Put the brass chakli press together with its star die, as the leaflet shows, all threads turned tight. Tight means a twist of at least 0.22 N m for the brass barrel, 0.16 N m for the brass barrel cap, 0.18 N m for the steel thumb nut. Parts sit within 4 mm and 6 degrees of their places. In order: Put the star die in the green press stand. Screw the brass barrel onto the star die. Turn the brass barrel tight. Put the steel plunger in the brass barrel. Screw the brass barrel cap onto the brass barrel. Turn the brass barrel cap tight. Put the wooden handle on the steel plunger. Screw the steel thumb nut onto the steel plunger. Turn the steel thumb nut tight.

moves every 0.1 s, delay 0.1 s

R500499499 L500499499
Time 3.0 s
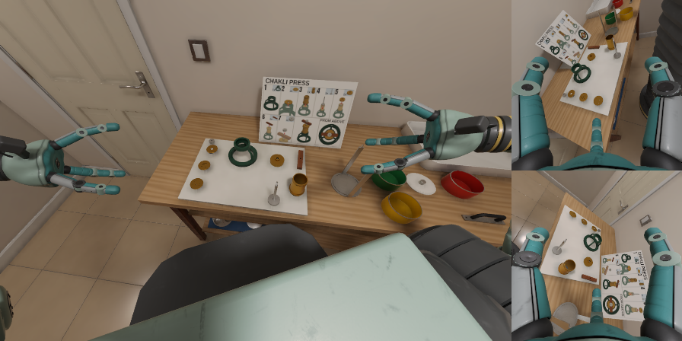C553 R562563324416539538531477592142t500418647i571541647m429541647e630595262 L417576313583542538544492411142t500582647i571459647m429459647e373599240

B503503495
B509509483
B519518466
B528527449
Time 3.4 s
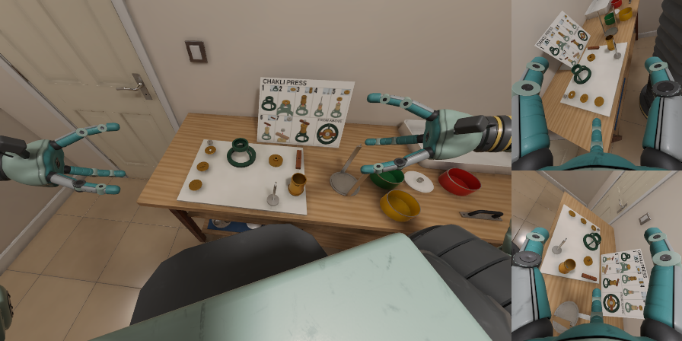C552 R562563325416539538531477592142t500418647i571541647m429541647e628595264 L417575314583542538544493411142t500582647i571459647m429459647e371599242

B536534436
B541538428
B544540425
B542539426
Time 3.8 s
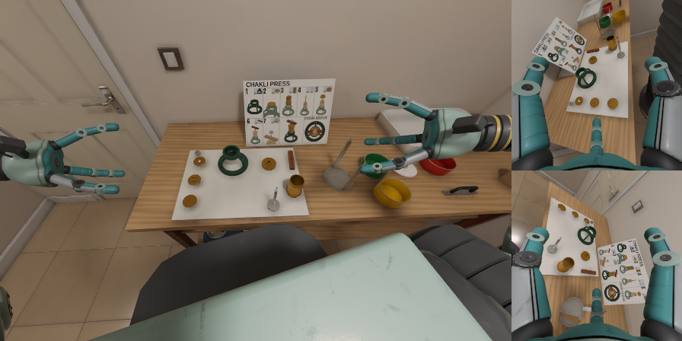C552 R562563325416539538531477592142t500418647i571541647m429541647e631594263 L417576314583541538544492411142t500582647i571459647m429459647e373599241

B538535432
B531529444
B523521459
B513512477
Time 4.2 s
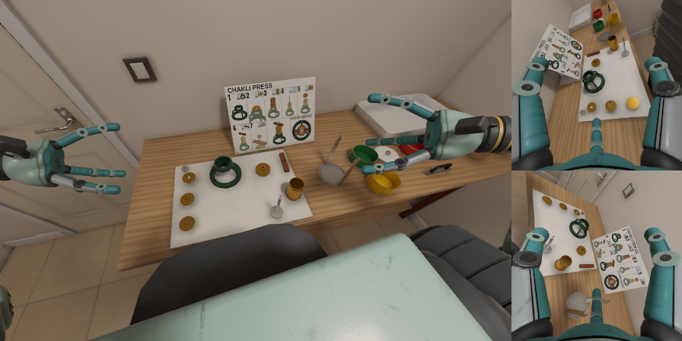C553 R563563324416540538531477592142t500418647i571541647m429541647e633595262 L418576313583542537544492411142t500582647i571459647m429459647e376599237

hold
hold
R503499497
hold
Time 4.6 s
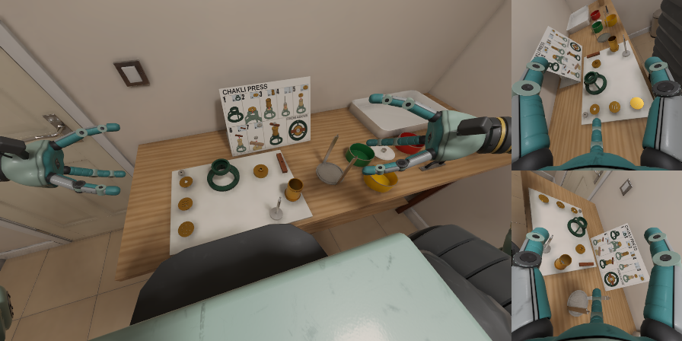C552 R562563324416539538531477592142t500418647i571541647m429541647e630595262 L417576313583542537544493411142t500582647i571459647m429459647e372600240

hold
hold
hold
hold
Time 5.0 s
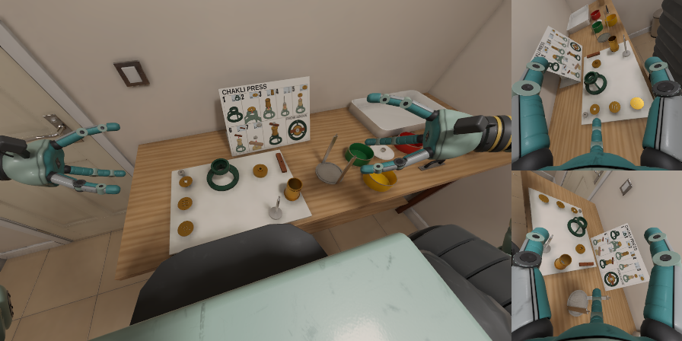C553 R562563324416539538531477592142t500418647i571541647m429541647e630595262 L417576313583542537544492411142t500582647i571459647m429459647e373599240

hold
hold
hold
hold
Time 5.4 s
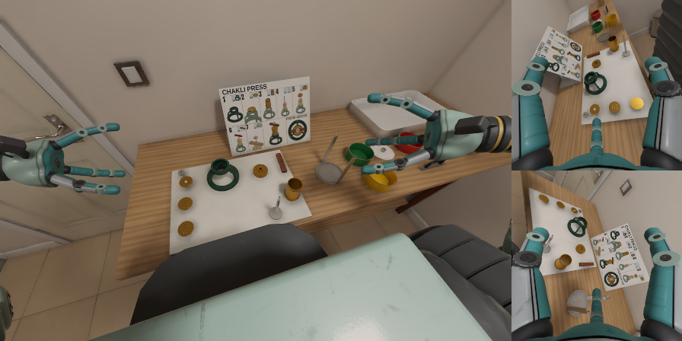C552 R562563324416539538531477592142t500418647i571541647m429541647e630595262 L417576313583542537544492411142t500582647i571459647m429459647e372599240

hold
R492507511495503500500t500508500i493496500m507496500 L502513508496499507500t500492500i493504500m507504500
R484515523490506501500t500512500i490494500m510494500 L505527517492499514500t500488500i489506500m511506500
R475526538484510501500t500511500i490495500m509495500 L508544528487498522500t500489500i490506500m510506500
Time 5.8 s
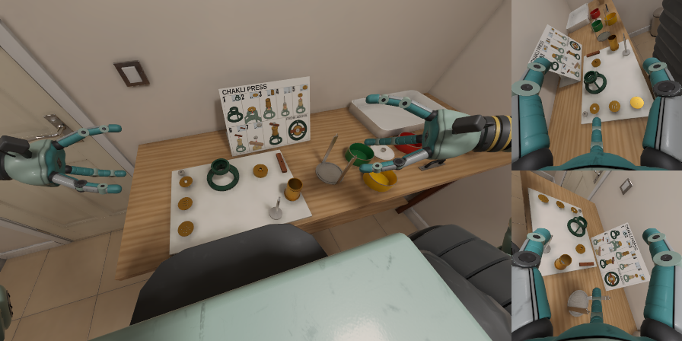C552 R560565327417541538533481592132t500426647i564537647m436537647e631594264 L418579315580547536545492411132t500574647i564463647m436463647e372598242

R469531548480513501500t500508499i491495499m509495499 L509553535484497527500t500492500i491505500m509505500e498478533
R466535553479515501500t500506500i491495500m509495500 L509559539482496530500t500494500i490506500m510506500e503478541
R465535553479515502500t500505500i491494500m509495500 L510560539483495531500t500495500i490506500m510506500e509480547
R469532548481515502500t500506500i490494500m510494500 L509554535485496529500t500494500i491505500m509505500e512482546
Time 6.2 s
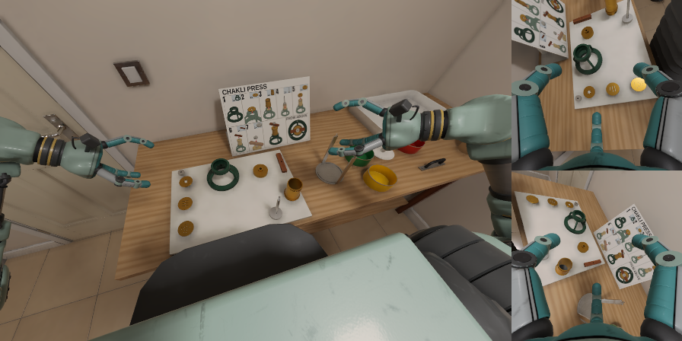C553 R550576343422549540546502589109t500435647i553531647m447531647e633586273 L420598327561575527551489415107t500565647i552470647m448470647e372591253

R473528541484513502500t500507500i490494500m510494500e505458537 L508547530487496526500t500493500i490506500m510506500e513483542
R476525536486512501500t500508500i490494500m510494500e503457536 L507541526489496523500t500492500i490506500m510506500e513481539
R479522532487512501500t500508500i491495500m509495500e497468536 L507538524490496521500t500492500i490506500m510506500e513479537
R481521531488512501500t500508500i496498500m504498500e489489537 L506536523491497519500t500492500i496502500m504502500e514479536
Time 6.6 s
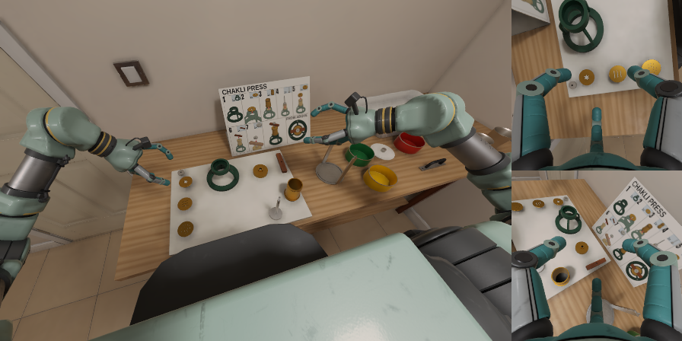C553 R542584354426554540556516581087t500443647i542524647m457525647e633576282 L421612335540590518556491418086t500557647i542476647m458476647e375587262

R482520530489511502500t500508500i497498500m503498500e480513537 L506536522491497518500t500491500i496502500m504502500e517480536
R479521533489512502500t500508500e471529540 L506538523491497519500t500492500i497502500m503502500e522480540
R474525539487514502500t500502500i493496499m507496499e461538546 L508546527490496523500t500500499i497502499m503502499e532478548
R470528543485515502500t500501500i499500500m501499500e454538549 L507551528490496523500t500492498i487508497m513508497e540482549
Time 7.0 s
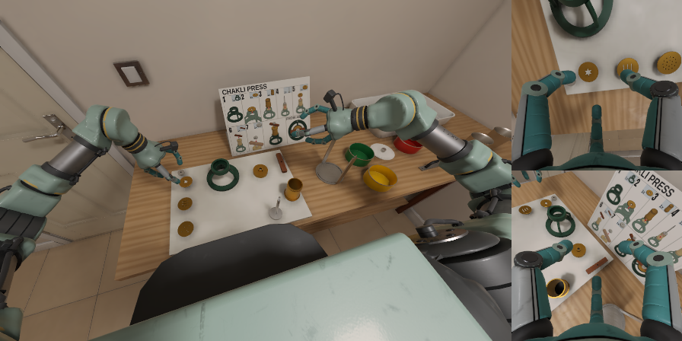C553 R536592365431558542566527570075t500453647i538522647m461522647e629576293 L423625343520598508561494421072t500547647i537479647m463479647e379580274

R471526540486514501500t500505499i495498499m505497499e456532544 L505551522493496519500t500495500i499500500m501500500
R477520531489511501500t500503500i503501500m498501500 L502541512496497511500t500491500i493504499m507504499
R486511517494507500500 L500525503t500499501i505497501m495497501
R493503505498504500500
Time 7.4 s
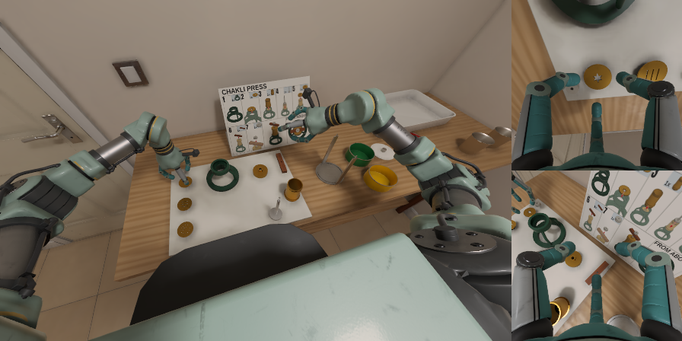C553 R527600377436564542574538555068t500456646i536521646m464520646e615586306 L424640349501600500565499424057t500540646i531482646m469482646e390577286

Ri501501500
hold
R500499499
L500499500
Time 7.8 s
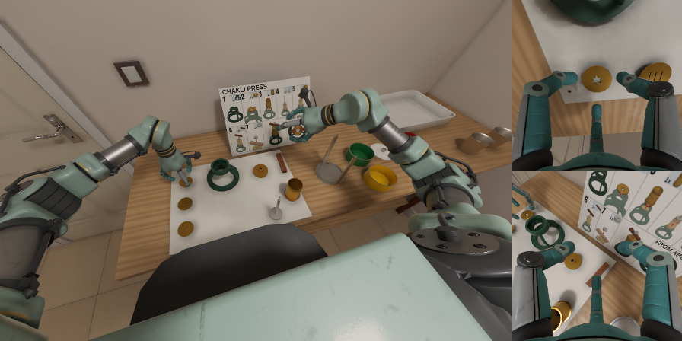C553 R527601378437564544576538553071t500456647i538522646m462521646e613588309 L424642349500600500565500424065t500541647i535480646m465480646e391579287

hold
hold
R499497498
hold
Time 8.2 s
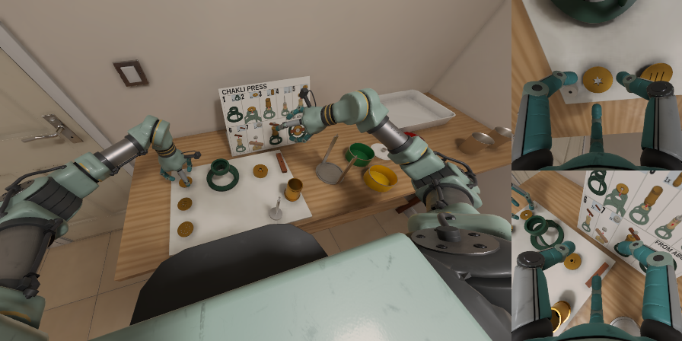C553 R527601378437564543576538553071t500456647i538522646m462521646e613588308 L424642349500600500565500424066t500541647i535480646m465480646e391579286

hold
R499498498
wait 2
L500507498e503500503
L501514497e504501503
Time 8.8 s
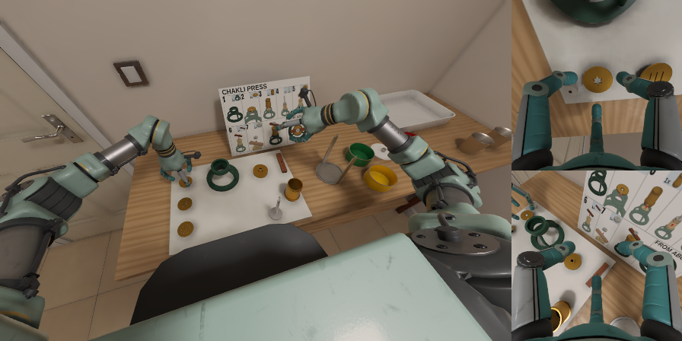C553 R526601378437564544576538553071t500456647i538522646m462521646e613588308 L424642349500600500565500424066t500541647i535480646m465480646e391579287

L500520497
L500519498
L499514498
hold
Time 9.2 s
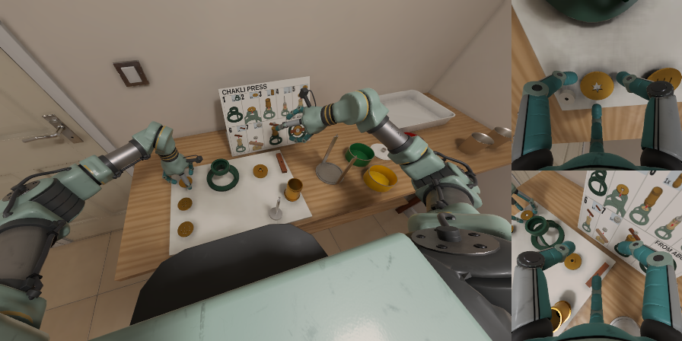C553 R526601378437564544576538553071t500456647i538522646m462521646e613588308 L424649349500600500565500424066t500541647i535480646m465480646e392580287

hold
L500499499t500495500i497502500m503502500
Li496502500m504502500
Lt500495500i496502500m504502500
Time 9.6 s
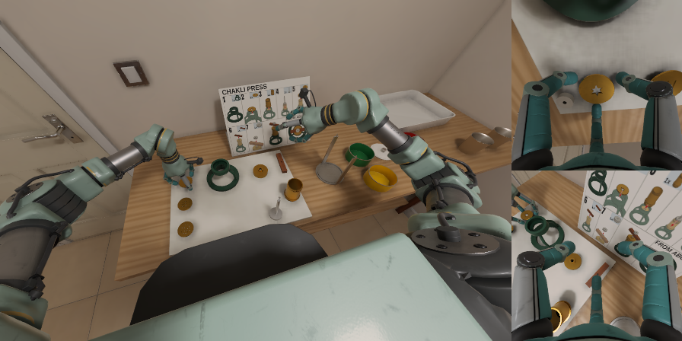C553 R526601378437564543576538553071t500456647i538522646m462521646e613588308 L424649349500600500565500424062t500539647i534480646m466480646e392581286

Lt500494500i496502500m504502500
Lt500495500i496502500m504502500
Li496502500m504502500
Lt500498499i498501499m502502499
Lt500495498i495503498m505504498
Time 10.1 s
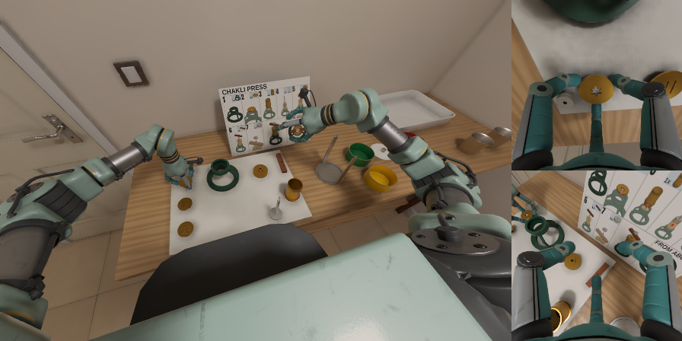C553 R526601378437564543576538553071t500456647i538522646m462521646e613588308 L424649349500600500565500424052t500533647i529483647m470482647e392581286

hold
Lt500495499i495503499m506504499
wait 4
L499497497
hold
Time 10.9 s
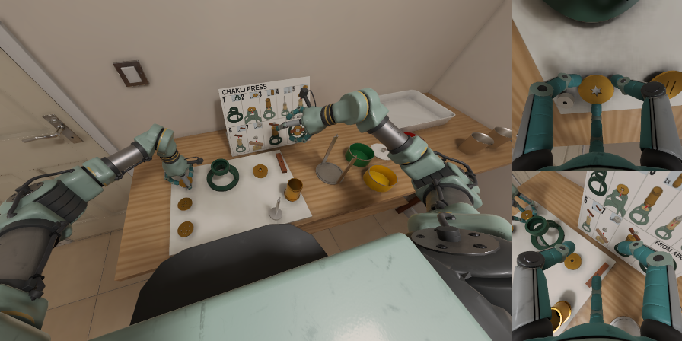C553 R526601378437564543576538553071t500456647i538522646m462521646e613588308 L424649349500600500565500424051t500532647i529483646m471483647e392581286

hold
hold
hold
L500482499
L502466499
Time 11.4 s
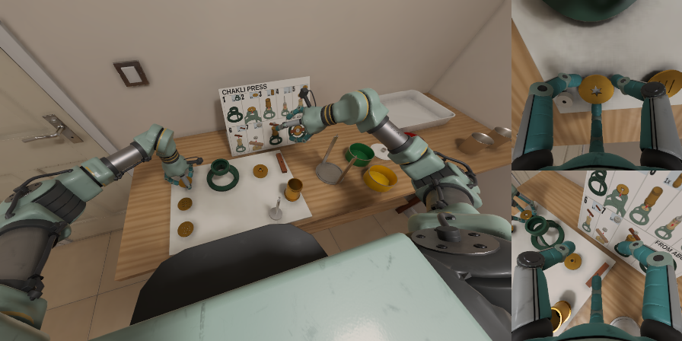C553 R526601378437564543576538553071t500456647i538522646m462521646e613588308 L424649349500600500565500424051t500532647i529483646m470483647e392580286

L510451501
L520447502
L535452505
L548459508e529480527
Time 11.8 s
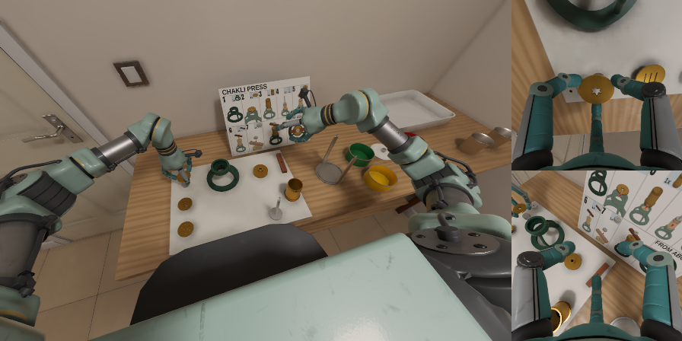C553 R527601378437564544576538553071t500456647i538522646m462521646e613588308 L427637349500600500565500424051t500532647i529483646m470483647e391573288

R500499499 L560468511e541487531
L567473512
L569477512
L565483511
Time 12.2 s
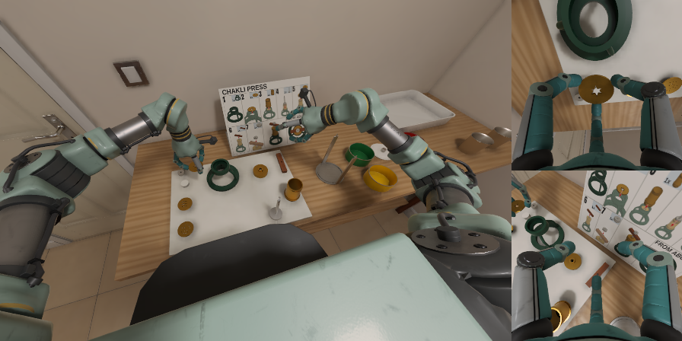C553 R527601378437564544576538553071t500456647i538522646m462521646e613588308 L443626353500600500565500424051t500532647i529483646m470483647e400568297

L548496507
L530509504
L513513501
hold
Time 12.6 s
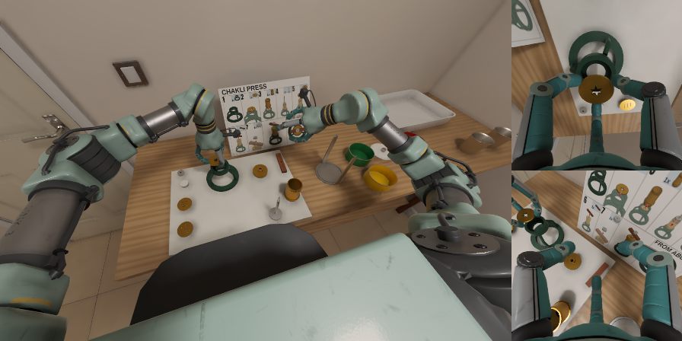C553 R526601378437564544576538553071t500456647i538522646m462521646e612588308 L461624357500600500565500424051t500532647i529483646m470483647e414567304

hold
hold
hold
hold
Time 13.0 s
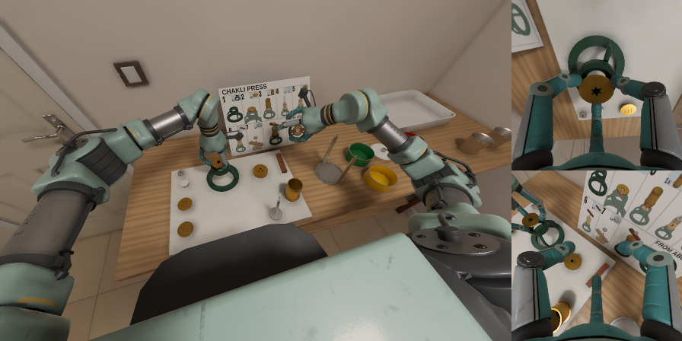C553 R526601378437564543576538553071t500456647i538522646m462521646e613588308 L462626357500600500565500424051t500532647i529483646m470483647e415567304

L500501498
L500503499
L499506499
L499506499
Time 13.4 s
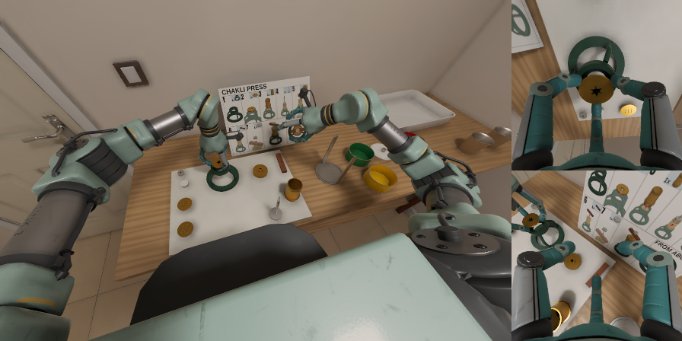C553 R526601378437564543576538553071t500456647i538522646m462521646e613588308 L462626357500600500565500424051t500532647i529483646m470483647e415568304

L499505498
Lt500496499i497502499m504503498
Lt500499500i499501500m502501500
Lt500501500i501500500m499500500
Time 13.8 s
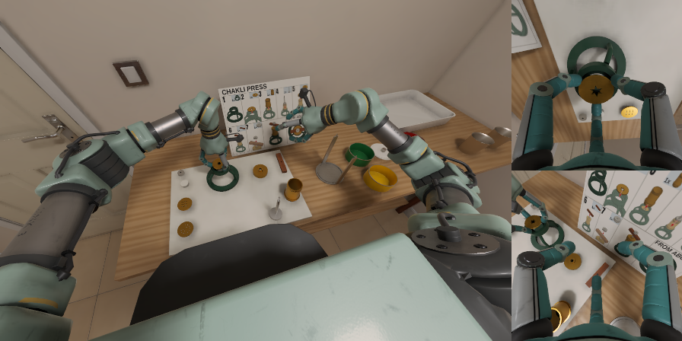C553 R526601378437564543576538553071t500456647i538522646m462521646e613588308 L462628357500600500565500424051t500532647i529483646m470483647e415569304

Lt500502500i502499500m498499500
Lt500503500i503498500m497498500
Lt500504500i504498500m496498500
Lt500505500i503498500
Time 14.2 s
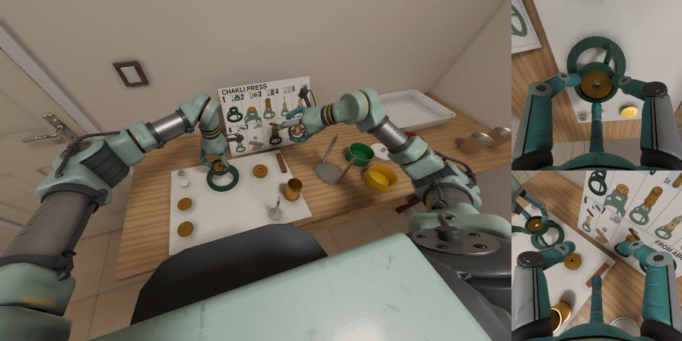C553 R526601378437564543576538553071t500456647i538522646m462521646e613588308 L462628357500600500565500424056t500535647i532482646m468481647e415569304

hold
hold
hold
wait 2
R501505484499494489500 L494485497502495500500t500491500i493504500m507504500e495497499
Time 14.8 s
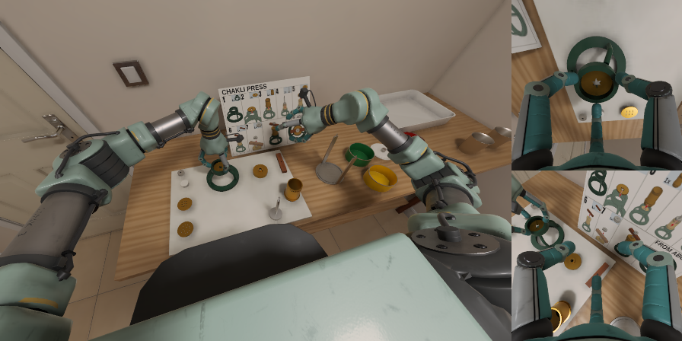C553 R526601378437564543576538553071t500456647i538522646m462521646e613588308 L462628357500600500565500424063t500540647i534480646m466480647e415569304

R504511468498488478500 L487473494504489498500t500487500i490506500m511506500e482495494
R506518450497480466500 L468465488511481495500t500487500i490506500m511506500e455500480
R507522440495474460500 L450467482516475490500t500492500i490506500m511506500
R508525435492470457500 L434472477521471487500t500494500i496502500m505503500
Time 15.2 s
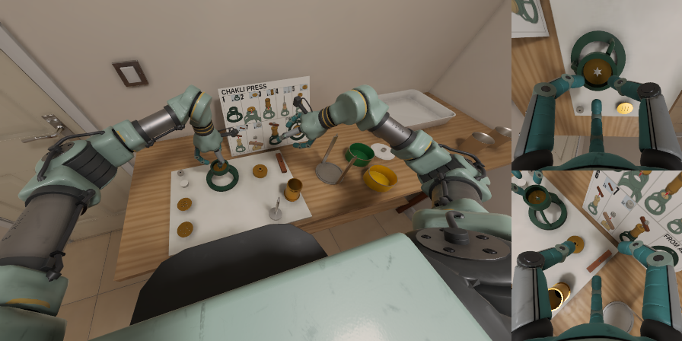C553 R528607365452581532573517566071t500456647i538522646m462522646e613580311 L455620355503600509576503435036t500525647i523487647m477487647e403569298

R508527434489467458500 L428474475522470484500t500496500i496502500m505503500
R509528435486466460500 L427475475522471482500t500497499i497502499m503502499e429530427
R509530440484466464500 L428475476521472480500t500495498i494504498m506504497
R507532454486472473500 L429476476520472478500t500499500i498501500m500501500
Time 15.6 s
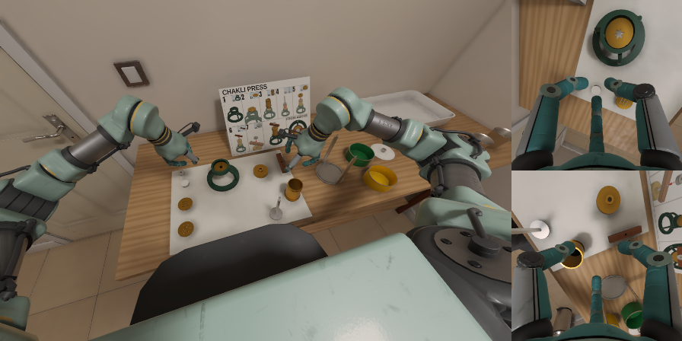C553 R533615347481597513552499585072t500456647i538522646m462522646e611573319 L436613349513594533592501460027t500521646i519489646m482489646e385574283

R505533470490479483500 L428476476520473476500i500500501
R502524485495488492500 L428477476519474474500m498499501
R501514493 L430477476518477474500t500501500e474523414
L439479479515481476500
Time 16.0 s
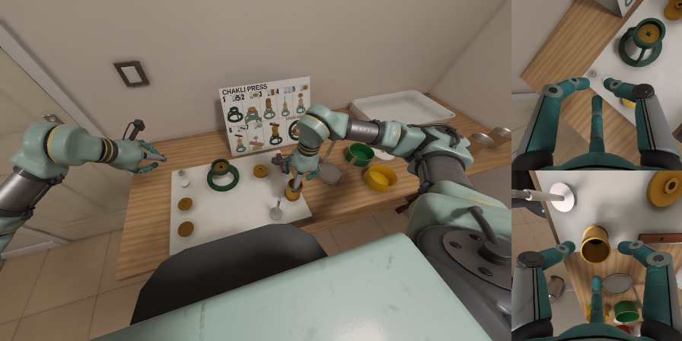C553 R535625337500600500531500595072t500456647i538522646m462522646e604573324 L411605341523576560597478490026t500521647i518490647m482490646e368585247

L451482483512485480500
L469488490508490487500
hold
hold
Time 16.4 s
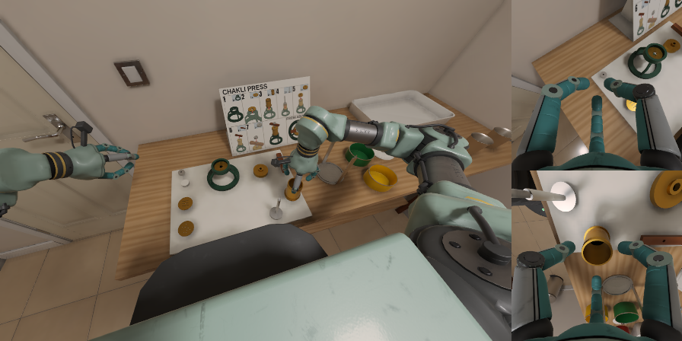C553 R535625338500600500531500595072t500456647i538522646m462522646e604573325 L398600337527564572592462500026t500521646i518490647m482490646e365588232

R501499500
hold
hold
hold
hold
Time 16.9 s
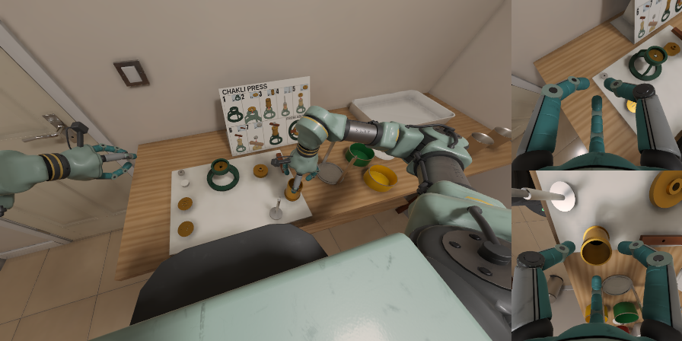C553 R535625337500600500531500595072t500456647i538522646m462522646e604573325 L398600337527564572592462500026t500521646i518490647m482490646e365588232

R502498498 L502499499
hold
hold
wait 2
R500514499
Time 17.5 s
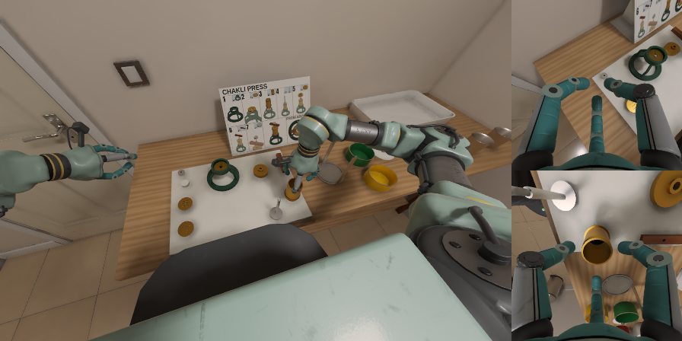C553 R535625337500600500531500595072t500456647i538522646m462522646e604573324 L398600337527564572592462500026t500521646i518490647m482490646e365588232

R500528499
R500540499
R500540499 L501499499
R501529499
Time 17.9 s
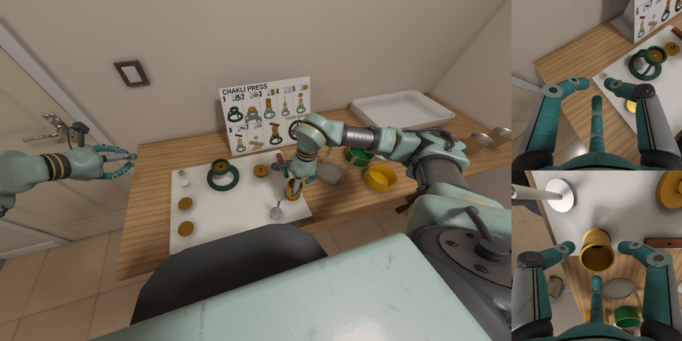C553 R535634337500600500531500595072t500456647i538522646m462522646e604578323 L398600337527564572592462500026t500521646i518490647m482490646e365588232

hold
hold
Rt500504500i497498500m504498500
R500499499t500512500i490494500m510494500
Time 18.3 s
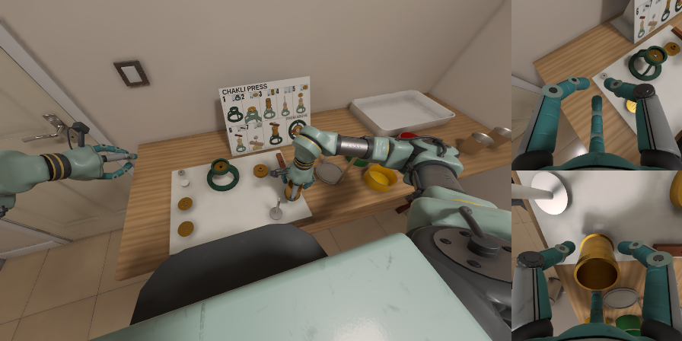C553 R535640337500600500531500595072t500456647i538522646m462522646e604580322 L398600337527564572592462500026t500521646i518490647m482490646e365588232

Rt500512500i490494500m510494500e498503500
Rt500503499i497498499m503498499
Rt500509497i488493496m512493496
Rt500518494i478487491m522488491
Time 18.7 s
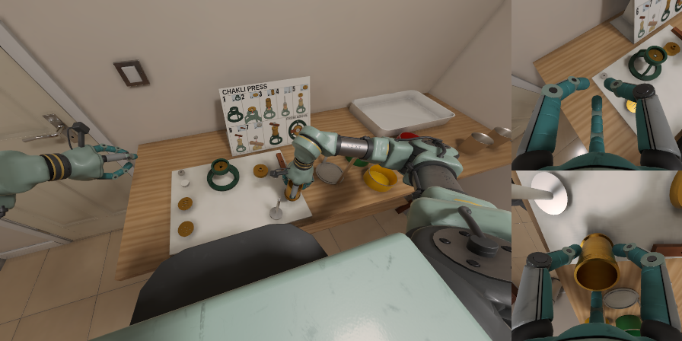C553 R535640337500600500531500595054t500466647i530517647m470517647e604580322 L398600337527564572592462500026t500521646i518490647m482490646e365588232

Rt500524491i470483486m530483486
hold
Ri472484486m528484486
Rt500521492i473485487m527485487
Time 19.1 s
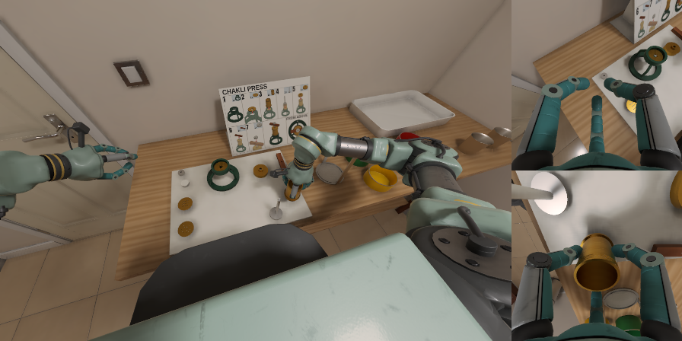C553 R535640337500600500531500595049t500468646i529516646m472516646e604581322 L398600337527564572592462500026t500521646i518490647m482490646e365589232

Rt500520492
Ri474486488m526486488
hold
R499490500500498500500
R496475500500494500500t500519493
R484463504500489500500
R467459509500483500500
R449463514500479500500
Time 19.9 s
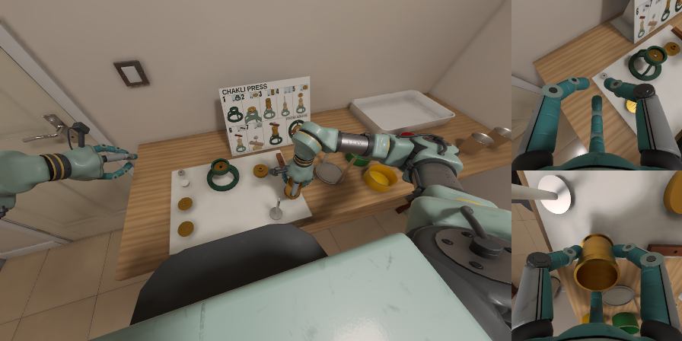C553 R534635338500600500526500597049t500468646i529516646m472516646e602578324 L398600337527564572592462500026t500521646i518490647m482490646e365588232

R436469518500476500500e436486540
R429473520500475500500e429485538
R427476521500475500500e426485533
R426476521501475500500e425481528
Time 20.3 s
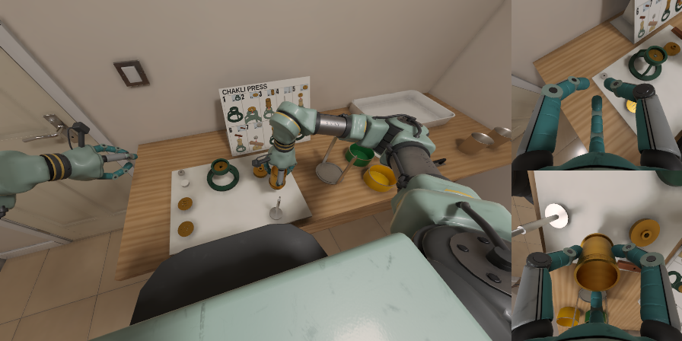C553 R513624343500600499498501600049t500468646i529516646m472516646e579571338 L398600337527564572592462500026t500521646i518490647m482490646e365588232

R426477521501475501500e425475523
R426477520501475501500e425469518
R427477521500475501500
R428478521500475500500
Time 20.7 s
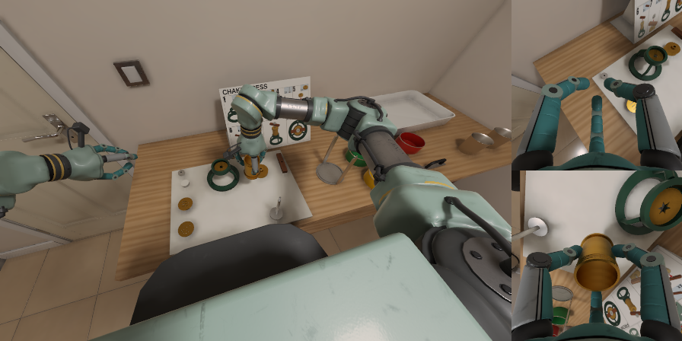C553 R489617350500600500471500596049t500468646i529516646m472516646e556563344 L399600337527564572592462500026t500521646i518490647m482490646e366588231

R429479521500475500500e425467500
R440488517501478501500e433476497
R458501512501483501500i475487489m526487488
R479511506501489501500
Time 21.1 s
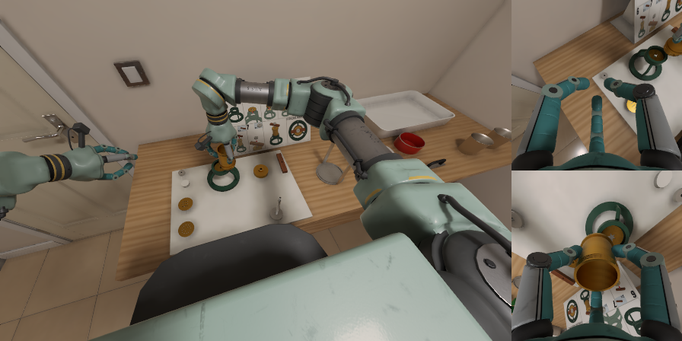C553 R467612356501600499447501585049t500468646i529516646m472516646e535554343 L399600337527564572592462500026t500521646i518490647m482490646e366589232

R493510502
hold
hold
hold
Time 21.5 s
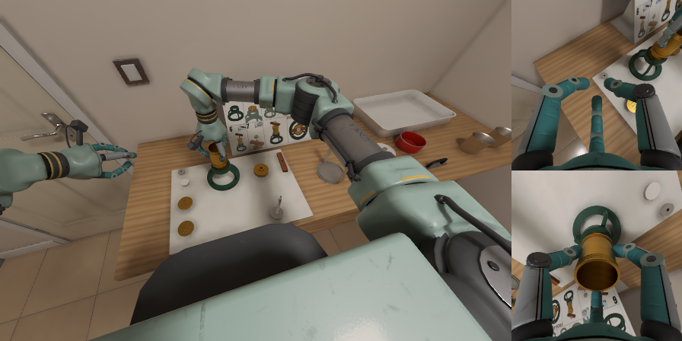C553 R463614357500600500441500581049t500468646i529516646m472516646e532554342 L399599337527564572592462500026t500521646i518490647m482490646e366588232

R501498498
R501499498
R502502499
R502506499
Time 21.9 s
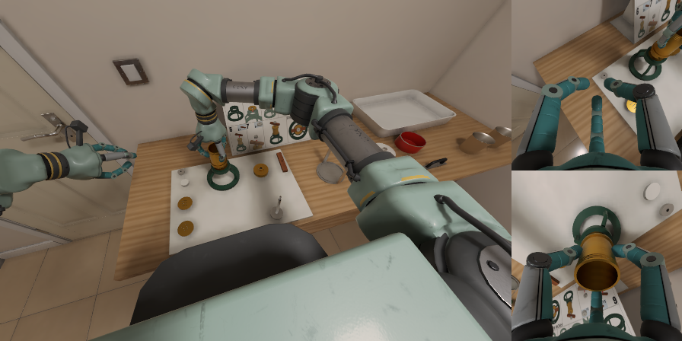C553 R463614357500600500441500581049t500468646i529516646m472516646e532554342 L399599337527564572592462500026t500521646i518490647m482490646e366588232

R503509499
R502511499
hold
R501504499
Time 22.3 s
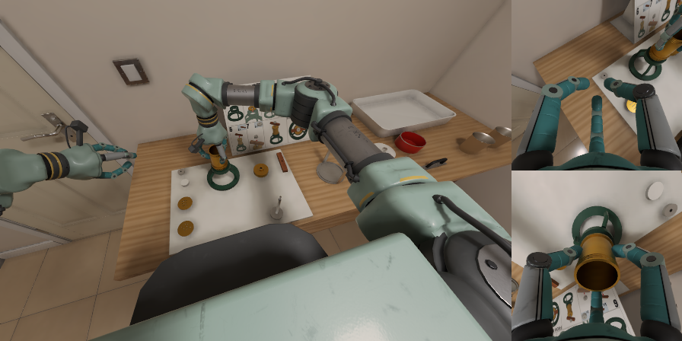C553 R463617357500600500441500581049t500468646i529516646m472516646e532556342 L399599337527564572592462500026t500521646i518490647m482490646e366588232

hold
hold
R501498498
R501494498
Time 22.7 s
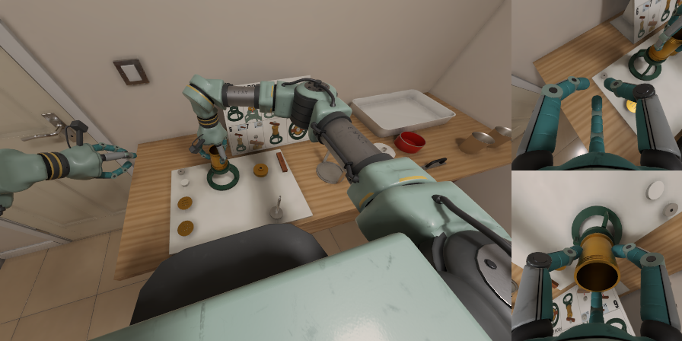C553 R463617358500600500441500581049t500468646i528517646m471516646e532556343 L399599337527564572592462500026t500521646i518490647m482490646e365588232

R501493498
hold
hold
hold
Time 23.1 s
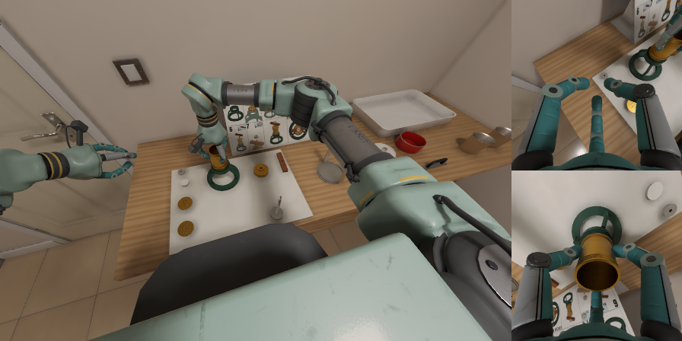C553 R463616357500600500441500581049t500468646i529517646m472516646e532555342 L399599337527564572592461500026t500521646i518490647m482490646e366588232

hold
hold
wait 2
Ri474487488m527487488
R502497499
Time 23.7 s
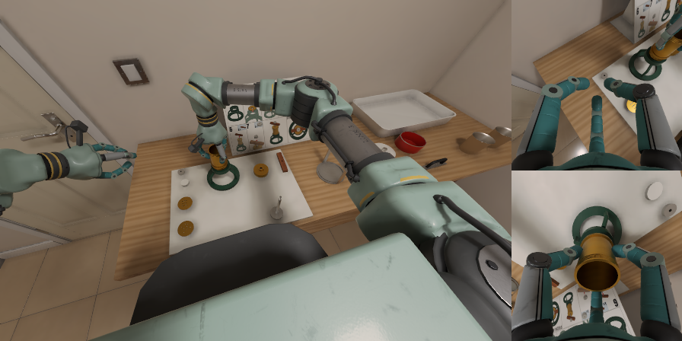C553 R463616357500600500441500581049t500468646i529517646m472516646e532555342 L399599337527564572592462500026t500521646i518490647m482490646e366588232

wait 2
R502500500
R502503500
R502505500
R502506499
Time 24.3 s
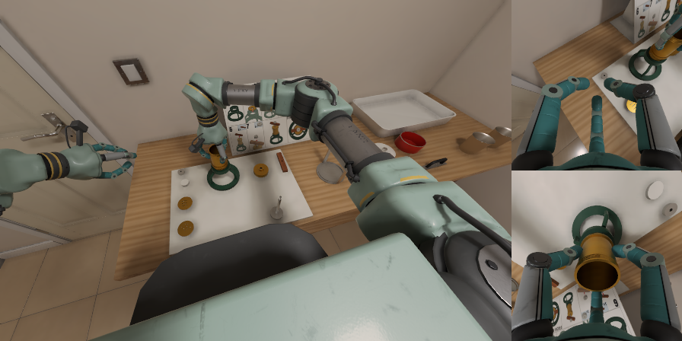C553 R463617357500600500441500581049t500468646i529517646m472516646e533555342 L399599337527564572592462500026t500521646i518490647m482490646e366588232

hold
hold
hold
hold
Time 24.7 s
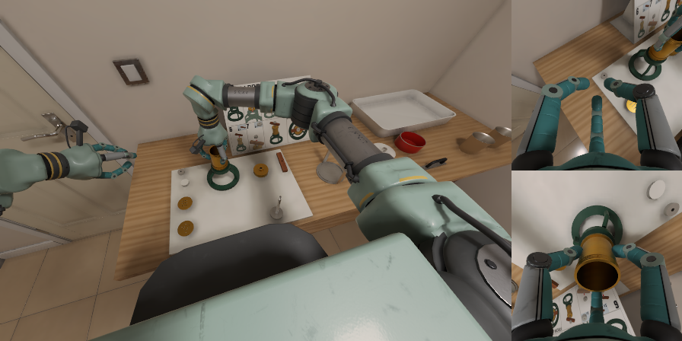C553 R463618358500600500441500581049t500468646i529517646m472516646e533556343 L399599337527564572592462500026t500521646i518490647m482490646e366588232

R501501499500525500500
R501501499500550500500e496515498
R501501499500572500500
R501501499500580500500
R501501499500582500500e497522496
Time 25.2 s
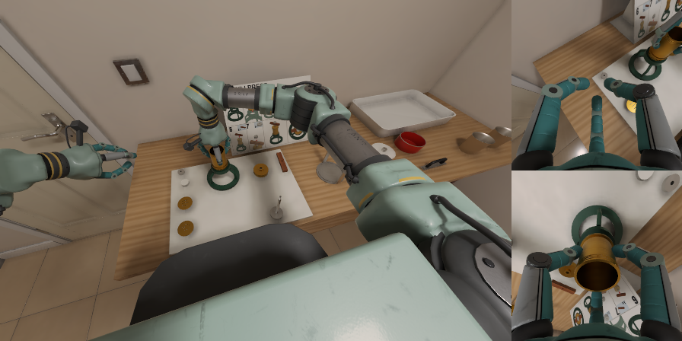C553 R463618358500600500487500599049t500468646i529517646m472517646e532560342 L399599337527564572592462500026t500521646i518490647m482490646e366588232

R502501499500582500500
R502501499500582500500
R502501499500583500500
R502501499500583500500e494523494
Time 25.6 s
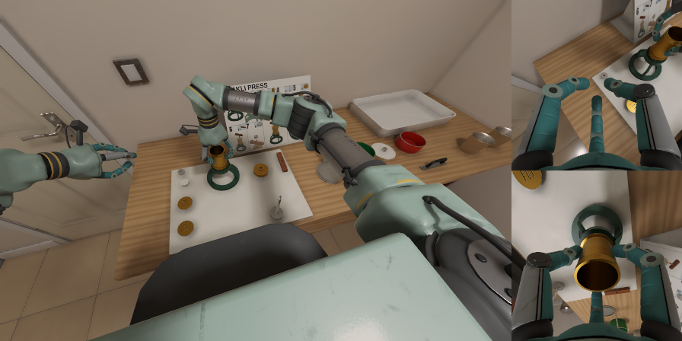C553 R463618358500600500569500572049t500468646i529517646m472517646e532566341 L399599337527564572592462500026t500521646i518490647m482490646e366588232

R502501499500583500500
R502501498500580500500
R502501498500578500500e495515495
R502501498500576500500e496508497
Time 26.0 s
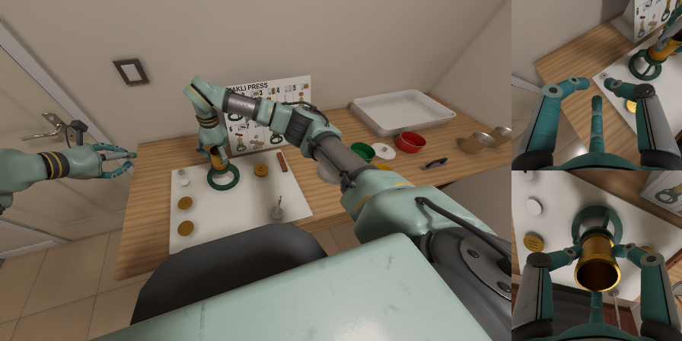C553 R463618358500600500600500502049t500468646i529517646m472517646e531571340 L399599337527564572592462500026t500521646i518490647m482490646e366588232

R502501498500576500500e497504498
R502501498500575500500i473488489m526487488e499501499
R502501498500575500500
R502501498500575500500e497502499
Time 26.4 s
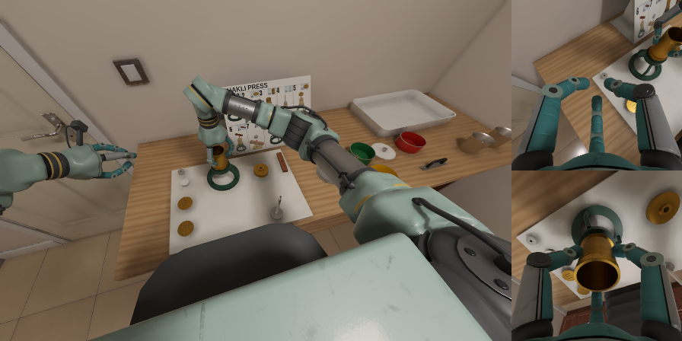C553 R463618358500600500569500428049t500468646i529517646m472517646e530573339 L399599337527564572592462500026t500521646i518490647m482490646e366588232

R502501498500575500500e498504498
R502501498499575500500e498501499
R502501498499575500500e498501499
R502501498499575500500e499501499
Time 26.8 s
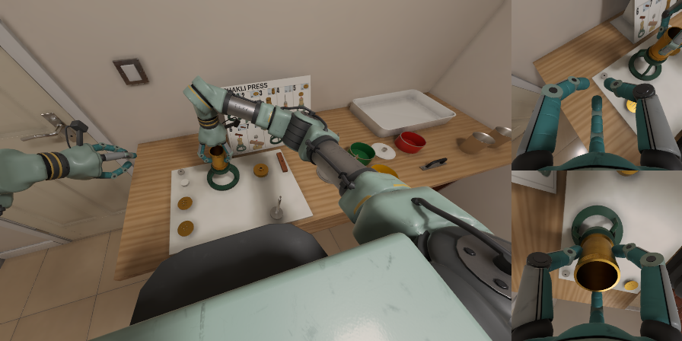C553 R463618358500600501495501400049t500468646i529517646m472516646e530574339 L399599337527564572592462500026t500521646i518490647m482490646e366588232

R502501497500575500500e499502499
R501501497500575500500e497502499
R501501497500575500500e497502499
R501501498499575500500e497501499
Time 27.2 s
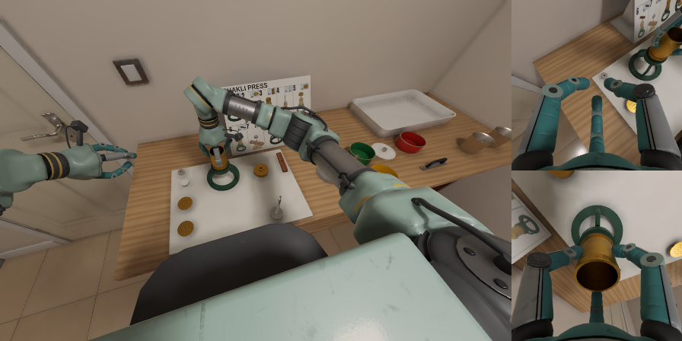C553 R463619358500600501424500435049t500468646i529517646m472516646e530574339 L399599337527564572592462500026t500521646i518490647m482490646e366588232

R501501498499575500500e497501499
R501501498500575500500
R501501498500564500500t500510497i485493495m515492495
R501499498500542500500t500501500i498499500m502499500e497504498
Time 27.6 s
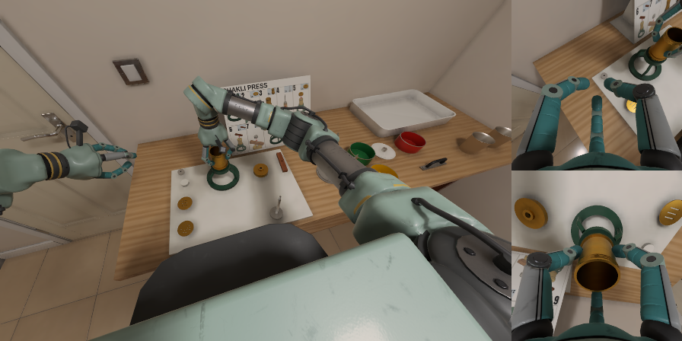C553 R463619358500600500402500521049t500468646i529517646m472516646e530575339 L399599337527564572592462500026t500521646i518490647m482490646e365588232

R501498498500519500500t500499500i501501500m499501500
R501498498500504500500t500498500i502501500m498501500e499493502
R501498499500487500500t500497500i503502500m498502500e502485504
R501498499500463500500t500497500m498501500e505470508
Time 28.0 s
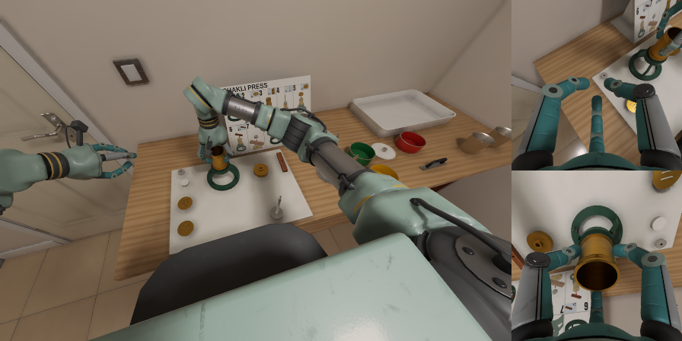C553 R463618357500600500411500545054t500466646i530518646m469517646e530574339 L399599337527564572592462500026t500521646i518490647m482490646e366588232

R502498499500441500500m499501500e506464509
R502499499500426500500m499501500
R502499499499421500500t500498500i501500500m499501500
R502498500499420500500m499501500
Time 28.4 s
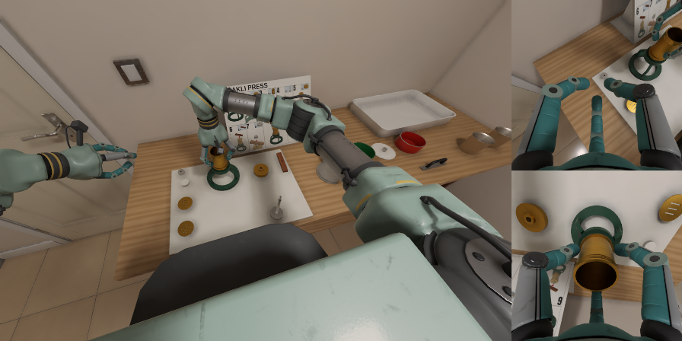C553 R463619357500600501400500496059t500463646i532519646m468519646e532565341 L399599337527564572592462500026t500521646i518490647m482490646e366588232

R502498500500420500500i501501500m499501500
R501498499500419500500t500499500
R501499499500419501500
R501498499500419500500
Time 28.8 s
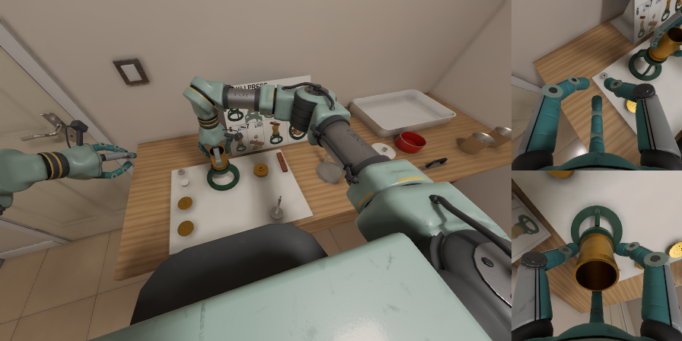C553 R463618357500600500440500420062t500461646i533520646m467520646e533558342 L399599337527564572592462500026t500521646i518490647m482490646e366588232

R502499499500419500500
R502498499500419500500
R502499499500419500500
R501498499500419500500
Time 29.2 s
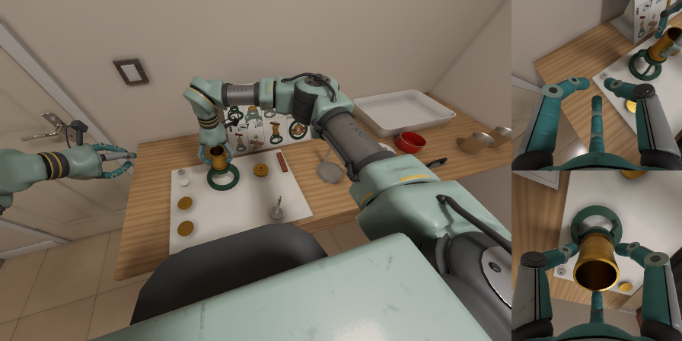C553 R463618357500600500535500406062t500461646i533520646m466520646e532551343 L399599337527564572592462500026t500521646i518490647m482490646e366588232

R501499499500419500500
R501499498500419500500e496492499
R502498499500419500500
R502498499500419500500
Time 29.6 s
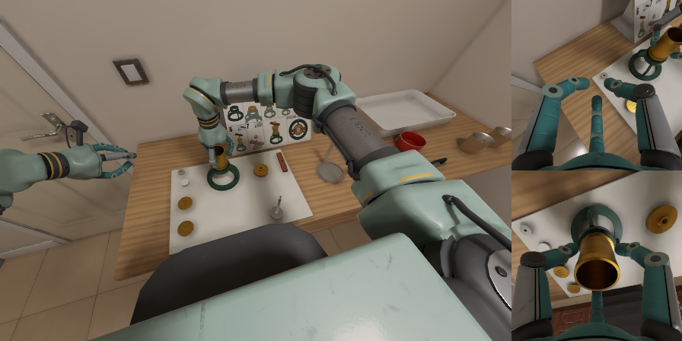C553 R463618357500600500591500458062t500461646i533520646m466520646e532548342 L399599337527564572592462500026t500521646i518490647m482490646e366588232

R502498499500419500500
R501499499500419500500
R501499499500419500500
R501499499500419500500
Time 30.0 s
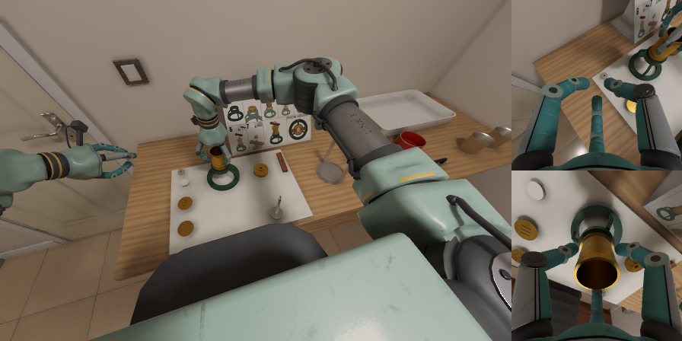C553 R463618357500600500590500544062t500461646i533520646m466520646e531545342 L399599337527564572592462500026t500521646i518490647m482490646e366588232

R502498499500420500500
R502499499500419500500
R502498499500419500500t500501500i499499500m502499500
R501499499500419500500t500505499i494496499m507496499
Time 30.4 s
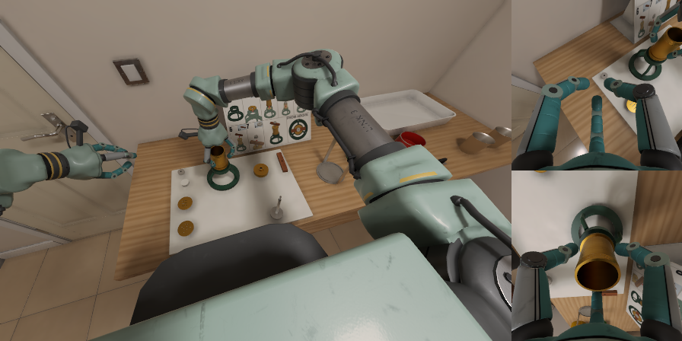C553 R463618357500600500522500597062t500461646i533520646m466520646e530541342 L399599337527564572592462500026t500521646i518490647m482490646e366588232

R501499499500430500500t500504500i497498500m504497500
R501499499500454500500t500504501i497498501m503498501
R501498499500477500500t500503501i502500501m499501501
Rt500504500m499501500
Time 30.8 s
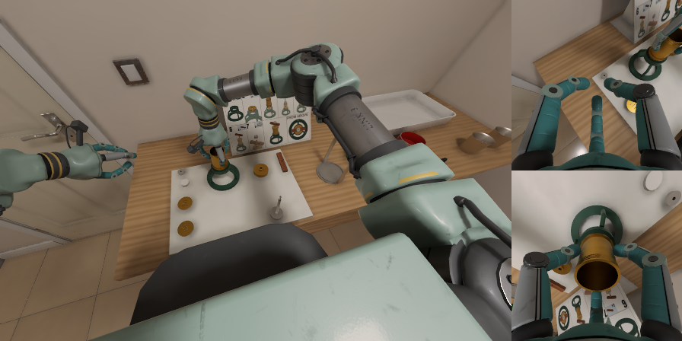C553 R463618357500600500444500583054t500465647i530518646m469517647e530539341 L399599337527564572592462500026t500521646i518490647m482490646e366588232

Rt500504499i495497499m507497498
Rt500513496i482490494m519490494
Rt500522491i472484487m529484487
Rt500523491i472484487m529483486
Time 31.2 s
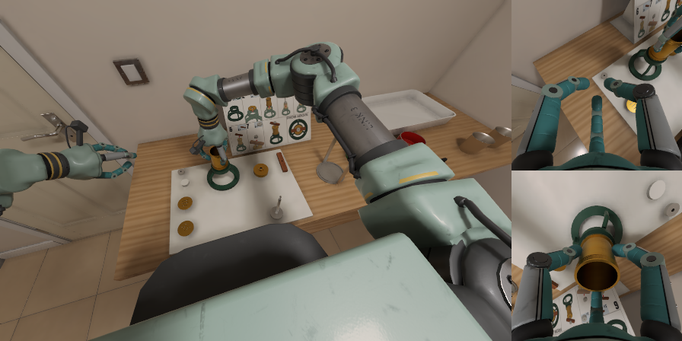C553 R463618357500600500441500581051t500467646i529516646m470517647e529539341 L399599337527564572592462500026t500521646i518490647m482490646e366588232

Rt500521492i475486488m526485488
Rt500519493i476487489m525486489
Rt500518493i477487490m523486489
Ri478487491m523487490
Rt500517494m522487490
Ri479488491
R502498499500503500500
R502498499500522500500
R502498499500547500500e500509501
R502498499500568500500
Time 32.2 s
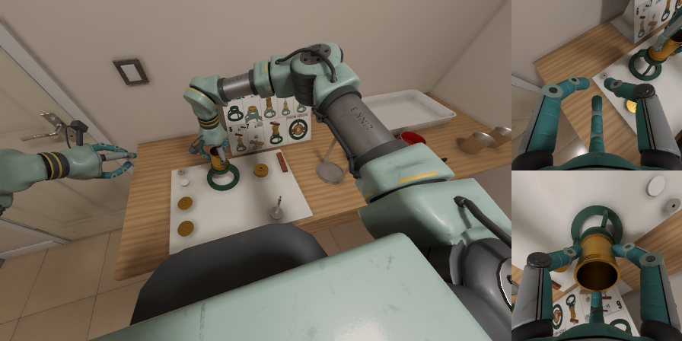C553 R463619357500600500456500590050t500468646i529516646m471516646e530540341 L399599337527564572592462500026t500521646i518490647m482490646e366588232

R502498499500578500500m521487491
R502498499500581500500
R502498499500582500500
R502498499500582500500
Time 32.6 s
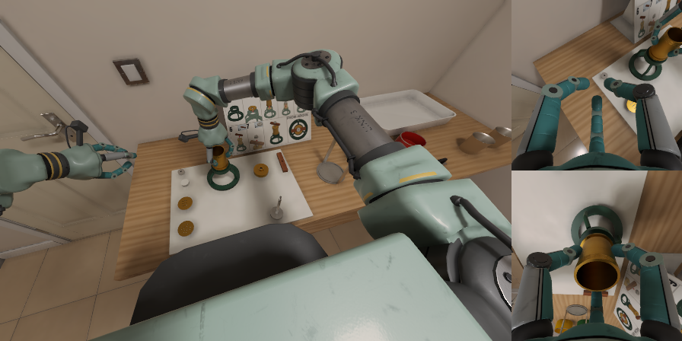C553 R463619357500600500540500592050t500468646i529516646m471516646e531543342 L399599337527564572592462500026t500521646i518490647m482490646e366588232

R502498498500582500500
R502498498500582500500i479488491m520486491
R502498498500582500500
R502498498500582500500e500516501
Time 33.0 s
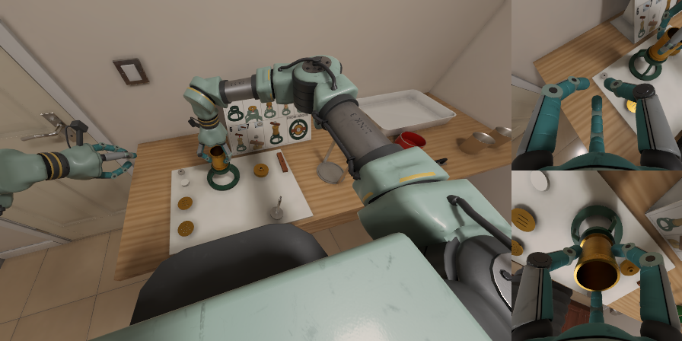C553 R463619357500600500593500536050t500468646i529515646m471516646e531544342 L399599337527564572592462500026t500521646i518490647m482490646e366588232

R502498498500582500500
R502498498500582500500
R502498498501582500500
R502498498501582500500
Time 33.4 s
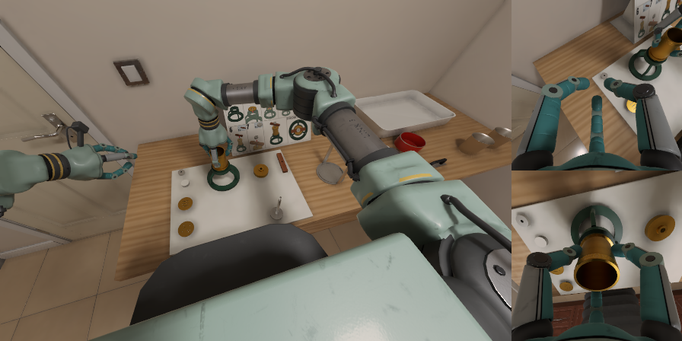C553 R463620357500600500586500450050t500467646i529515646m471516646e532550342 L399600337527564572592462500026t500521646i518490647m482490646e366588231

R501498498500582500500
R501498498500582500500
R501498498500582500500
R501498498500582500500
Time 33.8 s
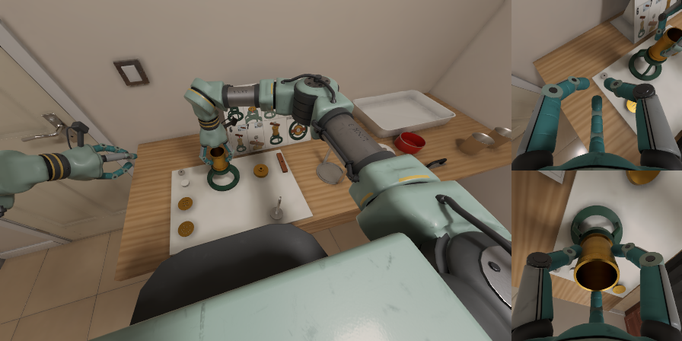C553 R463620357500600500503500400050t500467646i529515646m471516646e532555342 L399600337527564572592462500026t500521646i518490647m482490646e366588232

R501498498500581500500
R501498498500581500500
R501498498500581500500e496519498
R501498498500582500500
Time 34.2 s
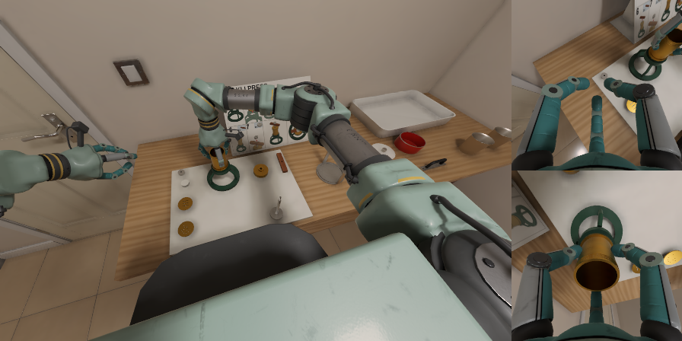C553 R463620357500600500432500427050t500467646i529515646m471515646e533558342 L399600337527564572592462500026t500521646i518490647m482490646e366588232

R501498498500582500500
R501498498500582500500
R501498499500579500500t500514495i484489493m517488493
R502498499500558500500t500506498i494496498m507495498
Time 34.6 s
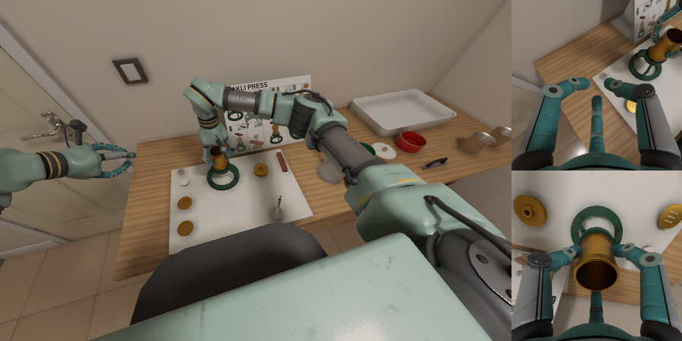C553 R463619357500600500402500519050t500467646i529516646m471515646e532565341 L399598337527564572592462500026t500521646i518490647m482490646e366588232

Rt500499500i501500500m500501500
R502498498500510500500t500498500i502501500m498501500
R502498498500497500500t500497500i502502500m497501500
R502499499500475500500t500496500i503502500m497501500
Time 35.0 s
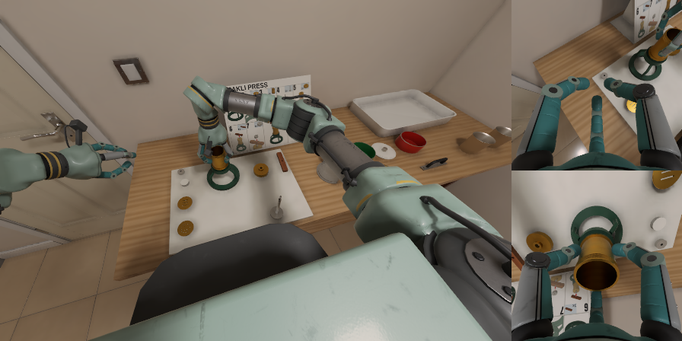C553 R463619357500600500410500544055t500464646i531517646m468517647e532566341 L399598337527564572592462500026t500521646i518490647m482490646e366588232

R502499500500451500500i503502500m497502500
R501499500500431500500i502502500
R501499499500422500500t500499500e499486501
R501498499500419501500i501501500m500501500
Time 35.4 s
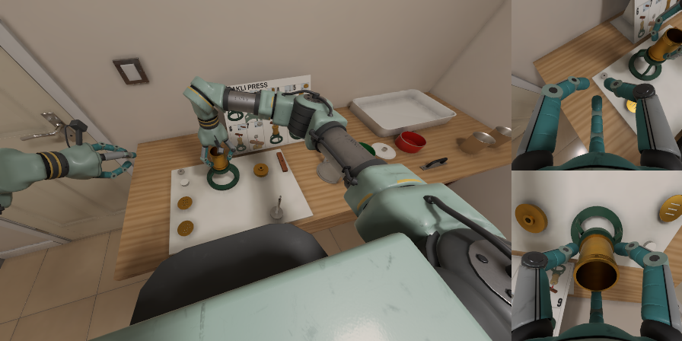C553 R463619357500600500401500485062t500461646i533519646m465519647e532562342 L399598337527564572592462500026t500521646i518490647m482490646e366588232

R502498499500419501500
R502498499500418501500
R502499499500419500500m501500500
R501499499500418500500t500504499i495498499m505497499
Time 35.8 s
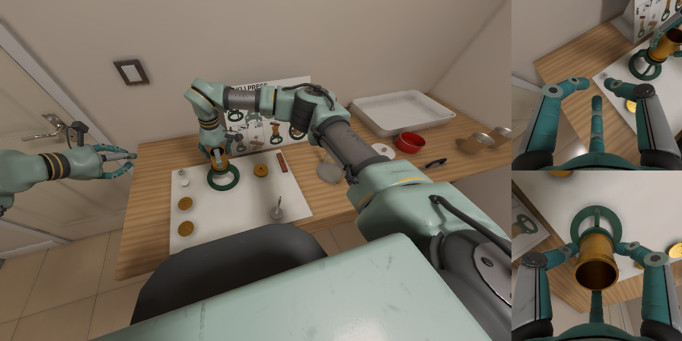C553 R463619357500600500441500419063t500461646i534519646m466520647e533559342 L399599337527564572592462500026t500521646i518490647m482490646e366588232

R501499499500421500500t500502500i498499500m502499500
R501498499500441500500t500504500i496498500m504498500
R502499499500466500500t500504501i497498501m504498501
Ri497498500m504498500
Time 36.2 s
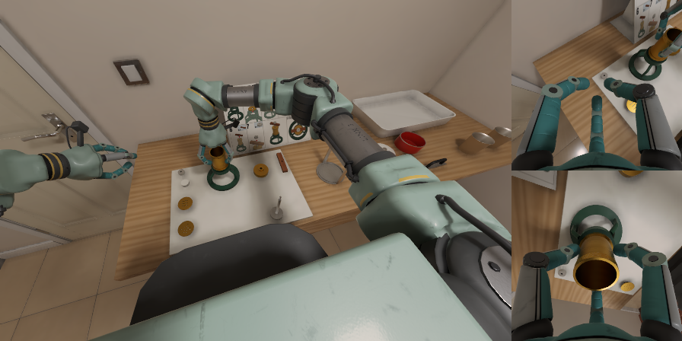C553 R463619357500600500519500402054t500465647i530517646m470517647e532553343 L399599337527564572592462500026t500521646i518490647m482490646e366588232

Rt500499500i496498500m504497500
Rt500506498i494496498m507496497
Rt500516495i483490494m518490493
Rt500524491i474485487m527485486
Ri474485487m527484486
Ri476485488m526485487
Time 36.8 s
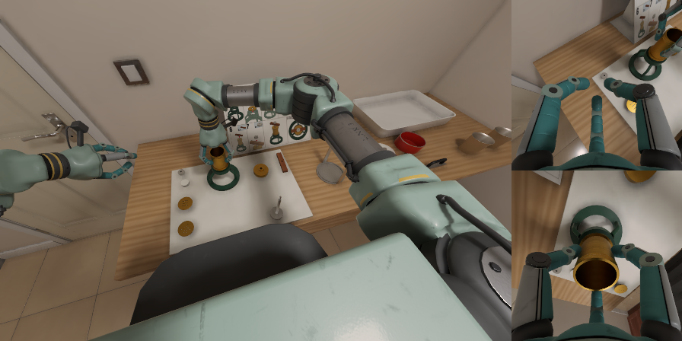C553 R463620357500600500522500402049t500467646i528516646m472516646e532553343 L399599337527564572592462500026t500521646i518490647m482490646e366588232

Rt500520493i476486489m525485488
Ri477486489
Rm524485489
hold
Ri478486490
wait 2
R501500499500507501500
R501502499500517501500
R501503499500537500500
R502503499500557500500
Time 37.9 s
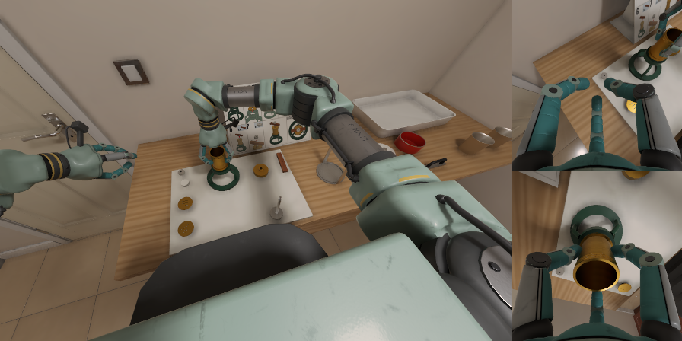C553 R463620358500600500507500400049t500467646i528516646m473517646e532554343 L399599337527564572592462500026t500521646i518490647m482490646e366588232

R502502499500572500500e497520499
R502502499500577500500
R502502499500563500500t500519493i477488490m522484489
R502502499500543500500
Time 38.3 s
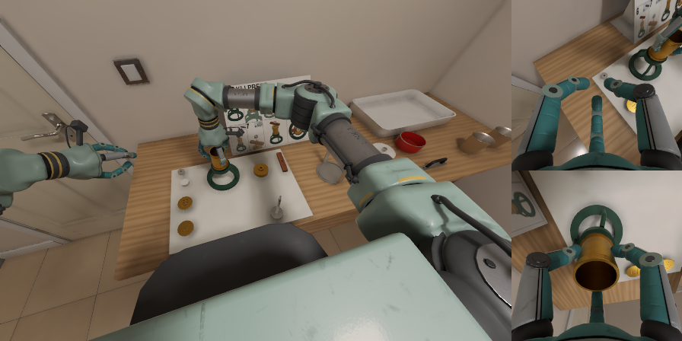C553 R463619358500600500443500418049t500467646i528516646m472517646e533557343 L399598337527564572592462500026t500521646i518490647m482490646e366588232

R502502499500526500500
R502502499500518500500
R502502499500515500500
R502502499500514500500
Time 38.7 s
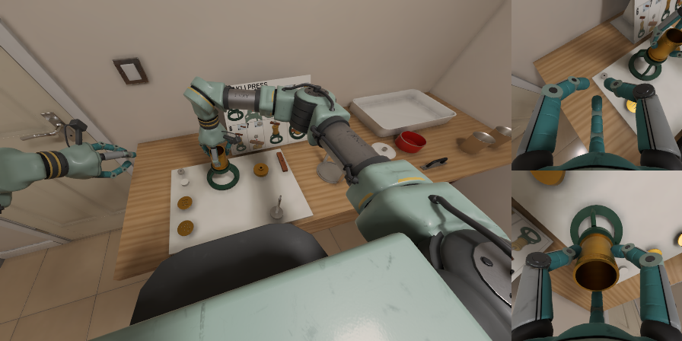C553 R463619358500600500420500440049t500467646i528515646m472517646e533560342 L399598337527564572592462500026t500521646i518490647m482490646e366588233

R502502498500514500500
R502502498500514500500
R502502498500512500500
R502502499500509500500
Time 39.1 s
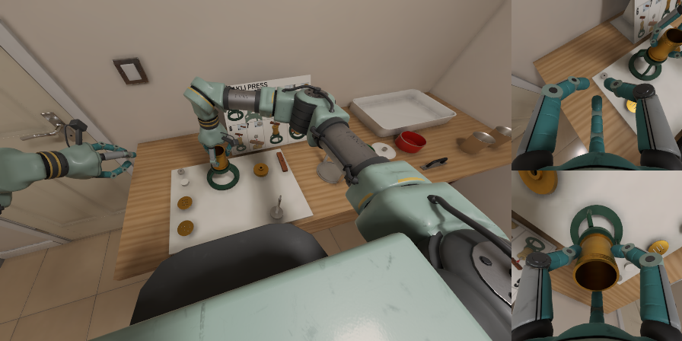C553 R463619358500600500411500454049t500467646i528516646m472517646e533561342 L399598337527564572592462500026t500521646i518490647m482490646e366588232

R502502499500507500500
R502502499500506500500t500520493i476488490m522483489
R502502498500506500500
R502502498500506500500
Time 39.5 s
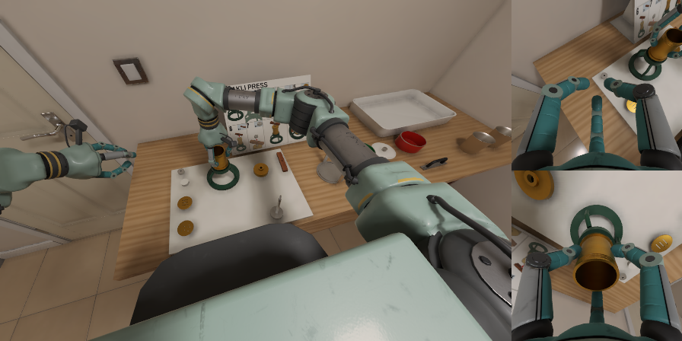C553 R463619358500600500408500460049t500467646i528515646m473517646e532561342 L399598337527564572592462500026t500521646i518490647m482490646e366588233

R502502498500508500500
R502502498499510500500
R502502498499510500500
R502502498500509500500i476489490m521481489
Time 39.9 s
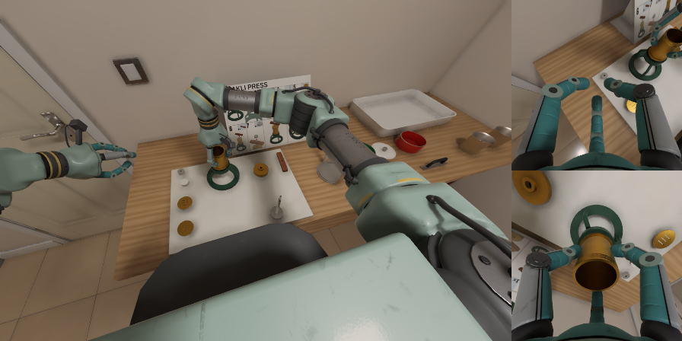C553 R463619358500600500406500467049t500467646i528515646m473517646e532561342 L399598337527564572592462500026t500521646i518490647m482490646e366588232

R502502498500508500500
R502502498500507500500
R503502498500506500500
R503502498500506500500i475491490m520480489
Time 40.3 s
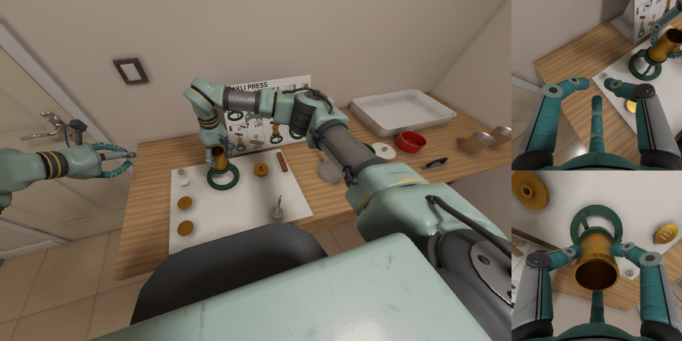C553 R463619358500600500404500473049t500467646i529514646m473518646e532562342 L399598337527564572592462500026t500521646i518490647m482490646e365588232

R503502498500506500500
R501499499500499500500i474492490m519479489
hold
hold
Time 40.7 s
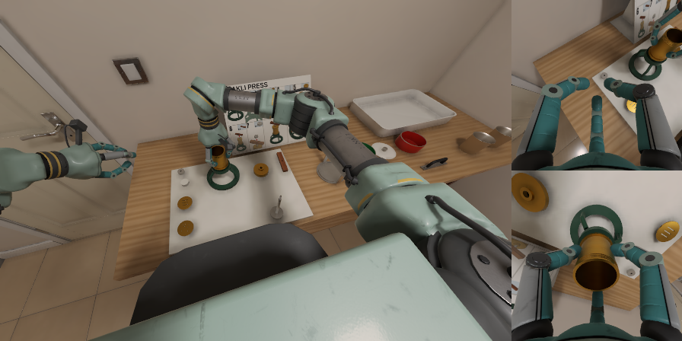C553 R463619358500600500404500474049t500467646i529514646m473517646e532562342 L399598337527564572592462500026t500521646i518490647m482490646e366588232

hold
hold
R502499499500505500500i474492490m519479489
R502499499500509500500
hold
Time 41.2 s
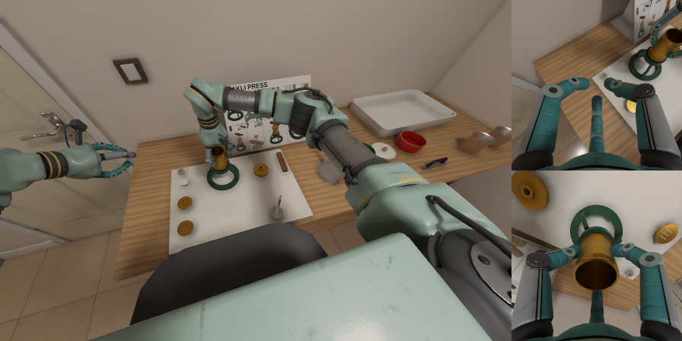C553 R463619358500600500403500475049t500467646i528515646m473517646e532562342 L399598337527564572592462500026t500521646i518490647m482490646e366588232

hold
Ri473493490m518477489
hold
hold
Rt500510497i486496496m511490496 L521499495496500502500
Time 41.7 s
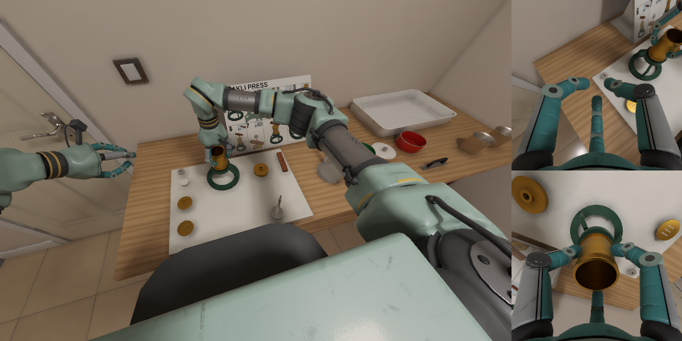C553 R463619358500600500402500478049t500467646i529514646m473517646e532562342 L399598337527564572592462500026t500521646i518490647m482490646e366588232

R501499499500502500500t500501500i499500500m501500500 L541500492492500503500
R501498499500501500500t500499500i501501500m499500500 L565500488488500505500
R501495499500498500500t500498500i502502500m497500500 L577501486486500506500
R502479500500487500500t500497500i503502500m497501500 L584501485484500507500
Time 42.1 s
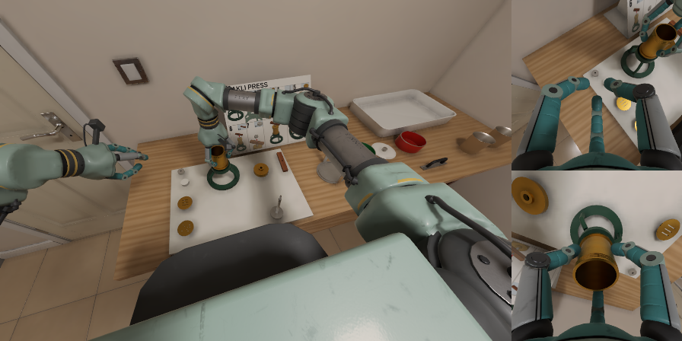C553 R463619358500600500402500479054t500464647i531515646m471520646e532562342 L415599335524572565594465504026t500521646i518490647m482490646e367586243

R503460500501475501500t500500499i499500500m500499500 L585501484484500507500
R510444502502461502500t500492500i507505500m492503500 L586501484483500507500
R520441503504451503500t500489500i510508500m489505500 L586501483483500506500e539464584
R536451508508443505500i511508500m489505500 L587501483483500506500e546451584
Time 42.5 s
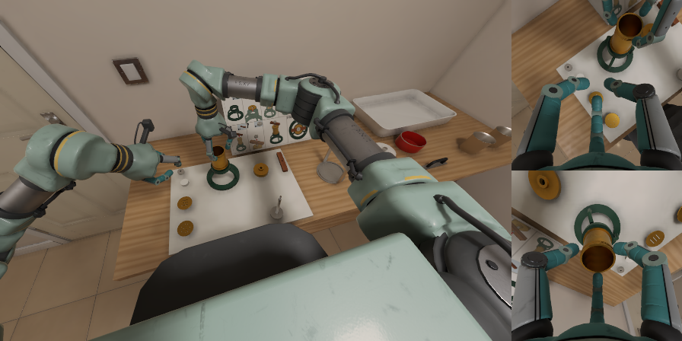C553 R464607358499600501412499453063t500459646i535518646m467521647e533555343 L438600330519583552596472509026t500521646i518490647m482490646e373583261

R551466512511439507500t500495500i506505500 L586502483483500507500e554446580
R564480516515436509500i502502500m497501500 L585503483483500507500e565450574
R572488517519434508500 L585503484483500507500e575463566
R575491518523434507500 L585502484483500507500
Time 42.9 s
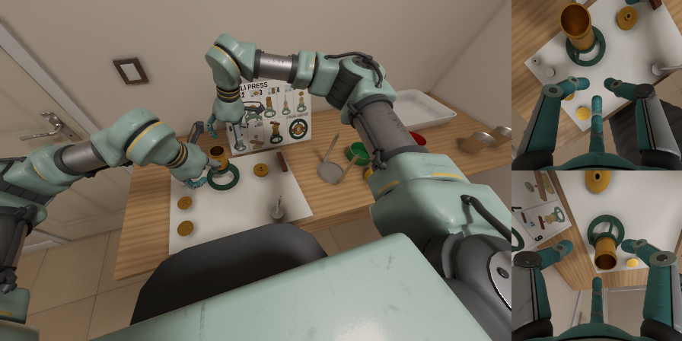C553 R479596363487599509460504408080t500452646i542524646m459525647e552545344 L465602325513592536597481513026t500521646i518490647m482490646e389567288

R575492518526434505500 L585502484484500507500
R574493518529435503500 L585502483484500506500
R573494518531436501500 L584503483484501506500
R572494518534439498500 L582504483484500506500e592500519
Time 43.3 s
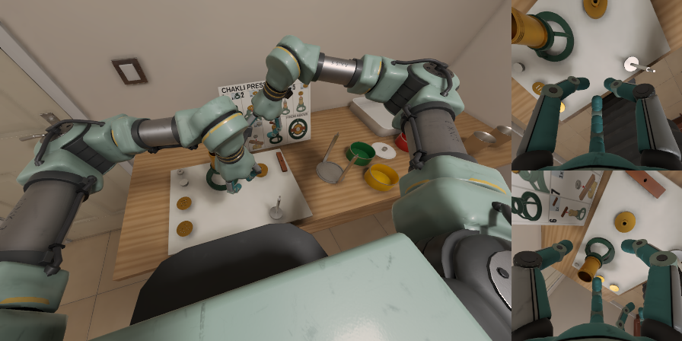C553 R504594371467592523537534414081t500452646i542524646m459524647e590546335 L495603320505599516598492516026t500521646i518490647m482490646e423558308

R571494517536442497500 L577506484485501505500
R568494516538446495500 L559512487489500504500
R565494516538450494500 L537519491493500502500
R560494515538454493500 L517520495497500501500
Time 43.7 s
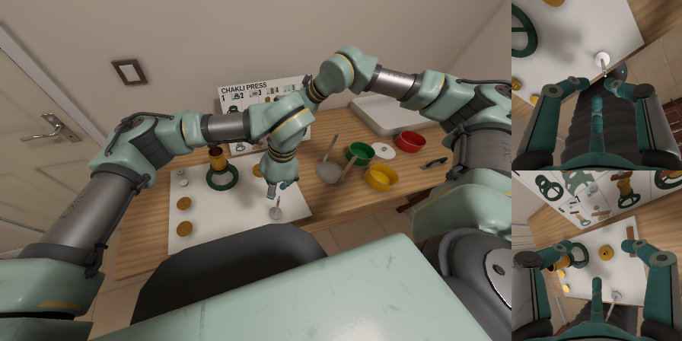C553 R523593376454583532573556461081t500452646i542524646m459524647e608549324 L514606316500600502599500517026t500521646i518490647m482490646e443559311

R555495515537458492500 L505514498
R552495514536462492500
R550495513535466492500 L499501499
R547496512533470492500
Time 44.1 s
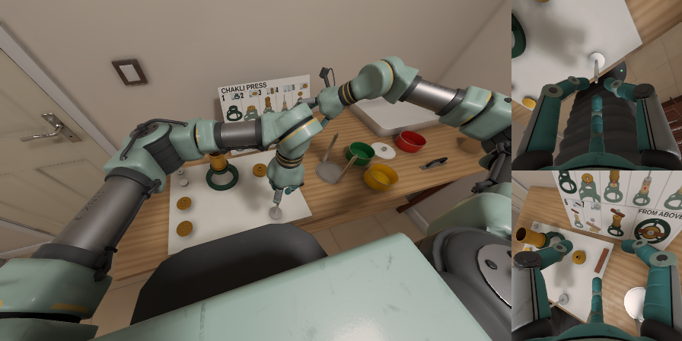C553 R543591383442571540581552527081t500452646i542524646m459524647e624552306 L517611316500600500599500517026t500521646i518490647m482490646e448563311

R535496508526478493500
R520497504516487496500
hold
hold
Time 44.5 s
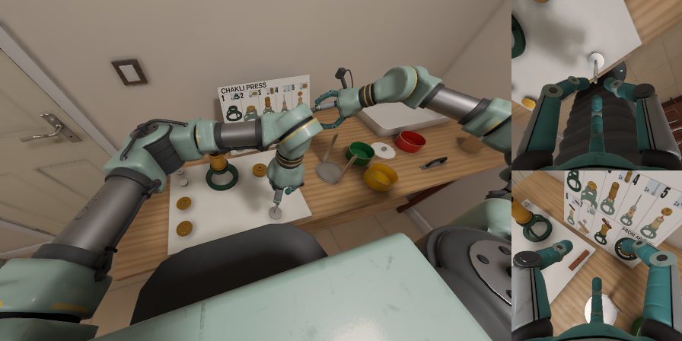C553 R552590386437564544576539552081t500452646i542524646m459524647e627552301 L517611316500600500599500516026t500521646i518490647m482490646e448563311

hold
R499498499
hold
hold
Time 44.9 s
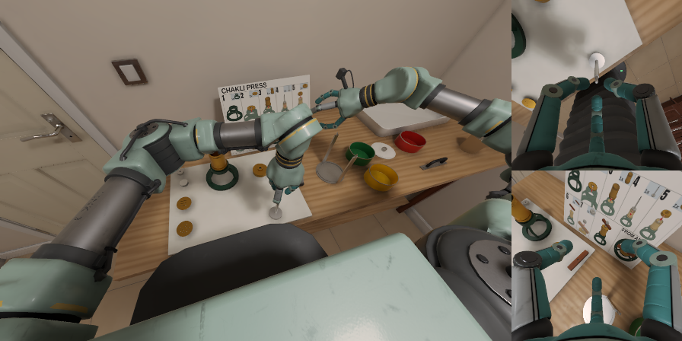C553 R552590386437564544576538553081t500452646i542524646m459524647e628552301 L517611316500600500599500517026t500521646i518490647m482490646e448563311

hold
hold
R497498498
R496498497 L498499499
hold
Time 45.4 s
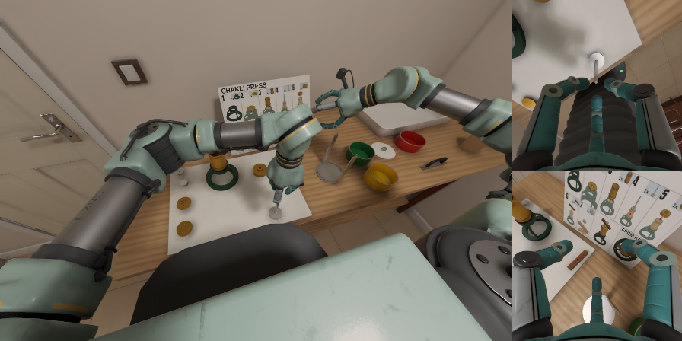C553 R552590386437564544576538553081t500452646i542524646m459524647e628552301 L517611316500600500599500517026t500521646i518490647m482490646e448563311

hold
hold
hold
Re498496503 L499512498
L499526497e499511497
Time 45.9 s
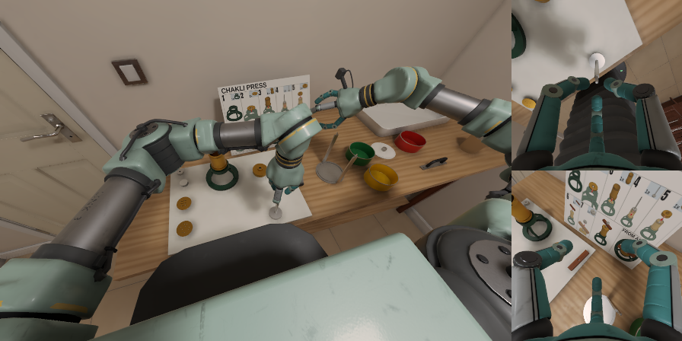C553 R551590386437564544576538553081t500452646i542524646m459524647e628552301 L517611316500600500599500516026t500521646i518490647m482490646e448563311

L499537497e498517496
L499538498
L499527498
hold
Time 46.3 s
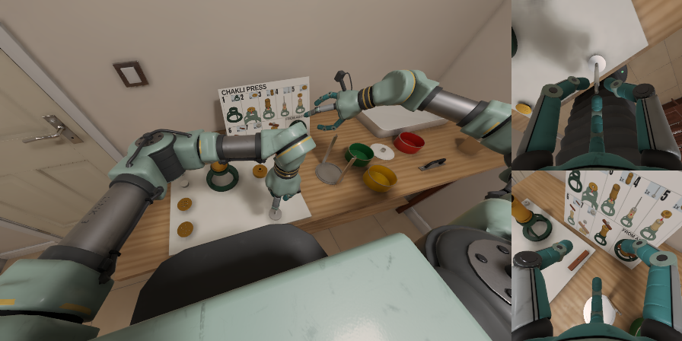C553 R551592386437564544576538553081t500452646i542524646m459524647e628553301 L517622316500600500599500517026t500521646i518490647m482490646e447569310

hold
Lt500496500i496502500m503502500
Lt500495500i495503500m504502500
Lt500495500i495503500m504502500
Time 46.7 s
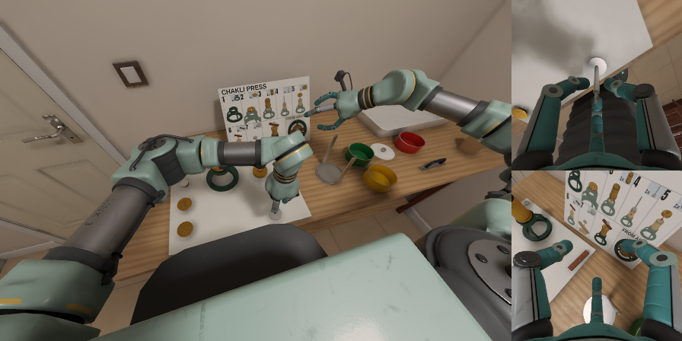C553 R551592386437564544576538553081t500452646i542524646m459524647e628553301 L517626316500600500599500517025t500520647i518490647m482490646e447571309

Lt500495500i495503500m504502500
Lt500495500i495503500m504502500
Lt500495500i495503500m504502500
Lt500495500i495503499m504502500
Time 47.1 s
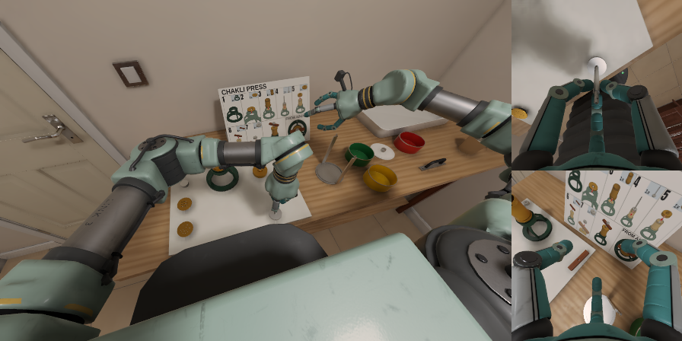C553 R551592386437564544576538553081t500452646i542524646m459524647e628553301 L517626316500600500599500517012t500513647i512493647m487493647e447571309

Lt500500499i499500499m504502500
Lt500501500m504502500
Lt500496499i496503498m502501499
Lt500491497i489507495m508505495
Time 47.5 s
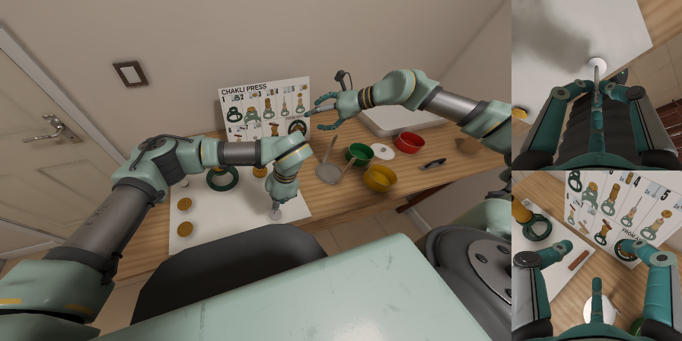C553 R551592386437564544576538553081t500452646i542524646m459524647e628553301 L517626316500600500599500517008t500513647i511493647m491495647e447571309

Lt500489495i485509492m511507492
Li486508492
Lm511506493
hold
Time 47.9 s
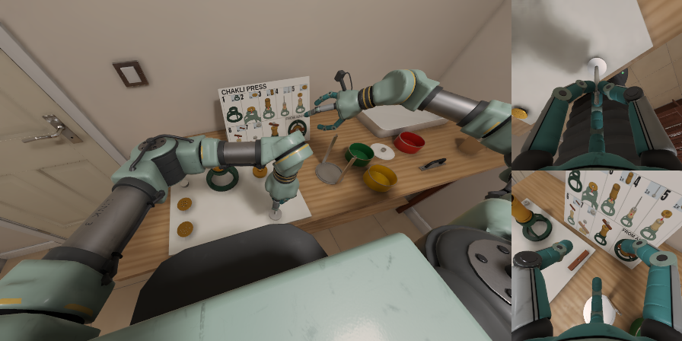C553 R551592386437564544576538553081t500452646i542524646m459524647e628553301 L517626316500600500599500517005t500510647i509494647m491495646e447571309

hold
L497481501
L492464505
L479449515t500490494
L465445525t500490495
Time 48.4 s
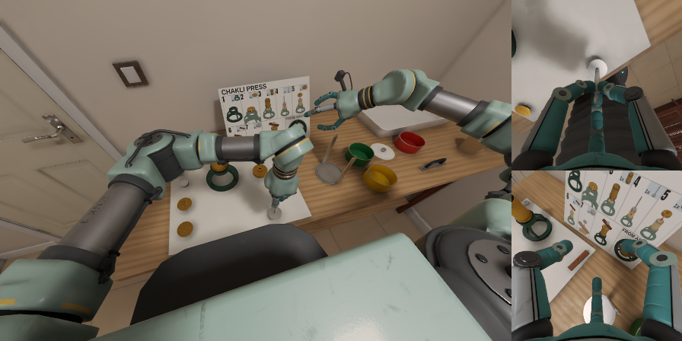C553 R551592385437564544576539553081t500452646i542524646m459524647e628553301 L516620317500600500599500517005t500510647i509494647m491495646e446568310

L452447535t500489495i485509491m512506493
L445449540t500488494i484510490m514507492e457462499
L442451543t500487493i482510488m515508490
L442452543
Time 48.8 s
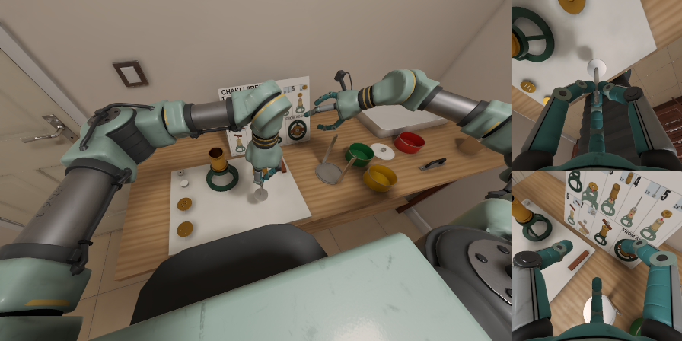C553 R551592386437564544576538553081t500452646i542524646m459524647e628553301 L501604328500600500599500517004t500510647i509494647m491495646e435554311

L442452543
L442452543500500500500
L442452543
L442454542
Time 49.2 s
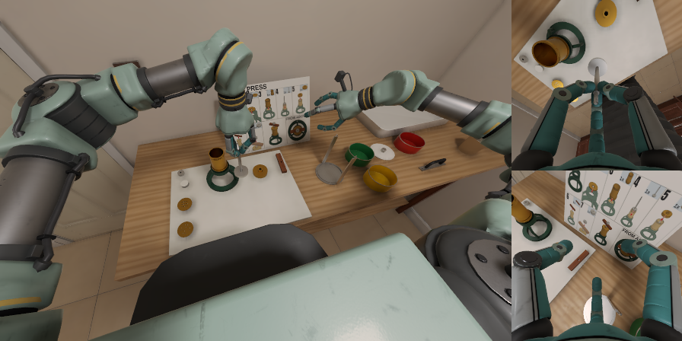C553 R552592385437564544576539553081t500452646i542524646m459524647e628553301 L483589342500600500599500516004t500510647i509494647m491495646e423542308

L445461540
L450472535
L464494525e496497498
L478512514
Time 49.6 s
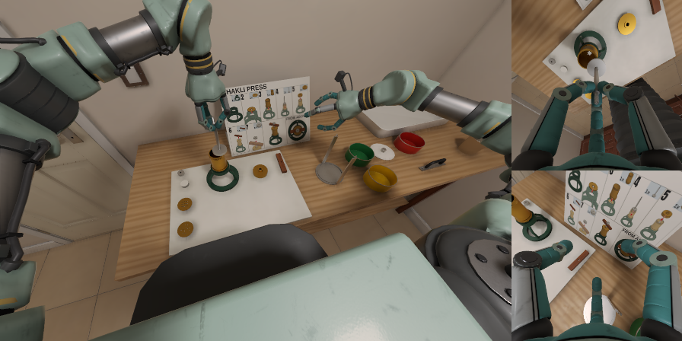C553 R552592385437564544576538553081t500452646i542524646m459524647e628553301 L466578354500600500599500517004t500510647i508494647m491495646e417531304

L491517505
L497512500
R499498498
hold
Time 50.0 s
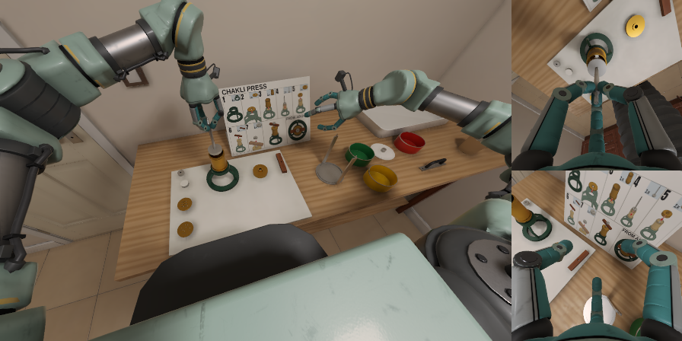C553 R552592385437564544576539553081t500452646i542524646m459524647e628552300 L462583357500600500599500516004t500510647i508494647m491495646e415534304

hold
hold
L499501501t499487493m515507491
L498504502
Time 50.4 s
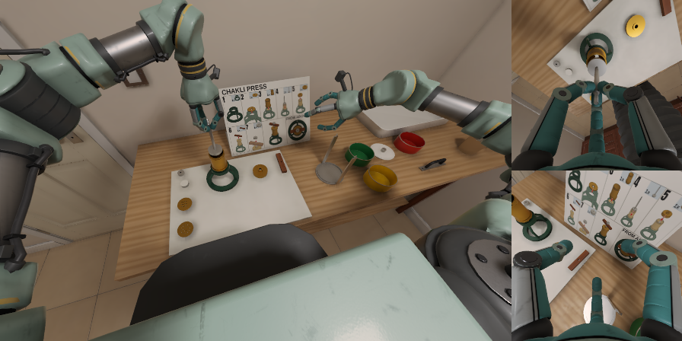C553 R552592385437564544576538553081t500452646i542524646m459524647e628552300 L462583357500600500599500516004t500510647i508494647m491495646e415534304

L499509502
L499513500
L499521499
L499528498
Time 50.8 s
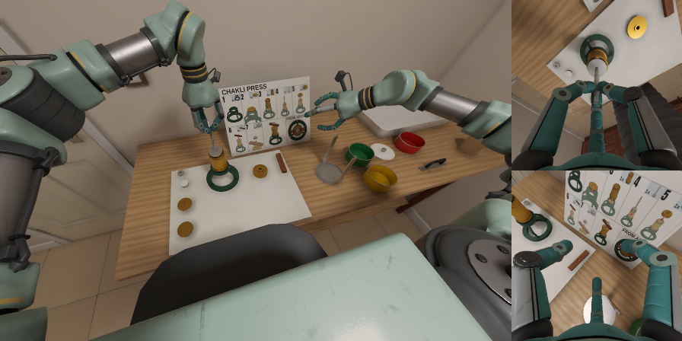C553 R552592385437564544576538553081t500452646i542524646m459524647e628553300 L462586358500600500599500517004t500510647i508494647m492495646e415536305

L499537498
L499542498
L499542498
L499538498
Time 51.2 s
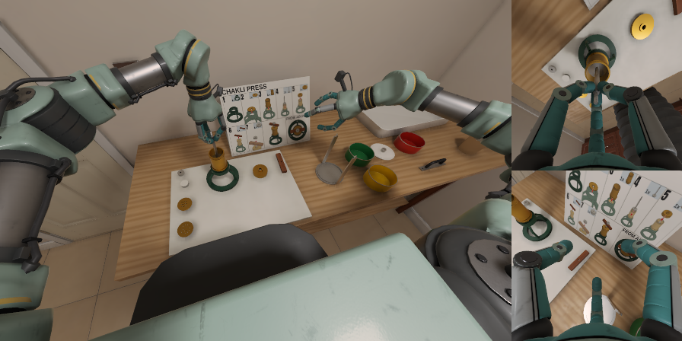C553 R552592385437564544576538553081t500452646i542524646m459524647e628553301 L462600358500600500599500516004t500510647i508494647m492495646e414545305

L499526498t499487493i481510488m514507492
hold
hold
hold
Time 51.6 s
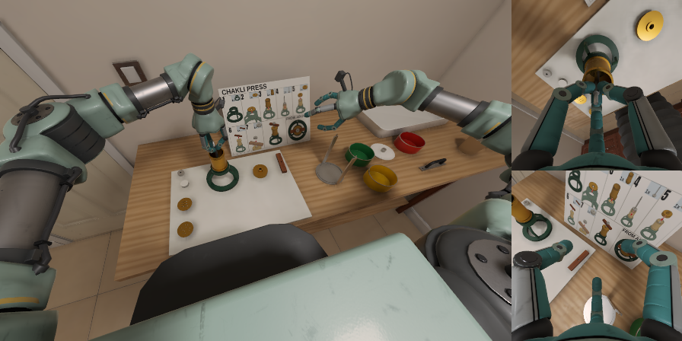C553 R552592385437564544576538553081t500452646i542524646m459524647e628553300 L462607358500600500599500517004t500510646i508494647m491495646e414550305

hold
hold
R485508494500495491500 Lt499493496i490506494m508504496
R470517489500489482500 Lt500501500i499500500m501500500
R452528483500482472500 L499499498t500502500i501499500m499499500
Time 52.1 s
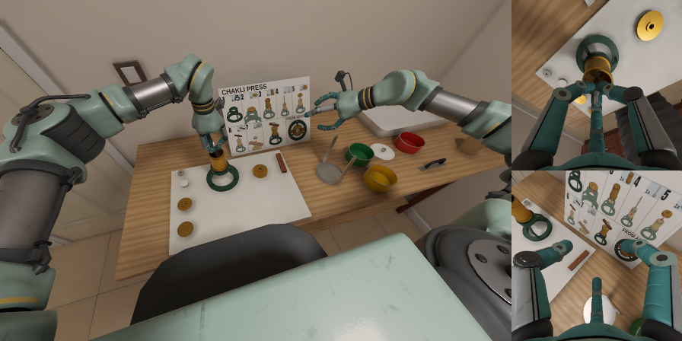C553 R550593385438566542576536555081t500452646i542524646m459524647e626553303 L462607358500600500599500517005t500510647i508493647m491495647e413550306

R443533480500478467500 L499496498t500502500i502499500m498499500
R439537478498474465500 L499482498t500503499i503498499m497498499
R437538477497473465500 L498465498t500499500i500500499m500500499e504481501
R437539477495471467500e426491564 L493451496503500499500t500507500i507496500m493496500
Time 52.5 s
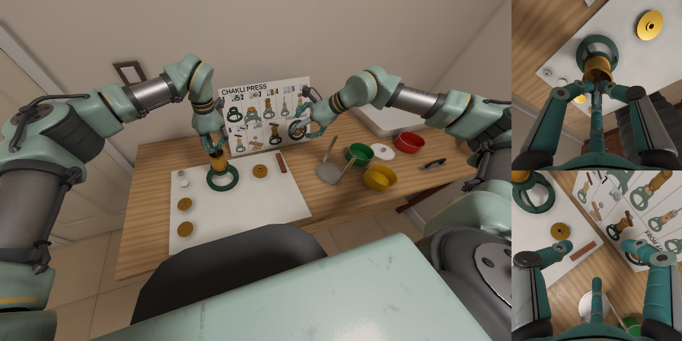C553 R533605378456585529568510572081t500452646i542524646m459524647e612552320 L462604358500600500599500517011t500513646i511492647m488493646e414547305

R437539477493470468500e417490561 L485448493505500498500t500516500i514493500m486492500
R439540477491469470500 L471459487510500496500t500515500m488493500
R440541478489469472500 L457474483515500494500i509496500
R449547481490471477500 L442493479520500492500
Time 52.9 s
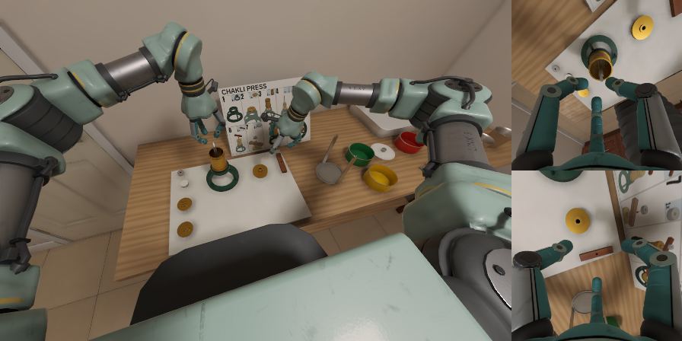C553 R515619370482598512541497591081t500452646i542524646m459524647e585550337 L457590356502600507599497516038t500527647i523486647m477486646e403541300

R459551485491474483500 L433506476523500490500
R475551490494480490500e454516511 L428513474525500490500e418547431
R488544494497486495500e471525505 L428515473526500489500
R497529496 L428516473526500490500
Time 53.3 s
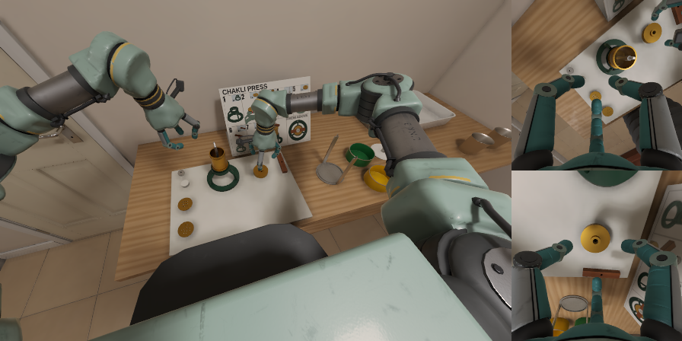C553 R504635366499600500514500599081t500452646i542524646m459524647e567554343 L437591349512594532598483514042t500529647i525485647m475486646e379553279

L428516473526500490500
R501504499 L428517473526500490500
L429516474525500490500
L437514478522500491500
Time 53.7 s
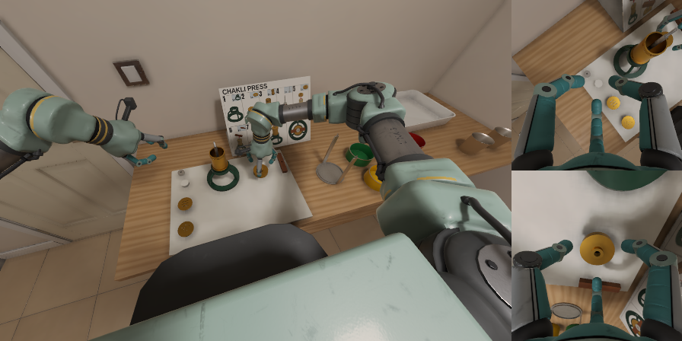C553 R503640365500600500510500600081t500452646i542524646m459524647e566557343 L417595343521582554595471508042t500529647i525485647m475486646e365564256

L449510483518500493500
L469506490512500496500
L485502495
hold
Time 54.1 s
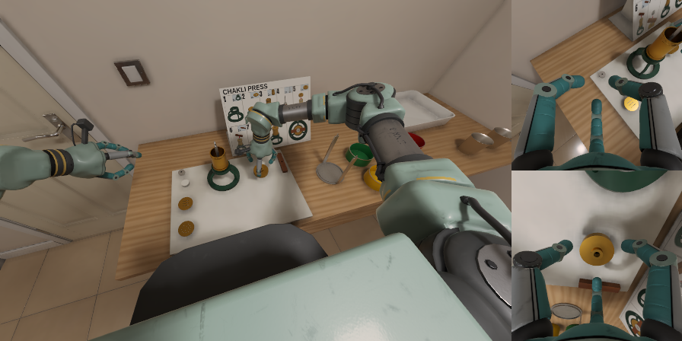C553 R503640366500600500510500599081t500452646i542524646m459524647e566558344 L399600337527566570592462500042t500529647i525485647m475486646e359569231

hold
hold
hold
hold
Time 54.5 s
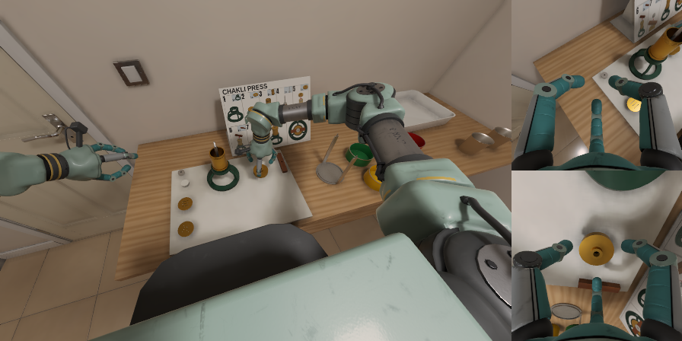C553 R503640366500600500510500599081t500452646i542524646m459524647e565558343 L398600337527565571592462500042t500529647i525485647m475486646e359569228

hold
R503499499 L504499499
hold
hold
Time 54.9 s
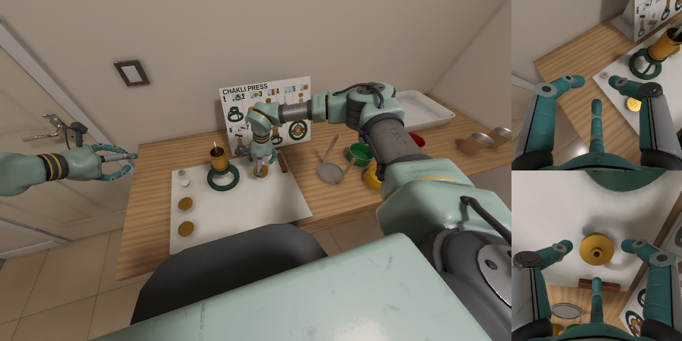C553 R503640366500600500510500599081t500452646i542524646m459524647e566558343 L398600337527565571592462500042t500529647i525485647m475486646e359569228

hold
hold
R502508499 L502498499
R502517499
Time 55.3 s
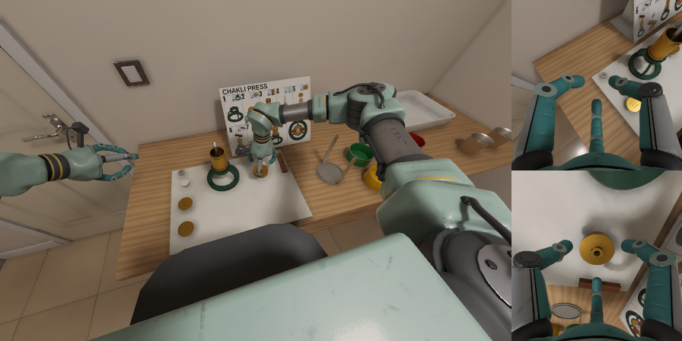C553 R503640366500600500510500599081t500452646i542524646m459524647e566558343 L399600337527565571592462500042t500529647i525485647m475486646e359569228

R502524499
R501524500
R501517499
hold
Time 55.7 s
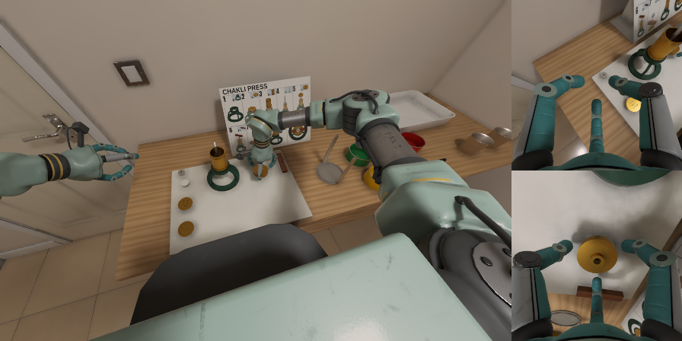C553 R503648366500600500510500599081t500452646i542524646m459524647e565563343 L399600337527565571592462500042t500529647i525485647m475486646e359569229

hold
Rt500504500i496498500m503498500
Rt500512500i489494500m510494500
Rt500512500m510494500
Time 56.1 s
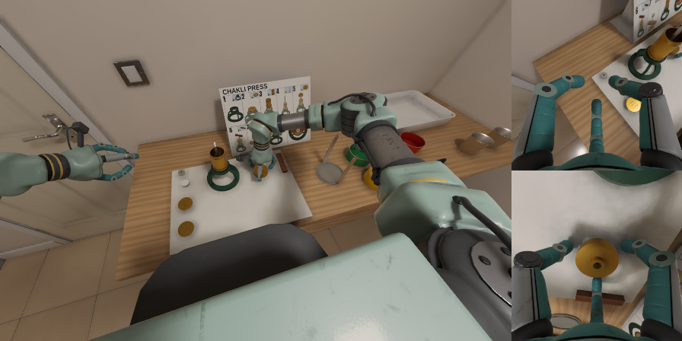C553 R503649366500600500510500599072t500457646i538522646m462523647e565563343 L399600337527565571592462500042t500529647i525485647m475486646e359569229

Rt500503500i497498500m503498500
Rt500506499i492495498m508495498
Rt500514496i481489494m519489494
Rt500522492i472484488m528484488
Ri473485489
Rt500521493m526485489
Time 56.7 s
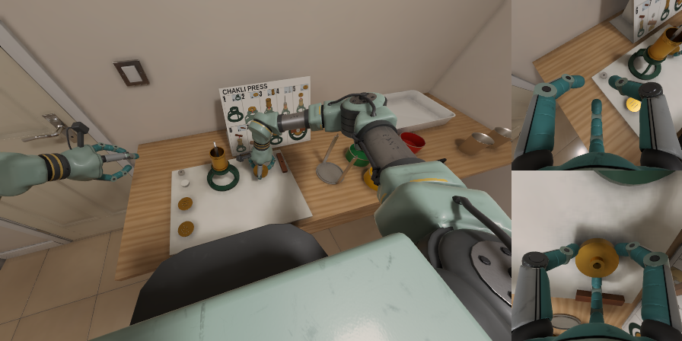C553 R504649366500600500510500599059t500463646i533519646m467519646e565563343 L399600337527565571592462500042t500529647i525485647m475486646e359569229

hold
hold
R501480500500497500500
R501460500500494500500
R501438500500491500500
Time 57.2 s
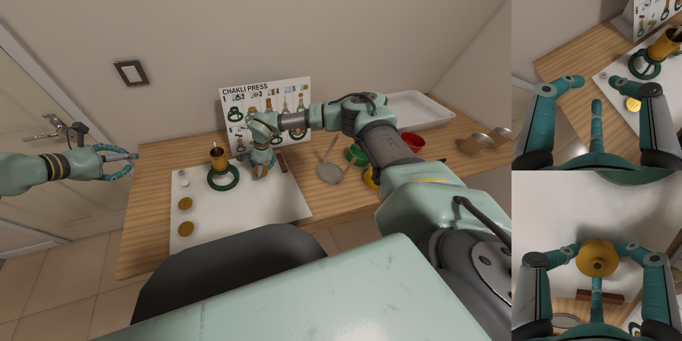C553 R504647366500600500509500600059t500464646i533519646m467519646e565563343 L399600337527565571592462500042t500529647i525485647m475486646e359569228

R501426499500489500500
R500420498500488500500
R498419498500487500500
R489424496500485500500
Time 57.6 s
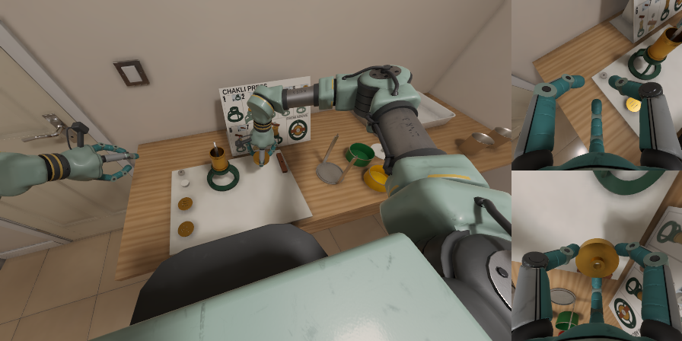C553 R503622366500600500495500600059t500464646i533519646m467519646e568545343 L399600337527565571592462500042t500529647i525485647m475486646e359569228

R478432494500483500500
R462443491500481500500
R449452489500479500500
R437459487500477500500
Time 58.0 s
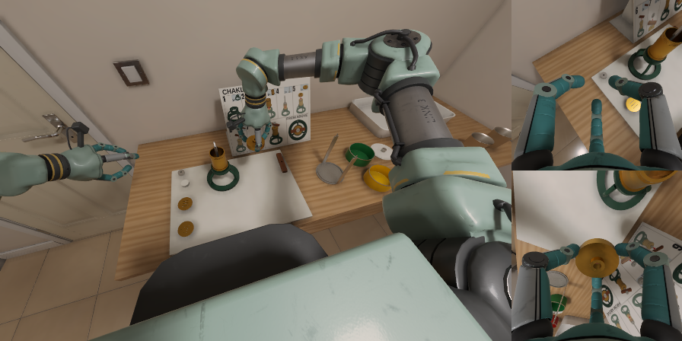C553 R496604364500600500478500598059t500464646i533519646m467519646e564534342 L399600337527565571592462500042t500529647i525485647m475486646e358569229

R431464485500476500500
R430467484500476500500
R433472485500477500500
R450488488500481501500
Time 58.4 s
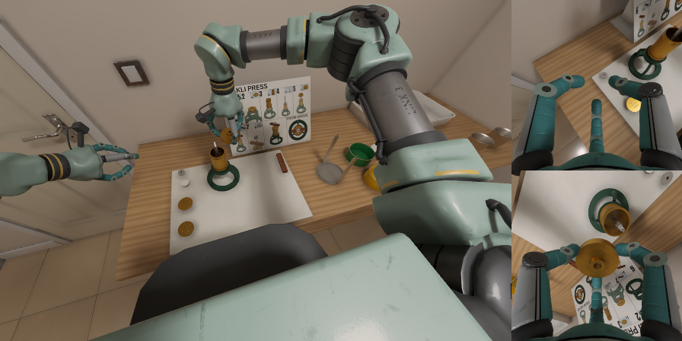C553 R472591359501600500451500587059t500464646i533519646m467519646e540525340 L399600337527565571592462500042t500529647i525485647m475486646e359569229

R469503492500487501500
R488511497500493501500
R498508499
hold
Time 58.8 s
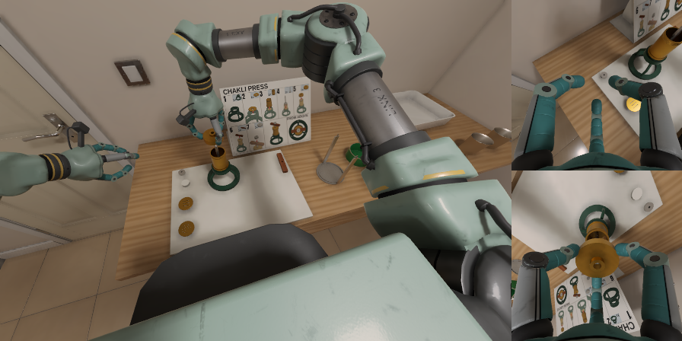C553 R464593357500600500441500581059t500464646i533519646m467519646e532526339 L399600337527565571592462500042t500529647i525485647m475486646e359569229

Rt500520494i474484489m527486489
hold
hold
R500502499
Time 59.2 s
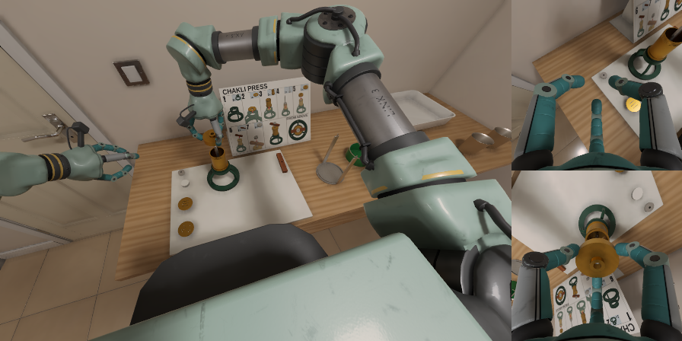C553 R463593357500600500441500581059t500464646i533519646m468519646e532526339 L399600337527565571592462500042t500529647i525485647m475486646e359569229

R501507500
R501513500
R502516500
R502521499
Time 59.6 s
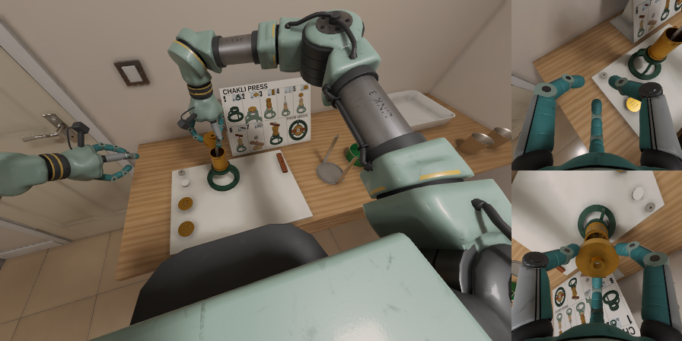C553 R463597357500600500441500581059t500464646i533519646m468520646e531529340 L399600337527565571592462500042t500529647i525485647m475486646e359569229

R502523498
R502518498
hold
hold
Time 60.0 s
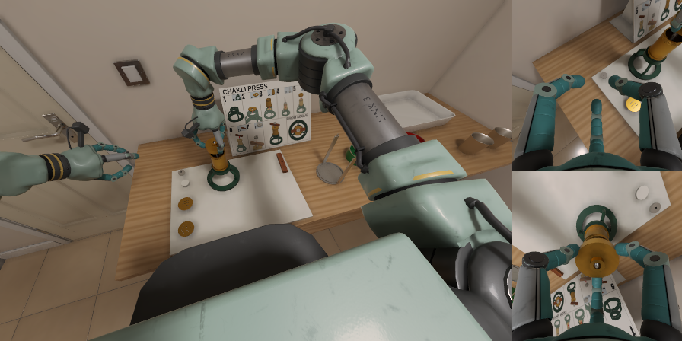C553 R463603357500600500441500581059t500464646i533519646m468520646e531532341 L399600337527565571592462500042t500529647i525485647m475486646e359569229

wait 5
R502499499
hold
hold
R502499499
R501500499i473485489m526485489
R501502499
R501504499
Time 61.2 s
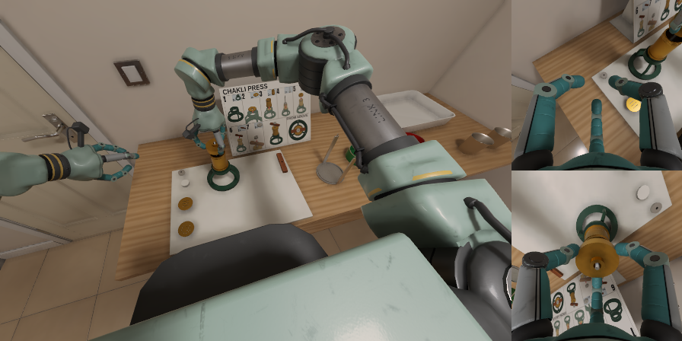C553 R463604357500600500441500581059t500464646i533519646m468519646e532533341 L399600337527565571592462500042t500529647i525485647m475486646e359569229

R502505499
R502506499
R502506499
R502506498
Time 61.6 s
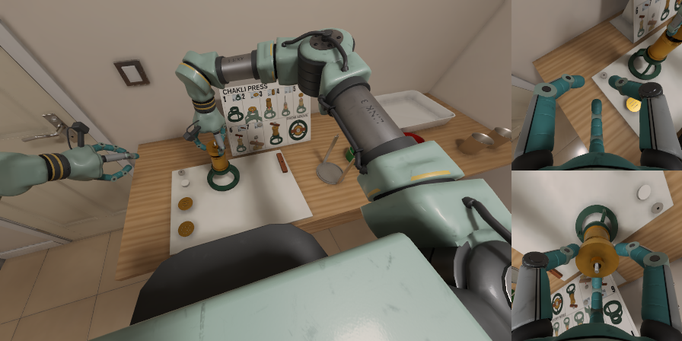C553 R463605357500600500441500581059t500463646i533519646m467519646e531534341 L399600337527565571592462500042t500529647i525485647m475486646e359569229

R501505498
R501505498
R501505499
R502506499
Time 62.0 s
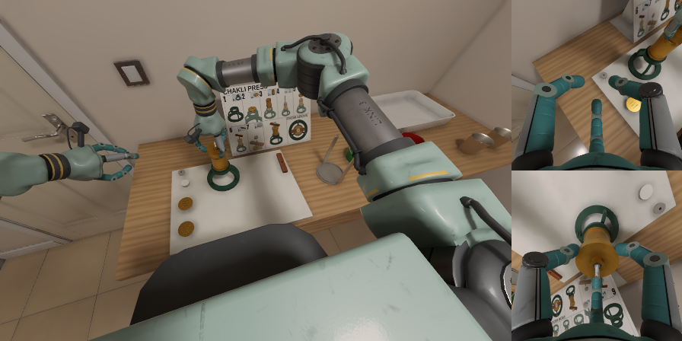C553 R463608357500600500441500581059t500463646i533519646m467519646e531536341 L399600337527565571592462500042t500529647i525485647m475486646e359569229

R502506499e498509501
R502506499e497509501
R502498499e497502500
Re498499499
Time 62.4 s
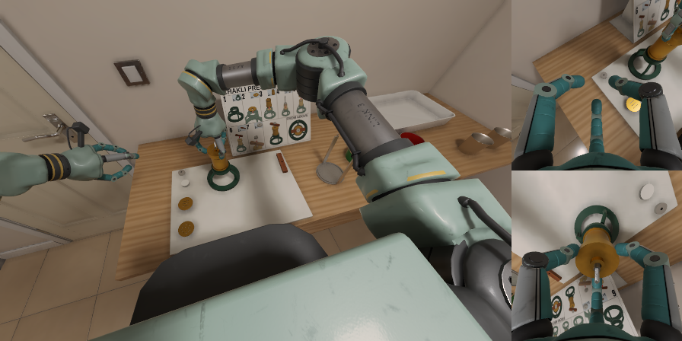C553 R463610358500600500441500581059t500463646i533519646m468519645e531537342 L399600337527564571592462500042t500529647i525485647m475486646e359569229

Rm524485491
hold
hold
hold
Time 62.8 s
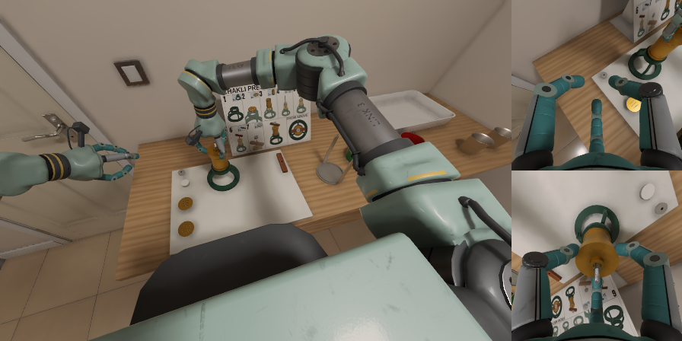C553 R463609357500600500441500581059t500463646i533519646m468519646e531536341 L399600337527565571592462500042t500529647i525485647m475486646e359569229

R501495499
R501494500
hold
hold
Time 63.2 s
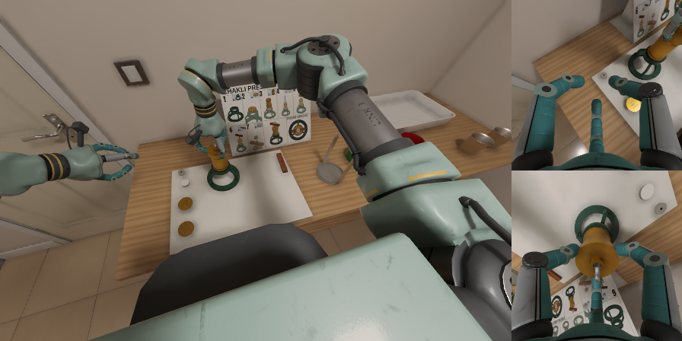C553 R463608358500600500441500581059t500463646i533519646m467519646e531536341 L399600337527565571592462500042t500529647i525485647m475486646e359569229

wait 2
R502499498
R502501498
R502503498
R502505499
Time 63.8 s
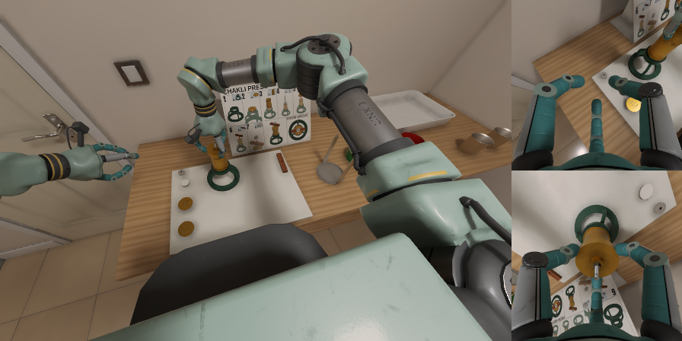C553 R463608357500600500441500581059t500463646i533519646m467519646e531536341 L399600337527565571592462500042t500529647i525485647m475486646e359569229

R502505499
R502505499
R501503499
R501501499t500521493m526486490
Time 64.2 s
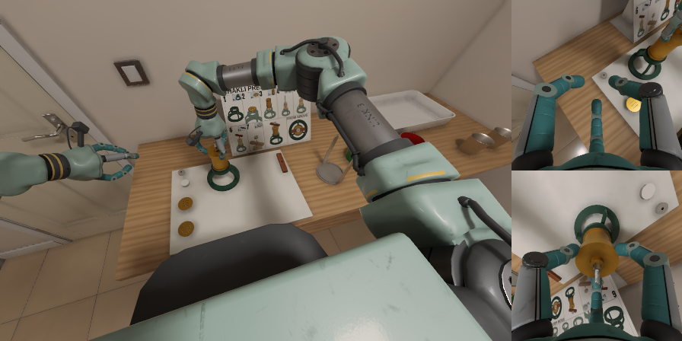C553 R463610357500600500441500581059t500463646i533519646m467519646e531537341 L399600337527565571592462500042t500529647i525485647m475486646e359569229

R501498499
hold
hold
hold
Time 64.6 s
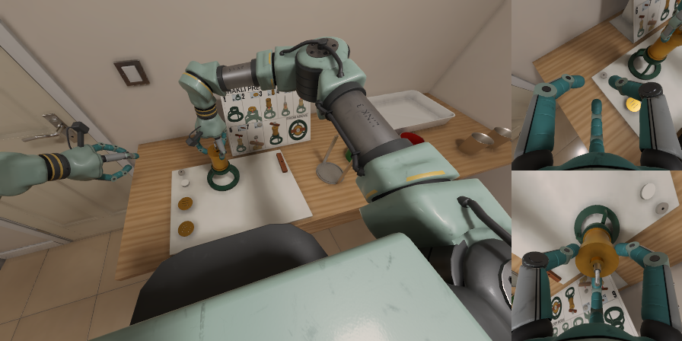C553 R463610358500600500441500581059t500463646i533519646m467519646e531537342 L399600337527565571592462500042t500529647i525485647m475486646e359569229

hold
hold
R501500499500525500500
R501502499500550500500
R501502499500572500500
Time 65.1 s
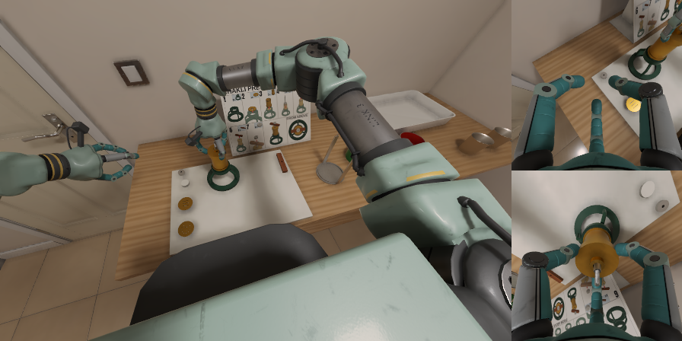C553 R463610357500600500450500586059t500463646i533519646m467519646e531537341 L399600337527565571592462500042t500529647i525485647m475486646e359569229

R501502499500579500500
R501502499500581500500
R501502499500582500500
R502502499500582499500e500514501
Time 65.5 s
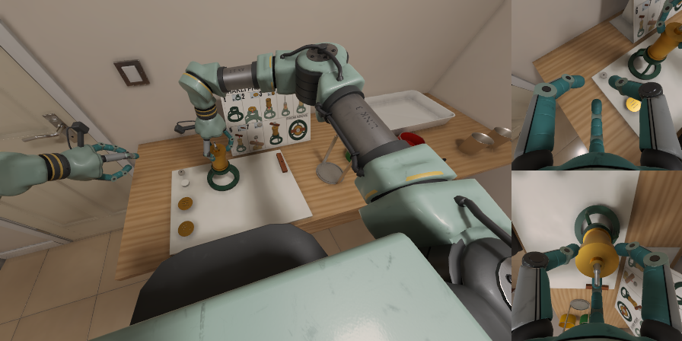C553 R463610358500600500542500591059t500463646i533519646m467519646e531540342 L399600337527565571592462500042t500529647i525485647m475486646e359569229

R502502499500582499500
R502502499500582499500
R502502499500582500500
R502502499500582500500
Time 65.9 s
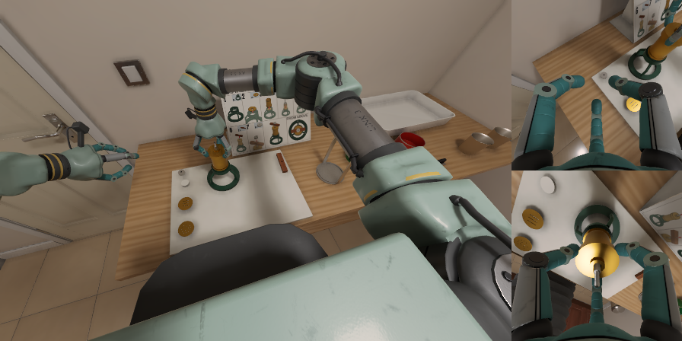C553 R463611358500600500594500534059t500464646i533519646m468519646e532542342 L399600337527565571592462500042t500529647i525485647m475486646e359569229

R502502498500582500500e499519501
R502502498500582500500
R502502498500582499500
R502502498500582500500
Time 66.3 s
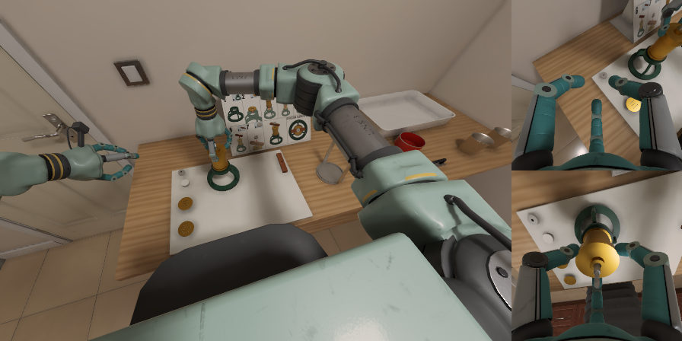C553 R463611358500600500585500448059t500464646i533519646m468520646e532547343 L399600337527565571592462500042t500529647i525485647m475486646e359569229

R502502498499582500500
R502502498500582500500
R502502498499582500500
R502502498499582499500
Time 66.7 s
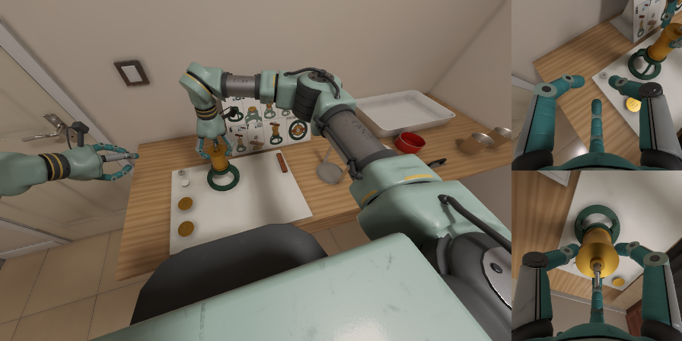C553 R463611358500600500513500401059t500463646i533519646m468519646e533551343 L399600337527565571592462500042t500529647i525485647m475486646e359569229

R501502498499582500500e495522498
R501502498500582500500
R501502498500582500500
R501502498500582500500
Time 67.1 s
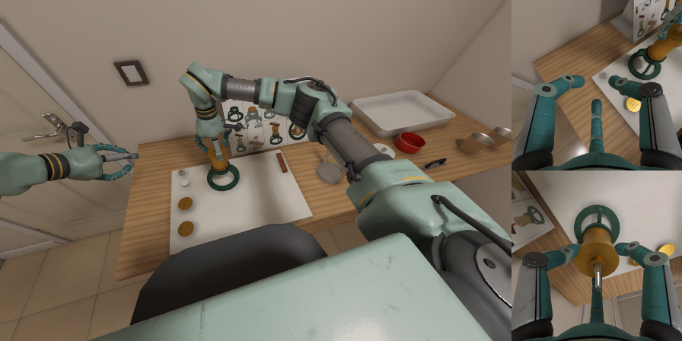C553 R463611358500600500430500428059t500463646i533519646m468519646e532556343 L399599337527565571592462500042t500529647i525485647m475486646e359569229

R501502498500582500500
R501502498500582500500
R501502498500578500500t500516496i479488493m519488494
R501500498500556500500t500505499i493496499m507496499
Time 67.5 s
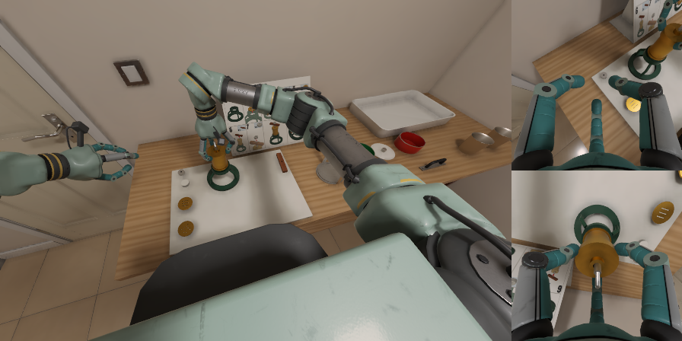C553 R463611358500600500400500510059t500463646i533519646m468519646e531562342 L399599337527565571592462500042t500529647i525485647m475486646e359569229

R501499498t500499500i501500500m500501500
R501499498500509500500t500498500i502501500m499501500
R501499498500495500500t500498500i502502500m498502500
R501499498499472500500t500497500i503502500m497502500
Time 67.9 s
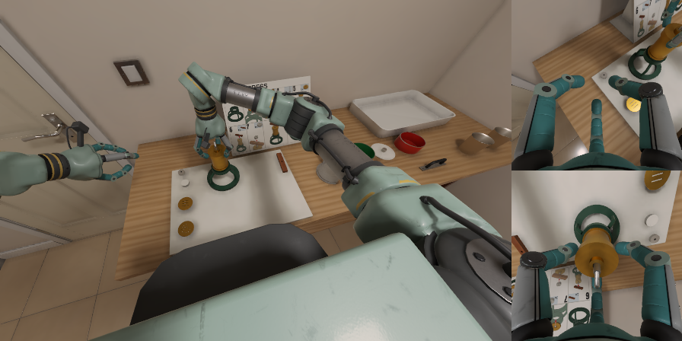C553 R463611357500600500410500544065t500460646i535520646m465520646e531565341 L399600337527565571592462500042t500529647i525485647m475486646e359569229

R502498499500449500500t500496500i503502500m496502500
R502498499500430500500m496502500
R502498499500422501500m498501500
R502499499499420501500
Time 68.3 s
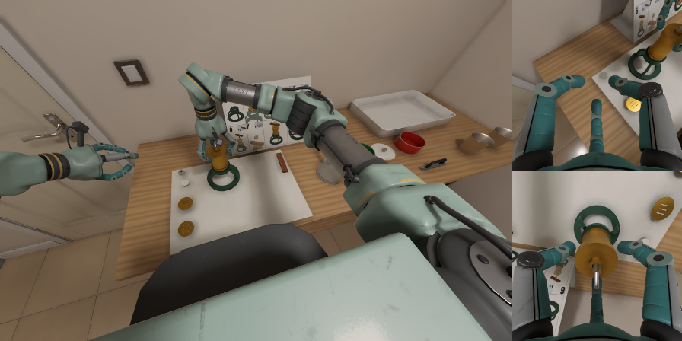C553 R463611357500600500402500483072t500456646i538521646m461522646e532560342 L399599337527565571592462500042t500529647i525485647m475486646e359569229

R502499500499419500500i500501500
R502499500500419500500
R501498499500419500500
R501498499500419501500
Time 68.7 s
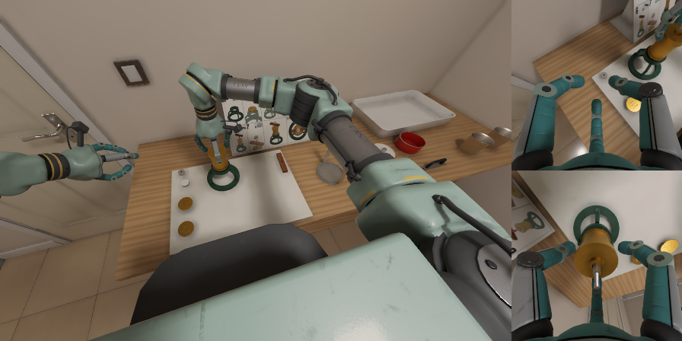C553 R463611357501600500452500413072t500456646i538522646m461522646e532554343 L399599337527565571592462500042t500529647i525485647m475486646e359569229

R501498499500419501500
R502498499500419501500
R502498499500420500500
R502499499500420500500e497489499
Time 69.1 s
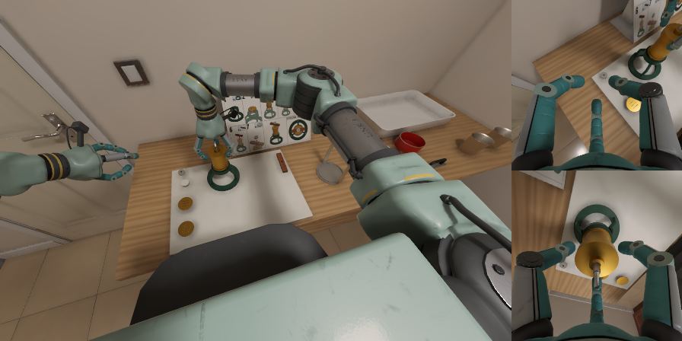C553 R463611357500600500537500407072t500456646i538522646m461522646e533548343 L399599337527565571592462500042t500529647i525485647m475486646e359569229

R501499499500419500500
R501499499500419500500
R501498499500419500500
R502498499500419500500
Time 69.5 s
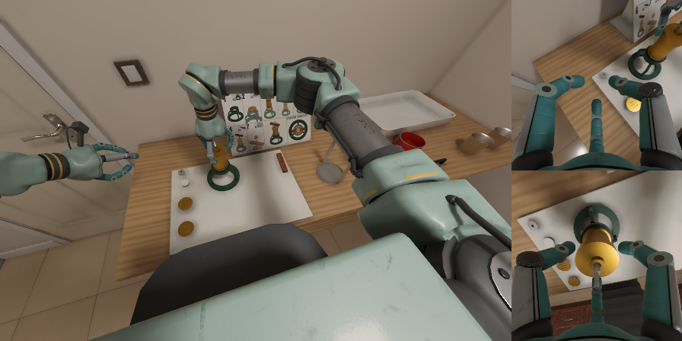C553 R463611357500600500592500460072t500456646i538522646m461522646e532545343 L399599337527565571592462500042t500529647i525485647m475486646e359569229

R502499499499419500500
R502499499499419501500
R502499499499419501500
R501498499500419501500
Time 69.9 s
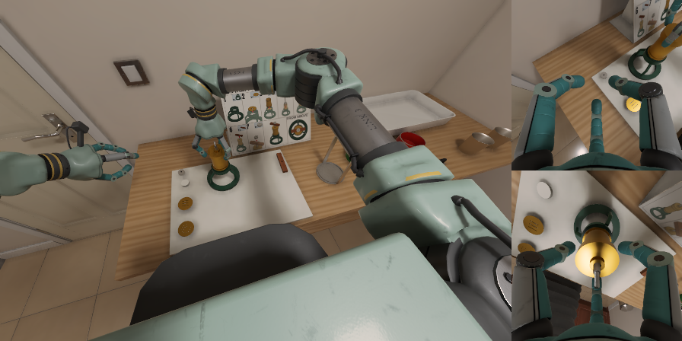C553 R463611357500600500583500556072t500456646i538522646m461522646e532540342 L399599337527565571592462500042t500529647i525485647m475486646e359569229

R501498499500419500500e497495498
R501499499500419500500
R502499499500419500500
R502499499500419500500t500504500i495497500m505497500
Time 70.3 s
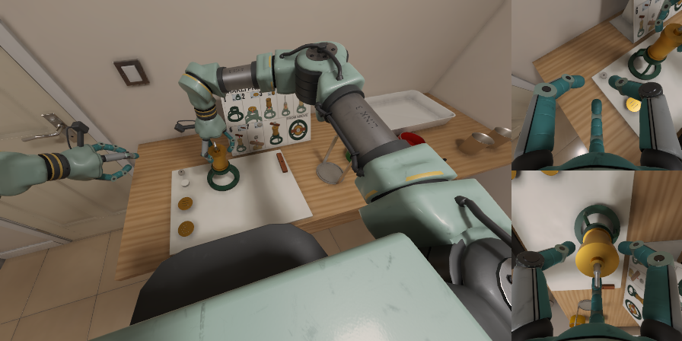C553 R463611357500600500520500598072t500456646i538522646m461522646e531539342 L399599337527565571592462500042t500529647i525485647m475486646e359569229

R502498499500423501500t500503500i497498500m503498500
R501499499500443500500t500504500i496498500m505497500
Rt500504500i496498500m504497500
R501499499500488500500t500504500
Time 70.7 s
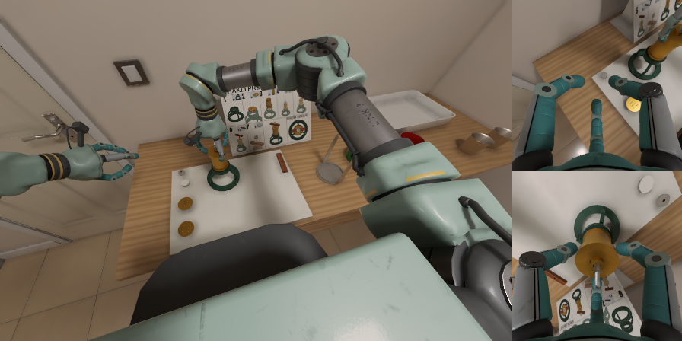C553 R463611357500600500446500584064t500460646i534520646m465520646e531536341 L399600337527565571592462500042t500529647i525485647m475486646e359569229

Rt500501500i500499500m501500500
Rt500509498i490493497m512494497
Rt500517495i479487493m523488492
Rt500523493i473484489m529484488
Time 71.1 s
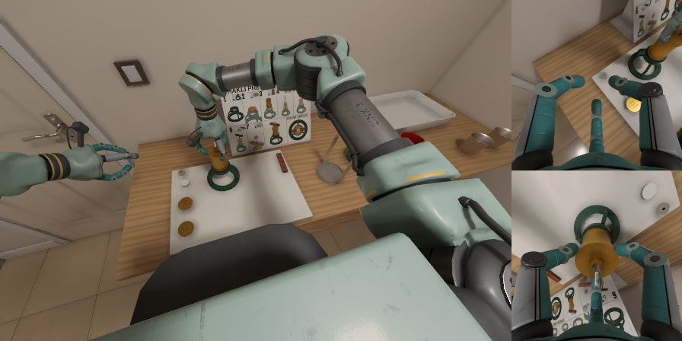C553 R463611357500600500441500581061t500462646i532519646m466519646e530536341 L399600337527565571592462500042t500529647i525485647m475486646e359569229

Rt500522493
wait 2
R502498499500525500500
R502498499500550500500
R502498499500572500500
R502499499500579500500
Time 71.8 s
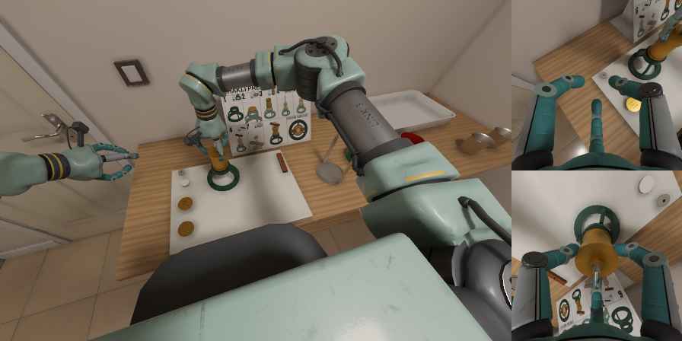C553 R463611357500600500467500594059t500463646i532519646m467519646e531537341 L399600337527565571592462500042t500529647i525485647m475486646e359569229

R502499499500581500500e500513502
R502499498500581500500
R502498498500582500500
R502499498500582500500
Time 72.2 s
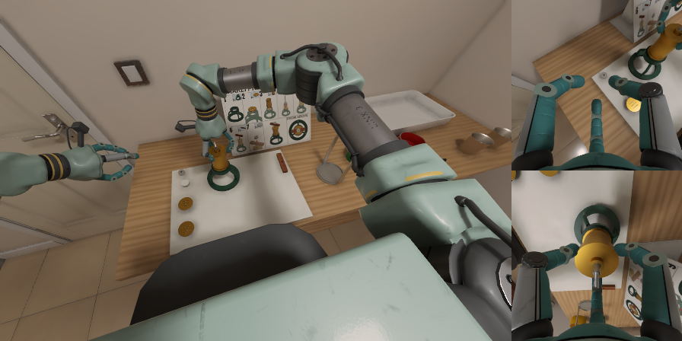C553 R463612357500600500552500585059t500463646i532518646m468519646e532541342 L399600337527565571592462500042t500529647i525485647m475486646e359569229

R501498498500582499500
R501498498500582499500
R501498498500582499500t500521493i473486489m526483489
R502499498501582500500
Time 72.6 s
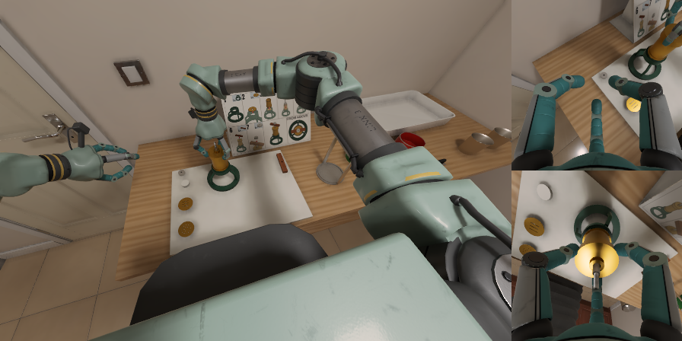C553 R463612357500600500599500512059t500463646i532518646m468519646e532543342 L399600337527565571592462500042t500529647i525485647m475486646e359569228

R502499498501582500500e498517501
R501499498500582500500
R501499498500582500500
R501498498500582500500
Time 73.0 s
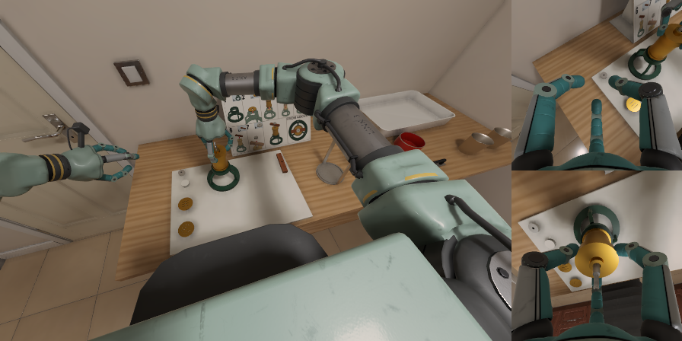C553 R463612357500600500579500438059t500462646i532518646m468519646e533547342 L399600337527565571592462500042t500529647i525485647m475486646e359569228

R501498498500581500500
R501498498500581500500
R501499498500581500500
R501499498500582500500
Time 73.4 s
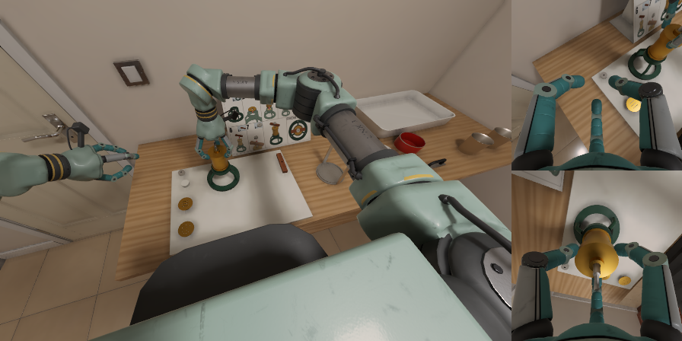C553 R463612357500600500490500400059t500462646i532518646m467519646e533552343 L399600337527565571592462500042t500529647i525485647m475486646e359569228

R501499498500582500500i473487489m526483489
R501498498500582500500e494519498
R501498498500582500500
R501498499500582500500
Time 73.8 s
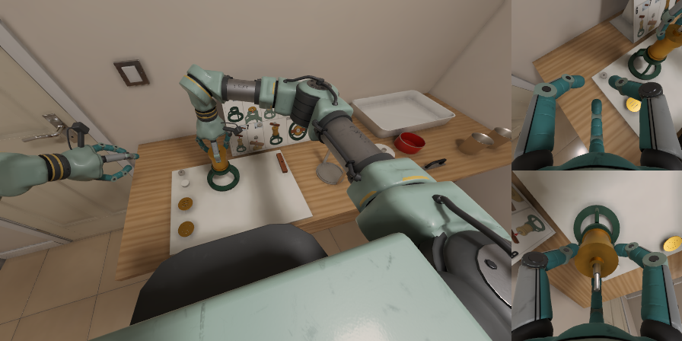C553 R463612357500600500416500446059t500462646i532519646m467518646e532558342 L399600337527565571592462500042t500529647i525485647m475486646e359569228

R501498499500582500500
R501498499500577500500t500516495i480490493m521487492
R501498499500556500500t500506499i493496499m507495499
R501498499500530500500t500499500i501500500m499500500
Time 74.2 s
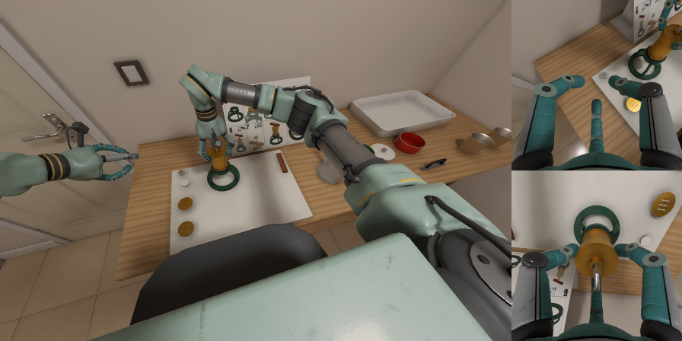C553 R463612357500600500402500521059t500462646i532519646m467519646e532562342 L399600337527565571592462500042t500529647i525485647m475486646e359569228

R502498499500509500500t500498500i502501500m499501500
R502499499500495500500t500497500i502502500m498501500
R502499499500474500500t500496500i503502500m497502500
R501499499500452500500i504502500m497502500
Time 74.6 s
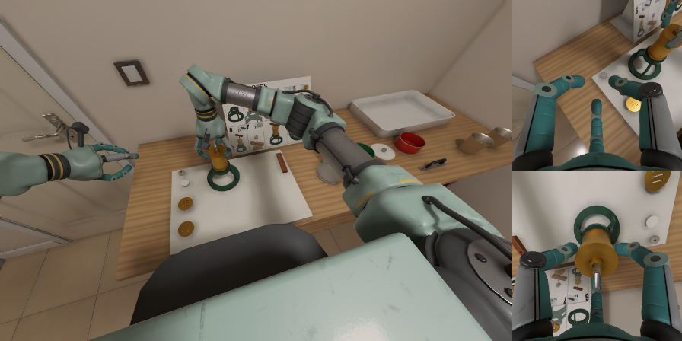C553 R463612357500600500410500543065t500459646i534521646m464520647e531563341 L399600337527565571592462500042t500529647i525485647m475486646e359569229

R501498499500434501500e499487502
R502499499500427501500t500499500
R502499499500425501500
R502499499500424500500i501500500
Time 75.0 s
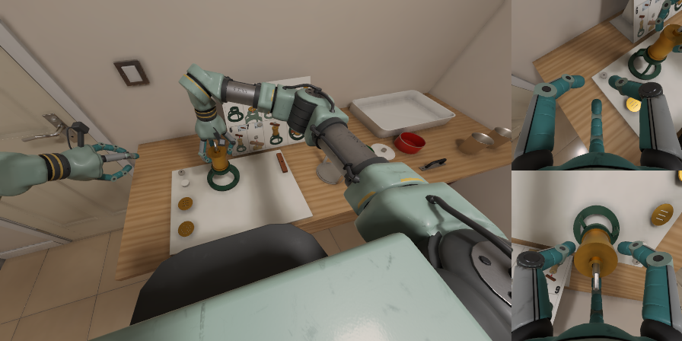C553 R463611357500600500403500476072t500456646i537522646m462522647e532559342 L399600337527565571592462500042t500529647i525485647m475486646e359569229

R502498499500424500500
R502498499500424500500t500501500i499499500m501500500
R501498499500424500500t500504499i495497499m506497499
R501499499500428500500t500503500i497498500m503499500
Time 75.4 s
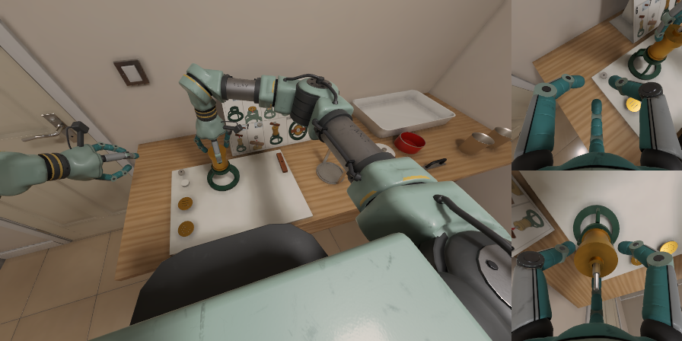C553 R463611357500600500443500417072t500456646i538522646m462522647e532554343 L399599337527565571592462500042t500529647i525485647m475486646e359569229

R501499499500447500500t500504500i496498500m504498500
R502499499t500504501i497498501m504498501
Rt500499500i496498500e498503500 Le501502503
R502499499500497500500t500501500i500499500m501500500
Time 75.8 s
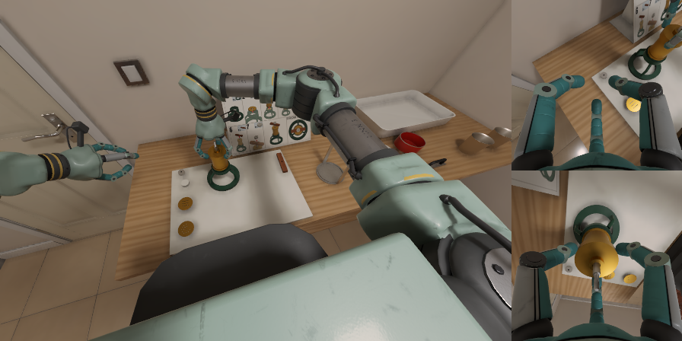C553 R463611357501600500505500400063t500460646i534520646m466520647e532550343 L399599337527565571592462500042t500529647i525485647m475486646e359569229

Rt500509498i490493497m511494496
Rt500518495i479487492m522488491
Rt500524492i472483488m528484487
Rt500523493m527484488
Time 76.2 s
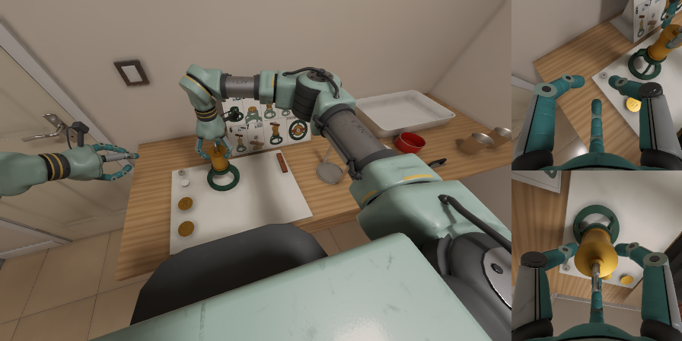C553 R463612357501600500508500400059t500462646i532519646m468518646e532551343 L399600337527565571592462500042t500529647i525485647m475486646e359569229

hold
R502498499500500501500
Rt500522493
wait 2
R501500499500519500500
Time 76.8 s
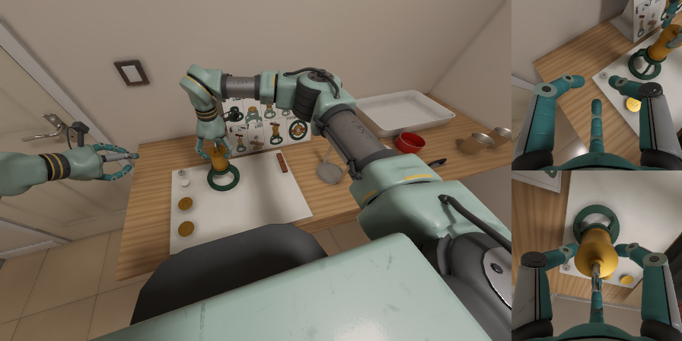C553 R463612357500600500508500400059t500462646i532519646m468518646e533551343 L399600337527565571592462500042t500529647i525485647m475486646e359569229

R501501499500539500500
R501501499500555500500
R502501499500559500500
R502501499500548500500
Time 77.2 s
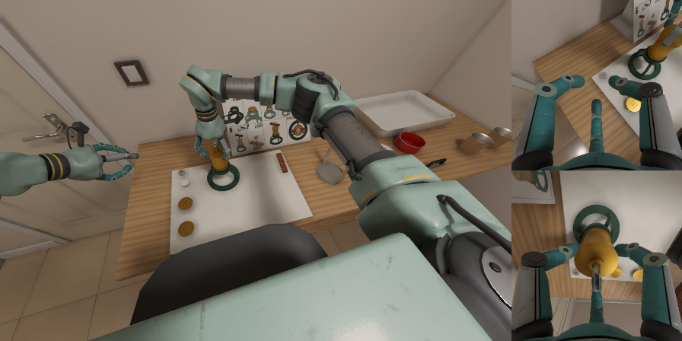C553 R463612358500600500477500403059t500462646i532519646m468518646e532553343 L399600337527565571592462500042t500529647i525485647m475486646e359569229

R502501499500534500500
R502501499500522500500
R502501499500516500500
R502501499500515500500
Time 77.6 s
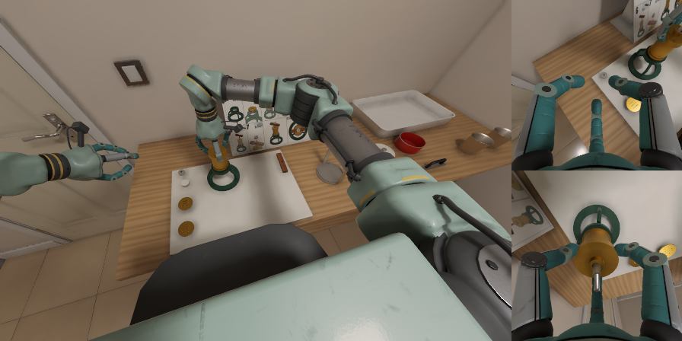C553 R463612358500600500435500424059t500462646i532519646m469519646e532555343 L399600337527565571592462500042t500529647i525485647m475486646e359569229

R502501498500514500500
R502501498500512500500
R502501498500509500500i472486489m525484489
R502501498500506500500
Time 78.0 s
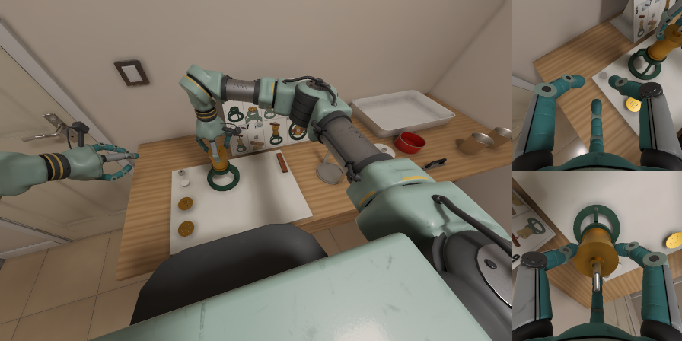C553 R463612358500600500425500434059t500462646i533518646m469519646e532556342 L399600337527565571592462500042t500529647i525485647m475486646e359569229

R502501498500505500500
R502501498500505500500
R502501498500505500500
R502501498500505500500m525483489
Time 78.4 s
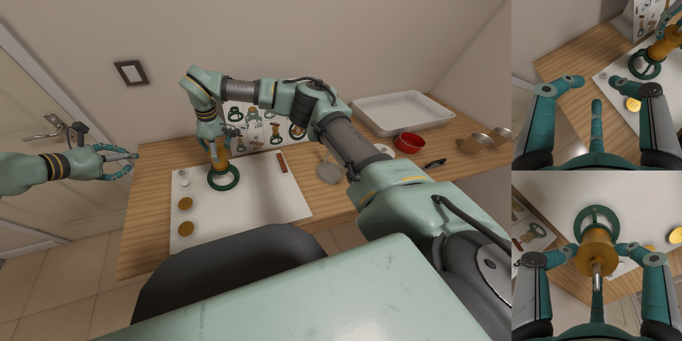C553 R463612358500600500421500438059t500462646i533519646m469519646e532556342 L399600337527565571592462500042t500529647i525485647m475486646e359569229

R502501498500505500500
R502501498500505500500
R502501498500506500500
R502501498500506500500i471487488m524482489
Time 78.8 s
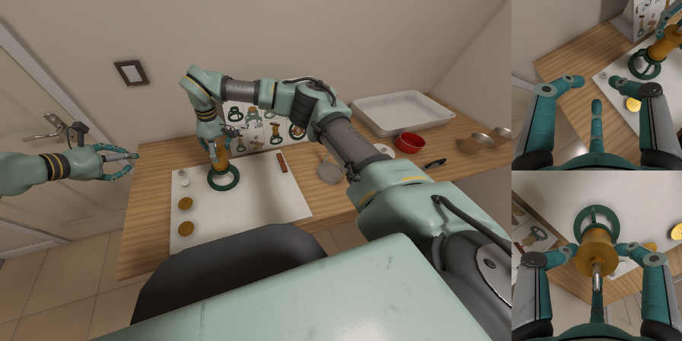C553 R463612358500600500419500442059t500462646i533519646m469519646e532556342 L399600337527565571592462500042t500529647i525485647m475486646e359569229

R502501498500506500500
R502501498500505500500
R502501498500505501500
R502499499500499500500
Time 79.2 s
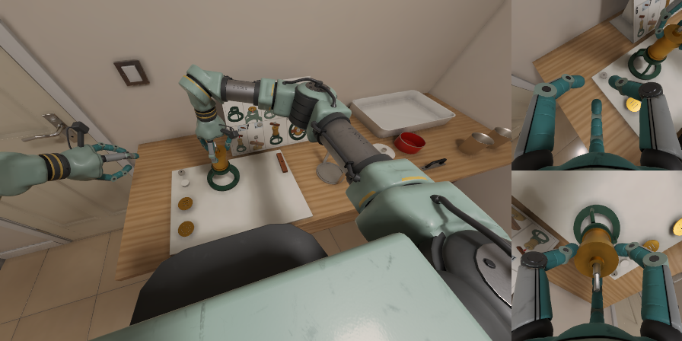C553 R463612358501600500415501447059t500462646i533518646m469519646e532557342 L399600337527565571592462500042t500529647i525485647m475486646e359569229

hold
Ri471488489m523481490
hold
hold
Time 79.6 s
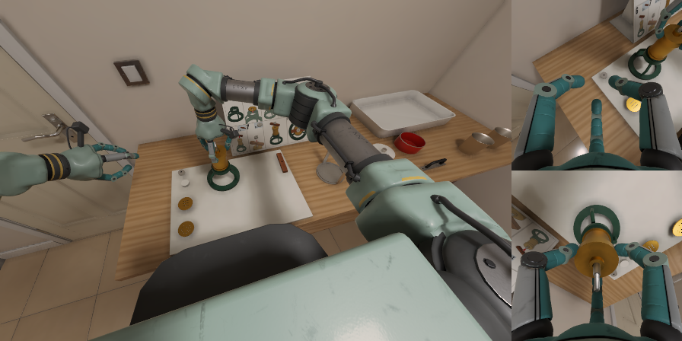C553 R463612358501600500417501445059t500462646i532519646m469519646e532557342 L399600337527565571592462500042t500529647i525485647m475486646e359569229

Rt500513497i483493495m514489495
Rt500501500i498499500m502499500
R501498499t500499500i501500500m499501500
R501495499500499500500t500497500i502501500m498501500
R501479499500491500500t500497500i502502500m497501500
R502460499500482500500t500497500i503502500m497501500
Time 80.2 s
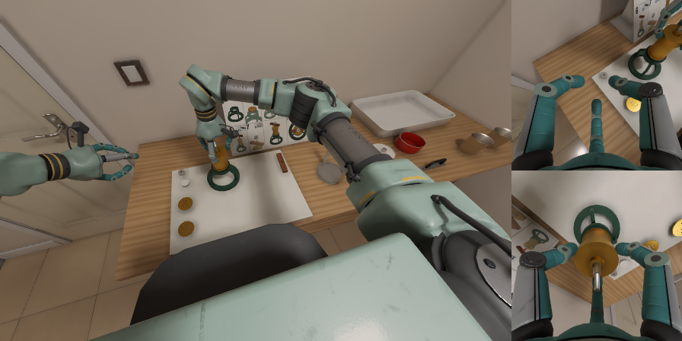C553 R463612358501600500417501445064t500459646i535520646m467521646e532556342 L399600337527565571592462500042t500529647i525485647m475486646e359569229

R503441500500472500500m497501500
R507435500500465500500t500504500i497498500m503497500
R516446504500458500500
R528465507499453500500
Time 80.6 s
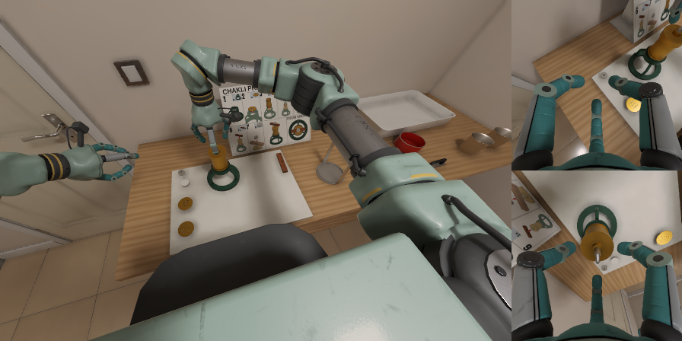C553 R463597358501600500433501426068t500458646i536521646m465521646e532545342 L399600337527565571592462500042t500529647i525485647m475486646e359569229

R544494512499447500500t500504500i496497500m504498500
R556517516499442500500t500504500
R565533519500438501500t500501500i500499500m500500501
R569540519500436501500t500505499i494496499m506496499
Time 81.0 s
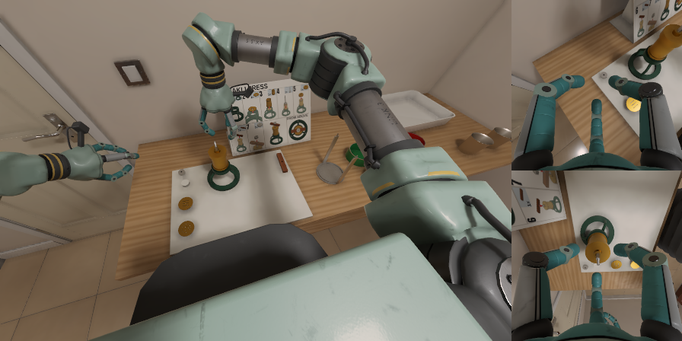C553 R474591362501600500481500402056t500463646i531518646m470518646e543537344 L399600337527565571592462500042t500529647i525485647m475486646e359569229

R570543519500435500500t500502500i498499500m501499500
R570544518500435500500t500504499i495497499m506497498
R569543518500435500500t500500501i501501501m498501501
R570543519500436500500m498501501
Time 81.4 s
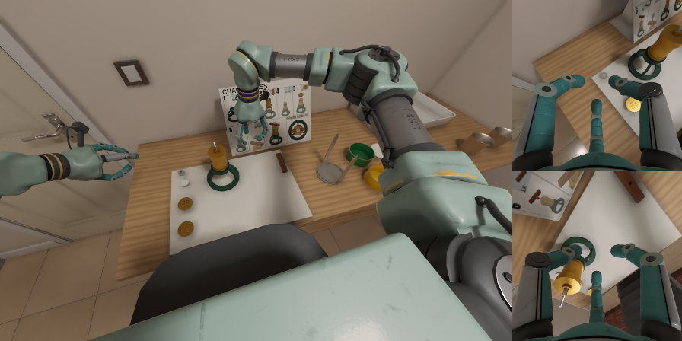C553 R498606369500600500557500418047t500467646i527516646m474515646e566543343 L399600337527565571592462500042t500529647i525485647m475486646e359569228

R570544519500436500500
R568545519500437500500
R559550516500441500500
R547555513500448500500
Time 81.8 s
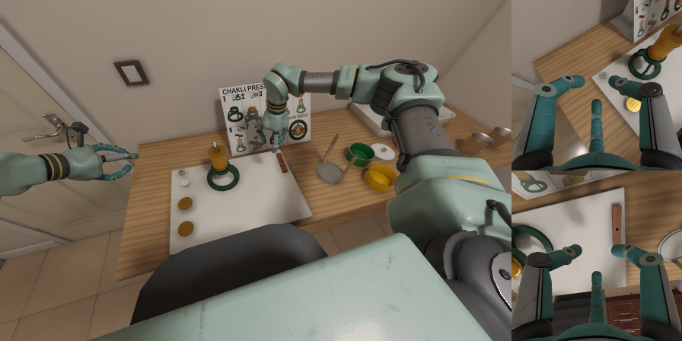C553 R519621376500600500597500474051t500466647i529517647m471517647e580548340 L399600337527565571592462500042t500529647i525485647m475486646e359569229

R531554507500460500500
R517548504500472500500
R507532501500484500500
hold
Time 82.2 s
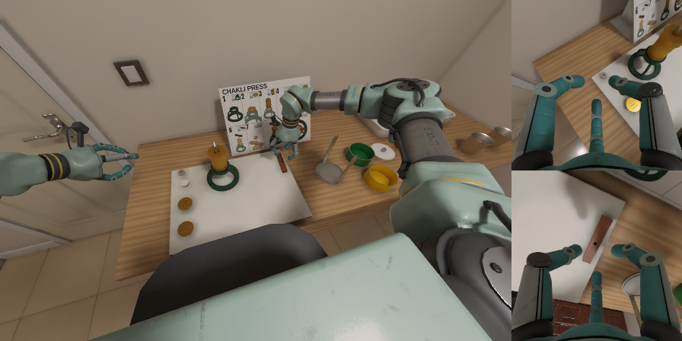C553 R529636379500600499599500515051t500466647i529517647m471517647e583554339 L399600337527565571592462500042t500529647i525485647m475486646e358569229

R500505499
hold
hold
hold
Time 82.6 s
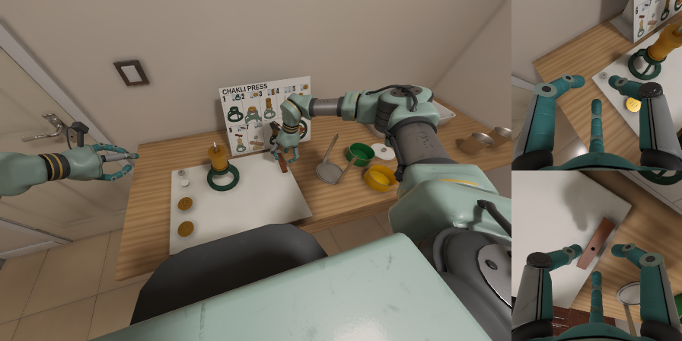C553 R530641379500600499598500522051t500466647i529517647m471517647e582557339 L399600337527565571592462500042t500529647i525485647m475486646e359569229

hold
hold
R500498499
hold
R500498499
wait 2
R500508499
R500517500
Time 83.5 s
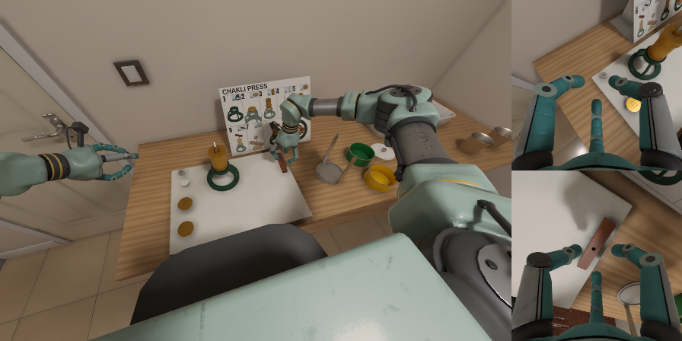C553 R529641379500600500598500521051t500466647i529517647m471517647e582557339 L399600337527565571592462500042t500529647i525485647m475486646e359569229

R500525499
R500524500
R500517499
hold
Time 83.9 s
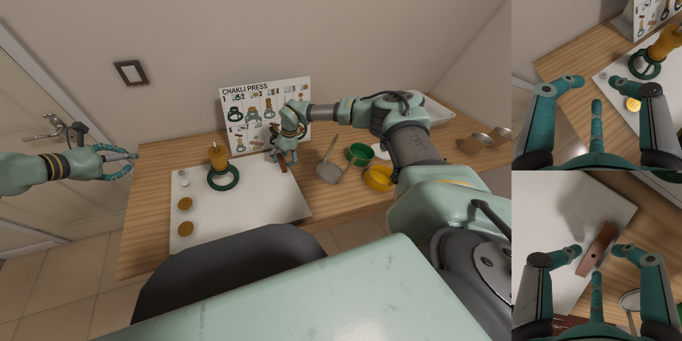C553 R529647379500600499598500521051t500466647i529517647m471517647e581561339 L399600337527565571592462500042t500529647i525485647m475486646e359569229

hold
Rt500505500i496498500m504498500
Rt500512500i490494500m510494500
Rt500504499i495497499m505497499
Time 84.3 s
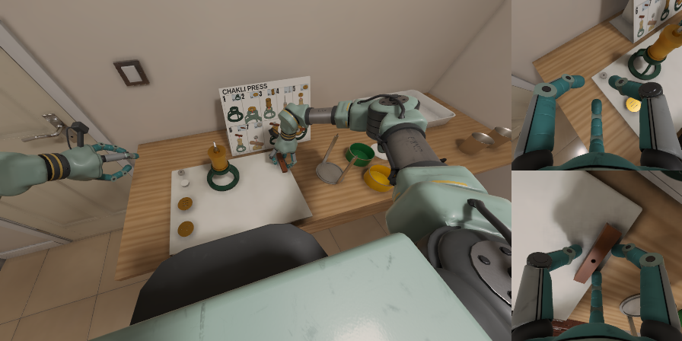C553 R529649379500600500598500522047t500469647i527516647m473516647e580562339 L399600337527565571592462500042t500529647i525485647m475486646e359569229

Rt500506498i491495497m509495497
Rt500506498i492495497m509495497
Rm507496498
hold
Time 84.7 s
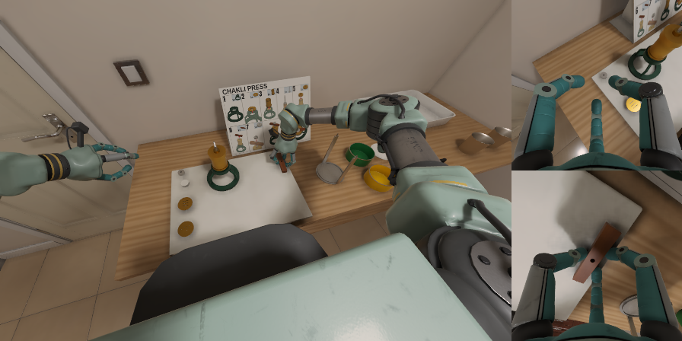C553 R529650379500600500598500521028t500476646i518511645m483511645e580562339 L399600337527565571592462500042t500529647i525485647m475486646e359569229

Rt500505498m502497499
hold
Ri499497499
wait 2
R499479498501505500500m501496499
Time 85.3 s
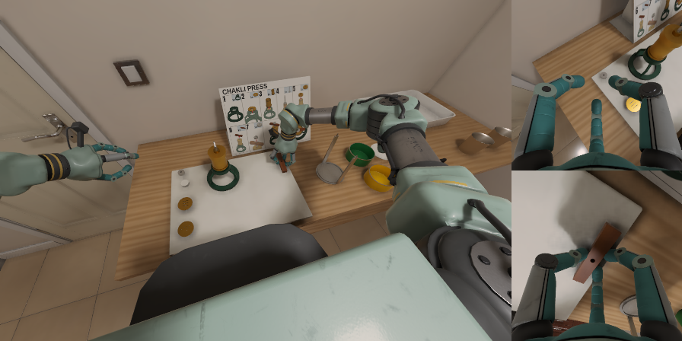C553 R529650379500600500598500521026t500477646i517511645m484511645e580562339 L399600337527565571592462500042t500529647i525485647m475486646e359569229

R495460497501511500500
R484441494501519500500
R471436489500525500500
R456437484499530500500
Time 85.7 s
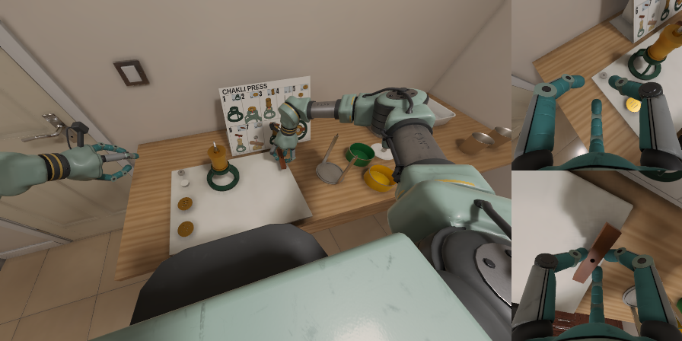C553 R526638379500600501600500509026t500476646i517511645m483510645e581555339 L399600337527565571592462500042t500529647i525485647m475486646e358569228

R445440480499533500500t500506498i500496499m501496499
R438443478499534500500
R436444477500535500500e454480511
R436444477500535500500
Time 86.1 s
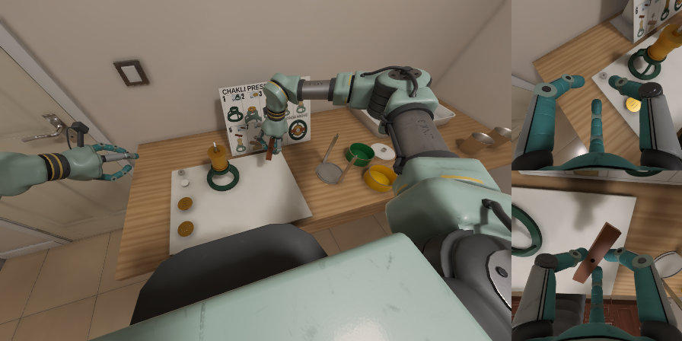C553 R512621374500600500598500478026t500476646i517511645m483510645e574548342 L399600337527565571592462500042t500529647i525485647m475486646e359569229

R437444477500535500500t500505499i497498499m503498499
R437444477500535500500
R436444477500535500500
R436445478500535500500
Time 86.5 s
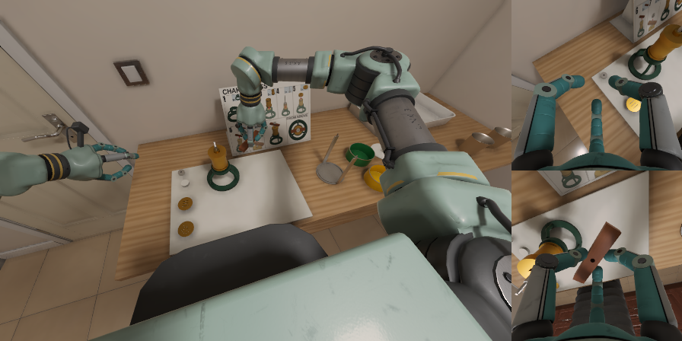C553 R489602365500600500579500439026t500477646i517511645m484511645e554538344 L399600337527565571592462500042t500529647i525485647m475486646e359569229

R438448478500535500500
R446464480500533500500
R456483483500529500500i499497499m501496499
R472508489500523501500
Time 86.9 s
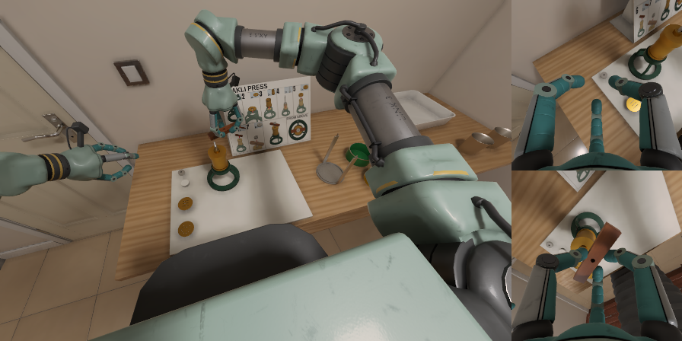C553 R471587359501600500555500416026t500477646i516511645m484511645e540532342 L399600337527565571592462500042t500529647i525485647m475486646e359569229

R486524494500516501500i498497499m502497499
R496524498500509501500
R500515498
hold
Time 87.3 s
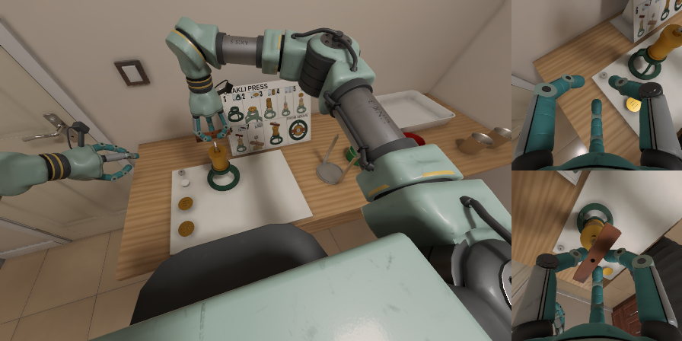C553 R464593356500600500535500406026t500476646i516511645m484511645e533536342 L399600337527565571592462500042t500529647i525485647m475486646e359569229

R501500498
hold
hold
hold
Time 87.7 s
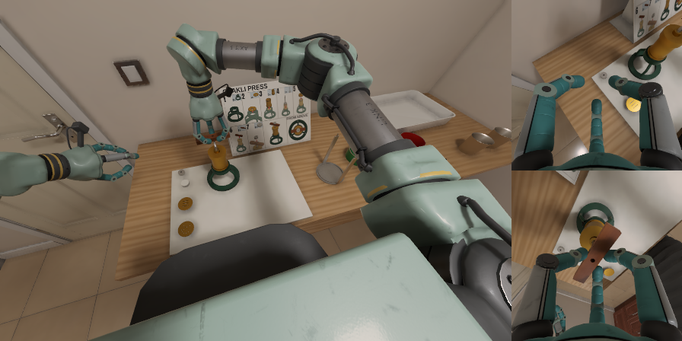C553 R464593356500600500535500406026t500476646i516511645m484511645e533537342 L399600337527565571592462500042t500529647i525485647m475486646e359569229

hold
R504499500
hold
hold
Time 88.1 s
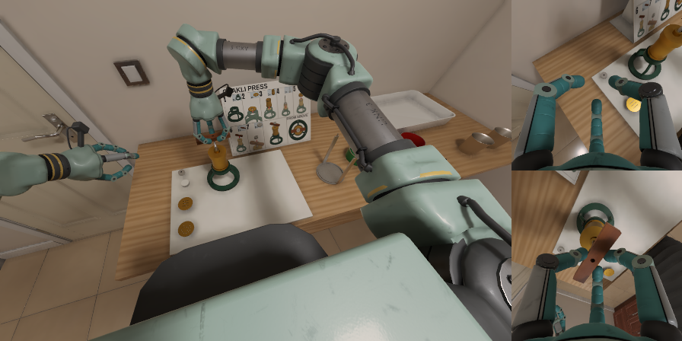C553 R464594356500600500535500406026t500476646i516511645m484511645e533537342 L399600337527565571592462500042t500529647i525485647m475486646e359569229

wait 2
R501502499
R500505499
R500509499
R501510499
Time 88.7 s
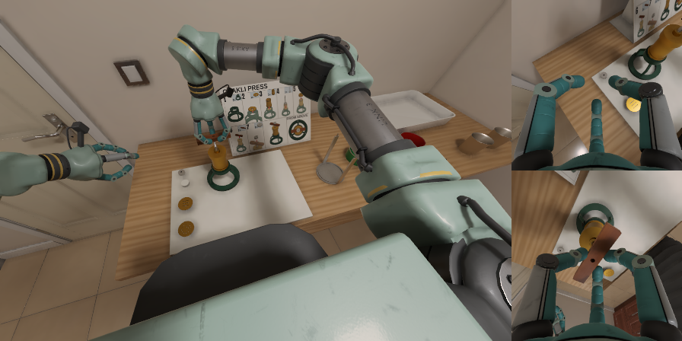C553 R464595356500600500535500406026t500476646i516511645m484511645e533538342 L399600337527565571592462500042t500529647i525485647m475486646e359569229

R501507499
hold
hold
hold
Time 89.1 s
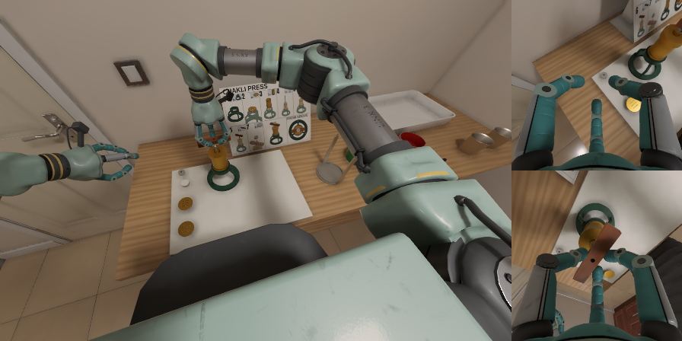C553 R464597356500600500535500406026t500477646i516511645m484511645e533539342 L399600337527565571592462500042t500529647i525485647m475486646e359569229

hold
hold
hold
R501499498
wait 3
R502501499
R502505499
R502510499
R501512499
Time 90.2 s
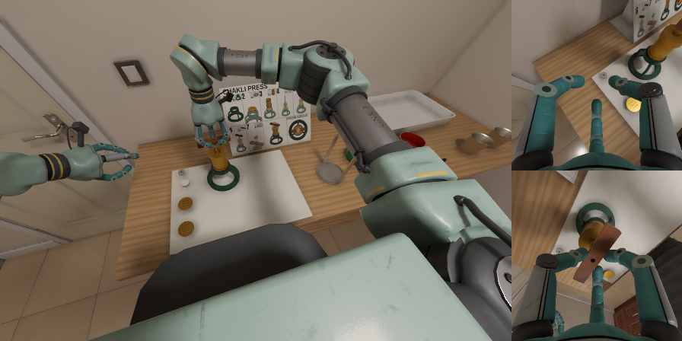C553 R464598356500600500535500406026t500477646i516511645m484511645e533540342 L399600337527565571592462500042t500529647i525485647m475486646e359569229

R501510499
hold
hold
hold
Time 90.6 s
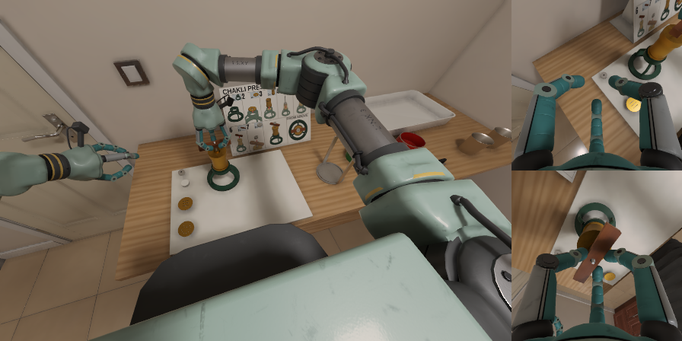C553 R464601356500600500535500406026t500477646i516511645m484511645e533542342 L399600337527565571592462500042t500529647i525485647m475486646e359569229

hold
Rt500502499i499498500m501498499 L505505504492491494500
Rt500501500i499500500m500500501 L509513510483482487500
Rt500499500i501501500m499501500 L515521517474471479500
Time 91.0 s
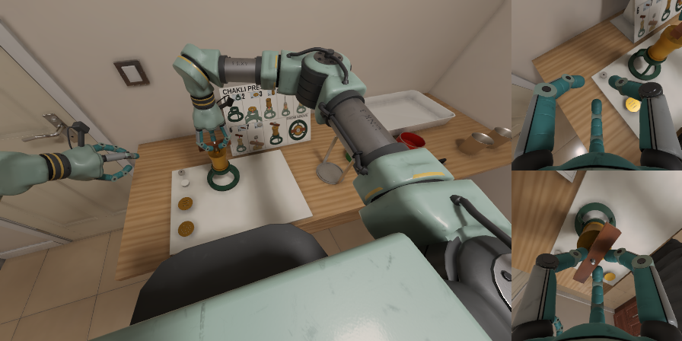C553 R464601356500600500535500406026t500476647i516511645m484511645e533542343 L400601338526568569590457508042t500529647i525485647m475486646e360570232

R502496500t500497500i503501500m497501500 L517526522469463476500
R502481499t500496500i504502500m496502500 L519528523467457476500
R502463499500499500500t500501500i500499500m500499500 L519529523467454478500
R503450499499495503500t500494500i507503501m492504501 L519528523468451481500
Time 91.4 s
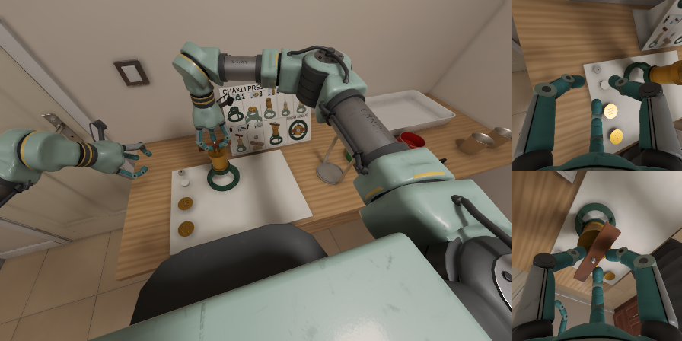C553 R464598356500600500535500406032t500473647i519513645m481513645e533539342 L404611344520583553562448559042t500529647i525485647m475486646e365575250

R506448500498489506500t500489500i512506501m487506501 L519529523469450484500
R510460502497478511500i512506501m487506501 L519529523470448487500
R514476504497468516500i508504501 L520530523471447490500
R517494506499458522500i504502501 L520530524473445493500
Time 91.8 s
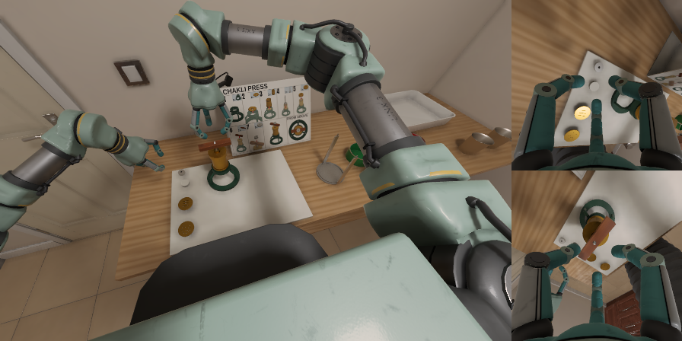C553 R465584357493600497548501412055t500463647i529518646m470518646e536532342 L409620351513593534516464592042t500529647i525485647m475486646e373576265

R519507507501452526500m498501500e551536508 L520531524474444496500e550498558
R521514507505449530500i502500500 L519531523476444500500e553491556
R521516507508448532500 L517532521479445502500e555490552
R521516507512449533500 L512533515485453503500e546494539
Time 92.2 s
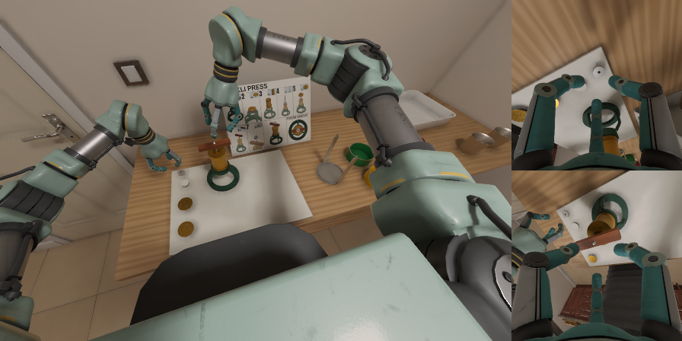C553 R470587359466593487585524453060t500462647i533519647m467519647e556544344 L415632359503600508450495587042t500529647i525485647m475486646e390575287

R520516507515451534500 L507532508491463502500
R519517506519453536500 L503523502496477502500
R518517506522456537500
R518517506525459538500 L500503499
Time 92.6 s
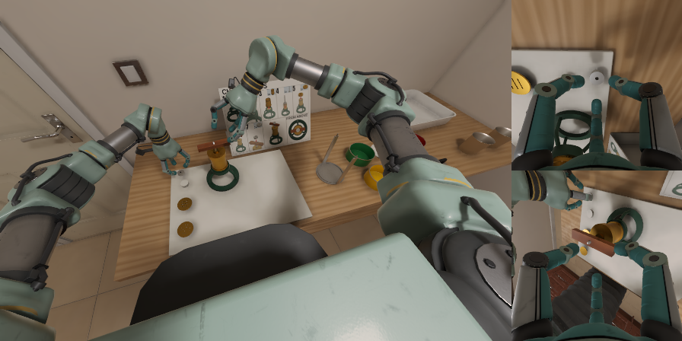C553 R475592361442578477579561507060t500462647i533519647m467519647e571558341 L416641361500600500425500566042t500529647i525485647m475486646e398576292

R519517507528461539500
R519518507530465540500
R518518507532468540500
R517518506535472541500
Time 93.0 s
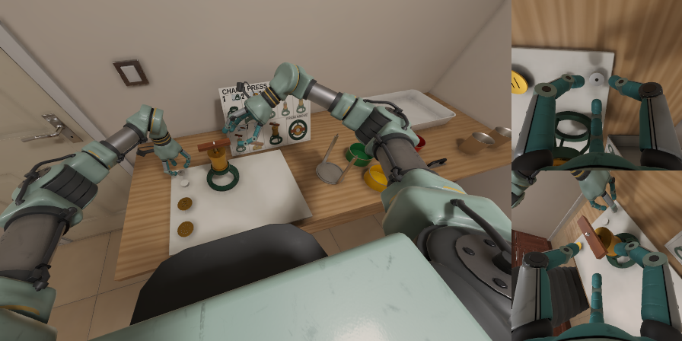C553 R480597364423556469535577553060t500462647i533519647m467519647e580573336 L416641361500600500424500565042t500529647i525485647m475486646e398576293

R515517505536475541500e501547483
R505518501533480537500e491548483
R493518496528486531500
R478516491519491521500
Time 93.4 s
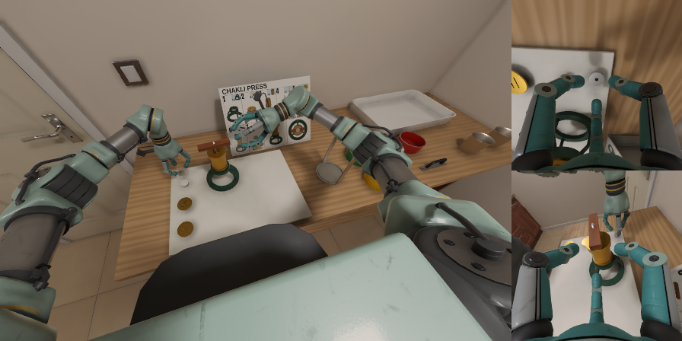C553 R483603365412532465489558580060t500462647i533519647m467519647e579588331 L416641361500600500424500565042t500529647i525485647m475486646e398576293

R471513488512496512500 L499499498
R475508489
R485504492t500504500i497499500m503498500
R494500496t500511500i490495500m510494500
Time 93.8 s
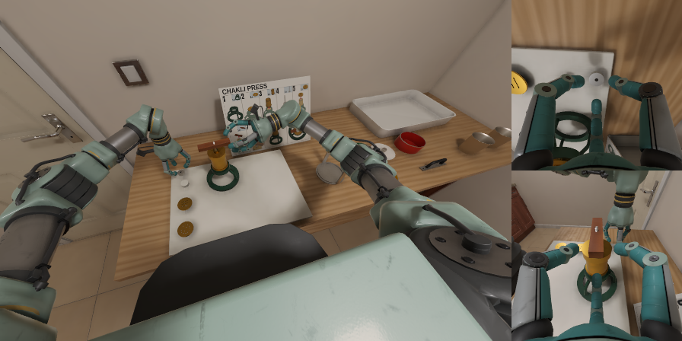C553 R476606362410526464480548585060t500462647i533519647m467519647e575593329 L416641361500600500424500565042t500529647i525485647m475486646e398576293

Rt500506498i493496498m507496498
Rt500502500i498499500m501499500
Rt500502500i498499500m501499500
Rt500510497i488493496m512493496
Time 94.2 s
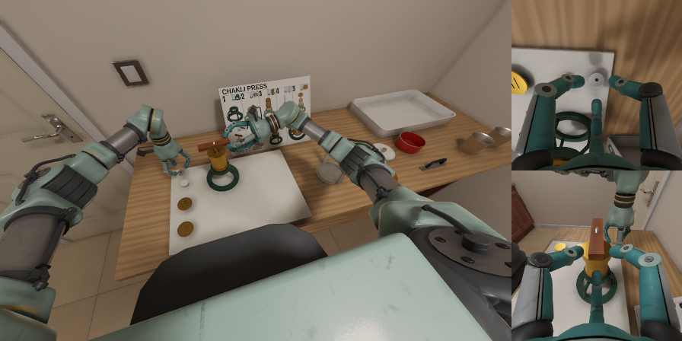C553 R475606362410526465480548585045t500469646i526515646m474515646e575594329 L416641361500600500424500565042t500529647i525485647m475486646e398576293

Rt500501500i499499500m501499500
Rt500503499i496498499m503498499
Rt500509498i489494496m511494496
Rt500499501i500500501m500500501
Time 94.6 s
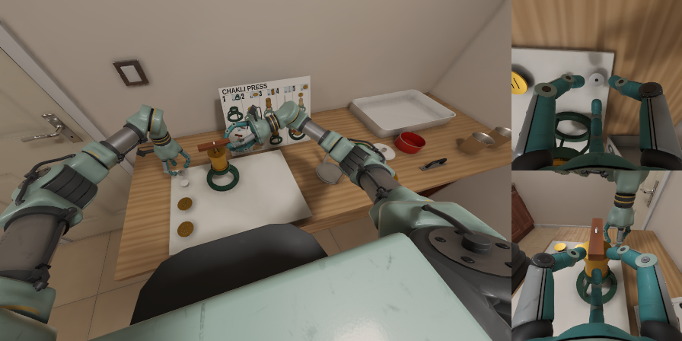C553 R475606362410526465480548585028t500477645i518511644m481511644e575594329 L416641361500600500424500565042t500529647i525485647m475486646e398576293

Rt500504499i494497498m506497498
Rt500494502i508504503m493504503
Rt500496502i506503503
Ri507503503
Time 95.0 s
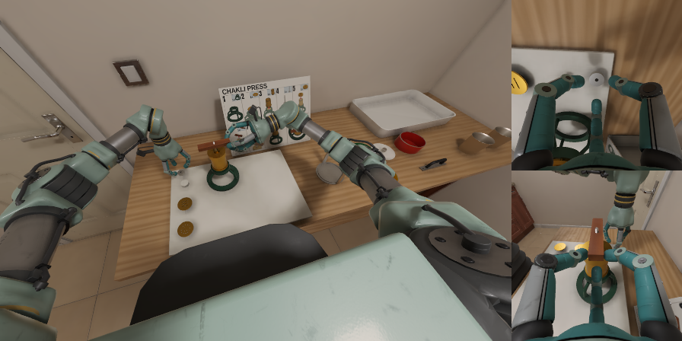C553 R475606362410526465480548585033t500474646i521512646m480512645e575594329 L416641361500600500424500565042t500529647i525485647m475486646e398576293

Ri502501500
hold
Rt500501500
hold
hold
R499498498 L499498498
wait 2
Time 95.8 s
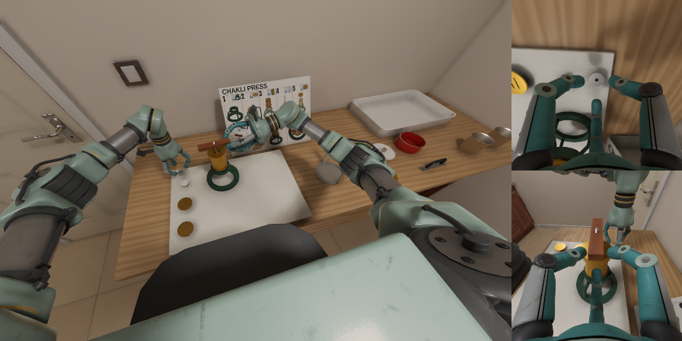C553 R475606362410526465480548585036t500474647i523513646m478513646e575594329 L416641361500600500424500565042t500529647i525485647m475486646e398576293

R499498498 L499498499
hold
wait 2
L500507497
L501516497
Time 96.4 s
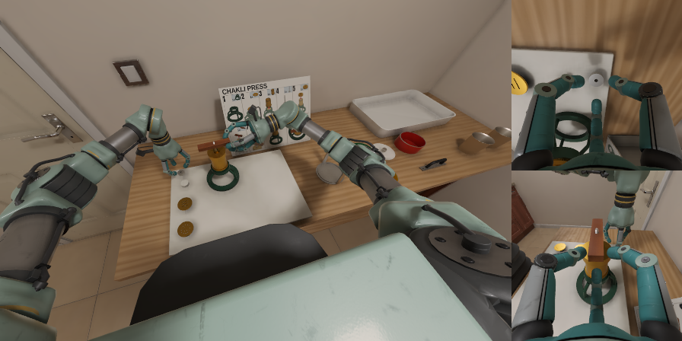C553 R475606362410526465480548585036t500474647i523513646m478513646e575594329 L416641361500600500424500565042t500529647i525485647m475486646e398576293

L501522496
L501522497
L500514498
L500507498
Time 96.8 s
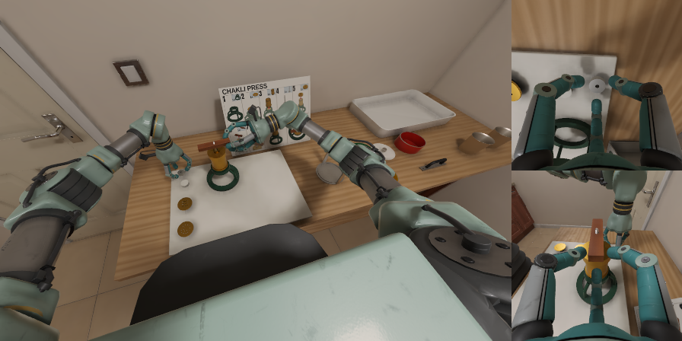C553 R475606362410526465480548585036t500474647i523513646m478513646e574594329 L416647361500600500424500565042t500529647i525485647m475486646e400580292

hold
Lt500496500i496502500m503502500
Lt500488500i490506500m510506500
Li490506500
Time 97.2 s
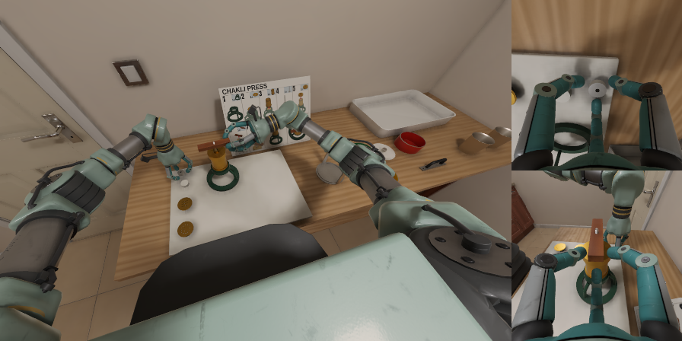C553 R475606362410526465480548585036t500474647i523513646m478513646e574594329 L416649361500600500424500565038t500526647i523486647m477486646e400580292

Lt500497499i496503499m503502499
Lt500496497i494504496m505504496
Lt500492496i490506494m510506494
Lt500494497i493504496m508505496
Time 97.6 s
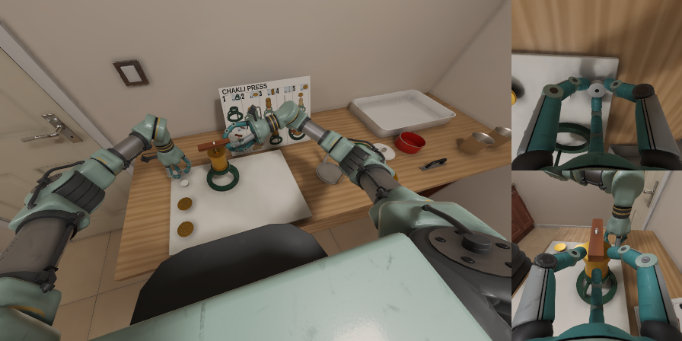C553 R475606362410526465480548585036t500474647i523513646m478513646e574594329 L416649361500600500424500565025t500521646i517490646m482489646e400580292

Li494503497m507504497
hold
Lm507505497
hold
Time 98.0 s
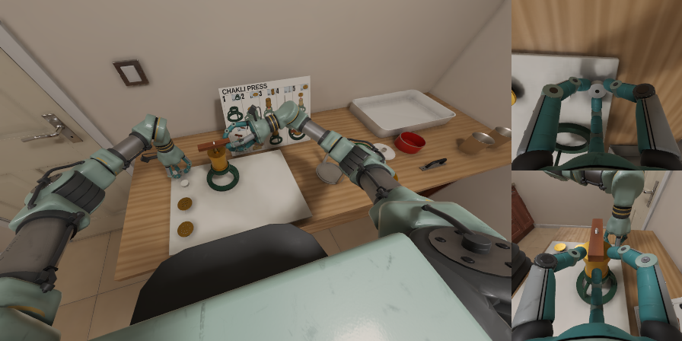C553 R475606362410526465480548585036t500474647i523513646m478513646e575594329 L416649361500600500424500565024t500520646i516491645m482489645e400580292

hold
L500478499500492500500
L500457499500484500500
L500432499501475500500
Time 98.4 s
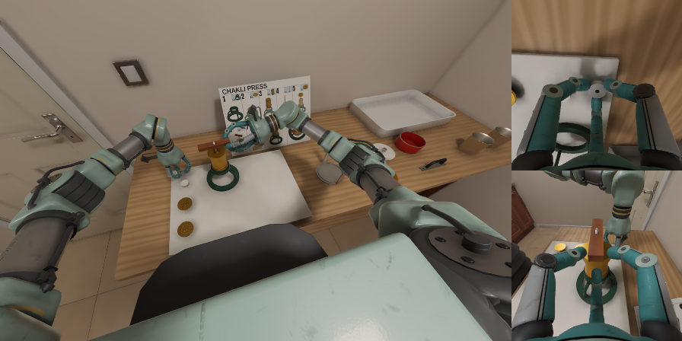C553 R475606362410526465480548585036t500474647i523513646m478513646e575594329 L416648360500600500424500565024t500520646i516491645m482490645e400580292

L500420498501471499500
L501414498500468499500e491450507
L504413498500466499500t500493497i493503497m508506496
L513420497499462500500t500492497i492504496m509507495
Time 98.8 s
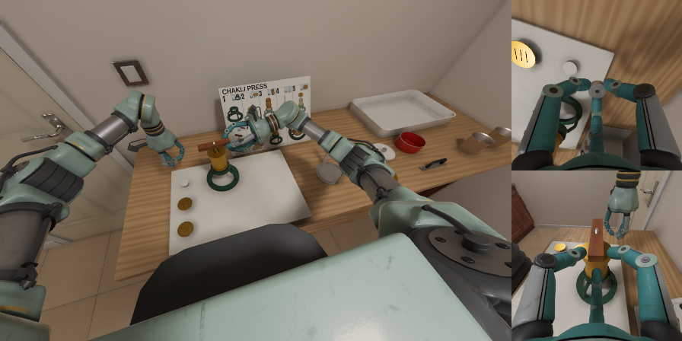C553 R475606362410526465480548585036t500474647i523513646m478513646e575594329 L416626361500600501408500540024t500520646i516491645m482490645e395568292

L525429496499458500500t500491497i491505496m511508495
L544444494499451500500e520468516
L560456493500445500500e526474518
L573466491500440500500e534482521
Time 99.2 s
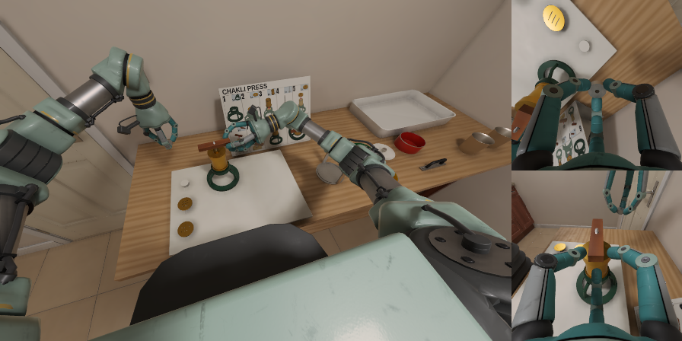C553 R475606362410526465480548585036t500474647i523513646m478513646e575594329 L422602360500600500400500496023t500520646i516491645m482490645e396555295

L580471490500438500500e542489523
L582474489500436500500e547489523
L579478490500438500500e550489522
L561492492500449500500e540499516
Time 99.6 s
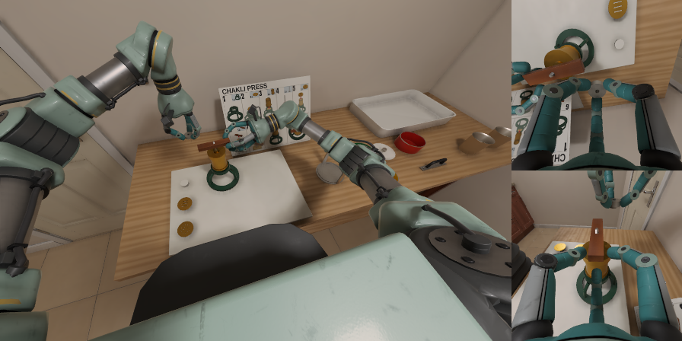C553 R475606362410526465480548585036t500474647i523513646m478513646e574594329 L449592358500600500430500429023t500520646i516491645m482490646e410548304

L540507494500463499500e527510510
L519513496500479499500
hold
Lt500495497i495502498m506506496
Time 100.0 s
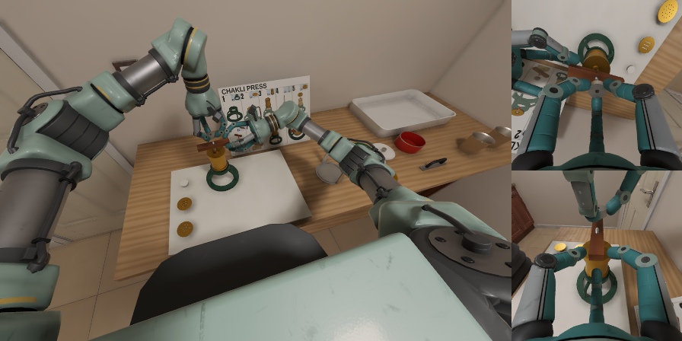C553 R474606362410526465480548585036t500474647i523513646m478513646e574594329 L463593357500600500464500407023t500520646i516491645m482490646e416550306

hold
hold
Lm507505497
L499501498
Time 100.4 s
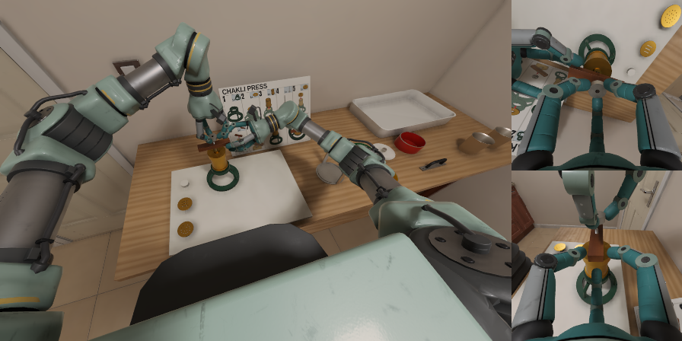C553 R475606362410526465480548585036t500474647i523513646m478513646e574594329 L463593357500600500465500406024t500520645i516490645m482491645e417551306

L497504499
L496509499
L497511499
L498510498
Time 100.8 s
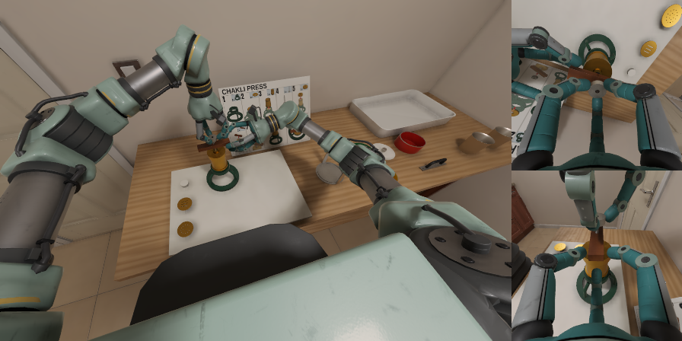C553 R475606362410526465480548585036t500474647i523513646m478513646e574594329 L462595357500600500465500406024t500520645i516490645m482490646e416552306

L500506498
hold
Lt500494498i495504498m508506496
Lt500493497i494504497m509506495
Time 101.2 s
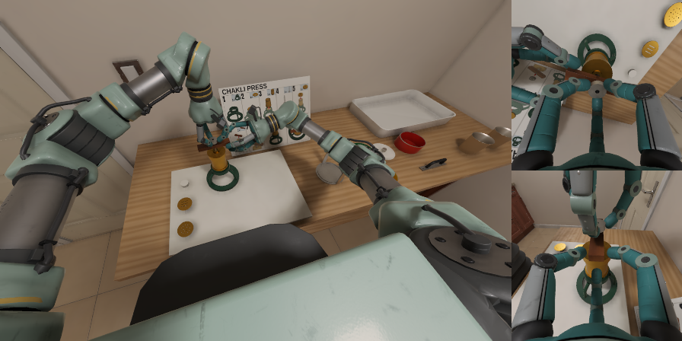C553 R475606362410526465480548585036t500474647i523513646m478513646e574594330 L462597357500600500465500406024t500520645i516490645m482490645e416554306

Lt500492497i492505497m511507495
L499501499500504500500t500489495i488507494m514509493
L499502498500525500500t499482491i480512488m522513486
L499503498500549500500t499480490i478513486m524514485
L499503498500569500500
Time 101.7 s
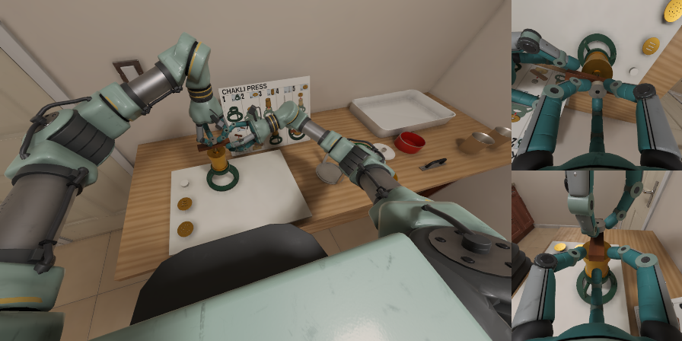C553 R475606362410526465480548585036t500474647i523513646m478513646e574594330 L462597357500600500447500415021t500519645i515491645m482492645e416552306

L499502499500578500500i480513487m524513485
L499502499500582500500i481514487m525512485
L499502499500583500500t499481490i481515487
L499502499500583500500
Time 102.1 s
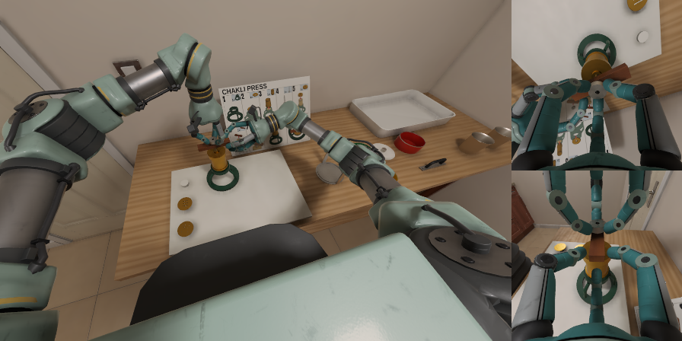C553 R475606362410526465480548585036t500474647i523513646m478513646e574594330 L462597357500600500403500474021t500519645i514490645m482493644e415548306

L499502499500582500500e501489500
L499502499500582500500
L499502499500582500500
L499502499500583500500t499481490i482516487m525511485
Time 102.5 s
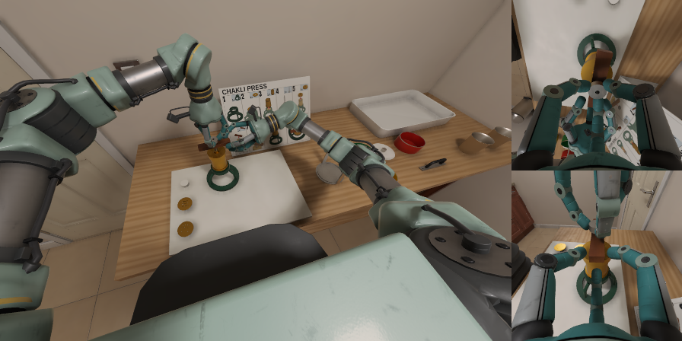C553 R475606362410526465480548585036t500474647i523513646m478513646e574594330 L462598357500600500426500568021t500519645i514490645m482493644e414542305

L499502498500583500500
L500502498500583500500
L500502498500583500500
L500502499500583500500e503495500
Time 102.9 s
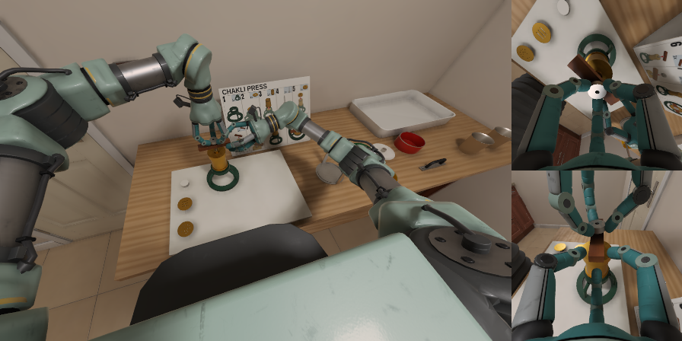C553 R475606362410526465480548585036t500474647i523513646m478513646e574594330 L462598357500600500496500600021t500519645i515491645m483492644e415539305

L500502498500583500500
L500502498500583500500
L499502498500582500500
L500502498500582500500
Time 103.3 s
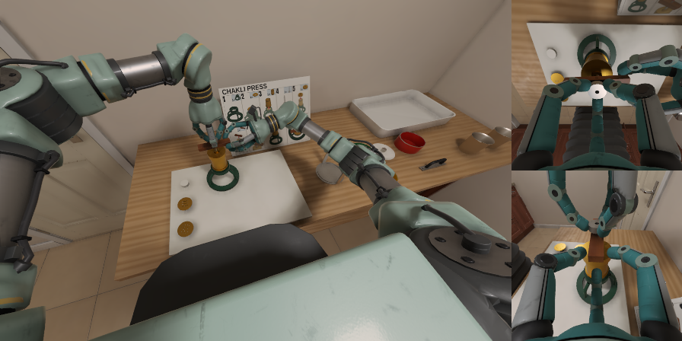C553 R475606362410526465480548585036t500474647i523513646m478513646e574594330 L462598357500600500583500556021t500519645i515491645m483492644e415535305

L500502498500582500500
L500502498500583500500
L500502498500583500500
L500502498500583500500
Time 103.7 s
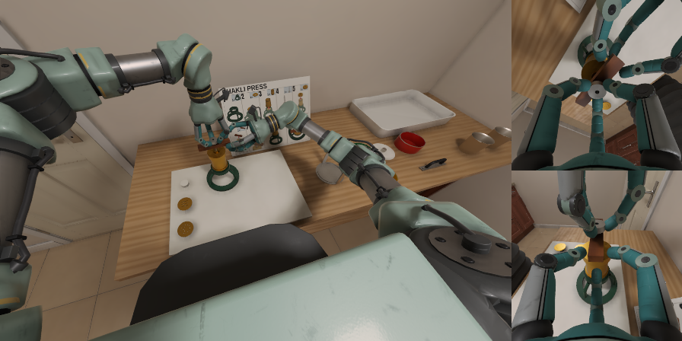C553 R475606362410526465480548585036t500474647i523513646m478513646e574594330 L462598357500600500596500471021t500519645i515491645m483492644e416531304

L500502498500583500500t499481490i481516487m525511485
L500502498500583500500
L500502498500579500500t499485493i485512491m519508490
L500499498500557501500t500495498i495504497m507503497
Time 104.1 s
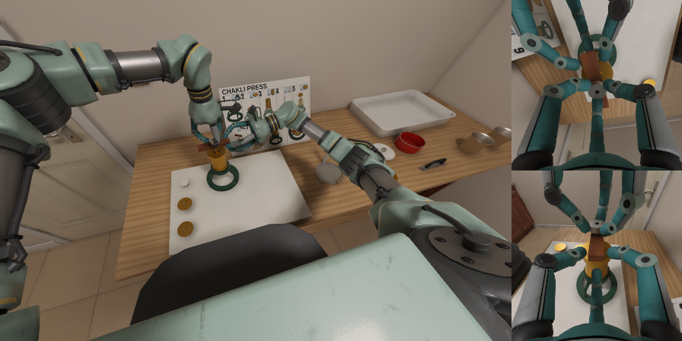C553 R475606362410526465480548585036t500474647i523513646m478513646e574594330 L462598357500600500537500407021t500519645i516491645m483491644e416529304

L500496498500531501500t500501500i500499500m499500500
L500496497500509500500t500502500i501499500m498500500
L500496497500496500500t500503500i502499500m498499500
L500497497500473500500t500504500i503499500m498498500e500506501
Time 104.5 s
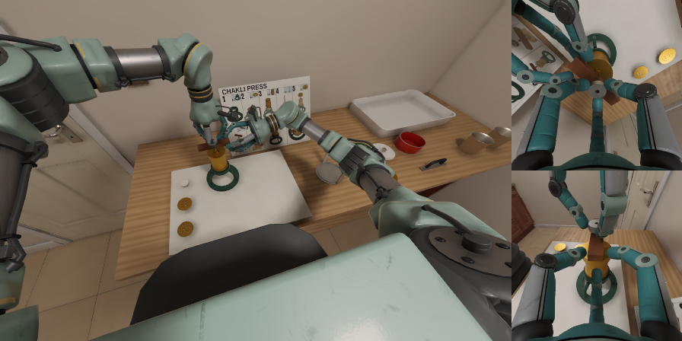C553 R475606362410526465480548585036t500474647i523513646m478513646e574594329 L462597357500600500512500401026t500522645i517489645m480491645e417528303

L500497497500451500500t500503500m498498500
L500498497500432500500t500501500
L499499498500424500500t500501500i503499500
L499499499500421500500t500502501i504498501m498498501
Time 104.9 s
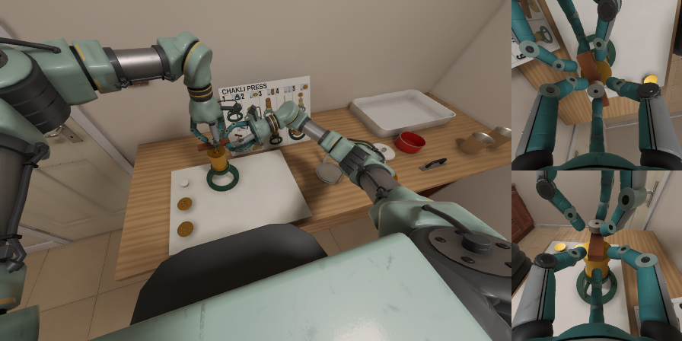C553 R475606362410526465480548585036t500474647i523513646m478513646e574594329 L463596357500600500559500419032t500525645i519488645m478489645e416529304

L499499499500420500500t500503501i504498501m498498501
L499498498500420500500m498498501
L499499498501421500500i502499501e499511502
L499499498501421500500t500501500
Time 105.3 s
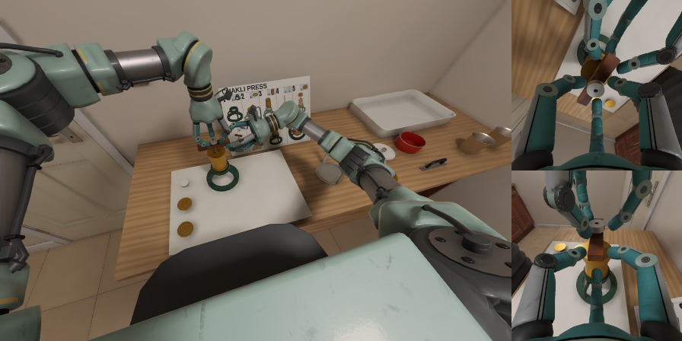C553 R475606362410526465480548585036t500474647i523513646m478513646e574594329 L463597357500600500600500493038t500527646i523486646m477487646e416531304

L500499498501421500500
L499498498500421500500m499499501
L499498498500420500500
L499499498500420500500e500513502
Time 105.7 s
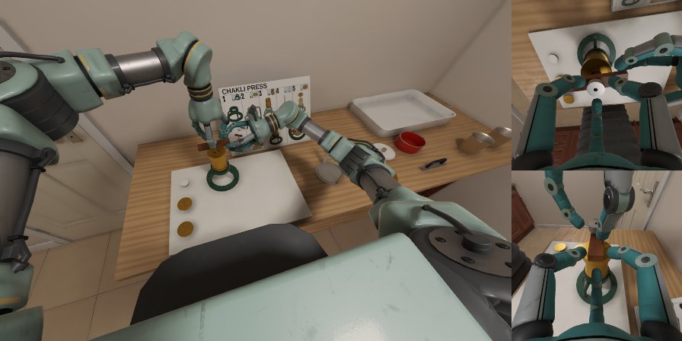C553 R475606362410526465480548585036t500474647i523513646m478513646e574594329 L463596357500600500570500572040t500528646i524486647m476486647e415533304

L500499498500420500500
L499499498500421500500
R499499498 L499499498500421500500
L499498498500421500500
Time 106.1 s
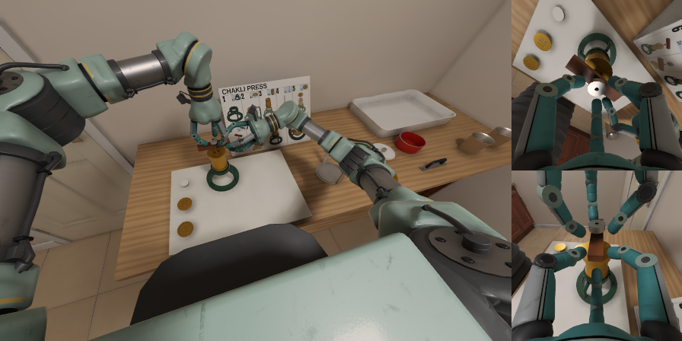C553 R475606362410526465480548585036t500474647i523513646m478513646e574594329 L463597357500600500490500599040t500528646i524486647m475486647e415537305

L499499498500421500500e502516503
L500499498500421500500
L499499499500420500500
L500499498500420500500
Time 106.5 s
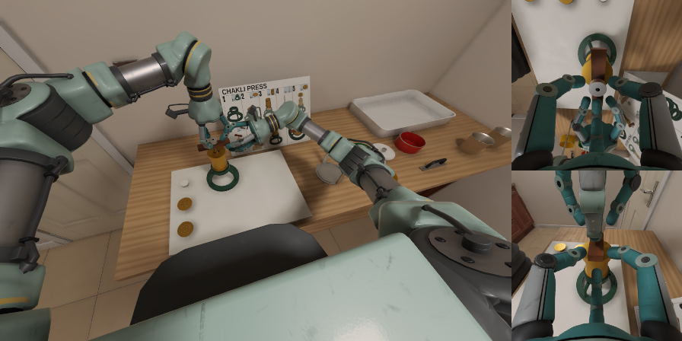C553 R475606362410526465480548585036t500474647i523513646m478513646e574594329 L463597357500600500412500547040t500528646i524486647m475486647e414542305

L499498498500420500500
L500499498500421500500
L499498498500421500500e505518503
L500499498500421500500
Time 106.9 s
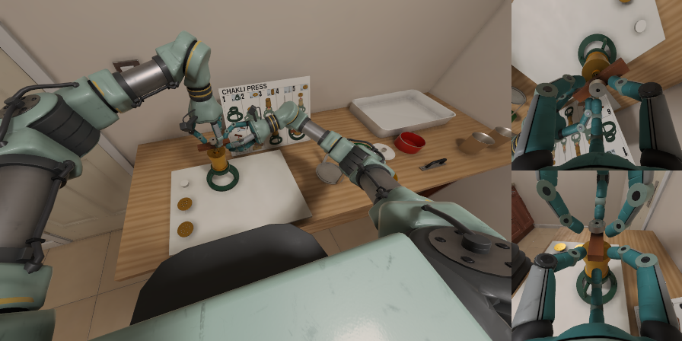C553 R475606362410526465480548585036t500474647i523513646m478513646e574594329 L463596357500600500407500462040t500528646i524486647m475486647e415547305

L499499498500424500500
L499499498500438500500
L499498499500457500500t500497501i496503500m504503500
L500498498500476500500t500489501i489506500m511506500
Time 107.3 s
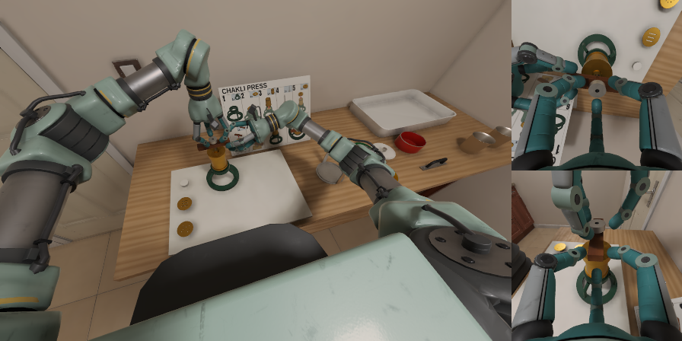C553 R475606362410526465480548585036t500474647i523513646m478513646e574594329 L463596357500600500452500412040t500528646i524486647m475486647e415550306

Lt500488500i489506500m511506500
Lt500496498i495503498m505503498
L499499498t500492495i489507493m513508492
Lt500485491i480511487m521513486
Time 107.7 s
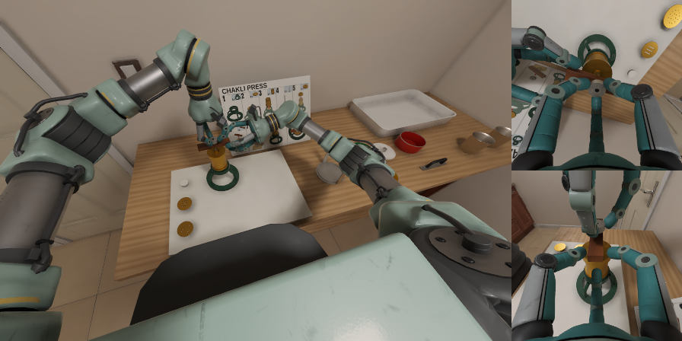C553 R475606362410526465480548585036t500474647i523513646m478513646e574594329 L463596357500600500465500406023t500520646i516491646m483490647e416552306

Lt500486493i483509490m518510489
Lt500486494i483509490m518510490
Lt500486494i483510490
hold
hold
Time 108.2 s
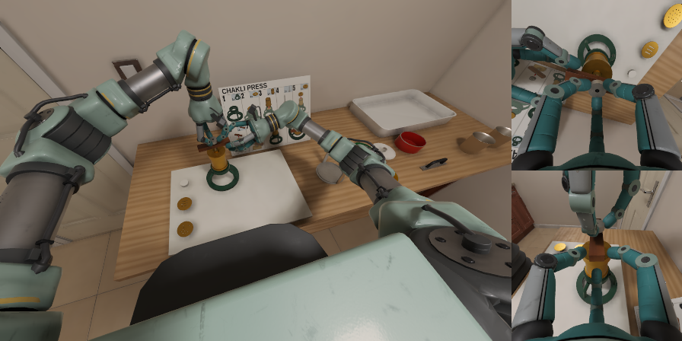C553 R475606362410526465480548585036t500474647i523513646m478513646e574594329 L463596357500600500465500406021t500519646i516491646m483491646e416552306

hold
hold
L499497498
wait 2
L499501498500516500500
L499504498500534500500
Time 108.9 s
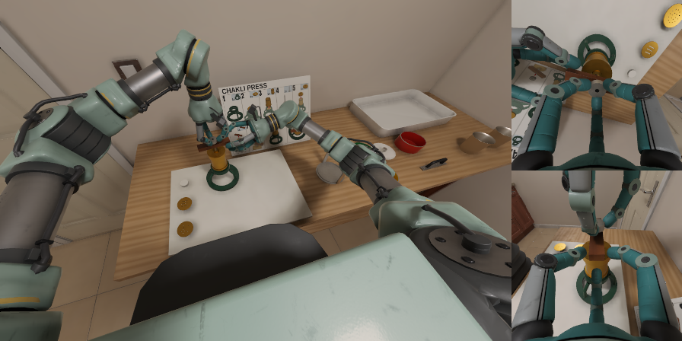C553 R475606362410526465480548585036t500474647i523513646m478513646e574594329 L463596357500600500465500406021t500519646i516491646m483491646e416551306

L499505498500555500500
L499504498500569500500
L499504499500577500500t500484492i481512488m521512487
L498503499500581500500t500482491i479514486m524513485
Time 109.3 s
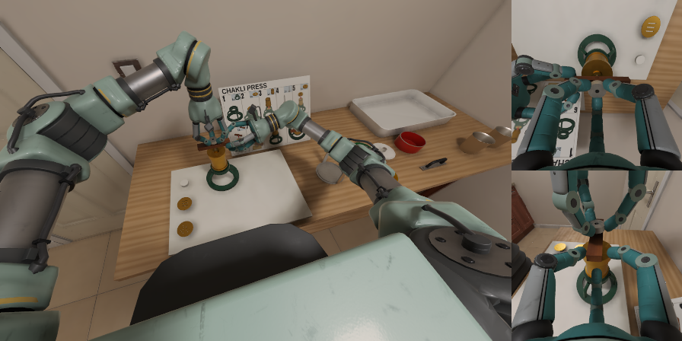C553 R474606362410526465480548585036t500474647i523513646m478513646e574594330 L463597357500600500426500432021t500519646i515491645m483491646e415549306

L498503499500582500500t500480489i477515484m527514482e499490499
L498503499500582500500m526514483
L499503498500582500500
L499503499500582500500
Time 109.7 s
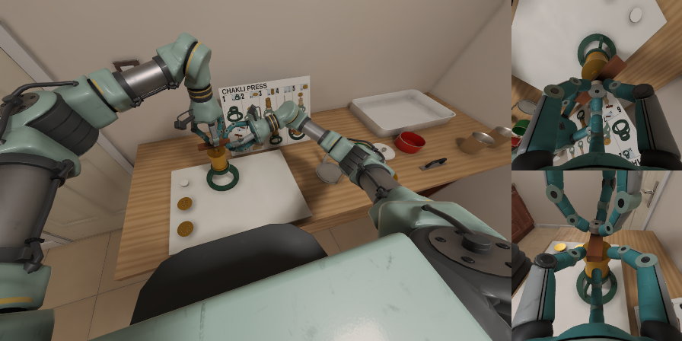C553 R474606362410526465480548585036t500474647i523513646m478513646e574594330 L462598357500600500403500526021t500519645i515491645m483491646e414544305

L499503498500582500500
L499503498500582500500
L499503498500582500500
L499503498500582500500
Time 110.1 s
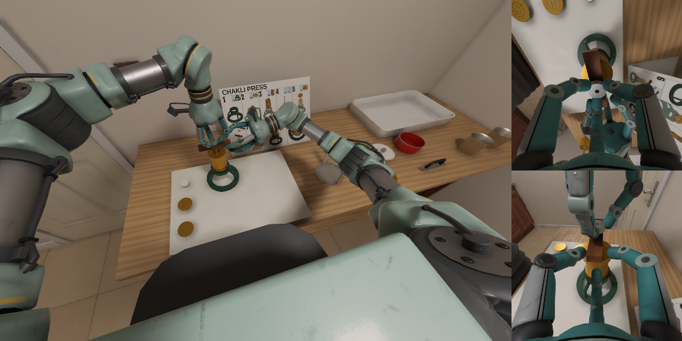C553 R474607362410526465480548585036t500474647i523513646m478513646e574594330 L462598357500600500459500591021t500519645i515491645m483491646e414539305

L500503498500582500500e503495500
L500503498500582500500
L500503498500582500500
L499503498500582501500
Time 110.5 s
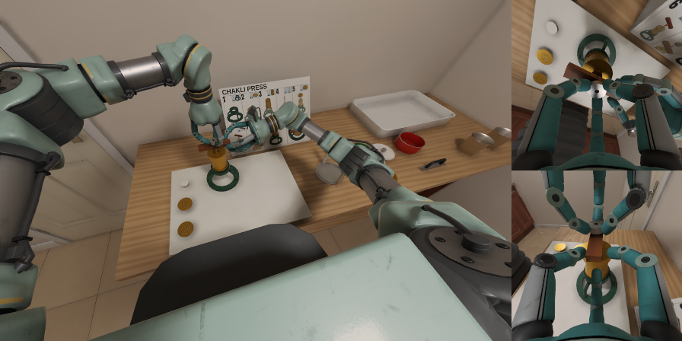C553 R474607362410526465480548585036t500474647i523513646m478513646e574594330 L462597357500600500536499593021t500519645i515491645m483491646e415536305

L500503498500583500500
L500503498500583500500
L499503497499582500500
L499503498500582500500
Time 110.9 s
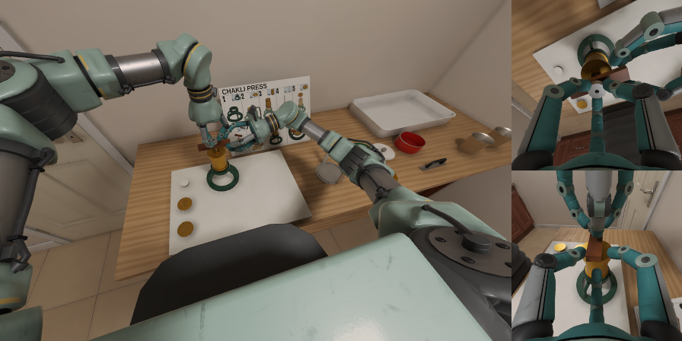C553 R474606362410526465480548585036t500474647i523513646m478513646e574594330 L462597357500600501595500530021t500518645i515491645m483491646e415533304

L499503497500582501500
L499503498500582500500
L499503497500582501500
L499503498499578500500t500485493i482512489m521510488
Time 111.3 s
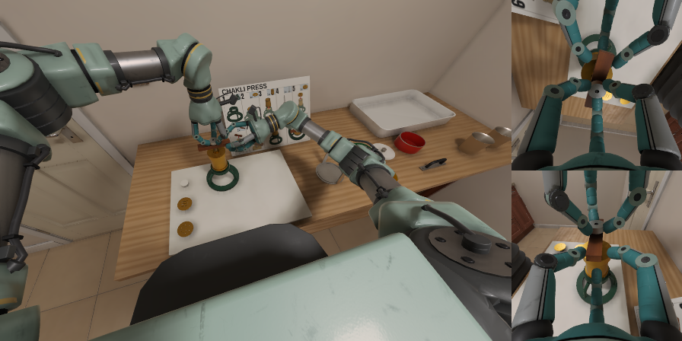C553 R474606362410526465480548585036t500474647i523513646m478513646e574594330 L462597357500600501583500444021t500518645i515491645m483491646e416530304

L499499497499557500500t500495498i494504497m508504497
L499497498499531500500t500501500i501500500m499500500
L498496498500509500500t500502500i501499500m498499500
L499497498500495500500t500503500i502499500m498499500e500505501
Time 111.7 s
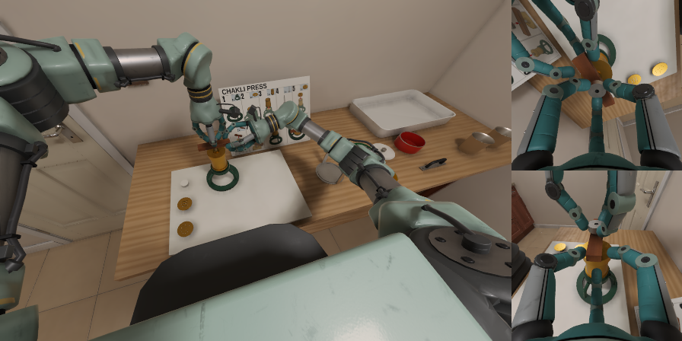C553 R474606362410526465480548585036t500474647i523513646m478513646e574594329 L462597357500600500527500404024t500520646i517490646m482490646e417528303

L499497498500474500500t500503500i503499500m498499500
L499498497500451500500i502499500
L499499498500434500500t500501500
L499499498500426500500t500501500i502499500m498498500
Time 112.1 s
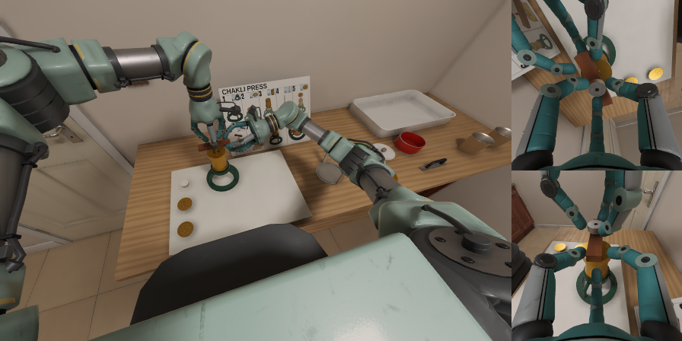C553 R474606362410526465480548585036t500474647i523513646m478513646e574594329 L462597357500600500554500416030t500524646i519489646m480489646e416529304

L499499498500424500500t500502500i503498500
L499498498500423500500m498498500
L500499498500422500500t500502501i502499501
L500499498501422500500
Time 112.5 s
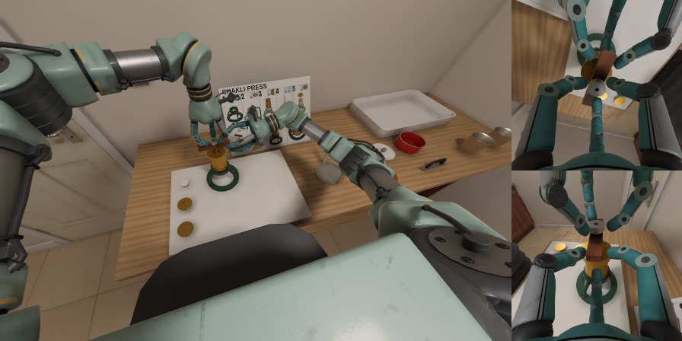C553 R475606362410526465480548585036t500474647i523513646m478513646e574594329 L462597357500600499599500484035t500525646i522487646m478487646e416531304

L500499498500422500500e500511502
L499499498500423500500
L499499498500423500500
L499499498500423501500
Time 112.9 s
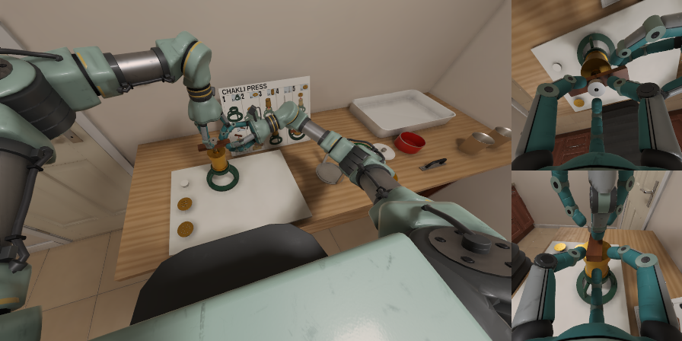C553 R475606362410526465480548585036t500474647i523513646m478513646e574594329 L462597357500600500577500563037t500526647i523487647m477487646e415533304

L499499498500423500500e501513503
L499498498500423500500
L499499498500423500500
L499499498500423500500
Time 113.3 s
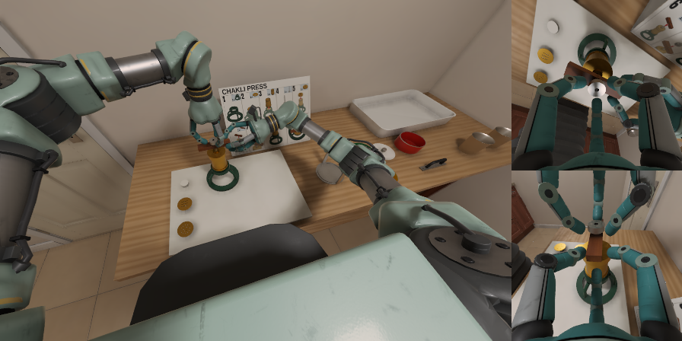C553 R475606362410526465480548585036t500474647i523513646m478513646e574594329 L462596357500600500504500600037t500526647i523487647m477487646e414537304

L500499498500423500500
L499499499500423500500e501515502
L500499498500423500500
L499499498500422500500
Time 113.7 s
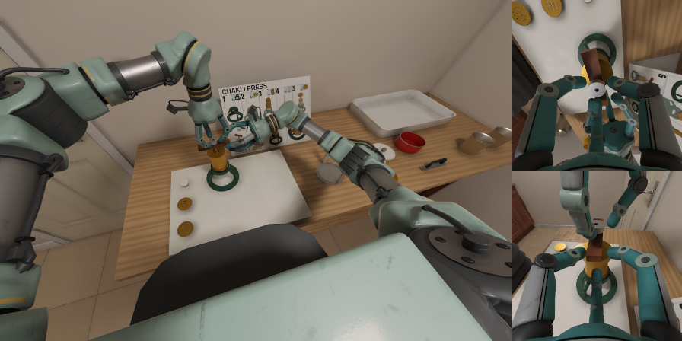C553 R475606362410526465480548585036t500474647i523513646m478513646e574594329 L462596357500600500435500576037t500526647i523487647m477487646e414539305

L499499498500422500500
L499499498500423500500
L499499498500423500500
L500498498500423500500e504518502
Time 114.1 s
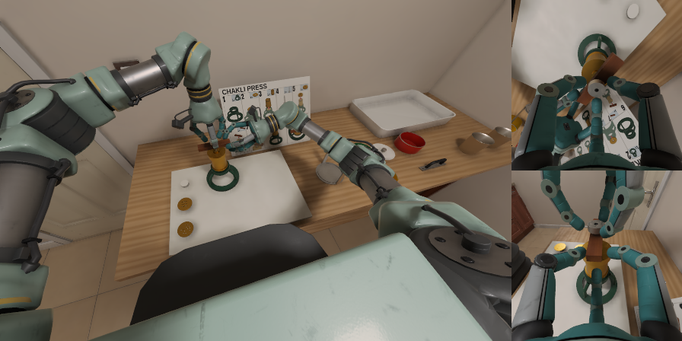C553 R475607362410526465480548585036t500474647i523513646m478513646e574594329 L462597357500600500400500491037t500526647i523487647m477487646e414545305

L500498498500423500500
L500499498500426500500
L499499499500440500500
L499499499500457500500t500495500i496502500m503502500
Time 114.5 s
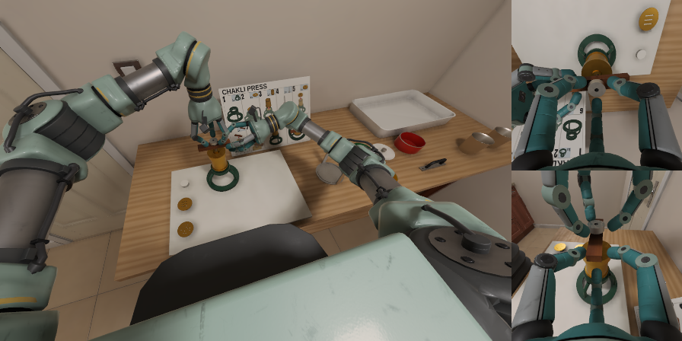C553 R475607362410526465480548585036t500474647i523513646m478513646e574594329 L462597357500600500432500426037t500526647i523487647m477487646e415549306

L499499499500476500500t500488500i490506500m510506500
Lt500491500i493504500m508504500
Lt500494497i492505496m508504497
Lt500489493i484509490m514508491
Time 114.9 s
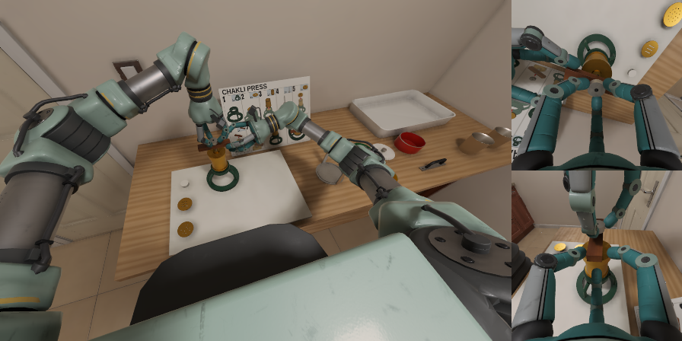C553 R475607362410526465480548585036t500474647i523513646m478513646e574594329 L462597357500600500465500406024t500519648i518490648m483490647e415551306

Lt500484491i479513486m519512487
Lt500483491i478513486m520512487
Lt500482491i477513486m521512487
hold
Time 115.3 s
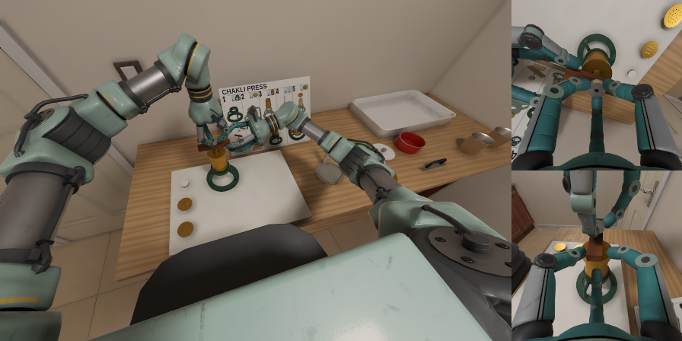C553 R475607362410526465480548585036t500474647i523513646m478513646e574594329 L462597357500600500465500406021t500518646i516491646m484491645e415552306

hold
L499501498500516500500i478514485
L499504498500534500500
L499505498500555500500
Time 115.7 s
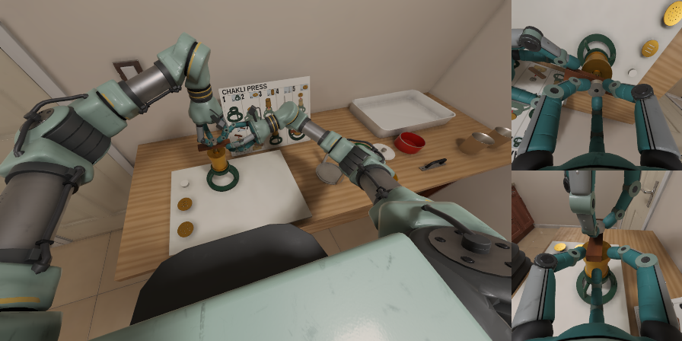C553 R475607362410526465480548585036t500474647i523513646m478513646e574594329 L462597357500600500459500409021t500518646i516491646m484491645e415552306

L499504498500569500500t500481490i477514485m523512486
L499504498500577500500t500480489i476515484m524513484
L499503498500581500500
L499504498500582500500e499490499
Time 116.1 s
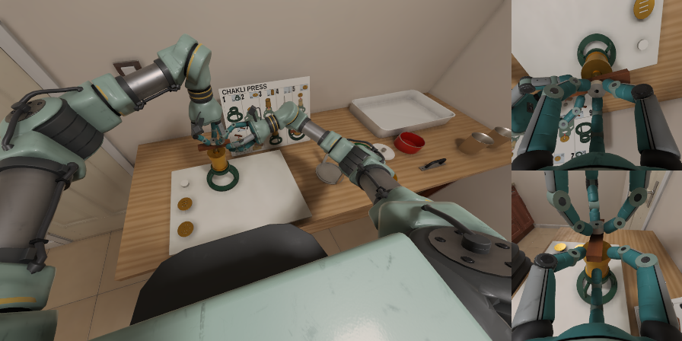C553 R474607362410526465480548585036t500474647i523513646m478513646e574594330 L462598357500600500405500469020t500518645i516490645m484492645e414546306

L499503498500582500500e501490500
L499503498499583500500
L499503498499583500500
L499503498499583500500
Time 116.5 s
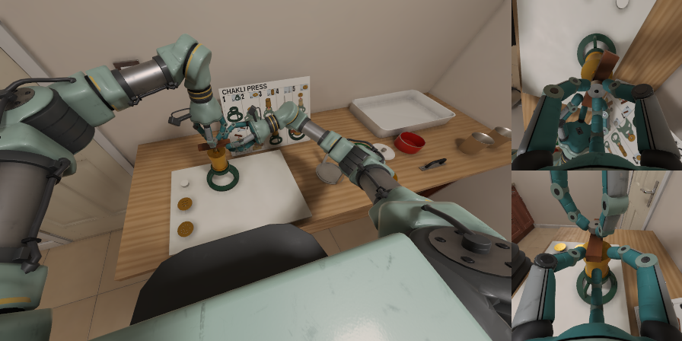C553 R474606362410526465480548585036t500474647i523513646m478513646e574594330 L462597357500600500417500556020t500518645i516490645m484492645e414541305

L499503498500582500500
L499503497500582500500
L499503497500582500500
L499504497500582500500e503495501
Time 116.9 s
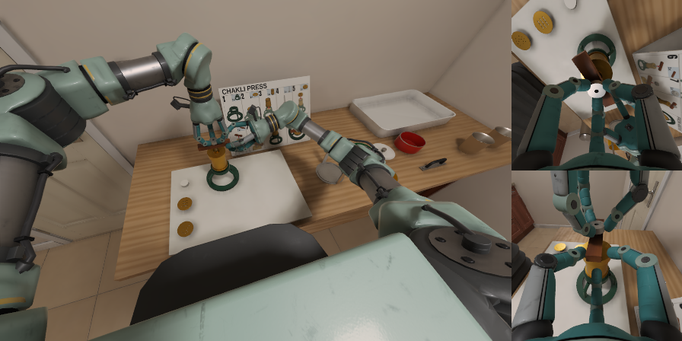C553 R474606362410526465480548585036t500474647i523513646m478513646e574594330 L462597357500600500492500600020t500518645i516490645m484492645e415537305

L499503498500582500500e503497501
L499504498500582500500
L499504498500583500500i477516484m524512485
L499503498500583500500
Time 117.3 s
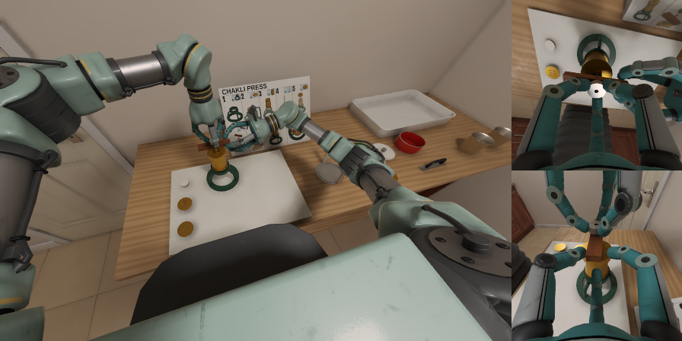C553 R474606362410526465480548585036t500474647i523513646m478513646e574594330 L462597357500600501564500577020t500518645i516490645m484492645e415535305

L499503498499583500500
L499504498499582501500
L499504498500582501500
L499504498500582500500
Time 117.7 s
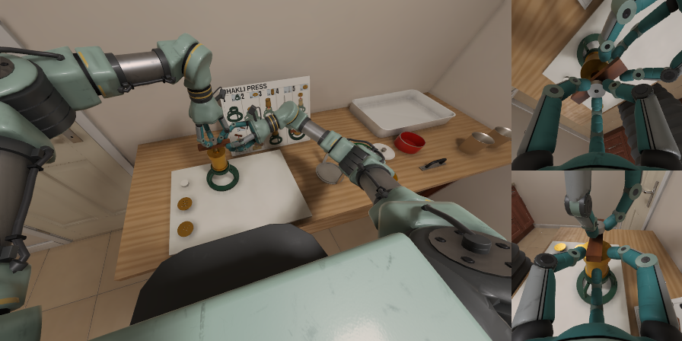C553 R474606362410526465480548585036t500474647i523513646m478513646e574594330 L462597357500600500600500497020t500518645i516491645m484491645e416532304

L498504498500583500500
L499503498499583500500
L499503498500578500500t500485493i482513489m519510490
L499500498500556500500t500495498i493504497m507504497
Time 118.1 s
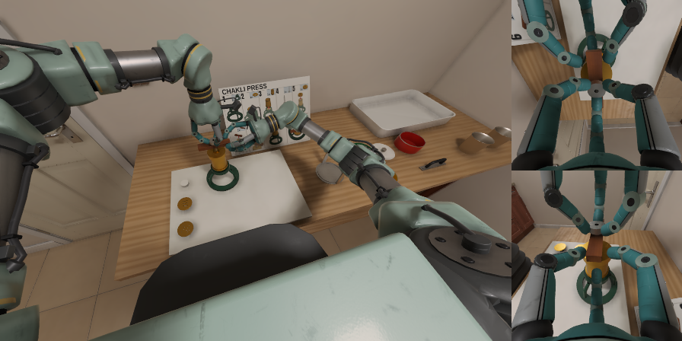C553 R474606362410526465480548585036t500474647i523513646m478513646e574594330 L462598357500600500560500420021t500518645i516491645m484491645e416529304

L499497498t500501500i501500500m499500500
L499496498500509500500t500502500i502499500m498499500
L499497497499496500500t500503500i502499500m498498500
L500498497500474500500t500503500i503499500m498498500
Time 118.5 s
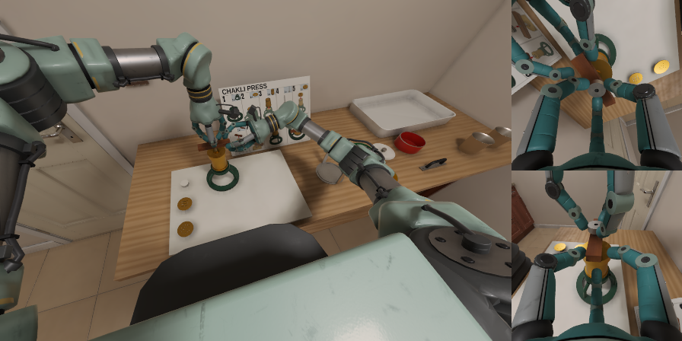C553 R474606362410526465480548585036t500474647i523513646m478513646e574594329 L462597357500600500528500404026t500521646i518489646m481490646e417527303

L500498497500452500500e500508502
L500498498500433500500i502499500
L499499498500426500500t500502500i502499500m498499500
L499499499500423500500t500502500i502499500
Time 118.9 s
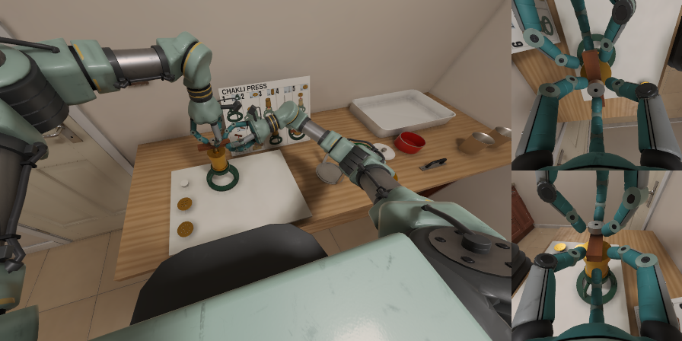C553 R475606362410526465480548585036t500474647i523513646m478513646e574594329 L463597357500600500577500437031t500524646i521488646m480489646e416529304

L499499498500423500500t500502501i502499501m498498501
L499499498500423500500
L499499498500423500500
L499499498500423500500t500501500m499500500
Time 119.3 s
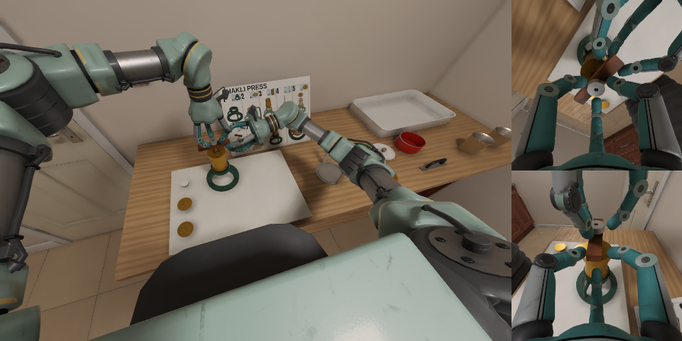C553 R475606362410526465480548585036t500474647i523513646m478513646e574594329 L462597357500600500599500516036t500526647i523487647m478487647e416531304

L499499498500423500500m499500500e501511503
L499499498500423500500
L499499498500423500500
L499499498500422500500
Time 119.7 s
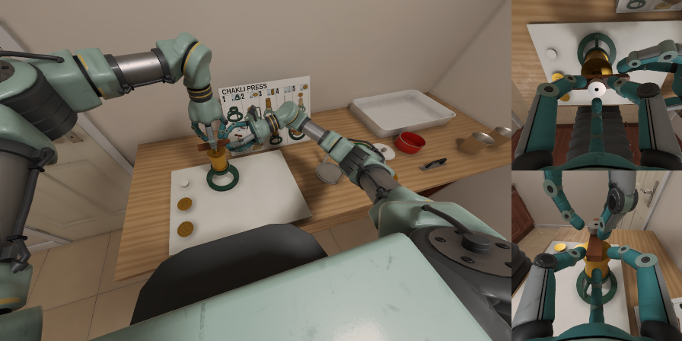C553 R475606362410526465480548585036t500474647i523513646m478513646e574594329 L462597357500600500554500584037t500527647i523487647m477487647e415534304

L500499498500422500500e501514503
L500498498500423500500
L500499498500423501500
L499499498500423501500
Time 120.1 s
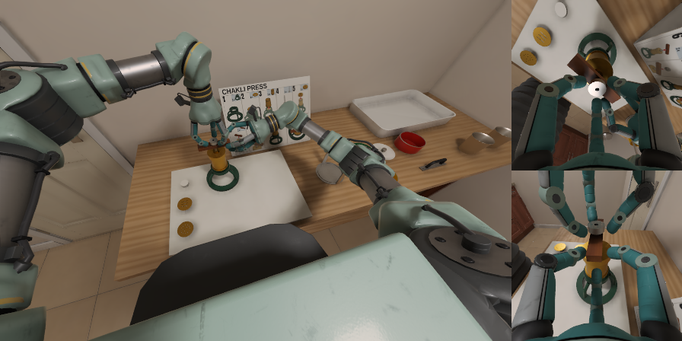C553 R475606362410526465480548585036t500474647i523513646m478513646e574594329 L463597357500600500472500596037t500527647i523487647m477487647e414537304

L499499498500423501500
L499499499500423500500
L499499499501423500500
L499498498500423500500e503517503
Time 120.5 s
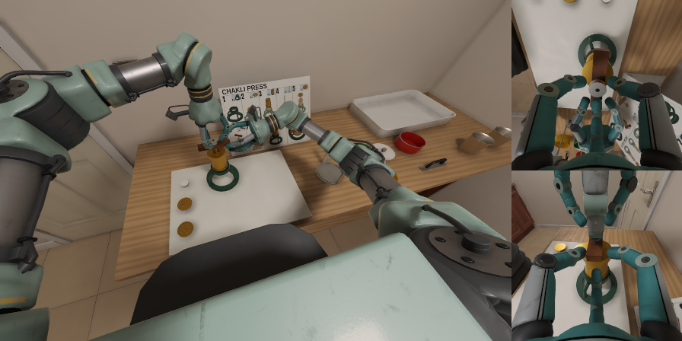C553 R475606362410526465480548585036t500474647i523513646m478513646e574594329 L463597357500600500410500543037t500527647i523487647m477487647e414541305

L499499498500423500500
L500499498500423500500
L500499498500423500500
L499499498500423500500
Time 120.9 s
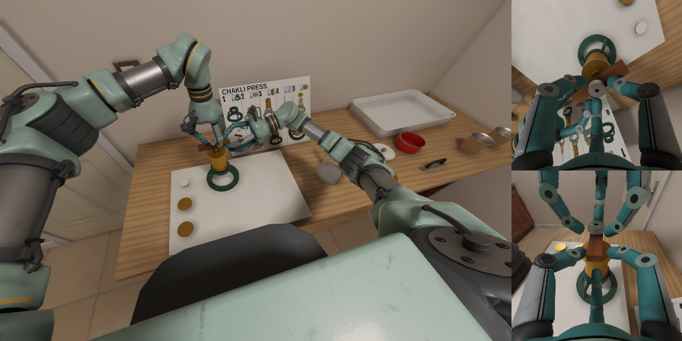C553 R475606362410526465480548585036t500474647i523513646m478513646e574594329 L463597357500600500404500470037t500527647i523487647m477487647e414545305

L499499498500426500500
L499499498501440500500
L500499498500457500500t500495500i496502500m503502500
L500498498500476500500t500488500i489506500m510506500
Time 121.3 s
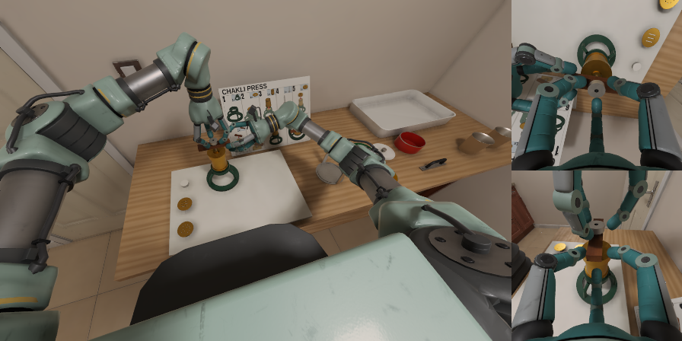C553 R475606362410526465480548585036t500474647i523513646m478513646e574594329 L462597357500600500456500410035t500526647i522488647m478487647e415550306

L500498498500489500500t500494498i492504497m507504498
Lt500498500i497501500m502501500
L499499499t500493497i491505496m508505496
Lt500484493i481510490m519511490
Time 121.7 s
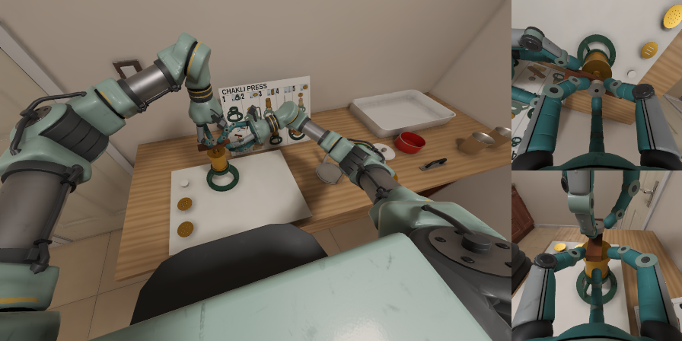C553 R475606362410526465480548585036t500474647i523513646m478513646e574594329 L463597357500600500465500406024t500519646i517490647m481490647e415550306

Lt500477488i472515482m528516482
Li472516481m528516481
hold
Li472515481m528516481
Li472513482
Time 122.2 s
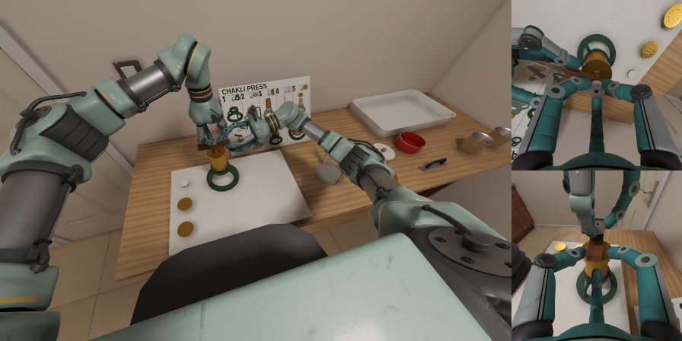C553 R475606362410526465480548585036t500474647i523513646m478513646e574594329 L462597357500600500465500406021t500517646i516492646m482490646e415550306

hold
hold
L499502498500516500500
L499505498500534500500
L499506498500555500500
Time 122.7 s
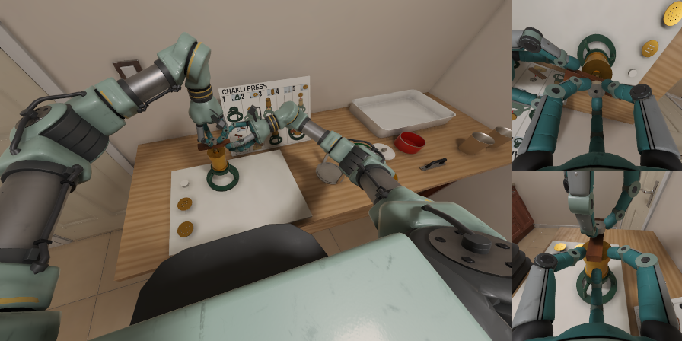C553 R475606362410526465480548585036t500474647i523513646m478513646e574594329 L463597357500600500459500409021t500517646i516492646m482491646e415550306

L499505498500569500500
L499505498500577500500
L499505499499581500500e500491499
L500505499499582500500
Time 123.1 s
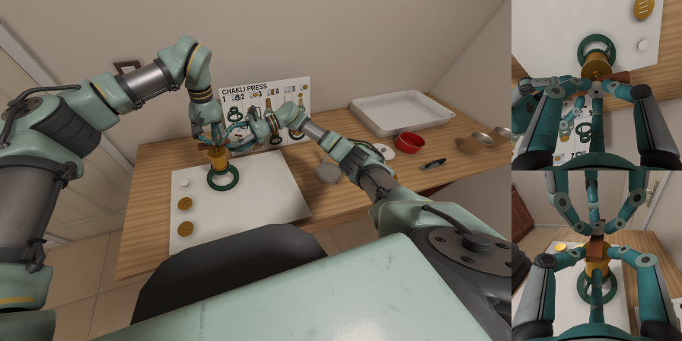C553 R474606362410526465480548585036t500474647i523513646m478513646e574594330 L462598357500600501405500469021t500517646i516492646m482491646e414545306

L500505498499583500500
L500505498500583500500
L500505498500583500500
L500505498499582500500i473513482m529514482
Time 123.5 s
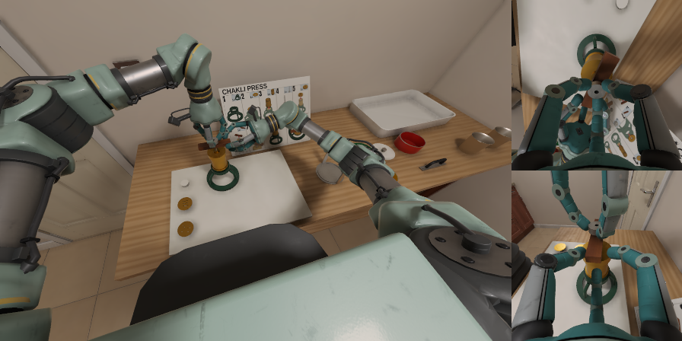C553 R474606362410526465480548585036t500474647i523513646m478513646e574594330 L462597357500600501411500546021t500517646i516492646m482491646e414542305

L501505497499582500500
L501505497499582500500
L501505497500583500500
L500505497500583500500
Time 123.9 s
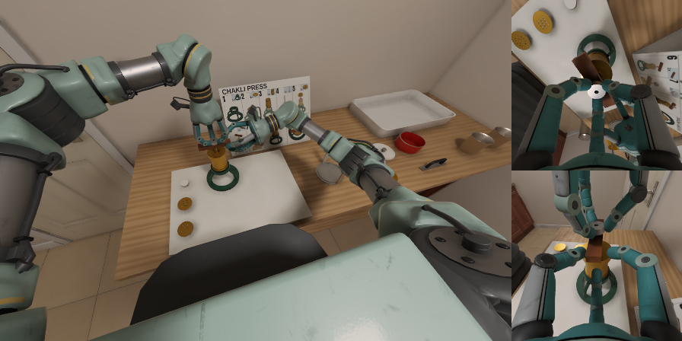C553 R475606362410526465480548585036t500474647i523513646m478513646e574594330 L462598357500600500491500600020t500517646i516492646m482491646e415536305

L500505496500583501500e503498501
L500505496499583501500
L500505496499583501500i472512483
L500505496499583500500
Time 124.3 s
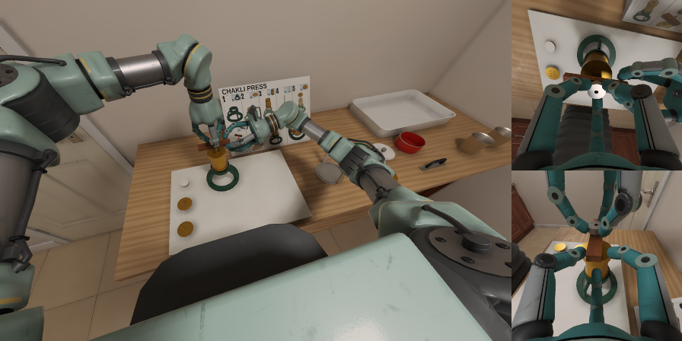C553 R474606362410526465480548585036t500474647i523513646m478513646e574594329 L462598357500600501573500569020t500517646i516492646m482491646e415534304

L499505496499582500500
L499505496499582500500
L499505496499582500500i472512482m529514481
L498505496499583500500
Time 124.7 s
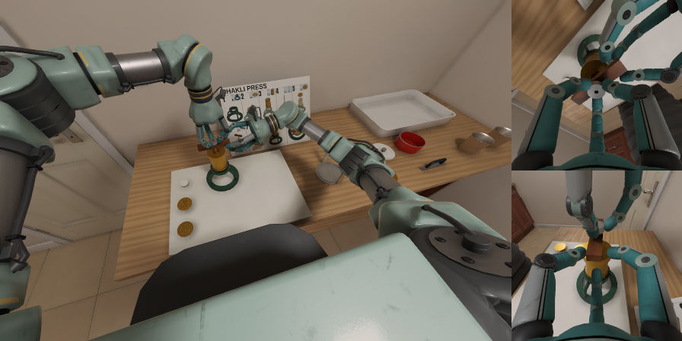C553 R474606362410526465480548585036t500474647i523513646m478513646e574594330 L463598357500600500599500486021t500517646i516491646m482491646e416531304

L498505497500583500500
L498505497500583500500
L498504498500578500500t500485492i478509487m523511487
L498501498499556500500t500495498i492504497m509504497
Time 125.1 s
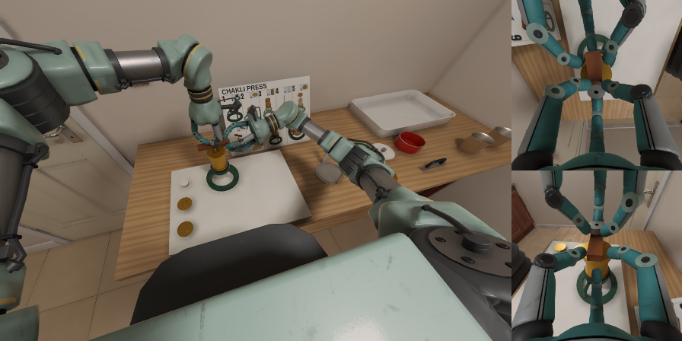C553 R474606362410526465480548585036t500474647i523513646m478513646e574594330 L463598357500600501560500420021t500517645i516491646m482490646e416529304

L498498498t500501500i501500500m500499500
L498498498499509500500t500502500i502500500m499499500
L499498498500496500500t500503500i502499500m498499500
L499499498500474500500t500503500i503499500m497498500
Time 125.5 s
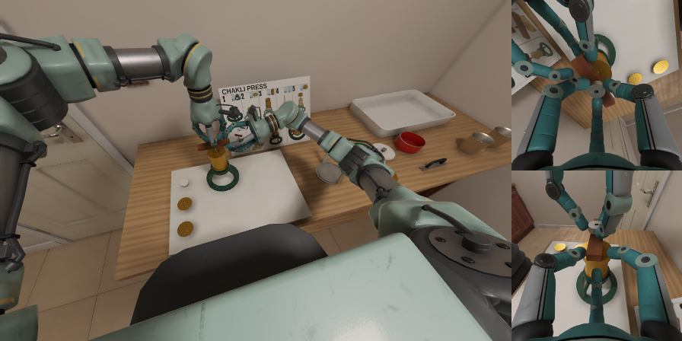C553 R474606362410526465480548585036t500474647i523513646m478513646e574594329 L462597357500600500528500404026t500520646i518490647m480489647e417527303

L499498498500451500500t500506500i505497500m496497500
L499498498500433500500m498498500e499510502
L499498498500426500500i502498500m500499500
L500499498500424500500t500501501
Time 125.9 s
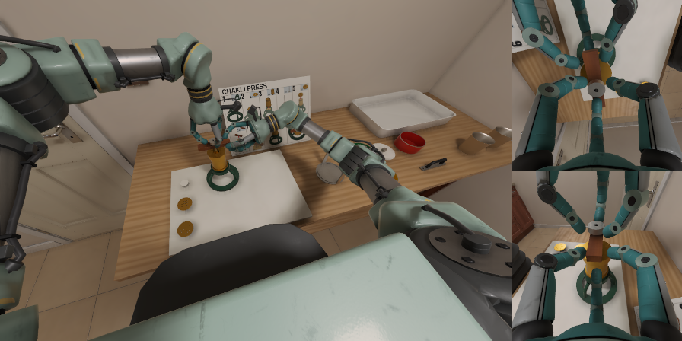C553 R475606362410526465480548585036t500474647i523513646m478513646e574594329 L462597357500600500570500429035t500525646i522487647m477487647e417528303

L500500498500427500500
L499499498501446500500
L499499498500469500500
hold
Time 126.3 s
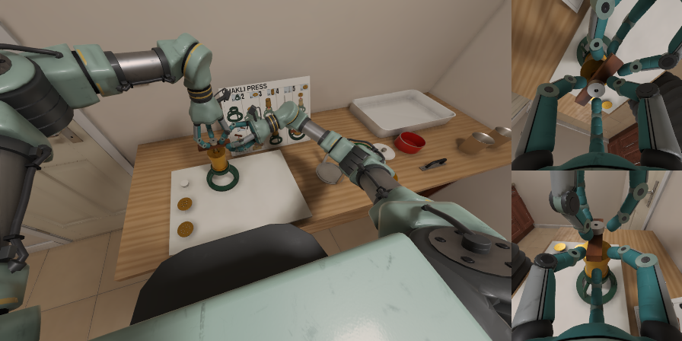C553 R475606362410526465480548585036t500474647i523513646m478513646e574594329 L463597357500600500600500494036t500526647i522487647m478487647e416531304

L499499498500497500500
hold
hold
hold
hold
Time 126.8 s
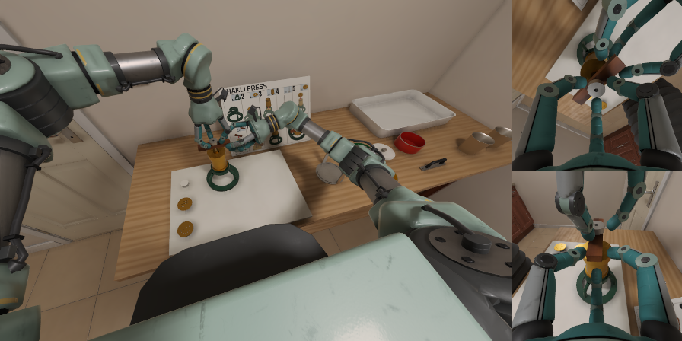C553 R475606362410526465480548585036t500474647i523513646m478513646e574594329 L462597357500600500600500500036t500526647i522487647m478487647e416531304

hold
hold
L499500498
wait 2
L500499498500477500500
L500499498500453500500
L500499498500432500500
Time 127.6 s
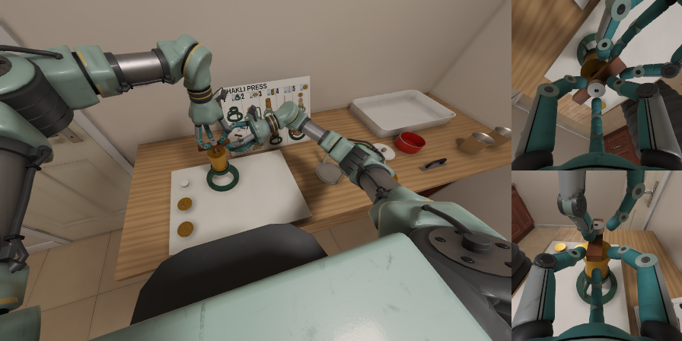C553 R475606362410526465480548585036t500474647i523513646m478513646e574594329 L462598357500600500598500518036t500526647i522487647m478487647e416531304

L499499498500425500500
L499498498500423500500
L499498498500423500500
L499498498500423500500e501513503
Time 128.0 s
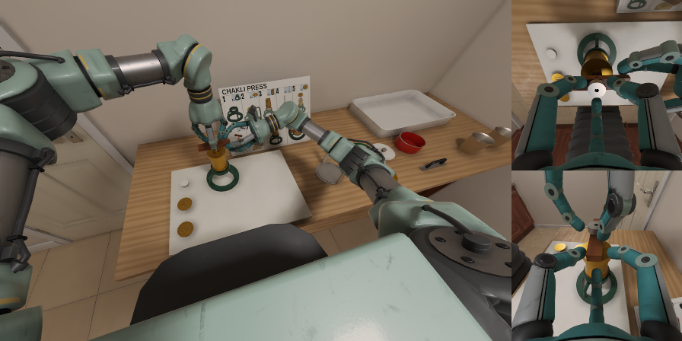C553 R475606362410526465480548585036t500474647i523513646m478513646e574594329 L462598357500600500562500578036t500526647i522487647m478487647e415533304

L499499498500423500500
L499499498500423500500
L499499499500423500500
L500499498500423500500
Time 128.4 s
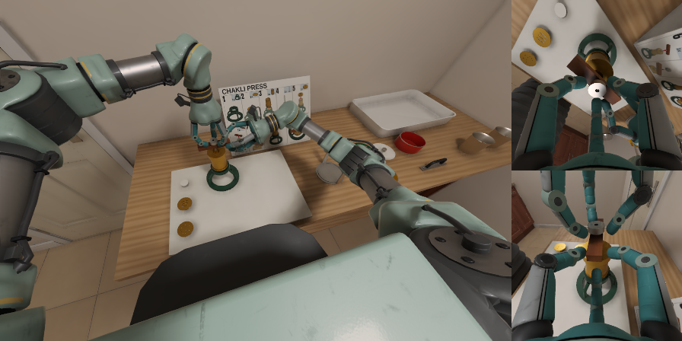C553 R475606362410526465480548585036t500474647i523513646m478513646e574594329 L462597357500600500472500596036t500526647i522487647m478487647e414537304

L500499498500423500500
L500499498500423500500
L499499498500423500500e502517503
L499499498500423500500
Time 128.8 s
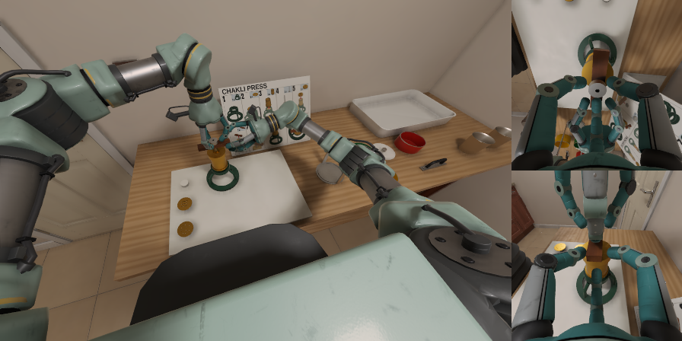C553 R475606362410526465480548585036t500474647i523513646m478513646e574594329 L463597357500600500415500552036t500526647i522487647m478487647e414539305

L499499498500422500500
L499499498500423500500
L500499498500423500500
L500498498500423500500
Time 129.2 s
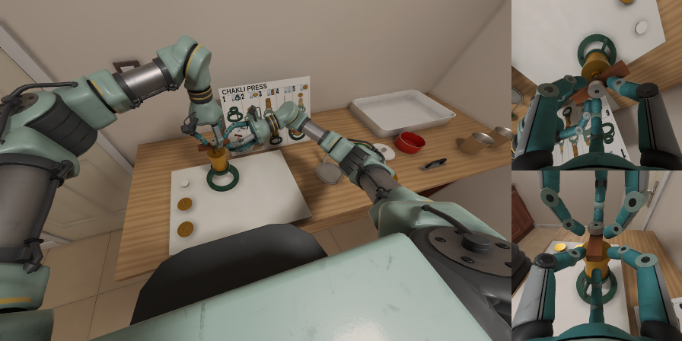C553 R475607362410526465480548585036t500474647i523513646m478513646e574594329 L462598357500600500405500470036t500526647i522487647m478487647e414545305

L500499498500425500500
L499498499500439500500
L499499499500457500500t500495500i497502500m503502500
L499499499500477500500t500489500i490506500m510506500
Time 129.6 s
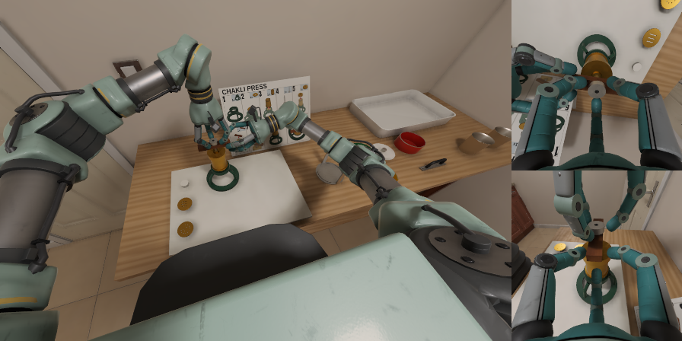C553 R475607362410526465480548585036t500474647i523513646m478513646e574594329 L463598357500600500452500412035t500526647i522487647m478487647e415549305

Lt500494497i493505497m507504497
Lt500499500i498501500m502501500
Lt500492497i492505496m509505496
Lt500483493i481510490m519511490
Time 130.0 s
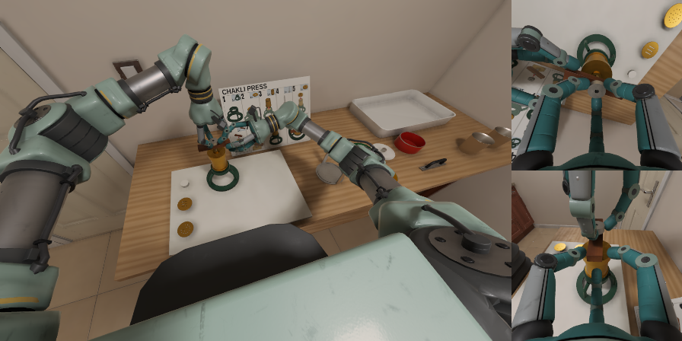C553 R475607362410526465480548585036t500474647i523513646m478513646e574594329 L463598357500600500465500406024t500520647i517490646m482489647e415550306

Lt500476487i473515482m527516482
L499498498m527516482
Lt500478488i474516482
hold
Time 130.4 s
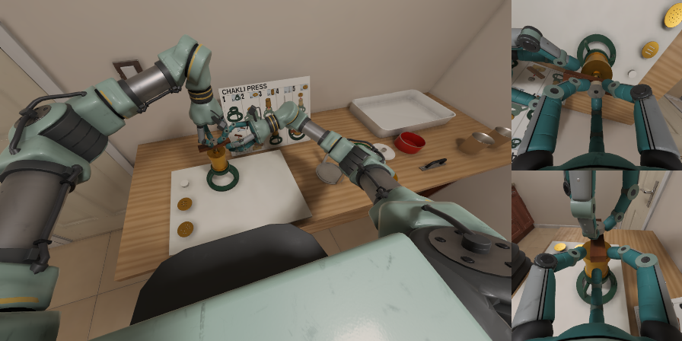C553 R475607362410526465480548585036t500474647i523513646m478513646e574594329 L462598357500600500465500406021t500517646i516490646m483490646e415550306

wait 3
L500497498
hold
hold
L499499498500508500500t500477488i473517481m529517480
L499501498500519500500
L499502498500539500500
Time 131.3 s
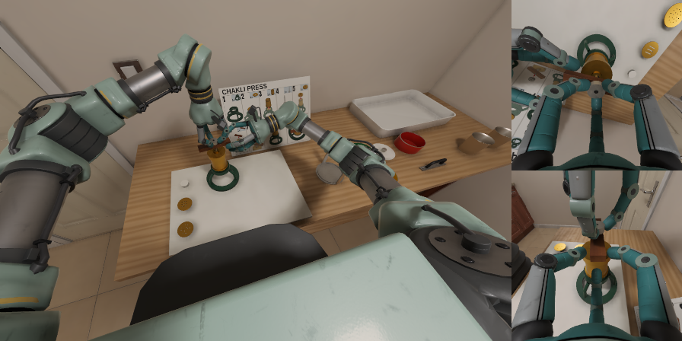C553 R475607362410526465480548585036t500474647i523513646m478513646e574594329 L463598357500600500462500408021t500517646i516490646m483490646e415550305

L499501498500556500500
L499501498500569500500
L499501498500575500500
L499501498500577500500i475518481m530515480e501490500
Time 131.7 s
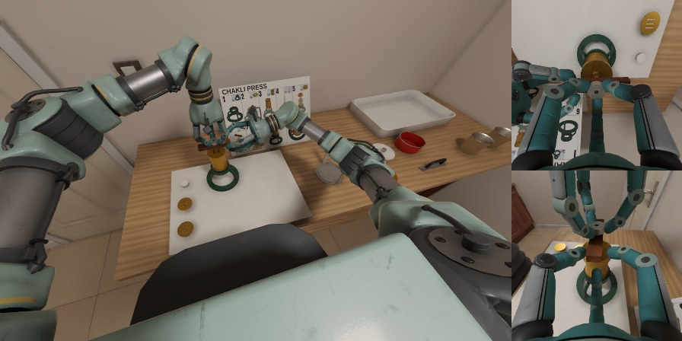C553 R475606362410526465480548585036t500474647i523513646m478513646e574594329 L462598357500600500417500445021t500517646i515489646m482491646e414546305

L499501498500578500500
L500501498499578500500i476519482m530514480
L500501498499578500500
L500501498499577500500
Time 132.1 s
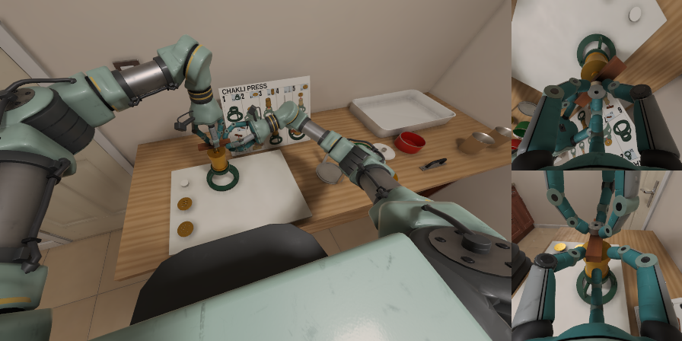C553 R475606362410526465480548585036t500474647i523513646m478513646e574594329 L462598357500600500404500526020t500517646i515490646m483491646e414541305

L500501498500577500500
L500501497500578500500
L500501497500578500500
L499501497499578500500
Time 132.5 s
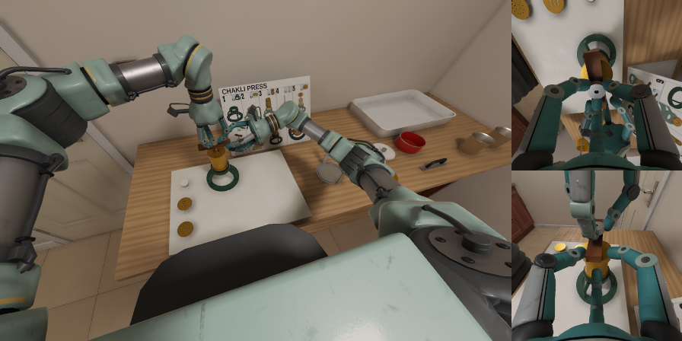C553 R475606362410526465480548585036t500474647i523513646m478513646e574594329 L462598357500600501447499585020t500518646i516491646m483491646e415538305

L500501497499578500500
L500501497499578500500e503496500
L499501497499575500500
L499501497500560500500
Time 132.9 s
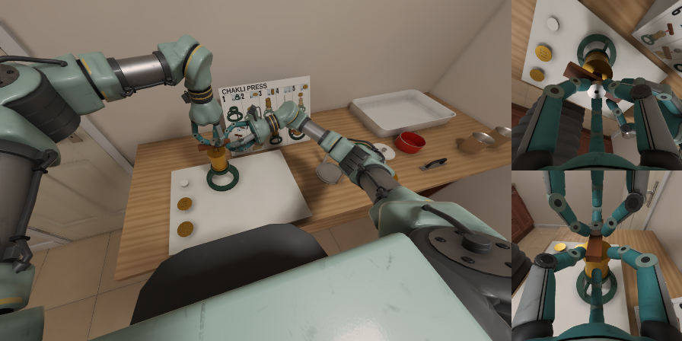C553 R475606362410526465480548585036t500474647i523513646m478513646e574594329 L463598357500600500539500592020t500518646i516491646m483491646e415534304

L499501497500543500500
L499501497500529500500
L499501497499523500500
Rt500500499 L499501497499521500500
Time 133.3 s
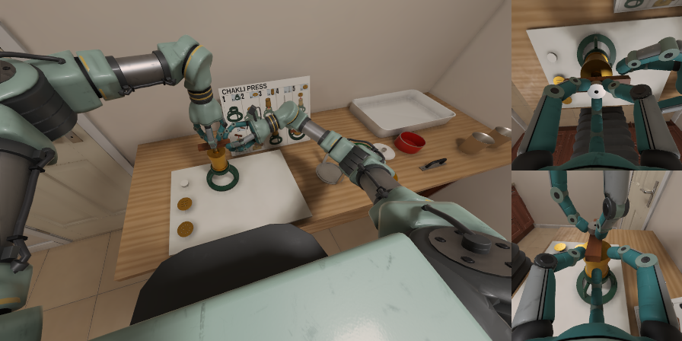C553 R474606362410526465480548585037t500474647i523513646m478513646e574594329 L462598357500600501576500565020t500518646i516491646m483491646e415533304

L499501497499521500500
L499501497500521500500
L499501497500521500500
L499501497500520500500
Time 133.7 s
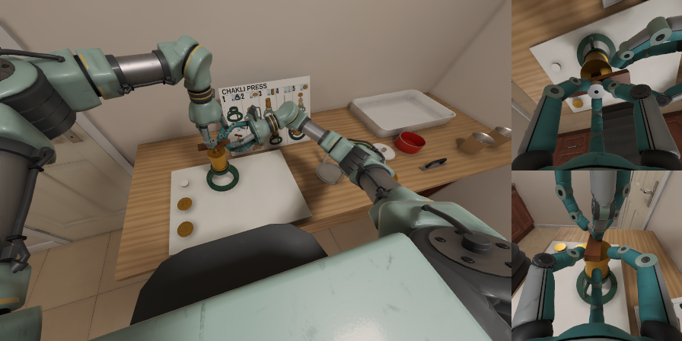C553 R474606362410526465480548585037t500473646i523513646m478513646e574594329 L462598357500600500590500543020t500518646i516491646m483491646e415532304

L499501497500520500500
L499501497500520500500
L499501497500521500500
Rt500502500 L499501497499521500500
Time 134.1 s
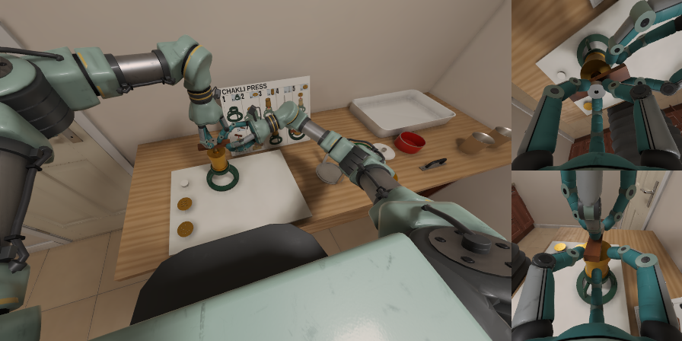C553 R474606362410526465480548585037t500472647i523513646m478513646e574594329 L462598357500600501598500522020t500518646i515490646m483491646e415531304

L499501497499521501500
L499501497499521501500m529513481
Rt500503499 L500501497500521501500
Rt500504499 L500501497500521500500
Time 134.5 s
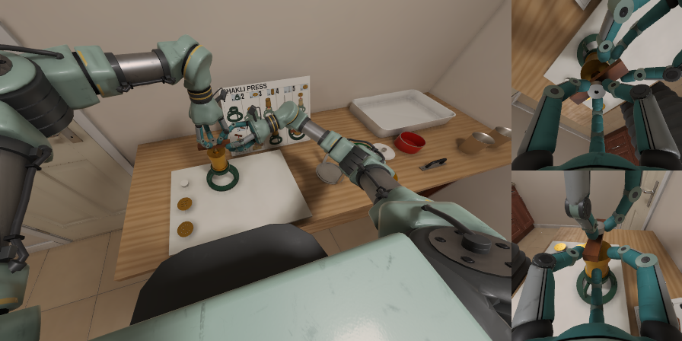C553 R474606362410526465480548585038t500472647i523513646m478513646e574594329 L462598357500600500600500499020t500518646i515489646m483492646e416531304

L499501497500520500500i477520483m530512481
Rt500505499 L499501497500517500500
L499501497499512500500t499478487i479522482m531510481
Rt500505498 L499501497499509500500
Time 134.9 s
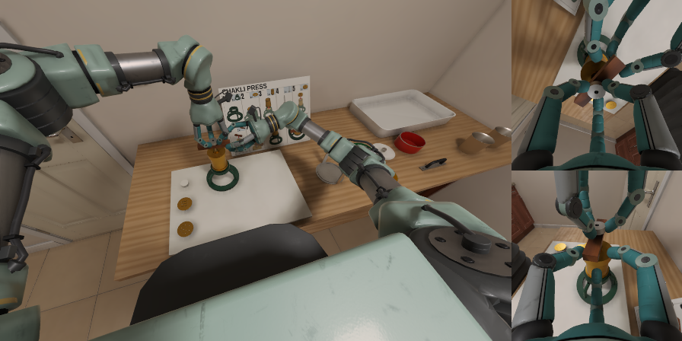C553 R474606362410526464480548585038t500472647i523513646m478513646e574594329 L462598357500600501598500478020t500517646i514488646m482493646e416530304

Rt500505498 L500501497499508500500
L499501497500507500500t499477487i478523482m532510481
Rt500506498 L499501497500507500500
L499501497500507500500t499477487i478524481m533510480
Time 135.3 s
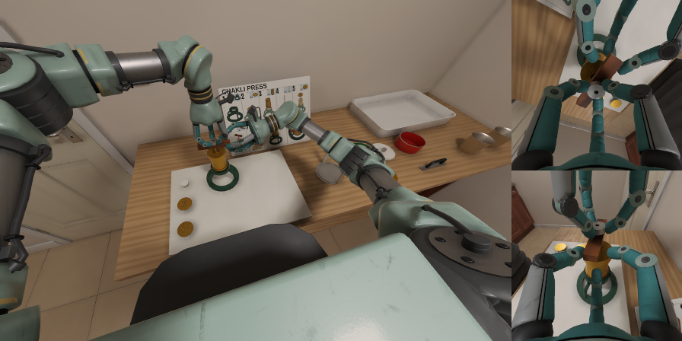C553 R474606362410526464480548585037t500472647i523513646m478513646e574594329 L462598357500600500596500471020t500517646i514488646m482492646e416530304

R500498500500500500500 L499501497500507500500
L499501497500507500500
L500501497500507500500
Rt500507497 L499501497499508500500
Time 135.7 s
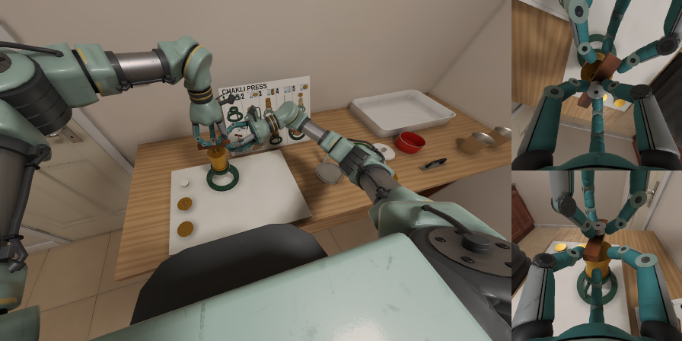C553 R474606362410526464480548585037t500472647i523513646m478513646e574594330 L462598357500600500593500464020t500517646i515489646m483492646e416530304

L500501497499508500500t499477487i478525481m533509480
L499501497499508500500
R500499500 L500501497500507500500
L499501497500507500500
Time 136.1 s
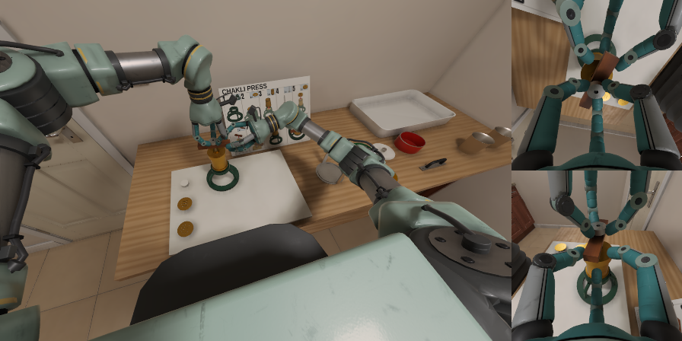C553 R474606362410526464480548585037t500473647i523513646m478513646e574594330 L462598357500600500590500457020t500517646i515489646m483491646e416530304

L499501496500507500500
Rt500507498 L499501496500507500500
L500501496500508500500
L500501497499508500500
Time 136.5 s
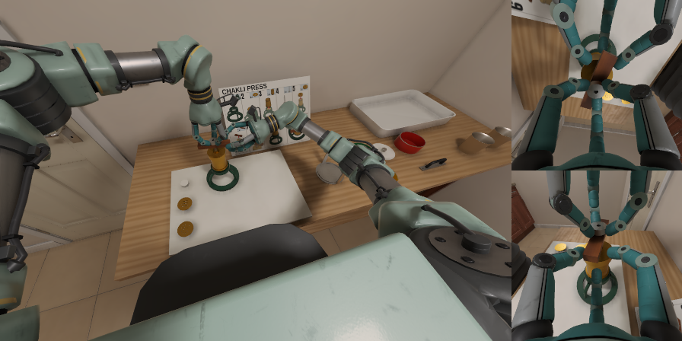C553 R474606362410526464480548585037t500473647i523513646m478513646e574594330 L462598357500600501587500450020t500517646i516489646m484491646e416529304

L500501497499508500500t499477487i478525480m532509480
L500501497499507500500
L500501497500507500500
R499499499t500508497 L499499499500499500500
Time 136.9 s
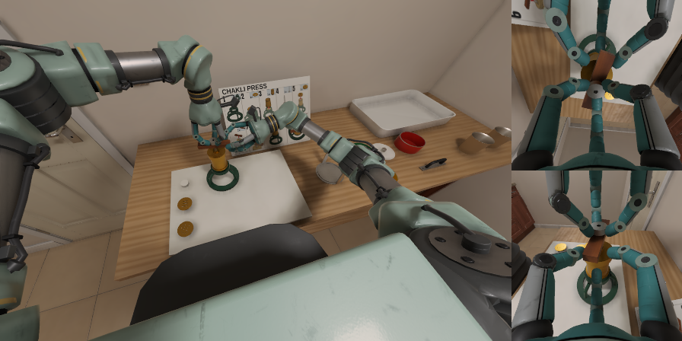C553 R474606362410526464480548585037t500473647i523513646m478513646e574594330 L462598357500600500582500443020t500517646i516489646m484491646e416529304

Lt499478487i478526480m532508481
hold
hold
hold
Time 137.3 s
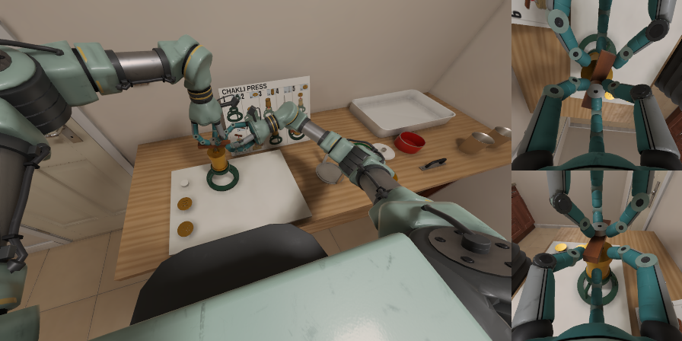C553 R474606361410526464480548585037t500473646i523513646m478513646e574594330 L462598357500600500583500445020t500517646i517490646m485491646e416529304

R499499499500500500500 Lt499477487i476524480
hold
hold
hold
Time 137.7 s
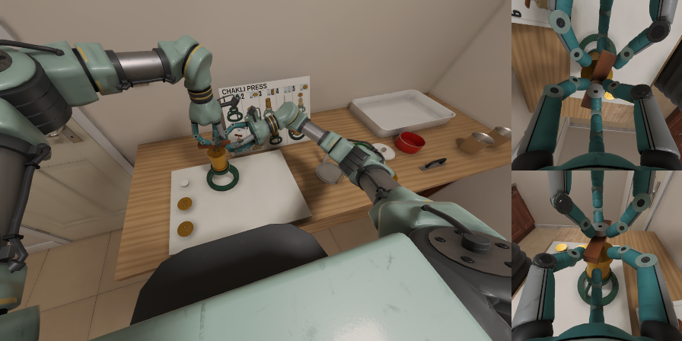C553 R474606361410526464479548585036t500474646i523513646m478513646e574594330 L462598358500600500584500445020t500517646i517491646m485490646e417529304

Rt500507498
Rt500503498i503502500m496502500 Lt499487494i484512491m517507491
R500499500t500502498 L499499498t500499500i498502500m502501500
Rt500501499 L499498498t500501500i501500500m499499500
Rt500500499 L499498498500500500500t500502500i503500500m499498500
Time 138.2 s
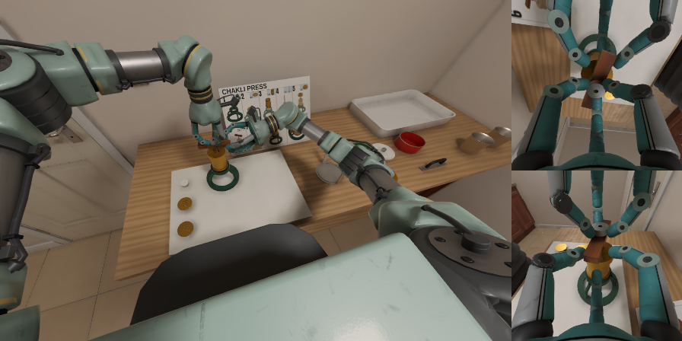C553 R474606361410526464479548585041t500473646i525515646m475515646e574594329 L462598357500600500583500445023t500519647i517489647m483491646e417529304

R506496500501501499500t500499500i501501501 L497493497501500499500t500499499i500501499m501499499
R517492502503501498500t500498500 L494482495503500498500t500500499i501501499m500499499
R528487502507504495500i501500500 L485475489507500494500t500510500i507496500m492495500
R533483498514507489500t500498501 L472476480515500488500t500513500i510494500m491495501
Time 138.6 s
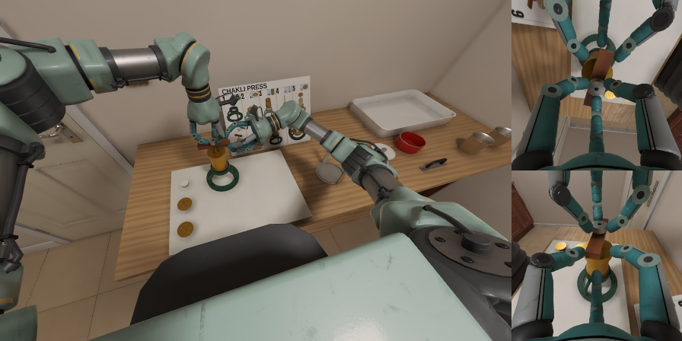C553 R478605362410528466482546587044t500472646i527516647m474515646e578593328 L461594356502600503583500445029t500522646i520489646m481488646e413527301

R534481492520510484500t500498501 L459482471521500483500t500509500i507495500
R533480487525512481500t500498501 L449488463527500478500i503498500
R533479485528514479500 L443490459530500475500
R534479485530515479500 L442492458531500474500
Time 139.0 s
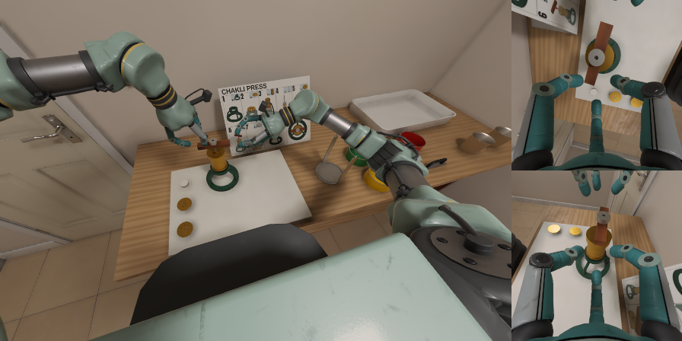C553 R488601361414547483497529596045t500470647i527515646m474515646e590586327 L450590349518595525583498445046t500531646i527485646m474485647e391529289

R533479486529515480500 L445492460530500475500
R529483487525513483500 L453494465526500479500
R523486490520510487500 L463495473521500483500
R514491494512506492500 L477496483513500490500
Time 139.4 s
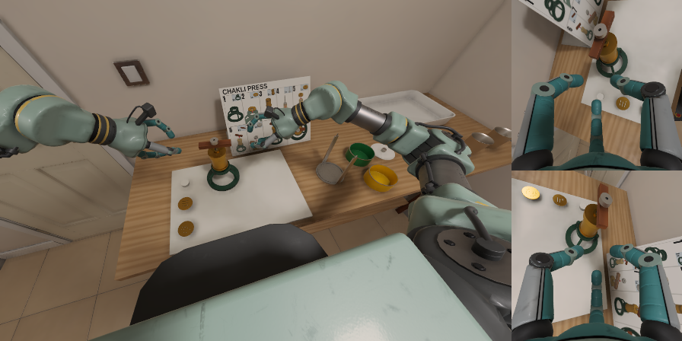C553 R500595358427566517517494598045t500469647i527515646m474515646e607572323 L433587337542572555582495443046t500531646i527485646m474484647e362547252

R507495498506503496500
R503499500
hold
hold
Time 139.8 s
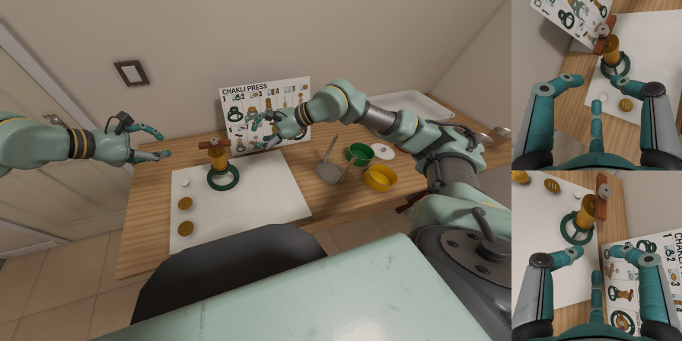C553 R502594358429567522519488597045t500469647i527515646m474515646e608571322 L430587336545567559582495443046t500531646i527485646m474484647e360550246

hold
hold
L501499498
hold
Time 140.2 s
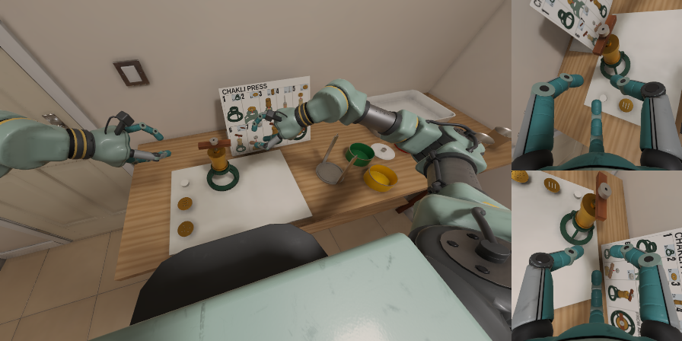C553 R502594358429567522519488597045t500469647i527515646m474515646e608571322 L430587335545567559582495443046t500531646i527485646m474484647e359550246

L502500499
hold
hold
hold
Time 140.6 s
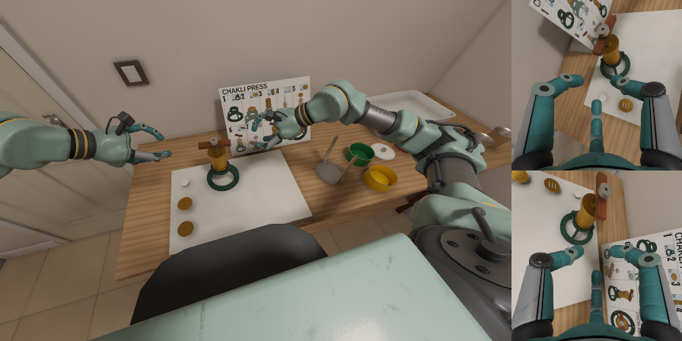C553 R502594358429567522519488597045t500469647i527515646m474515646e608571322 L430587335545567559582495443046t500531646i527485646m474484647e360550246

hold
hold
hold
hold
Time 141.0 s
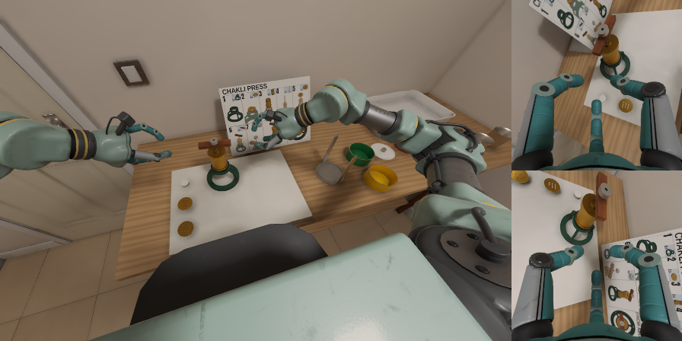C553 R502594358429567522519488597045t500469647i527515646m474515646e608571322 L430587335545567559582495443046t500531646i527485646m474484647e360550246

hold
hold
hold
hold
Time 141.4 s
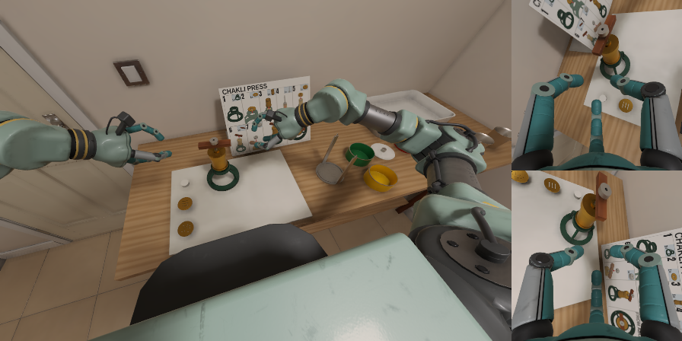C553 R502594358429567522519488597045t500469647i527515646m474515646e608571322 L430587335545567559582495443046t500531646i527485646m474484647e360550246

done
